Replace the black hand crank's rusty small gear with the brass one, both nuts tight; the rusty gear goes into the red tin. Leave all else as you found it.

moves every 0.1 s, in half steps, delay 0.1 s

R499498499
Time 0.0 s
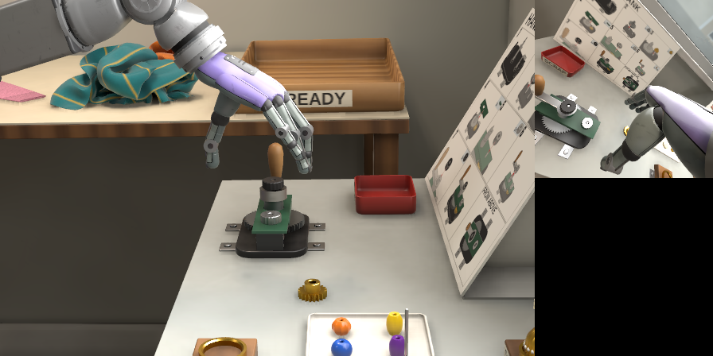C518 R498579505500600500599500484093t515490622i521603619m504605623r487605619l472601598e446535509

hold
Ri501500500r500493502l500498501
Ri502500500m501500500r500464501l501481507
Rm502500500r501442485l504457503
Rm502500500r503438464l509439482
Ri501500500r504460461l509451468
Rr503483471l507473470
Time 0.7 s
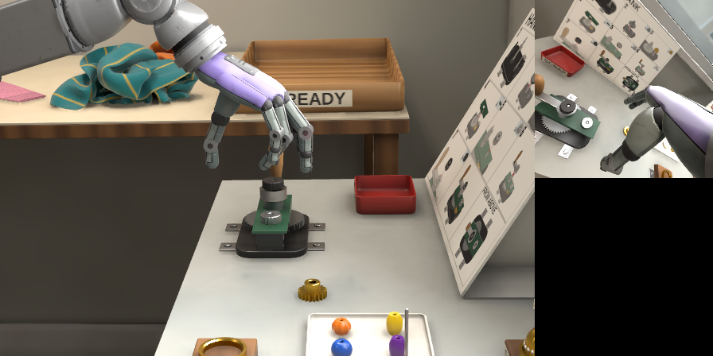C518 R498579505500600500599500484093t515490622i523603619m506605623r490540599l477548596e446535509

hold
hold
R497494500500506500500t500504500i500497501m500496500r500500497l501500497
R499488501500514500500t500507500i500494502m500493500l501500498
R496480504500524500500t500510500i500491503m500490500
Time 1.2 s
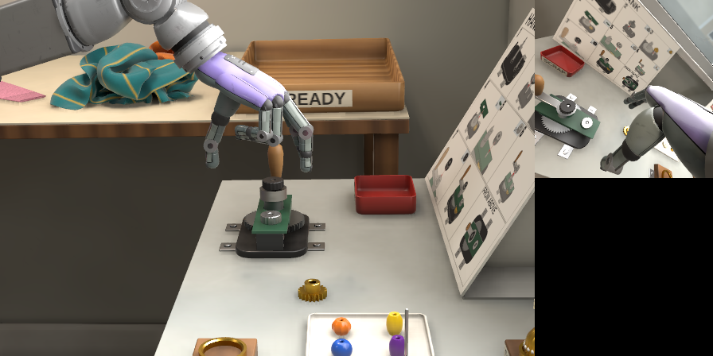C518 R498578505500600500598500482093t515492622i524602620m506603623r491532579l481533572e446534511

R496474507500530500500t500511500i500492502m500489500
R494472511500534500500t500511500i500491502m500489500
R491472514499536499500t500512500i500491501m500489500
R489480520499536499500t500510500i500490501m500489500
R487488527500536500500t500507500i500489500m500489500
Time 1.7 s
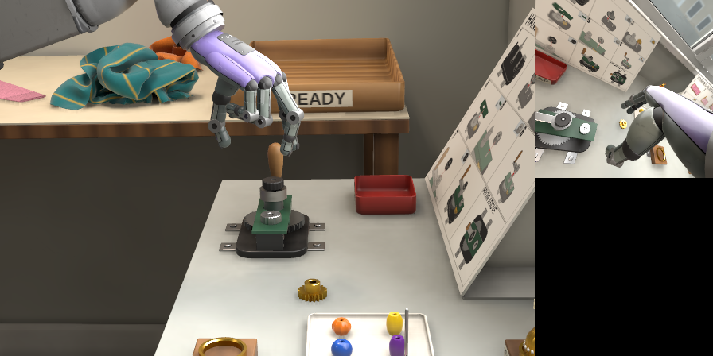C518 R496572508500600500589499455064t515509622i524588623m506587623r491532578l481532571e446529520

R486496534500536500500t500506500i500489500m500488500
R482500538500536500500t500505500i500489500m500495500
R483502537500536500500t500505500i500495500m500495500
R484502532500536500500t500506500i500497500
R487502527500534503500t500502499i500496500m500495499r500499499
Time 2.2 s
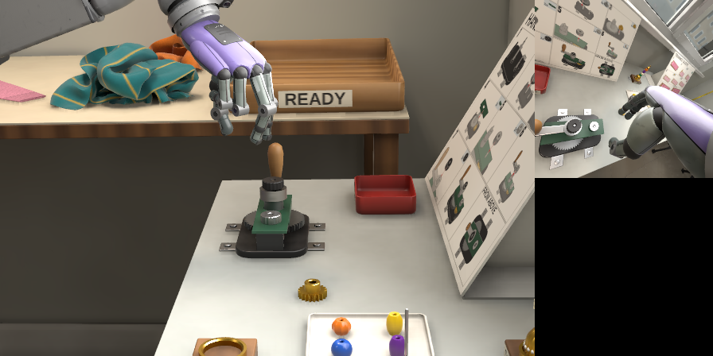C518 R493572517501600500570499428041t515518622i524574623m506574623r491532578l481532571e446530534

R490502521500534503500t502519494i499486498m500487496r500499496l501499497
R493502516500536500500t500498500i500499500m501500500r500499500l501500500
R493500513500536500500t499499501i500504500m500503501r500500501
R494500508500534500500m500507502
R496500507501530501500
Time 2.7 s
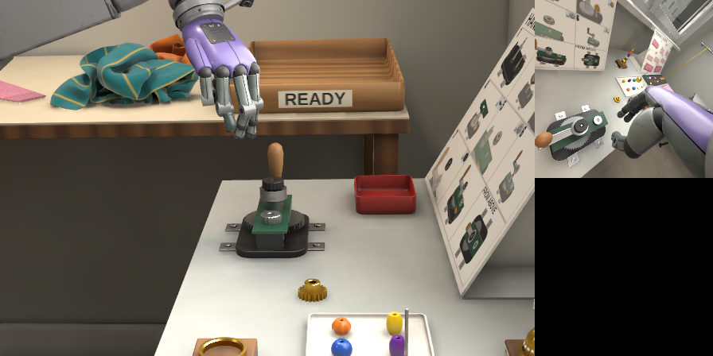C518 R490573522501600500541499409035t515522622i524572623m506572623r492531578l482532570e451530543

R496500504501524501500
R497498503500518500500t500501500
R499498501500512500500
R497498500500508500500
R497498500
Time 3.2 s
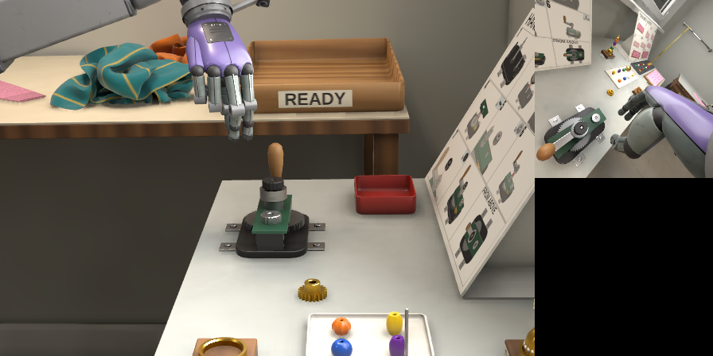C518 R490573523500600500527500404035t515523622i524573623m506572623r492531578l482532571e455530545

R497498500500502500500
hold
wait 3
R497496497
hold
hold
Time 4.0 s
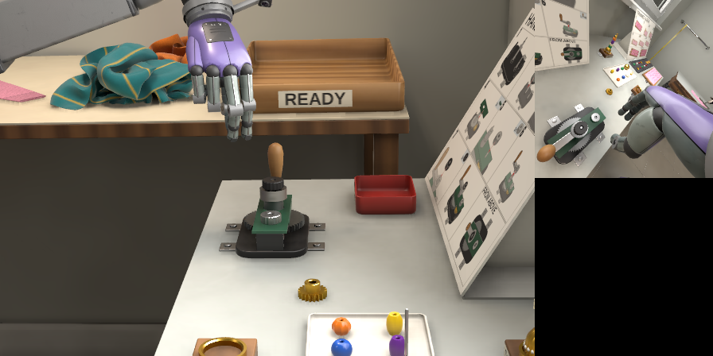C518 R490573523500600500526500403035t515523622i524573623m506572623r492531578l482532571e455530546

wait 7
R500508500500502500500
R506520503
R524534513500504500500
R541544524500506500500
R548554528500506500500
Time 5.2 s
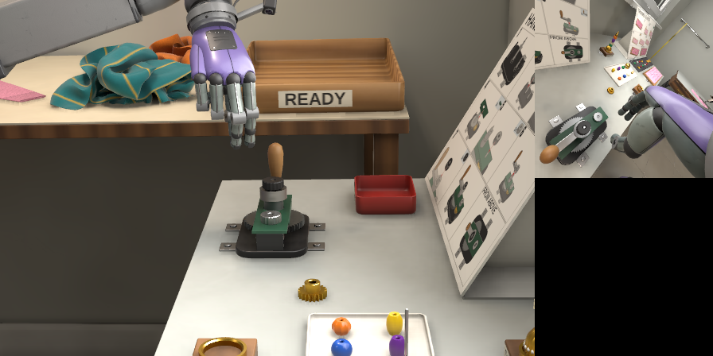C518 R493578525500600500523500403035t515523622i524573623m506572623r492531578l482532571e460535548

R542558526500504500500
R525552514
R508540506t500502500m500498500
R499526499t500505500i500496500m500495500
R499516499t500509500i500492500m500492500
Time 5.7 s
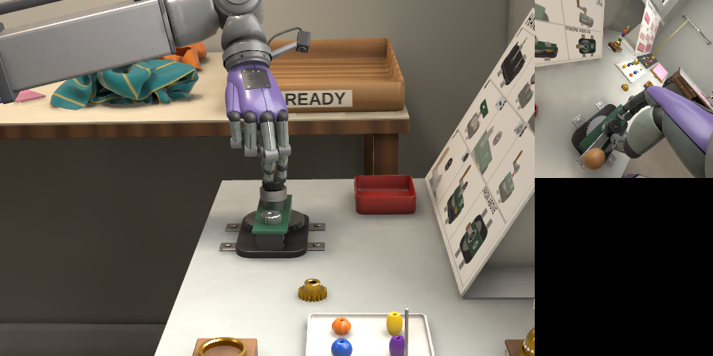C518 R501591529500600499521499402034t515524622i524573623m506572623r492531578l482532571e467545552

R499506499t500511500i500490500m500490500
Rt500504500i500491500m500495500
Rt500498500i500501500
Rt501509497i499495499m500496498r500500498l501500499
Rt502519493i498491498m500492497r500499496l501499496
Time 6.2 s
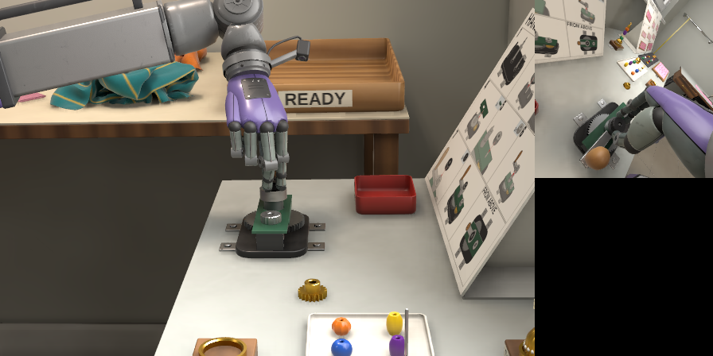C518 R501593529500600500521500402022t515528622i524567623m506564623r492531578l482532570e467546552

Rt503526489i498486496m499489495l502499496
Rt503525490r500499496l502499496
Ri498486496m499488495r500499496l502500496
R497498497500498500500r500499496l501499496
R497498497500484500500r500499496l501499496
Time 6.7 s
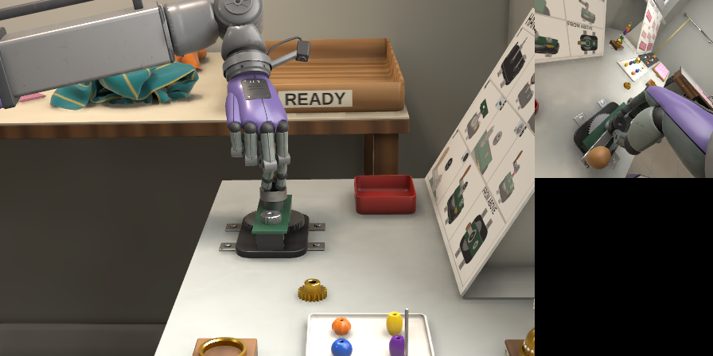C518 R501593529500600499522500402019t515530622i524565623m505562622r492530572l483531564e466546552

R497498497500468500500m500490496r500499496l501500496
R497498497500454500500
R500498497501446499500t501524490r500499496l501500497
R500498497501442499500
R500498497501440499500t497524490r500500496l500500498
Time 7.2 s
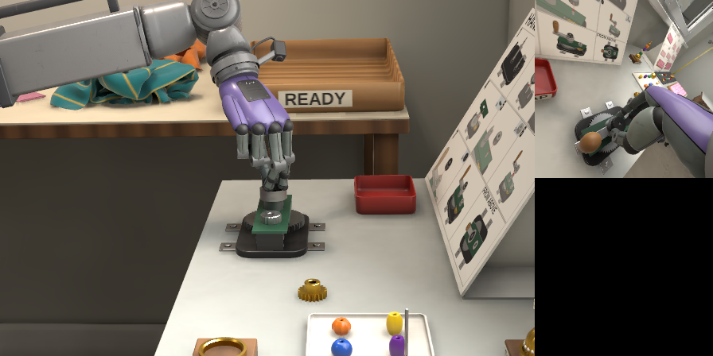C518 R500593529500600500562500421018t522530622i523566623m505560622r492528567l484530558e457547546

R501498499500434500500t494524491m501493497r500500496
R503498500501426499500t492524490i499485496l500501499
R504498501501414499500t493524490i499484496m501496498r500500497
R504498501501404499500
R506498503501398499500
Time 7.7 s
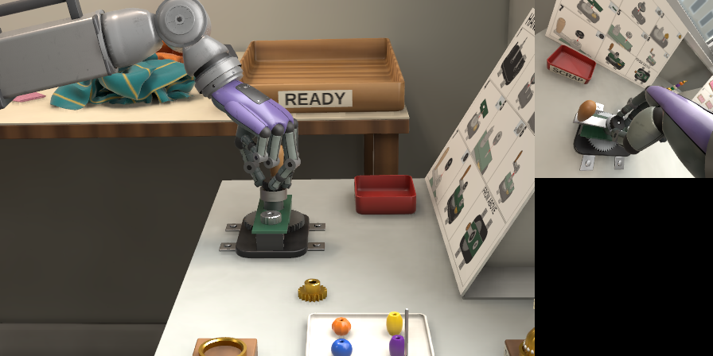C518 R501593528499600499596500474017t513532621i524566623m506561622r492528564l483531556e448547532

R501498501503398500500t501522491m500492496
R500498500503398500500t506522492i497487497
R500498500503396500500
R500498500501398499500t508522491m500490496
R500498500501404499500
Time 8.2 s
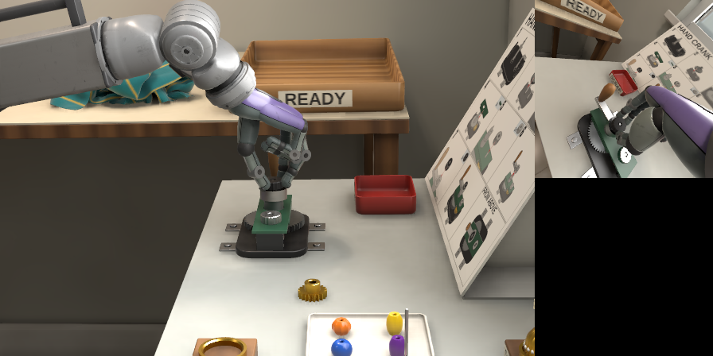C518 R502593529501600500575500566017t510532621i524565623m506561622r492528564l483531556e457546513

R499498501501438501500
R499498501501476501500t508523491i498486496m500491497
hold
hold
R494498503500488500500t505518494i497489498m500494498
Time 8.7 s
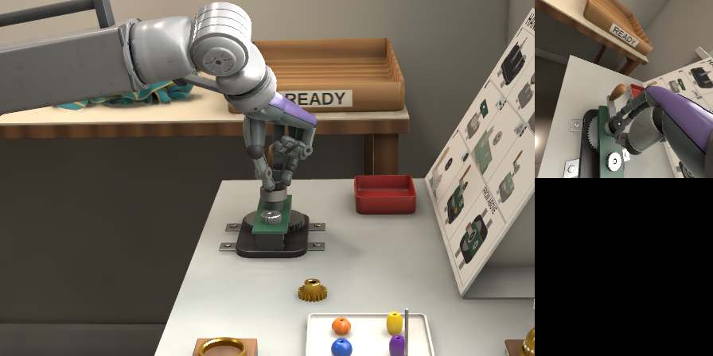C518 R502593529500600500561500579017t512531622i525565623m506561622r492528564l483531556e463546508

R493496504500484500500t502506498i499496499m500498499r500500499
R494498503499522501500t500499500i500501500m500500499r500500501
R494498503499572501500m500501500r499500500
R493498501500602500500t501500500m500501500r500500499
R496498501499608499500t502500500i500501500m500501500r500500499
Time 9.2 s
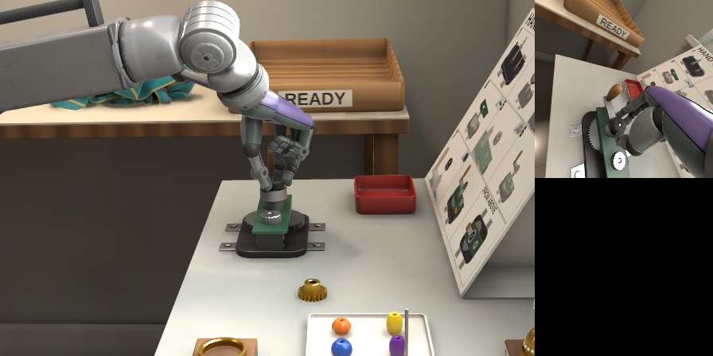C518 R501593529499600500584501554022t510528622i525566623m506564623r492528565l483531556e456546514

R497498500499610499500t502498499i500504499m500501499
R499498499499608499500t503494499i500506499m500505499r500500503l500499504
R499498499497608497500t504495499m500506499l499500505
R499496499497610497500t503497501i499502500m501506500r499502509l499501510
R500496500497608497500t502500501m501502501
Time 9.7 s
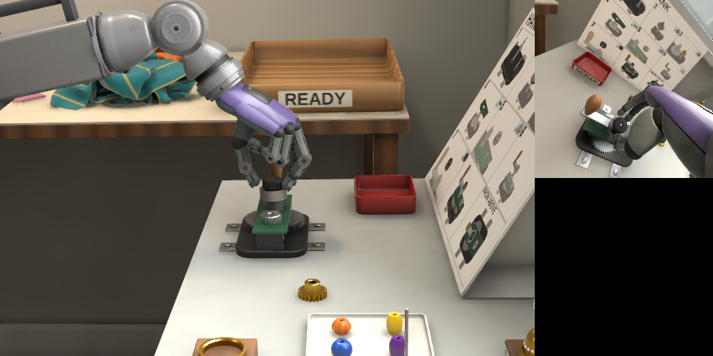C518 R501593529499600501593502463034t514523621i525572623m506571622r492529569l482531561e449547534

R500496500496608499500r499501505l500501504
R501496499496608499500r500501503l500501502
R500494497496604499500t500502500i500499500m500499500r500501504l500501505
R500494497497580500500t500506500i500496500m500495500
R500496500497544500500t500509500i500492500m500492500
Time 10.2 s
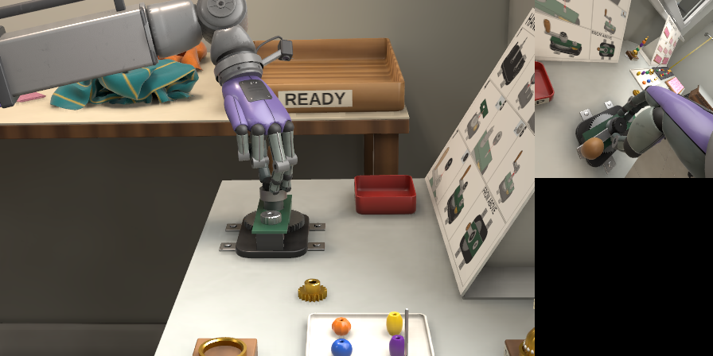C518 R501593529500600501532501405030t515525622i524570623m507570623r492531578l482532569e464546550

R499496499499484499500t500507500i500490500m500495500
R500498497499428499500t500499500i500495500m500494500
R497498497500400500500t501504499i499499500m500497499r500500499
R499498499500394500500t501511496i499497499m499495498r500499496l501499498
R499498499501394499500t501517494i499494498m499494497l502499496
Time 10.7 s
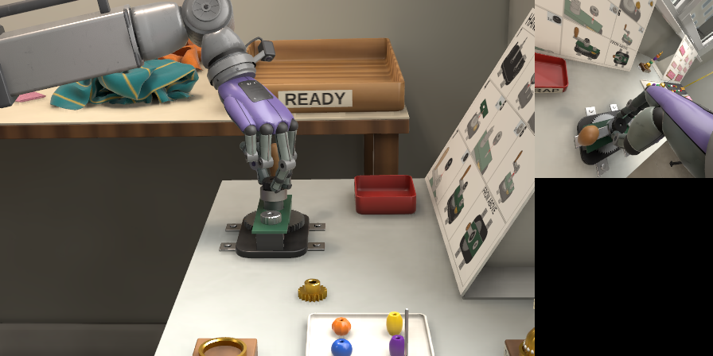C518 R501593529498600500576501435021t516529622i524565623m506565623r491531578l482532570e454546542

R499496499503394497500i499493498r500499496
R499496499503392497500t500516495i499492498m500492497r500499496l502499496
R499496499503392497500r500499496l501499496
R500496497501392499500t500515495r500499496l501499496
R500496500501394499500r500499496l501499496
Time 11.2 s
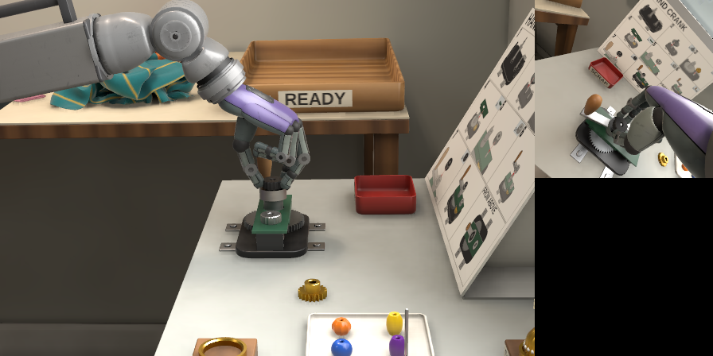C518 R501593529499600499597501524020t515530622i524565623m505565623r492529572l483530563e451546521

R500496500501392499500r500499496l501500496
R500496500504398499500t500511496i499494499m500494498l500500498
R500496497503422500500t500504499i500498500m500498499r500500501l500500501
R499496499503458500500t501500500i500501500m500501500
R499496499501518501500i500501500r500501502l500500502
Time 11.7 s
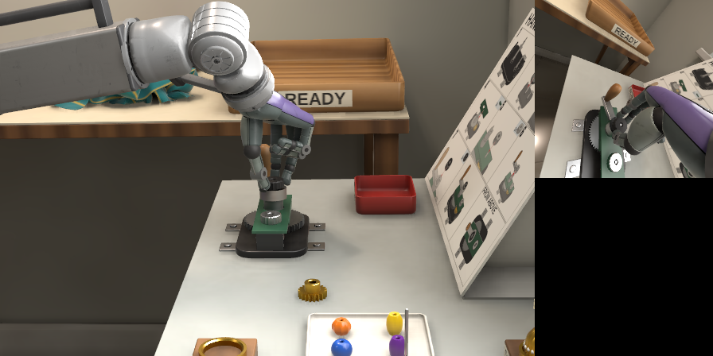C518 R501593529501600500556500583022t516529622i524565623m505565623r492529571l483530561e464546508

R500498500501572501500t499500500i500501500m500501500
R497498500500600500500t499500500i500501500m500501500l500500501
R497496500499608499500t500498500i500503500m500503500
R499496501499608499500t501496499i500504500m500504500
R500496500499608499500i500503500
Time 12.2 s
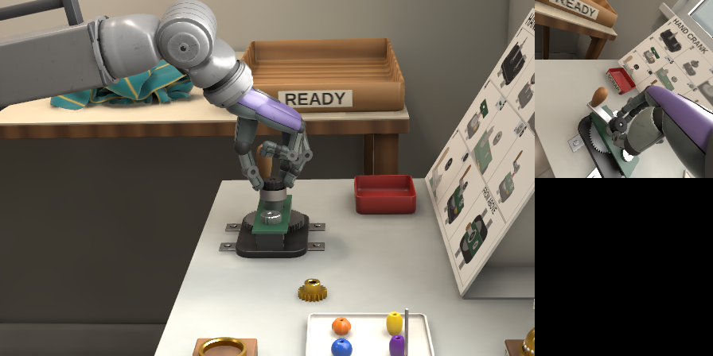C518 R501593529499600500598501519027t515526622i524569623m505568623r492529572l483530562e450546522

R499498499499608499500m500502500r500501503l500500503
R499498499497608497500t500499500
R500498500497608497500m501501500l499502505
R500496500497606500500r499501503l499502505
R501496499497608500500r499501503
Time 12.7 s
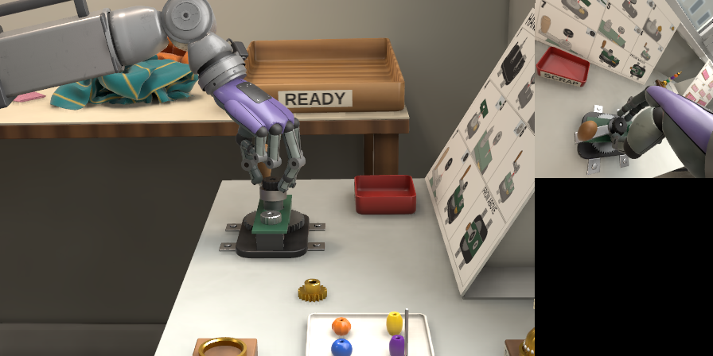C518 R501593529500600501573501432032t515524622i524570623m506571623r492531575l482531567e453546542

R501496499497604500500t500501500i499498500m500498500l500501504
R500496500497580500500t500505500i499494500m500494500l500501503
R499496499497552500500t500508500m500491500
R499498499499524501500t500510501i500494500m500495500
R499498499499508501500t500499500m500499500
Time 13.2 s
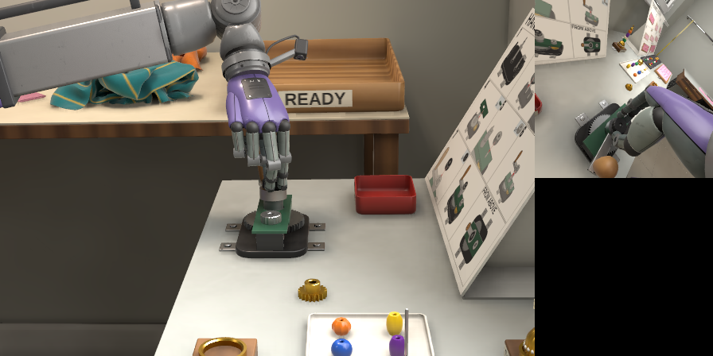C518 R501592529501600500521500402023t515528622i523565623m507565624r491532578l482532570e467546552

Rt501505498i500496499m500497498r500499498l501500500
Rt502511496i499493499m499493497r500499496l501499497
R499498499500494500500t501510497i499495499m499494498l502499496
R499498499500458500500i499495499r500499496
R499498499501420501500t501511497i499493499m500494498r500499496l502500496
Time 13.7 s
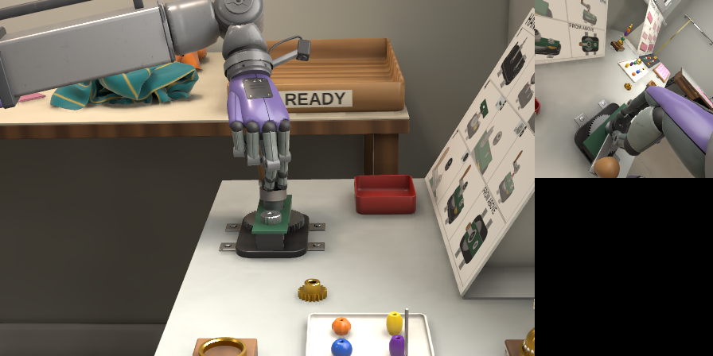C518 R501592529500600500532500405021t515528622i524564623m506565623r491531575l483531566e465546551

R497498497500398500500r500499496l501499496
R499498499501392499500t501513496i499492498m500493498r500499496
R499498499501392499500t501515495i499492498r500499496l501499496
R499498499501394499500i499491498m500492497r500499496
R497498497501394499500t501515495r500499496l501500497
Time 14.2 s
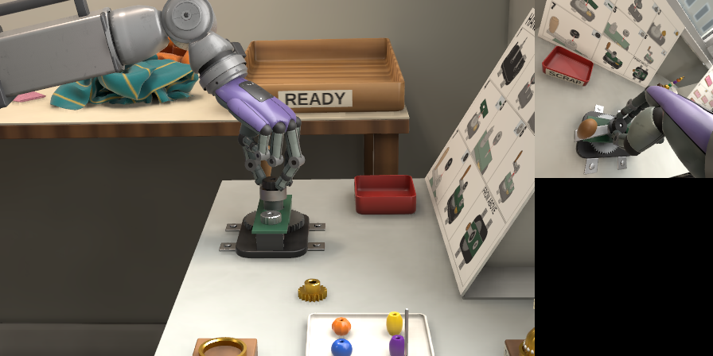C518 R501592529499600499595501468021t516529622i524564623m506564623r492529570l484530560e450546534

R497498497504392499500r500499496
R499500499504392499500r500500496l500501499
R499500499503392500500
R499498499503392500500
R499498499503398500500t500511497i499494499m500494498r500500498l500500499
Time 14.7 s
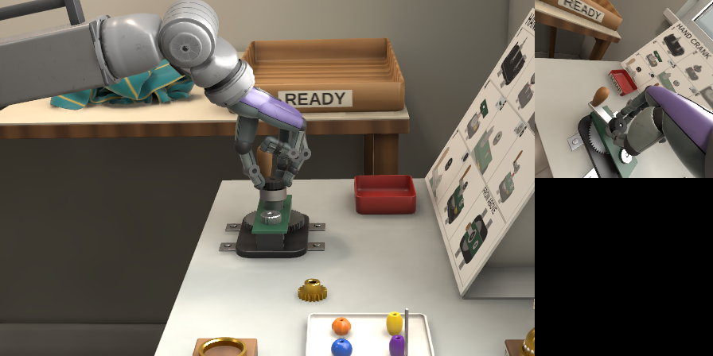C518 R501592529500600499581501559020t516529622i524564623m506564623r492529567l483530558e456546513

R499498499503422500500t500504499i500498500m500498500r500500499l501500500
R499498499503456500500t500499500i500501500m500501500r500500501l500500501
R499498499501518501500r500500501l500500501
R499500499501572501500i500501500m500501500
R497498500500602500500t500499500i500501500m500501500
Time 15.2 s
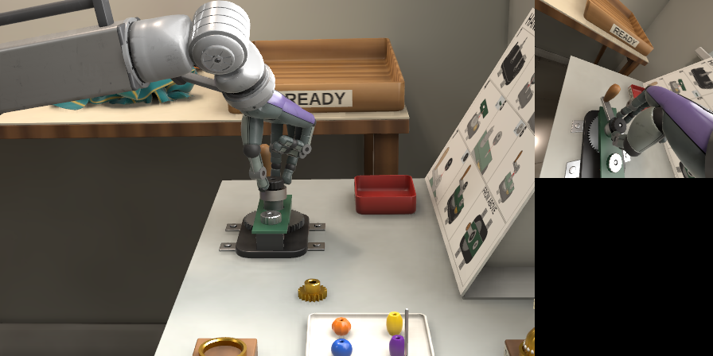C518 R501593529499600500579500562024t516527622i524565623m506566623r492529567l483530558e459546511

R499498499499606499500t500497500i500503500m500503500
R499496499499608499500t500496500i500505500m500504500
R499496499499608499500l500500501
R500496500499608499500t500499500m500503500r500500503l500501504
R500498500499608499500t500501500r500500505l500500505
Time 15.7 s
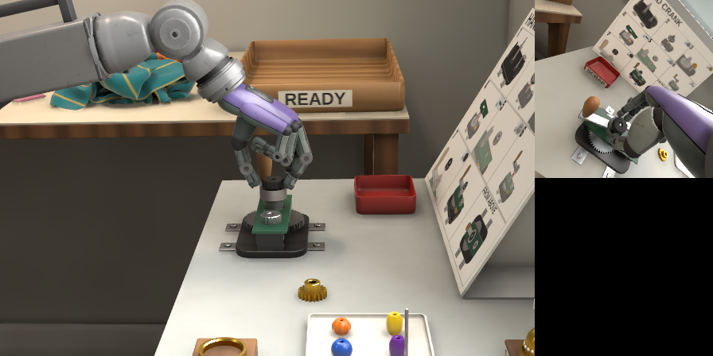C518 R501592529499600501598501481032t515523622i524570623m506570623r492529568l483530559e449546530

R500498500497608497500r500502508l500501509
R500498500496608499500i499500500
R500496500497608500500r499502505
R500496500499602501500t499502500i500496500m500497500r499501503l500501505
R499496499497578500500t499505500i500492500m500494500
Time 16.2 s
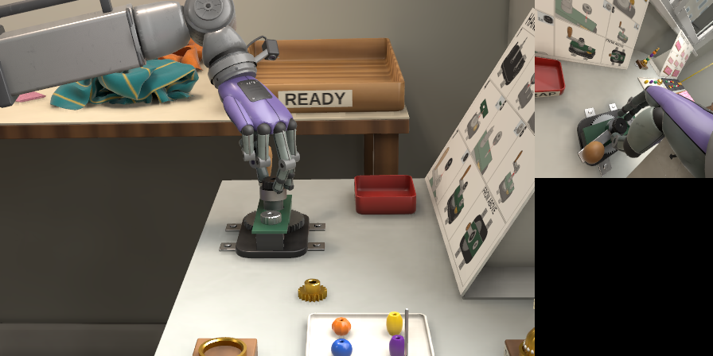C518 R501592529500600501543501410031t515525622i524570623m506571623r491531577l482531568e461546549

R499498499497544500500t500508500i500492499l500501503
R499498499499484501500t500504500i500493499m500494500
R499498499500428503500t500499500i500499500m500494500
R497498497500398500500t501504499i499497500m500497499
R499498499501392499500t501511497i499494499m500496498r501499496l501500498
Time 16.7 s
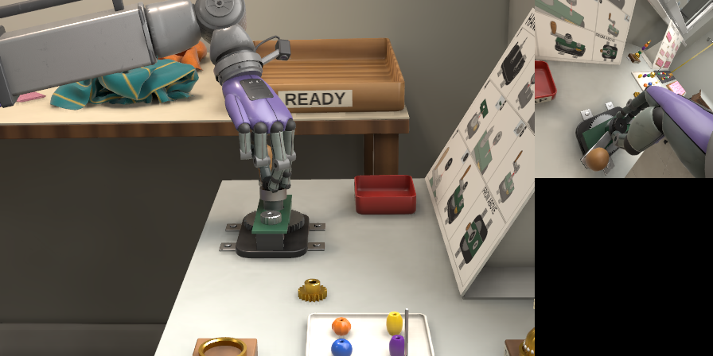C518 R501592529499600500563500422022t515527622i524565623m506564624r491531579l482532570e457546545

R500498500501392499500t501517494i498491498m500494496l501499496
R499498499501392499500r500499496l502499496
R499498499501392499500t501515495r500499496l502499496
R499498499501392499500r500499496l501499496
R499498499503394500500i499491498m500493498r500499496l501499496
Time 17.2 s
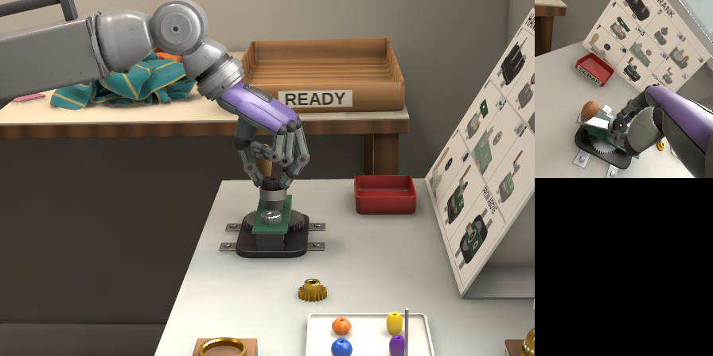C518 R501593529499600499600501505020t515529622i523564623m506564622r492530574l484531564e449546525

R499498499503392500500r500499496l501499496
R499498499503394500500r500499496
R499498499503398500500t501511497i499493499m500495498
R499496499503422500500t500504499i499498499m500498499r500500501l500500501
R499496499503456500500t500499500i500501500m500501500r500501502
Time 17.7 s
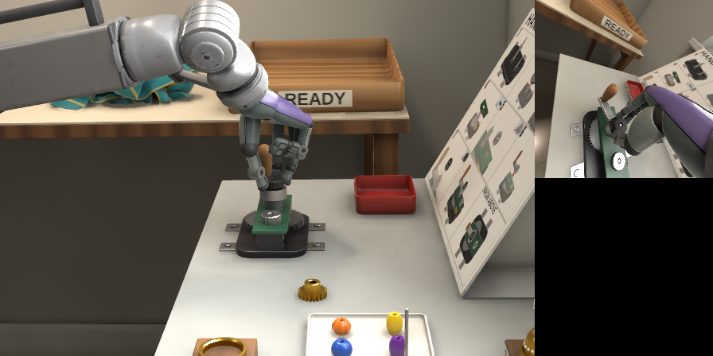C518 R501592529501600499557500582021t515529622i524564623m506565623r492529571l484529560e463546509

R499498499501518501500
R499498499501572501500i500501500m500501500
R497498500500600500500t500499500i500501500m500501500l500500501
R499498499499606499500t500497500i499503500m500503500
R500496500499608499500t501496499i499505499m500504499
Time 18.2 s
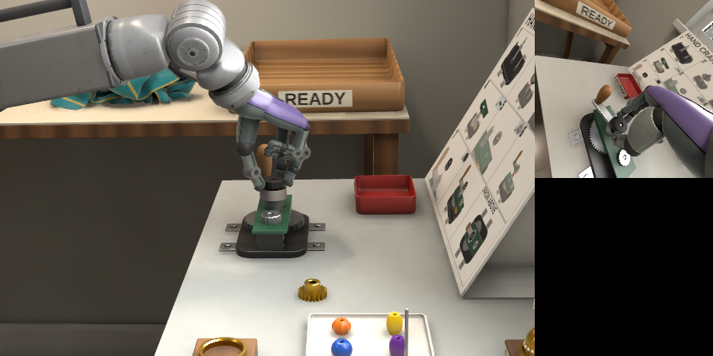C518 R501593529499600500593501537026t515527622i524567623m506567623r492530572l484529562e453546518

R500496500500608497500t500497500i500503500
R500498500499606499500t500499500i500503500m500502500r500500501l500501502
R499498499499606499500r500501503l500500503
R500498500497608500500l499502505
R500496500497608500500r500501503l499501504
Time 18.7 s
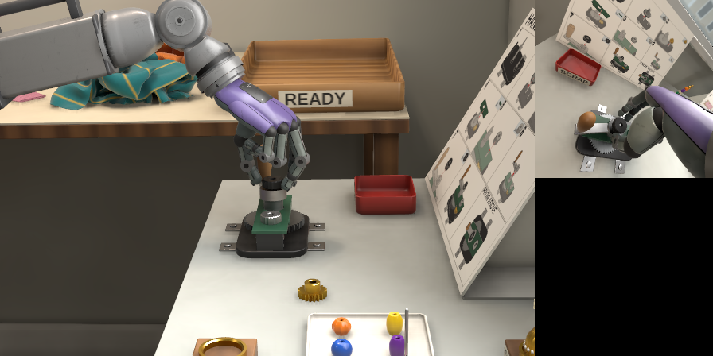C518 R501593529499600501584501446032t515524622i523571623m506571623r492530575l483530564e451546539

R500496500497606500500r499501503l499501503
R499498499497602500500t500502500i500496500m500499500l499502505
R500498500497580500500t500505500i500492500m500495500
R500498500497550500500t500508500m500492500
R499498499499524501500t500509500i500492499m500495500
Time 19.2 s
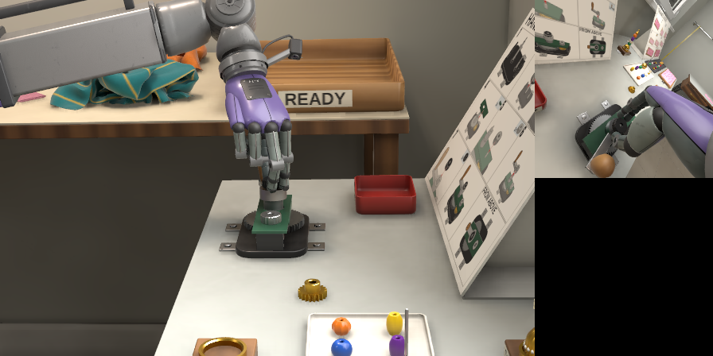C518 R501592529501600500524500403024t515527622i524565623m506567623r491531578l482532570e466546551

Rt500499500i500498500m500495500
R499498499t501505498i499496499m500498499l501500500
Rt502511496i499493499m500495498r501499496l501499497
R499498499500494500500t502517494i499491498m500493497l502499496
R499498499500458500500r500499496
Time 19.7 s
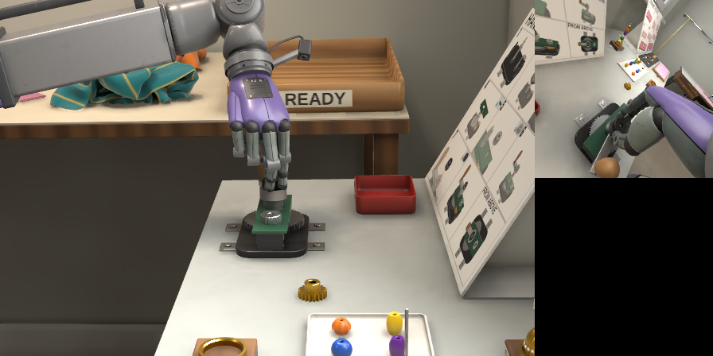C518 R501592529500600500522500403021t515528622i524564623m506565623r492531576l482532568e467546552

R499498499501420501500i499491498m499492497r500499496l502499496
R497498497500398500500r500499496l501499496
R497498497501394499500i498491498r500499496l501499496
R497498497501392499500t501515495r500499496l501499496
R499498499501394499500r500499496l501500497
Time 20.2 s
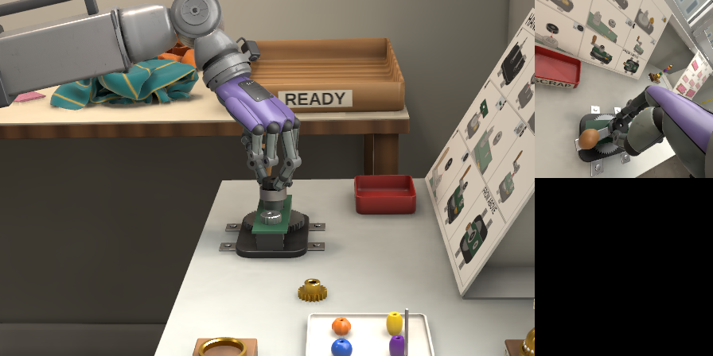C518 R501592529499600500587501451020t516529621i524564623m506564623r492529571l484530562e451546538

R497498497501394499500
R497498497501394499500r500499496l500500498
R497498497501392499500
R499498496503392500500r500500496l500501498
R500498497503392500500
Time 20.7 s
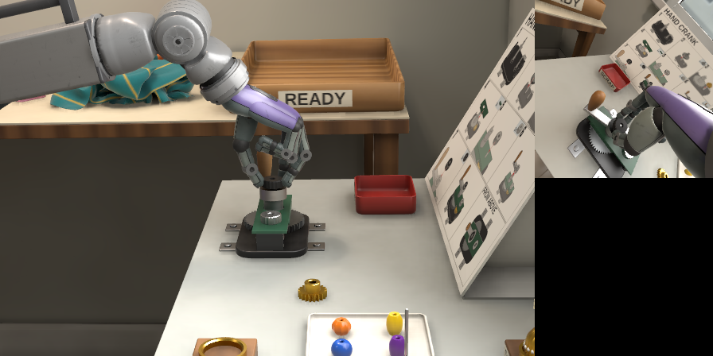C518 R501592529500600499591501542020t516529621i524564623m506564623r492528567l484530558e453546517

R500498497503398500500t500511497i499493499m500495498r500500498
R500498497503422500500t500504499i500498499m500498499r500500501l500499501
R500496497503456500500t499500500i500501500m500501500l500499501
R499498499501518501500t499500500
R499498499501572501500t499500500i500501500m500501500
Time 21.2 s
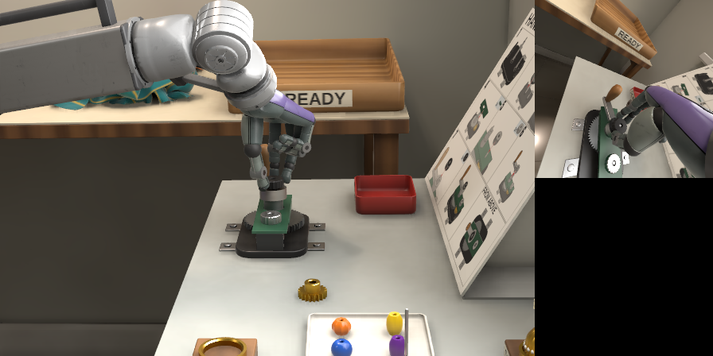C518 R501592529500600499561500579023t516527622i524565623m506565623r492528567l483530558e463546509

R497498500501600501500t499499500i500501500m500502500
R499498499500606500500t500497500i500503500m500503500
R499498499499608499500t500496500i499504500m500504500
R499496499499608499500t500498500
R500496500499608499500i500504500r500500503l500499504
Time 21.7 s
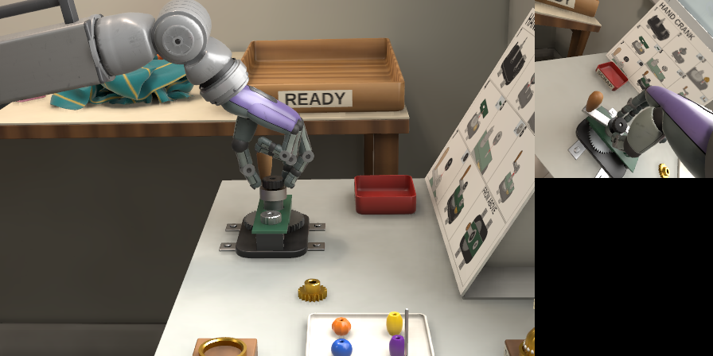C518 R501592529499600501600501500031t515524622i523569623m506570623r492528567l483530558e449546526

R500498500497608497500i500502500r499502505l500501508
R500498500496606499500r499501505l500501507
R500498500497608500500m501501500
R500496500497608500500r500501503l499502505
R499496499497604500500t500502500i500495500m500498500r500502505l499502507
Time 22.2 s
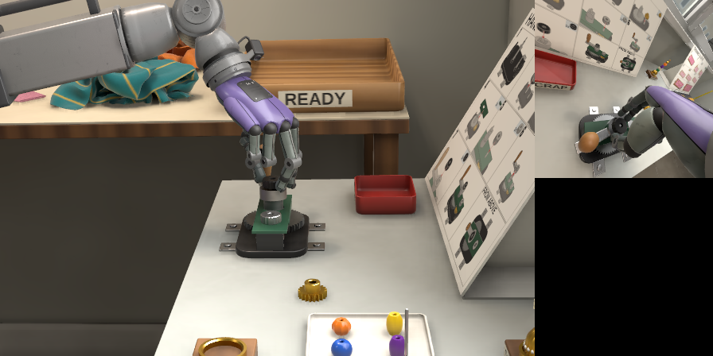C518 R501592529500600501558500419032t515524622i523571623m506571623r491530574l483531565e457546546

R499496499497580500500t500506500i500492500m500494500
R500498500499542501500t500509500i500492499m500491500
R499498499500482503500t500505500i500493499m500495500
R499498499500428503500t500501500i500498500m500499500
R497500497500400500500t501506497i500496499m500498498r500499498l501500499
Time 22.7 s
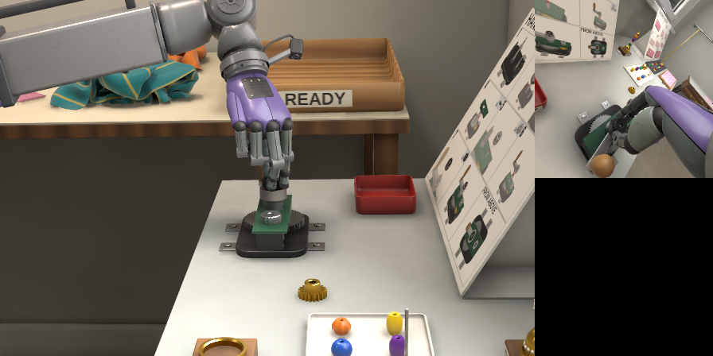C518 R501592529499600500547500412022t515528623i524564623m506565623r491532579l482532571e461546549

R499500499501394499500t501512496i499493499m500495498r500499496l501499496
R499498499501392499500t501516494i499491498m500493497l502499496
R499498499501392499500t500515495r500499496l502499496
R499498499501392499500r500499496l502500496
R499498499501392499500r500499496l501499496
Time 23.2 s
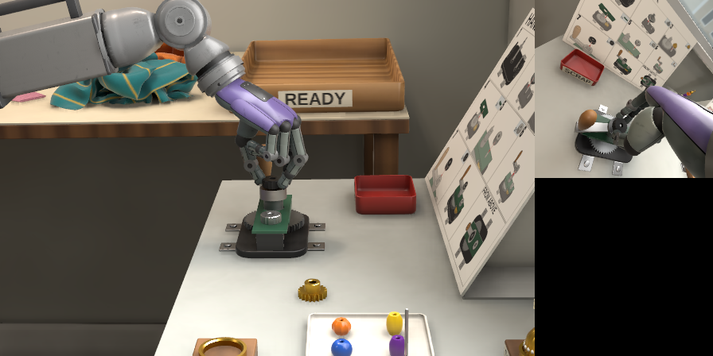C518 R501592529499600499599501487020t515529622i524563623m506565622r492530574l483531565e449546530

R499498499503394500500r500499496l501499496
R499498499503394500500r500499496l501499496
R499498499503392500500
R500498497503396500500t501511497i499494499m500495499r500500497
R500498497503422500500t500504499i500498499m500498499r500500501l500500501
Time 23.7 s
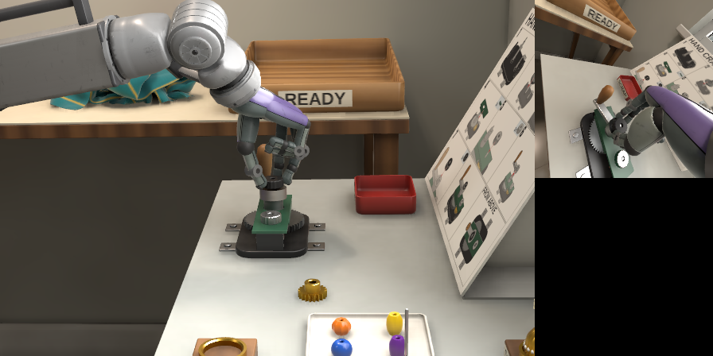C518 R501592529500600499570501572020t515529622i524563623m506565622r492529569l484530560e460546511

R500498497503456500500t500499500i500501500m500501500l500500502
R499498499501518501500
R499498499501572501500t499499500i500501500m500501500
R497498500500600500500i500501500m500502500
R499498499500606500500t500497500i500503500m500503500
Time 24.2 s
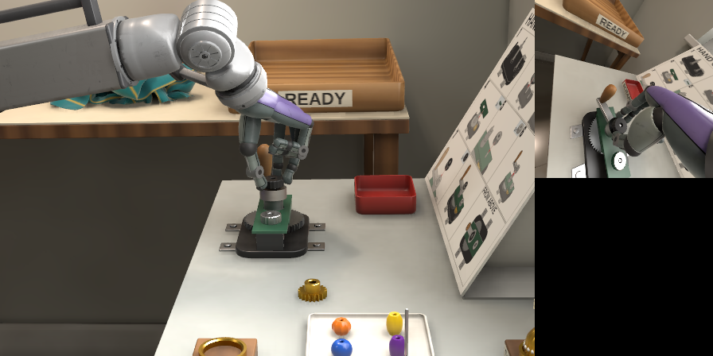C518 R501592529499600500584501554024t515527622i525566623m506567623r492529571l484530561e456546514

R499498499499606499500t500496500i499504499m500504500
R499498499499608499500t500497500m500502500r500500501l500500501
R499496501499608499500t500499500i500503500m500501500r500501502l500500502
R500496500499608499500i500502500m500501500r500501503l499501505
R500498500497608497500r500501503
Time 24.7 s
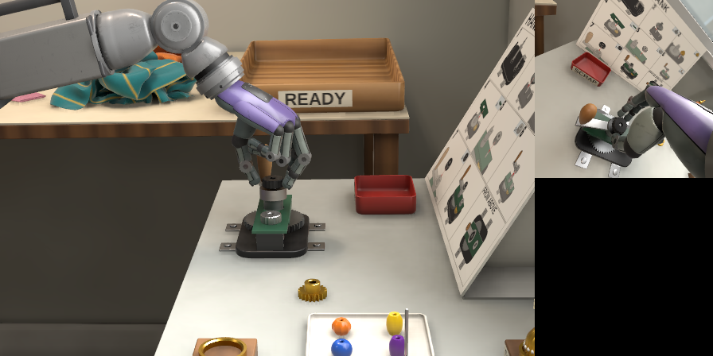C518 R501592529499600501593501462031t515524622i524570623m506570623r492530573l483530563e450546534

R500498500497606500500r500501503
R500498500497608500500r499501503l500502504
R500498500497602500500t500502500m500499500r499501503l500502505
R500498500497578500500t500506500i500497500m500495500
R499498499499550501500t500509500i500493500m500492500
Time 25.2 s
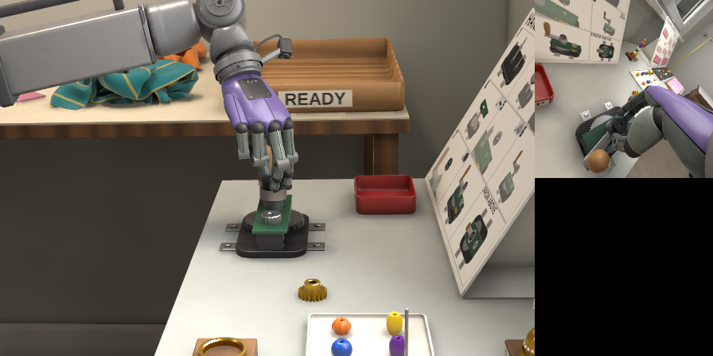C518 R501592529501600500531500405029t515526622i524570623m506569623r491531578l482532570e464546551

R499498499500524503500t500505500i500490500m500496500
Rt500499500i500494500m500495500
R499498499t501502499i499501500m500499499
Rt501509497i499499499m500496498r500499498l500500499
R499498499500494500500t502516496i499496499m500494498r501499496l501499497
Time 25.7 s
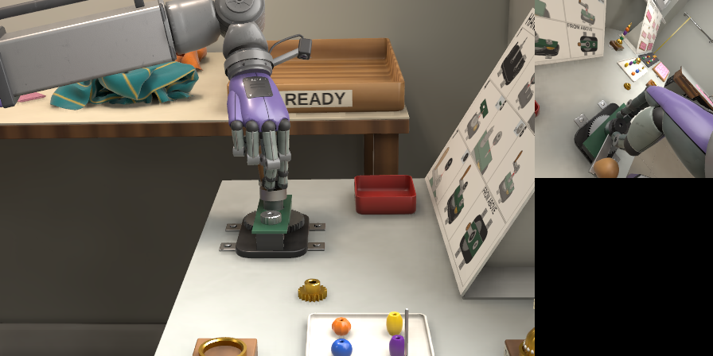C518 R501592529500600500521500402023t515528622i524565623m507566623r491532579l482532570e467546552

R499498499500458500500t502518494i499493498m499492497l501499496
R499498499500420500500t502516495r500499496l502499496
R497498497500398500500m499492497r500499496l501499496
R497498497500394500500t501515495m500492497r500499496l501499496
R497498497501392499500r500499496l501499496
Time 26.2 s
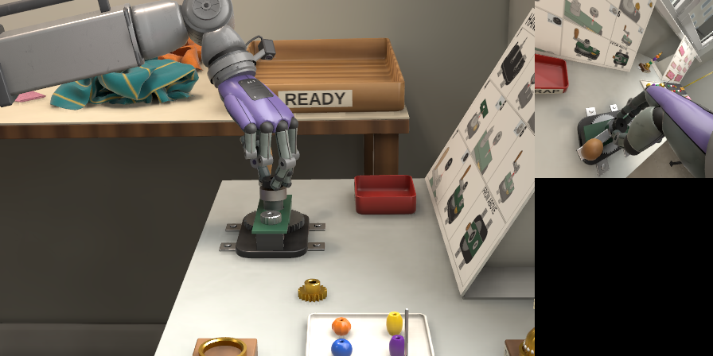C518 R501592529499600499582501443021t516529622i524565623m506565623r492530572l484530563e453546542

R499498499501392499500t500515495r500499496l501500496
R500498497501394499500r500499496
R500498497501394499500
R500498497504394499500t499515495r500499496l500500498
R499498499504392499500
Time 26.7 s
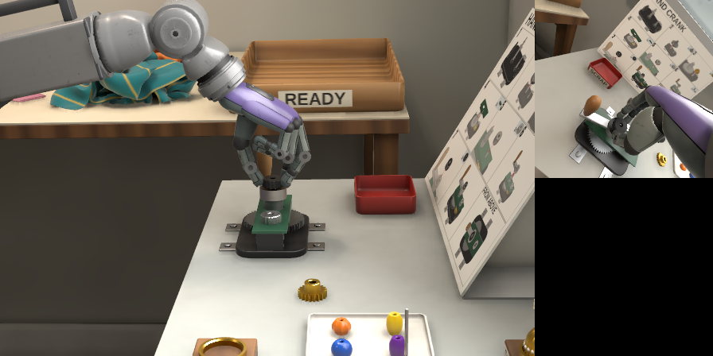C518 R501592529499600499597501524021t516529622i524565623m506565623r492529569l484530559e451546521

R500498497503392500500r500500496
R500498497503398500500t499512496i499495499m500494498
R500498497503422500500t500504499i500498500m500498500r500501500
R500498497503456500500t501500500i500501500m500501500r500500502l500500501
R500498500501518501500t500499500
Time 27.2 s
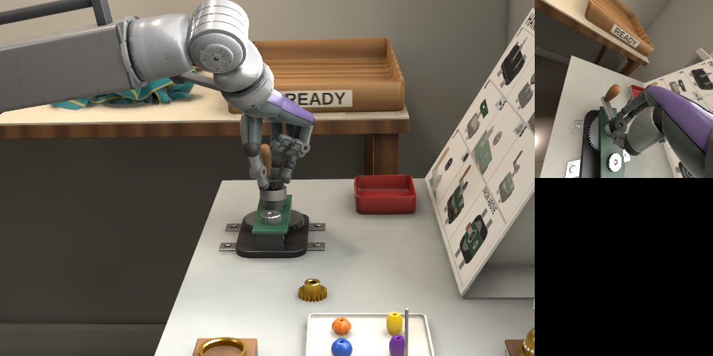C518 R501592529501600500556500583023t516528622i524566623m506565623r492529567l484530557e464546508

R500498500501572501500i500501500m500501500
R497498500500600500500t499499500m500501500
R497498500500606500500t500497500i500503500m500503500
R497498500499608499500i500503500
R499498499499606499500m500503500r500500501l500500502
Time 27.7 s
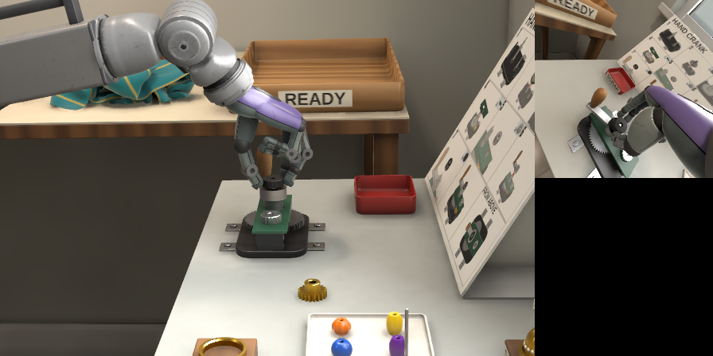C518 R501592529499600500598501519029t515525622i524569623m506568623r492528568l483530558e450546522

R500496500499608499500m500502500r500500503l499501505
R500496500499606499500i500501500l499500504
R500498500497608497500m500501500r500501503l499501508
R500498500496608499500r500501503l500501505
R500498500497608500500r499503506l500502507
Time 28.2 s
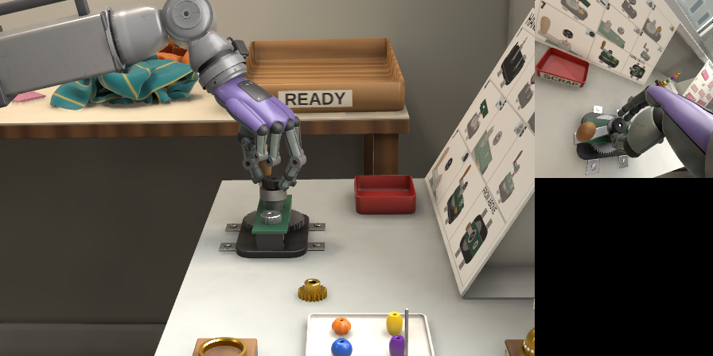C518 R501592529500600501573500431032t515524622i524570623m506570623r492529573l482531565e454546543

R500498500499602501500t500502500i500498500m500498500r499502505l500502505
R499498499499578501500t500506500i500495500m500495500l500501504
R499496499499544501500t500509500i500494500m500491500
R499498499499482501500t500505500i500495500m500495500
R499498499499428501500t500499500i500494500
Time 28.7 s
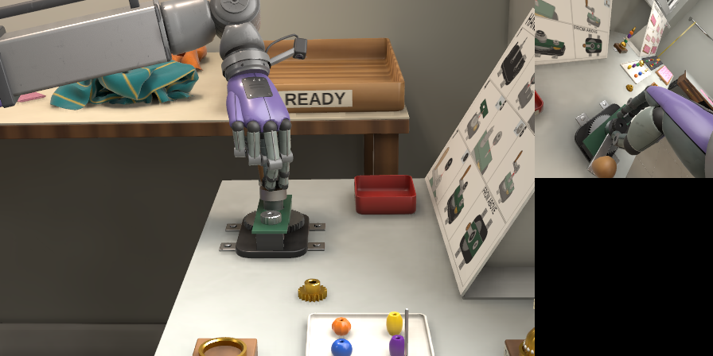C518 R501592529500600500532500405022t515528623i524565623m506565623r491531578l482532570e464546550

R499498499500400500500t500505499i500498500m500498499
R499498499500396500500t500511496i499496499m500495498r500499497l501500498
R497498500501394499500t501518494i499494498m500493497r500499496l501499496
R499498499501392499500i499493498m500492497r500499496l502499496
R499498499501392499500r500499496l502499496
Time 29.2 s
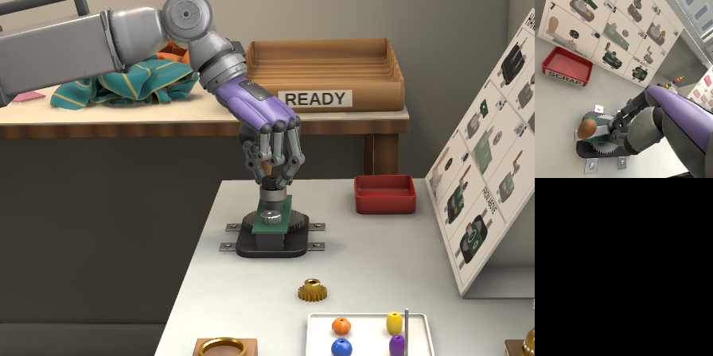C518 R501592529499600499597501477020t516529622i524564623m506564623r491530575l483531566e449546534

R499498499501392499500r500499496l502500496
R499498499504392499500r500499496l501499496
R499498499503392500500t500515495r500499496l501499496
R499498499503394500500r500499496l500499496
R499498499503398500500t500511497i499495499m500494498l500500498
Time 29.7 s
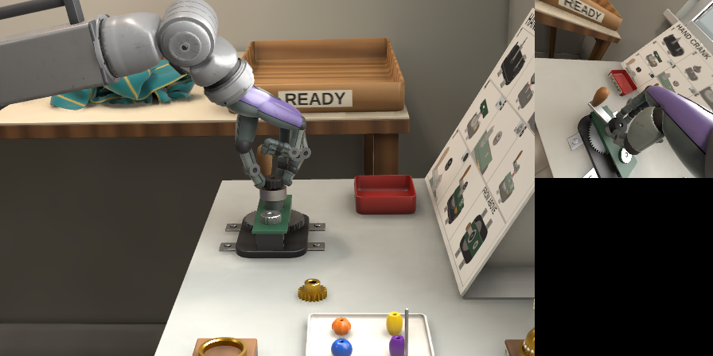C518 R501592529500600499581501559020t516530622i524564623m506565623r492529570l484530560e456546514

R500496497503422500500t500504499i500498500m500498499r500500501l500500501
R500496497503456500500t501500500i500501500m500501500
R499498499501518501500t500499500l500500502
R500498500501572501500i500501500m500501500
R497498500501600501500t499499500m500501500
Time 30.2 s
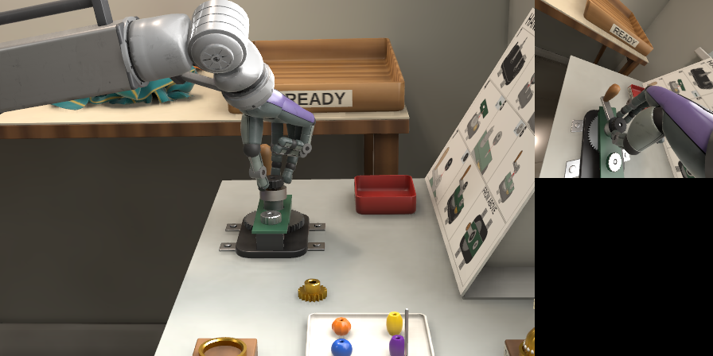C518 R501592529500600500573500568024t516528622i525566623m506566623r492529571l483530561e459546511

R497498500500606500500t500497500i500503500m500503500
R499498501499608499500t500496500i500504500m500504500
R500496500499608499500i500503500
R500498500499606499500t500499500i499502500m500502500r500501503l500501504
R500498500499608499500m500501500r500502504l499501505
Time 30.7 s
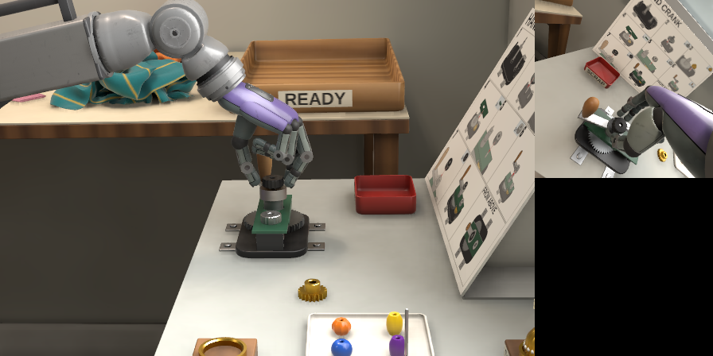C518 R501592529499600501598501481031t516524622i525570623m506570623r492529572l483530562e449546530

R500498500497608500500r500502505
R499498499497608500500
R500498500497608500500t499500500r500501502l500501505
R500498500497602500500t499503500i500498500m500498500
R500496500497578500500t499506500i500495500m500494500r500500501l500501504
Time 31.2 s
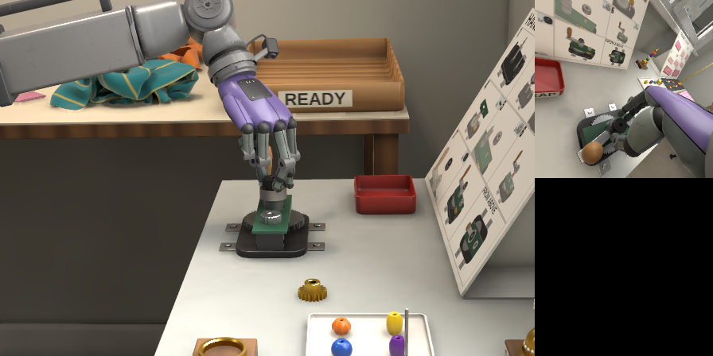C518 R501592529501600501543500410031t515525622i524570623m506570623r492531577l482532569e461546549

R499496499499550501500i500494500
R499498499499524501500t500503500i500494500m500494500
R499498499499510501500t501500499i500494499m500494499
Rt501506498i500498500m500498499
Rt502513496i499496499m500496498r500499497l501500498
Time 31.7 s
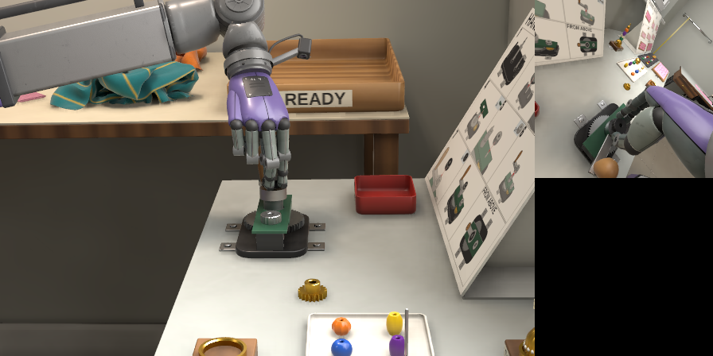C518 R501592529500600500520499402023t514527622i524564623m506564623r492531578l482532570e467546552

R499498499500492500500t502519494i499494498m500494497r500499496l501499496
R499498499501458501500i498492498m500492497r500499496l502499496
R499498499501420501500r500499496l502499496
R499498499500398500500r500499496l502500496
R497498497501392499500t502516495r500499496l501499496
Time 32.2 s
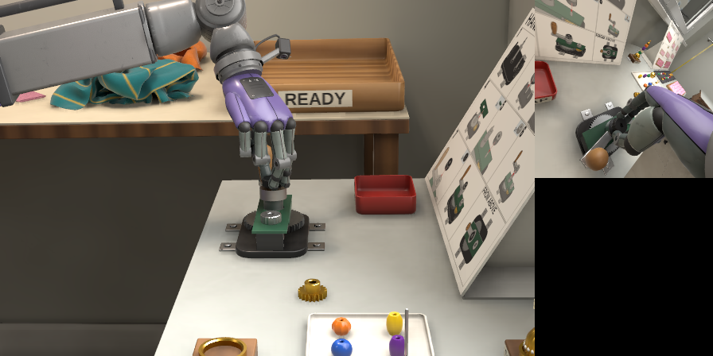C518 R501592529499600500563500422021t515529622i523564623m507564623r492530574l484531564e457546546

R499498499501394499500r500499496l501499496
R499498499501392499500r500499496l500499496
R499498499501394499500r500499496
R497498497503392497500r500499496
R499500499504394499500r500499496l500501499
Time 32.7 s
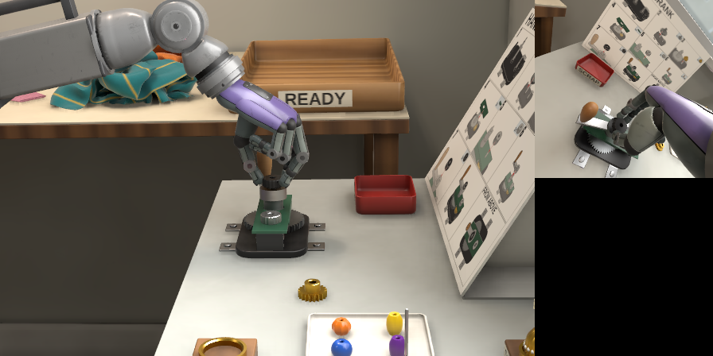C518 R501592529500600499600501506021t515529622i523565623m507564623r492528568l484530559e449546525

R499500499503394500500
R499498499503392500500
R499498499503396500500t501512497i500494499m499495498r500500498l500501499
R499498499503422500500t500504499i500498499m500498499r500501500l501500500
R499498499501456501500t500499500i500501500m500501500r500500501l500499501
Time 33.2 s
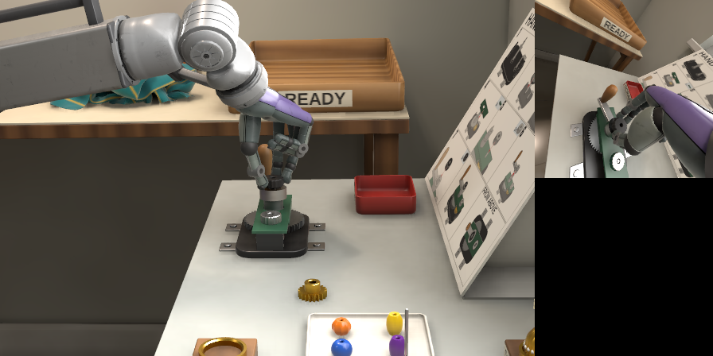C518 R501592529501600499560500580021t516528622i524565623m506564623r492528566l483531557e463546509

R499498499501518501500l500499501
R499498499501572501500t500499500m500501500
R497498500500600500500i500501500m500501500
R497498500499606499500t500497500i500503500m500503500
R497498500499608499500i499504500m500504500
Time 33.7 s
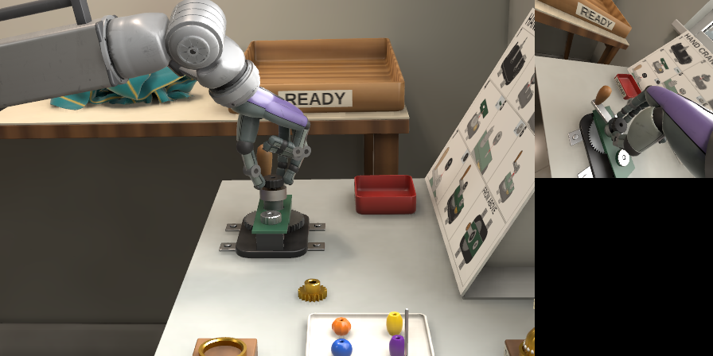C518 R501592529499600500593501537026t515526622i524567623m506567623r492528567l483530558e453546518

R499498499500608497500m500504500r500500501l500500501
R500498500499608499500i500502500r499502505l500500504
R500496500499608499500r499501505l500501508
R500496500499608499500r500501505l500501506
R500498500497608500500r500501503l500501504
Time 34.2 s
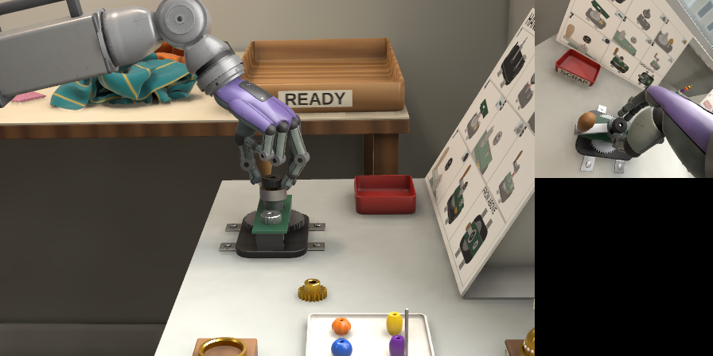C518 R501592529500600501584501446032t515524622i523571623m506571623r492529573l483530564e451546538

R500498500497608500500r500501503l500501503
R500496500497602500500t500503500i500497500m500498500r499502504l499502506
R499496499497580500500t500506500i500494500m500494500
R500498497497544500500t500506500m500491500
R500498497499482501500t500505500i500494500m500495500
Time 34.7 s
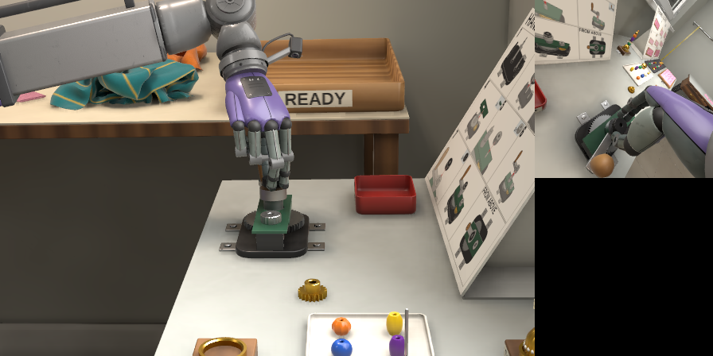C518 R501592529501600500526500403023t515528622i523566623m506566623r491531578l482532570e465546551

R499498499500428503500t500502500i500497500m500499500
R497498500500400500500t501507497i500497499m500498498r500500498l501500500
R499498499501394499500t501512496i499494499m500495498r500499496l501499496
R499498499501394499500t501516494i499492498m500492497l502499496
R499498499501392499500r500499496l502499496
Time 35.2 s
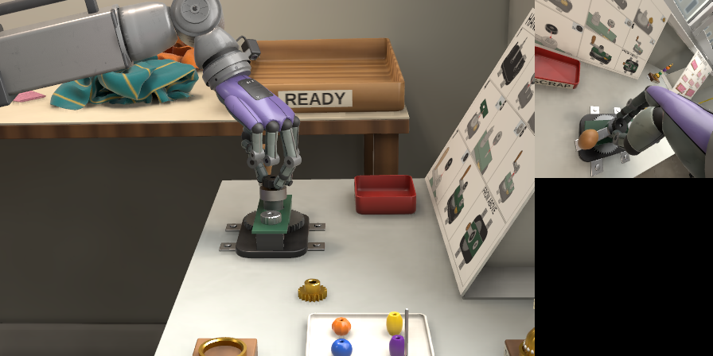C518 R501592529499600500587501451021t516529622i524564623m506565623r491531576l482531567e451546538

R499498499501394499500i499492498r500499496l502500496
R499498499501394499500r500499496l501500496
R499498499501394499500r500499496l501499496
R499498499503394500500r500499496l501499496
R500498497503392500500r500499496l501500496
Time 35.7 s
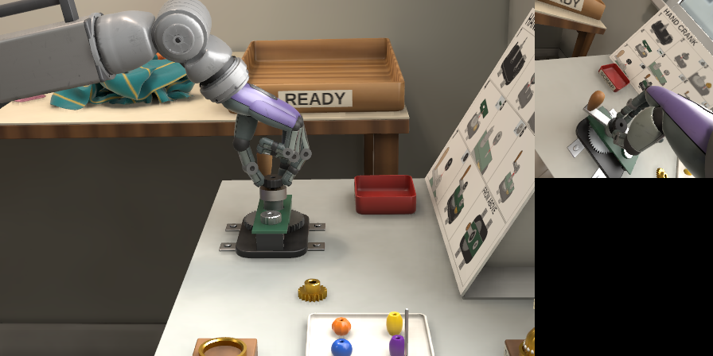C518 R501592529500600498591501542020t516530622i524564623m506565623r491529571l484530561e453546517

R500498497503396500500t500511497i499494499m500494498l500500498
R499498499504422501500t500504499i500498499m500498499r500500501l500500501
R499496499504458501500t499500500i500501500m500501500
R499498499501518501500t499500500r500501502l500500502
R499498499500572500500t500499500i500501500m500501500l500500502
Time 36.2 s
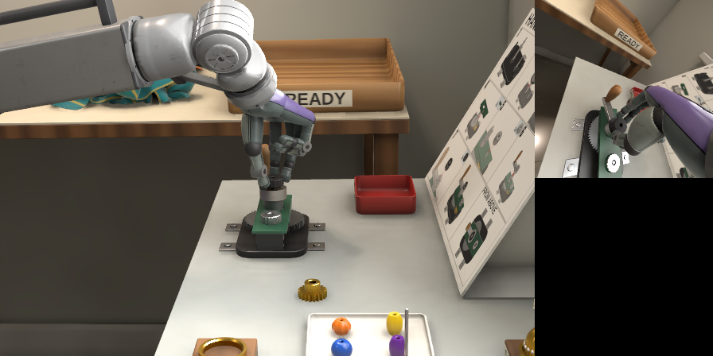C518 R501592529500600500561500579023t516528622i524566623m506566623r492529571l484530560e463546509

R497498500500600500500m500501500
R499498499500606500500t501497500i500503500m500503500
R500498500499606499500t500496500i499504500m500504500
R500498500499608499500t500497500i500503500
R499496501499608499500t500499500i500502500r500500503l500500503
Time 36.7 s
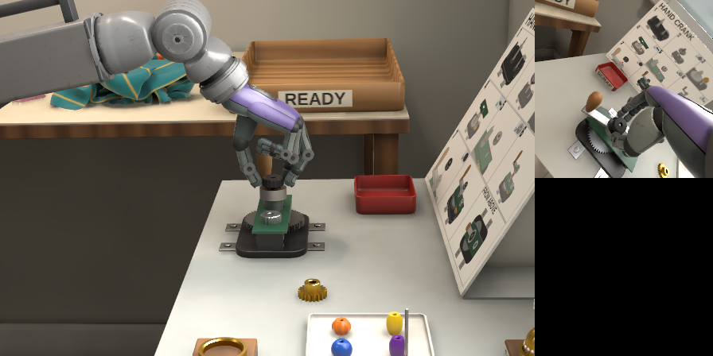C518 R501592529499600500600501500031t516524622i524570623m506570623r492530571l483530561e449546526

R500496500499608499500i500501500r500501503l500500504
R500498500497606497500r500501503l499502507
R500498500497608500500t499500500r500501503
R500498500497608500500r500501503
R500498500497602500500t500502500i500498500m500498500l500501504
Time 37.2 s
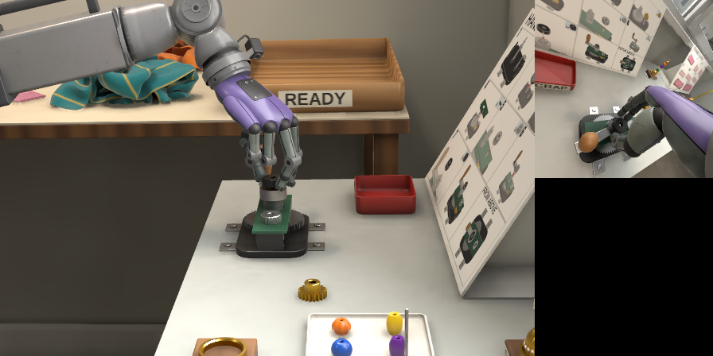C518 R501592529500600501559501419032t515524622i524571623m506571623r492531577l482532568e457546546

R499498499497580500500t500506500i500494500m500494500
R499496499499550501500t500509500i500493500m500494500
R499496499499524501500t500505500i500494500m500495500
Rt500499500i500496500m500497500
Rt501507497m500496498l500500499
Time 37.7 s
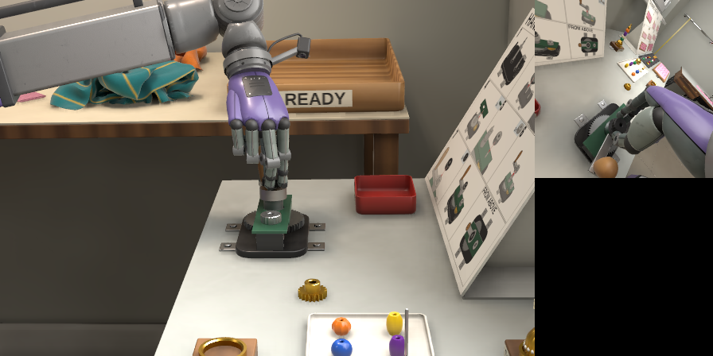C518 R501592529501600500521499402023t514527623i524565623m506566624r492532578l482532570e467545552

Rt502513496i499494499m500494498r500499496l501499497
R499498499501494501500t503518494i498493498m499492497l501499496
R499498499501458501500r500499496l502499496
R499498499500420500500i499491498m499491497r500499496l502500496
R497498497501398499500t502517495m500492497r500499496l502500496
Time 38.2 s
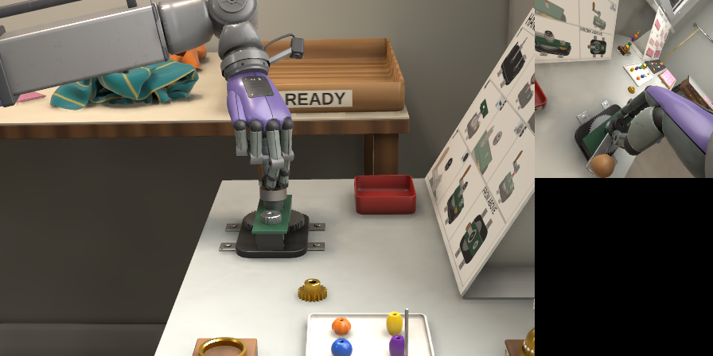C518 R501592529499600500548500412021t516529622i523565623m506565623r492530574l483531565e461546549

R497498497501394499500i499491498r500499496l501499496
R499498499501394499500t500517495r500499496l500499496
R499500499501394499500
R499500499501392499500r500499496l500500498
R499498499501392499500r500499496l500501498
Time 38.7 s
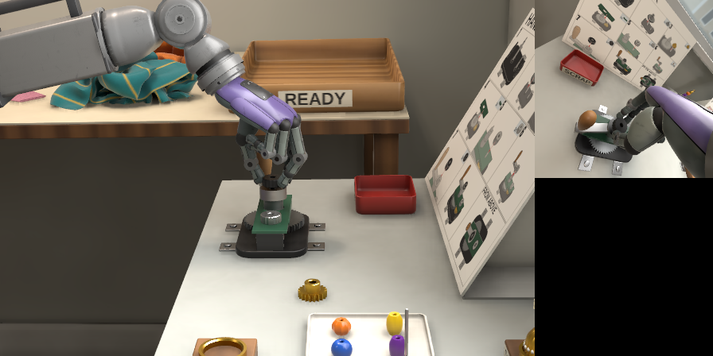C518 R501592529499600499600501496021t515529622i524564623m506564623r492529569l483530559e449546530

R500498497501394499500
R500500497503392500500r500500496l500501498
R499500499503392500500
R499498499503398500500t501513496i499494499m500494498r500500498
R500498497503422500500t500504499i500498500m500498500r500500501l500500501
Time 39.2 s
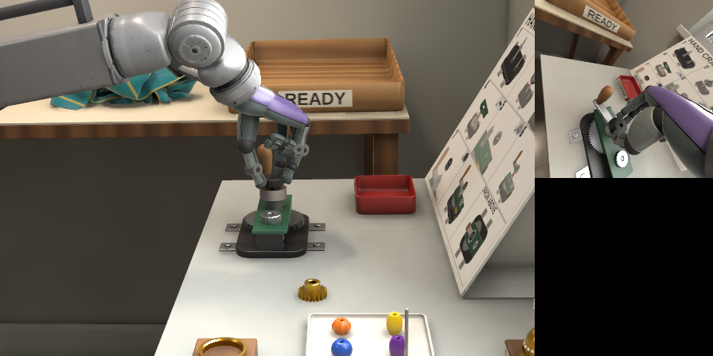C518 R501592529501600499564501577021t515529622i524564623m506564623r492528565l483531556e460545511

R500498497504456501500t500499500i500501500m500501500
R499498499501518501500
R499500499501572501500t499499500m500501500
R497498500500600500500i500501500m500501500
R499498499500606500500t500497500i500504500m500503500
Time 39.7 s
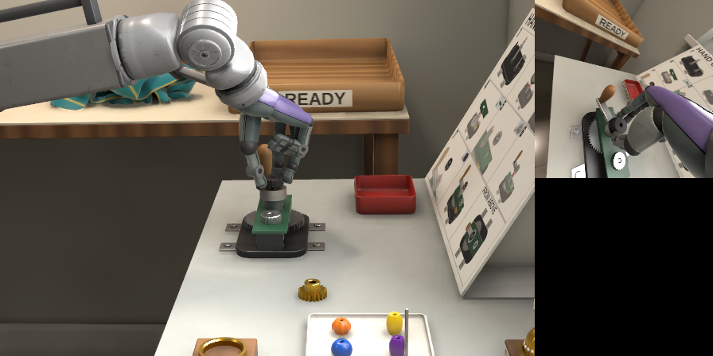C518 R501592529499600500584501554024t515527623i524566623m506566623r492528567l483531557e456546514

R497498500499608499500t500496500i500507500m500505500r500500503l500500502
R497498500499608499500t500497499i500505499l500500508
R499496501499608499500i500502499r499503506l500500505
R500496500497606497500t500501500r500501504l500500505
R500498500497606497500r500501503l500500505
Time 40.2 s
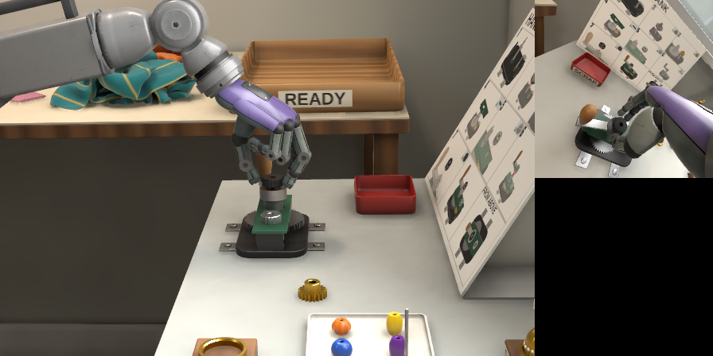C518 R501592529499600501593501463033t515524622i524571623m506571623r492530572l483531563e449546534

R500498500499608499500r500501503l500500505
R501498499497608500500r499501503l500500504
R500498497497604500500t500502500m500497500r499501504l500502505
R499498499497580500500t500506500i500497501m500494500
R499496499499544501500i500493501
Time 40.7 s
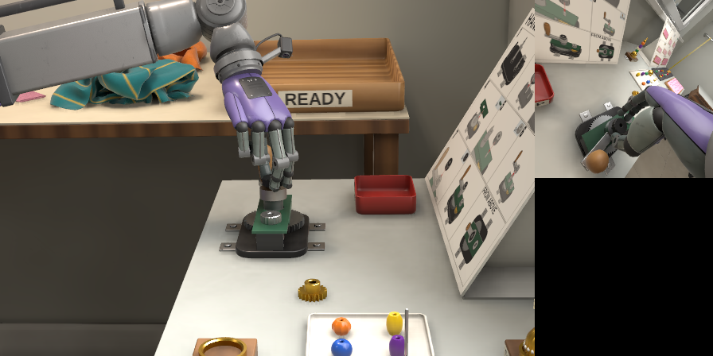C518 R501592529501600500531500405028t515526622i524571623m506568623r491531578l482532570e464546550

R499498499500482503500t500505500i500490500m500494500
R499498499500428503500t500500499m500494499
R499498499500400500500t501505499i499497500m500497499r500500499
R499498499501394499500t500511496i499496499m500495497r500499496l501500498
R497498500501392499500t501517495i499493499m500494497l501499496
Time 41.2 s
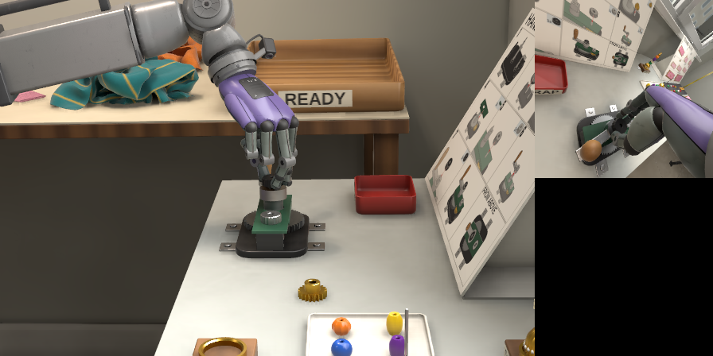C518 R501592529499600500576501435021t516528622i524564623m506564623r491532578l482532570e454546542

R497498500501392499500t500518494i499492498m500493497r500499496l502499496
R499498499501392499500t500516495m500492497r500499496l502499496
R499498499501394499500r500499496l502499496
R499498499503394497500r500499496l501499496
R500498497503392500500r500499496l501499496
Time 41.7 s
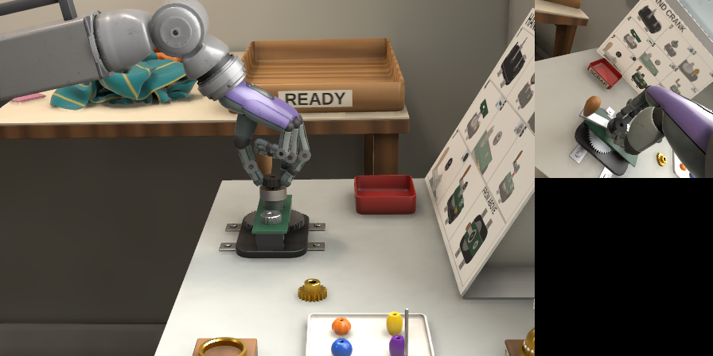C518 R501592529500600499594500534020t514530622i524563623m506565623r491530572l484530562e451546521

R500498497503394500500t502516495r500499496l500500497
R500498497503400500500r500499496l500500497
R500494497503432500500r500499496
R500492497503466500500r500499496l500500498
Rr500500496l500501498
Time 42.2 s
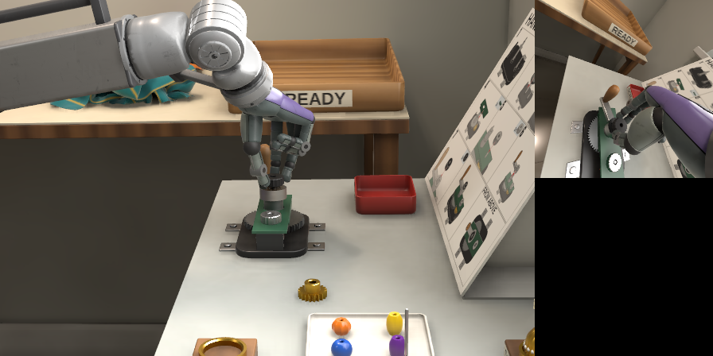C518 R501591529501600499560500580020t515529622i524563623m506564623r492528568l483530558e463545509

R499496499
R499496499501500501500t500511497i499494499m500495498r500500497
Rr500500497
Rm500494498
R499492499
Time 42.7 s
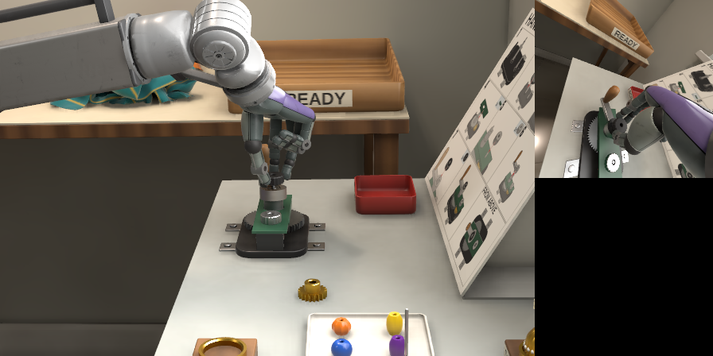C518 R501591529500600500559500581020t515529622i525563623m506565623r492528565l483531556e463545508

R499484496
R503478477500508500500
R510480453500516500500
R520492421500526500500
R526510401500532500500
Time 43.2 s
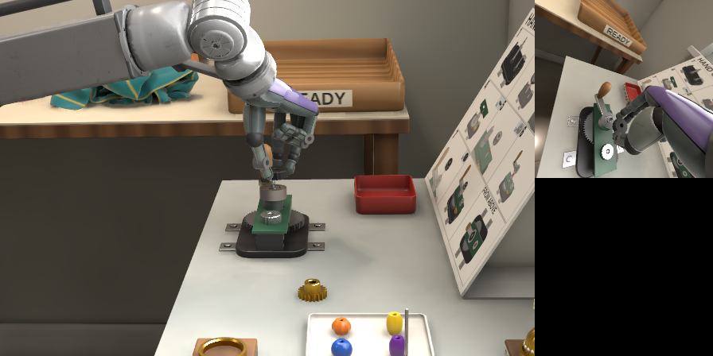C518 R504587520500600500567500574020t514529622i524563623m506565623r492528565l483531556e464542502

R526534395500536500500t502512496i498495499
R523556407499536499500t503513496
R516572434499532499500t503515495i498494498m500493497
R509578460499524499500t503516494i499493498m500492497
R501562484499512499500i499492498
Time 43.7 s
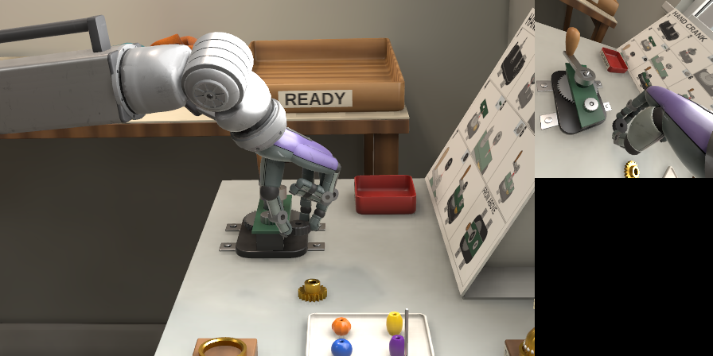C518 R509602500500600501585500553020t515530622i524564623m506565623r492528565l483531556e464554489

R499540496
R497524500t501515495
R500512500500502500500t500510497i499494499m500495498
Rt500503499i500498499m500498499r500500499
R497500500500500500500t500499500i500501500m500501500r500500501
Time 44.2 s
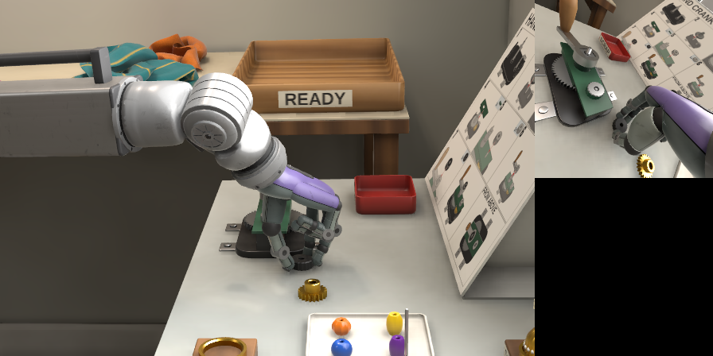C518 R509609500500600500586500551021t515529622i524564623m506565623r492528565l483531556e463560489

Rr499500500
Rt501499500i500501500m500501500r500500499
Ri500501500m500501500r500500499
Rt500497500i500503500m500503500
Rt500493500i499507500m500507500r500500503l500499504
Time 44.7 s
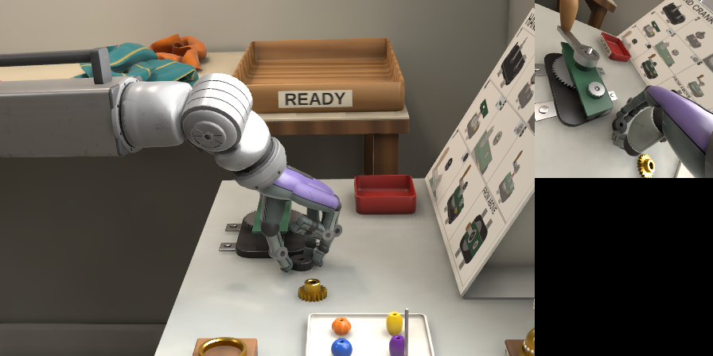C518 R509609500500600500586500551026t515527622i525567623m506568623r492528565l483531556e463560489

Rt500493500m500507500r500501505l499500505
Rt500493500m500504500r500501505l499501510
R500490500i500501500r500501503
R499478501t500498500i500501500m500501500r500501503l500501503
R496454507500504500500t500499500i500503500m500503500r500501503l501500505
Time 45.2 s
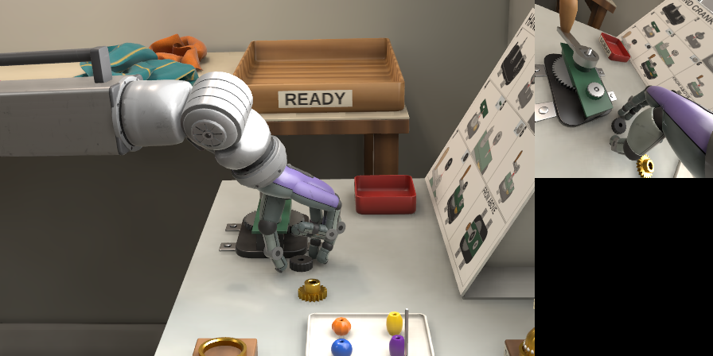C518 R509607500500600500586500551039t515519622i524573623m506573623r492530572l482532565e463559489

R493432518500512500500r500501503l501501505
R486422548500520500500r499501503
R479428578500526500500i500501500r499501503
R471448599499530499500l500501502
R470472606499530499500
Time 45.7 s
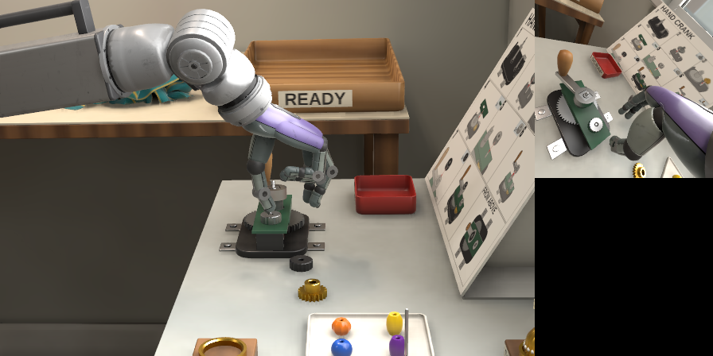C518 R505591514500600500594500534042t515519622i524576623m506576623r491531578l482532570e456545506

R473496592500526500500
R481512566501518501500
R490522535501510499500
R494528514t500501500i500498500m500499500
R497524500500500500500t500505500i500495500m500495500
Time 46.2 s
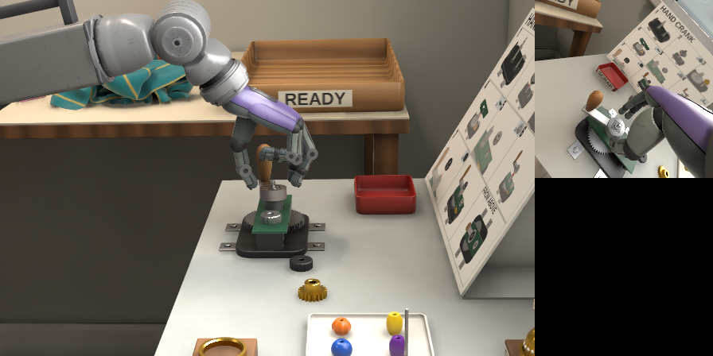C518 R501594529501600500598500520042t515519622i524575623m506576623r491531578l481532570e450548522

R499514499t500508500i500492500m500492500
Rt500510500i500490500m500489500
R499500499t500507500i500494500m500495500
Rt500504499i499497499m500498499
R499500499t502517495i498491498m499492497r500499497l501499498
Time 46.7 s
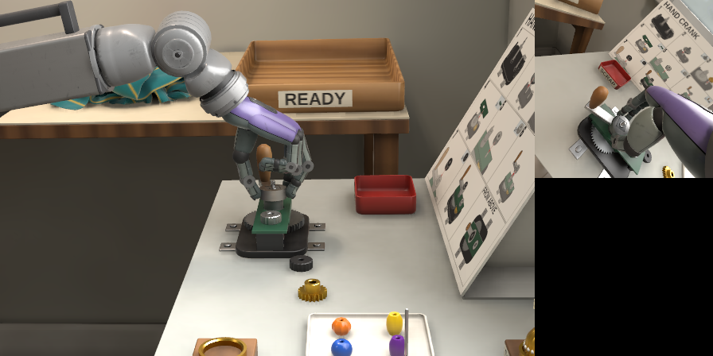C518 R501596529500600500598500521030t515524623i524569623m506569623r491531578l481532570e450550521

Rt503529488i498485496m499486494r500499496l502499496
Rt504534485i498482495m499484493
Rt504534485i498480495m500482493r500499496l502500496
R499492499r500499496l502500496
R499482499r500499496
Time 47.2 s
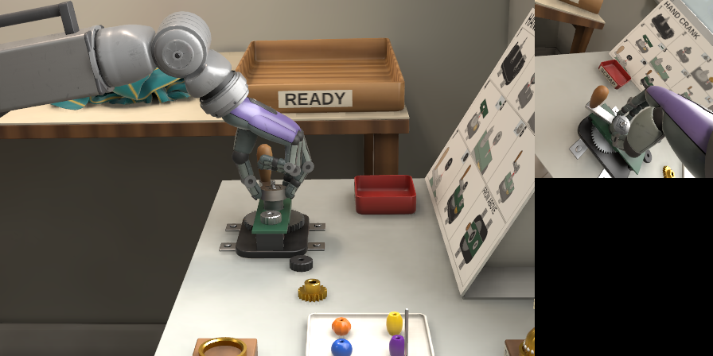C518 R501596529500600500598500521027t515526622i525568623m507568623r491530573l483531565e450550521

R499466499r500499496l501499496
R499454501r500499496l500499496
R497456520500504500500
R496468544500510500500r500499496l501500497
R494486576500516500500r500500496
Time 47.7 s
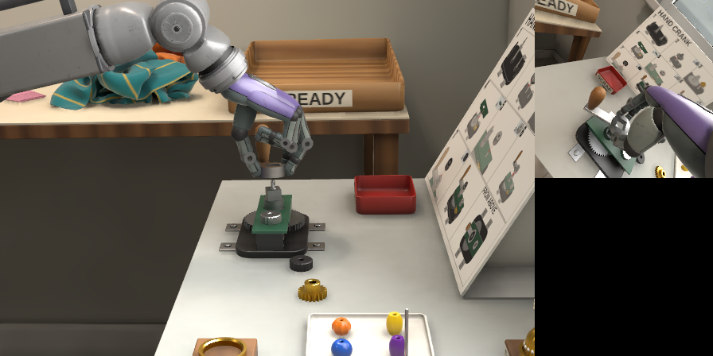C518 R501588534500600500598500518027t515526622i525568623m507568623r492529569l483530559e450542526

R494502599501522499500
R493524609501524499500r500500496l500501499
R494544602500524500500
R496564578500520500500
R496576549501516499500
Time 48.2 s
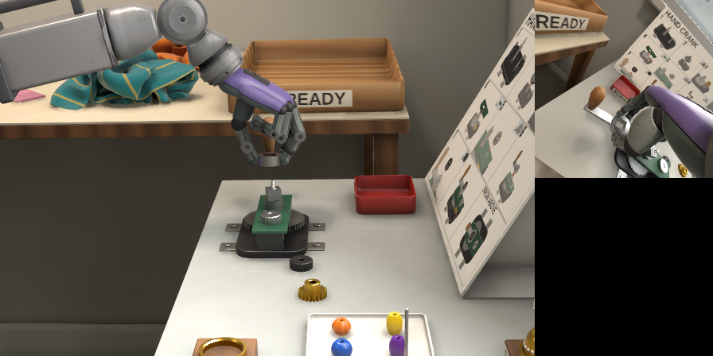C518 R500596558500600499600500498027t515526622i525568623m507568623r492528565l483531556e448550551

R496568524
R497550508
R497528500500500500500
R499516499t504527489i497484496m499486495
R499506499t501511497i499494499m499494498r500500499
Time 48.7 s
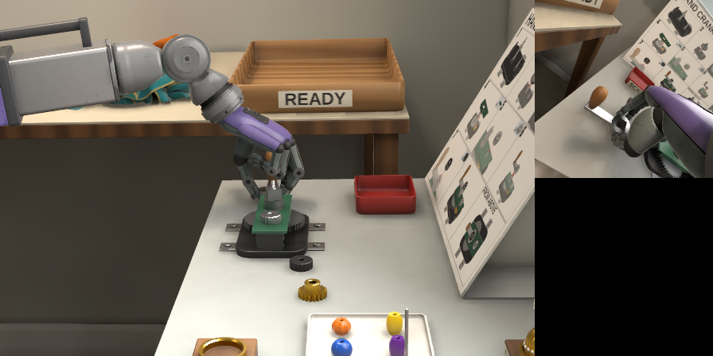C518 R500608562500600500600500494027t515526622i525568623m507568623r492528565l483531556e447560555

Rt500499500i500501500m500500499r500500501l500500501
Rm500501500r499500500l500499500
Ri500501500r500500499l500500499
Rt500499500m500501500r500500499l500500499
Rt500498500i500502500m500502500l500501500
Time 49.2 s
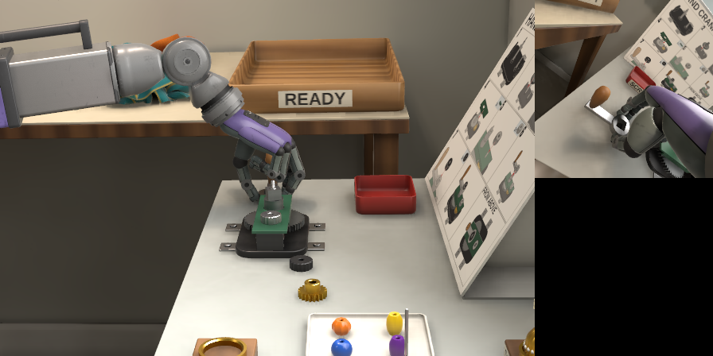C518 R500609562500600500600500494032t515524622i526570623m507570623r492528565l483531556e447560554

Rt500494500i499507500m500506500r500500503l500500504
Rt500493500i499508500m500507500r500501506l500500505
Rt500495500i499505500m500504500l500500507
Rt500499500i499501500l500501509
R499496499r500502507
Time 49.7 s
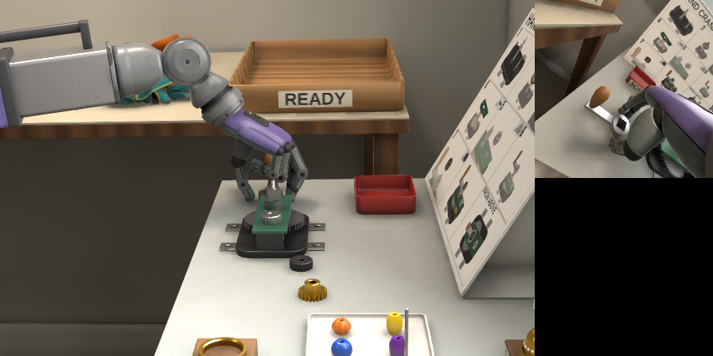C518 R500609562500600500600500494045t515518622i524577623m507577623r492529571l482531563e447560554

R499492499m499499500
R499484499t500501500r500501503
R499474499r499501502l500501504
R499462496500508500500t500503500i500495500m500496500
R499446487500522500500t500501500i500494500m500498500
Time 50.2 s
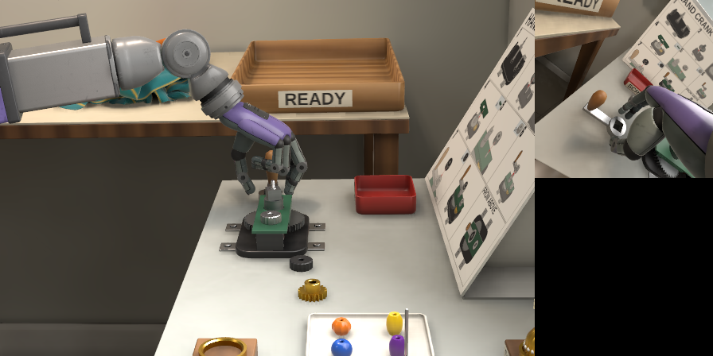C518 R500604561500600500600500492041t515519622i524576623m506575623r491531578l482532569e447556555

R499436473500534500500t501509499i499491499m500495499r500499498l501500500
R499434456500540500500t500502500i500499500m500498500r501500500l500500501
R500442441500542500500t500502499i500499499m500498499
R499454428500540500500t499499500i500503500m501500500
R499466419500540500500i500501500
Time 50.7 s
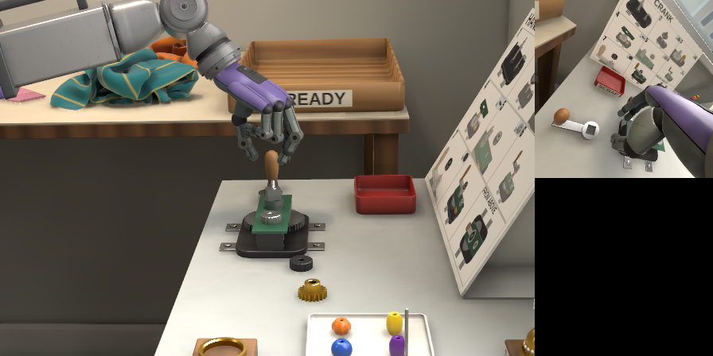C518 R500589548500600501590500457033t515523621i524571623m507571623r492532578l482532570e448544553

R500474415500542500500r499500500
R502482414499542501500
R500492412499540501500m499500500
R499500411497540500500
R499510414497542500500
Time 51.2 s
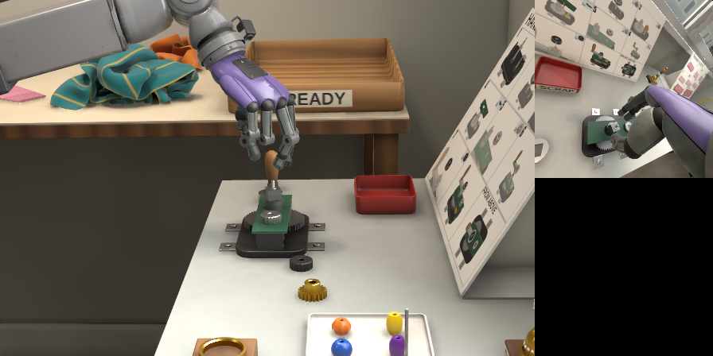C518 R500586528500600500571500430033t515523622i524571623m506572623r491532578l482532571e453541542

R500520426499542501500
R500530443500540500500
R500536466499540499500
R499540484497542500500
R499540496499542501500
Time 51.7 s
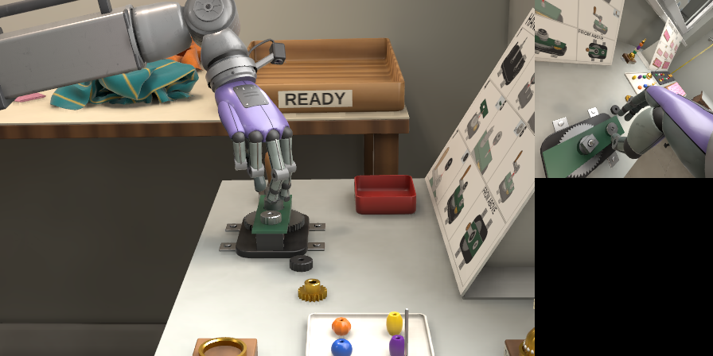C518 R500594516500600500541500409033t515523622i524571623m506572623r491532578l481532571e460548538

R500530500500540500500
R500522500500532500500t500502500i500496500m500497500
R497512500500516500500t500506500i500492500m500494500
R499506499t500509500i500493500m500491500
R499502499t500510500i500493499
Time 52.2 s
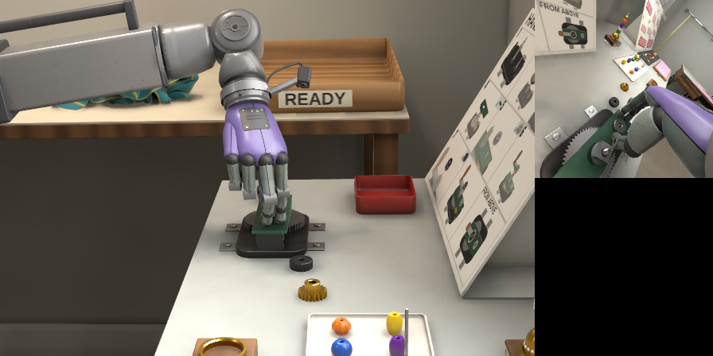C518 R500599516500600500520500402023t515528622i524565623m506566623r491532578l481532571e466552540

R499500499t500503500i500498500m500495500
Rt501502499i500497499m500499499
Rt501511496i499492499m500494498r500499496l501499498
Rt502520492i498488497m500490495l502499496
Rt503523491i498487497m500489495r500499496
Rt503523491i498487496m499489495r500499496l502500496
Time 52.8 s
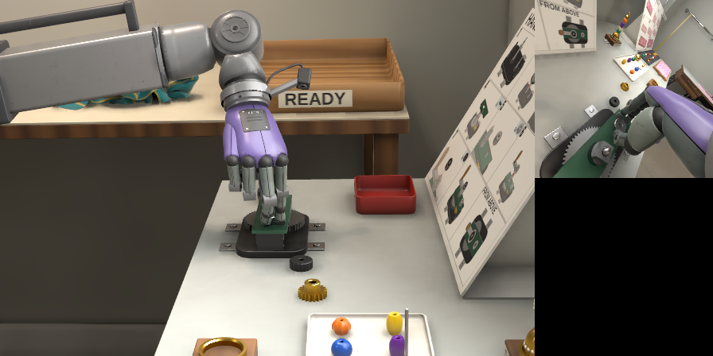C518 R500600516500600500520500402017t515531621i524562623m506563622r491531575l483531567e466552540

Rr500499496l502500496
R499498499500486500500r500499496
R499498499500454500500r500499496l501499496
R497498497500424500500
R497498497500404500500i497488497r500499496l500499496
R500498497501394499500r500499496
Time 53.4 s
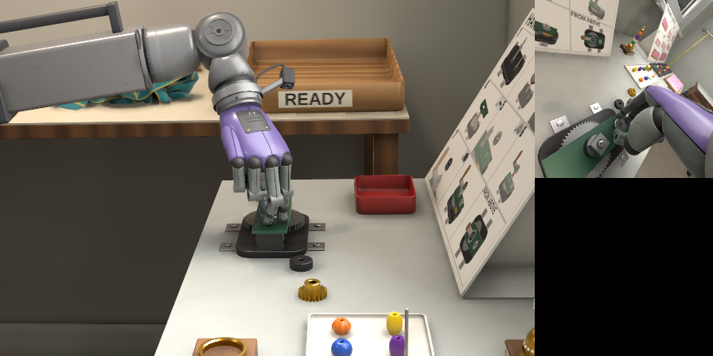C518 R500600516499600500555500416016t516531621i525562623m505562622r491529570l483530561e455552534

R500498497501390499500
R500498497501390499500t501522491i498487496m501490496r500500496l500501498
R500500497501390499500
R500500497501390499500
R500498497501390499500t500522491r500500497
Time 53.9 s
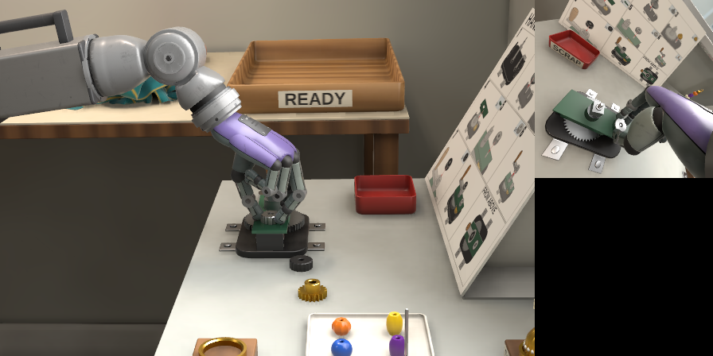C518 R500600516499600499600501497017t516531621i524562623m506562622r492529566l483531557e449552514

R501498499503390500500
R501498499503390500500
R501498499504408499500
R500498497504448499500
hold
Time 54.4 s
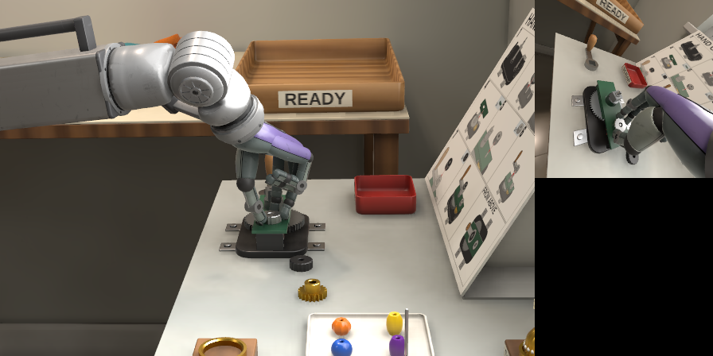C518 R501600516500600500566500575017t516531621i524562623m506562622r492528565l483531556e461552498

hold
R499496499500488500500t500518493i498490498m499492497
R497496500500484500500t500507498i499496499m500497499r500500499
R497494500500522500500t500499500i500500499m501500500r500500501
R497494500501570501500i500501500m501500500r499500500
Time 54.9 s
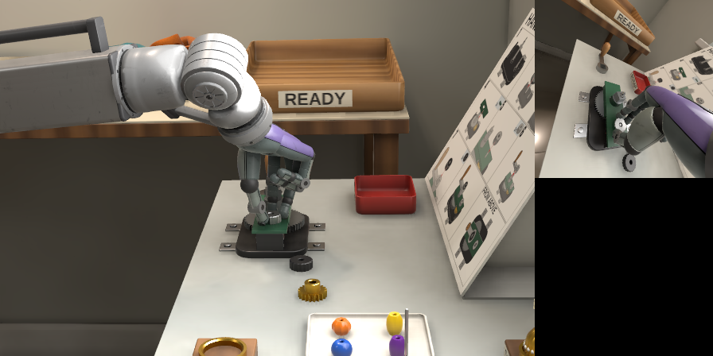C518 R500599516500600500560500580018t516530622i525563623m506563623r492528565l483531556e461552498

R497496500500598500500t500499500i500501500m500501500r500500499
R497496500500606500500i500501500r500500499
R497496500499606499500t501498500i500502499m499502499
R499496499499608499500t501496500i500504499m500503499
R500496500499606499500t500497500
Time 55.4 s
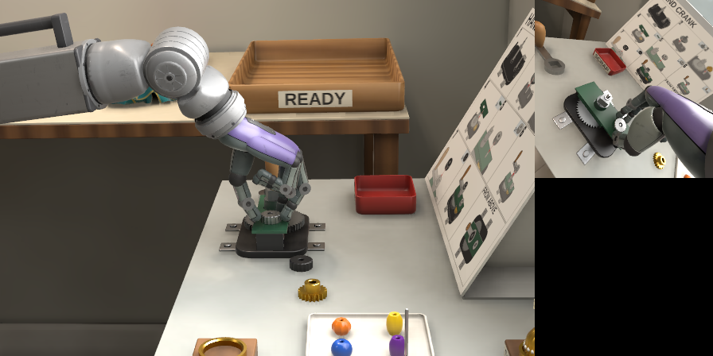C518 R500599516499600501600501507023t516528622i525566623m506566623r492528565l483531556e448552515

R500496500499606499500i500502500m500501500
R499496501497606500500i499501500m500501500r500500503l500500502
R500496500497606500500m500501500r500499505l500500509
R500498500497606500500r500502509l500500506
R500500500497602500500t499502500i499502500m500499500r499503510l499502512
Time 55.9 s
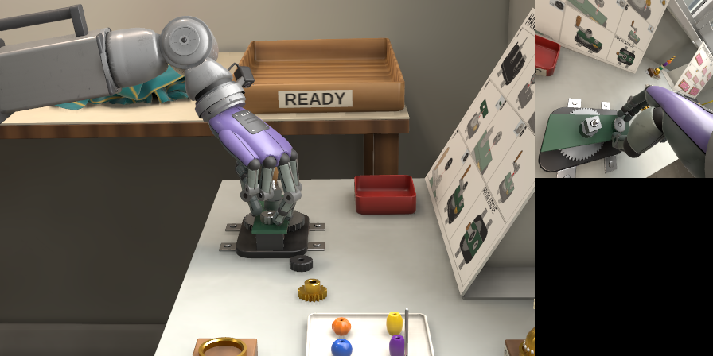C518 R500599515500600501565501424029t516525622i524569622m507569622r492528569l483531561e456552534

R500500500496578501500t499505501i500499501m500495501
R500500500496548501500t500508501i500495501m500492501
R500500500499510501500t500505500i500491500m500496500
R499500499500476500500t501499500i500495500m500495500
R499500499500440500500t501498499i500494499m500499499
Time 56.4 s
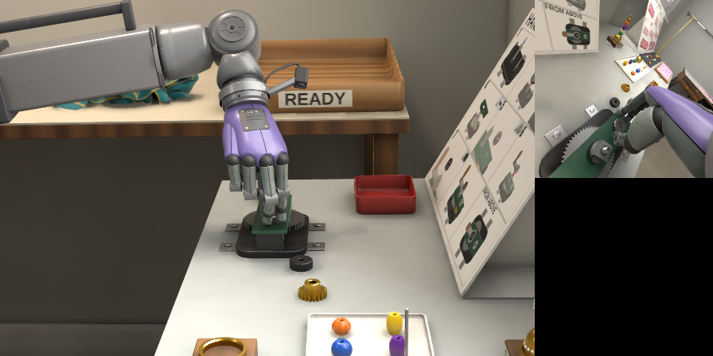C518 R500599516500600500527500404020t514529623i524564623m507564623r491531578l482532570e463552539

R497500500500414500500t501509498i499497500m500496499r500500499l501500500
R497500500500404500500t500516496i499495499m499495498r501499496l501499497
R499498499500402500500t501519494i498492498m499491496l502499496
R499500499501402499500t500516495i499491498r500499496
R499500499501400499500r500499496l502500496
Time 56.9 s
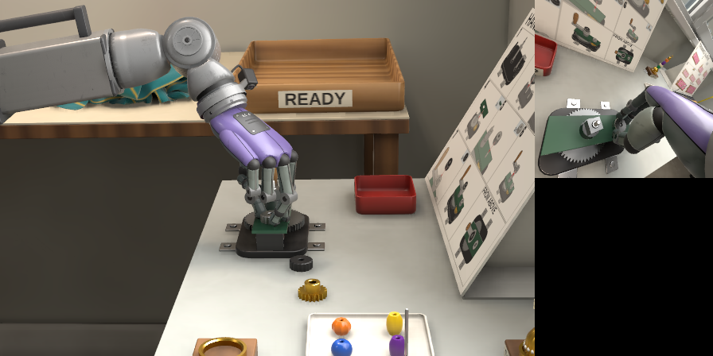C518 R500600516499600499586500449017t516531622i524563623m506562623r492531575l483532567e449552525

R499498499501400499500r500499496l501499496
R499498499501400499500r500499496l501499496
R499498499501400499500r500499496l501499496
R499498499503400500500i498491498r500499496l501500496
R499498499503400500500
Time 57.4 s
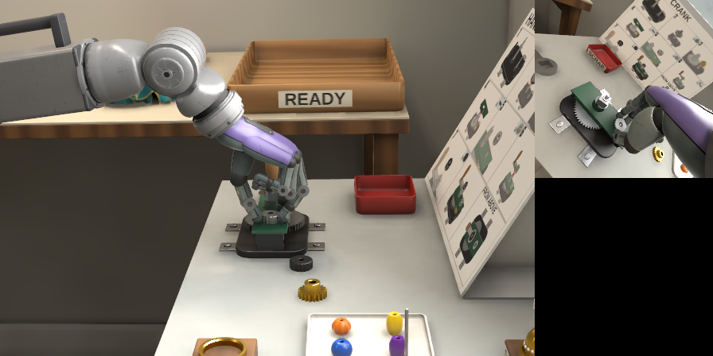C518 R500599516500600499594501533017t516531622i524563623m506563623r492529571l484530561e452552506

R499498499503404500500t500512496i498493498m500493497r500500497
R499498499503426500500t500504499i500498500m500498500r500500501l500500501
R497496500503458500500t500499500i501500500m500501500l500500502
R497496500501518501500i501501500
R497496500501572501500t500499500m500501500
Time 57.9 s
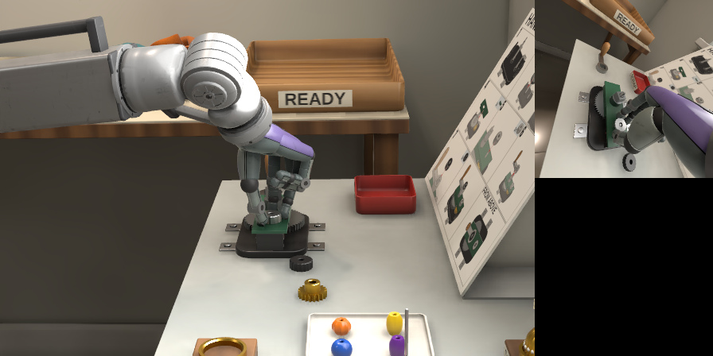C518 R500599516500600500559500581020t516530622i525565623m505564623r492529570l484531560e461552497

R497496500500600500500i500501500
R497496500499606499500t500497500i499503500m500503500
R500496500499606499500t500495499i499506499m500505499r500501502l499500502
R500496500499606499500t500496500i499504500r500501503l499501506
R500496500499606499500t500498500m501503500l499500504
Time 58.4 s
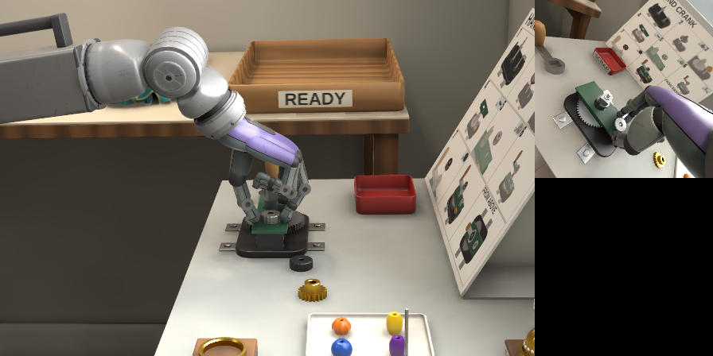C518 R500599515499600501600501507028t516526622i524569623m506569623r492529571l483531561e448552515

R499496501497606497500r500501503l500500503
R500496500496606499500r499501503l500500502
R500496500497606500500m500499500l500501503
R500496500497606500500r499501503l499502505
R501498501497602500500t499503500i500495500m500498500r500501502
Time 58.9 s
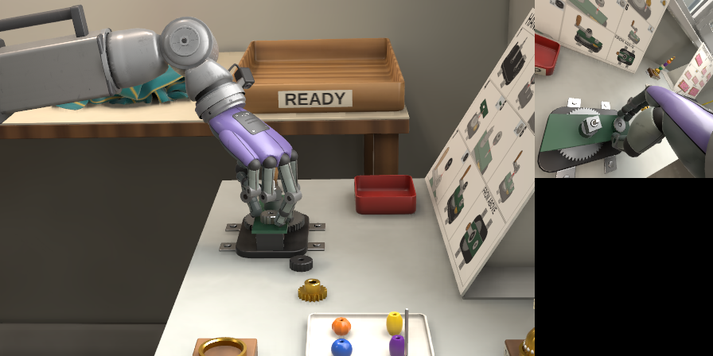C518 R500599516500600501565501424031t516525622i524570623m506570623r491531576l482531567e456552535

R501498501497580500500t499506500i500492500m500495500l500501503
R500500500497550500500i500492499m500495500
R499500499499524501500t500506500i500493499m500494500
Rt501500500i500499500m500494500l500500501
R499498499500502500500t501504499i499498500m500499500
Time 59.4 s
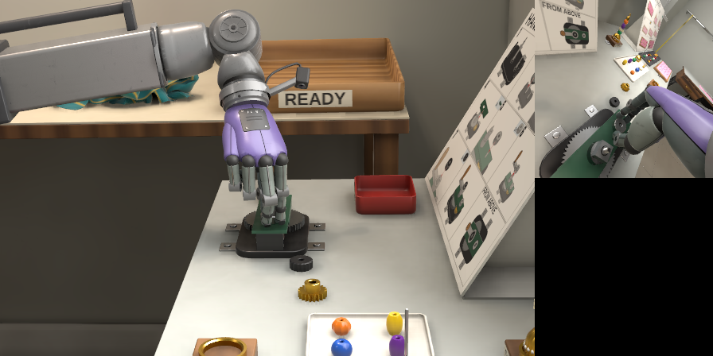C518 R500599516500600500520500402021t514528623i524564623m506564623r491532578l482532570e466552540

Rt502510497i499496499m500497498r500499498l501500499
Rt502516495i498493499m500495497r500499496l501499496
R499498499500494500500t502512496i499494499l502499496
R499498499500458500500i499493499r500499496l502499496
R499498499500420500500r500499496l502500496
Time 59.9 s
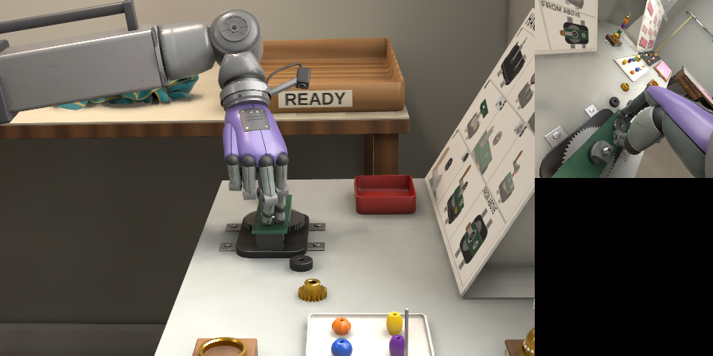C518 R500600516500600500531500405019t514529622i524563623m507564623r491531575l483531566e463552539

R499498499500400500500t502512496r500499496l501499496
R499498499501396499500t501514496m499495498r500499496l501499496
R499498499501394499500t501515495i499492498m499494498r500499496l500499496
R499498499501394499500t502517495m499493498r500499496
R499498499501394499500i498490498r500499496
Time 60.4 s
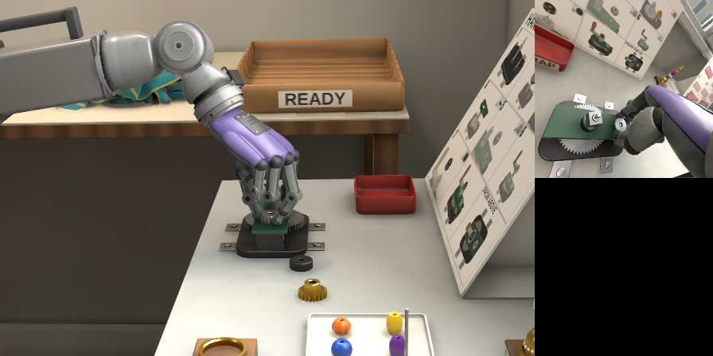C518 R500600516499600499594501467018t515530622i524564623m506563623r492529569l484530559e448552523

R499498499501394499500t501516495r500499496l500501498
R499498499503394500500t501515495r500500496
R499498499503396500500
R499498499503394500500
R499498499503398500500t500511496i499492498m500495498r500500498
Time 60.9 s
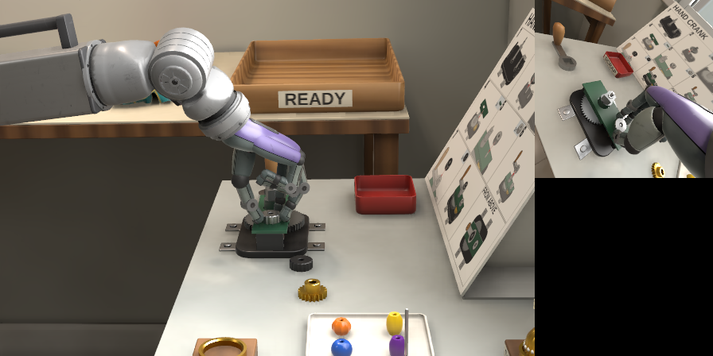C518 R500599516500600498583501556018t515530622i524564623m505563623r492529566l483531557e455552503

R499498499504422501500t500504499i500498500m500498500r500500499
R499496499504458501500t500499500i500501500m500501500r500500501
R499496499501518501500
R497496500500572500500i500501500m500501500
R497496500500600500500t500499500i500501500m500501500
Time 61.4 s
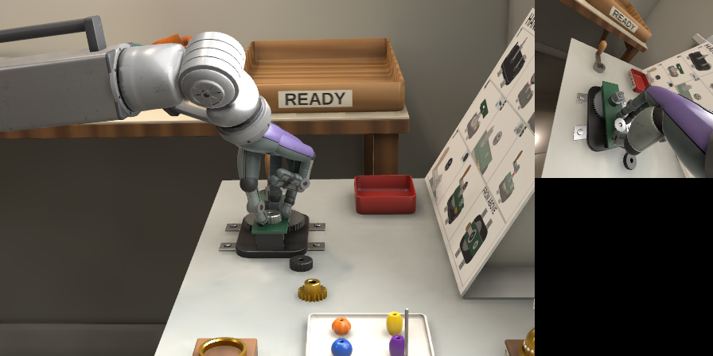C518 R500599516500600500575501566022t515528622i524565623m505565623r492529567l483531557e458552500

R497496500500604500500t500497500i500503500m500503500r500500499
R499496499499606499500t500496500i499506500m500505500r500500503l500500504
R499496501499606499500i499506500r500502505l499500505
R499496501499606499500t500499500i500502500m501503500r500501506l499501509
R499496501497606497500r499502505l499501506
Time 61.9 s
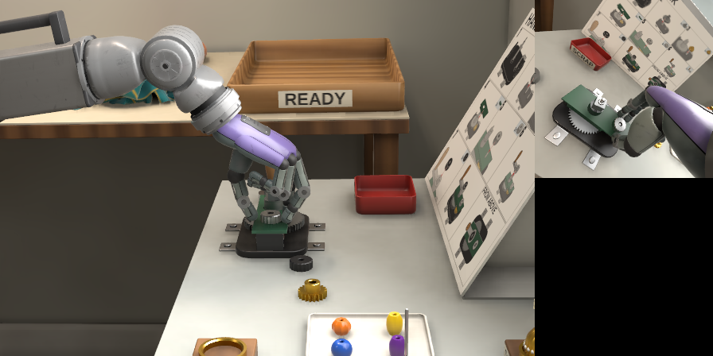C518 R500599515499600501598501479031t515525622i523571624m506570623r492530571l482531562e448552519

R500496500497608497500i500498499l500501504
R501496501497606500500r500501503l500501502
R501498501497606500500r500501503l500501502
R500498500497604500500t500503500i500496500m500497500r500501503l500501505
R500498500497578500500t500506500i500493500m500494500l500500504
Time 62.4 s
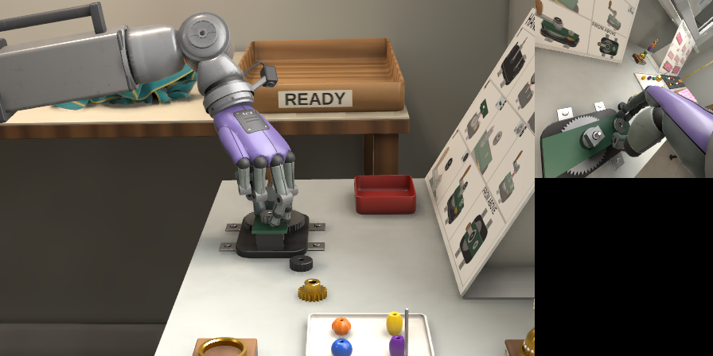C518 R500599516500600501541501409029t515526622i523569623m506570623r491531577l482533568e460552537

R501498499497546500500i500495500m500494500r500500501l500500503
R500500500499508501500t500505500i500494500m500494500
R499500499499476501500t501502499i500499499m500498499
R499500499500440500500t502507497i500496499m500497498r500499498l501500500
R499500499501416501500t501513495i499494498m500495497r500499496l501499496
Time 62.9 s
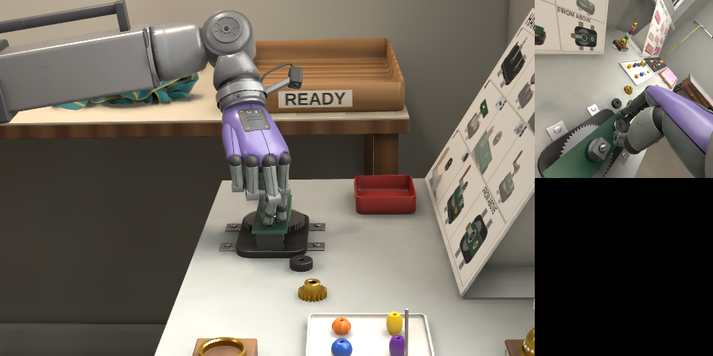C518 R500600516500600500542500409020t515529622i524564623m506564623r491531578l482532570e460552538

R499498499500404500500t501517494i499492498m500493497
R499498499501402499500t500515495r500499496l502499496
R497498497501400499500r500499496l502500496
R499498499501400499500r500499496
R499498499501402499500r500499496l501499496
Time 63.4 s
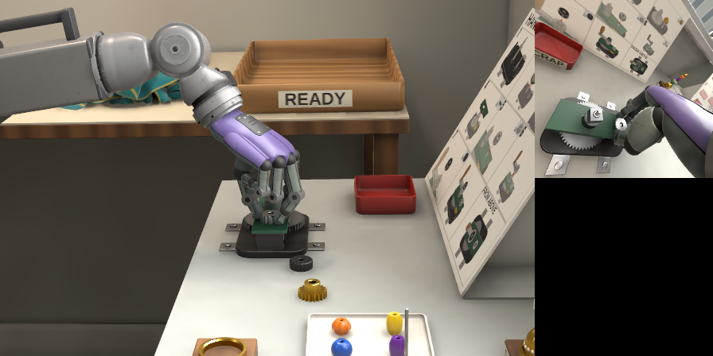C518 R500600516499600499596501474018t515530621i524563623m506564622r492530573l484531563e448552522

R499498499503402497500r500499496l500499496
R499498499504400499500
R499498499503400500500r500499496l500500497
R499498499503400500500r500499496
R499496499503406500500t501511497i499494499m500494498r500500497
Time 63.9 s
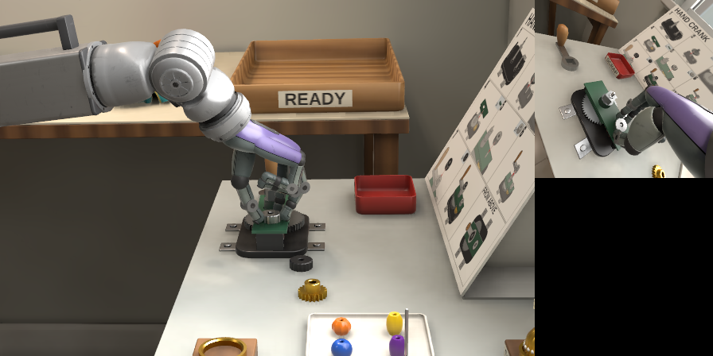C518 R500600516500600499582500557018t514531621i524563623m506564622r492528568l483530558e455552502

R499496499503426500500t500504499i500498499m500498499r500500501l500500501
R499496499501458501500t500499500i500501500m500501500r500501502
R499496499501518501500
R499496499500572500500t500499500i500501500m500501500
R497496500500600500500i500501500m500501500
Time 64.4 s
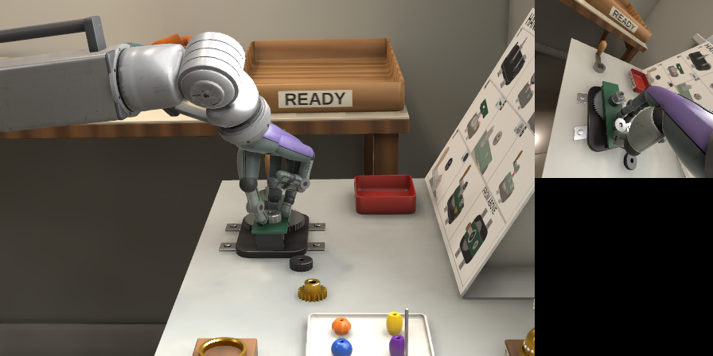C518 R500599516500600500575500566022t515529622i525565623m506566623r492529569l483530559e458552500

R497496500500606500500t500497500i500504500m500503500
R499496499499606499500
R500496500497604497500
R499496501497606497500m500501500r500501503l500500502
R499496501499606499500i499501500m500501500l499501508
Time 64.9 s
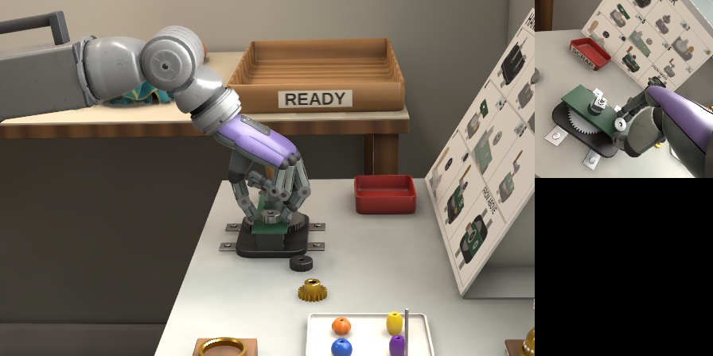C518 R500599516499600501595501470028t514526622i524569623m507569623r492530571l483530560e448552519

R500496500499606499500m500501500r499501507
R503496500497608500500r500500505l499501507
R501496501497608500500r500501503l500501505
R500498500497602500500t501501500i500496500m500499500r500501502l500501504
R499498499497578500500t501505500i500493499m500495500l500501503
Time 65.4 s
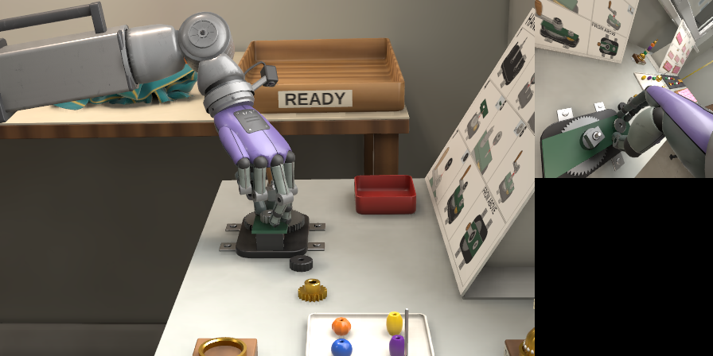C518 R500599516500600501542501409028t515526622i524569623m507569623r492531577l482532569e460552537

R500498500497550500500t500508500i500493499m500492500
R500498500499524501500t500504500i500494499m500495500
Rt500498500i500501500m500495500
Rt502504499i499499500m500498499
Rt503511497i499497499m499496498r500499496l501500498
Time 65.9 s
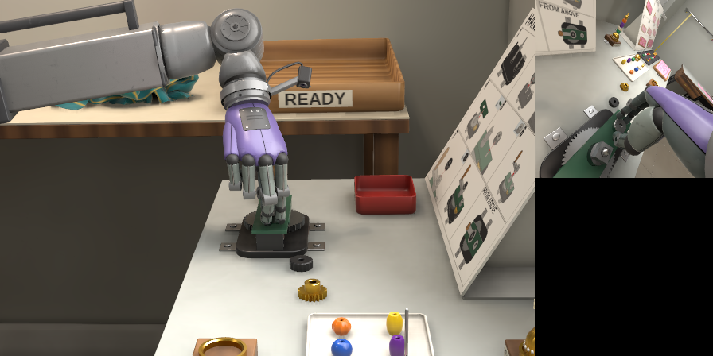C518 R500599516500600500520500402022t514527622i524564623m507563623r491531578l482532570e466552540

R497500500500494500500t503518495i499493499m499494497l502499496
R499500499500460500500r500499496
R499498499500420500500i499492498m500493497r500499496l502499496
R499498499500398500500t502515495r500499496l501499496
R499500499501394499500t501515495r500499496l501499496
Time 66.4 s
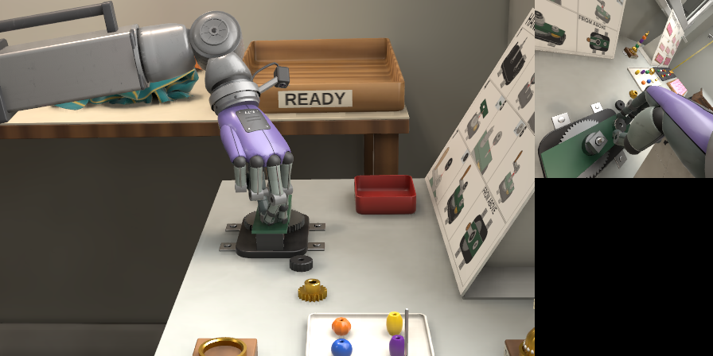C518 R500599516499600500562500421018t516530622i524564623m506563622r492530573l483531564e456552535

R499500499501394499500r500499496l501499496
R499498499501394499500i499491498r500499496l501500497
R499498499501394499500
R499498499503394497500t500514495r500499496l500501498
R499498499503394497500
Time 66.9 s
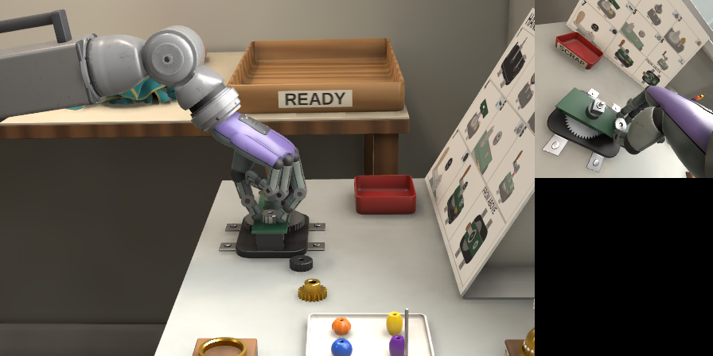C518 R500599516499600499600501503018t516531622i524564623m506563622r492529569l484530559e448552515

R499498499503394500500t499514495m500493498r500500496l500501498
R500498500503394500500
R500498500503398500500t500510497i499493499m500494499r500500498
R499498499503422500500t501504499i500498500m500498499r500500501
R499498499503456500500t501500500i500501500m500500499l500500501
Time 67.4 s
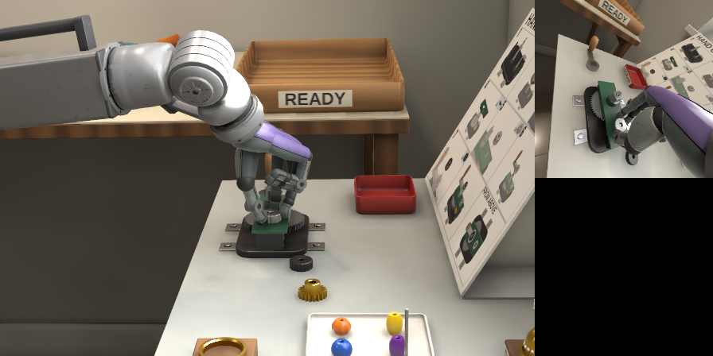C518 R500599516501600499563500577019t515530622i524564623m506563623r492528566l483531557e461552498

R497498500501516501500i500501500m500501500
R497498500501572501500t500500499i500501500m500501500
R497496500500600500500t500499500i500501500m500502500
R497496500500606500500t500498500i500503500m500503500
R499496501499606499500t500497500i500504500m500503499
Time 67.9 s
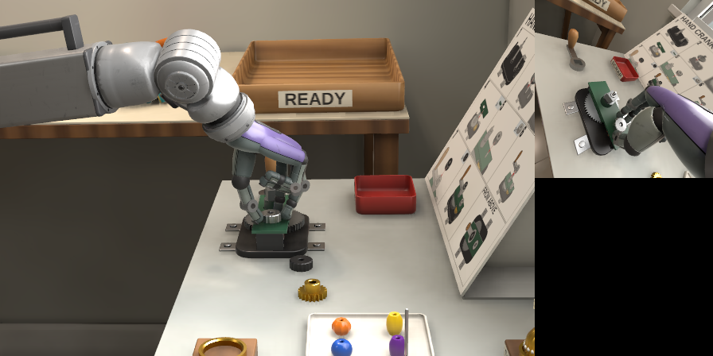C518 R500599515499600500594501534023t515528622i524567623m506566623r492528567l483531558e451552507

R500496500499606499500
R500496500497606497500m500501500r500500503l500500502
R500496500497606497500t500499500m500501500l500499506
R499496501497606497500i499500500m500501501l500500505
R500496500497606500500r499503506l499501508
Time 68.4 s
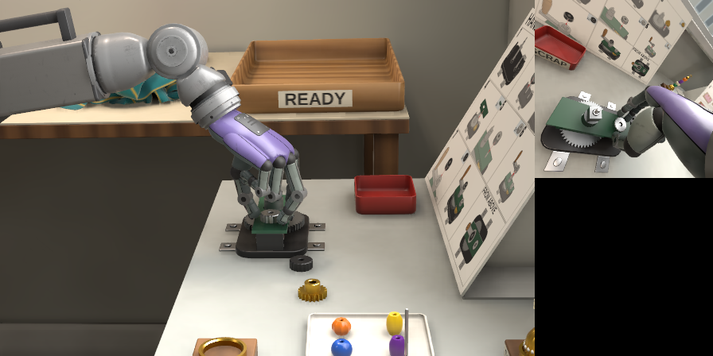C518 R500599516500600501583501445029t515526622i524570623m506569622r492528570l483530562e450552528

R500496500497606500500
R501496501497602500500t500501500i500496500m500498500r499502506l500502507
R500498500497580500500t500505501i500493500m500495500
R501498499497548500500t500508500i500493499m500494499r500500502
R500498500499510501500t500505500i500493499m500495500
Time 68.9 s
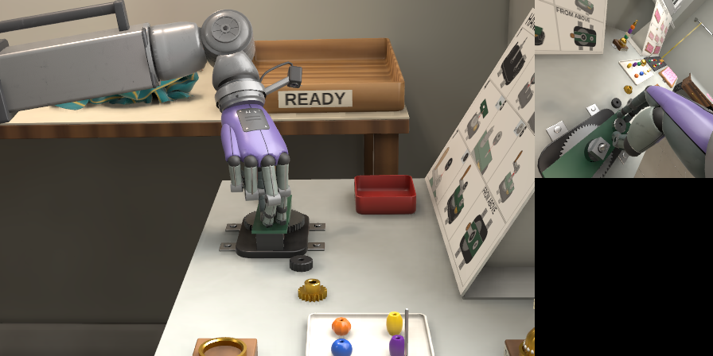C518 R500599516501600500524500403022t515528623i524564623m506565623r491531578l482532570e465552540

R499498499499474501500t500499500i500498500m500495500
R499498499500440500500t501504499m500499500
R499500499501416499500t501511496i499497499m500498498r500499497l500500499
R497498500501404499500t501517494i499494498m500496497r500499496l501499496
R499498499500400500500t501517494i499492498m500493497r500499496
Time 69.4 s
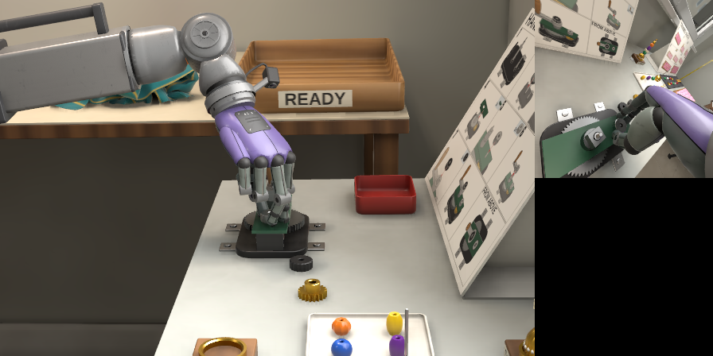C518 R500599516499600500570500428019t516530622i524564623m506564622r491531577l482532568e453552533

R499498499501400499500t500515495r500499496l502499496
R499498499501402499500r500499496l502500496
R499498499501402499500r500499496l501500496
R499498499501400499500r500499496l501499496
R499498499503400500500r500499496l500499496
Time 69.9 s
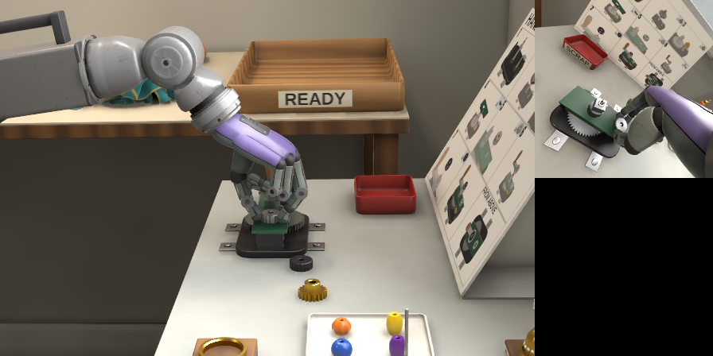C518 R500599516500600499599501517018t515531622i524563623m506564622r492529571l484531561e448552514

R499498499503400500500r500499496
R499498499503400500500r500499496l500500498
R499496499503404500500t501511497i499494499m500494498
R500496497503428500500t500504499i500498499m500498499r500500501
R499496499503458500500t500499500i500501500m500501500l500500501
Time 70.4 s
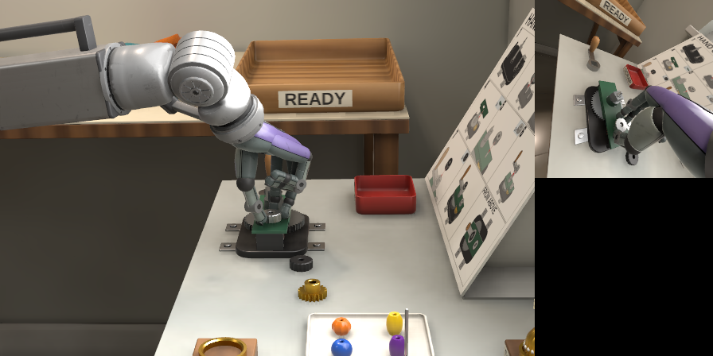C518 R500599516501600499563500578019t515530622i524564623m506564623r492528568l483530558e461552498

R499496499501518501500
R499496499501572501500t500499500i500501500m500501500
R497496500500600500500i500501500m500501500
R499496501500606500500t500497500i500503500m500503500
R499498501499606499500i499503500m500503500
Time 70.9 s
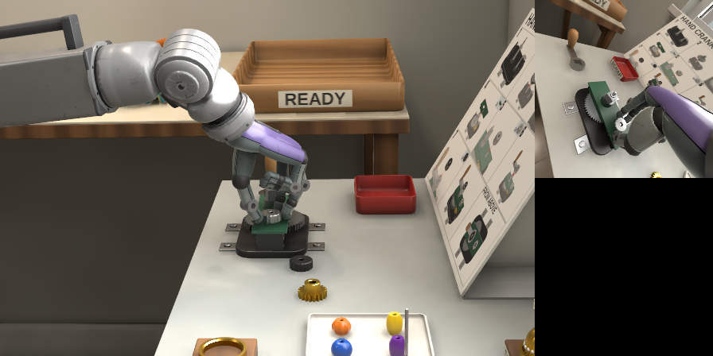C518 R500599515499600500594501534024t515528622i525566623m506567623r492528569l483530559e451552507

R499498501499606499500r500501501l500500502
R499496501497606497500r500502505l500499505
R500494500497606497500t500499500m500501500l499501508
R500496500499604499500r500502506
R500496500497606500500r500501503l500501504
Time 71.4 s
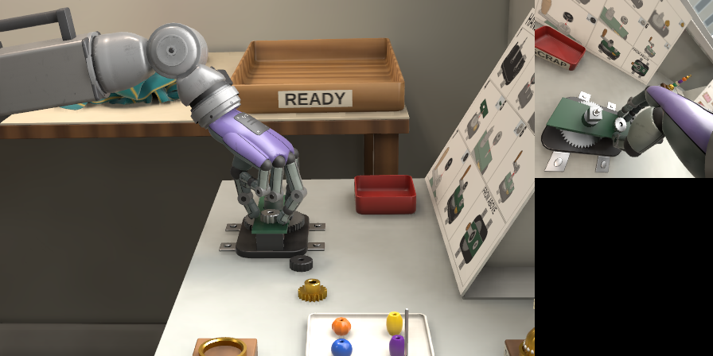C518 R500599516500600501578501437029t514526622i524569623m506570623r492531575l482531566e450552528

R500496500497606500500i500501500r500501503l500501502
R500496500497602500500t501502500i500498500m500499500l500501504
R500498500497578500500t501505500i500495500m500495500
R501498499497550500500m500492500l500501503
R500498500499524501500t500505500i500494500m500495500
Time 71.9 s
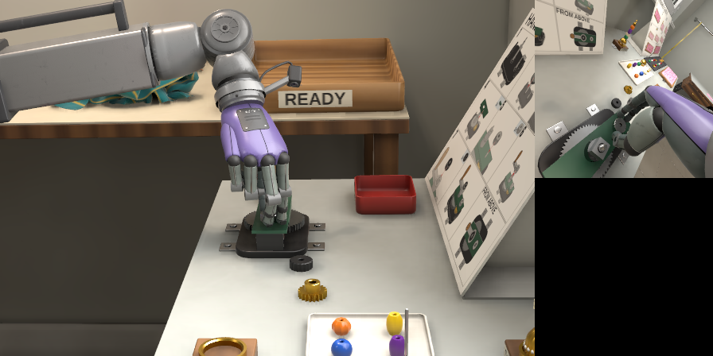C518 R500599516501600500524500403022t515528622i524565623m506565623r492531578l482532570e465552540

Rt500499500i500494499m500495500
Rt501503499i500498500m500499499
Rt502509497i499496499m500496498r500499497l501500498
R499500499500494500500t503516495i499494499m500494497r500499496l501499496
R499500499500460500500t502511497i499495499m500495498l502499496
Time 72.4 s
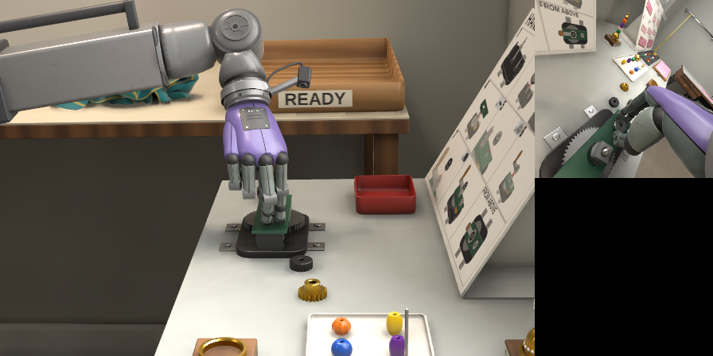C518 R500599516500600500521500402019t514530622i524564623m506563622r492531576l482532568e466552540

R499498499500420500500r500499496l502499496
R499498499500400500500t502511497i499494499r500499496l501499496
R499498499501396499500t501513496m500495498r500499496l501499496
R499498499501394499500t501514495i499493498m500494498r500499496l501499496
R499498499501394499500r500499496l501500497
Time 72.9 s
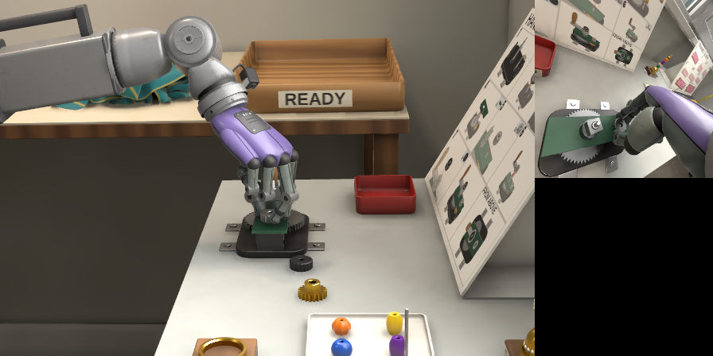C518 R500599516499600499586501449018t516530622i524564623m506563622r492530571l484530562e450552527

R499498499501394499500i498492498r500499496l500500497
R499498499501396499500r500499496
R499498499503394500500t500513496r500499496l500501498
R499498499503394500500
R499498499504394499500i499491498r500500497l500501499
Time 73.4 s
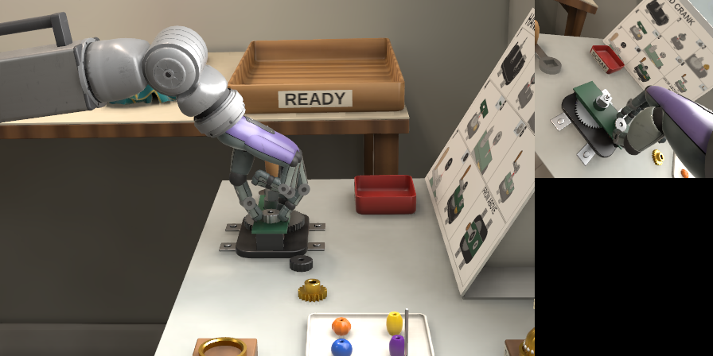C518 R500599516500600499592501539018t516531621i523564623m506563622r492528566l483531558e452552507

R499498499503398500500t499510497i499493499m500495498
R499498499503422500500t500503499i500498499m500498499r499500500
R497496500503458500500t500499500i500501500m500501500r500500501l500499501
R497498500501518501500
R497498500501570501500i500501500m500501500
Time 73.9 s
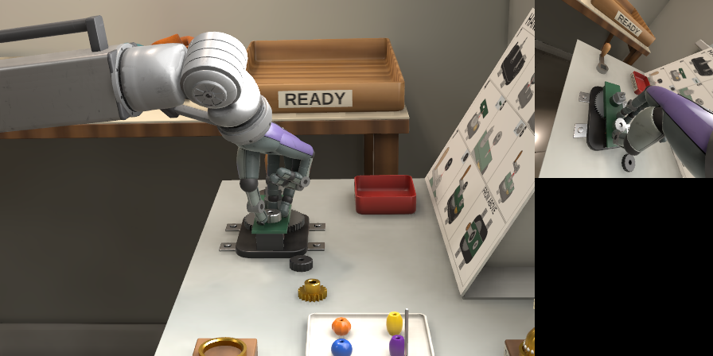C518 R500599516501600500564500577021t516529622i524566623m506565623r492528566l483530558e461552498

R497498500501598501500t500499500i499501500m500501500
R497496500500606500500t501497500i499504500m500503500
R500496500499608499500i500504500
R500496500499608499500t500498500i500503500
R500496500499606499500i500501499m500502500r500500503l500501504
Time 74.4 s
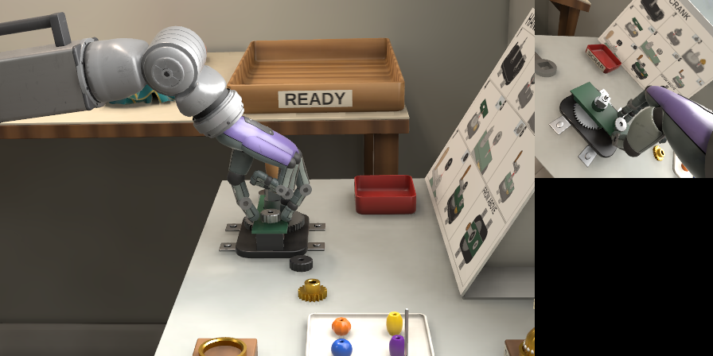C518 R500599515499600501600501497028t516526622i523570624m506568623r492528567l483530558e448552515

R499496501499606499500r500500505
R499496501497606497500t499499500r499502508l500501509
R500496500496606499500
R501496499497606500500r499503506l499501507
R501496501497602500500t500501500m500498500l499502505
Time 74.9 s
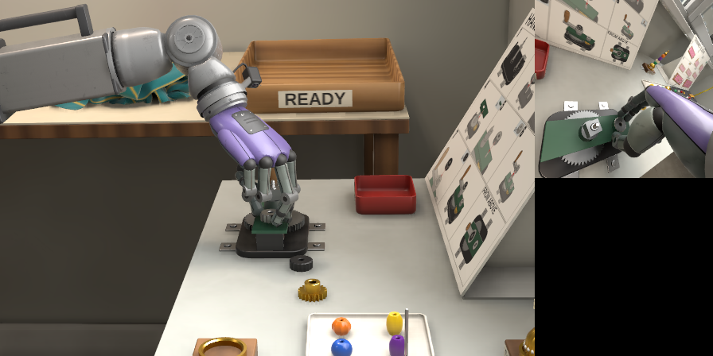C518 R500599515500600501557501418029t515526622i523570623m506569623r492530576l482531567e456552535

R500498500497578500500t500505500i500497500m500495500r500501502
R500498500499548501500t500508500i500493500l500501502
R500498500499510501500t500504500i500490500m500495500
R499498499499476501500t500498500i500497500m500495500
R499498499500440500500t501503499i500501500m500498499
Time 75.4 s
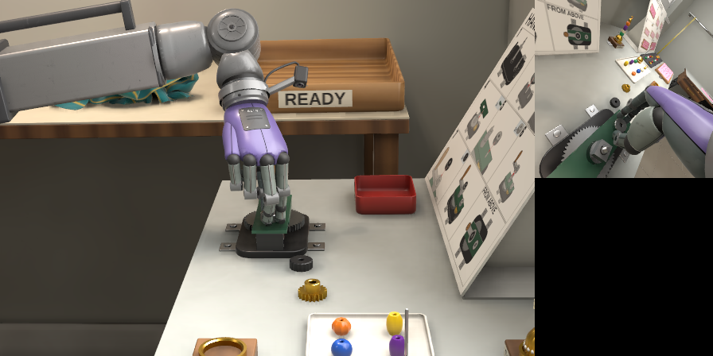C518 R500599516500600500530500405021t515528622i524564623m506564623r492531578l482532570e463552539

R499498499500416500500t500510497i500499499m500497498r500499498l501500499
R499498499500402500500t501516495i499495498m500496497r500499496l501499496
R499498499501402499500t500516495i499492498m500494498l502499496
R499496499501400499500r500499496l502499496
R499496499501402499500r500499496l502500496
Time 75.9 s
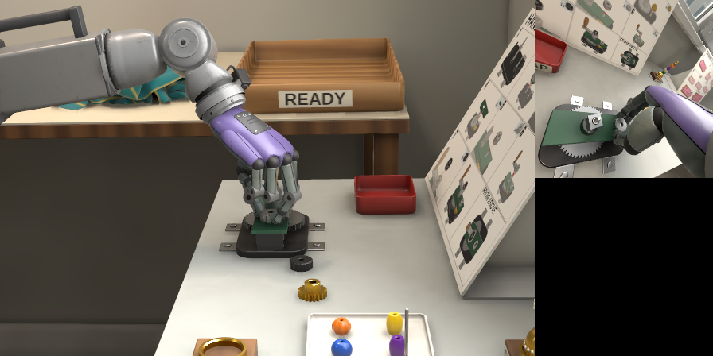C518 R500599516499600499590501457018t516531621i524565623m506564622r492530575l483531566e449552525

R499498499503402497500t500513496r500499496l501499496
R499498499503400497500r500499496l501499496
R499498499503400500500m499493497r500499496l500499496
R499498499503400500500
R499498499503400500500r500499496l500500498
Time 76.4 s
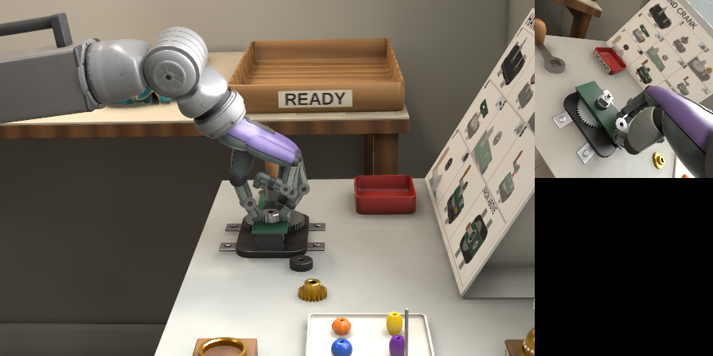C518 R500599516500600499591501541018t516531621i524564623m506564622r492529569l483530560e452552506

R499496499503404500500t500510497i499495499m500495498
R499496499503426500500t500503499i500498500m500498500r500501500
R500496500503458500500t500499500i500501500m501500500r500501502l500500501
R500496500501518501500m500501500
R499498499501572501500t499500500i500501500m500501500r500500501
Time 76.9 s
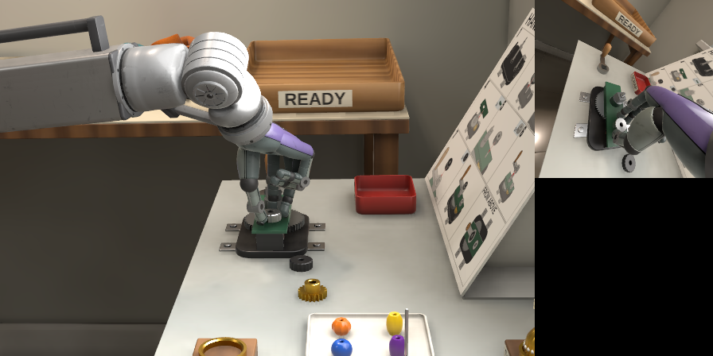C518 R500599516500600500564500577021t516529622i524566623m506564623r492529569l483530559e461552498

R497498500500600500500t499500500i500501500m500502500
R497498500500606500500t500498500i500503500m500503500
R499496501499606499500t501497500i500503500m500504500
R499496501499606499500i500502500m500503500r500500501l500500502
R500496500499608499500t500498500i500501500r500501504l500501506
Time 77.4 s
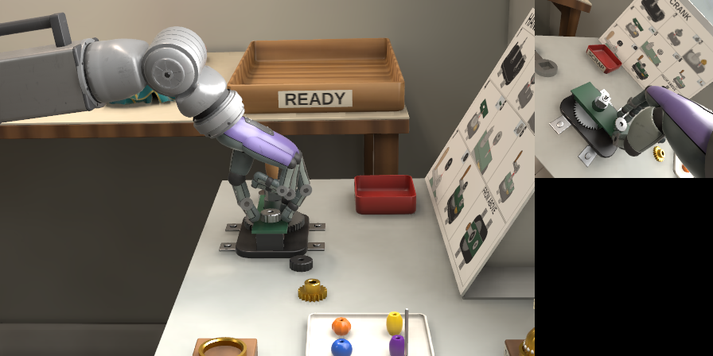C518 R500599516499600501600501497028t516526622i524569623m506569623r492529570l483530560e448552515

R500496500497606497500r500501503l500500504
R500496500496606499500r499501503l499502508
R500496500497608500500r499501503
R500496500497606500500
R500496500497602500500t500502500i500498500m501498500r500501503l500501504
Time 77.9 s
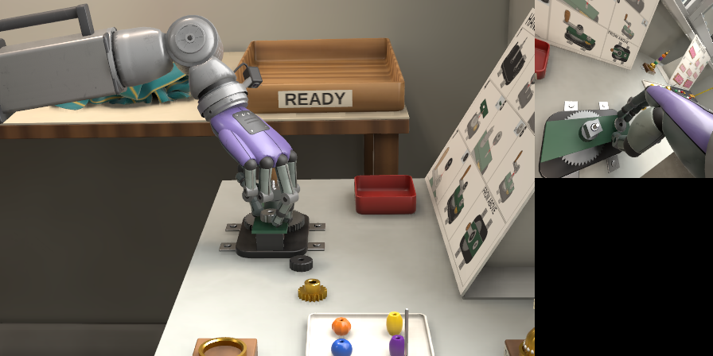C518 R500599516500600501557501418029t515526622i524569623m506569623r491531576l482532568e456552535

R500496500497578500500t500505500i500494500m501495500
R500496500497552500500m500495500
R499498499499524501500t500505500i500494499m500495500
Rt500499500i500495499
R499498499500502500500t500505498i499496499m500497499r500499499l501500500
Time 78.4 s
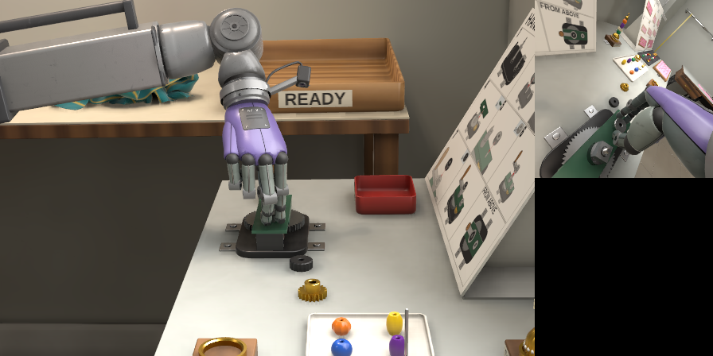C518 R500599516500600500520500402021t515528622i524563623m507564623r491532578l482532570e466552540

Rt501512496i499495499m500496498r500499496l501499497
Rl502499496
R499498499500492500500m500495498r500499496
R499498499500458500500i499494499r500499496l502500496
R499498499500420500500t501510497r500499496l501499496
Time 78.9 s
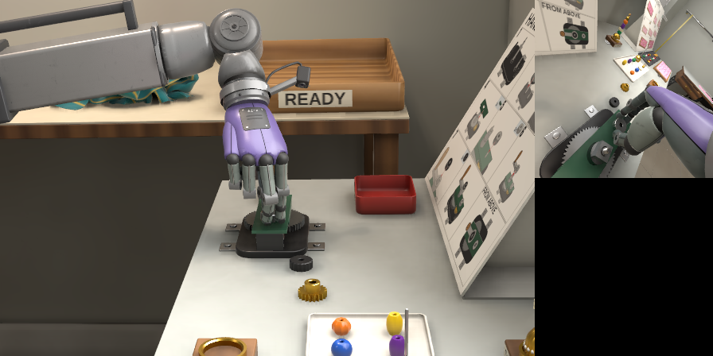C518 R500599516500600500531500405019t515530622i524563623m507564623r492530575l483531566e463552539

R499498499500400500500r500499496l501499496
R499498499500394500500t501512497m499494498r500499496l501499496
R499498499501394499500t501513496i499493499r500499496l501500497
R497498497501394499500t501515495m499493497r500499496
R497498497501394499500i499493498r500499496l500500498
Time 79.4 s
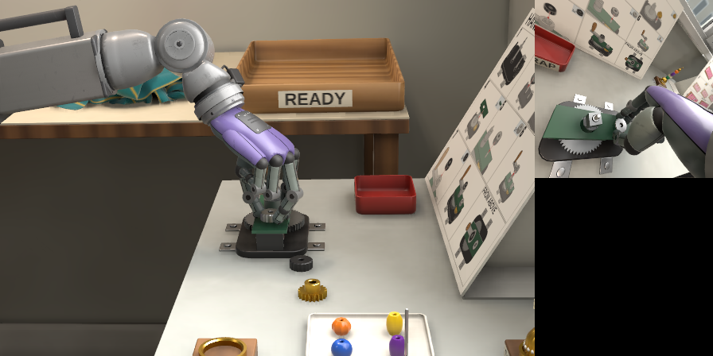C518 R500599516499600499594501466018t515530622i524563623m506564623r492529569l484530560e448552523

R499498499503394500500r500499496
R499498499504394499500i498492498r500500496l500501499
R499498499504394499500
R499498499503394500500
R499498499503398500500t501510497i499493499m500495498r500500498l500500499
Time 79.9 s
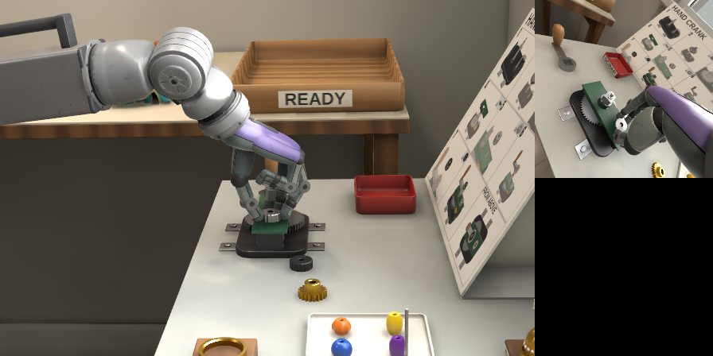C518 R500599516500600499583501556018t515530621i523563623m506564622r492528566l483531557e455552503

R499498499503422500500t500504499i500498499m500498499r500500499l500499500
R499498499503456500500t500499500i501500500m500501500r500500501
R499498499501518501500i500501500r500500501l500500501
R499498499500572500500i500501500m500501500
R497498500500600500500t500499500i499501500m500501500
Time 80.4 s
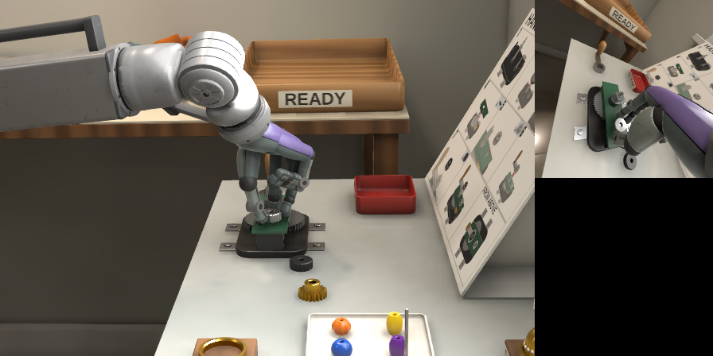C518 R500599516500600500575500566021t515529622i524565623m505565622r492528566l483530557e458552500

R497498500500606500500t500497500i500504500m500503500
R499498499499606499500i500504499m500503500
R499496501499606499500i500503499
R499496501497606497500r500500503l500500504
R500496500497604497500i500501500m500501500r499501506l500501509
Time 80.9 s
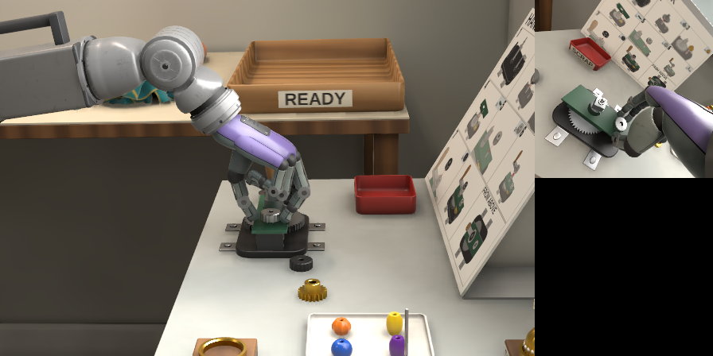C518 R500599515499600501598501479028t515526622i524569622m506568622r492528567l483530558e448552519

R500496500499606499500m501501500l500501507
R501496501497606500500
R501496501497606500500r500501503l500501502
R500496500497602500500t500501500i500501500m500499500r500502505l500501506
R500496500497578500500t500505500i500497500m500496500l500501506
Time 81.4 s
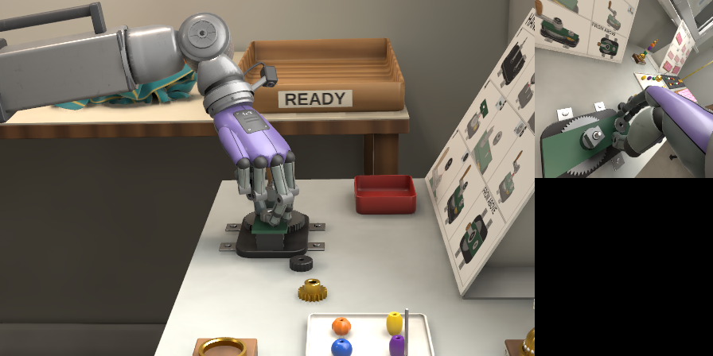C518 R500599516500600501542501409029t515526622i524570623m506569623r492530575l482531566e460552537

R500496500499548501500t500508500i500494500m500492500
R500498500499508501500t500504500i500490499m500496500
R499498499499476501500t500498500i500494500m500496500
R499498499500440500500t501501500i500501501m500499500
R499498499500416500500t501508498i499501500m500497499r500499498l500500499
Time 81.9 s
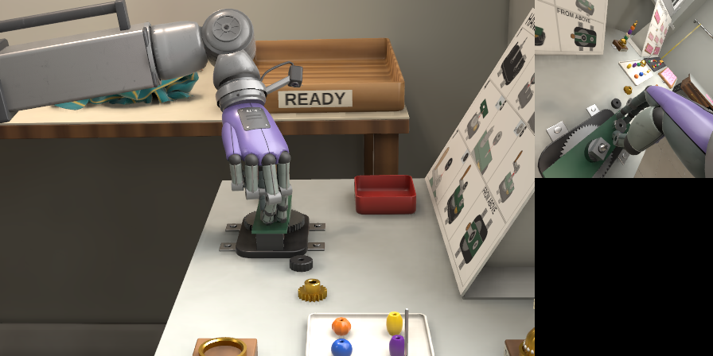C518 R500599516500600500542500409021t515528622i524564623m506564623r491532578l482532570e460552538

R497498500500404500500t501514496i499497499m500495498r500499496l501499497
R499498499501400499500t501516495i499494498m500492497l502499496
R499498499501400499500r500499496l502500496
R499498499501402499500i499494498m499491496r500499496l502500496
R499498499501400499500i499494499m499491497r500499496l501499496
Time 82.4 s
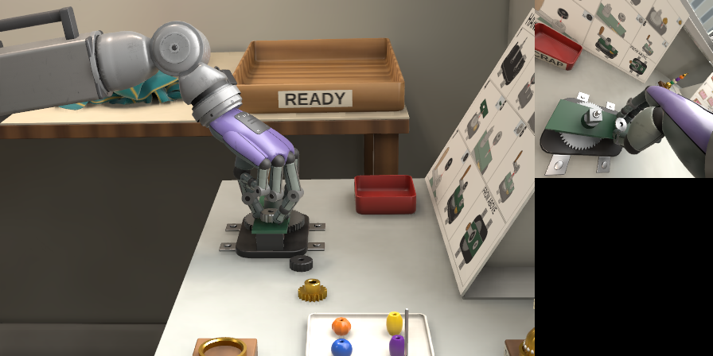C518 R500599516499600499596501473018t516531622i524564622m506563623r492530574l483531565e448552522

R499496499501400499500r500499496l501499496
R499496499503402500500t500514495r500499496l500499496
R500498500503402500500
R500498500503400500500r500499496l500500498
R499498499503404500500t500511497i499495499m500493498
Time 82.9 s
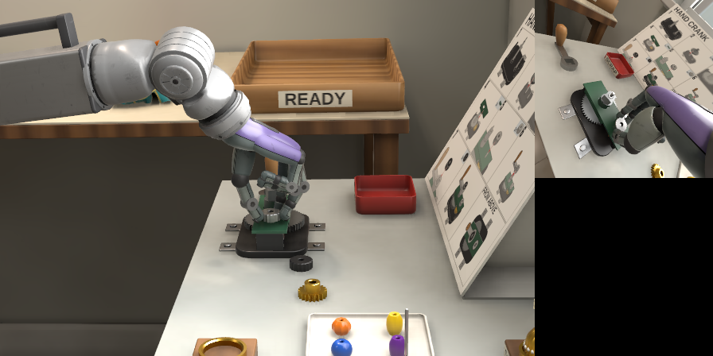C518 R500599516500600499582501557018t516531622i524564623m505563623r492529569l483530559e455552503

R499496499503426500500t500504499i500499500m500498499r500501500l500500501
R499496499503458500500t501500500i500501500m500501500r500501502
R499498499501518501500t500500499
R497498500501570501500t500500499i500501500m500501500r500500501
R497498500500600500500t499499500i500501500m500501500
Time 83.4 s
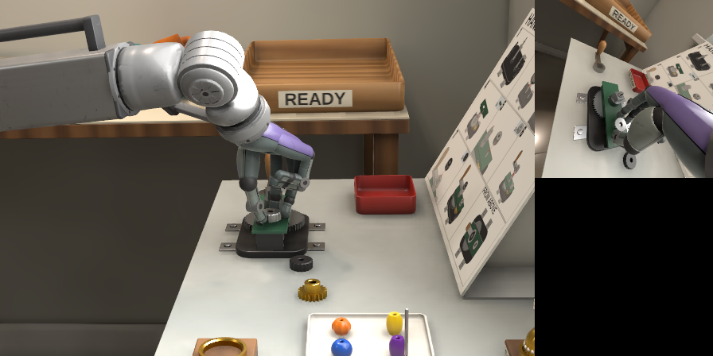C518 R500599516499600500575501566021t516529622i524566623m505565623r492529570l483530560e458552500

R499498501500606500500t500497500i500503500m500503500
R499496501499608499500t500496500i500504499m500504499
R499496501499606499500i500502500
R500496500497606497500i500501500m500503500r500501503l500501504
R500496500497606497500l499501505
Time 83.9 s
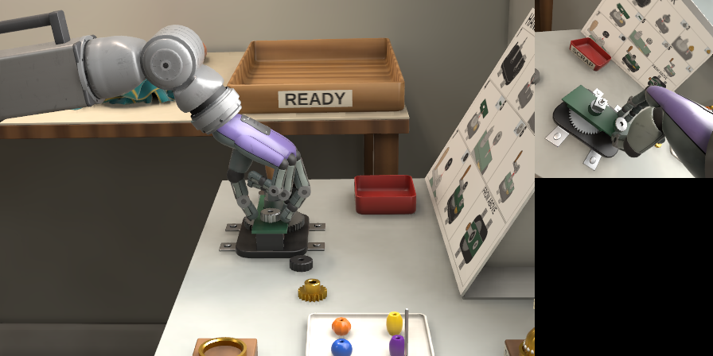C518 R500599516499600501595501469029t516525622i524569623m505570623r492530572l483530562e448552519

R500496500497606497500m501500500
R500496500499606499500t499500500m501500500r499501503l499502505
R500496500497606500500r499501503
R500496500497602500500t499501500i500499500m500499500r500501504l500501506
R500496500497578500500t500505500i500496500m500495500
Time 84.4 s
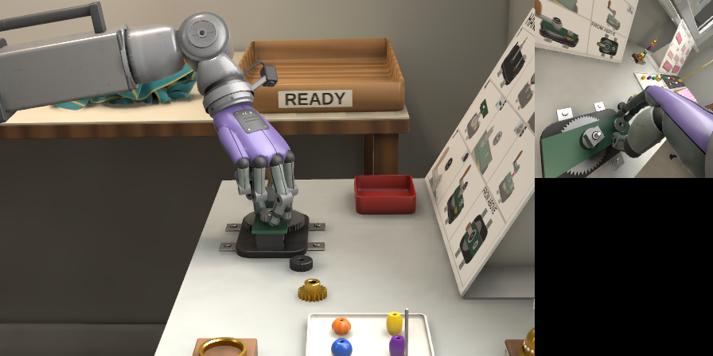C518 R500599516500600501542501409029t515525622i524569623m506570623r491531576l482532568e460552537

R501496499497550500500t500508500i500492500m500492500
R500496500499524501500t500509500i500496500m500495500
Rt500498500i500495500m500495500
Rt502503499i499498500m500498499
Rt502509497i499495499m500495498r500499497l501500498
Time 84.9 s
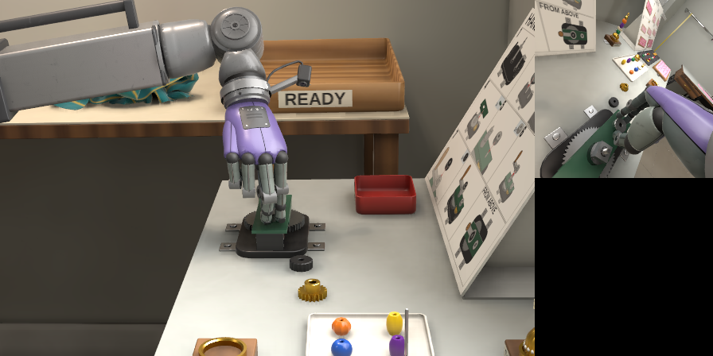C518 R500599516500600500520500402021t514528622i524564623m506564623r492531578l482532570e466551540

R499498499500494500500t503516495i498493499m499493497r500499496l501499496
R499498499500460500500t502516495l502499496
R499498499500420500500t503516495i499492498m500492497r500499496l502499496
R499498499500398500500t502516495i499492498r500499496l502500496
R499498499501396499500r500499496l501499496
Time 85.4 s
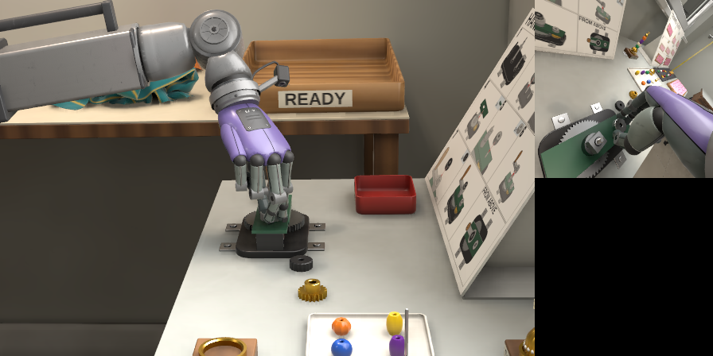C518 R500599516499600500562500421018t515530622i524564623m506562623r492530573l484531565e456552534

R499498499501396499500r500499496l501499496
R499498499501394499500t500515495r500499496l500499496
R499498499501394499500i499491498r500499496
R499498499503394497500r500499496
R499498499504394499500r500499496l500501499
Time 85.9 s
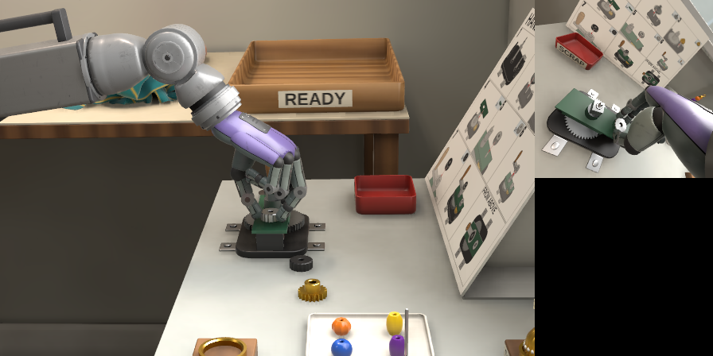C518 R500599516499600499600501503018t515530622i524564623m507563623r492528568l484530559e448552515

R497498500503394500500
R497498500503394500500
R499498499503398500500t500511497i499494499m499494498l500501499
R499498499503422500500t500504499i500498499m500498499r500501500l501500500
R499498499503456500500t501500500i500501500m501500500r500500501l500499500
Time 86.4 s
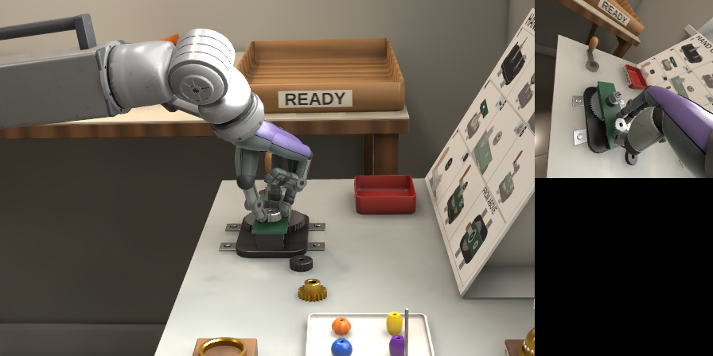C518 R500599516500600499563500578019t515530622i524564623m506563623r492528566l483531557e461551498

R497498500501518501500t500499500m501501500l500499501
R497498500501572501500i500501500m500501500
R497498500500600500500t500499500i500501500m500501500
R497498500500606500500t500497500i500503500m500502500
R497498500499606499500i500504500m500503499
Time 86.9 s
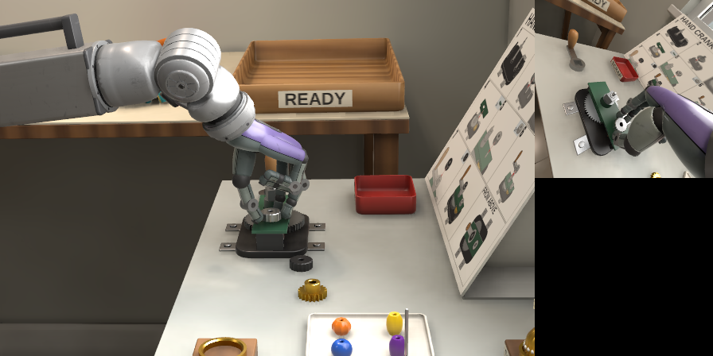C518 R500599516499600501597501525025t515527622i525567623m507567623r492528567l483530558e451552507

R499496501499606499500
R500496500497606497500l500500501
R500496500497606497500m500501500r500500503l500501505
R500496500499606499500i499500500
R501496501497606500500r499503507l500502508
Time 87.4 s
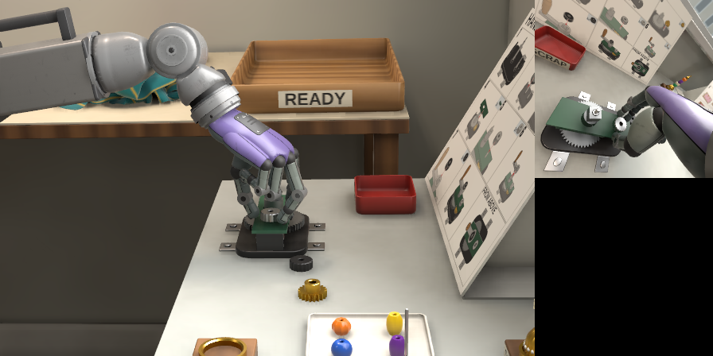C518 R500599516500600501583501445029t515525622i524570623m507569622r492528570l483530562e450552527

R500496500497608500500r499502506
R500496500497604500500t500502500i500498500m499499501r499503507l499502508
R500496500497578500500t500506500i500495500m499496500
R500496500497548500500i500494500m500495500
R500496500497508500500t500505500i500494500m500495500
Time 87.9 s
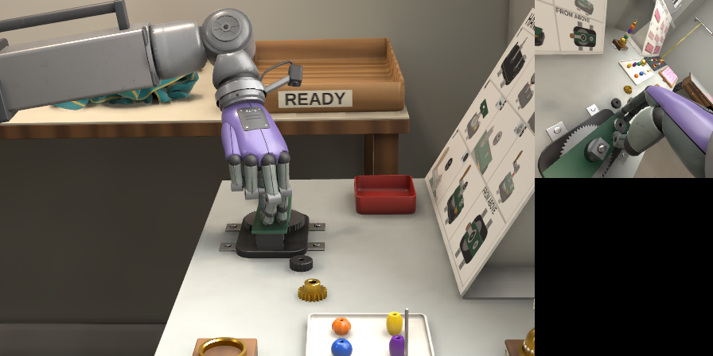C518 R500599516500600500524500403022t514528622i524565623m506566623r491531578l482532570e465552540

R499498499499474501500t501500499i500494499m500495500
R499498499500440500500t501503499i500498500m500499500
R499498499500416500500t501510497i499496499m500498498r500499497l501500498
R499498499500404500500t501516495i499494499m500496498r500499496l502499496
R499498499501402499500t501517494i499492498m500494497r500499496
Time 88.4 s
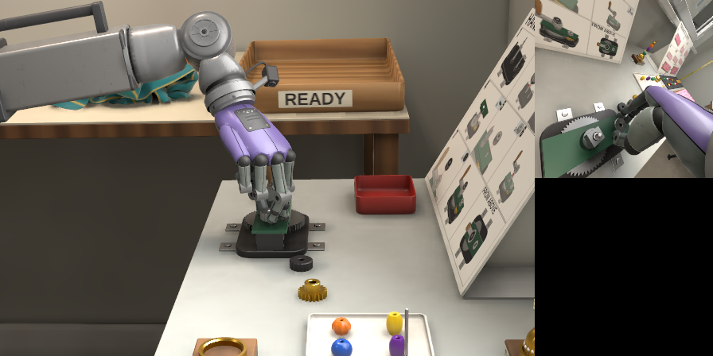C518 R500599516499600499570500429019t515530622i524564623m506564622r491531577l482532569e454552533

R499498499501402499500r500499496l502499496
R499498499501402499500t501515495m500493498r500499496l501499496
R499498499501402499500i498492498r500499496l501499496
R499498499503400500500r500499496l501499496
R499498499503400500500r500499496l501500496
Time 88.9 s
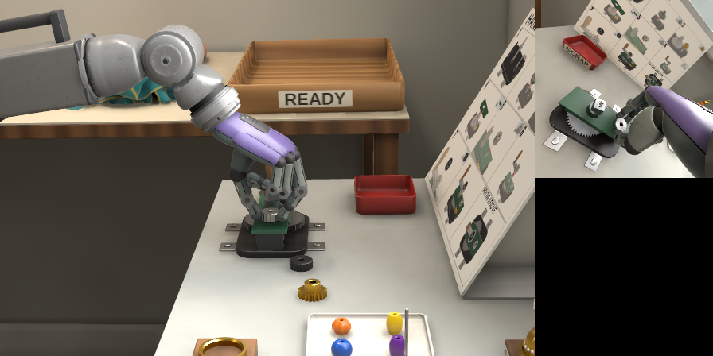C518 R500599516499600499600501508018t515531622i524563623m506564623r492530572l483530562e448552514

R499498499503400500500
R499498499503400500500r500499496l500500498
R499498499503404500500t501511497i499494499m500495498
R499496499503426500500t500504499i500498500m500498499r500500499
R499496499503460500500t500499500i500501500m500501500r500501502l500500501
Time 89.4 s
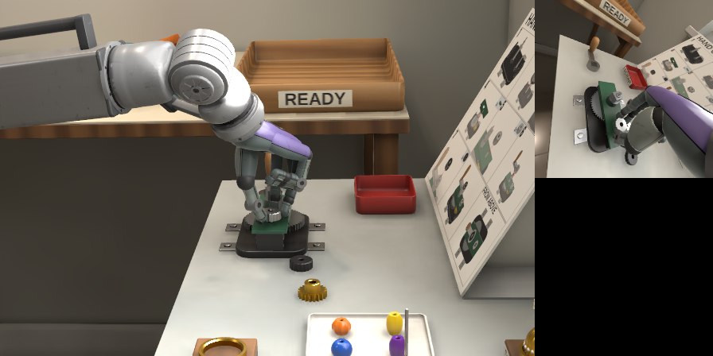C518 R500599516501600499560500580019t514530622i524564623m507565623r492528568l483530559e461551498

R499498499501518501500
R499500499501570501500t500499500i500501500m500501500
R497498500500600500500i500501500m500501500
R499498501500606500500t500497500i500504500m500503500
R499496501499606499500i500505500m500504500
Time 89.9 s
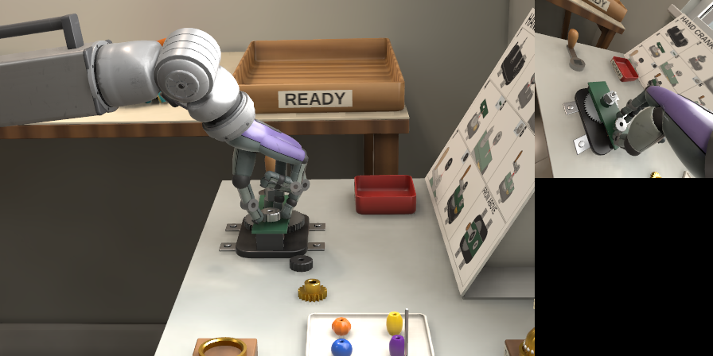C518 R500599515499600500594501534023t514528622i524566623m506567623r492529570l483530560e451552507

R499496501499606499500i500503500r500500501l500500502
R499496501497606497500t501499500r500501503l500500504
R500496500497606497500l499501508
R500496500499608499500r500501503
R500496500499606499500r499501503
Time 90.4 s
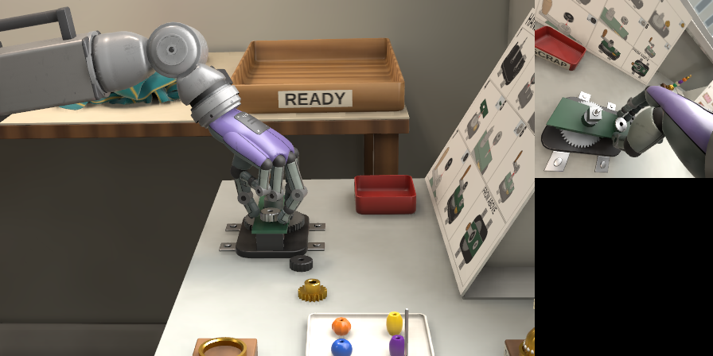C518 R500599516499600501583501444029t515526622i524569623m506570623r492530574l482531566e450552528

R500496500497606500500r499501503
R500496500497602500500t500502500i499495500m500498500r499501503l500502504
R500496500497578500500t500505500i499492499m500495500
R500496500497550500500i500492499m500495500
R500498500499524501500t500504500i500494499m500495500
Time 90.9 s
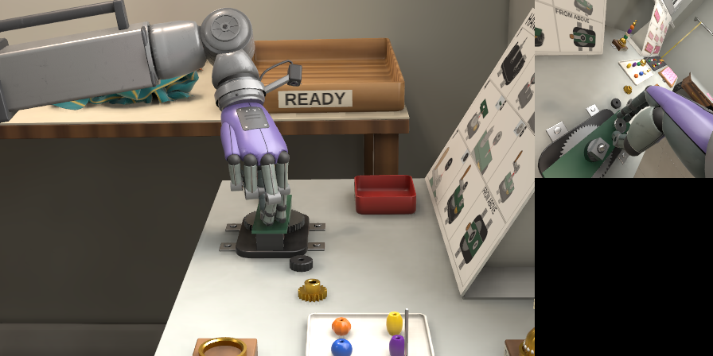C518 R500599516501600500521500402022t515528622i524564623m506565623r491532578l482532570e465551540

Rt500499500i500499500m500495500
Rt501501500m500497500
R499498499t501508498i499497500m500498499r500499499l501500500
R499498499500494500500t502514496i499494499m499496498r501499496l501499496
R499498499500458500500t501513496l502499496
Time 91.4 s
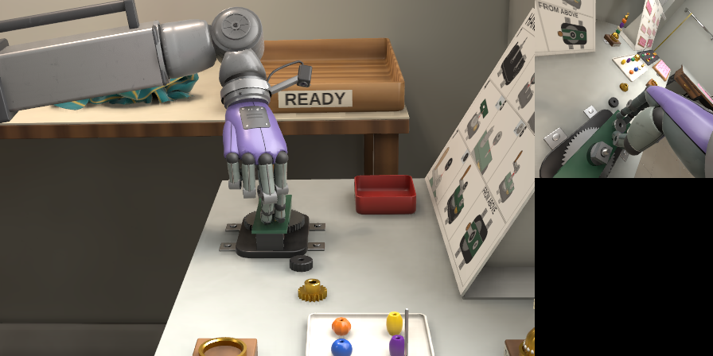C518 R500599516500600500521500402020t515529622i524563623m506564623r491531578l482532569e466551540

R499498499500420500500i499493499m500494498r500499496
R496498499500400500500t502513496r500499496l502500496
R497498500501394499500t502514496i499493498m500493497r500499496l501499496
R499498499501392499500t502516495i499492498m499492497r500499496
R499498499501394499500r500499496l501499496
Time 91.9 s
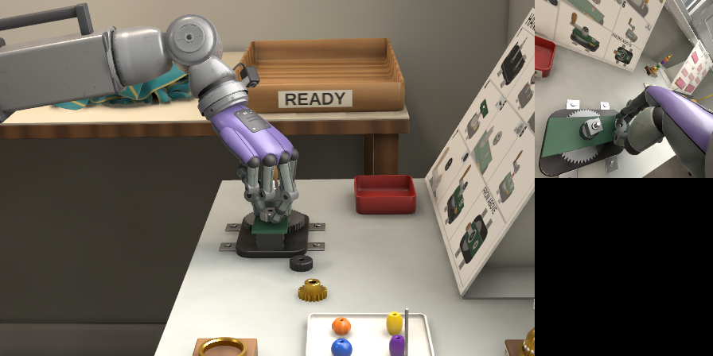C518 R500599516499600500586501449018t514530622i524563623m506564623r492530572l483531563e450552527

R497498497501394499500m500492497r500499496l501500496
R497498497503394497500r500499496
R499498499503394497500i498491498r500499496l500500498
R499498499503394500500r500500496l500500498
R499498499503394500500
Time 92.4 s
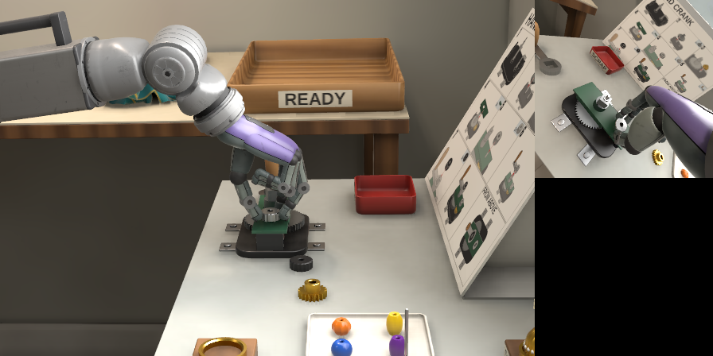C518 R500599516499600499592501539018t513530622i524562623m506564623r492529567l483530558e452552507

R500496497503400500500
R500494497503432500500t504515495r500500497l500501500
R499492499503468500500
hold
Rt502511497i498494499m500494498
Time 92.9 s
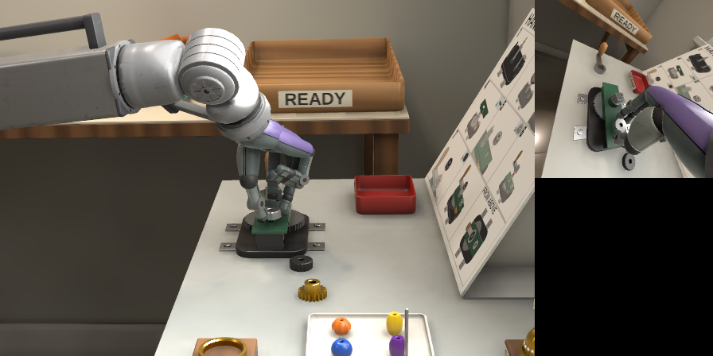C518 R500598516500600500562500579018t515530622i524562623m506563623r492529564l483531556e462551497

hold
hold
R499490499
R496484496
R484476479500506500500
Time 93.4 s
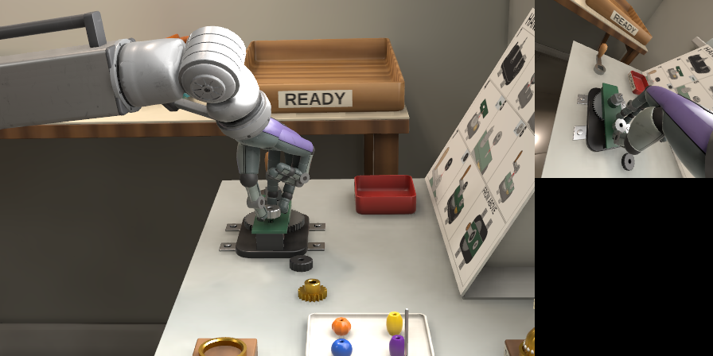C518 R500597515500600500562500578019t514529622i524562623m507563623r492529564l483531556e462550497

R470476459500514500500
R451490433500524500500
R439512419500530500500
R445540428500534500500
R462558448500532500500t502514496i499493499
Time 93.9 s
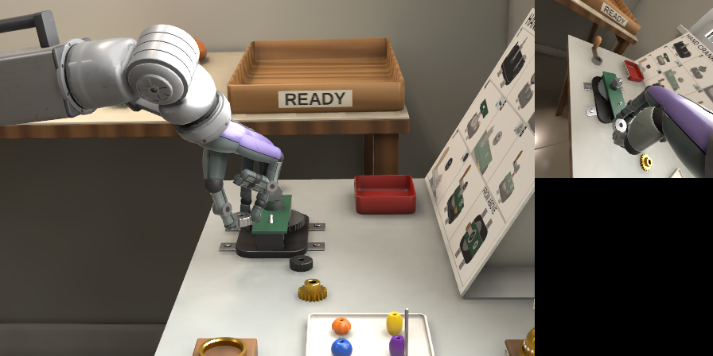C518 R489598500500600500577500564019t514529622i524562623m507563623r492529564l483531556e446551487

R480558472500526500500t502515495m499493497
R493544490497520500500t503517494i499492498m499492497
R497528500497512500500
R499518501t502512496i499494499m500494498
Rt500504499i499498499m500498499r500500499
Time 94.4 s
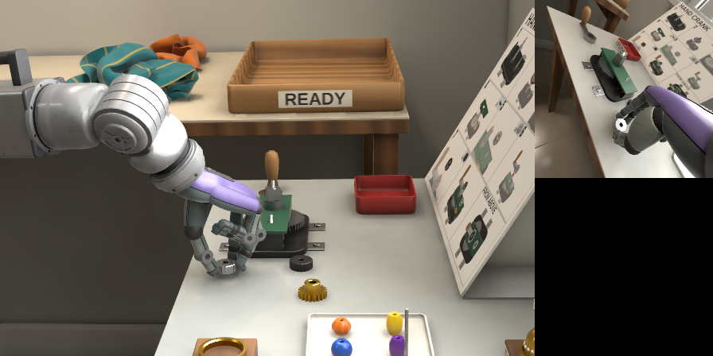C518 R486609496500600500586500551018t514530622i524563623m506563623r492529564l483531556e441560488

Rt500499500i499500500m501500500r500500501
Rt500499500m500501500r499500500
Rt500499500i500501500r500500499
Rt500499500m500501500r500500499
Rt500496500i500503500m500503500
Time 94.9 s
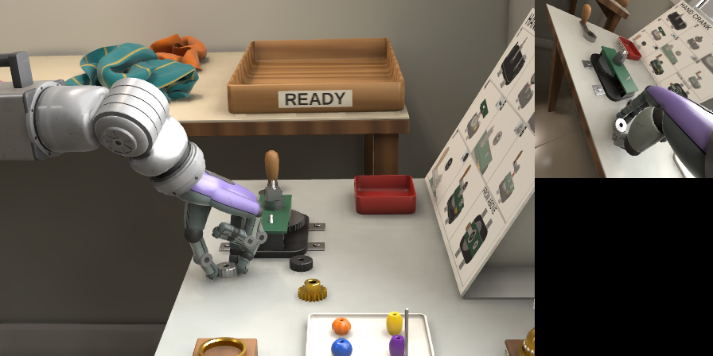C518 R487609496500600500586500551022t514528622i524565623m506565623r492529564l483531557e441560488

Rt500493500i500509500m500507500r500500503l500499504
Rt501492500m500509499r499501506l500500504
Ri500505500m500505500l500501507
R499494499t501496500m500501500l500500507
R499488499t501499500i500499500r500501503l500501508
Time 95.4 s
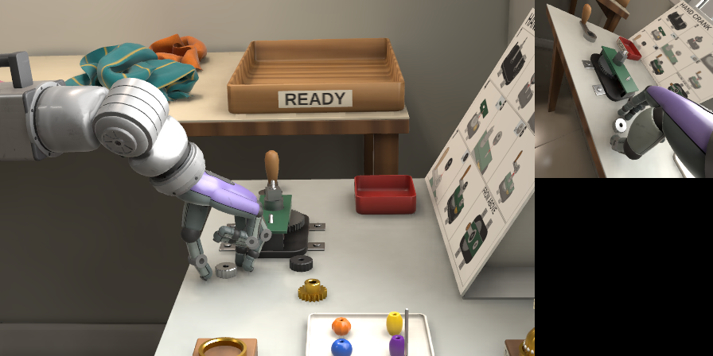C518 R487609496500600500586500551038t515520622i524573623m506573623r491530571l482531563e441560488

R499476501500506500500t500502500r500501503
R499462501500514500500i500500499r500501503l500502504
R506452511501524499500t500499500i500504500m500504500r500501503l500501502
R514446528501534499500t500494500i500508500m500507500r500501503l500501502
R525450554500540500500t500492500i500509500m500509500r500500502l500500503
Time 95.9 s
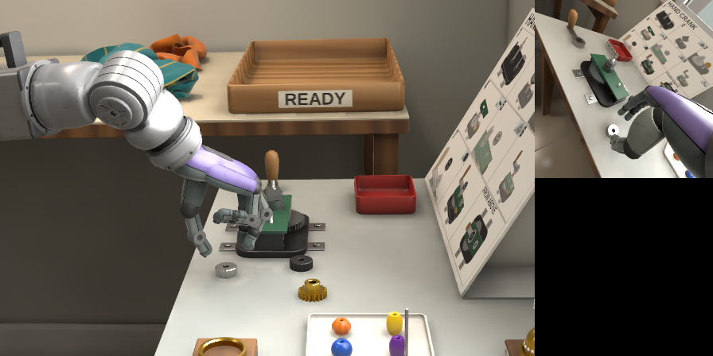C518 R488599499500600500593500537041t515520622i524575623m506576623r492531576l482532568e440552493

R538462575500540500500l500500501
R548480591500540500500l501500501
R551496596499540499500l501500501
R542510585499536499500t500499500
R532524564500530497500
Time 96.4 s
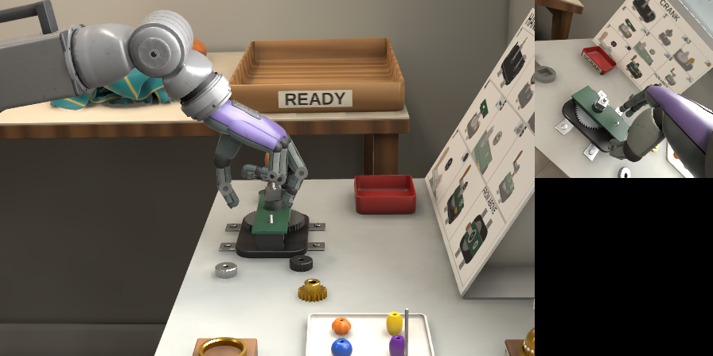C518 R499595520500600500600500502053t515514622i524582623m506582623r492531578l482532570e447549519

R518530535501518499500
R506530514500508500500i500499500
R500522503t500504500i500496500m500496500
R499514499t500507500i500492500m500493500
R499508499t500510500i500490500m500490500
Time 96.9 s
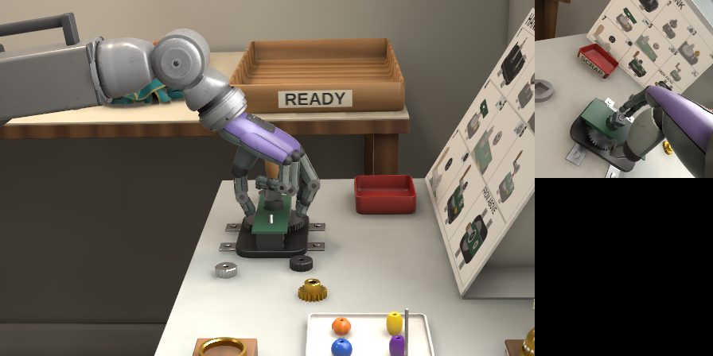C518 R502602525500600500600500493048t515516622i524578623m506578623r492531578l482532570e449555525

Rt500498500i500489500m500489500
R499500499t500498500i500496500m500498500
Rt501509498i499497499m500497498r500499498l501500498
Rt502524494i499495498m500495497r500499496l501499496
Rt502529492i498491498m500489496l502499496
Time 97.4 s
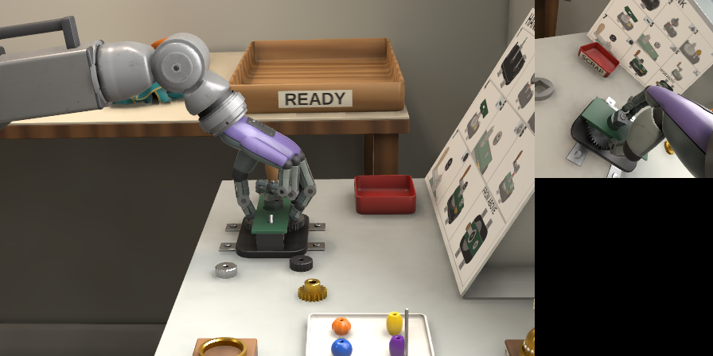C518 R502603525500600500600500494040t515518622i524573623m506573622r492531577l482532569e449555525

Rt502525493i499489498r500499496l502499496
Rt502526493i499485498m500485496r500499496l502500496
R499494499r500499496l501499496
R499482499r500499496l501499496
R499464499t502527492r500499496l500499496
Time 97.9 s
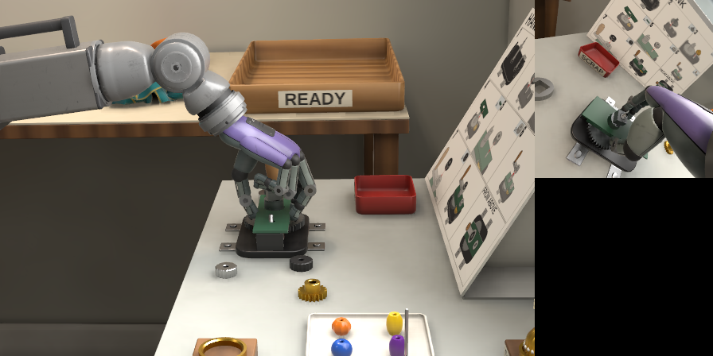C518 R502601525500600500600500494039t515518622i524572623m507572623r492529571l484530562e449554525

R499436499
R504416499r500499496
R524420496t503527492r500499496l500501499
R548440492
R582472486
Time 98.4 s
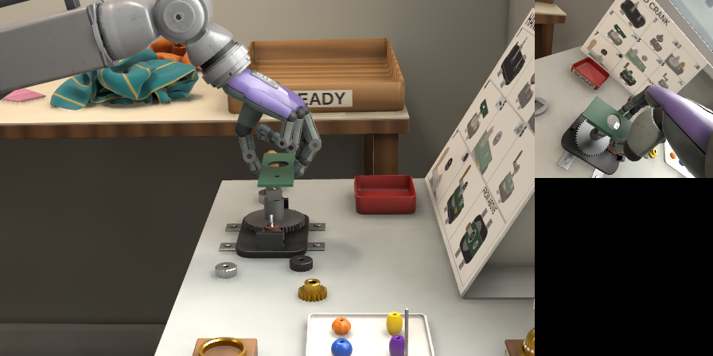C518 R507585525500600500600500494039t515518622i524572623m507572623r492528567l483530558e454540524

R600504485r500500497l501501499
R602540483
R585568486
R555588490
R530590496
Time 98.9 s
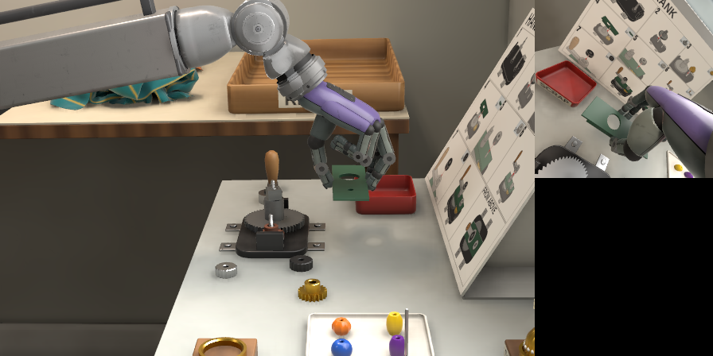C518 R529596521499600500600501494039t515518622i524572623m507572623r492528565l484531557e477549521

R510572499
R501548499
R497528500
R497514500t502519495i498491498m499490497r500501499
R497504500t501506499i500497499m500497499r500500499
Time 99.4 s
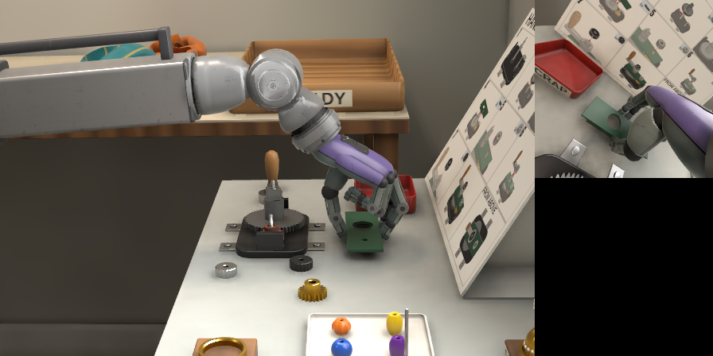C518 R531609521500600500600500494039t515518622i524572623m507572623r492528565l484531557e478560521

Rt500499500i500501500m500501500r500499500
Rr500499500
Ri500501500m500501500
Rt500499500i500501500m500501500
Rt500497500i500503500m500504500
Rt500494500i500508500m500507500r499501504l499500502
Rt500495500m500507500r499501505l499500508
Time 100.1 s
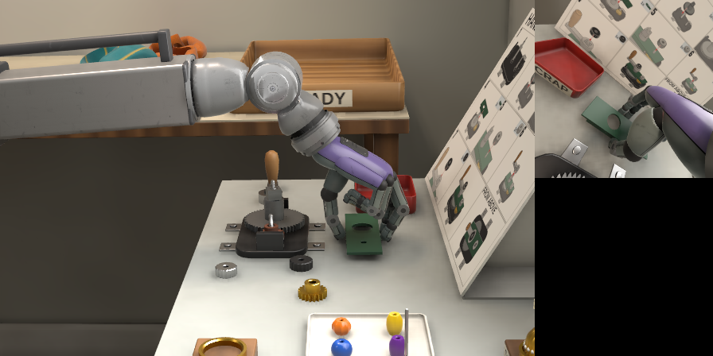C518 R531609521500600500600500494052t515512622i525579623m507579623r492528567l483531558e478560521

Rt500499500i499506500r499503510l499500506
R499484499i499502500m499502500r499503506l500501509
R496468499t500501500i499498500m499498500r499503507l500501508
R483448497t500504500i500494500m499494500
R466434494t500507500i500491500m500491500
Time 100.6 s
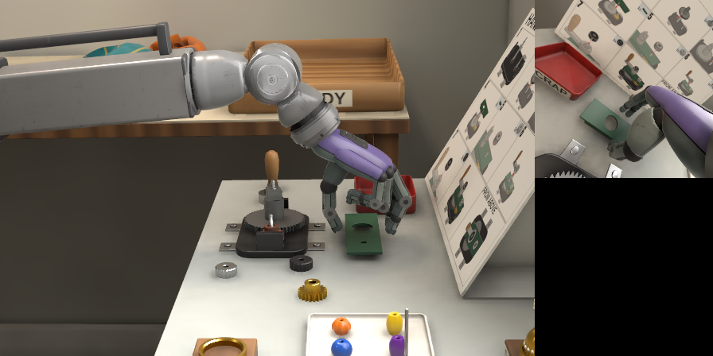C518 R530603521500600500600500494052t515513622i524580623m506579623r491531578l482532569e477555521

R438438489t500510500i500489500m500489500l500501502
R414454484t500510500i500495500m500495500
R397476481i500495500m500495500
R394492481t500505500i500496500m500497500
R412512483
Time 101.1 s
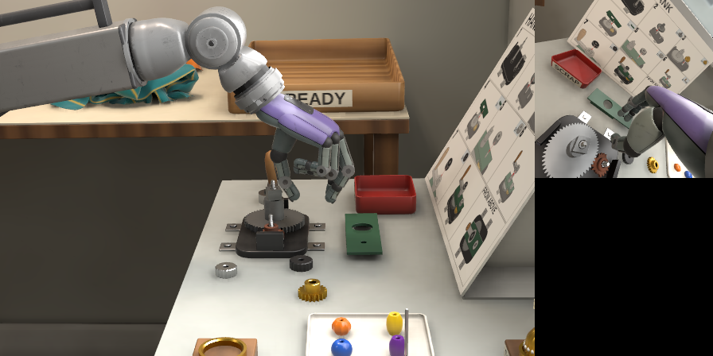C518 R509594517501600500600499494029t515525622i524569623m506569623r491532579l482532570e456548518

R436526487t500500499i500499500
R465538493t500505499i500497500m500496499r501499498l500500499
R486540497t500501500i500498500m500499500r500499499l500500501
R499532499t500504501i500495500m500496500
R499520499t500503500i500494499m500496500
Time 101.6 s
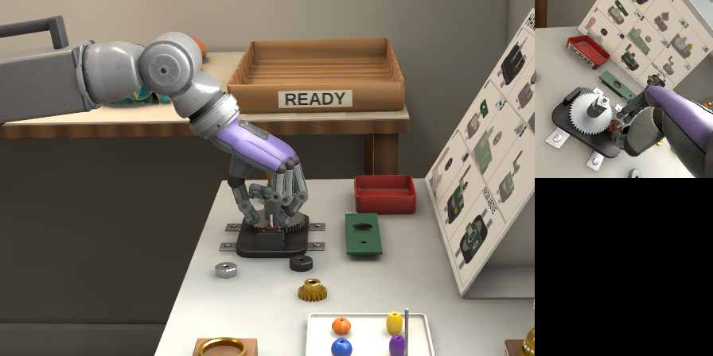C518 R500603516500600500600500494023t515528622i524565623m506565623r491531579l482532570e447555517

R499508499t500505500m500495500
Rt499505500i500496499m500495500
Rm500495500
Rt500504500i500504501m500500499
Rt500503499i500503501m500497499
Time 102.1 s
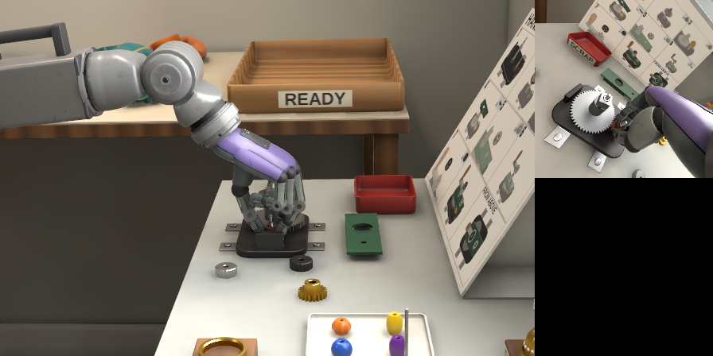C518 R500604516500600500600500494013t515533622i524561622m506561624r491531579l482532570e447556517

Rt501509497i499499500m500494498r501499497l501500498
Rt502514494i499493498m500491496r501499496l501499496
Rt502515494i499493498m499490496l502499496
Rt501516494i499493498m499488495r500499496l502499496
R500486500r500499496l502500496
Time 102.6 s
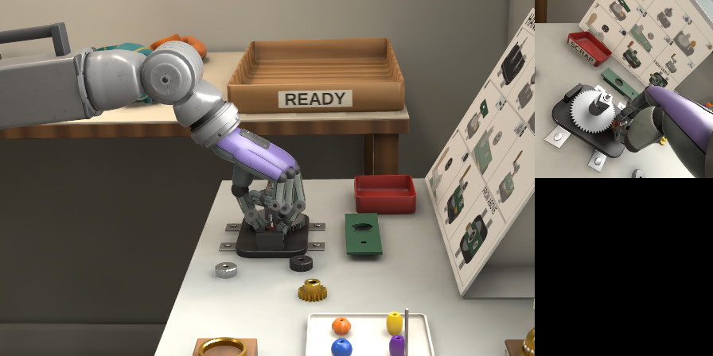C518 R500604516500600500600500494011t516536621i523560622m506562624r492530575l483531566e447556517

R499472499r500499496l501499496
R499446499r500499496l501499496
R500428500r500499496l500499496
R513432513
R530454530m500487495r500499496
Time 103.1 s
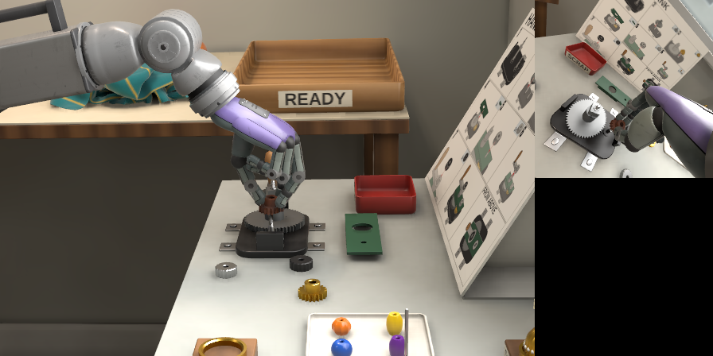C518 R501591517500600500600500494010t515536621i523560622m506562624r492529570l484530559e448545517

R554474551r500499496l500501499
R572482567
R580488575
R580494575m499489495r500500497l500501499
R583502578
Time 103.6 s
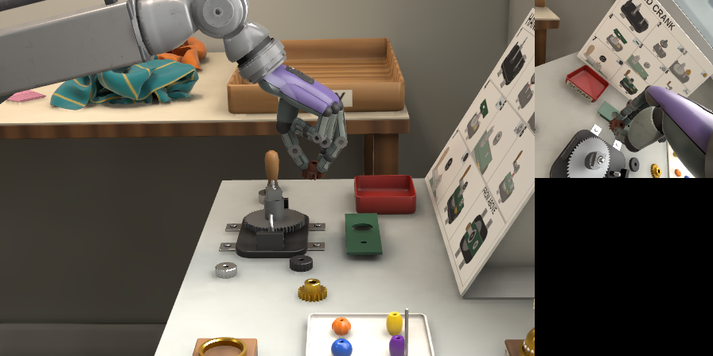C518 R519587533499600499600501494010t515536621i523560622m506560624r492528566l483531558e466541531

R582508577
R575514572
R565520562
R548522545
R530522527
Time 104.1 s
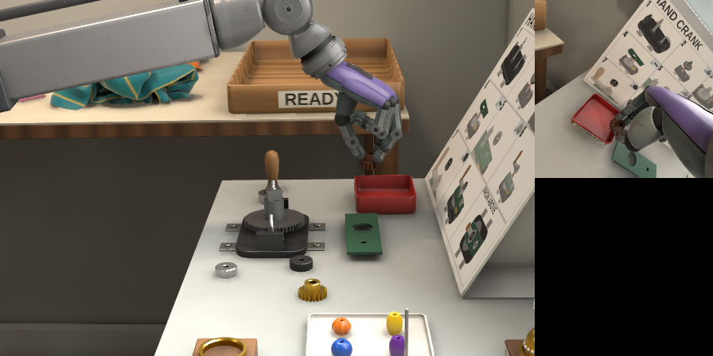C518 R537592551499600499600501494010t515536621i523560622m506560624r492528565l483531557e485545546

R513518513
R503512503
R499506499
R499500499501500499500
hold
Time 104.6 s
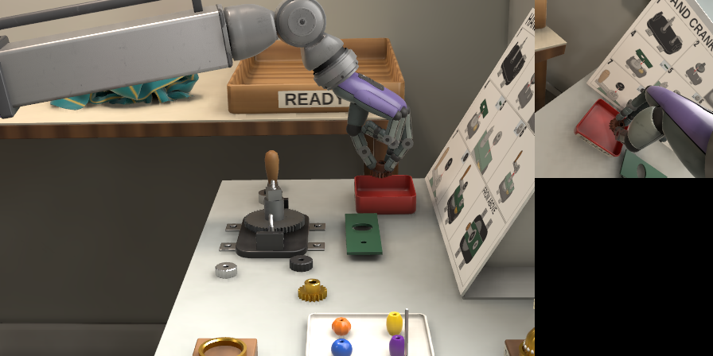C518 R539595553500600500600500494010t515536621i523560622m506560624r492528565l483531557e486548548

hold
R500504500
R501512504
R506522511
R510528516
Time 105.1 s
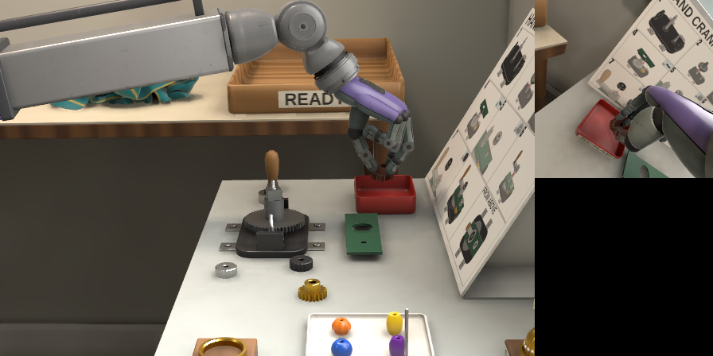C518 R540598554500600500600500494010t515536621i523560622m506560624r492528565l483531557e487550549

R508534511
R501534504
R497528500
R496516499t501511496i499495499m500491496r500501499
R499506499t500504499i500498500m500497499r500500499
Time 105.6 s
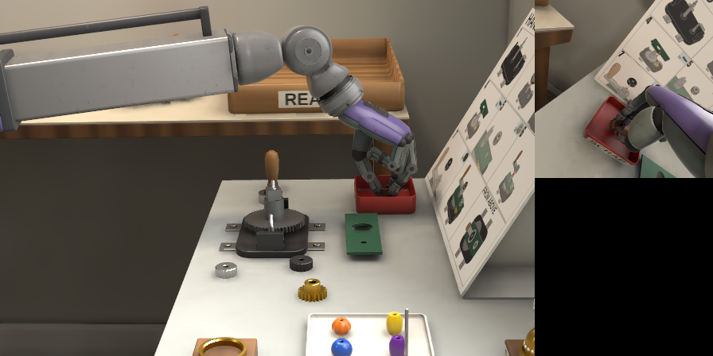C518 R541606555500600500600500494010t515536621i523560622m506560624r492528565l483531556e488557550

Rt500499500i500501500m500501500r500499500
Rr500499500
Ri500501500m500501500
Rt500500499i500502500m500501500
Rt500498500i500503500m500503500
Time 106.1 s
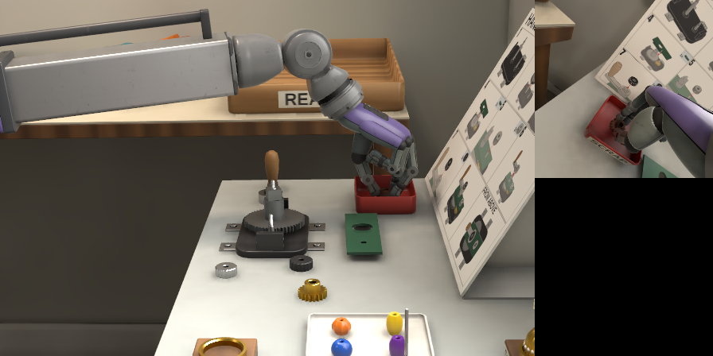C518 R541606555500600500600500494014t515533622i524562623m506562624r492527565l483531557e488558550

Rt500495500i500506500m500507499r500500503l500499504
Rt500495500m500507499r499502506l499500504
Rm500503499r499502506l499500509
R499494499i500501500r499501504l500500505
R499486499i500499500r500503506l500501509
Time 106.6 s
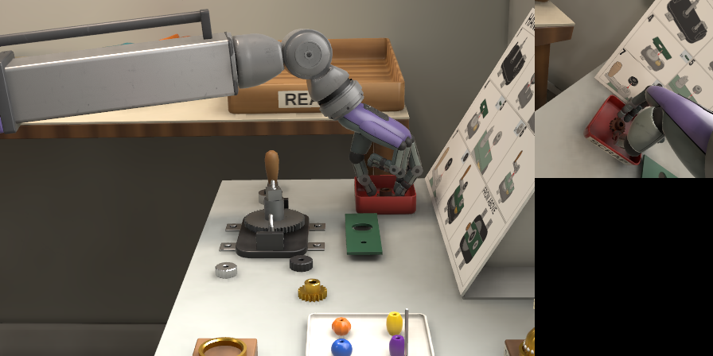C518 R541606555500600500600500494025t515528621i524568623m506568623r492529572l482531564e488557550

R499476499i500499500r500502505
R497468500m500499500r500502504
R493466487
R485470467
R475476438l500501501
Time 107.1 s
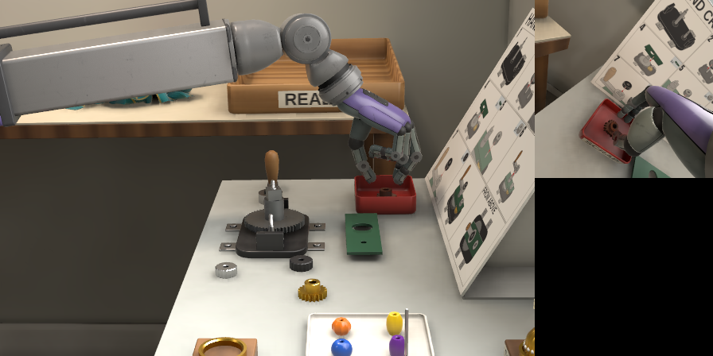C518 R540600553500600500600500494024t515528621i524567623m506567623r492531578l482532570e487552548

R465482411
R456486394
R454490388
R454492388
R455494387
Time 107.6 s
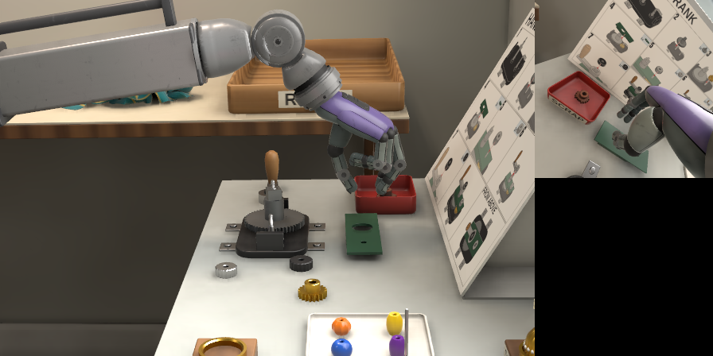C518 R530597527500600500600500494024t515528621i524567623m506567623r492531578l482532570e477550526

R455494387
R454496388
R454496388
R455498390
R456500391
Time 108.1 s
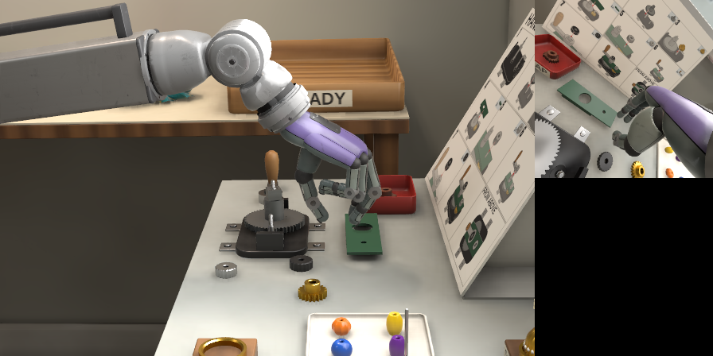C518 R519596498500600500600500494024t515528621i524567623m506567623r492531578l482532570e466549501

R458502398
R465502416
R475502441
R485502462
R490502476
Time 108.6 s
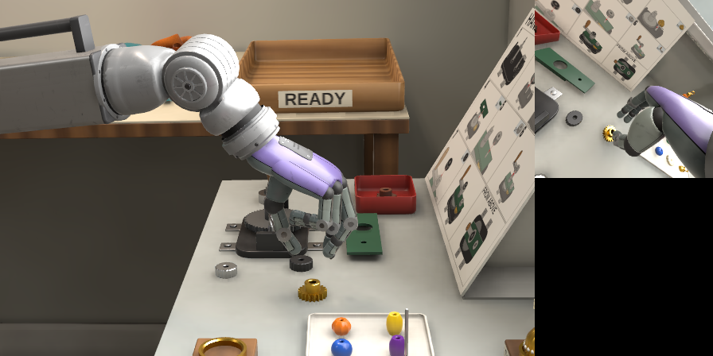C518 R511597479500600500600500494024t515528621i524567623m506567623r492531578l482532570e460550485

R494502489
R496500496
hold
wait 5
R499498501
hold
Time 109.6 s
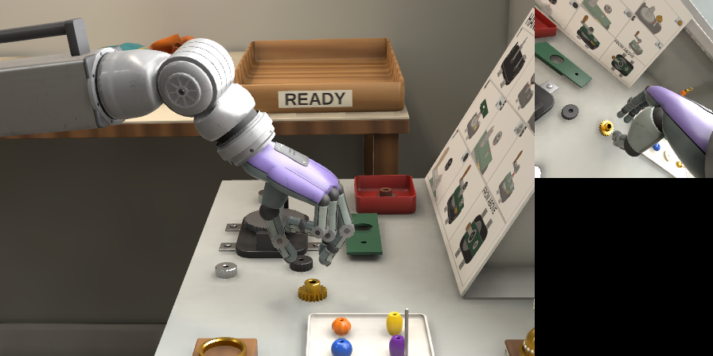C518 R511598478500600500600500494024t515528621i524567623m506567623r492531578l482532570e459551484

hold
hold
R503510506
R506522514
R504534513
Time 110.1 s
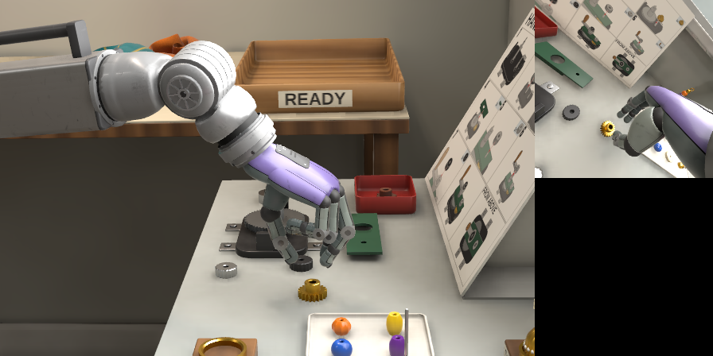C518 R511600479500600500600500494024t515528621i524567623m506567623r492531578l482532570e460553485

R501540504m500499500
R499532499t500503500i500497500m500496500
R499520499
R497508500t500503501i500496500m500496500
Rt500503501i500496500m500496500
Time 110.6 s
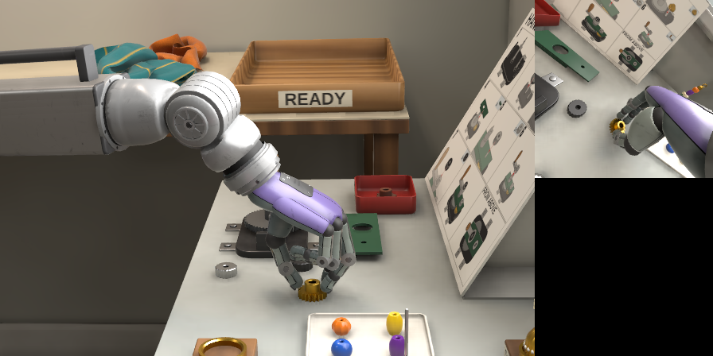C518 R512607480500600500600500493018t515531622i524564623m506563623r492531578l482532570e460559486

Rt500503500i500496499m500496500
Rt500505500i500496499m500495500
Rt500505500m501500500
Rt500500499i500499500
Rt500503499i500504501m500498499
Rt500508497i499501500m499493498r500500499l501500500
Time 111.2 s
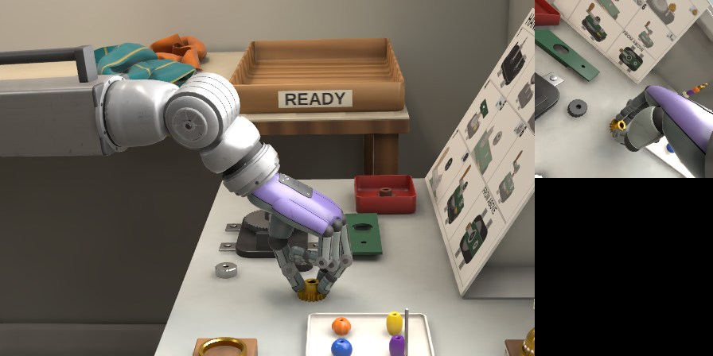C518 R512607480500600500600500493014t515532622i524560622m507562623r492531578l482532570e460559486

R500496500t501515495i499497499m499491497r500499496l501499496
R500488500t502518493i499494498m499489495
R497478503m500488495r500499496l502499496
R493460513t501515495i499495499r500499496l502500496
R487446530r500499496
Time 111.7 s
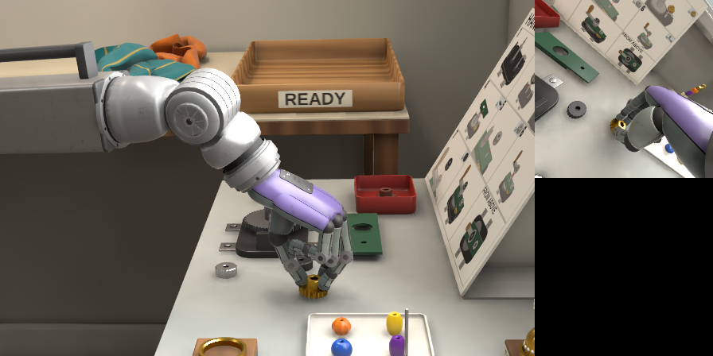C518 R511603481500600500600500494010t516536621i523561622m506561624r492530574l483531565e459555487

R481444558t500514495r500499496l501499496
R474454582r500499496l500499496
R469466596
R466478599r500499496l500500497
R470488592r500499496
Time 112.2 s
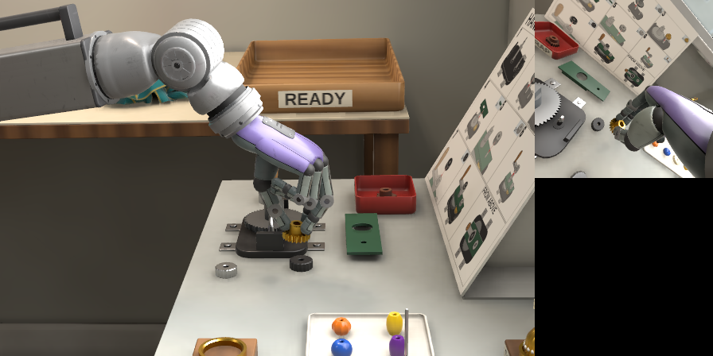C518 R506593499500600500600500493010t516536622i523561622m507561624r492529569l483530559e452547504

R474496579
R480500559r500500496l500501499
R486502540
R493502521
R496504513
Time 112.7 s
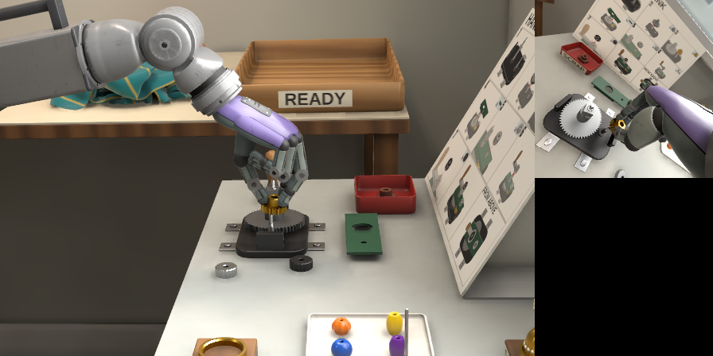C518 R501593515500600500600500493010t516536622i523561622m507561624r492528565l483531557e448547516

hold
hold
hold
hold
R496498499
R493498499
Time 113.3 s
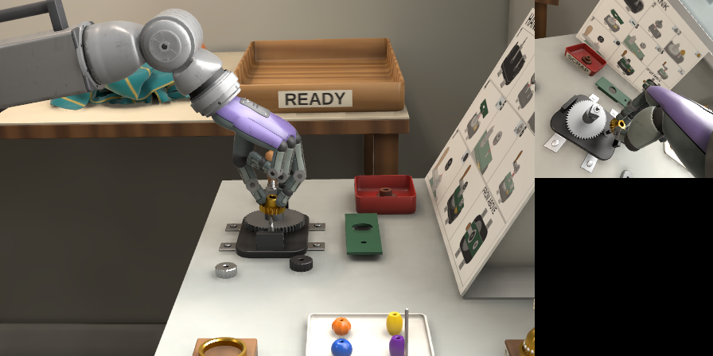C518 R500594516500600500600500494010t516536622i523561622m507561624r492528565l483531557e448548517

R494506497
R496514499
R499526499t499513495m499487495r500501498
R500532500
R499532499
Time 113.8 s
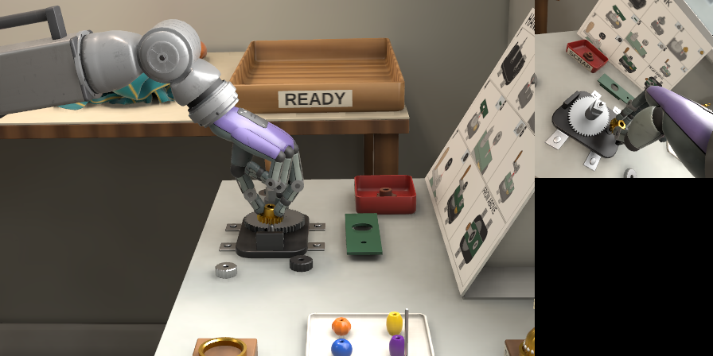C518 R500599516500600500600500494010t516536622i523560622m506561624r492529564l483531556e447552517

R497524500m499489495
R497518500m499487494
R497512500m500488495
R497508500
hold
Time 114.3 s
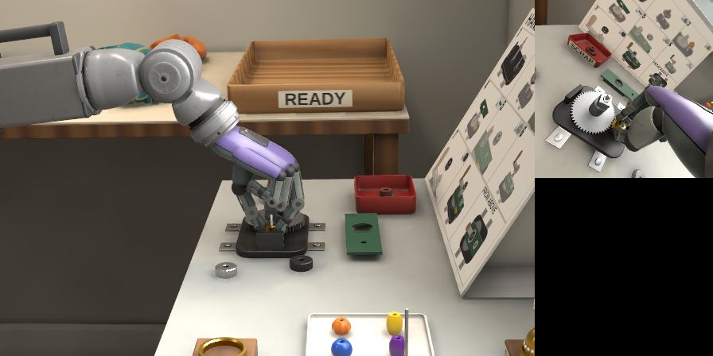C518 R500603516501600500600499494010t515535622i523560622m506561624r492529564l483531556e447556517

hold
R499498499500500500500
hold
Rm499487494
hold
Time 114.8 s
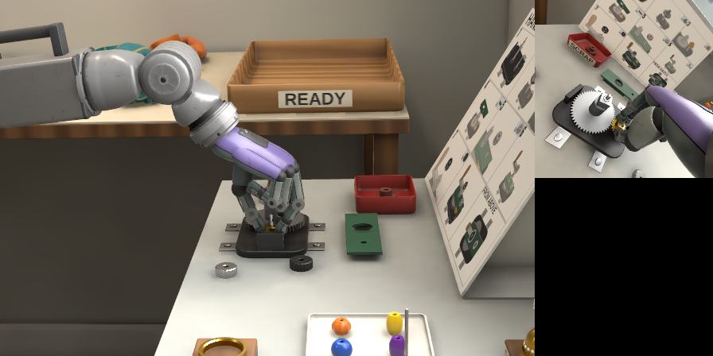C518 R500603516501600500600499494010t515535622i523560622m507561624r492529564l483531556e447556517

Rt500512496i500496499m499489495
R497500500t500505498i500498499m500495498r500500499
R497500500501498501500t500499500i500501500m500501500r500500501
R497490500r499500500
R500474500r500500499
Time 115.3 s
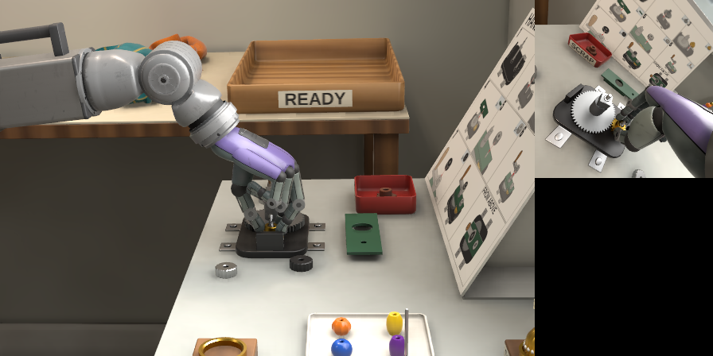C518 R500603516500600500600500494013t515534622i523561622m507563624r492529565l483531557e447556517

R514452500500502500500i500501500r500500499
R535436501t500499500i500502500m500502500
R568442506t500494500i500506501m500507500r500500503l500500502
R596462509t500491500i500511501m500509500r500499505l500500508
R609492510t500489500i500513500m500510499r499501509l500500506
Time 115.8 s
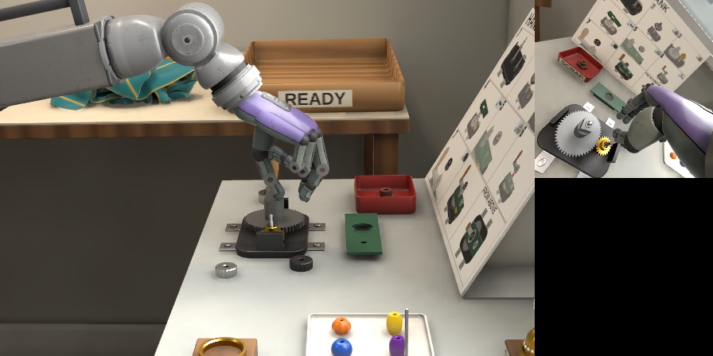C518 R516591518500600500600500494027t515528622i523569623m507570624r492528568l483531561e460545517

R600518510t500488500i500514500m500510499l500501506
R574532509t500488500i500513500m500510499r499501505l500500503
R542536503t500491500m500508500r500502505l500501506
R517530500t500494500i500504500r500501503
R504520499i501500500r500501502l500500504
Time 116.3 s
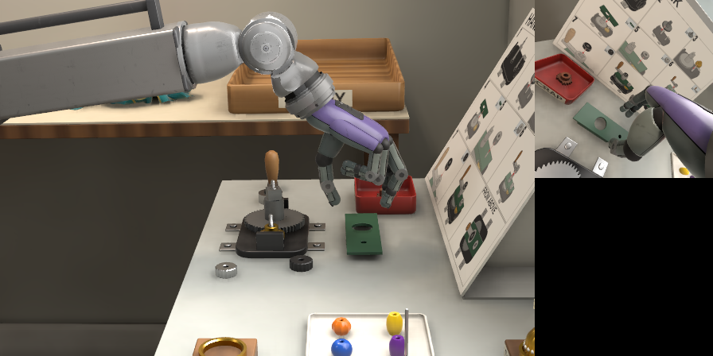C518 R530598519500600500600500494054t515514622i523584623m507582623r492531577l482532568e477550519

R500510500i500498500r500500501l500501502
Rl500500502
hold
hold
R501508507
R504520513
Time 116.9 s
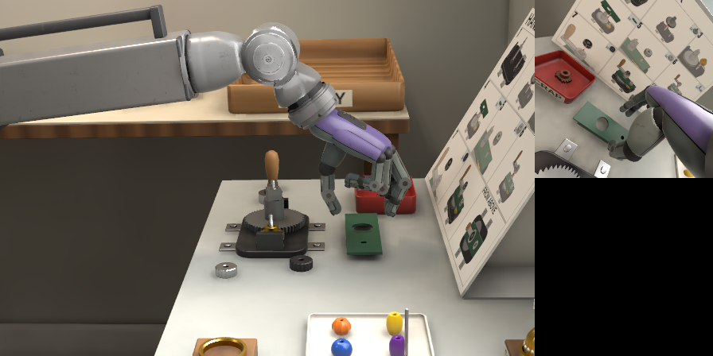C518 R530600520500600500600500494055t515513622i523582623m507582623r492531578l482532570e477552519

R503534511
R499538504t500502500i500501500m500498500
R499532501t500505500i500497500m500494500
R499518499t500508500i500494500m500491500
R499508499t500510500i500491500m500489500
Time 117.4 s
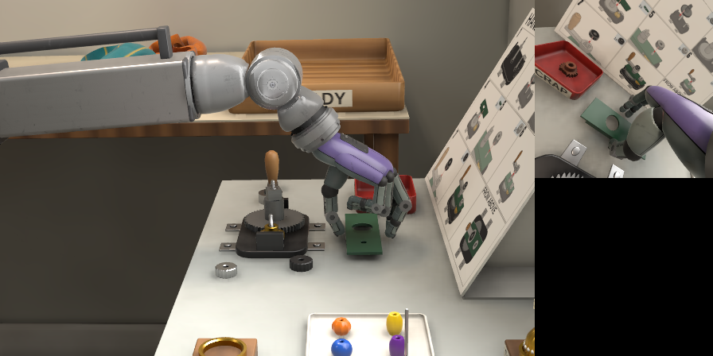C518 R531608521500600500600500494047t515517622i523580623m507577623r492531578l482532570e478559521

Rt500497500i500491500m500489500
R497498500i500492500m500499500
Rt500501499i500496500m499496499
Rt501516497i499494499m499495498r500500497l501500498
Rt502526493i499490497m499487495r500499496l501499496
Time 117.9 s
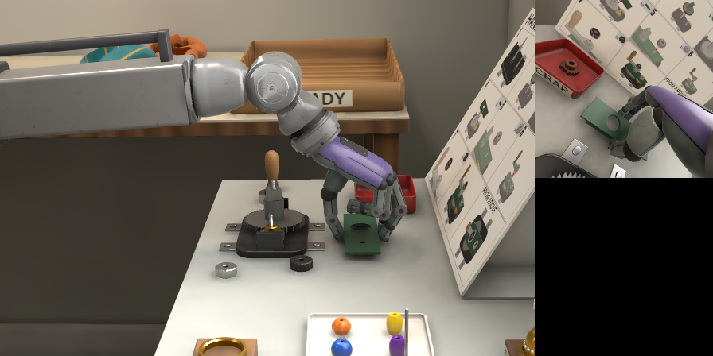C518 R531609521500600500600500494041t515516622i523571623m506571623r492531578l482532570e478560521

R499496499t502528492i499488497m500486495r500499496l502499496
R499484499t502528492i499485497m500483494r500499496l502499496
R497464500i499484497r500499496l501500496
R487438501r500499496l501499496
R475418503i498486497r500499496l501499496
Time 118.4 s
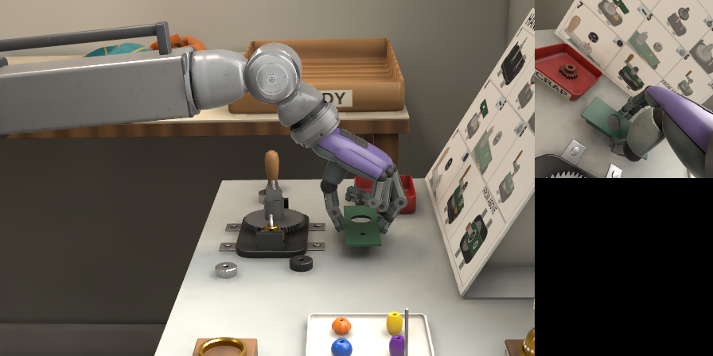C518 R530602521500600500600500494038t515517622i524570623m507570623r492529572l484531563e477554521

R448416507r500499496l501500496
R422426510r500499496
R401446511r500499496
R394470512r500499496l500500499
R409496511
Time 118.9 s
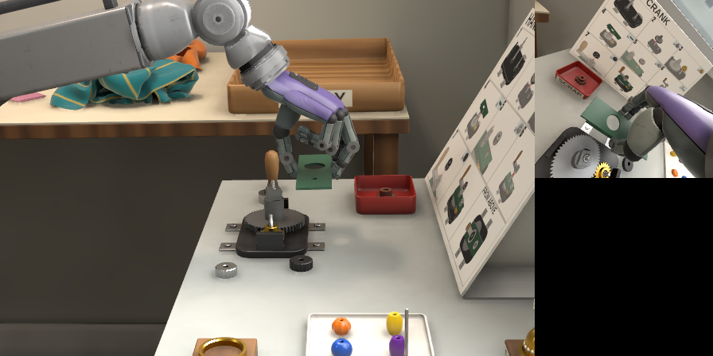C518 R510587524501600500600499494038t515517622i524570623m507570623r492528567l484530558e457542523

R435514508t503529491r500500497l500501499
R466526503
R486530500
R496524499
R499516499t503528492r500501498
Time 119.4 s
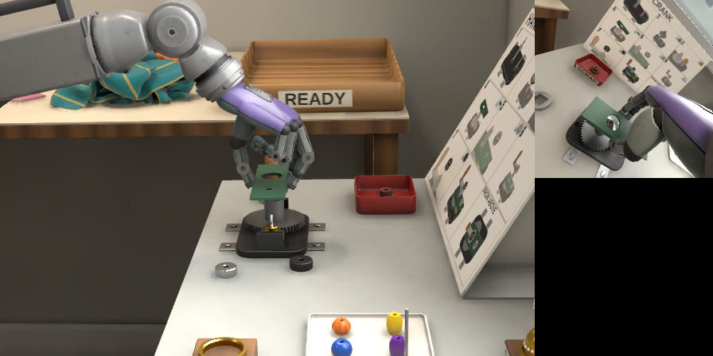C518 R502593525500600500600500494038t515517622i524570623m507570623r492528565l484531557e449547524

hold
hold
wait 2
R499498499
R499502499
R500506497
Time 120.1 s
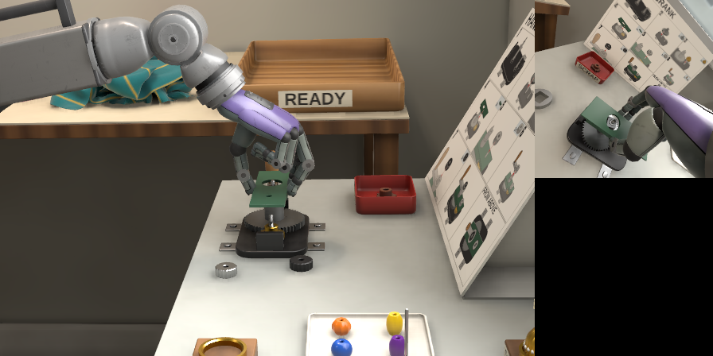C518 R502594525500600500600500494038t516517622i524570623m507570623r492529565l484531556e449548524

R499508499
R499510499
R499510499
R499510499
R499508499
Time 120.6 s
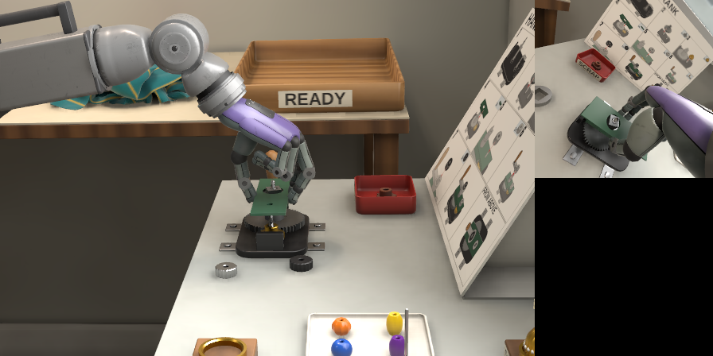C518 R502597525500600500600500494038t516517622i524570623m507570623r492529565l484531556e449550524

R497506500
R499504499
R500504500
R500504500
R499504499t501528492m498485495r499500498
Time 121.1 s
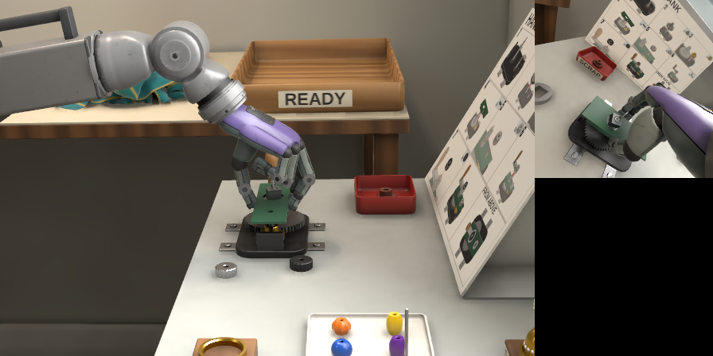C518 R502599525500600500600500494038t516517622i524570623m507570623r492529565l484531556e449552524

R499504499
R499506499
R497508500
R497508500
R499508499
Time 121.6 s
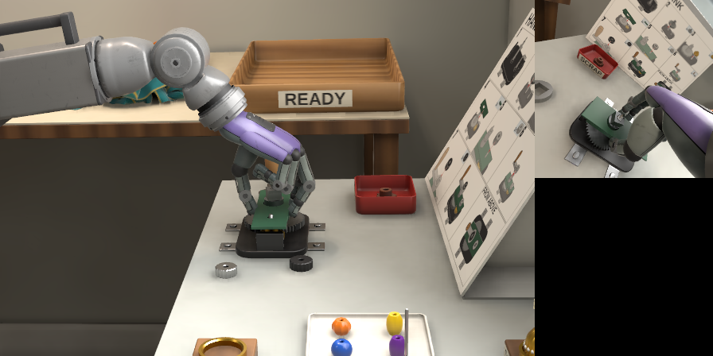C518 R502601525500600500600500494038t515517622i523570623m506570623r492528564l483531556e449554524

R499508499
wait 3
Rt501522495i499489498m500488496
R499498499500498500500t500508499i500496500m500496499r500500499
Rt500499500i500501500m500501500r500500499l500500499
Rr500500499l499500500
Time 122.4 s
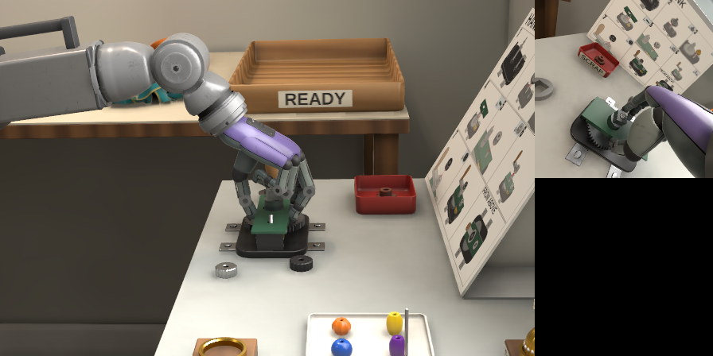C518 R502602525500600500600500494040t515516622i524571623m506571623r492528565l483531556e449555524

Ri500501500m500501500r499500500l500500501
R499496499t500499500i500501500m500501500r500500501l500500501
R499484499t500497500i500503500m500503500r500500501
R497470497t500495500i500507500m500508500r500500503l500500502
R490462484500492500500i500509500m500509500r500501505l500499506
R482462465500482500500t500499500r500501505l500500510
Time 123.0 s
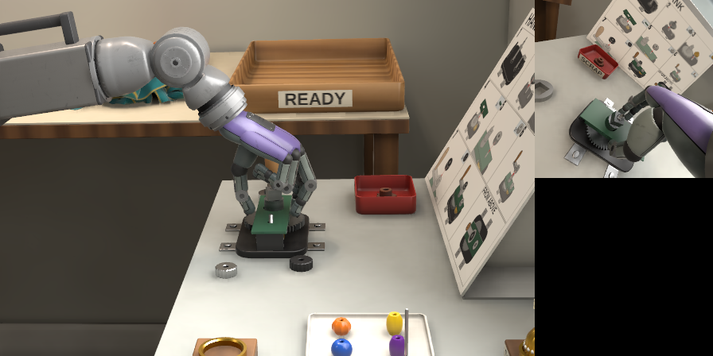C518 R502599525500600500600500495051t515511622i524577623m506577623r492528567l483531557e448551523

R470472439500472500500t500502500l500500506
R461482421500464500500i500501500m501497500r499502508l500502509
R456492408500460500500t500505500i500496500m501494500
R455502409500460500500t500508500i500493500
R459512419501458501500t500510500i500491500m500494500
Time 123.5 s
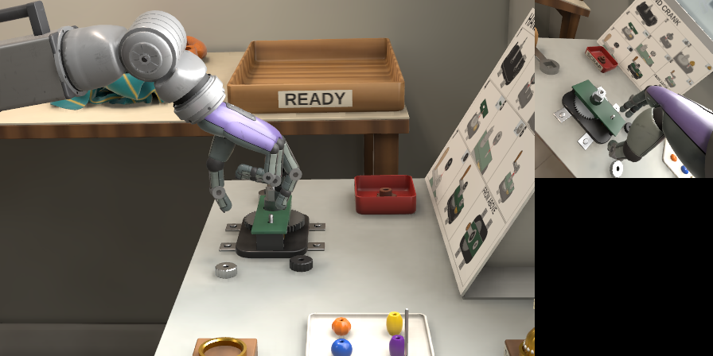C518 R493594507500600500597500523050t515514622i524580623m507578623r491531578l482532569e442548500

R468516433501460501500t500502499i500502500m500497499
R480518455500466500500t501510498i500498500m499492498r500499497l501500499
R487518473500476500500t500496500i500497500m500498500r500500499l500500501
R493514487500486500500t500499500
R496510493t499500501
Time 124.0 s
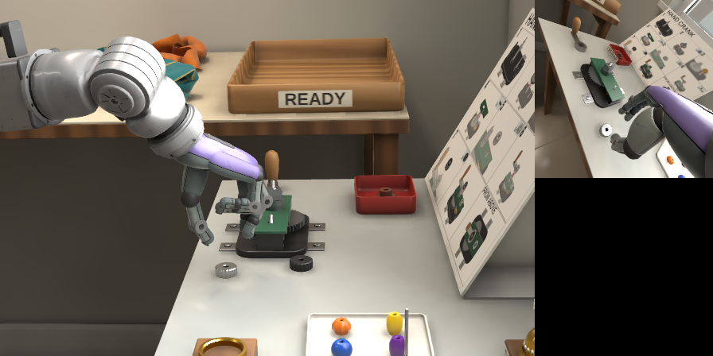C518 R487599494501600500586499550036t515521621i524574623m506571623r491531578l482532569e441552485

Rt500509499i500494499m500496499r500500499l501500500
Rt500501501i500499500m500500499r501500500l501501501
R499498501t500501500m500501500r501500500
Rr500499500
Ri500501500r499500500
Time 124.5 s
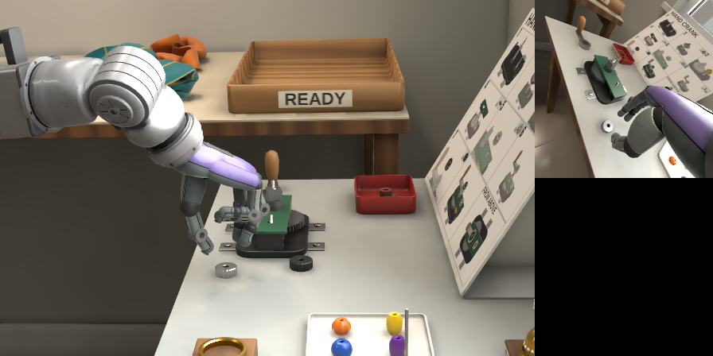C518 R487600494501600500586499551033t515523622i524571623m506571623r492531578l482532570e441553485

hold
R499500501
R497510508r500500499
R497520517
R497532514
R499540504t500501500i500497500m500498500
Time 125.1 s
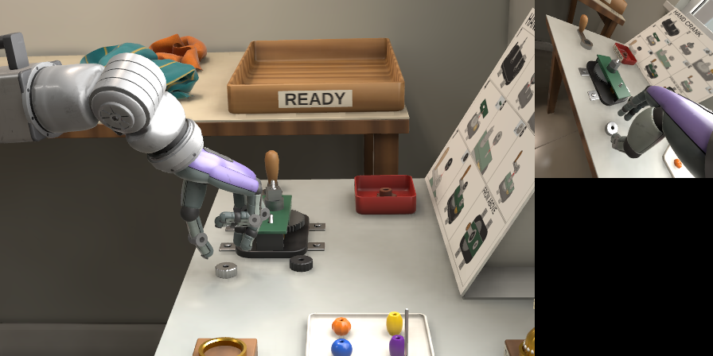C518 R487604496501600500586499551033t515524622i524571623m507572623r491532579l482533571e441556487

R499532499t500505500i500494500m500494500
R499520499t500508500i500491500m500491500
Rt500511500m500492500
Rt500504500i500494499m500495500
Rt500502499i500498500m500498499
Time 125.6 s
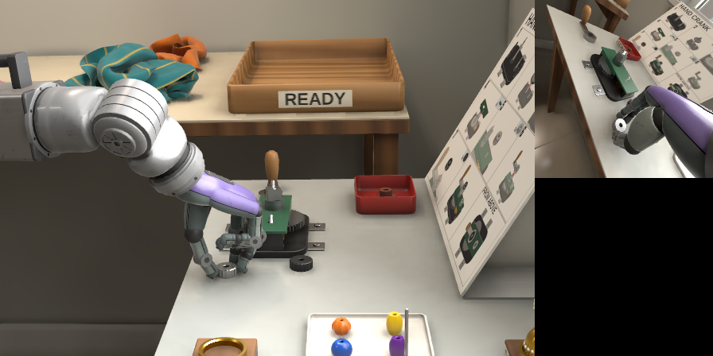C518 R487609496501600500586499551020t515529623i524564623m507565624r491532579l482533571e441560487

Rt501508497i499495499m499495498r500499496l501499498
Rt502514495i499493499m499493497l501499496
Rt502515495r500499496l502499496
Rt502516495i499491498m500492497r500499496l502499496
R500490500m500492497r500499496l502500496
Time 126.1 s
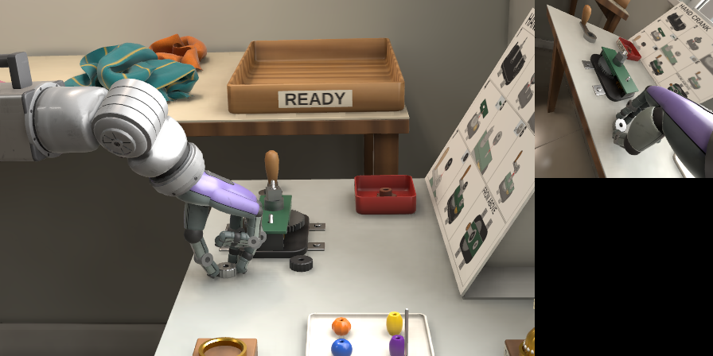C518 R487609496501600500586499551018t515530622i524563623m506564623r491530575l483531566e441560487

R499478501r500499496l501499496
R504458507500492500500r500499496l501499496
R513444518500480500500i498492498r500499496l500499496
R530442541500470500500
R542450562501464501500r500499496l500500498
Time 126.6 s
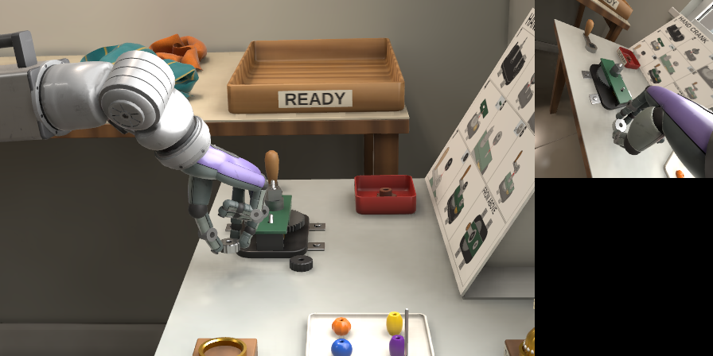C518 R490599500501600500579500561018t515530622i524562623m506563623r492529570l483530560e446552489

R548466568501460501500r500499496l501501498
R545484562500460500500
R532496547500466500500r500500496l500501499
R520502531500474500500
R511504517501486499500
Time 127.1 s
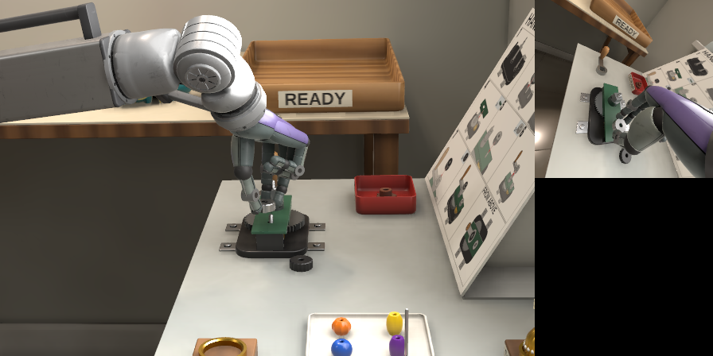C518 R499595514500600499556501583018t515530622i524563623m506563623r492528565l483531557e463548496

R506504508
hold
hold
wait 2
R497506500
R497512500
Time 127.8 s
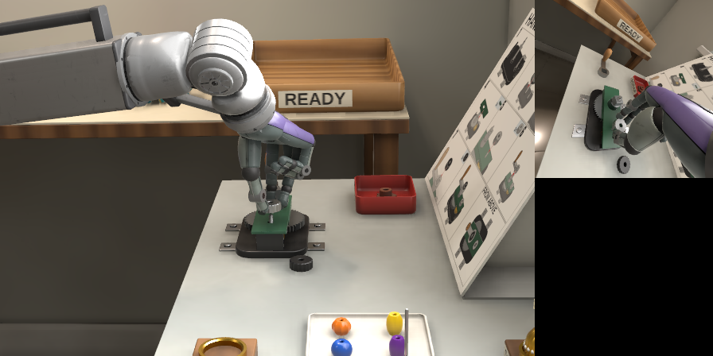C518 R500596516500600500555500584018t515530622i524563623m506563623r492528565l483531557e464549496

R499512501
R500510500
hold
hold
hold
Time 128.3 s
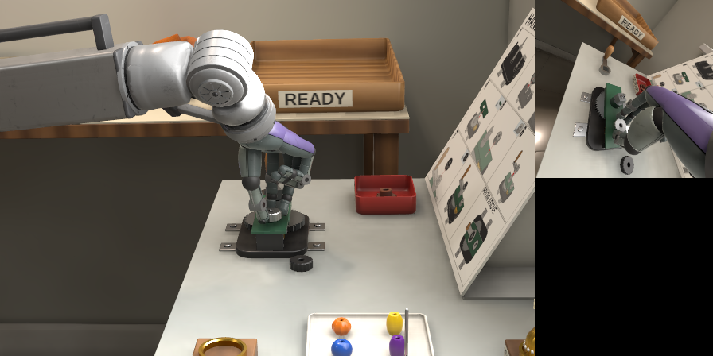C518 R500599516500600500555500584018t515530622i524562623m506563623r492528565l483531557e464551496

R497498500500540500500
R497498500500582500500
R497498500500604500500
R497498500500606500500
R497498500499606499500
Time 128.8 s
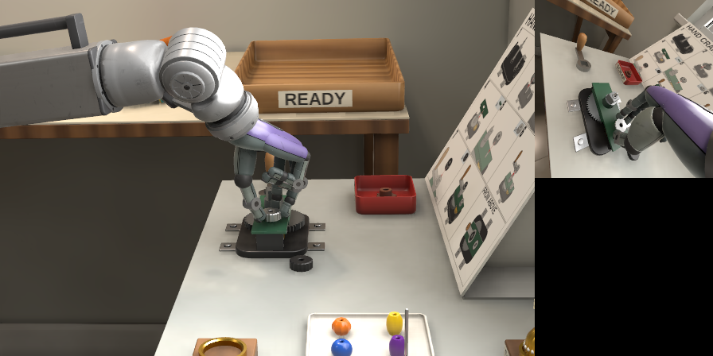C518 R500599516499600500591501542018t514530622i524562623m506563623r492528565l483531557e451552507

R499498501499606499500
R499498501499606499500
R499498501499606499500
R499498501497606500500
R500498500497606500500
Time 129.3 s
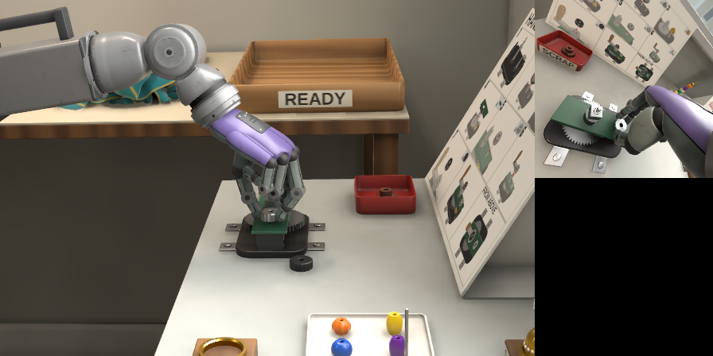C518 R500599516500600501588501452017t514531622i524563623m506563623r492528565l483531557e450552528

R499498499497606500500
R499498499497602500500t502511496i498493498m500494498
R499498499497578500500t501504499i499498500m500498500r500500499
R499498499499542501500t499500500i500501500m500501500r500500501
R499500499500482503500t500499500r499500500
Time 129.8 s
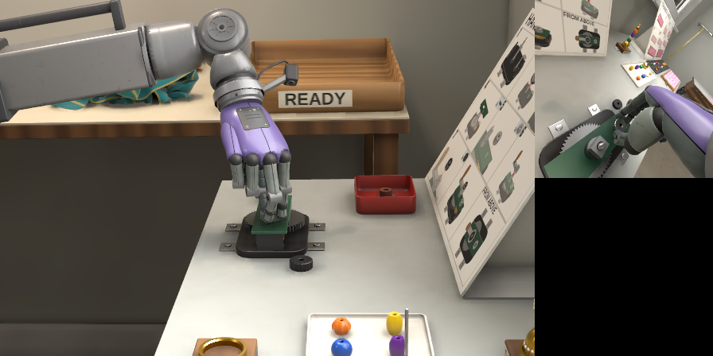C518 R500599516501600500526500404019t514530622i524563623m506564623r492528565l483531557e464551540

R499500499500430503500i500501500m500501500r500500499
R497500500500400500500i500501500m500501500r500500499
R497498500501394499500t500498500i500503500m500503500
R497498497501392499500t500496499i500505499m500505499
R497496497501394499500t500497500m500504500
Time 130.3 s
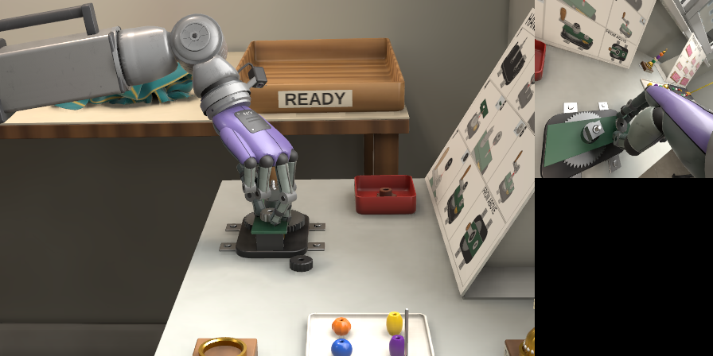C518 R500599516499600500581501442024t514527622i524566623m506567623r492528566l483531557e450552527

R499496499501396499500m500502500r500500503l500500502
R500496497503396497500i500501500l500500508
R500496497503394497500t501500500r500502507l500500506
R499496496503392497500r500502506l500501508
R499496499503394500500r500501505l500501505
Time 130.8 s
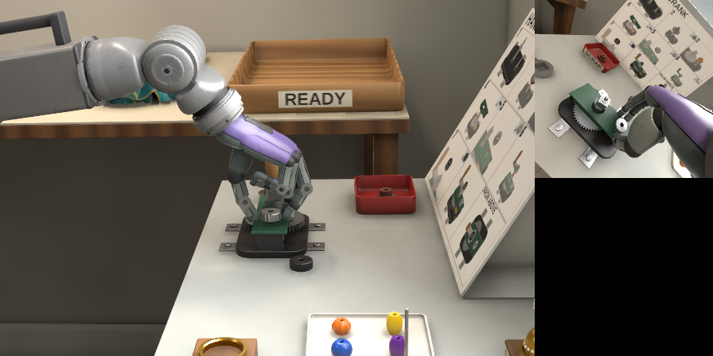C518 R500599516500600499595501530030t514525622i524570623m506570623r492529571l483531563e452552507

R500496497503398500500t500502500m500498500r499502506l500501507
R500496497503422500500t500505500i500496500m500495500
R499498499503456500500t500509500i500493500m500495500l500501504
R499498499501518501500t500504500i500491500m500495500
R500498500501572501500t500499500i500496500m500495500
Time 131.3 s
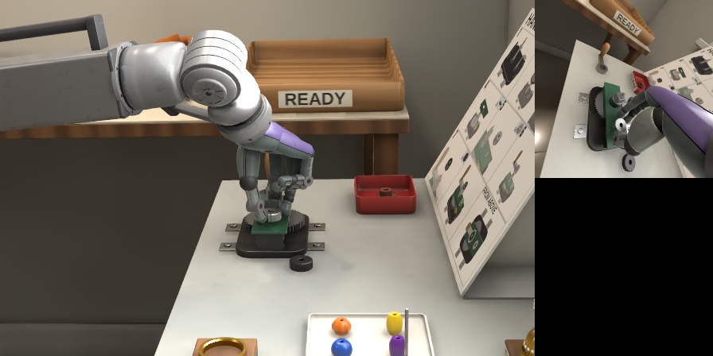C518 R500599516500600500564500577021t515529622i524565623m506565623r491532579l482532570e461551498

R497498500500600500500t500502500i499499500m500499500
R497498500499606499500t502509497i499498499m500497498r500499498l500500499
R499498499499606499500t502514496i498495499m500494497r500499496l501499496
R500498500499606499500t502515495i498492498m500491496
R500496500497606497500i498491498r500499496l502499496
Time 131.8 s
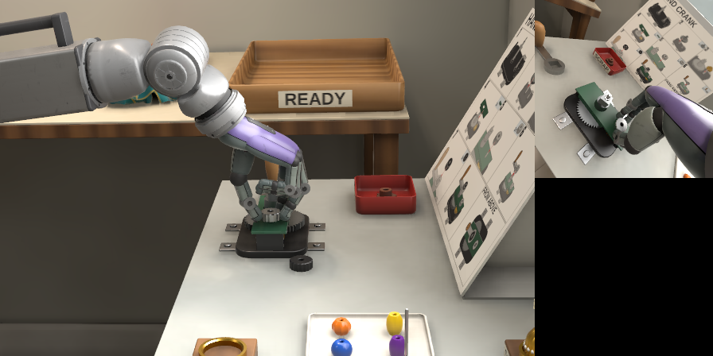C518 R500599516499600501600501507018t515531622i524564623m506564623r491531577l482532568e448552515

R500496500497608497500t501514495i499491498r500499496l502500496
R499496499499606499500r500499496l501500496
R499496499499606499500r500499496l501499496
R499496499497606500500r500499496l500499496
R500494500497602500500t501511497i499494499m500494498
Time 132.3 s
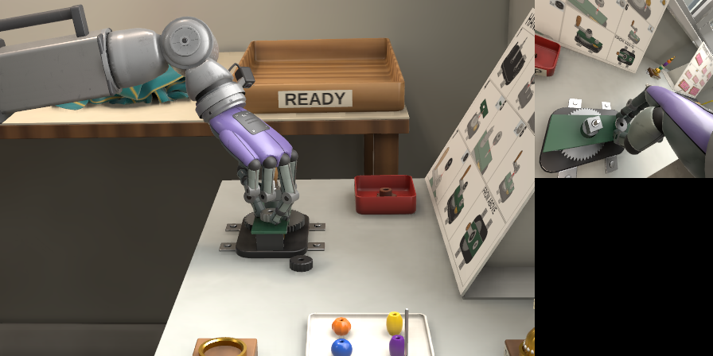C518 R500599516500600501564501423018t515531622i524563623m506564623r491530572l484531562e456552535

R499494499497578500500t500504499i499498499m500498499r500500501l500501501
R499496499497542500500t500499500i500501500m500501500
R499496499499482501500
R499498499500428503500i500501500m500501500l500500502
R497498497501400501500t501500500i500501500m500501500l500500501
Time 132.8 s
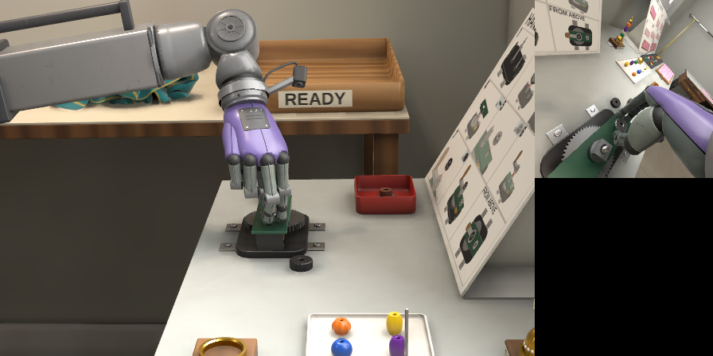C518 R500599516500600500538500407021t515529622i524565623m506565623r491529572l483531562e460552537

R499498499500394500500t500498500i500503500m500503500
R499496499500392497500t500496500i500504500m500504500
R499496499501392499500i500503500m500503500
R497496497503394497500t500498500i500502500r500501502l500500502
R500496497503394497500r500501503l499500502
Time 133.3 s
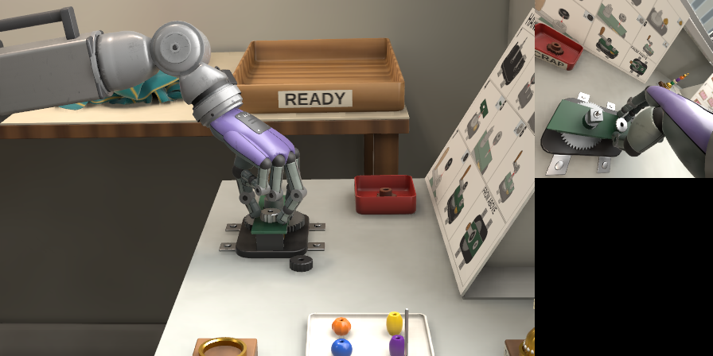C518 R500599516498600499597501475029t515525622i524569623m506569623r491529573l483531562e448552519

R500496497503394497500i499501500r500501503l499500502
R500496497501392499500r500501503l499501506
R499496499503394500500l500501506
R500496497503400500500t500502500i500498500m500498500r500501502l500501506
R500496497504422499500t500506500i500494500m500495500l500501503
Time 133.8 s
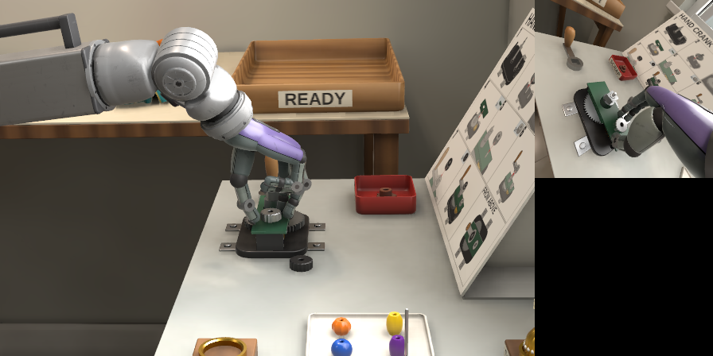C518 R500599516500600499578501562030t515525622i523570623m506569623r491531577l482532569e458552500

R500498497503448500500m500495500
R499498499503476500500t500505500i500494500m500495500
Rt500501500m500499500
Rt500506498m500497499r500499498l500500499
Rt501512496i499494499m500495498r500499496l501499497
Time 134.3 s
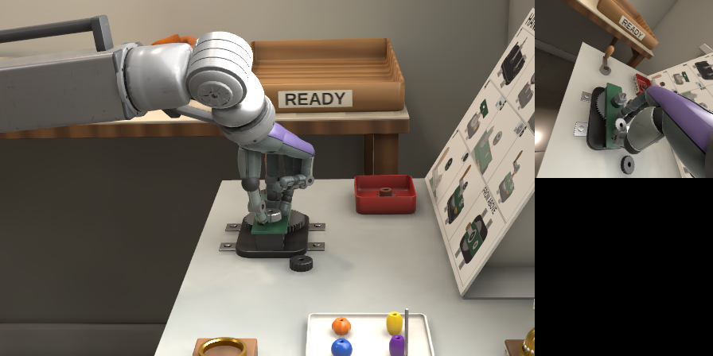C518 R500599516500600500554499584021t516529623i524564623m506565623r491532579l482532570e464552496

R499498499500506500500t501516494i499492498m500493497l502499496
R499498501499540501500r500499496l502499496
R499498501499580501500t500516495i499491498m499491497r500499496l502499496
R497498500500602500500r500499496l501499496
R499498499500606497500t502516495r500499496l501499496
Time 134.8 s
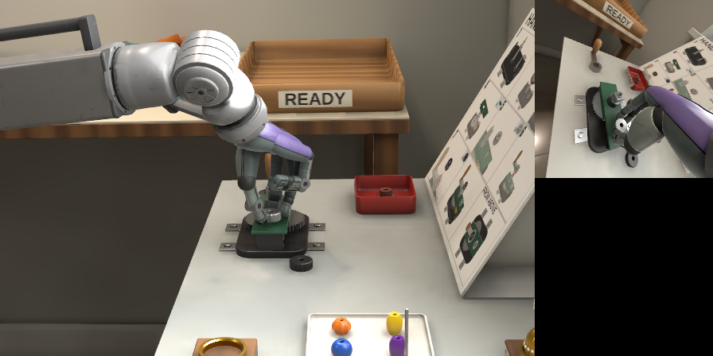C518 R500599516499600500581501559018t515530622i524563623m506564623r492530574l484531564e454552503

R499498499499606499500r500499496l501499496
R500498500499604499500r500499496
R500498500499606499500t503515495i498492498r500499496l500500498
R500498500496606499500r500499496
R499498499497606500500
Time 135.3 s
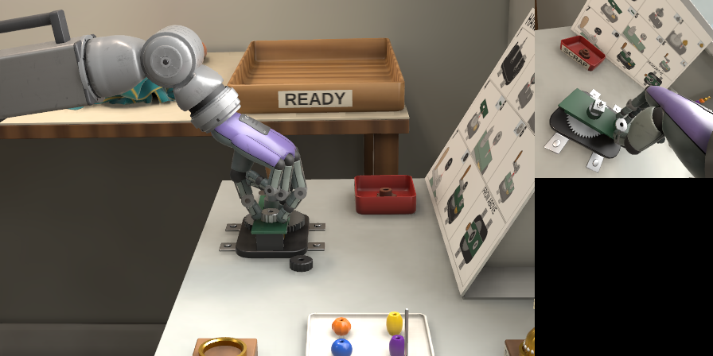C518 R500599516500600501595501469018t514531622i524563623m506564623r492529569l484530559e448552524

R499496499497606500500r500500496l500501499
R499496499497606500500
R500496500497602500500t502512497i498494499m500494498r500500498
R499496499497578500500t501504499i499498500m500498499r500500501l500500501
R499496499499544501500t500499500i500501500m500501500
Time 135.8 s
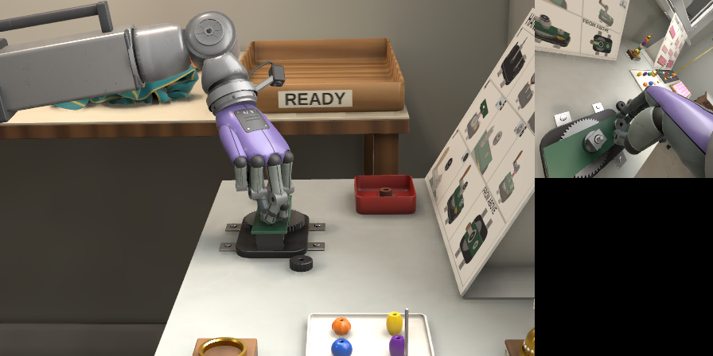C518 R500599516501600500534500406018t515530622i524563623m506564623r492528566l483531557e463552539

R499498499500482503500
R499498499500428503500i500501500m500501500
R499498499500400500500t500500499i500501500m500501500
R499498499501394499500t500498500i500503500m500503500
R497498497501394499500t500496500i500505500m500504500
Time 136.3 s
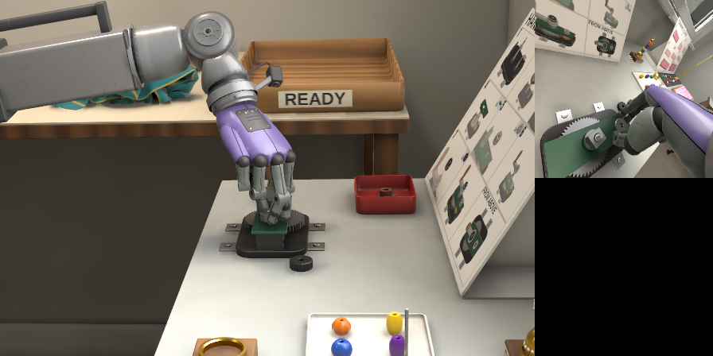C518 R500599516499600500568501427022t515528622i524565623m506566623r492528567l483530558e453552531

R497496497500394497500i500504500
R499496499500394497500t500498500r500500503l500500504
R499496499501394499500l500500505
R500496497503392500500m501501500r500500503l500501508
R500496497504394499500r500501503
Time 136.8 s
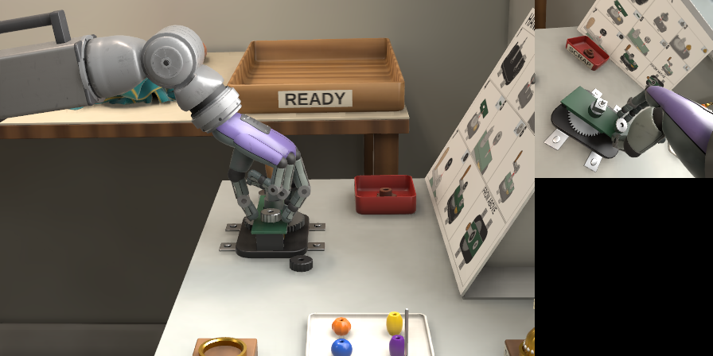C518 R500599516499600499599501512030t515525622i524569623m506569623r492528570l483530562e450552511

R500496497504394499500r500501503
R499496499503398500500t500502500i499496500m500497500r499503506l500502506
R499498499503422500500t500506500i499493500m500494500r499502505
R499498499503456500500t500509500i500492499m500494500
R499498499503518500500t500505500i500494499m500494500
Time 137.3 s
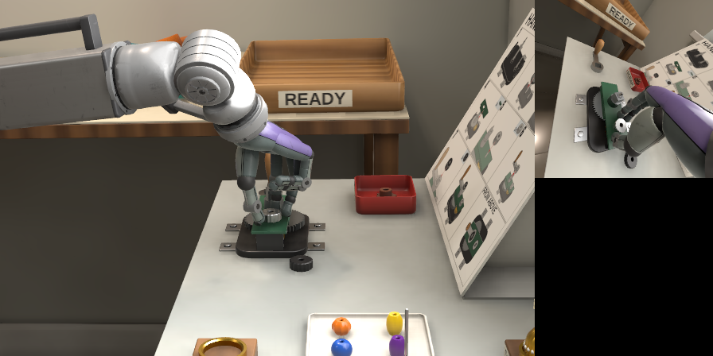C518 R500599516500600499560500580023t515528622i523565623m506566623r491531578l482532569e463552497

R499498499500572500500t500501499i500498499m500498499
R497498500500598500500t501507497i499495499m500497498r500499498l500500499
R499498499500604500500t502513495i498492498m499494497r500499496l501499496
R499498499499606499500t503515495i498491498m499492497
R500496500497606497500i498490498r500499496l502499496
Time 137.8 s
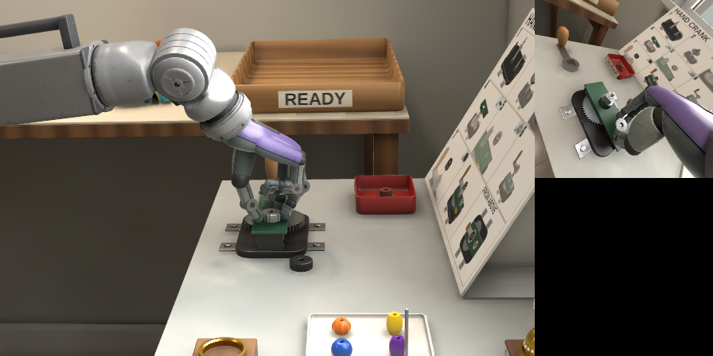C518 R500599516499600501597501525019t515530621i524564623m506564623r491531576l482532568e449552511

R500496500497606497500r500499496l502500496
R500496500499606499500r500499496l501500496
R499496499499608499500r500499496l501499496
R499496499497606500500t501514495r500499496l500499496
R499496499497606500500m500494498r500499496l500500496
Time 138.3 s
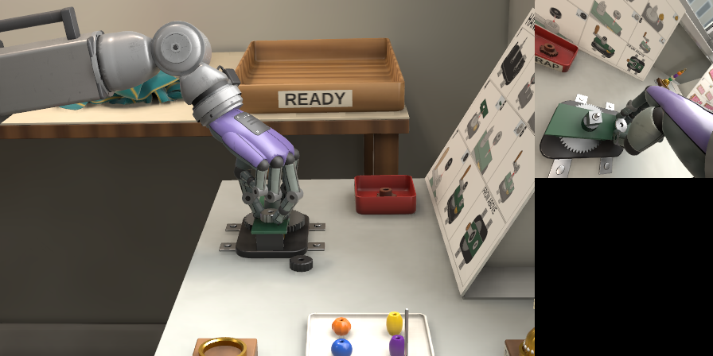C518 R500599516500600501578501437018t515530622i524563623m506563622r492529571l484531561e453552531

R500496500497602500500t501511497i499494499m500496499l500500498
R499496499499578501500t501504499i500498500m500499500r500500501l500500501
R499496499499542501500t501500500i500501500m500500499r500501503l500500502
R499496499499482501500m500501499l500500502
R497496500499428501500t501500499i500502500
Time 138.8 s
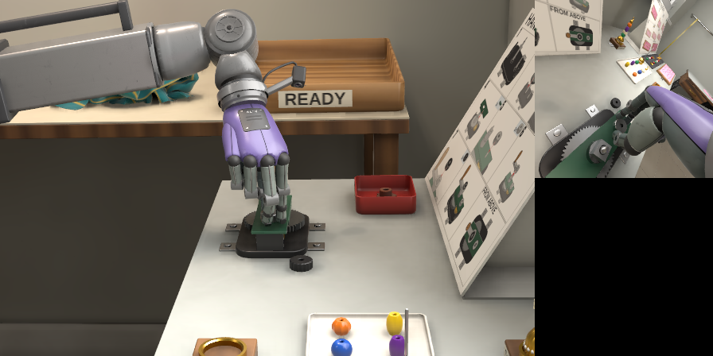C518 R500599516501600500525500403020t515528622i524563623m506564623r492529571l483531560e463552539

R497496500501400501500t501500500m500501500
R499498499500394500500t500497499i500504500m500503500
R499498499501392499500t500496500i500504500m500505500
R499496499501394499500m500504500
R499496499501394499500i500503499r500500503l500501505
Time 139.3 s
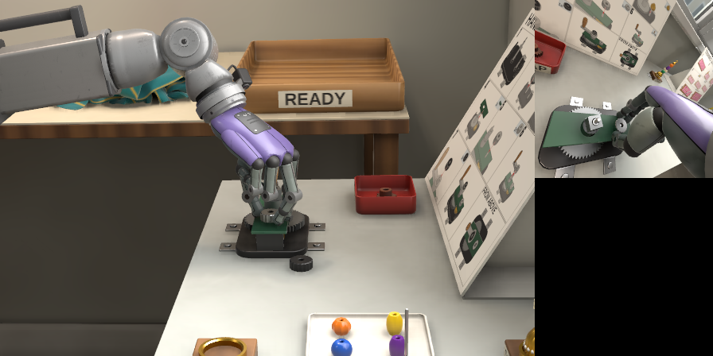C518 R500599516499600500591501458028t516525621i524568623m506568622r492530571l483531560e449552523

R497496497501394499500t499500501r500501504l499501507
R499496496503394497500r500501505l499501507
R500496497503394497500l499500503
R501498499503392500500t500501500m501500501r500501502l500501502
R500498497503398500500t500503500i499501501l500501503
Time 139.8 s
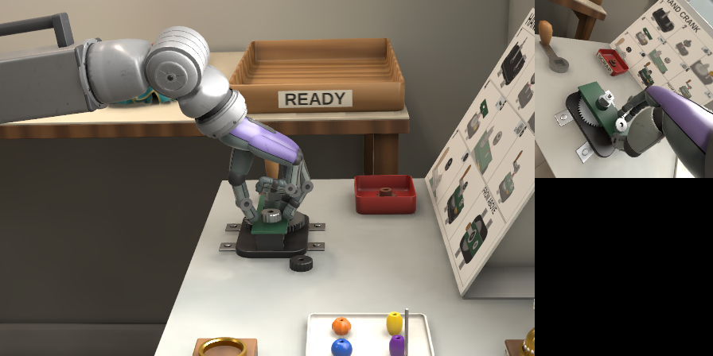C518 R500599516500600499588501547030t515525622i524570622m506569622r492530577l482531567e455552503

R500496497503422500500t500506500i499498501m501496501
R499496499503450500500i500494500m500495500
R499498499503474500500t500505500i500492500m500494500
Rt500500499i500492499m500494499l500500501
Rm500499499
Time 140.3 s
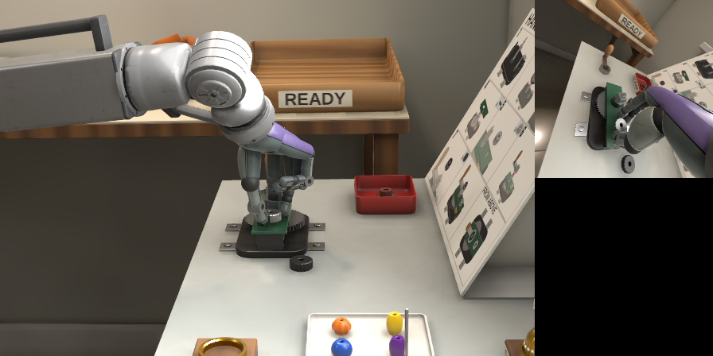C518 R500599516500600500554500584021t515529623i524565623m507565624r492531578l482532570e464552496

Rt500506498i500498499m500497498
R499498499500508500500t500513497i499497499m499495498r500499496l501500498
R499498499500542500500t501518494i499494498m499492497l501499496
R499498501500580500500i499492498m499491497r500499496l502499496
R499498501500602500500t501516495r500499496l502499496
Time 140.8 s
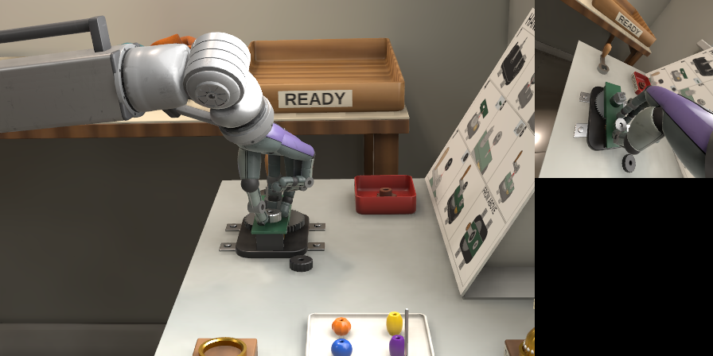C518 R500599516500600500569500572018t515531622i524564623m506564623r492531575l482531567e458552500

R500498500499604499500r500499496l502500496
R500498500499604499500r500499496l501499496
R500498500499606499500t503516495r500499496l501499496
R500498500499606499500r500499496l500499496
R500496500497606500500
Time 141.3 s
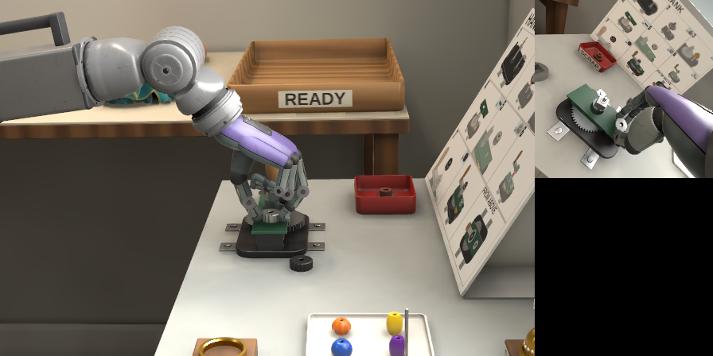C518 R500599516499600501599501488018t514531622i525563622m506563623r492529570l484530561e448552519

R500496500497606500500i498493499r500499496
R500496500497606500500
R500498500497606500500r500500496l500501499
R500498500497602500500t502512496i499494499m500494498r500500498
R499496499497578500500t501504499i500498500m500498500r500501500l500500501
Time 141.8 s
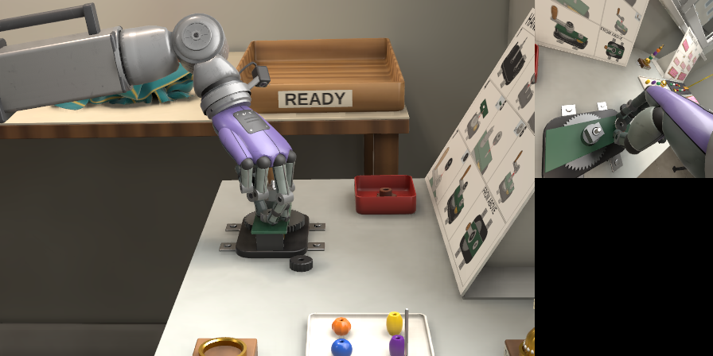C518 R500599516500600501549501413018t514531622i524563623m506563623r492528566l483530558e460552538

R499496499499544501500t501500500i500501500m500501500r500500502l500499501
R499496499499482501500t501500500
R499498499500428503500t501500500i500502500
R497498497499402501500t500499500i500502500m500501500
R499498499500396500500t499498500i500504500m500503500
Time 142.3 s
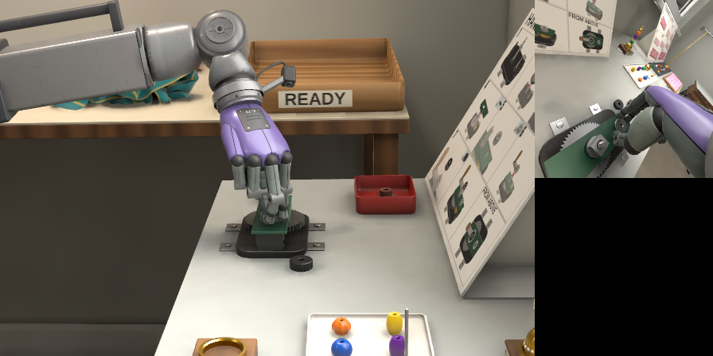C518 R500599516499600500554500416022t515528623i524565623m506565623r492528568l483529558e456552535

R499496499501392499500t499496499i500505499m500505499r500501503l500500502
R499496499501392499500i500504500m500504500r499502505l500501507
R497496497501394499500t500498500r499502507l500501507
R497496497501394499500i499501500m501501500r499502506l500501507
R499496499503394497500t501501500i499500500r500501503
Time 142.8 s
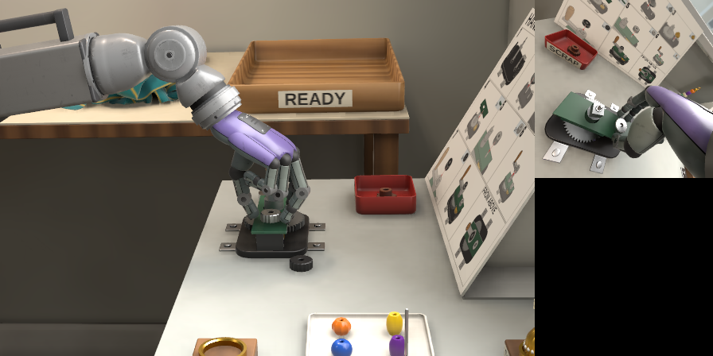C518 R500599516499600499600501493031t514524622i524570623m506570623r491530574l483530564e448552515

R500498497504394499500r500501503
R500498497503394500500l500501502
R500498497503398500500t500502500i500497500m500499500l499502504
R500496500503420500500t500505500i500494500m500495500
R500498500503456500500t500508500i500494500m500492500
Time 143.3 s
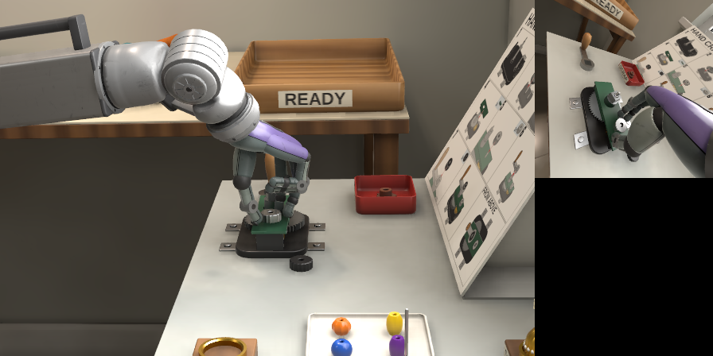C518 R500599516500600499567500574028t515526622i524569623m507570623r491531578l482532569e461552498

R499498499501516501500t500504500i500493499
R499500499501570501500t500499500i500494499m500496500
R497498500500600500500t500504499i500497500m500499500
R497498500499606499500t502511497i499495499m499496498r500499497l501500498
R499498499499606499500t503517495i498493499m499493497r500499496l502499496
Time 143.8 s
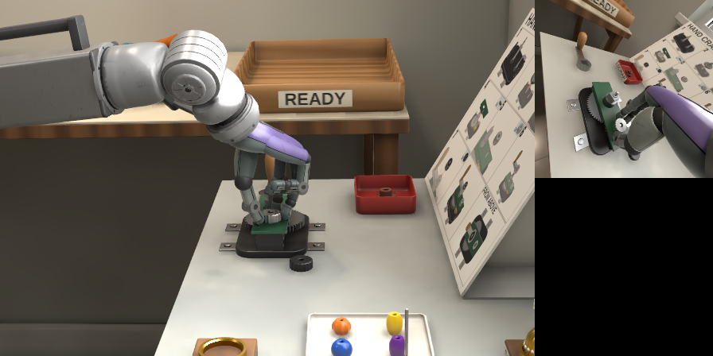C518 R500599516499600500590501543021t514529622i524563623m507565623r491532578l482532570e451552507

R499498499499606499500i498492498m499491496r500499496
R500496500499606499500t502515495i498491498r500499496l502499496
R500496500499608499500r500499496l502499496
R500496500497606497500r500499496
R499496499496606499500r500499496l501499496
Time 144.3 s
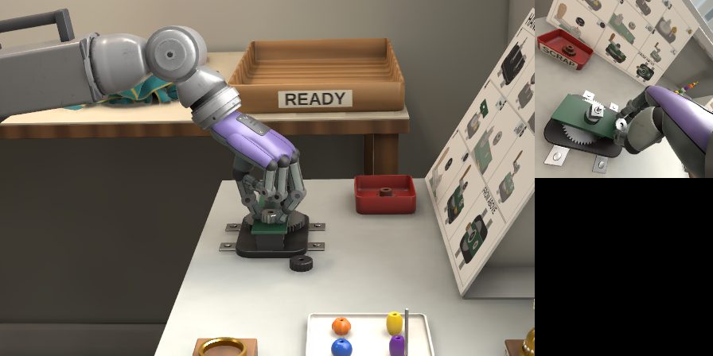C518 R500599516499600501588501452018t515531622i524563623m506564622r492530573l484530564e450552528

R499496499497606500500
R499496499499602501500t502512496i499494499m500494498
R499496499497578500500t501504499i500498500m500498500r500500501l500500501
R499494499497544500500t500499500i500501500m500501500l500501502
R499496499499482501500
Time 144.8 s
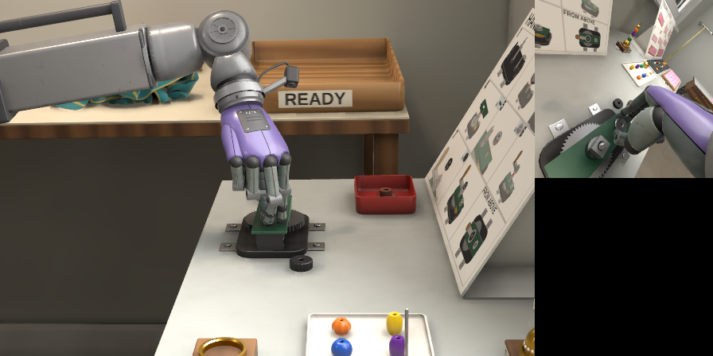C518 R500599516501600500526500403019t514530622i524563623m506564623r492529571l484530561e465552540

R499496499500428503500i500501500m500501499
R496496499501400501500t500500499i500501500m500501500
R499496499501392499500t499498499i500503500m500503500
R499498499501392499500t500496499i499507499m500505500r500501502l500500503
R499498499501394499500t500497500m500504500r500501503l500500504
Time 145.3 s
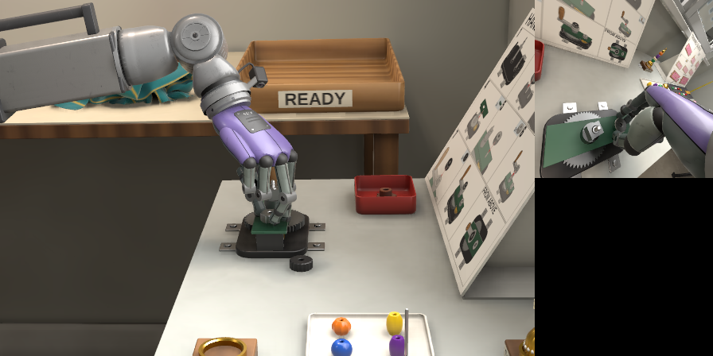C518 R500599516499600500581501441024t515527622i524566623m506567623r492529572l484530562e450552527

R499496499501394499500i500503499l500500504
R497496497503392497500r500501503l499500503
R499496496503392497500m501500500l499500503
R500496497503394497500r499501502
R501496499503394497500l500502504
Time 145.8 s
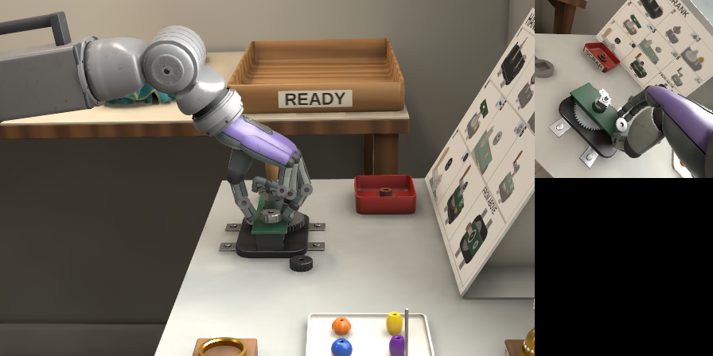C518 R500599516499600499592501538030t515525622i524570622m506570623r492531577l482530568e452552507

R500496497504398499500t500501500i500502500m500499500l500502503
R500498497503420500500t500505500i500498500m500496500
R500498500503450500500t500508500i500494500m500492500
R499498499503476500500t500509500i500491500
Rt500499500i500491500
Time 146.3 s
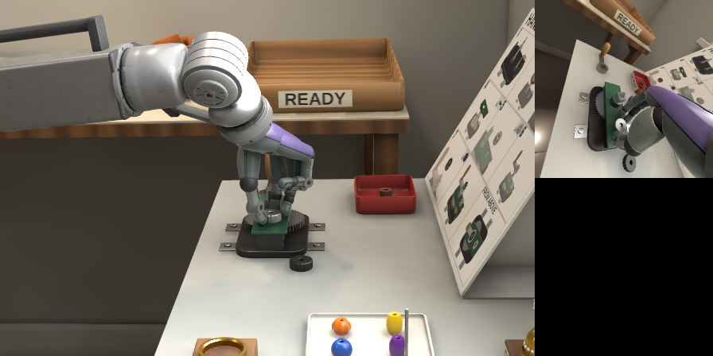C518 R500599516500600500555500583021t515529622i524565623m507564623r491532579l482532570e464552496

R499498499500498500500t501503499i500503500m500499499
Rt501508497i499502500m499496498r501499497l501500498
R499498499500506500500t501512496i499501499m499495498r501499496l502499496
R500498500500542500500t500508498m500496499
R499498501500580500500t500509498i500497499m500494498r500499496l501499496
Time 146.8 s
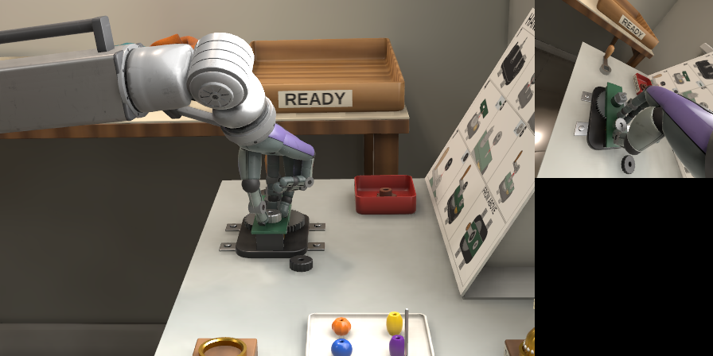C518 R500599515500600500558500582020t515531621i524566623m506564623r492531576l483531567e462552497

R499498501499602499500t501510497r500499496l501499496
R499498501499606499500t502512497i500497500m500493498r500499496l501499496
R499498501499606499500t502513496i499496499m500492497r500499496l501500496
R499498501499606499500t502515495i499495499r500499496
R499498501499606499500t502515495m499491497r500499496l500500498
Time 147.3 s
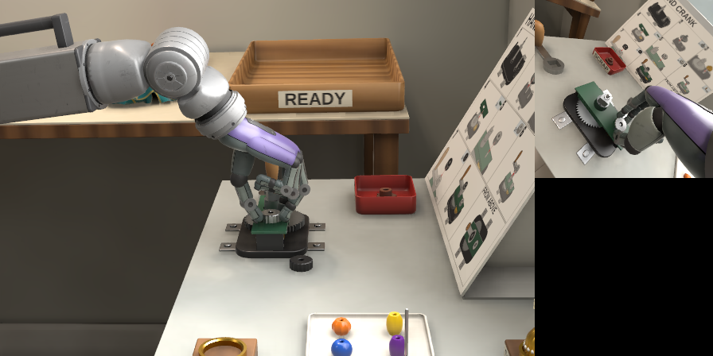C518 R500599515499600501600501506019t514531622i524565622m507564623r492530571l484530561e448552515

R500498503497606497500r500499496l500500498
R501498501497606497500r500499496l500500498
R500496500497606500500r500500496
R500496500497606500500
R500496500497602500500t502512496i499497499m500494497r500500498l500501499
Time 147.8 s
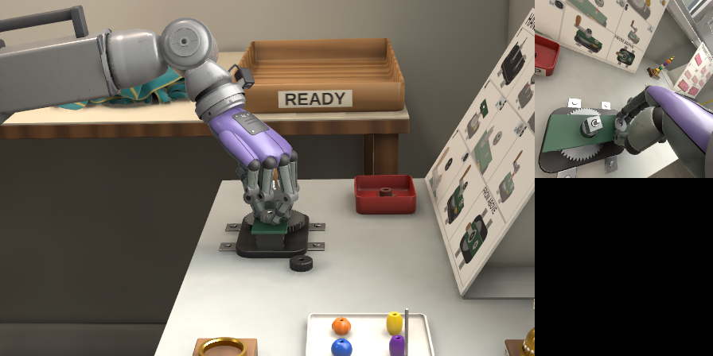C518 R500599516500600501564501423018t514531622i523565622m506563623r492529566l483530558e456552535

R501496499497576500500t501504499i500499500m500498499r500499500l500500501
R501496499499542501500t500499500i500501500m500501500r500500501l500500501
R501496499500482500500
R500496500500430500500t501500500i500501500m500501500
R497496500500402500500t501500500i500502500m500501500
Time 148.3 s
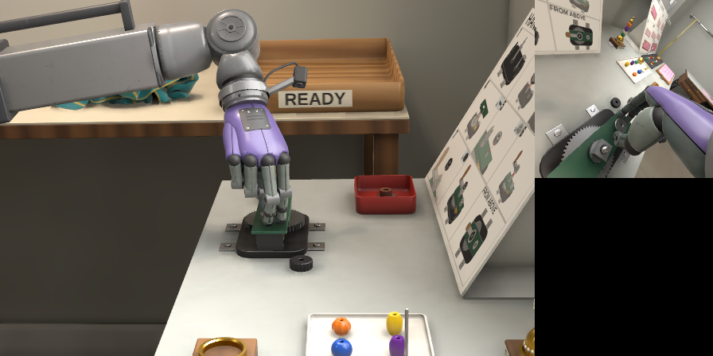C518 R501599516500600500546500411022t514528622i523566622m506565623r492529567l483530558e460552537

R499498499500394500500t500498500i500503500m500503500
R497498497501392499500m500503499
R497496497501392499500t500498499i500501500m500502500
R499496499501394499500t500498499m500503500r500500503l500500502
R500496497501396499500t501499500m500502500r500500505l500501505
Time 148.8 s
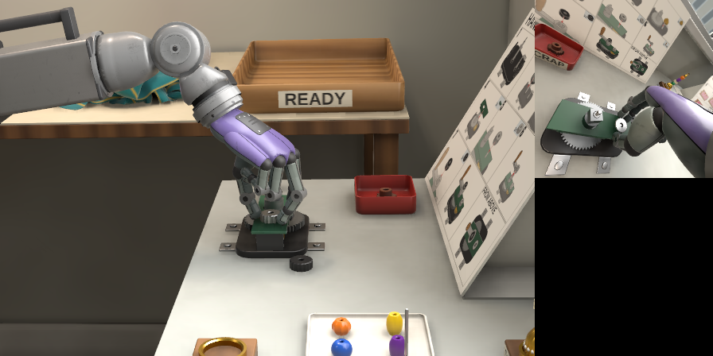C518 R500599516499600499597501475027t514526622i523569622m506568623r492529567l483530558e448552519

R500496497503394497500i500501500l500500505
R499496499504394499500r499502507l500501508
R499498499503394500500r499501504l499501504
R500498497503398500500t500502500i500501500m500499500r499502505l499502507
R500498497503422500500t500505500i500498500m500495500
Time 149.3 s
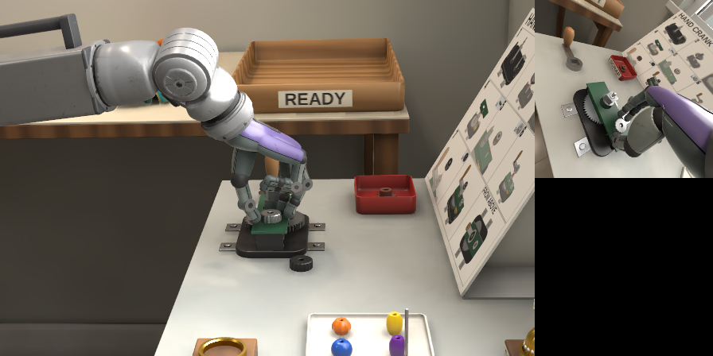C518 R500599516500600499578501563030t515525622i523569622m506570623r491530576l482531566e458552500

R499498499503456500500t500505500i500494500m500492500
R497500500503518500500t500505500i500491500m500496500
R499500499500570500500t500499500i500492500m500496500
R497498500500600500500t500504499i500503500m500499500
R497498500500606500500t502510497i499501499m500496498r500499497l501500498
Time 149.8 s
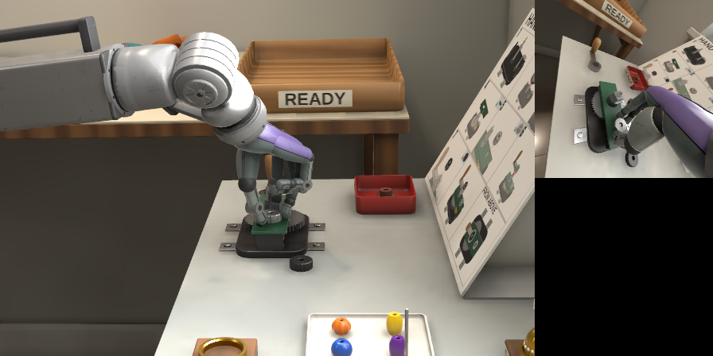C518 R500599516499600500581501559021t514528622i524564623m506564623r491531578l482532570e454552503

R499498499499606499500t503516495i499498499m500494498r500499496l501499496
R500498500499606499500i499494498m500493497r500499496l502499496
R501496501499606499500t503515495i499493498m500492497r500499496l502499496
R501496501497604497500r500499496l501500496
R501496501497606497500r500499496l501499496
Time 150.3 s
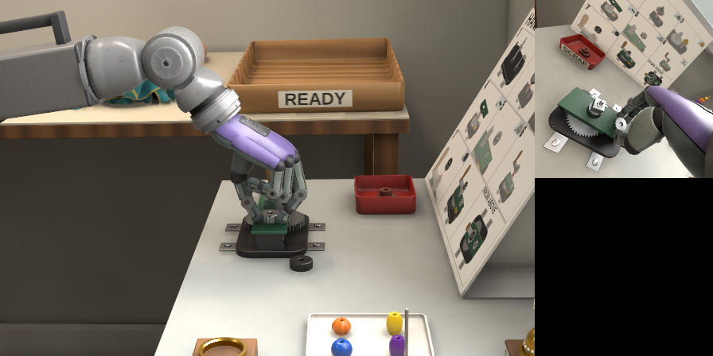C518 R500600516499600501595501470019t515531622i523565622m507563622r491530574l483531565e449552524

R501496501499606499500r500499496l501499496
R500496500497606500500r500499496l501500496
R500496500497602500500t503512496i500496499m499494498l500500498
R503494500497580500500t501504499i500499500m500498500r500500501l500500501
R501494499497542500500t500499500i499500500m500501500
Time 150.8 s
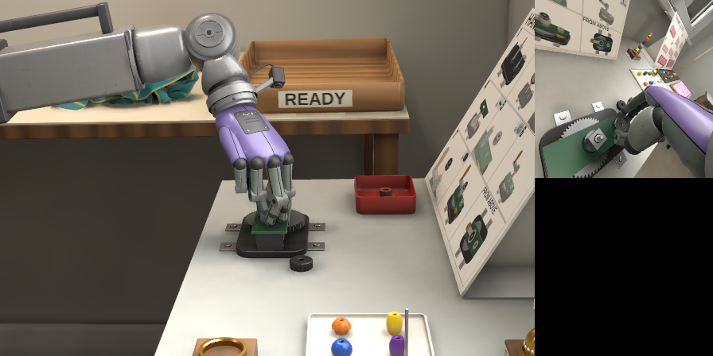C518 R500600516500600501535501406019t514531622i523565622m506564623r492528569l484531559e463552539

R501494499499482501500i500501500l500500502
R500494500500430500500t501500500m500501499l500500502
R499496499500402500500t501500500i500502500
R499496499500396500500t500498500i500503500m500503500
R499498499501394499500i500502500
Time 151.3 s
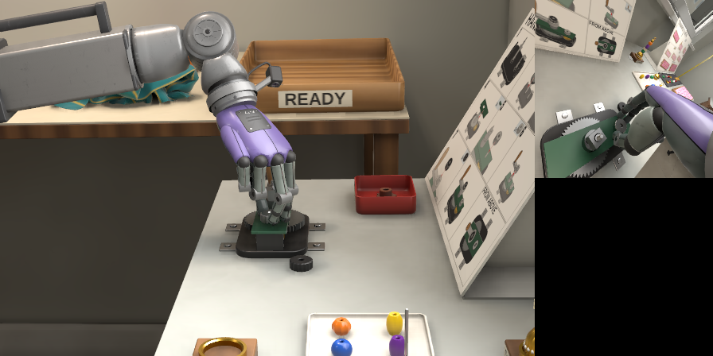C518 R500599516499600500568500427023t514528622i523566622m507566622r492529572l484530562e453552531

R497496497501394499500t500498499i500499500m500502500
R497496497503394497500i500499500m500502500r500501502l500500502
R499496499503394497500t500499500i500500501r500501503l500500504
R500496497503394497500i500502500r500502504
R500496497501394499500t501500500r500501503l499502505
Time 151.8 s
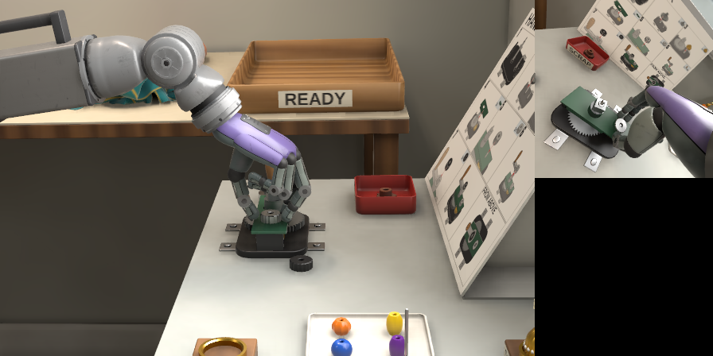C518 R500599516500600499599501512028t514525622i523567623m507569623r492530574l483530564e449552511

R500498497503394500500t501500500i500502500m500501500r500501502l499502504
R499498499503398500500t501502500i501500500m500499500r500501502l499502505
R499498499503422500500t500505500i501496500m500495500
R500500500503450500500t500509500i500492500m500492500
R499500499501476501500t500504500i500492499m500496500
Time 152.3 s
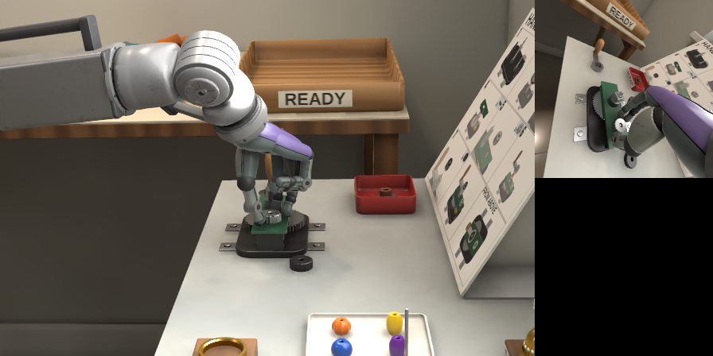C518 R500599516501600499560500580024t515528622i524567623m507567623r492531578l482532570e463552497

Rt500498500i500497500m500498500
R499500499501498501500t500503499i500499500
Rt500510497i499497499m499495498r500499497l500500498
R499498499t501516495i498494498m499493497r500499496l501499496
R499498499500508500500t501516495i498493498m499492497
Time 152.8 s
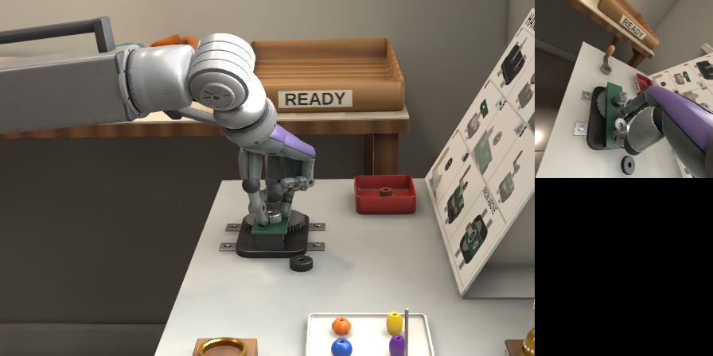C518 R500599516500600500554500584019t516530622i524564623m506564623r492531577l482532569e464552496

R500498500500542500500r500499496l502499496
R499498501500580500500m500493498r500499496l501500496
R499498501500600500500m500494498r500499496l501500496
R500498500499606499500r500499496l501499496
R500498500499606499500r500499496l501500496
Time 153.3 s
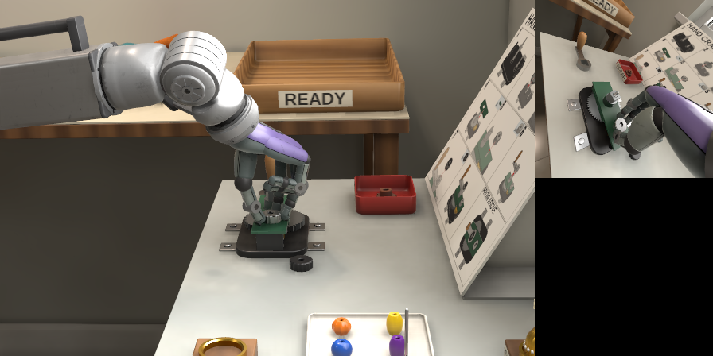C518 R500600516499600501590501543018t515531622i523563623m506563622r492530572l483531562e452552507

R500498500499606499500
R500498500499606499500r500499496l500500497
R500498500496606499500
R500498500496606499500r500500496
R500498500497606500500
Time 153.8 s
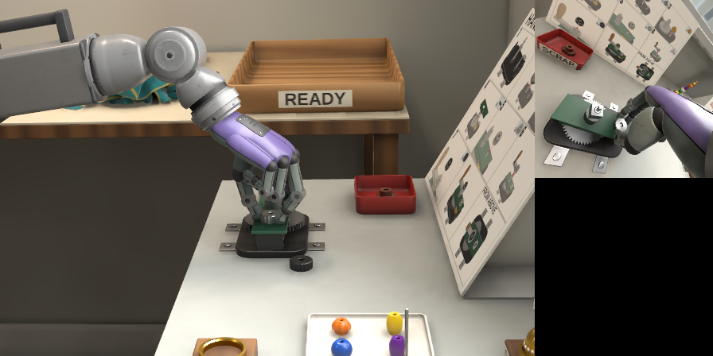C518 R500600516500600501583501444018t514531622i523563623m506563622r492528567l484531557e450552528

R500498500499606499500
R501496499497602500500t501511496i499495499m500495498r500500498
R499496499497578500500t501504499i500498500m500498500r500500499
R499494499499544501500t501500500i500501500m500501500r500500501
R499494499499482501500t501500500
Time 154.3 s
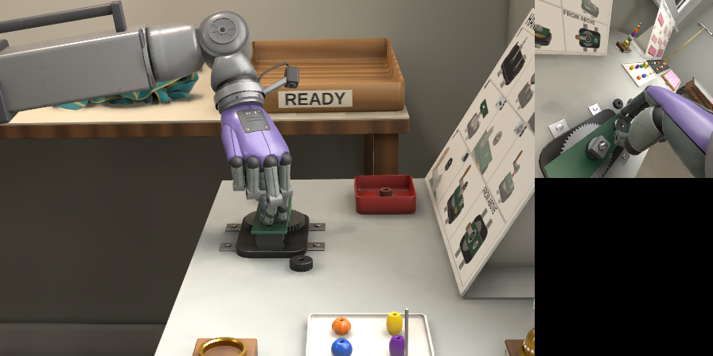C518 R500600516501600500527500404019t514530622i524563623m506564623r492528566l483531557e464552540

R499494499500428503500t501500500i500501500
R497496497501400501500t500499500i500502500m500501500
R499498499500394500500t500498500i500503500m500503500
R499498499500394497500t499497500i500503500m500504500r500500499
R499496499501394499500i500502500r500500501l500500502
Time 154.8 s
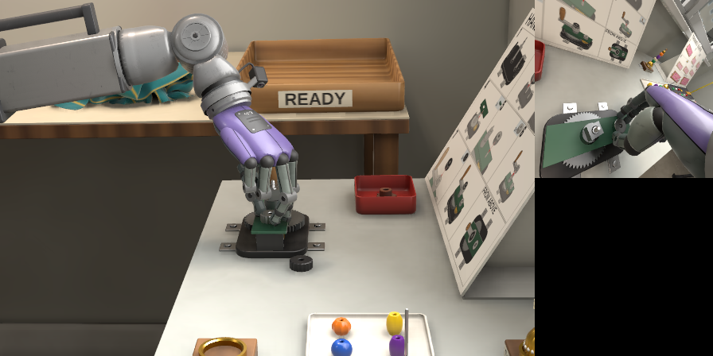C518 R500599516499600499581501441025t515527622i524567623m505567623r492528567l484531557e450552528

R497496497501394499500t500498500i500502500r499501505l499500505
R499496499503394497500m501501500r499501506
R499496499504394499500t501500500r500501505l499501509
R500496497503394500500i500501500r500501503l500501506
R500498497503394500500r500502504l500502507
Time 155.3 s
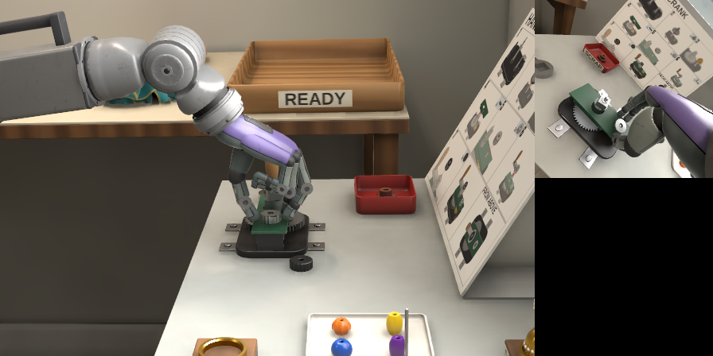C518 R500599516499600499595501530029t515525622i524569623m506569623r492529573l482531565e452552507

R500500497503398500500t500503500i500499500m500498500r500502504l500501505
R499500499503422500500t500506500i500496500m500495500
R499500499503456500500i500493500r500500501
R499500499503518500500t500505500i500493500m500495500
R500498500501572501500t500500499i500496500m500495500
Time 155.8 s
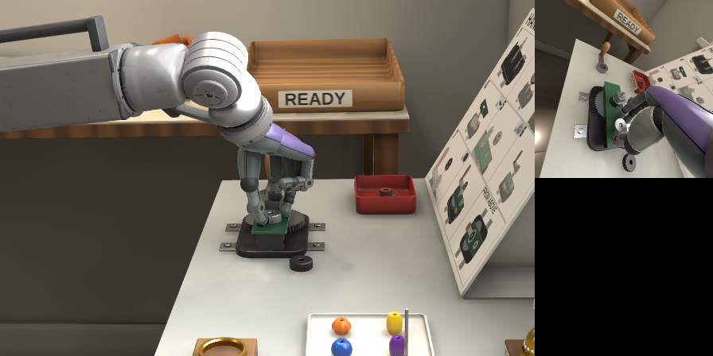C518 R500599516500600500559500580022t515529623i524565623m506565623r492532578l482532570e461552498

R497500500500600500500t500503499i500499500m500499500
R497500500499604499500t502509497i499497499m500497498r500499498l500500499
R497500500499606499500t503515495i499495498m499495497r500499496l501499497
R499498501499606499500t503516495i499492498m499492497l502499496
R500498500499606499500r500499496l502500496
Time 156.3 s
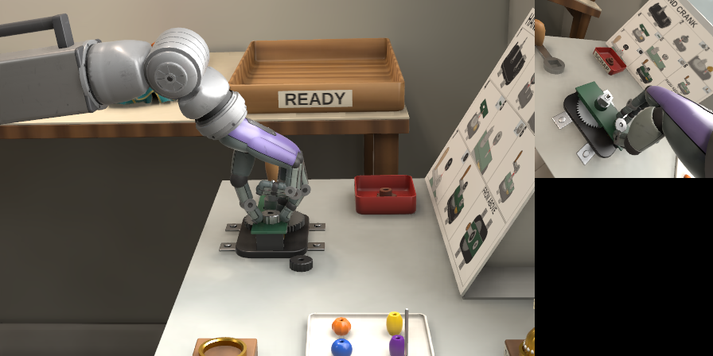C518 R500600516499600500600501497018t514531621i524564623m506564622r492531576l483531567e448552515

R500496500499606499500r500499496l502500496
R500496500499606499500r500499496l501499496
R500496500496608499500r500499496l501499496
R500496500497608500500r500499496l500499496
R501496499497602500500t502511497i498494499m500495498l500500498
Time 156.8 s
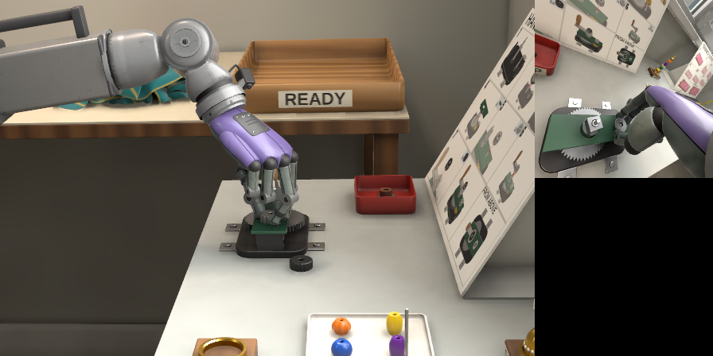C518 R500600516500600501564501423018t514531622i525563623m506563623r492529571l484530562e456552535

R501496499497578500500t501504499i499498499m500498499r500500501l500500501
R501494499497542500500t501500500i500501500m500501500
R500494500500482500500t501500500r500501502l500500502
R499494499500430500500t501500500i501501500m500501500
R497496497500402500500t501500500i500502500m500501500
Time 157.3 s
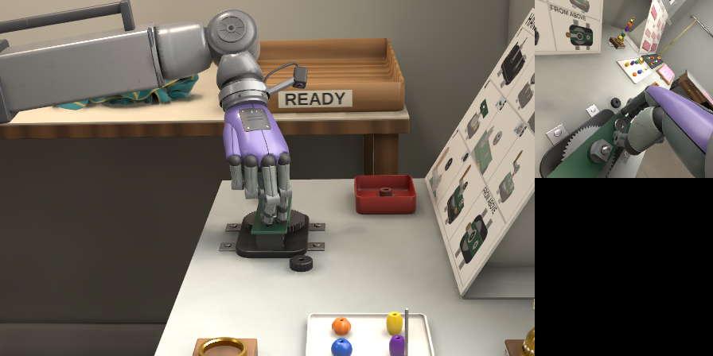C518 R500599516500600500538500408021t514529622i524564623m506565623r492529572l483530562e459552537

R499496499500396500500t500498499i500504500m500503500
R499496499501394499500t499497499i500504500m500504500
R499496499501394499500m500503500
R499496499501394499500t500498500m500502500r500500502l500500503
R499498499501394499500i499501500r499501503l499501505
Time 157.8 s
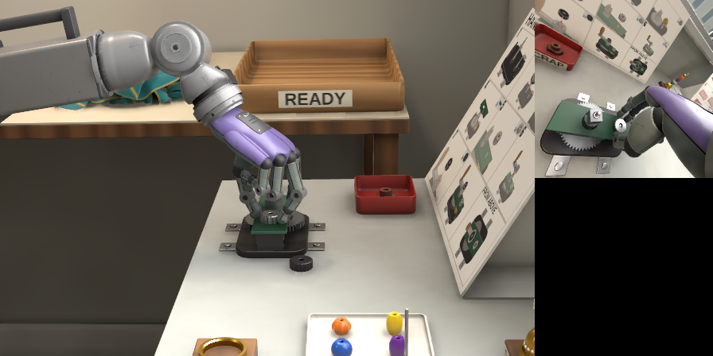C518 R500599516499600499597501474028t514525621i525569623m506569623r492530572l483530562e448552519

R499498496503394497500
R500496497504394499500r500501503l500501503
R500496497503394500500r500501503l500501502
R499498499503398500500t500502500m501498500l500502504
R499500499503422500500t500505500i500496500m501495500
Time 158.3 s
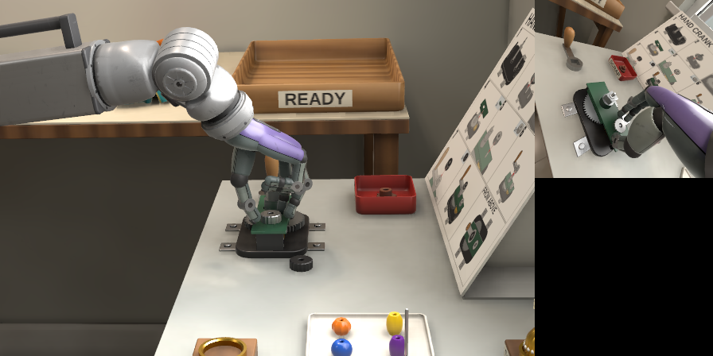C518 R500599516500600499578501563030t515525622i524569623m506569623r492531577l482531567e458552500

R500500500503450500500t500508500i500493500l500501503
R499500499501476501500i500491500m500495500
Rt500498500i500496500m500495500
R499500499501500501500t500503499i500499500m500498499
Rt501509497i499496499m499496498r500499497l500500498
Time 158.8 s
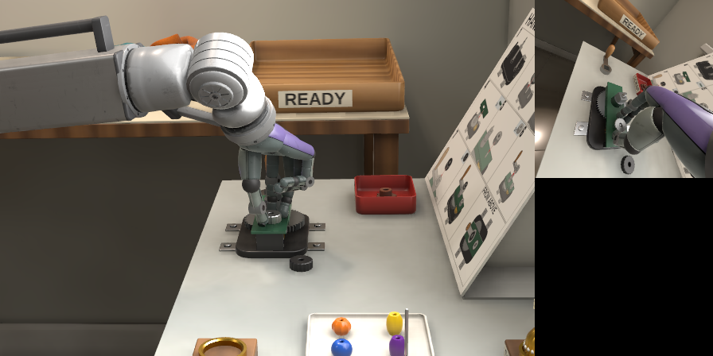C518 R500599516500600500554500584021t515528622i524564623m507564624r491532579l482532570e464552496

R499500499500508500500t501516495i499494498m499494497r500499496l501499496
R499500499500542500500t501516495i499493498m499493497
R499498501500580500500i499492498m500493497r500499496l502499496
R499498501500600500500r500499496l501500496
R499498501499604499500t502515495r500499496l501500496
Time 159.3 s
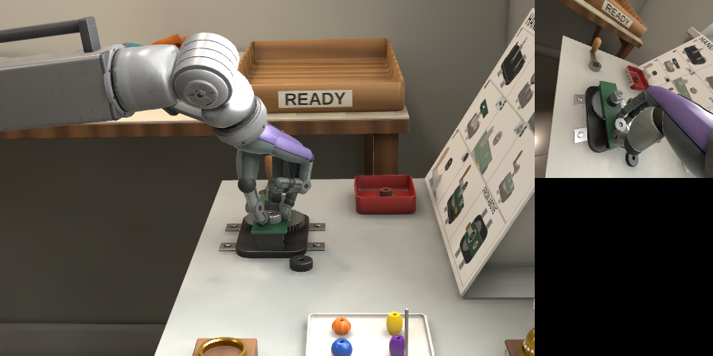C518 R500600516499600500581500558019t514530622i524564623m506563622r492530574l483531565e454552503

R499498499499604499500t503515495r500499496l501499496
R499498501499606499500r500499496l501500496
R499498501499606499500
R500498500499606499500r500499496l500500497
R500498500497606500500
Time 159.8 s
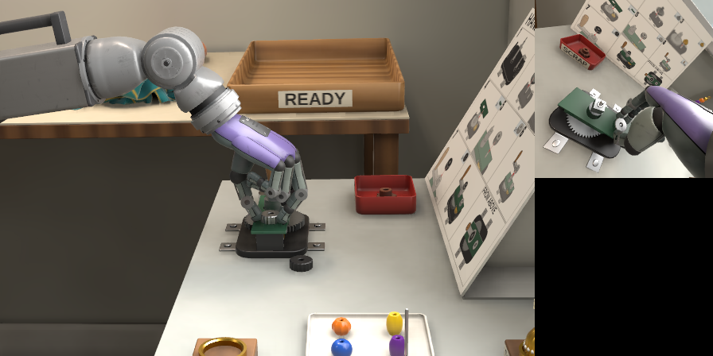C518 R500600516499600501595501470019t514530622i524564623m507564622r492529569l484531559e449552524

R500498500497606500500r500500496
R500498500497606500500
R500496500497600500500t502511497i499494499m500495499
R500496500497578500500t501504499i500498500m500498500r500499500
R501496499499544501500t500499500i500501500m500501500r500500501
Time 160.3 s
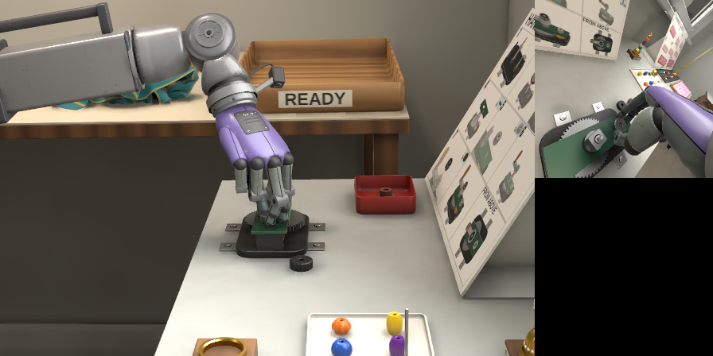C518 R500600516501600500530500405020t514529622i524563623m507564623r492529566l483531557e463552539

R500494500499482501500r500500501
R500494500499428501500t501500500i500502500
R496496499500400500500t501500500m500501500
R499498499500394500500t500498500i500503500m500503500
R499498499500394500500i500503500m500503500
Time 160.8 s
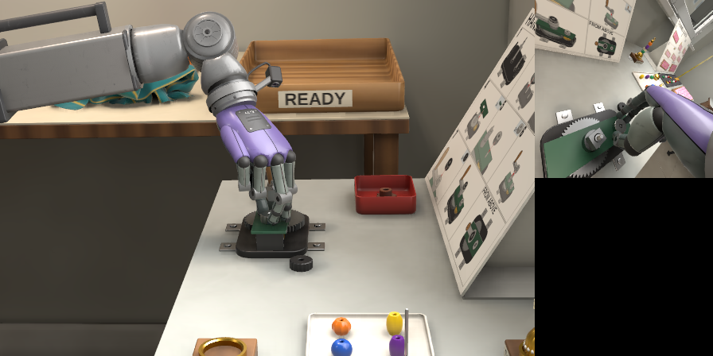C518 R500599516500600500569500427023t515528622i524565623m507566623r492529567l483531557e452552531

R499496499501394499500
R497496497501396499500r500500503l500500502
R497496497501394499500i500501500m500501500r500500504l499500505
R499496499501394499500m500501500r500500505l500499507
R500496497504394499500t501499500i499501500m500501500r499502507l499501510
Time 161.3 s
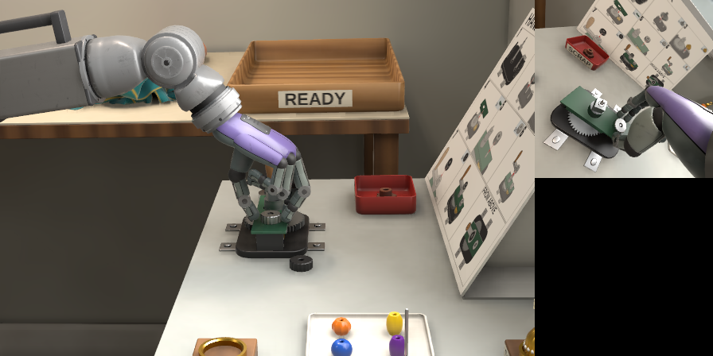C518 R500599516499600499599501512028t514526622i524568623m507569623r492528570l483530560e449552511

R500498497504392499500m500501500r499503506
R500500497503398500500t501502500i500498500m500498500r499502505l499502507
R499500499503422500500t500505500i500495500m500495500r500501502
R500500500503456500500l500501502
R499500499501516501500t500505500i500495500m500495500
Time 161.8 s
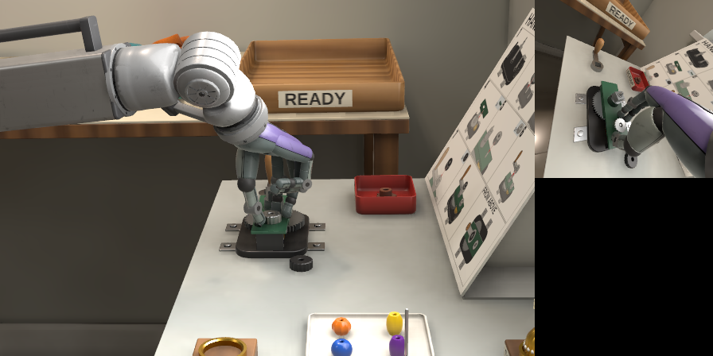C518 R500600516501600500560500580023t515528622i524566623m507566623r491531579l482532570e463552497

R499500499501572501500t500499500i500495499m500495500
R497500500500600500500t500501500i500499500m500497500
R497500500499606499500t502506498i499497499m499497499r500500498
R499500499499606499500t503513496i499495499m499495498r500499496l501499497
R499500499499606499500t503517494i498492498m499493496l502499496
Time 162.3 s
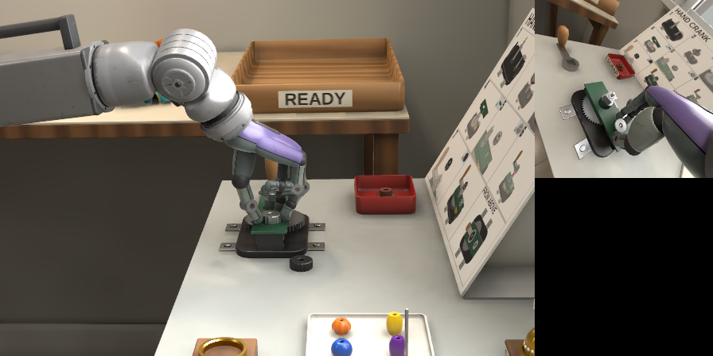C518 R500600516499600500597501525020t515529622i524564623m506564623r491531578l482532570e449552511

R500500500499606499500m500493497r500499496
R500500500499608499500t502515495i498491498r500499496l502500496
R500498500499606499500r500499496l501499496
R500498500497606500500r500499496l501499496
R500498500497608500500r500499496l501499496
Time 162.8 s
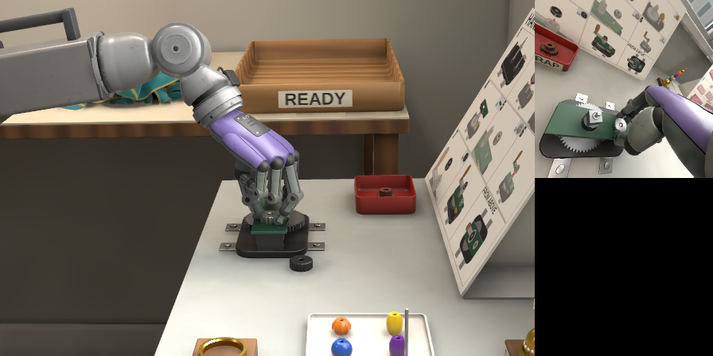C518 R500600516500600501578501437019t515530622i523564623m506563622r492530573l484530563e453552532

R500498500497602500500t502511497i499494499m499495499
R500496500497578500500t501504499i500498499m500498499r500500501l500500501
R500494500497544500500t501500500i500501500m500500499
R499494499499484501500t501500500m500501500
R499494499500430500500t501500500i500501500m500501500l500501502
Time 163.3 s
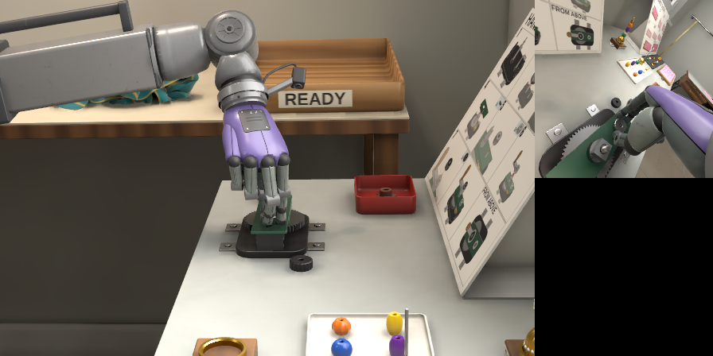C518 R500599516500600500525500403021t514529622i524565623m506565623r492529572l483530562e463552539

R499496499500400500500t500499500i500501500m500501500
R499496499500394500500t500497500i500503500m500503500
R499496499501394499500i500503500m500503500
R497496497501394499500
R499496499501394499500i500502500m500502500r500501502l500500503
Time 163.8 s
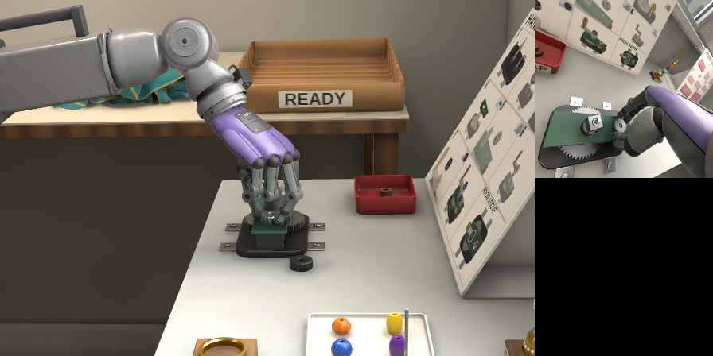C518 R500599516499600499590501457027t515526622i524568623m506568623r492529573l483531563e449552524

R499496499503394497500r500501503
R500496497504394499500r500501503
R500498497503392500500r500501503l500500503
R500498497503392500500
R499500499504398499500t500502500i500498500m500499500l499502505
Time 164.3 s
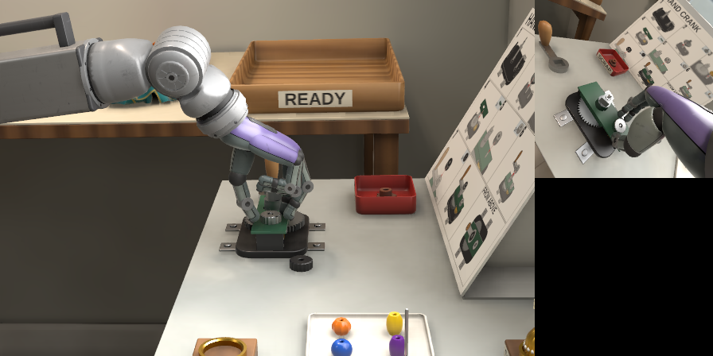C518 R500599516499600499588501548029t515525622i524569623m506569623r492531577l483530567e455552503

R499500499504422499500t500505500i500495500m500495500
R499500499503450500500t500505500i500495500m500492500
R499500499501476501500t500505500i500494500m500495500
Rt500499500i500494499m500501500
Rt500504499i500498500m500498499
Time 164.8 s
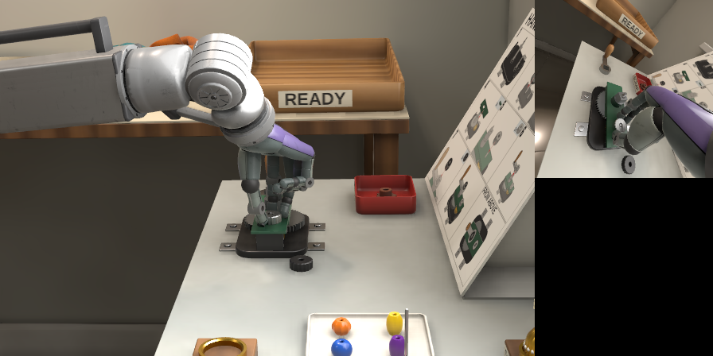C518 R500599516500600500554500584021t516529622i524564623m506565623r492531578l482532570e464552496

Rt500510497i499497499m500495498r500499497l501500497
R499500499500506500500t501517494i499494498m500491497r500499496l501499496
R499500499500538500500t502525490i498488497m499488495r500499496l502499496
R500502500500572500500t503528488i498485496m499486494r500499496l502499496
R500502500500592500500t502525490i498487497m499488495r500499496l502500496
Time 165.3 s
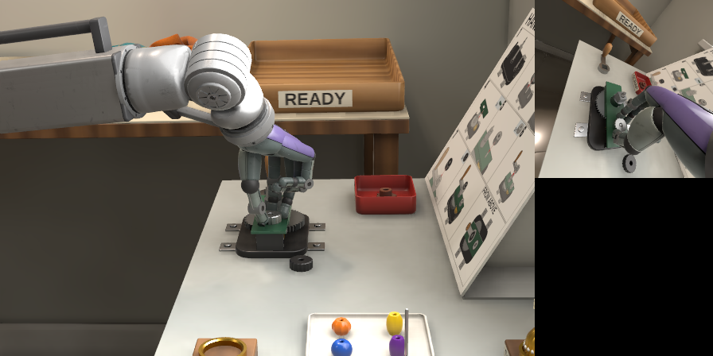C518 R500600516499600500568500573017t515531621i524563623m506563622r492530575l483531566e458552500

R500500500499594499500t504527488i498486496m500487495r500499496l501499496
R500500500499596499500r500499496l501499496
R500502500499596499500r500499496l500499496
R499502499499596499500t505528487m499487494r500499496
R499502499499594499500t506528487r500499496
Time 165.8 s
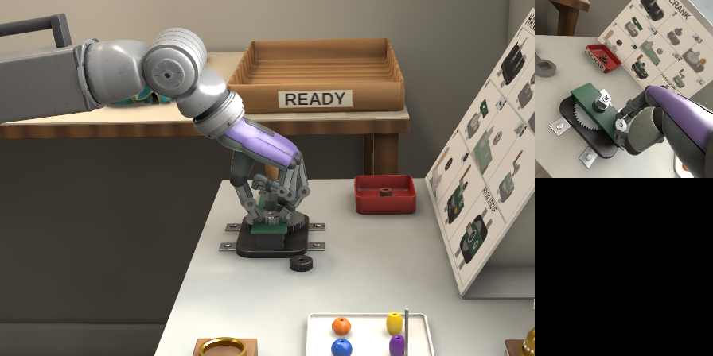C518 R500600516499600501600501498016t513531621i525561623m507563622r492529569l484530560e448553517

R499500499499596499500m499486494r500500496l500501499
R500500497497596500500
R500500497499598501500t509527488r500500497l500501499
R500500497499596501500
R500500497499596501500t512527487i496488496r500500497
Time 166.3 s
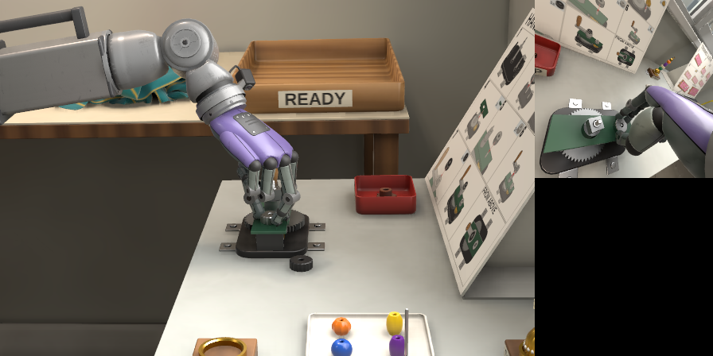C518 R500600516501600501565500424016t510532621i525561622m507564623r492528566l483531557e456553535

R499498499500496500500
Rt516528487m498484493
hold
hold
hold
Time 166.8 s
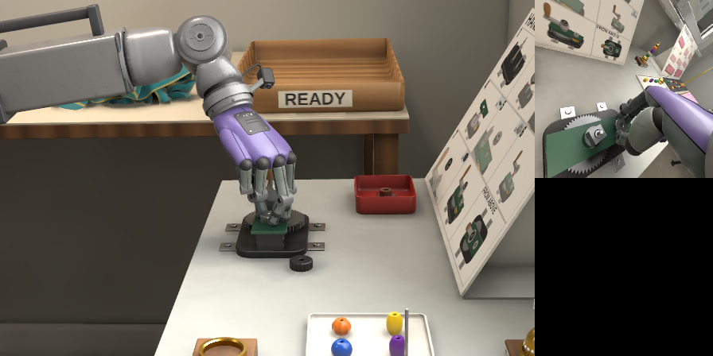C518 R500600516501600500561500421016t511531621i524562622m505563622r492528564l483531557e455553535

R499498499500498500500t513526488m500487494
R497498497500494500500t506512497i499494499m500494498r500500499
R499498496500494500500t499500500i500501500m500501500r500500501
R497498494500492500500t499499500r499500500
R499498496500478500500i500501500m500501500r500500499
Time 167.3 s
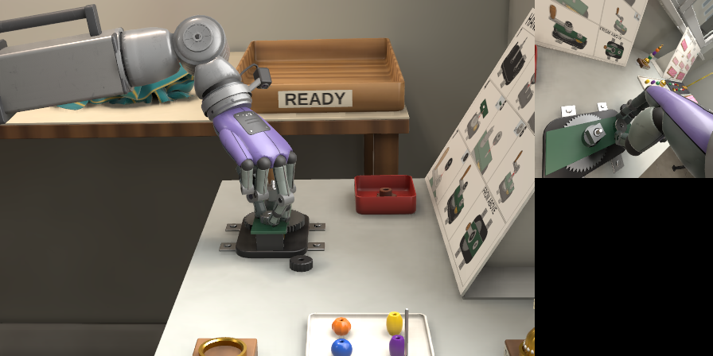C518 R500600516501600500565500424020t511529622i524563623m505565623r492528565l483531557e454553534

R497498497500464500500t504507499i499499500m501499500r499503513l499501514
R497498497500466500500t505518495i498493499m501493498r499502510l500501511
R497498497501476499500t506528489i498487496m500488495r499501504l500501506
Rt504531486i498484495m499487494r500499496l501500497
Rm499487494l502500496
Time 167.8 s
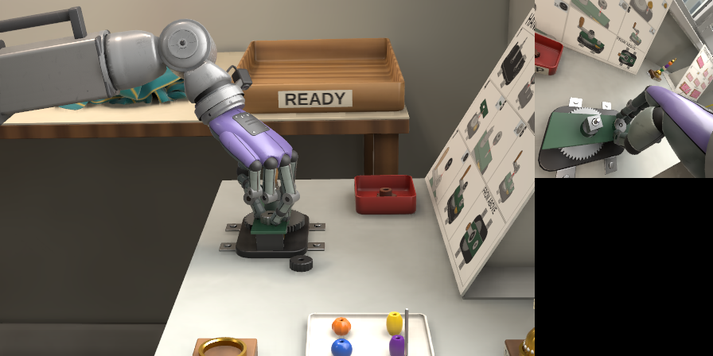C518 R500600516501600501580500440017t515531622i524563623m506562622r491530573l482531565e450553529

Rt502530487m500488495r500499496l502500496
Rr500499496l501500496
Rr500499496l500500496
R500498497500506500500r500499496l500500497
R500500497500516500500t501530486r500500496l500500498
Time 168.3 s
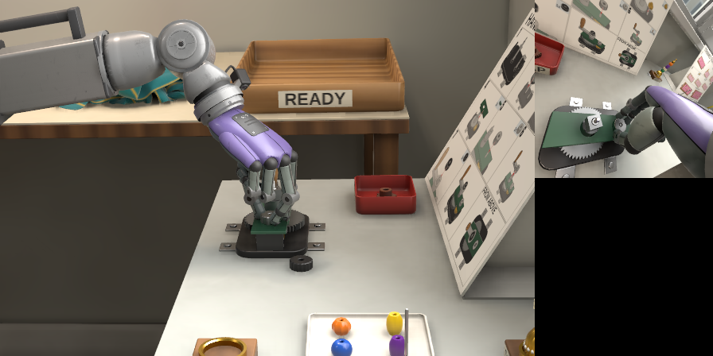C518 R500600516501600501579500439016t515531622i525562623m506562622r492528568l483531559e451553529

R501500499500534500500
R501500499500546500500
R500500497500550500500r500501497
R499500496499546501500
R497500497499544501500t508529487i496488496m499486494l501500500
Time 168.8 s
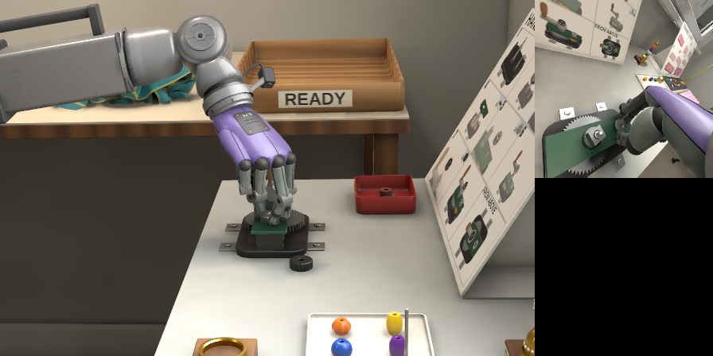C518 R501600516501600501553500415015t508532621i525561622m506564622r492529565l483531557e457552536

R497500497500542500500
R496500496500544500500t512529487m499485493
R496500496500542500500
R497498497500526500500t515529487i498487496
R499498499
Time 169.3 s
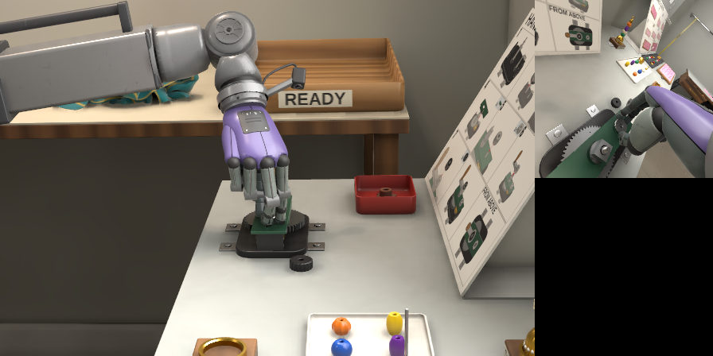C518 R500600516502600500522500403014t505533620i524561622m506562622r492529564l483531557e465552540

hold
R499498499500502503500t517529487m499487495
hold
R499498499500502500500
hold
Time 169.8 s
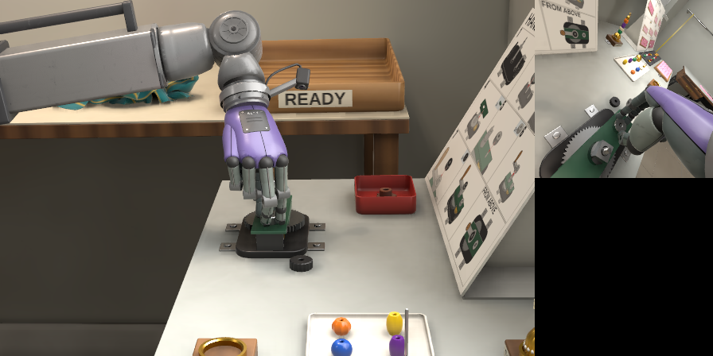C518 R500600516501600500521500402013t506533621i525561622m506562622r492529564l483531557e465552540

Rt518529486i496485495
Rt514522491i497489497m500491496
R500498497500500500500t505508498i499496499m500497499r500500499
Rt499500500i501500500m500501500r500499500
R500500497501500501500t500499500i500501500r499500500
R499498499m500501500r500501500
R500492500t501500500i500501500m500501500r500501500
R500480500500498500500t501498500i500503500m500503500
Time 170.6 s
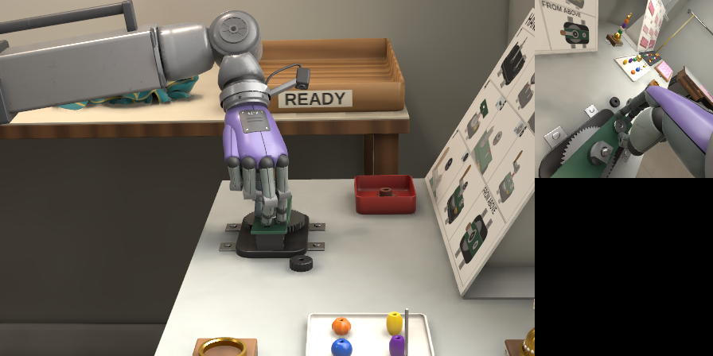C518 R500600515500600501522501402018t505531621i525563623m506563622r492529565l483531557e466552540

R499462499500486500500t504492500i500508500m500507500r500500503l500500503
R497450500500472500500t506497500i499503500m500503500r499501505l499500506
R497450511500462500500t507496500i499505500m500504500r499501506l500499507
R496460524500460500500t505496500i499506500m500506500r499501506l500501508
R496468544501460499500t504493501i500510501m500508501r499502504l500502505
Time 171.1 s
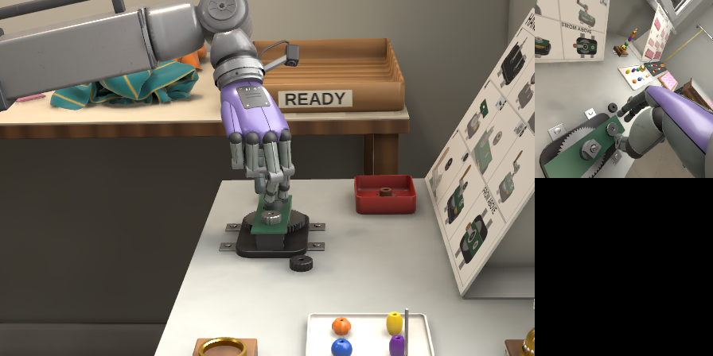C518 R500590517500600500541500409029t512526621i524569623m506569622r492530571l483531563e460543539

R496474564501460499500i500506500m500506500r500501503l500502505
R496482575500460500500r500501503l500501502
R496492578500458500500i500499500l500501502
R496500578501460499500r500500502l500500502
R496506581501460499500l500500502
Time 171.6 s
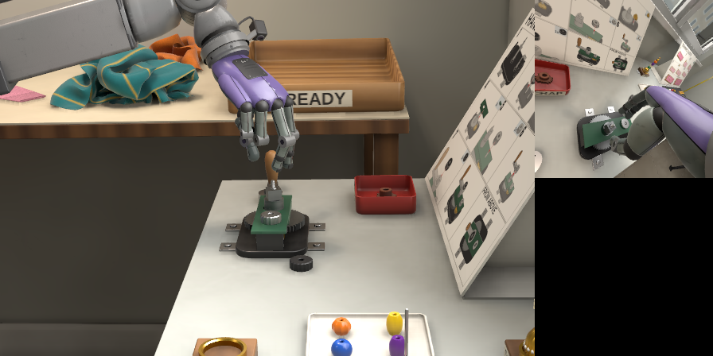C518 R500586535499600500571500430042t515519622i524576623m506576623r491532577l482533568e452541549

R494512579501458499500
R496520575501458499500l500500501
R496528566503460500500l500500501
R497534559501460501500
R498534541501460499500l500500501
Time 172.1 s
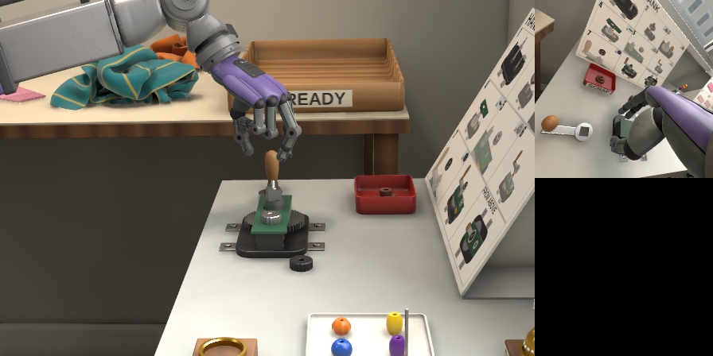C518 R499591554500600500592500460042t515519622i524576623m506576623r492531578l482532570e448546557

R499532524501460499500
R497524511503460500500
R499518504503462500500
R499512499501476499500
R499510499
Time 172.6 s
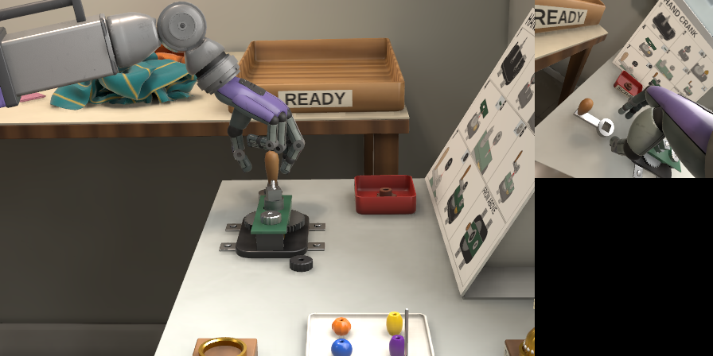C518 R499598559500600500600500493042t515519622i524576623m506576623r492531578l482532570e446551553

hold
hold
hold
hold
R503510506
R504522513
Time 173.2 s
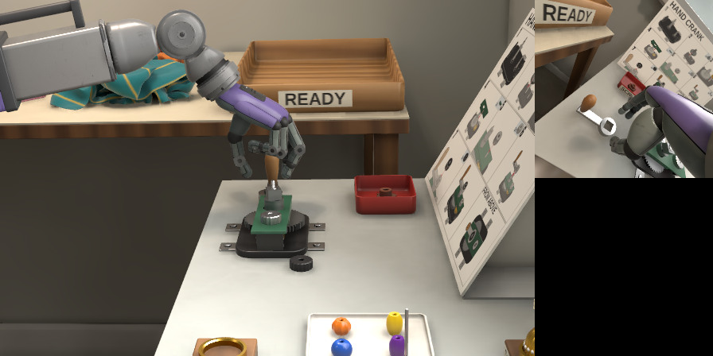C518 R499600560500600500600500495042t515519622i524576623m506576622r492531578l482532570e446553553

R504536510
R501542504500502500500t500502500i500495500m500499501
R499536499t500506500i500492500m500496501
R499520499500500500500t500509500i500492500m500492500
R499508496t500511500i500492500m500490500
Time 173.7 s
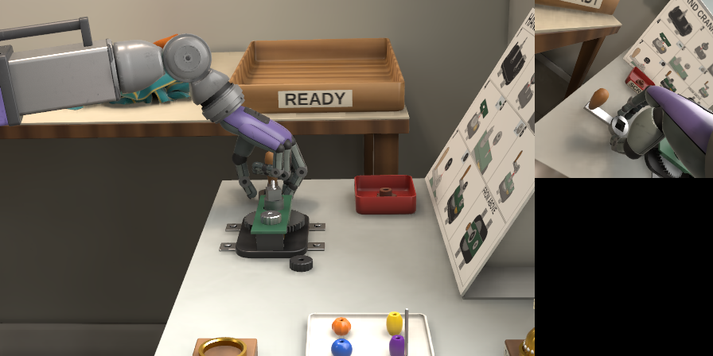C518 R500609562500600500600500494033t515523622i524570623m506573623r492531578l482532570e447560554

Rt501500500i499497500m500494500
R499500499t500501499i499495499m500499499
Rt501514495i498489498m500494497r500499498l501500499
Rt503528490i498483496m500488495r500499496l501499496
Rt504536485i497479495m500484494l502499496
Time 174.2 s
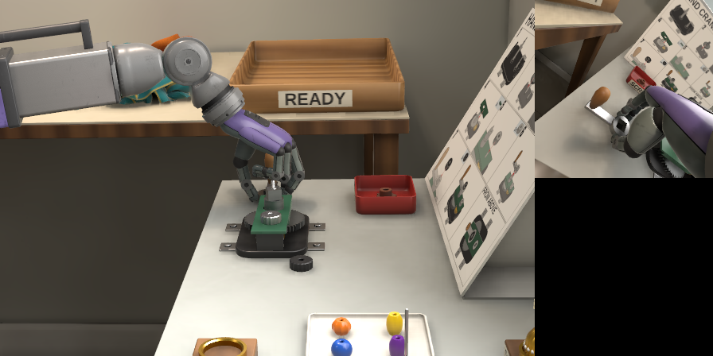C518 R500609562500600500600500494028t515525622i524567623m506568622r492531576l482531568e447560554

Ri497479494r500499496l502499496
R499494499r500499496l502500496
R500486497r500499496l501500496
R500466494500496500500r500499496l501499496
R499446487500492500500r500499496l500499496
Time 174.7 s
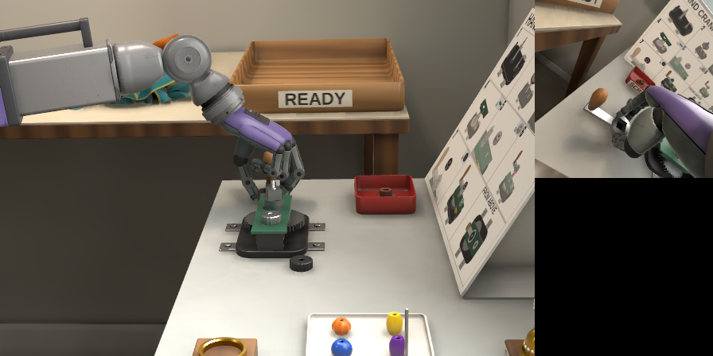C518 R500606561500600500600500495027t514525622i525566623m507567622r492530571l484531562e447558554

R500426469500488500500
R502416448500484500500t506535485r500499496l500500498
R503424421501482501500r500499496l500501498
R503440404503482500500
R503464398501482499500r500500497
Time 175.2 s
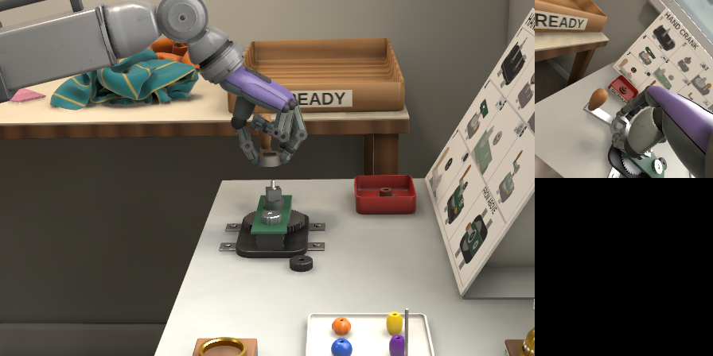C518 R501589546499600500600501509027t514525622i525566623m507567622r492528566l483531557e449543538

R503482404500482500500
R503498426500486500500
R502504451500490500500t507535485r500501497
R499508473
R500508486
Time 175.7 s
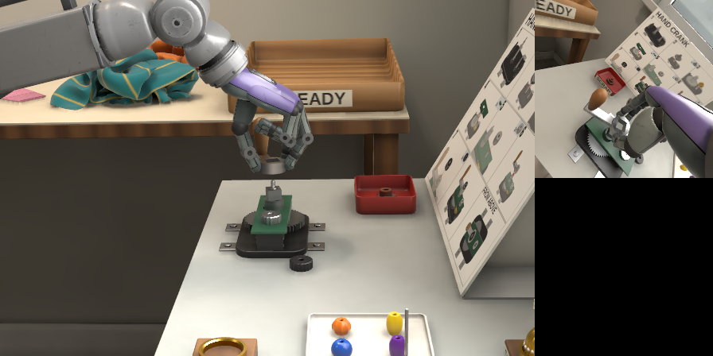C518 R501588529500600500598500520027t515525622i525567623m507567622r492529564l483531557e450542522

R499504496
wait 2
R499496499
R499498499
R499508499500496500500
R497518500500494500500
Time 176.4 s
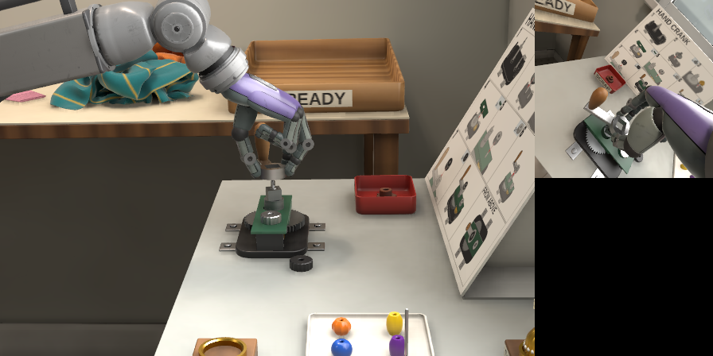C518 R501589529500600500598500520027t515525622i525567623m507567622r492529564l483531557e451544521

R497526500
R497530500
R499526499
R499516499
hold
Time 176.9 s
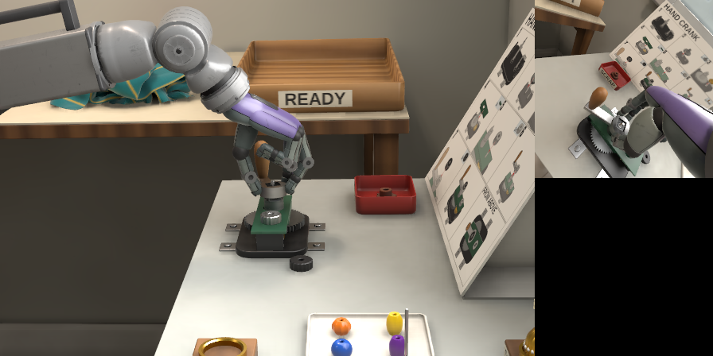C518 R501596529500600500598500522027t515525622i525567623m507567622r492529564l483531557e451550521

R499500499
hold
hold
R499498499500514500500
R499498499500530500500
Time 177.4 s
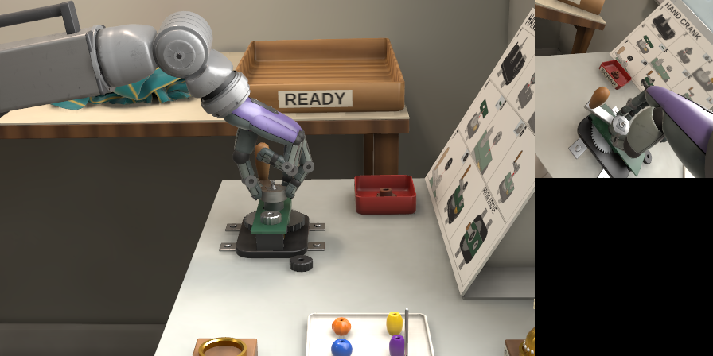C518 R501596529500600500598500521027t515525622i525567623m507567622r492529564l483531557e450550522

R499498499500536500500
R499498499500534500500
R499498499501522499500
hold
hold
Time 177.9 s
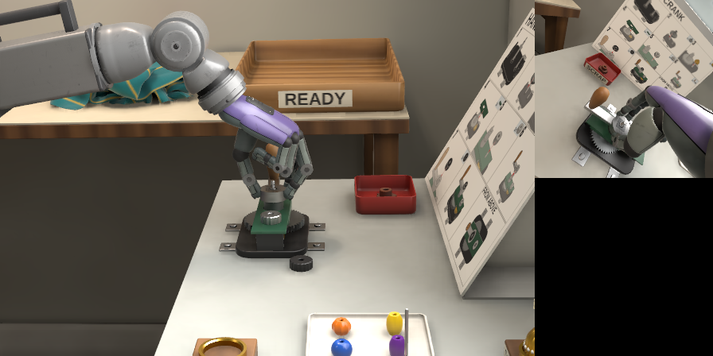C518 R501596529500600501600500496027t515525622i525567623m507567622r492529564l483531557e449550526

Rt504527490i497484496m499488496
Rt501510498i499495499m500496499r500500499
Rt500499500i500501500m500501500r500499500l499500500
Rr499500500l499500500
R499494499i500501500m500501500r500501500l501500500
R499486499t500500499m500501500r500501500l501500500
R499478499t500498500i500503500m500503500
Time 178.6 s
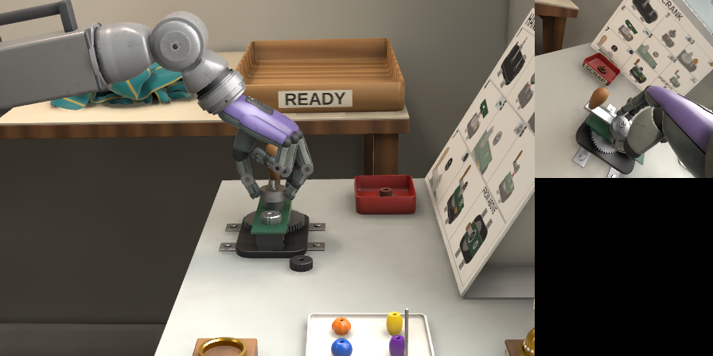C518 R501596529500600501600500496032t515523622i525569623m507569623r492529564l482531556e449549526

R499472496t500495500i499508500m500507500r500500503l500500502
R504474479500492500500t500495500i499508499m500507500r499500507l500500508
R510482456499484501500t500497500i499505499m500504500r499500506l500499508
R516492425500472500500i499501500l500501507
R521498402500464500500t500504500i499497500m500498500r500502507l500502508
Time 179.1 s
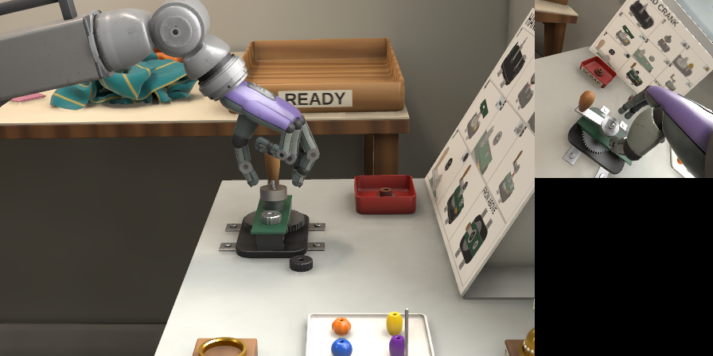C518 R503591523499600500600501504044t515518622i524577623m507576623r492529571l482530563e452545517

R526508390500462500500t500505500i499499500r500502506l500502507
R527518394500462500500t501515497i499493499m499493498r500501502l500501503
R520528418501460499500t500502500i500497500m500498500r500500501l500501502
R513532445501460499500t501509498i500495500m500495499r500500499l501500500
R504528473500468500500t500494501i501501500m500501501r500500501l500500502
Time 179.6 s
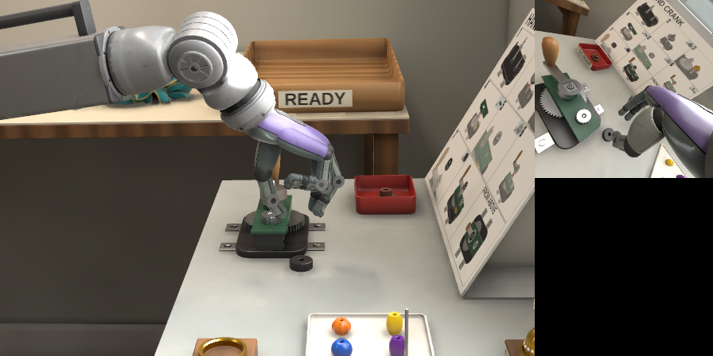C518 R509595499499600501592500538030t515527621i523572623m506572622r492531577l482532569e462549490

R500518492500478500500
R497510500500488500500
R497506500
R499504499
hold
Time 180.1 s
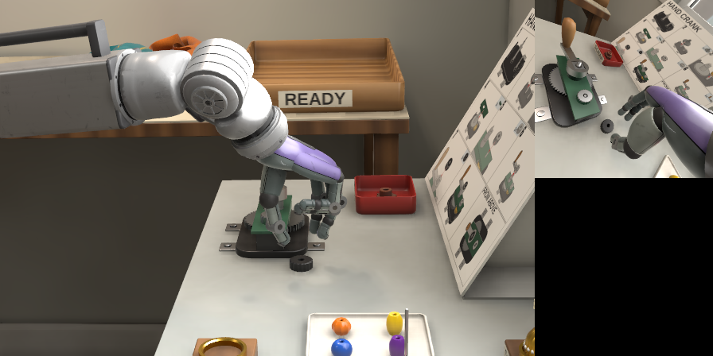C518 R510600497499600500586500551035t515523622i524573623m506572623r492531578l482532570e464552487

hold
hold
R496508510
R494520517
R496532516
R497536506t500502500i500501500m500498500
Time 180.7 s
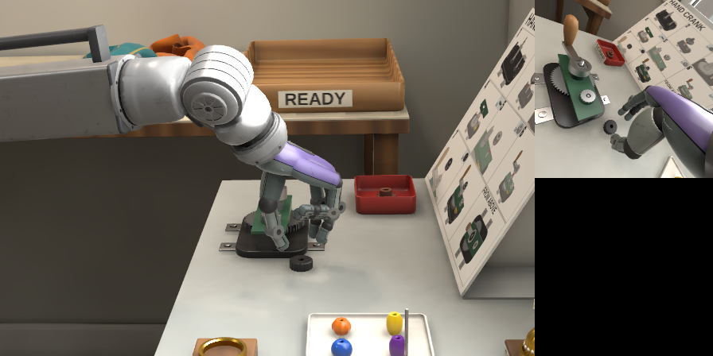C518 R509603499499600500586501551035t515522622i524573623m506572623r492531578l482532570e463556489

R497532500t500505500i500497500m500495500
R499520499t500508500i500493500m500492500
R500506500t500510500i500490500m500490500
Rt500508500i500491500m500495500
R497498500t500501499i500499500m500499499
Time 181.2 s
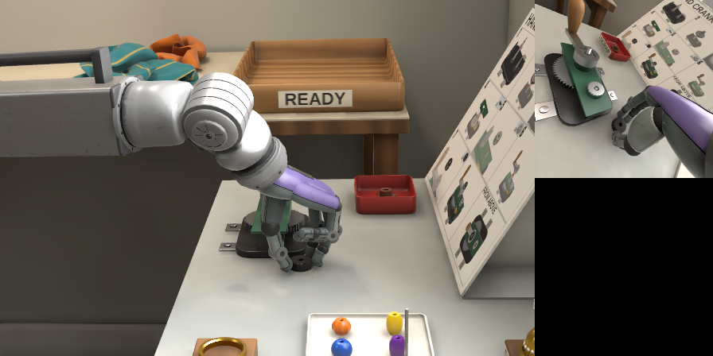C518 R509609499499600500586500551022t515529622i524566623m506565623r492531578l482532570e463560489

Rt501507497i499501499m500497498r500500498l501500499
Rt501512495i498498499m500494497r500499496l502499496
Rt501514495i499496498m500493497
Rt501513496i499493499m500492497r500499496l502499496
R500492500r500499496l502499496
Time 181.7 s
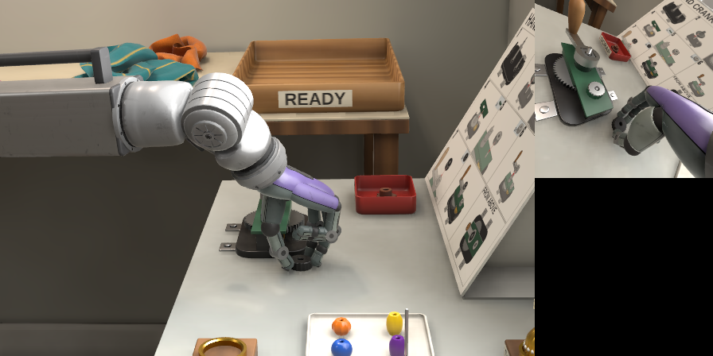C518 R509609499499600500586500551020t516531621i524567622m506565623r492530575l483531567e463560489

R500486500r500499496l501499496
R497474500500494500500r500499496l501499496
R497462503499486499500r500499496l501500497
R494438514500476500500r500499496
R489420534500468500500r500499496l500501498
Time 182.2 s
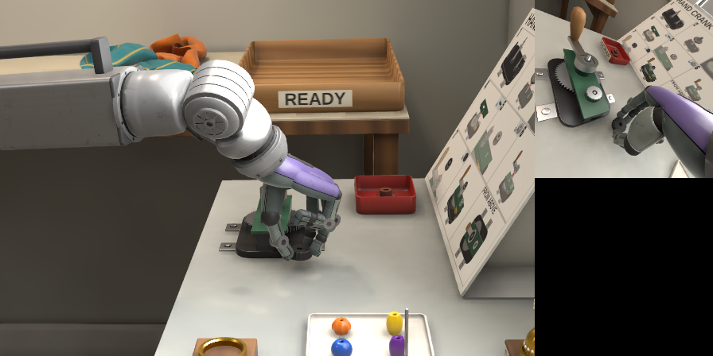C518 R509603500500600500582500557020t516530621i524566623m506565623r492529570l484530561e465553489

R483422562500466500500
R477440588500464500500r500500496l500501498
R474462599501464501500
R473478595501466501500
R479492575503472500500t500512496r500500497l500500499
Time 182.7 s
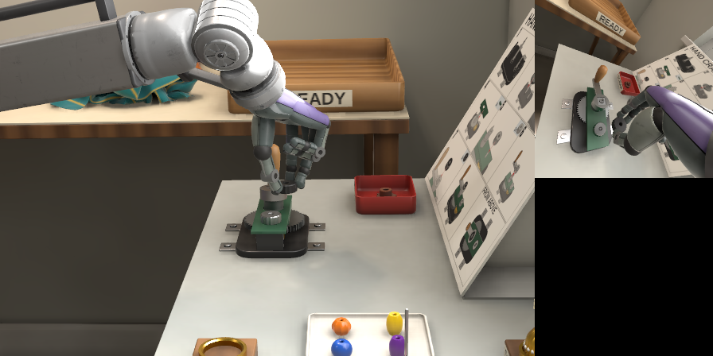C518 R504588519500600499561501579020t516530621i524566623m506565623r492528566l483531558e466542502

R484500549503478500500
R491504528
R494504514
R497502506
hold
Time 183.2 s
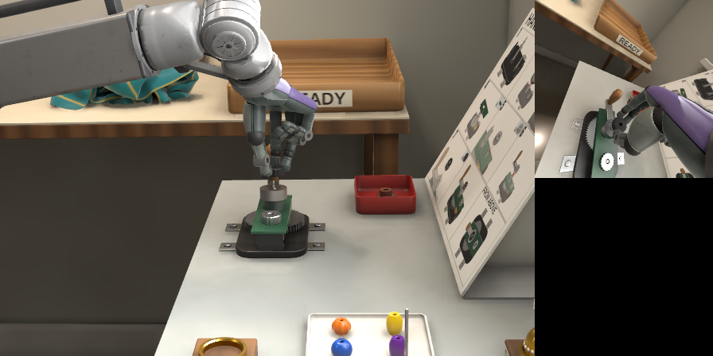C518 R501588529499600500551500586020t515530621i524566623m506565623r492528564l483531556e466543507

hold
hold
R496498499
R494500497
R497506497
R499512499
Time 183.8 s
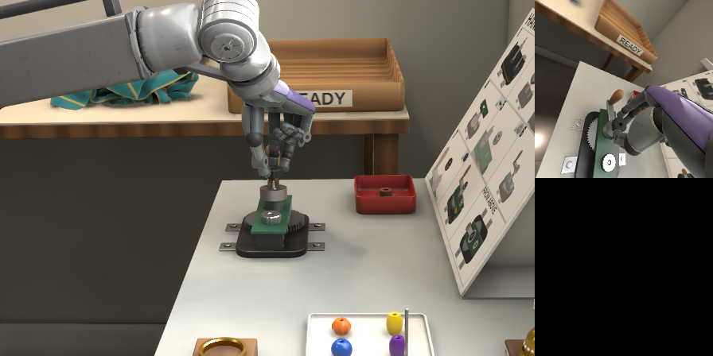C518 R501589529499600500551500586020t515530621i524566623m506565623r492528564l483531556e466543507

R499512499
R499510499
hold
hold
hold
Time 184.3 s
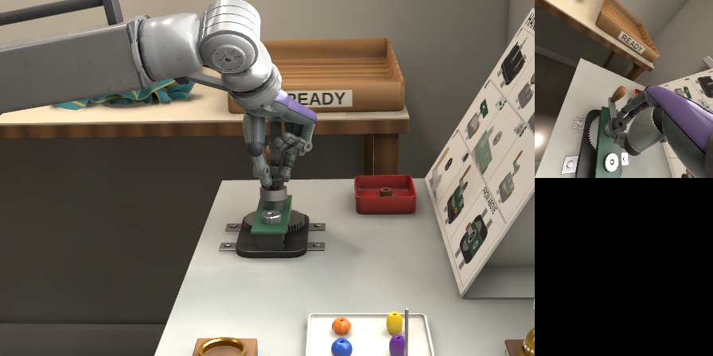C518 R501592529499600500551500586020t515530621i524566623m506565623r492528564l483531556e466545507

R497498500500542500500
R497498500499584501500
R496498499499604499500
R499498499499606499500
R497498500499606499500
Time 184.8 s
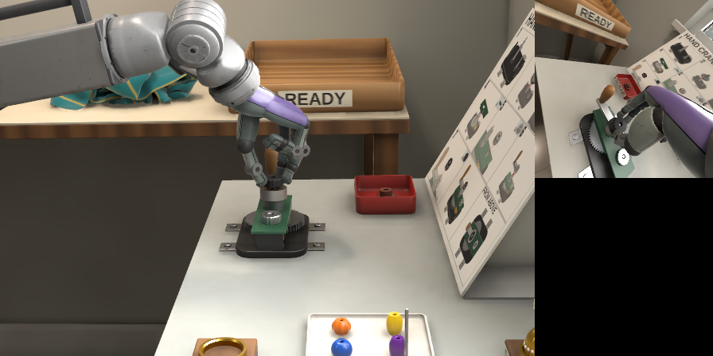C518 R501592529499600501593501537020t514530621i524566623m506565623r492528564l483531556e453546517

R499498499499608499500
R499498499499606499500t503512496
R499498499497608500500
R499498499497608500500
R499498499497608500500
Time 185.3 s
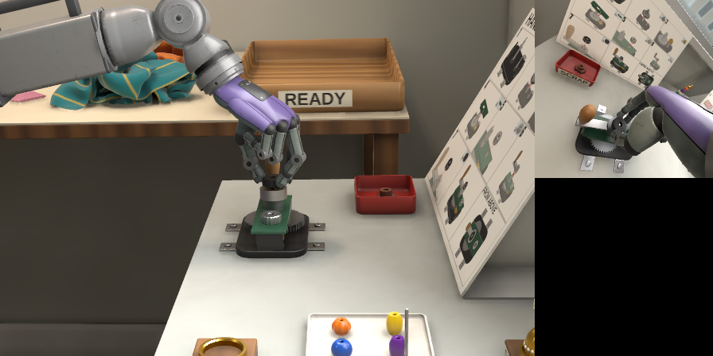C518 R501592529500600502584501446020t516530621i524566623m506564622r492528564l483531556e451546538

R500498497497606500500
R501498499497602500500t500510497i499496499m499495498
R500498500497578500500t500504499i500499500m500499500
R500498500499544501500t500501500i500501500m500501500r500500501
R499498499500484503500t501500500i500501500m501501500r500500501
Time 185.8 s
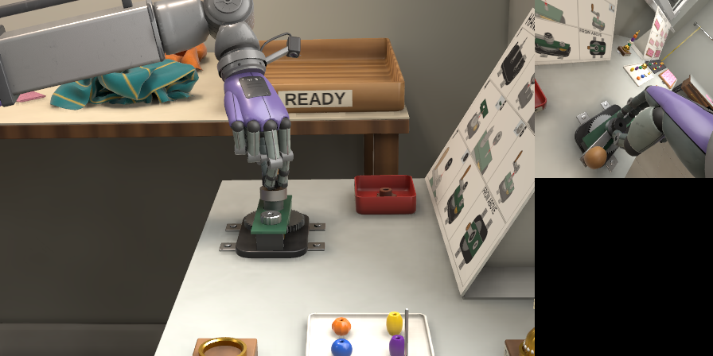C518 R501592529501600501527501404023t515528622i524566623m506565623r492528565l483531556e465545551

R499500499500428503500t501500500i500502500m500501500r500500499
R499500499500398500500t501499500i500502500m500501500r500500499
R499498499500394500500t500497500i500503500m500503500
R499498499501394499500i500502500m500503499
R499498499501392499500m500503500r500500501l500500501
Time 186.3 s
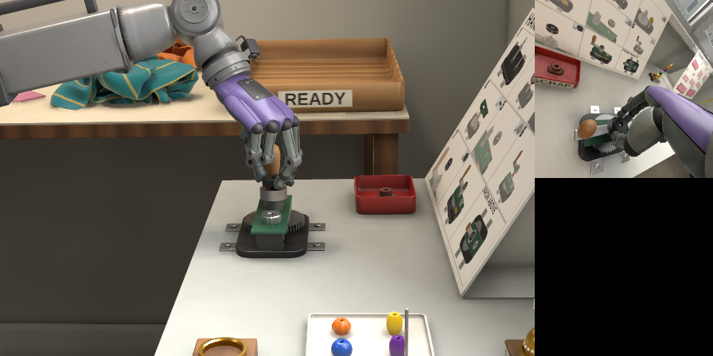C518 R501592529498600500587501451028t516526622i524569623m506568623r493528565l483531556e451546538

R499498499501392499500m500502500r500500503l500501504
R499498499501394499500i500501500r499502509l500500505
R500498497503394497500m500501500l500501509
R500498497504392499500t499499500r499501505l500500505
R500498497503392500500r499501505l499501507
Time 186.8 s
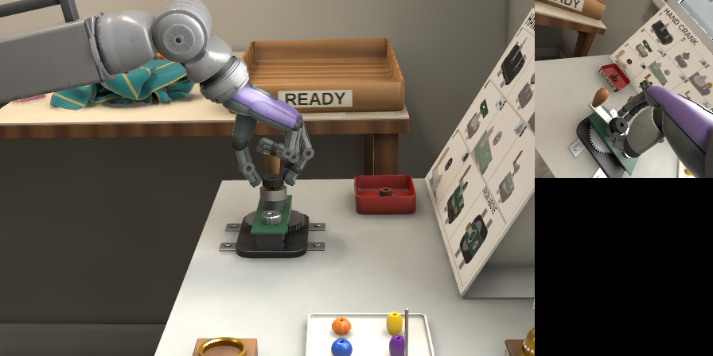C518 R501592529499600499586501551031t515525622i524570623m506570623r492530574l483531564e453546517

R499496499503396500500t499501500m500499500r500501505l499501506
R499496499503420500500t500505500i500496500m500495500
R500498497503456500500t500509500i500493500m500492500l500501503
R499498499501518501500t500507500i500492500m500496500
R497498500501572501500t500504499i499500500m500500499r500500499l501500500
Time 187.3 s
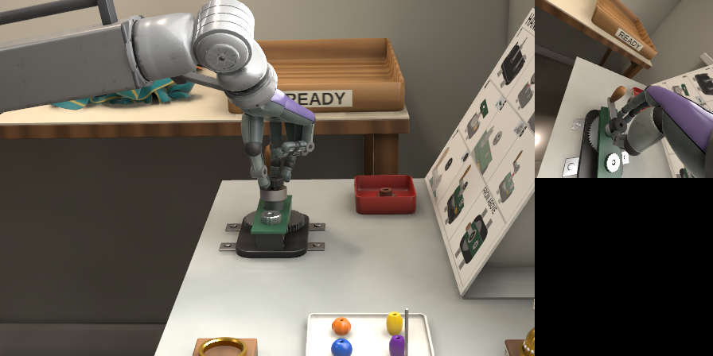C518 R501592529500600499560501580023t515528622i524566623m506566623r492531578l482532570e463545509

R497498500501602501500t501509497i499499499m500497498r500499496l501499497
R499498499500608500500t503514495i499497499m500493497l502499496
R500498500499608499500t503512496r500499496
R500498500499608499500t502513496i499493499m499491498r500499496l502500496
R500498500499606499500r500499496l501499496
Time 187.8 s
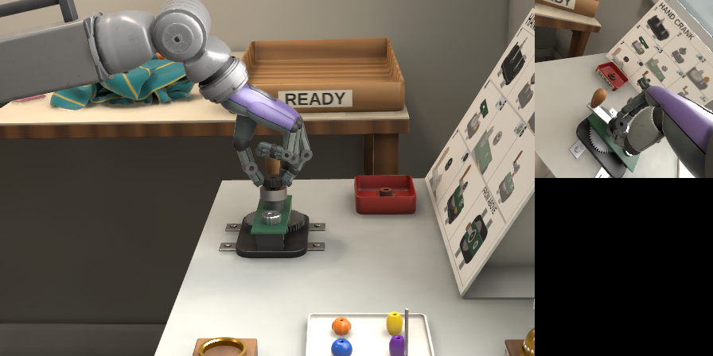C518 R501592529498600501600502500021t515530621i524566623m506566622r492530574l483531566e449546526

R500498500499606499500r500499496l501499496
R500498500497608500500t502514495m500492497r500499496l501499496
R500498500497608500500r500499496
R499496499497606500500r500499496l500500497
R499496499497602500500t502511497i499495499m500494498l500500499
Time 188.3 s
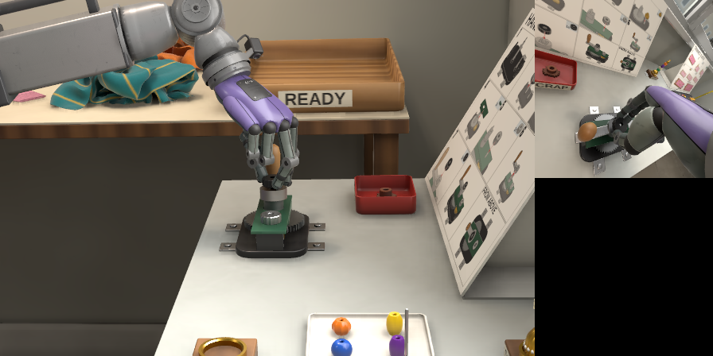C518 R501592529500600502558501419020t515530622i524565623m506565623r492528569l484530560e457546546

R500496497497578500500t500504499i500498499m500498499r500500501l500500501
R500496497497544500500t499500500i500501500m500501500
R499498499499484501500t500499500r500501502
R499498499500428503500i500502500m500501500
R497498497501400501500t501500500m500501500
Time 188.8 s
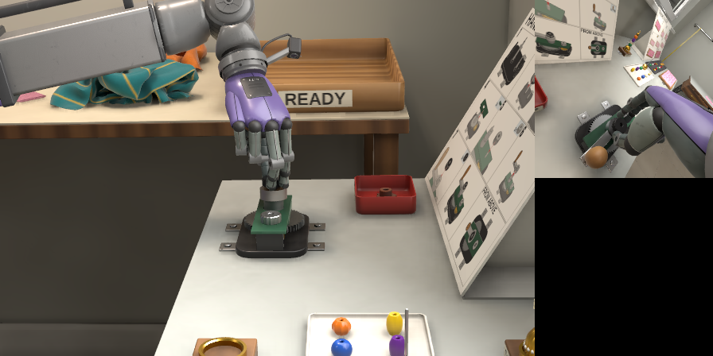C518 R501592529500600501548501412024t515528622i524567623m506567623r492529570l484530560e460546548

R497498497500394500500t500498500i500503500m500503500
R499498499501392499500t500497499i500503500
R499498499501392499500m500503500
R499498499501392499500t500498500r500501503l499501504
R499498499503392497500i500501500l499501505
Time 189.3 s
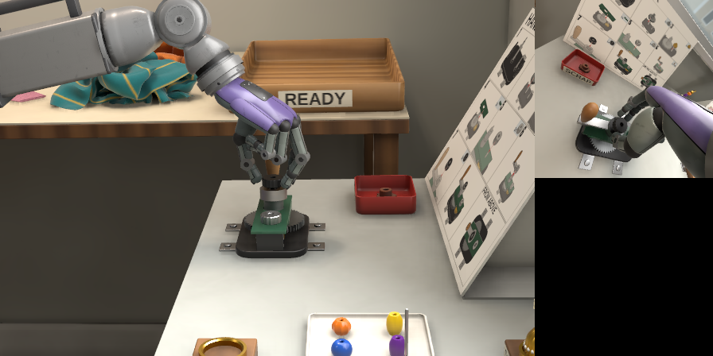C518 R501592529498600499599502487031t515525621i524570623m506570623r492529571l483530561e449546530

R500498497504394499500r499501503l500500505
R500498497503394500500r499501503l499502507
R500498497503392500500r499501503l500501503
R499498499503398500500t500502500m500498500r500501503l499502505
R499496499503422500500t500505500i500496500m500495500l500501503
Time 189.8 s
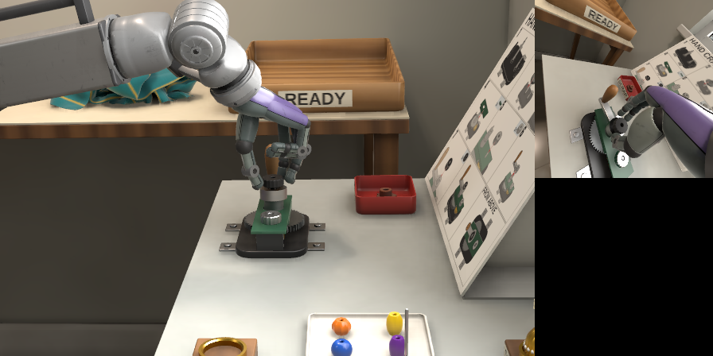C518 R501592529499600499569501572031t515525622i524571623m506570623r491531577l482532568e460546511

R500496497503450500500t500508500i500492500m500492500
R499498499503474500500t500504500i500490500m500495500
Rt500499500i500496500m501500500
R499498499t500504499i499499500m500498499
Rt501511497i499498499m500495498r500499496l501500498
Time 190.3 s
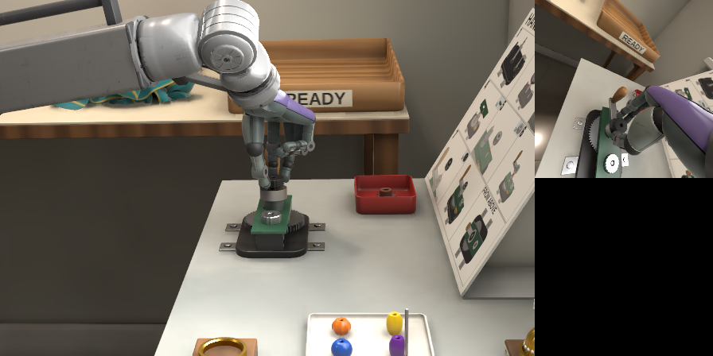C518 R501592529500600500551500586023t515528622i524565623m507566623r492531578l482532570e466546507

R499498499t501515495i499495498m499493497l502499496
Rt501511497i499495499m500494498r500499496
R500498500500524500500t501511497i499494499m500493498r500499496l502499496
R500498500500564500500t501511497r500499496l501499496
R497498500500594500500t501512496i499494499r500499496l501499496
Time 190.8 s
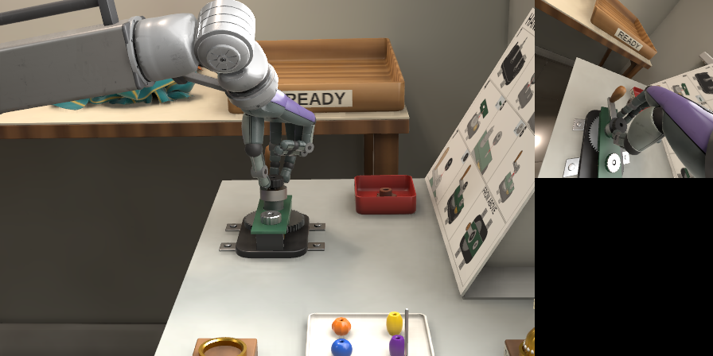C518 R501592529499600500567500574021t515529622i524565623m506565623r492530573l483531564e461546509

R497498500500604500500t501514496i499494499r500499496l501499496
R499498499499606499500t501515495i499493498m500492497r500499496l501500497
R499498499499606499500t502516495i499492498r500499496l501500497
R499498499499606499500m499491497r500499496
R499498499497606500500r500499496l500501498
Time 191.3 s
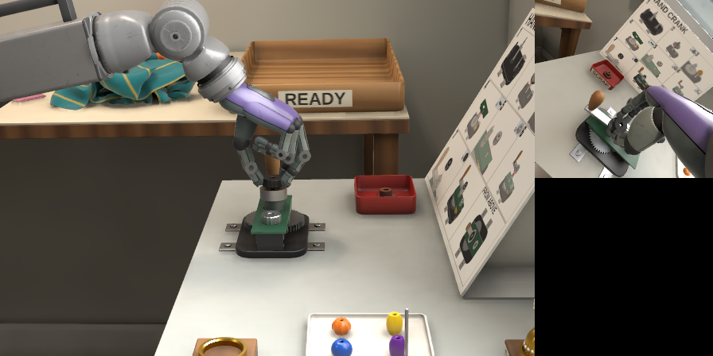C518 R501592529499600502600501491020t515530622i524565623m507565623r492528568l484530559e449546528

R499498499497608500500r500500496
R499498499497608500500
R499498499497608500500
R499498499497608500500
R499498499497592500500t500508498i499496500m500496499
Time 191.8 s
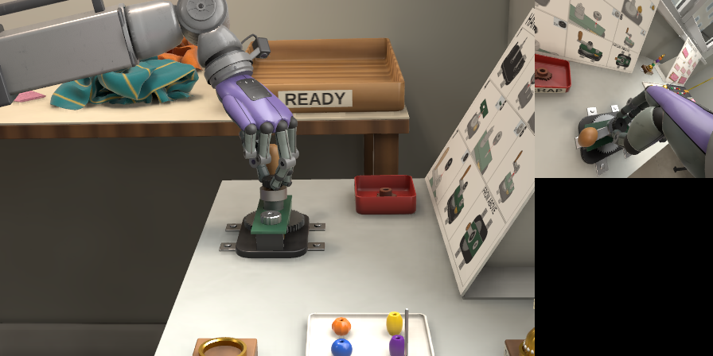C518 R501592529501600501550501413020t516530622i524565623m506564623r492528565l483531557e459546547

R499498499499564501500t500501500i500501500m500501500r500500501
R499498499499514501500t500499500r500500501
R499498499500452503500m500501500r500499500
R497498497500410503500t500499500i500501500r500500499
R497498497500394500500m500501500
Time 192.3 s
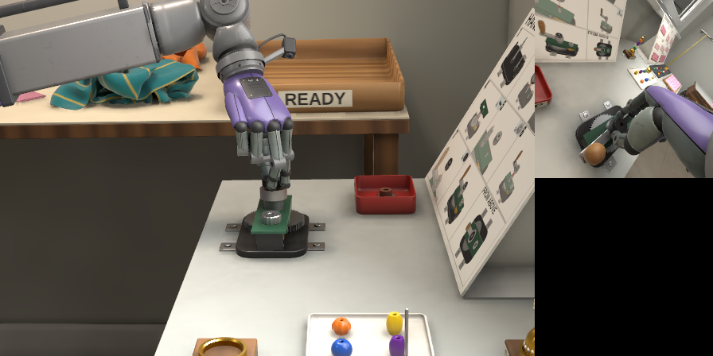C518 R501592529499600501563501422024t516527622i524566623m506566623r492528566l483531557e458546547

R499498499501392499500t500496500i500505500m500505500
R499498499501392499500t500496499i500504499m500505499
R497498497501392499500r500500502l500500502
R497498497501394499500t500499500r500500504l499501505
R499498496501394499500r499502508l499500505
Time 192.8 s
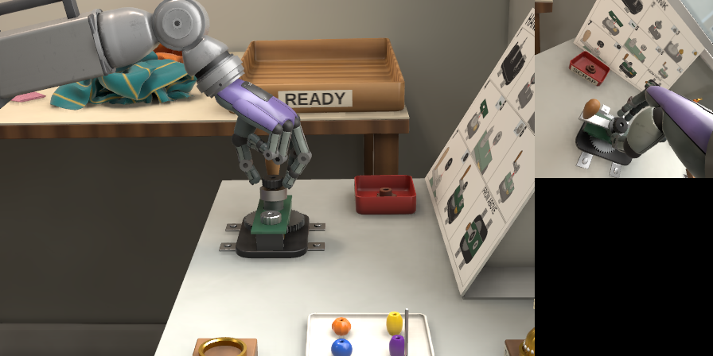C518 R501592529498600500600502497032t515524622i524571623m506571622r492528568l483531559e449546527

R500498497503394497500i499500500m501500500r499502507l499501508
R500498497504392499500r499503507l499501507
R500498497503392500500l500501506
R500498497503408500500t500504500m500498501r500501503l500501505
R499496499503434500500t500508500i500496501m500494501
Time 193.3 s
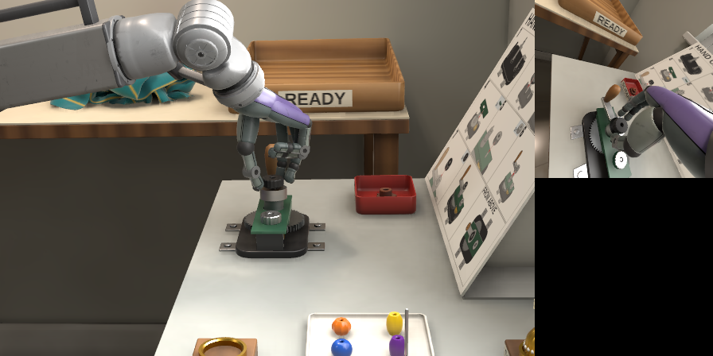C518 R501592529500600499564501577031t516525622i523571623m507571623r491531577l482532569e462546510

R499496499503486500500i500492500m500491500
R500498500501548501500i500490500m500494500
R499498501501590501500t499500499i500494499m500499499
R497498500500606500500t500506498i500498500m500497499
R497498497499606499500t502512496i499497499m499493497r500499497l501499498
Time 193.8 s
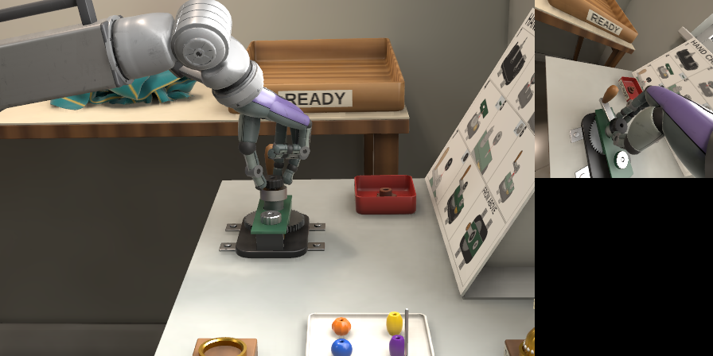C518 R501592529499600501589501545022t514528622i524564623m507567623r492531578l482532570e454546516

R499498499499606499500t503517495i499494499m499490497r500499496l501499496
R499498499499608499500t503516495i498492498m499489496r500499496l502499496
R499498499499608499500r500499496l502499496
R499498499497606500500r500499496l502500496
R499498499497606500500r500499496l501499496
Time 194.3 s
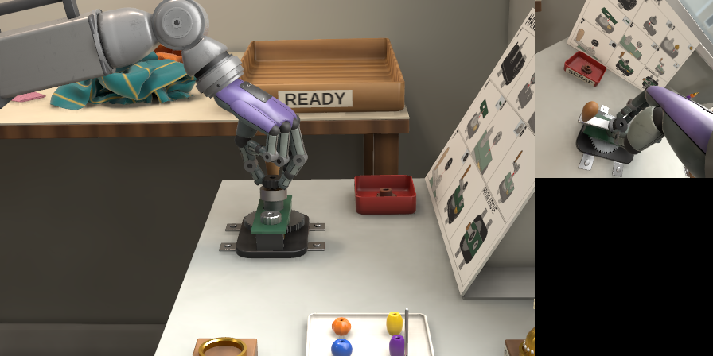C518 R501592529499600502589501455020t516530622i524565623m506566623r492530573l484531564e450546536

R500496497497608500500r500499496l501499496
R500496497497608500500r500499496l500499496
R499496499497592500500t500508497i499496499m500495498r500500499l500500499
R499496499499564501500t500501500i500501500m500501500r500501502l500501502
R497498497499512501500t500499500
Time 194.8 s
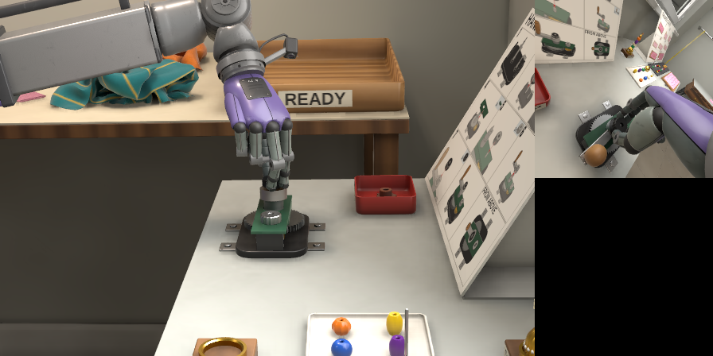C518 R501592529501600501527501404021t516529622i524565623m506566623r492529570l484530560e465546551

R497498497499452501500i500501500m500501500
R497498497500410500500i500501500m500501500
R499498499500394500500t500500499i500501500m500502500
R499498499500392500500t499496500i500505500m500505500l500500501
R499498499501392499500t499495500m500504500r500500503l499500503
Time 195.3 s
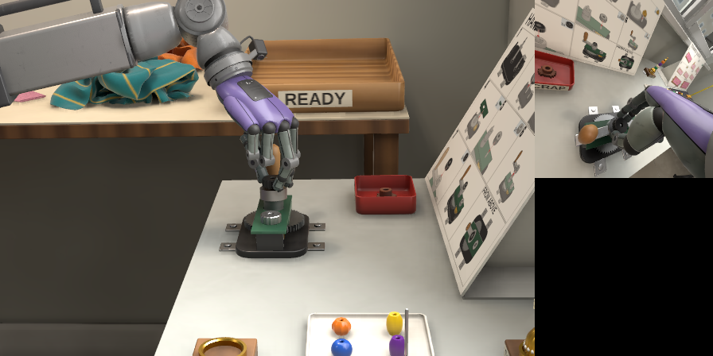C518 R501592529499600500582501443026t516527622i524568623m506569623r492530572l484531562e452546540

R497496497501392499500t499497500r499501503l499501504
R497496497501394499500i500501500r499501503l499501505
R500498497501392499500r499501503l499501506
R500498497504392499500l500501502
R500498497504394499500l500501502
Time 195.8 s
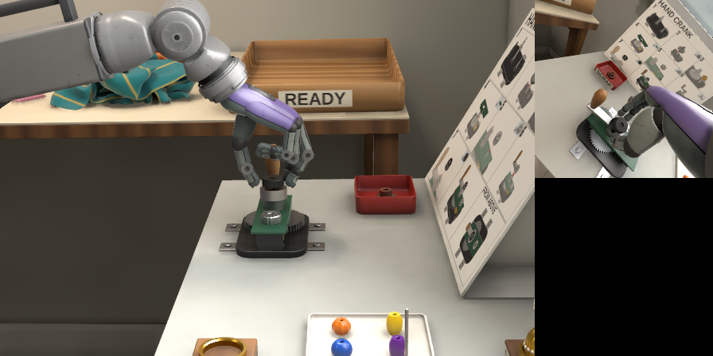C518 R501592529499600499594502534032t515524622i524571623m506571623r491531578l482532569e452546519

R500498497503394500500l500501502
R500498497503408500500t500504500i500496500m500495500
R500496497503434500500t500507500i500492500m500492500l500500502
R499496499503464500500t500510500i500494500m500494500
R500496500503484500500t499504500i500494499m500494499
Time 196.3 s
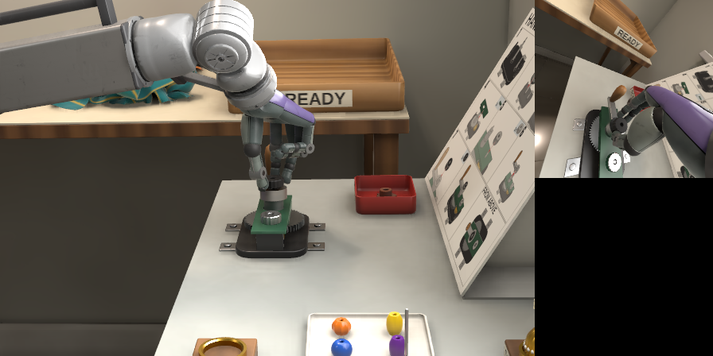C518 R501592529500600500553501585023t516529622i524566623m506566624r491531578l482532570e465546508

Rt500503499i500496500m500497499
Rt500508497i499494499m500495498r501499497l501500498
R499498499500500500500t501515494i498492498m500493497r501499496l502499496
R497498500500522500500
R497498500500562500500t501516495i499490498m500491497r500499496l502499496
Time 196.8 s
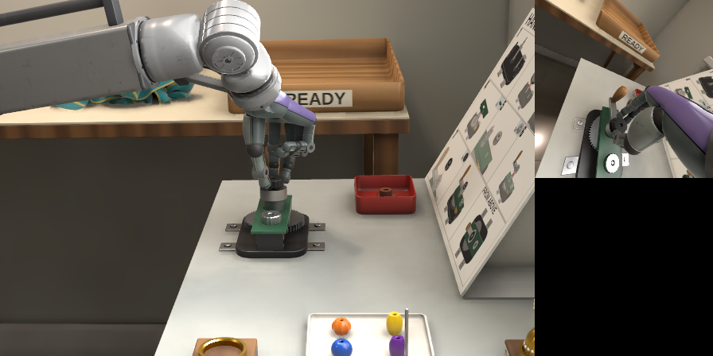C518 R501592529499600500555500583020t516529622i524565623m506564623r492530575l483531567e465546508

R499498499499594499500t501516495r500499496l501499496
R499498499499606499500r500499496l501499496
R499498499499608499500r500499496l501499496
R499498499499606499500i498492498r500499496l501500497
R497498500499608499500r500499496l500500497
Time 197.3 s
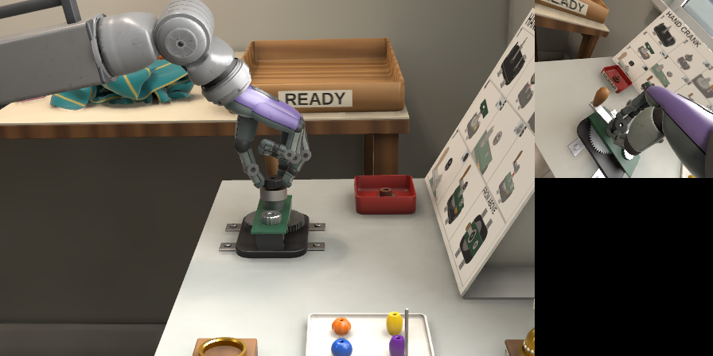C518 R501592529499600501600501510020t515529622i525564623m506564623r492529570l484530561e450546524

R497498500499608499500r500499496
R499498499497606500500t503516495r500499496l500500498
R499498499497606500500
R499498499497608500500
R499496499497608500500i498491498r500500497l500501499
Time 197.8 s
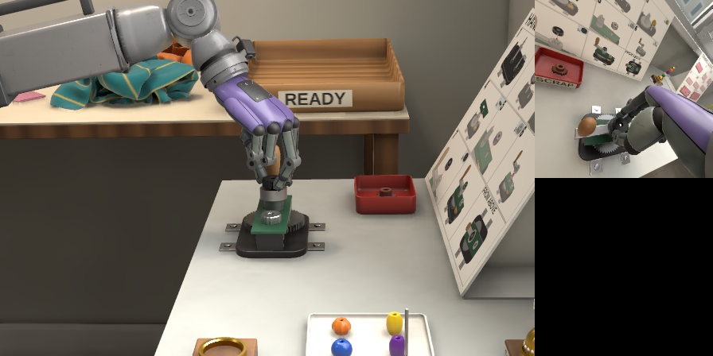C518 R501592529500600502566501425020t516530622i524564623m506564623r492528566l484530557e455546544

R499496499497592500500t500508497i499495499m500496498r500500499
R499498499499564501500t499500500i501500500m500501500r500500501l500500501
R499498499499514501500i500501500l500499501
R499498499499452501500t500499500m500501500r500500501
R497498497500410500500i499501500m500501500
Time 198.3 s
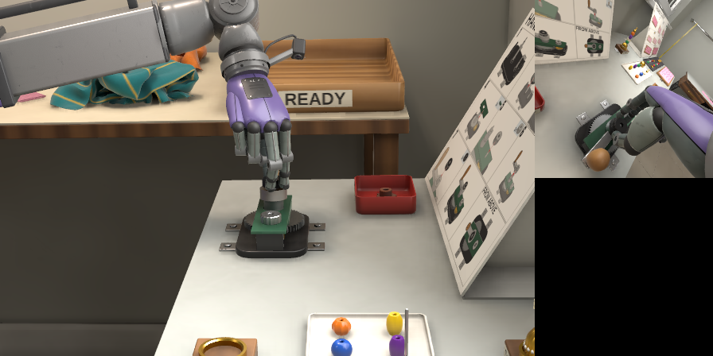C518 R501592529500600500548500412023t515528622i524566623m506566623r492528567l483530557e462546549

R497498497500396500500t500499500i500501500m500501500
R499498499500394500500t500495500i500505500m500505500l500500501
R499498499501392499500r499502505l500501505
R499496499501392499500t500497500r499501505
R497496497501394499500t499500500r500501505l499502509
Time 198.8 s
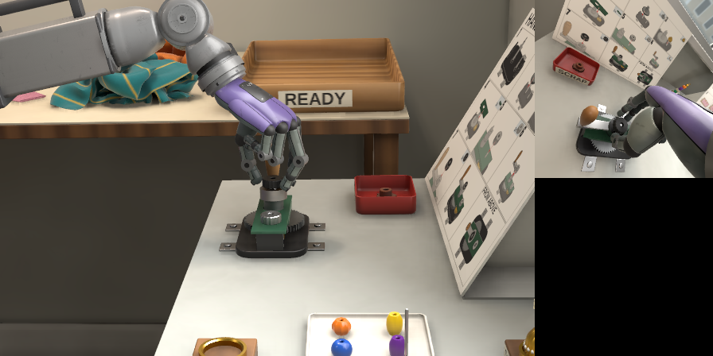C518 R501592529499600499599501487033t516523622i524571623m506571623r492529571l483531562e449546532

R497498497503394500500r500501503l500501506
R500498497504394499500i499500500r500501503l500501504
R500498497504392499500t500501500r500501503l500501502
R500498497503392500500r500501503l500501502
R500496497503408500500t500504500i500495500m500495500r499501503l500501504
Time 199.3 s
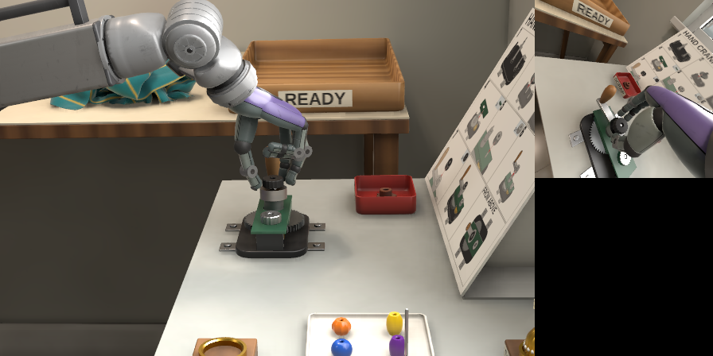C518 R501592529499600499575501566032t515524622i523571623m506571623r492530576l482532567e458546512

R500496497503436500500t500507500i500494500m500493500
R499498499503486500500t500505500i500493500
R500498500501548501500t500505500i500493499m500493499
R497498500500590500500t500504498i500497499m500497498r500500499
R497498500500604500500t502511496i499495499m500494497r501499497l501499498
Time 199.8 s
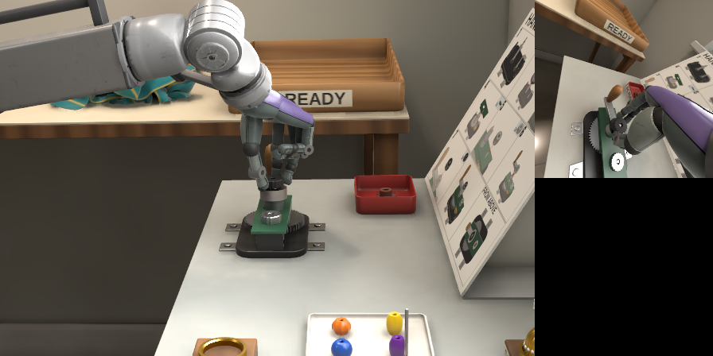C518 R501592529499600500579501562022t514528623i524564623m506565624r491531579l482532570e458546512

R499498499499608499500t503516494i499493498m500492496r501499496l501499496
R499498499499608499500r500499496l502499496
R499498499499606499500m500491497r500499496l502499496
R499496499499606499500r500499496l501499496
R499496499499608499500r500499496l501499496
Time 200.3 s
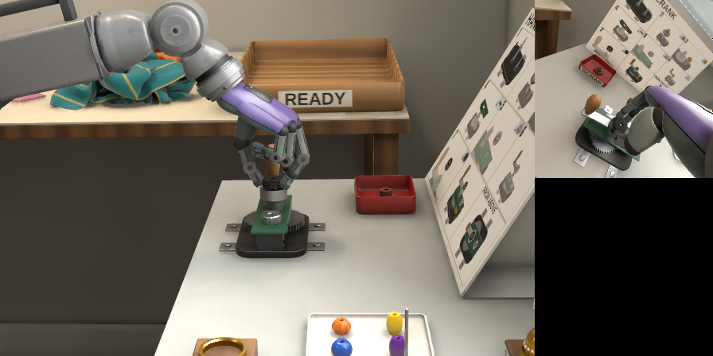C518 R501592529499600501596502472020t514530621i525564623m507565623r492529574l484531564e449546532

R499496499499608499500t503514496r500499496l501499496
R499496499497608500500r500499496
R499496499497608500500
R500496500497592500500t501507498i499496500m500496499r500500499
R500496500497564500500t499500500i500501500m500501500r500501502l500500501
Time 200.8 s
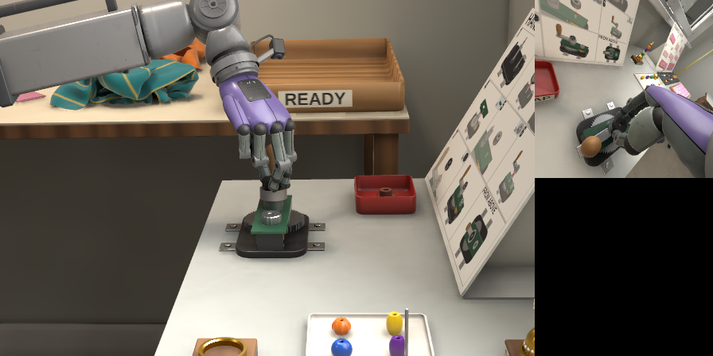C518 R501592529501600501537501407021t515529622i525564623m507565623r492528570l484530560e462546549

R499496499499514501500i500501500
R499498499500452503500t501500500m500501500
R497498497500410503500t501499499i500501499
R497498497500396500500i500502500m500501500
R499498499501394499500t499497499i500504499m500504499
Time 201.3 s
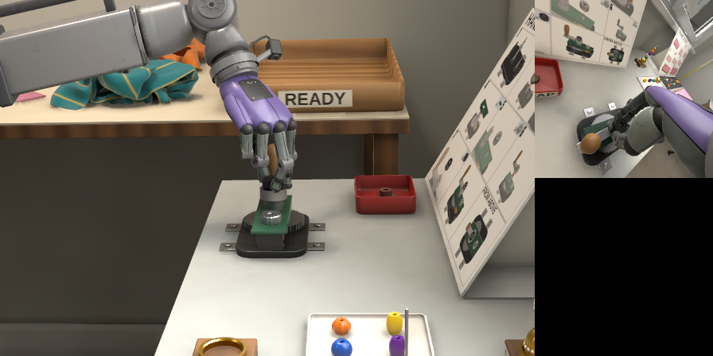C518 R501592529499600500570501429025t515527621i525567623m507567623r492529572l484530561e455546544

R499498499501394499500
R497496497501392499500i500502500m500503500l500501502
R497496497501392499500r500501503l499501504
R500498497503392497500t500500501i499501500l499500505
R500498497504392499500r500501503l499502505
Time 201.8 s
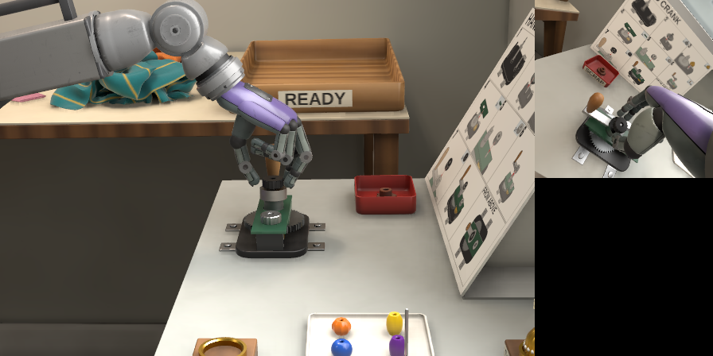C518 R501592529499600499599501515031t514525621i525570623m507571623r492530574l483530564e450546523

R500498497503394500500r499501503l499502505
R500498497503392500500t501500500
R500498497503408500500t501503500i500498501m500496500r499501502l499501504
R500496497503436500500t500507500i500495501m500492500
R499496499503464500500t500510500i500491500m500494500
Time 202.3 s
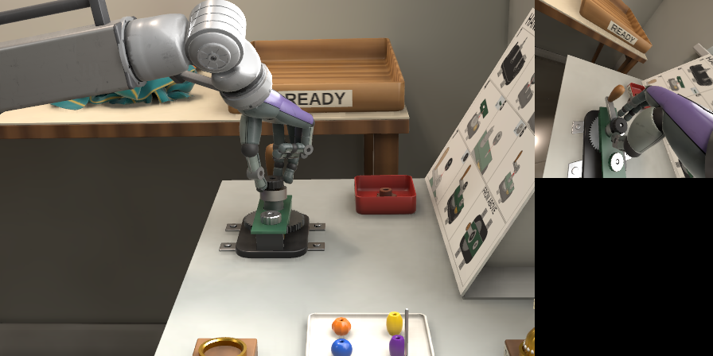C518 R501592529500600499557501582026t515527622i524569624m507568623r491531578l482532570e464546508

Rt500504500m500494500
R499498499501496501500t500502499i500496499m499497499
Rt501508497i499495499m499494498r501499497l501500499
Rt501512496i499494499m499494497r501499496l502499496
R499498499500522500500
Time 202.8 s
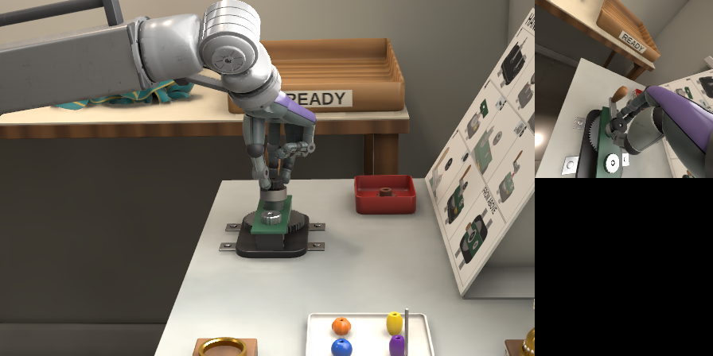C518 R501592529499600500551500586021t515529622i524565623m506565623r492531577l482532568e466546507

R499498499500562500500i499492499m500493498r500499496l502499496
R497498500499594499500r500499496l501499496
R497498500499606499500t501513496r500499496
R499498499499608499500t502514495m500492497r500499496l501499496
R499498499499608499500t502516495i498492499r500499496l501500496
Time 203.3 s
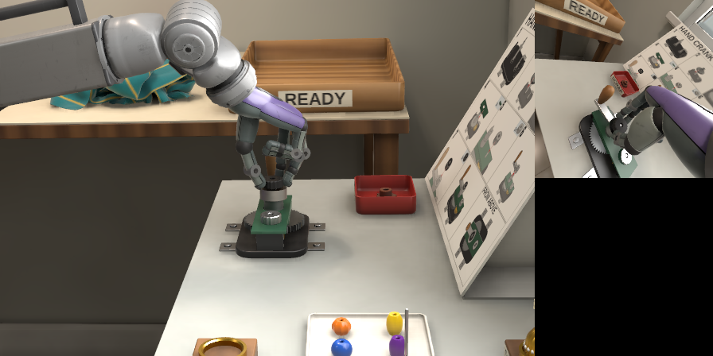C518 R501592529499600501596501527020t514529622i525564623m506565623r492530571l484530562e451546520

R499498499499606499500m500491496r500499496
R499498499499606499500i498491498r500499496
R499498499499606499500r500499496l500500498
R499498499497608500500r500500496
R499498499497608500500
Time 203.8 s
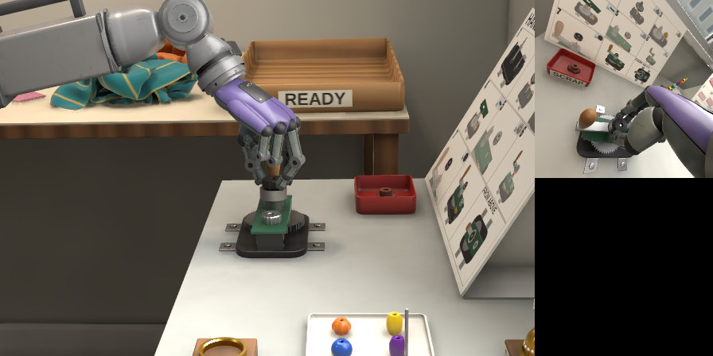C518 R501592529500600502579501439020t515529622i524564623m506564623r492528567l484530557e452546540

R499498499497608500500
R497496500497592500500t501509497i499496499m500496498r500500499
R497496500499564501500t500501500i500501500m500501500r500500501
R499498499500512503500t500499500
R499498499500452503500t500499500
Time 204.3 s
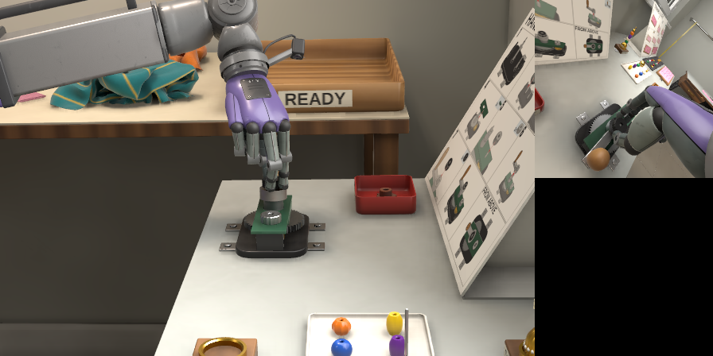C518 R501592529501600501528501404023t514528622i525565623m506566623r492528567l484530557e465546551

R497498497499410501500t500499500i500501500m500501500
R497498497500396500500t500499500
R499498499501392499500t500495500i500505500m500505500l500500501
R499498499501392499500i499505500m500505500r500500503l499500505
R499498499501392499500t500497500m500504500r500500505
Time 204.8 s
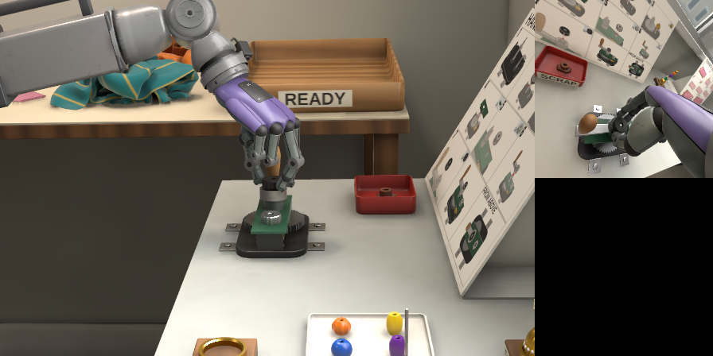C518 R501593529499600500595501469032t514523622i524570623m506571623r492528569l483530560e450546536

R499498499501392499500t501500500m500501500r499502508l499501509
R497498497501394499500r499502505
R499498496503394497500r499502506l500502507
R500496497504394499500t500501500r500501503l500501502
R500496497503392500500r500501502l500501502
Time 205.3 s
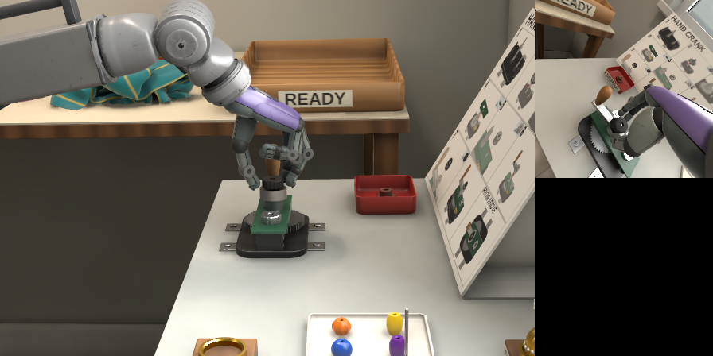C518 R501592529499600499586501550032t515524622i524571623m506571623r491531577l482532568e454546515

R500496497503406500500t500504500i500495500m500496500l500501503
R500498497503434500500t500507500i500493500m500492500
R499498499501486501500t500505500i500493500m500494500
R499498501501548501500t500505500i500493499m500494500
R497498500501590501500t500504498i500496499m500497498
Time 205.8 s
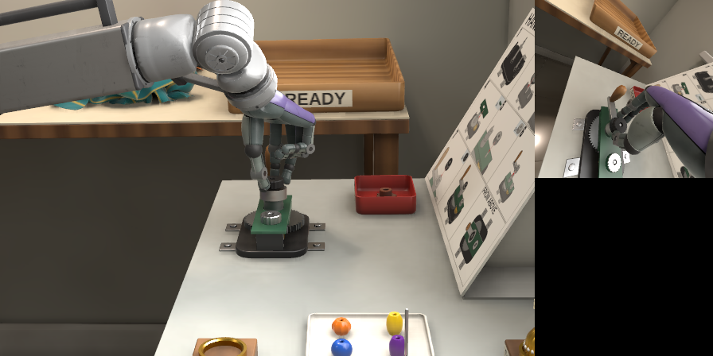C518 R501592529499600500566501575023t515528623i524565623m507566624r491532578l482532570e461546510

R499498499500604500500t502511496i499495499m500495497r500499496l501500498
R499498499499608499500t503516494i499493498m499492496l501499496
R497498500499608499500m499491497r500499496l502499496
R497496500499608499500i498492498r500499496l502499496
R499496499499608499500r500499496l502500496
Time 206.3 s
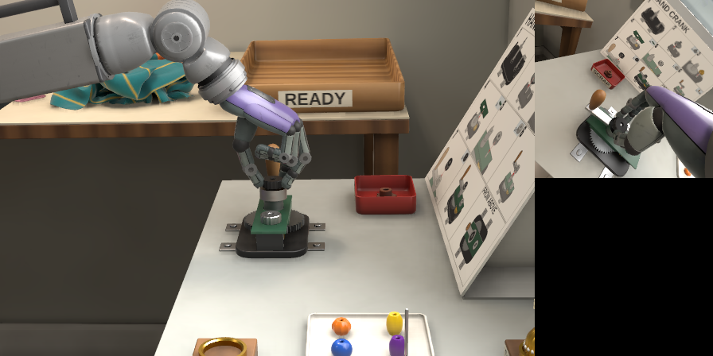C518 R501593529498600501600502491020t514530621i524564623m506565623r492531575l483531566e449546528

R499496499497608497500r500499496l501499496
R499496499496608499500r500499496l501499496
R499496499497606500500r500499496l500499496
R499496499499608501500
R499496499499594501500t501507498i499496499m500496498r500500499l500501500
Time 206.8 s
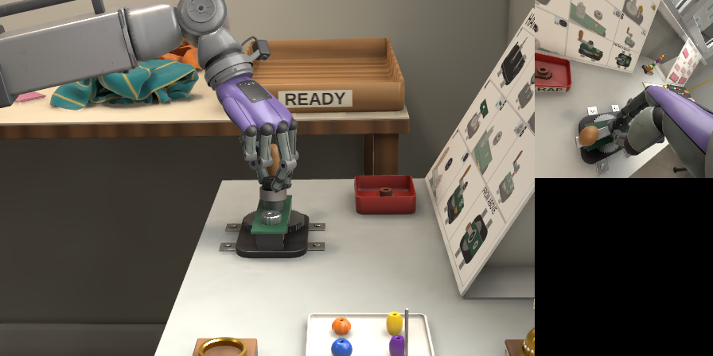C518 R501593529500600501551501414020t515530622i524565623m506565623r492529569l483530559e459546547

R499496499497564500500t499500500i500501500m500501500r500501502l500500502
R499496499497512500500
R499496499499452501500t500499500i500501500m500501500
R497498497501410501500i500501500m500501500
R497498497501396501500t500499500i500501500m500501500
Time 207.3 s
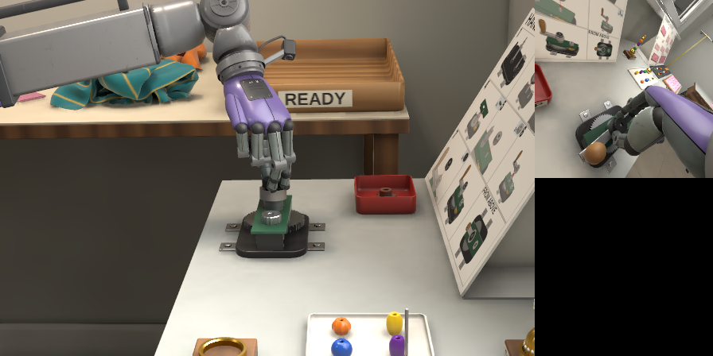C518 R501593529499600500555501417024t515527622i524567623m506567623r492530571l483530561e458546547

R499498499501392499500t500497499i500504500m500504500
R499496499501392499500
R497496497501392499500t500498500r500500502l500500503
R499498499501392499500r500501503
R500498497503392497500l499502505
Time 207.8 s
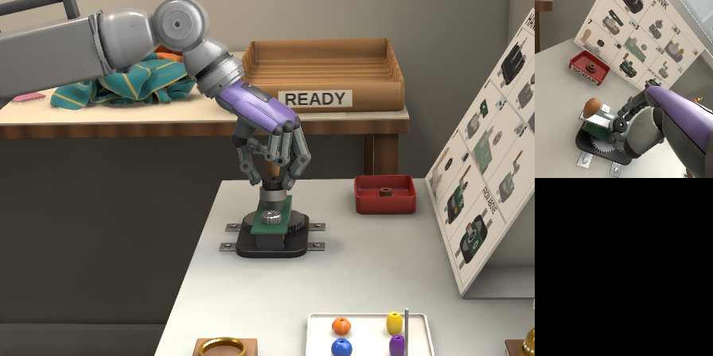C518 R501593529498600499600502496031t515525622i524570623m506571623r492530573l483530563e449546528

R500498497504392499500r499501503l499502505
R500498497504392499500r499501503l500501504
R500498497503392500500l500501504
R500496497503408500500t500503500i500497500m501496500r500500502l500501504
R500496497503436500500t500507500i500493500m501493500
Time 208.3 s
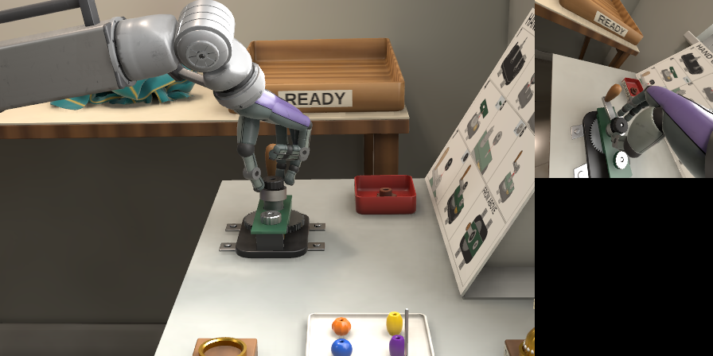C518 R501593529499600499564501577030t515525622i524570623m506570623r491532578l482532569e462546510

R499496499503464500500t500510500i500492500m500495500
Rt500504500m500494500
Rt500502499i499498500m500497499
Rt501508497i499495499m500495498r500499496l501500498
Rt501515494i499493498m499493496l501499496
R499498499500522500500i499492498r500499496l502499496
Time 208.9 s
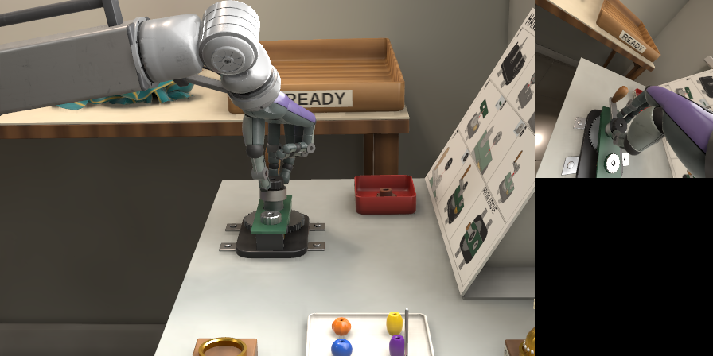C518 R501593529499600500552501585020t515530622i524565623m506565623r491531576l482531567e466546507

R499498499500562500500t501516495i499491498m500491497r500499496l502499496
R497498500500594500500r500499496l502500496
R497498500499604499500r500499496l501499496
R499498499499606499500r500499496l501499496
R499498499499606499500r500499496l500499496
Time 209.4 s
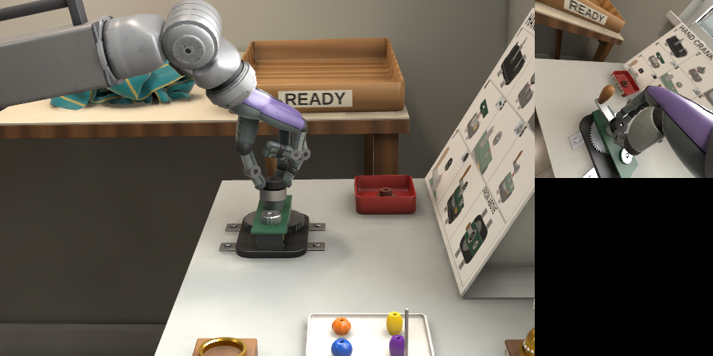C518 R501593529499600501598501519020t515530622i525564623m507565623r492529571l484530561e451546519

R499498499499606499500
R499498499499608499500t502515495r500499496
R499498499497608500500r500499496l500501499
R499498499497608500500
R499498499497608500500t502515495r500500496l500501499
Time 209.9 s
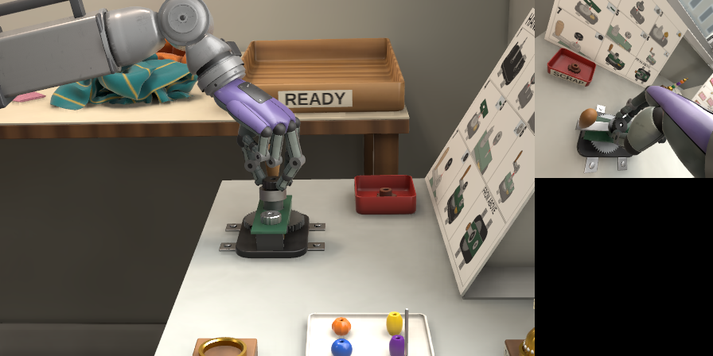C518 R501593529500600502579501439020t515530622i525564623m507565623r492528567l483530558e452546540

R499498499497608500500
R499496499497592500500t501508498i499496500m500496499r500500499
R499496499499564501500t499500500i500501500m500501500r500500501
R499498499499514501500
R499498499500452503500t500499500i500501500m500501500r500500501
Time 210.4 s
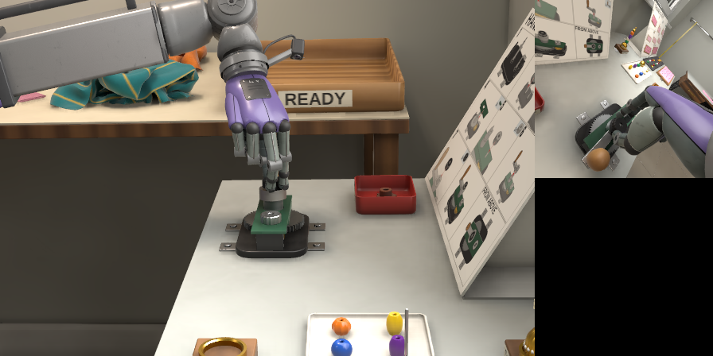C518 R501593529501600501528500404023t514528622i525565623m507566623r492528567l483531557e465546551

R497498497500410503500m500501500
R497498497500394500500t500499500i500501500m500501500
R499498499501392499500t500496500i500505500m500505500r500500501l500500501
R497498497501394499500t500495500i500506500r500501505l500500502
R499498499501394499500t500497499i499503499m500503499r500501506l499500509
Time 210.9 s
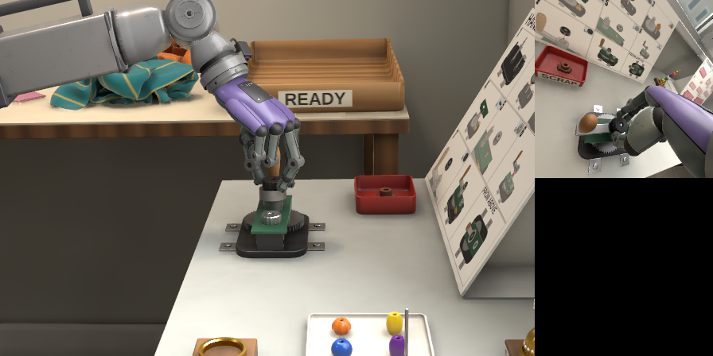C518 R501593529499600500592501460031t515525622i525570623m507571624r492528568l483531558e450546536

R499498499501394499500t500499500r499502508l499501508
R500498497501392499500t500501500r499502506l499501507
R499498496501392499500r500501503
R500496497504392499500r500501502l500501505
R500496497503392500500
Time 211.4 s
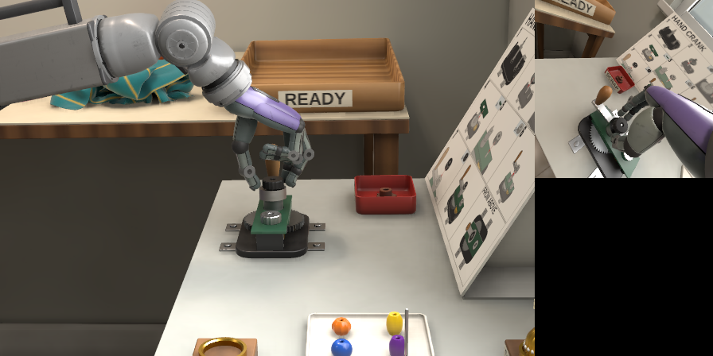C518 R501593529499600499586501551032t515524622i524570623m507571623r491530577l482532568e455546515

R500496497503408500500t500504500i500499501m500497501
R499498499503436500500t500507500i500496501m500494501
R499498499503486500500t500507500i500492500m500491500
R499498499501548501500m500494500
R499498499501590501500t500501499i500497499m499498499
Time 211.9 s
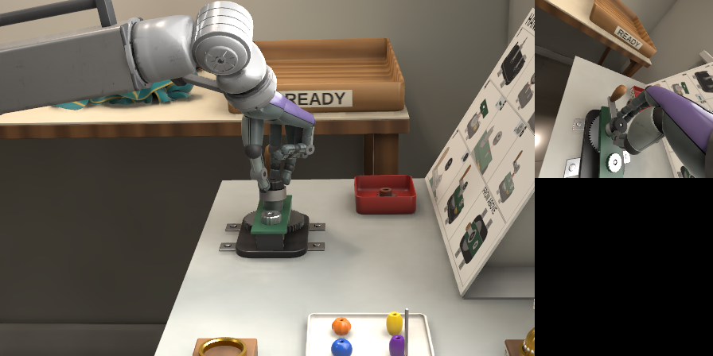C518 R501593529499600500567501574022t515528623i524565623m507566624r491531578l482532570e461546510

R497498500500604500500t501508497i499496499m499495497r500500498l501500500
R499498499499606499500t503513496i499494499m499492497r500499496l501499497
R499498499499608499500t503516495i498491499m500490497l502499496
R499496499499606499500m500491497r500499496
R499496499499606499500i498491498r500499496l502500496
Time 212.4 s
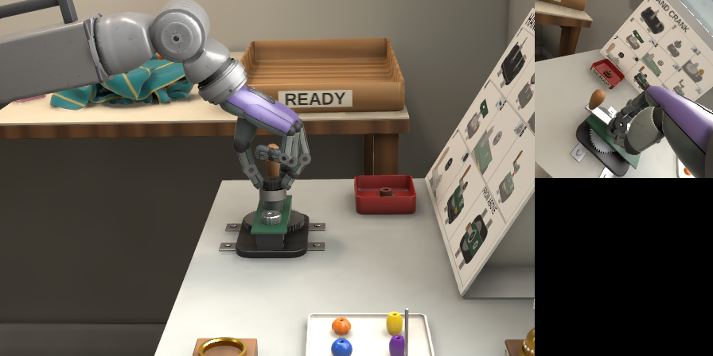C518 R501593529499600501600502491020t515530622i524564623m507565623r491530575l483531566e449546528

R499496499499608499500r500499496l501499496
R499498499497608500500r500499496l501499496
R499496499497608500500r500499496l501499496
R499496499497606500500r500499496
R499496499497592500500t501508498i499496500m500496499r500500499l500500499
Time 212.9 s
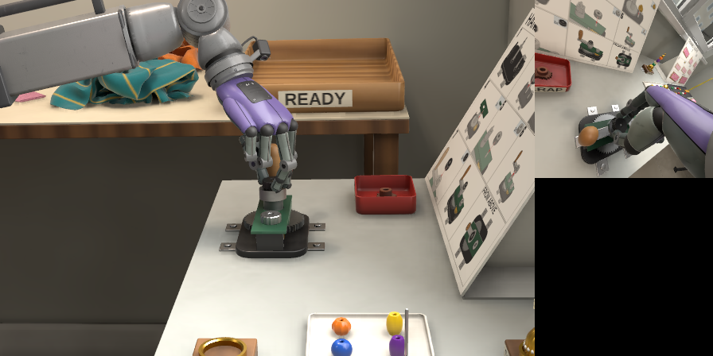C518 R501593529501600502551501414020t515529622i524564623m507565623r492529570l484530560e459546547

R499496499497564500500t500501500i500501500m500501500r500501502l500500502
R499496499499514501500t500499500
R499498499500454503500i500501500m500501500
R497498497500412503500t501499500i500501500
R497498497500396500500i500501500m500501500
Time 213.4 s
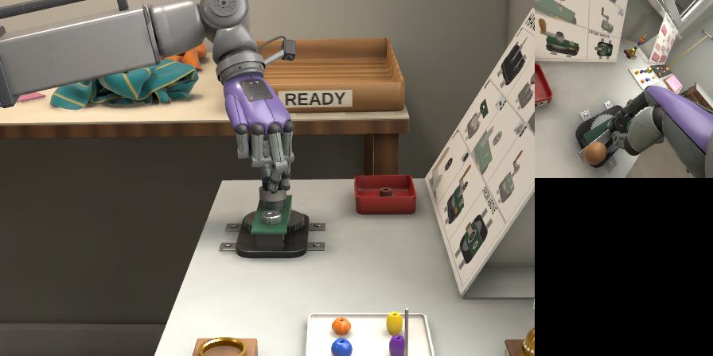C518 R501593529499600501555501416024t515527622i524566623m507567623r492530572l484530562e458546547

R499498499501392499500t500496500i500506500m500505500l500500501
R499498499501392499500i500507499r500501503l500500503
R499496499501392499500t500497499i500504499l499502505
R499496499503392497500m500501500r500501503l499502505
R499498499503392497500r499501503l499501504
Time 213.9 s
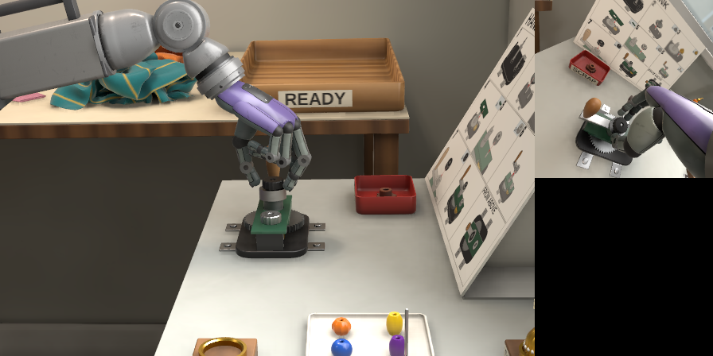C518 R501593530499600500600501496033t515524622i524572623m507571623r492531575l483531566e449546527

R499498496501392499500
R500498497503394500500i499499500l500501502
R500498497503394500500r500500501l500501502
R500496497503408500500t500502501m500495500l500501503
R500496497503434500500t500506501i500496501m500493500
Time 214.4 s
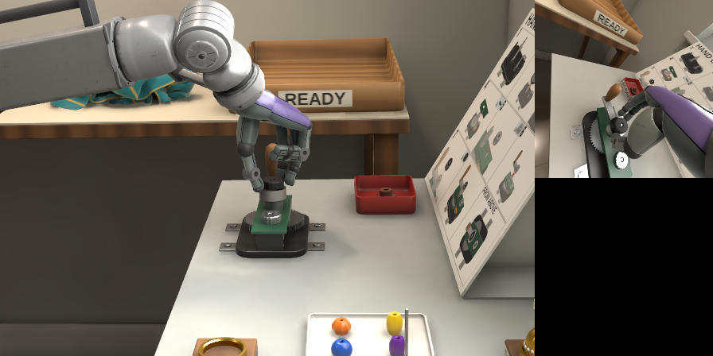C518 R501593529500600499564501577032t515524622i523571623m507571623r491531578l482532569e462546510

R499496499503464500500t500509500i500493500
R500498500503484500500t500505500i500490500m500493500
R499498499501496501500t500500499i500494499m500498499
Rt500505498i500497499m500496498r500500499
Rt501512496i499495499m499494497r500499496l501500498
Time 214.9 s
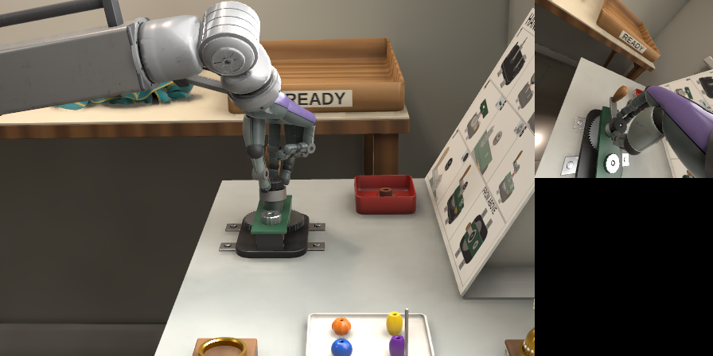C518 R501593529500600500551500586023t515528622i524565623m507565623r491531579l482532570e466546507

R497498500500522500500t501517495i499493498m499491497l501499496
R497498500500562500500i499492498r500499496l502499496
R497498500500594500500t502516495r500499496l502499496
R499498499500606500500m500492497r500499496l502500496
R499498499499608499500r500499496l501499496
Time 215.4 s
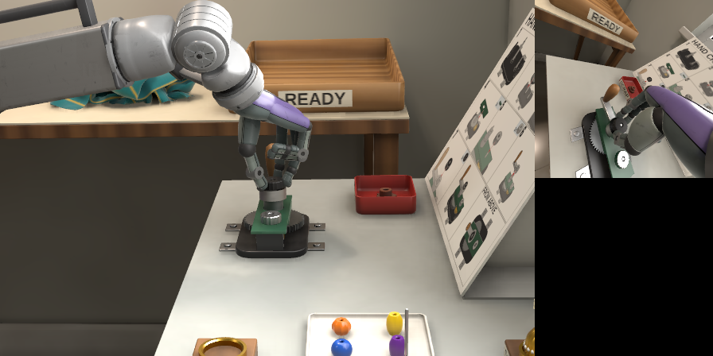C518 R501593529498600501589501546020t514530622i524565623m506565623r491530574l484531564e454546515

R497498500499608499500i498492498r500499496l501499496
R497498500499606499500t503515495r500499496l500499497
R499498499499606499500
R499498499497606500500r500499496l500501498
R500498500497608500500
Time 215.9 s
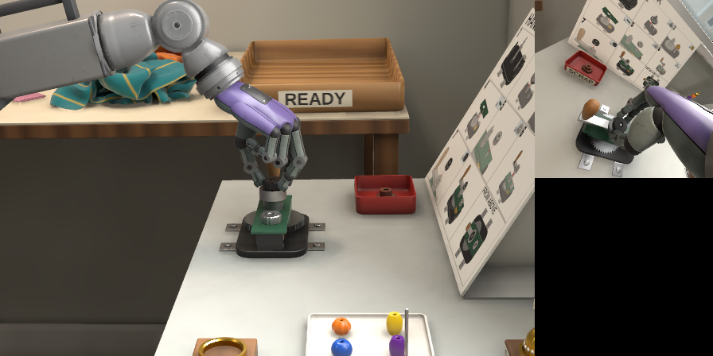C518 R501593529499600502589501455020t515530622i524565623m506565623r492529569l484530559e450547536

R500498500497608500500r500500496
R499496499497608500500r500500496l500501499
R499496499497594500500t501508498i499496499m500496498r500500499
R499498499497566500500t499500500i500501500m500501500r500500501l500500501
R499498499499514501500r500500502l500499501
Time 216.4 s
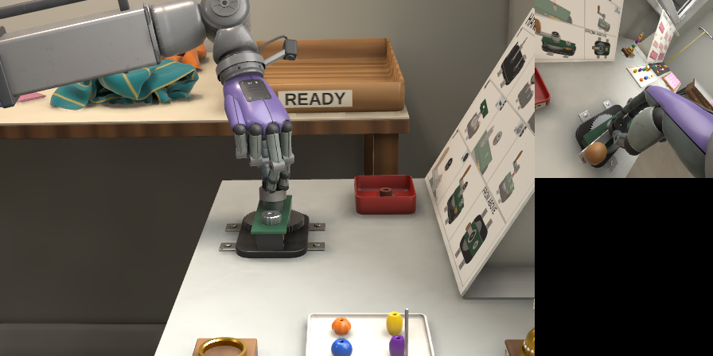C518 R501593529501600501526500403023t514528622i524566623m506565623r492528567l483531557e465546551

R499498499500452503500t500499500i500501500m500501500
R499498499500410503500i500501500m500501500
R497498497500396500500t501499500i500501500m500501500
R499498499501392499500t500496500i500504500m500505500
R497498497501392499500t500496500i500503500
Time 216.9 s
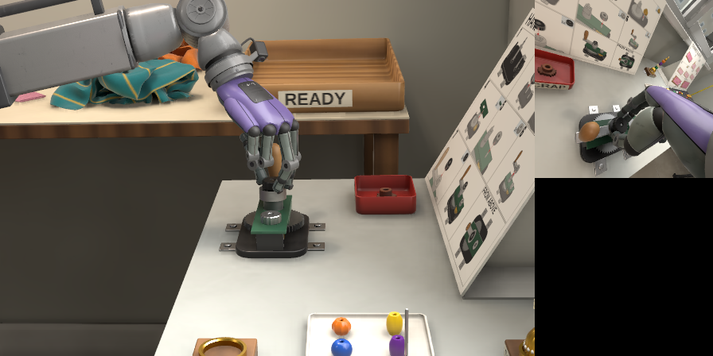C518 R501593529499600500582501443026t515527622i524568623m506568623r492528568l483530558e452547540

R499496499501392499500t500497500m500503500
R499496499503394497500t500499500m500501500r500501503l500501506
R500498497503392497500l500500505
R500498497503392497500r500501503l499501510
R500498497503392500500r500501503
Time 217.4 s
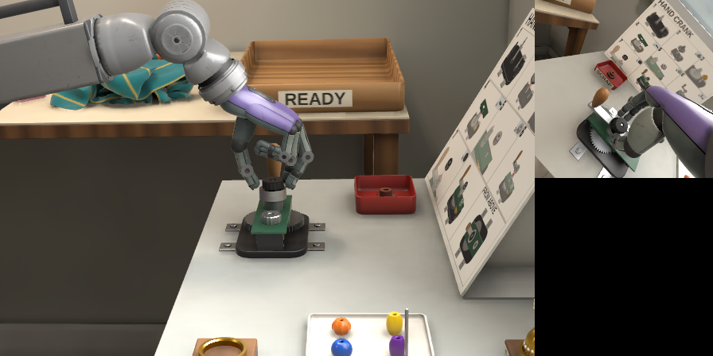C518 R501593529499600499594501534032t515524622i524570623m506571623r492529572l483530563e452547519

R500496497503394500500r500501503
R500496497503408500500t500504500i500497500m500495500r499502505l500502505
R499496499503436500500t500508500i500493500m500494500
R499498499503462500500t500511500i500492500m500494500
Rt500505500m500494500
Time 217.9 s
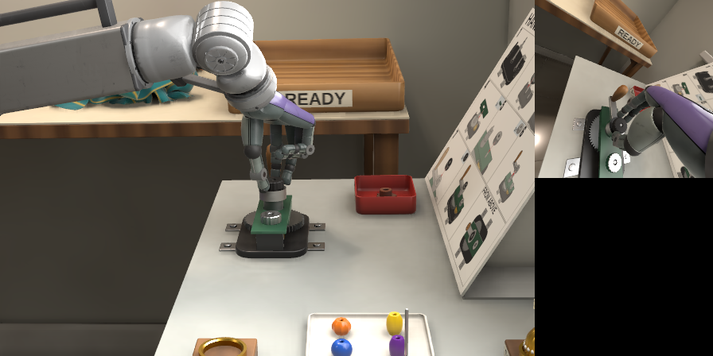C518 R501593529500600500552500585023t515528623i524565623m506566624r491532578l481532570e465546508

R499498499501496501500t500503499i500498500m500497499l501500500
Rt500508497i499495499m500495498r500499498l501500498
Rt501515494i499493498m500492496r500499496l502499496
R499498499500520500500t502522491i498489497m500489495
R499498499500554500500t502525489i498487496m499487494r500499496l502500496
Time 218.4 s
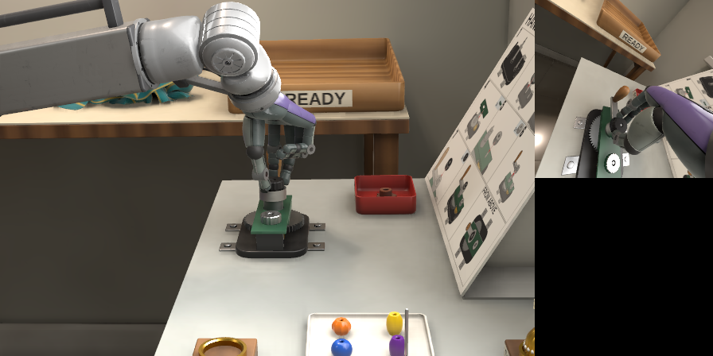C518 R501593529499600500555500584020t516530622i524564623m507565623r491531576l482531567e465546508

R497498500500580500500t502525489i498486496m499486494r500499496l502500496
R497498500499590499500i498487497r500499496
R499498499499590499500t504525490r500499496l501499496
R499498499499592499500r500499496l500499496
R499498499499592499500
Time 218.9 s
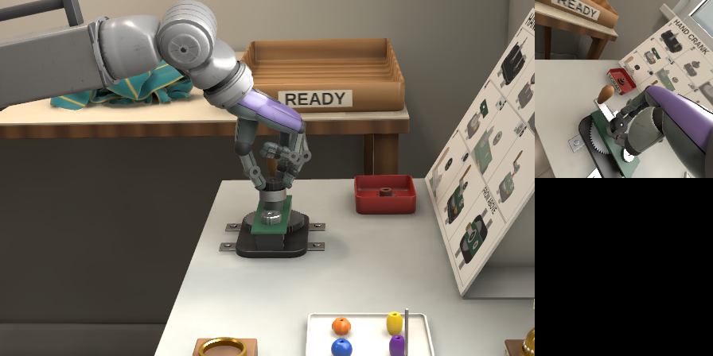C518 R501593529499600501597501522019t513530622i525563623m506565623r491529571l483531561e451547521

R499498499499590499500r500499496l500500497
R499498499499590499500t507521492i497490497m499487495r500500496
R500498497497592500500t509518494i497492498m499488496r500500496l501501498
R499498496499594501500t511521492i497490497m499487495r500500496
R499498499500500500500t513523491i497489497m500485494r500500496
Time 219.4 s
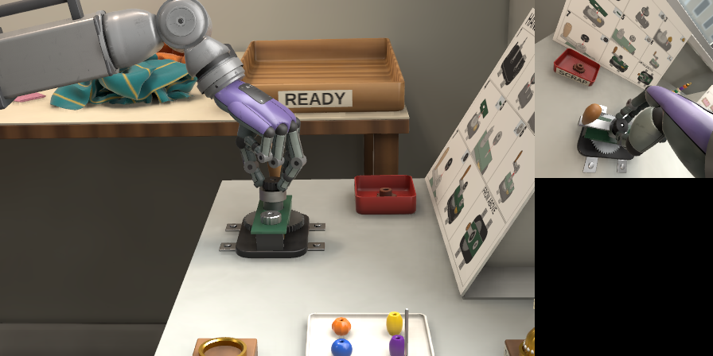C518 R501593530500600501584501445018t509531621i525562623m506565623r492529566l483531557e451547539

hold
Rt513524490m500486494
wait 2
Rt509523491m499487495
R499498499500498500500t505511497i498494499m500494498r500500499
R499498499500494500500t500499500i500501500m501500500r500500501l500500501
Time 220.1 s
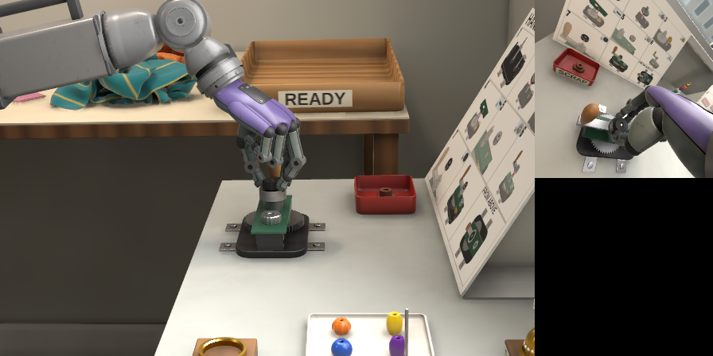C518 R501593529500600501592500460018t513530621i525563623m506565623r492529565l483531556e449547535

R499498499500492500500m500501500r499500500l499500500
R500496497501492499500t503506499i498497499m500497499r499502512l499501514
R500496497501488499500t504516496i498492498m499492497r500502509l500501512
R499496499500486500500t505524492i497488497m500488495r500501503l501500506
Rt505526490i498487497m500488495r501499496l501500496
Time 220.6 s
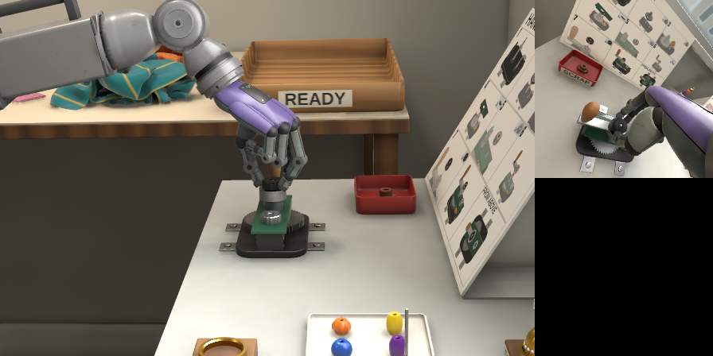C518 R501593529500600501595500469020t513529622i524563623m506564623r491530575l482532567e449547533

Rt504523491i498488497m500489496r500499496l501499496
Rt503520493i498490498m499491497r500499496l501500496
Rt503523491i497489497m499490496r500499496l501500496
R499498499500504500500t502520493i497490498m500491497r500499496
R499498499500526500500r500499496l500500497
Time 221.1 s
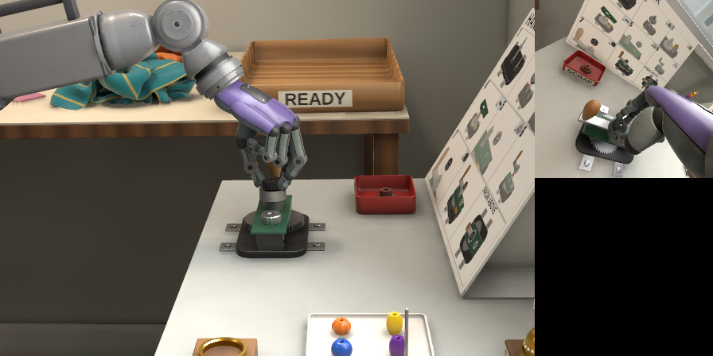C518 R501593529500600501595500470019t513530622i524563623m506564623r492529568l484531559e449547533

R499498499500552500500r500500496l500500498
R499498499500562500500
R497498497500560500500
R497498497500552500500t509522492i498490498m499487495r500500497
R496498496500544500500t512525491i498489497m498486494
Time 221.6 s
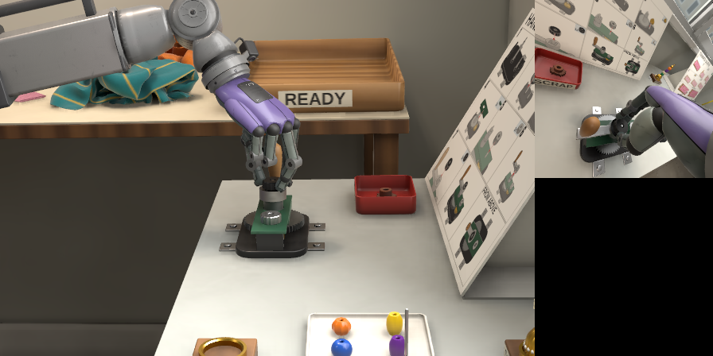C518 R502593530501600501572500430018t506531621i524562623m507566624r492528565l483531557e454547543

R496498496499532501500t514527489i498488497m498484493
R497498497499522501500
R499496499500516500500t515525490m500487495
R499496499500514500500t516524490m500489495
R499498499500514500500t517522492i496490498m500490496
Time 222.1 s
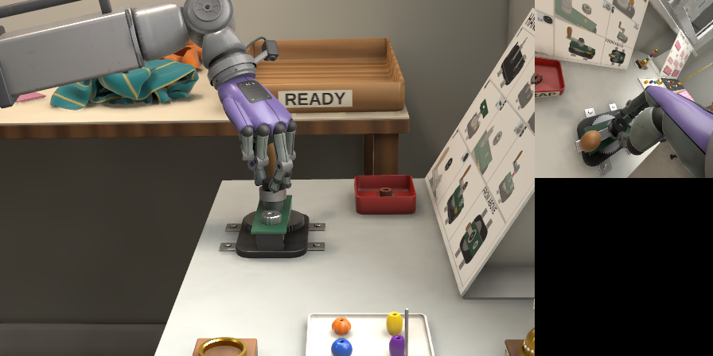C518 R501593529501600501556500417016t506532621i526561623m506563623r492528564l483531556e457547546

R499498499500516500500t517519493i496492498m500492497
R499496499500516500500t517516495i497493498m500493497
R499498499500498500500t516515495i497493498
hold
hold
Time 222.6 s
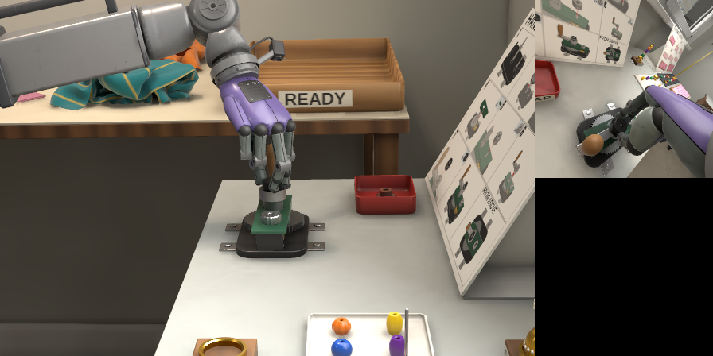C518 R501593529501600501553500415017t506531621i525562623m506564623r492528564l483531556e458547547

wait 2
R499498499500500500500t512512497i498494499m499495498
R499498499499500501500t504504500i499498500m500498500r500500499
Rt500499500i500501500m500501500r500500501
R499496499r499500500
R499488499t501499500i500501500m500501500r500500499
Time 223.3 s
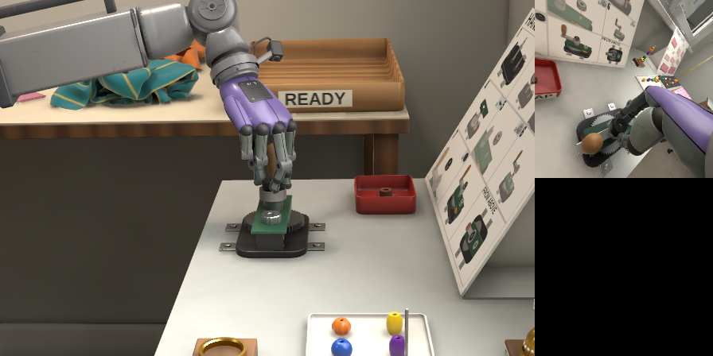C518 R501593529500600500554500416020t504530621i525563623m506565623r492528565l483531557e458547547

R499474499500502500500t502499500i500501500m500501500r500500499
R497446500t501497500i500503500m500503500
R494422497t503499500i499503500m500502500r500500503l500500503
R484402490500494500500t506497501i499505500m500504500r500500505l500500505
R470398479501486501500t507495501i499507500m500507500r499502508l499501510
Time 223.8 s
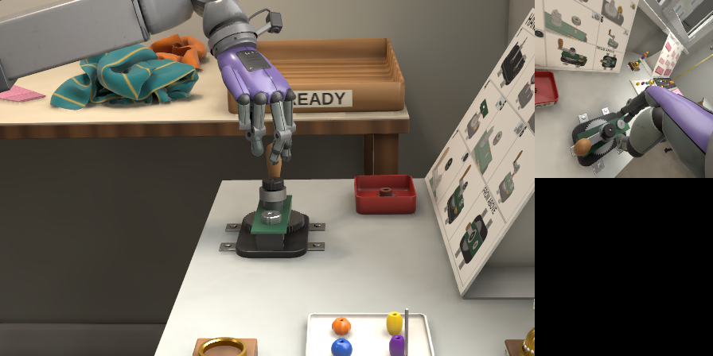C518 R500575528500600500555500417027t510527622i524568623m506569623r492528569l483531560e458534547

R448414465501476501500t506492501i499509500m500510500r499501506l500500506
R432440455500470500500t503490500i499510500m500511500
R436470459500472500500t502489500i500510500m500511500r500501503l500500505
R453490470500480500500m500506500r500501503l500501506
R473502482500490500500m500502500
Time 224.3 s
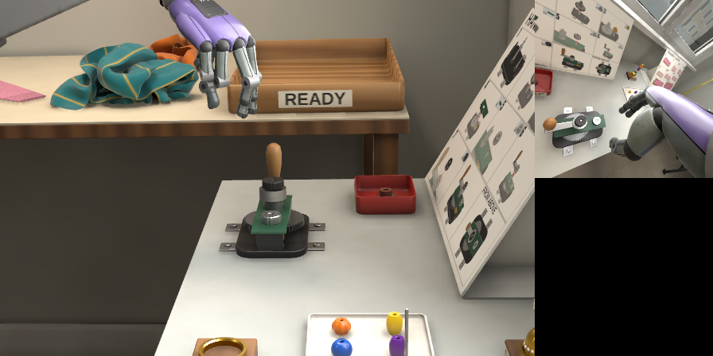C518 R487565520500600500571500430053t514514622i524581623m506583623r492530576l482531568e441523535

R486506489r500501502l500501502
R494504494l500501501
Rl500501501
hold
hold
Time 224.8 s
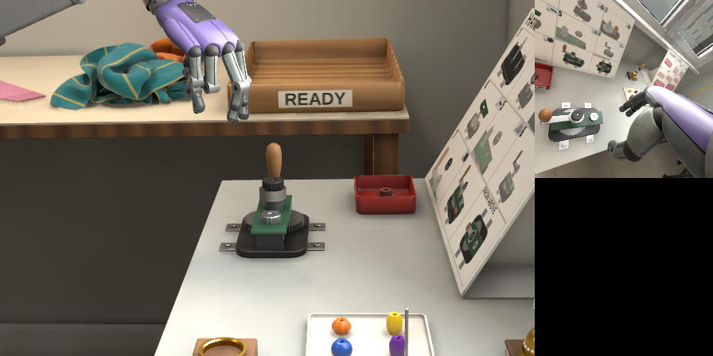C518 R485566519500600500572500431055t515512622i524582623m506583623r492531578l482532570e439524534

hold
hold
hold
hold
hold
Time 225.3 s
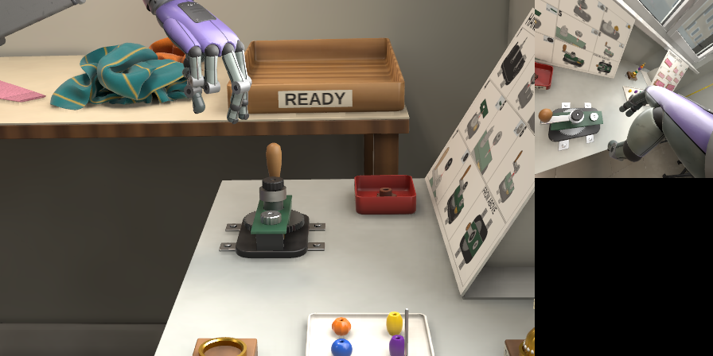C518 R485566519500600500572500431055t515512622i524582623m506583623r492531578l482532570e439524534

done
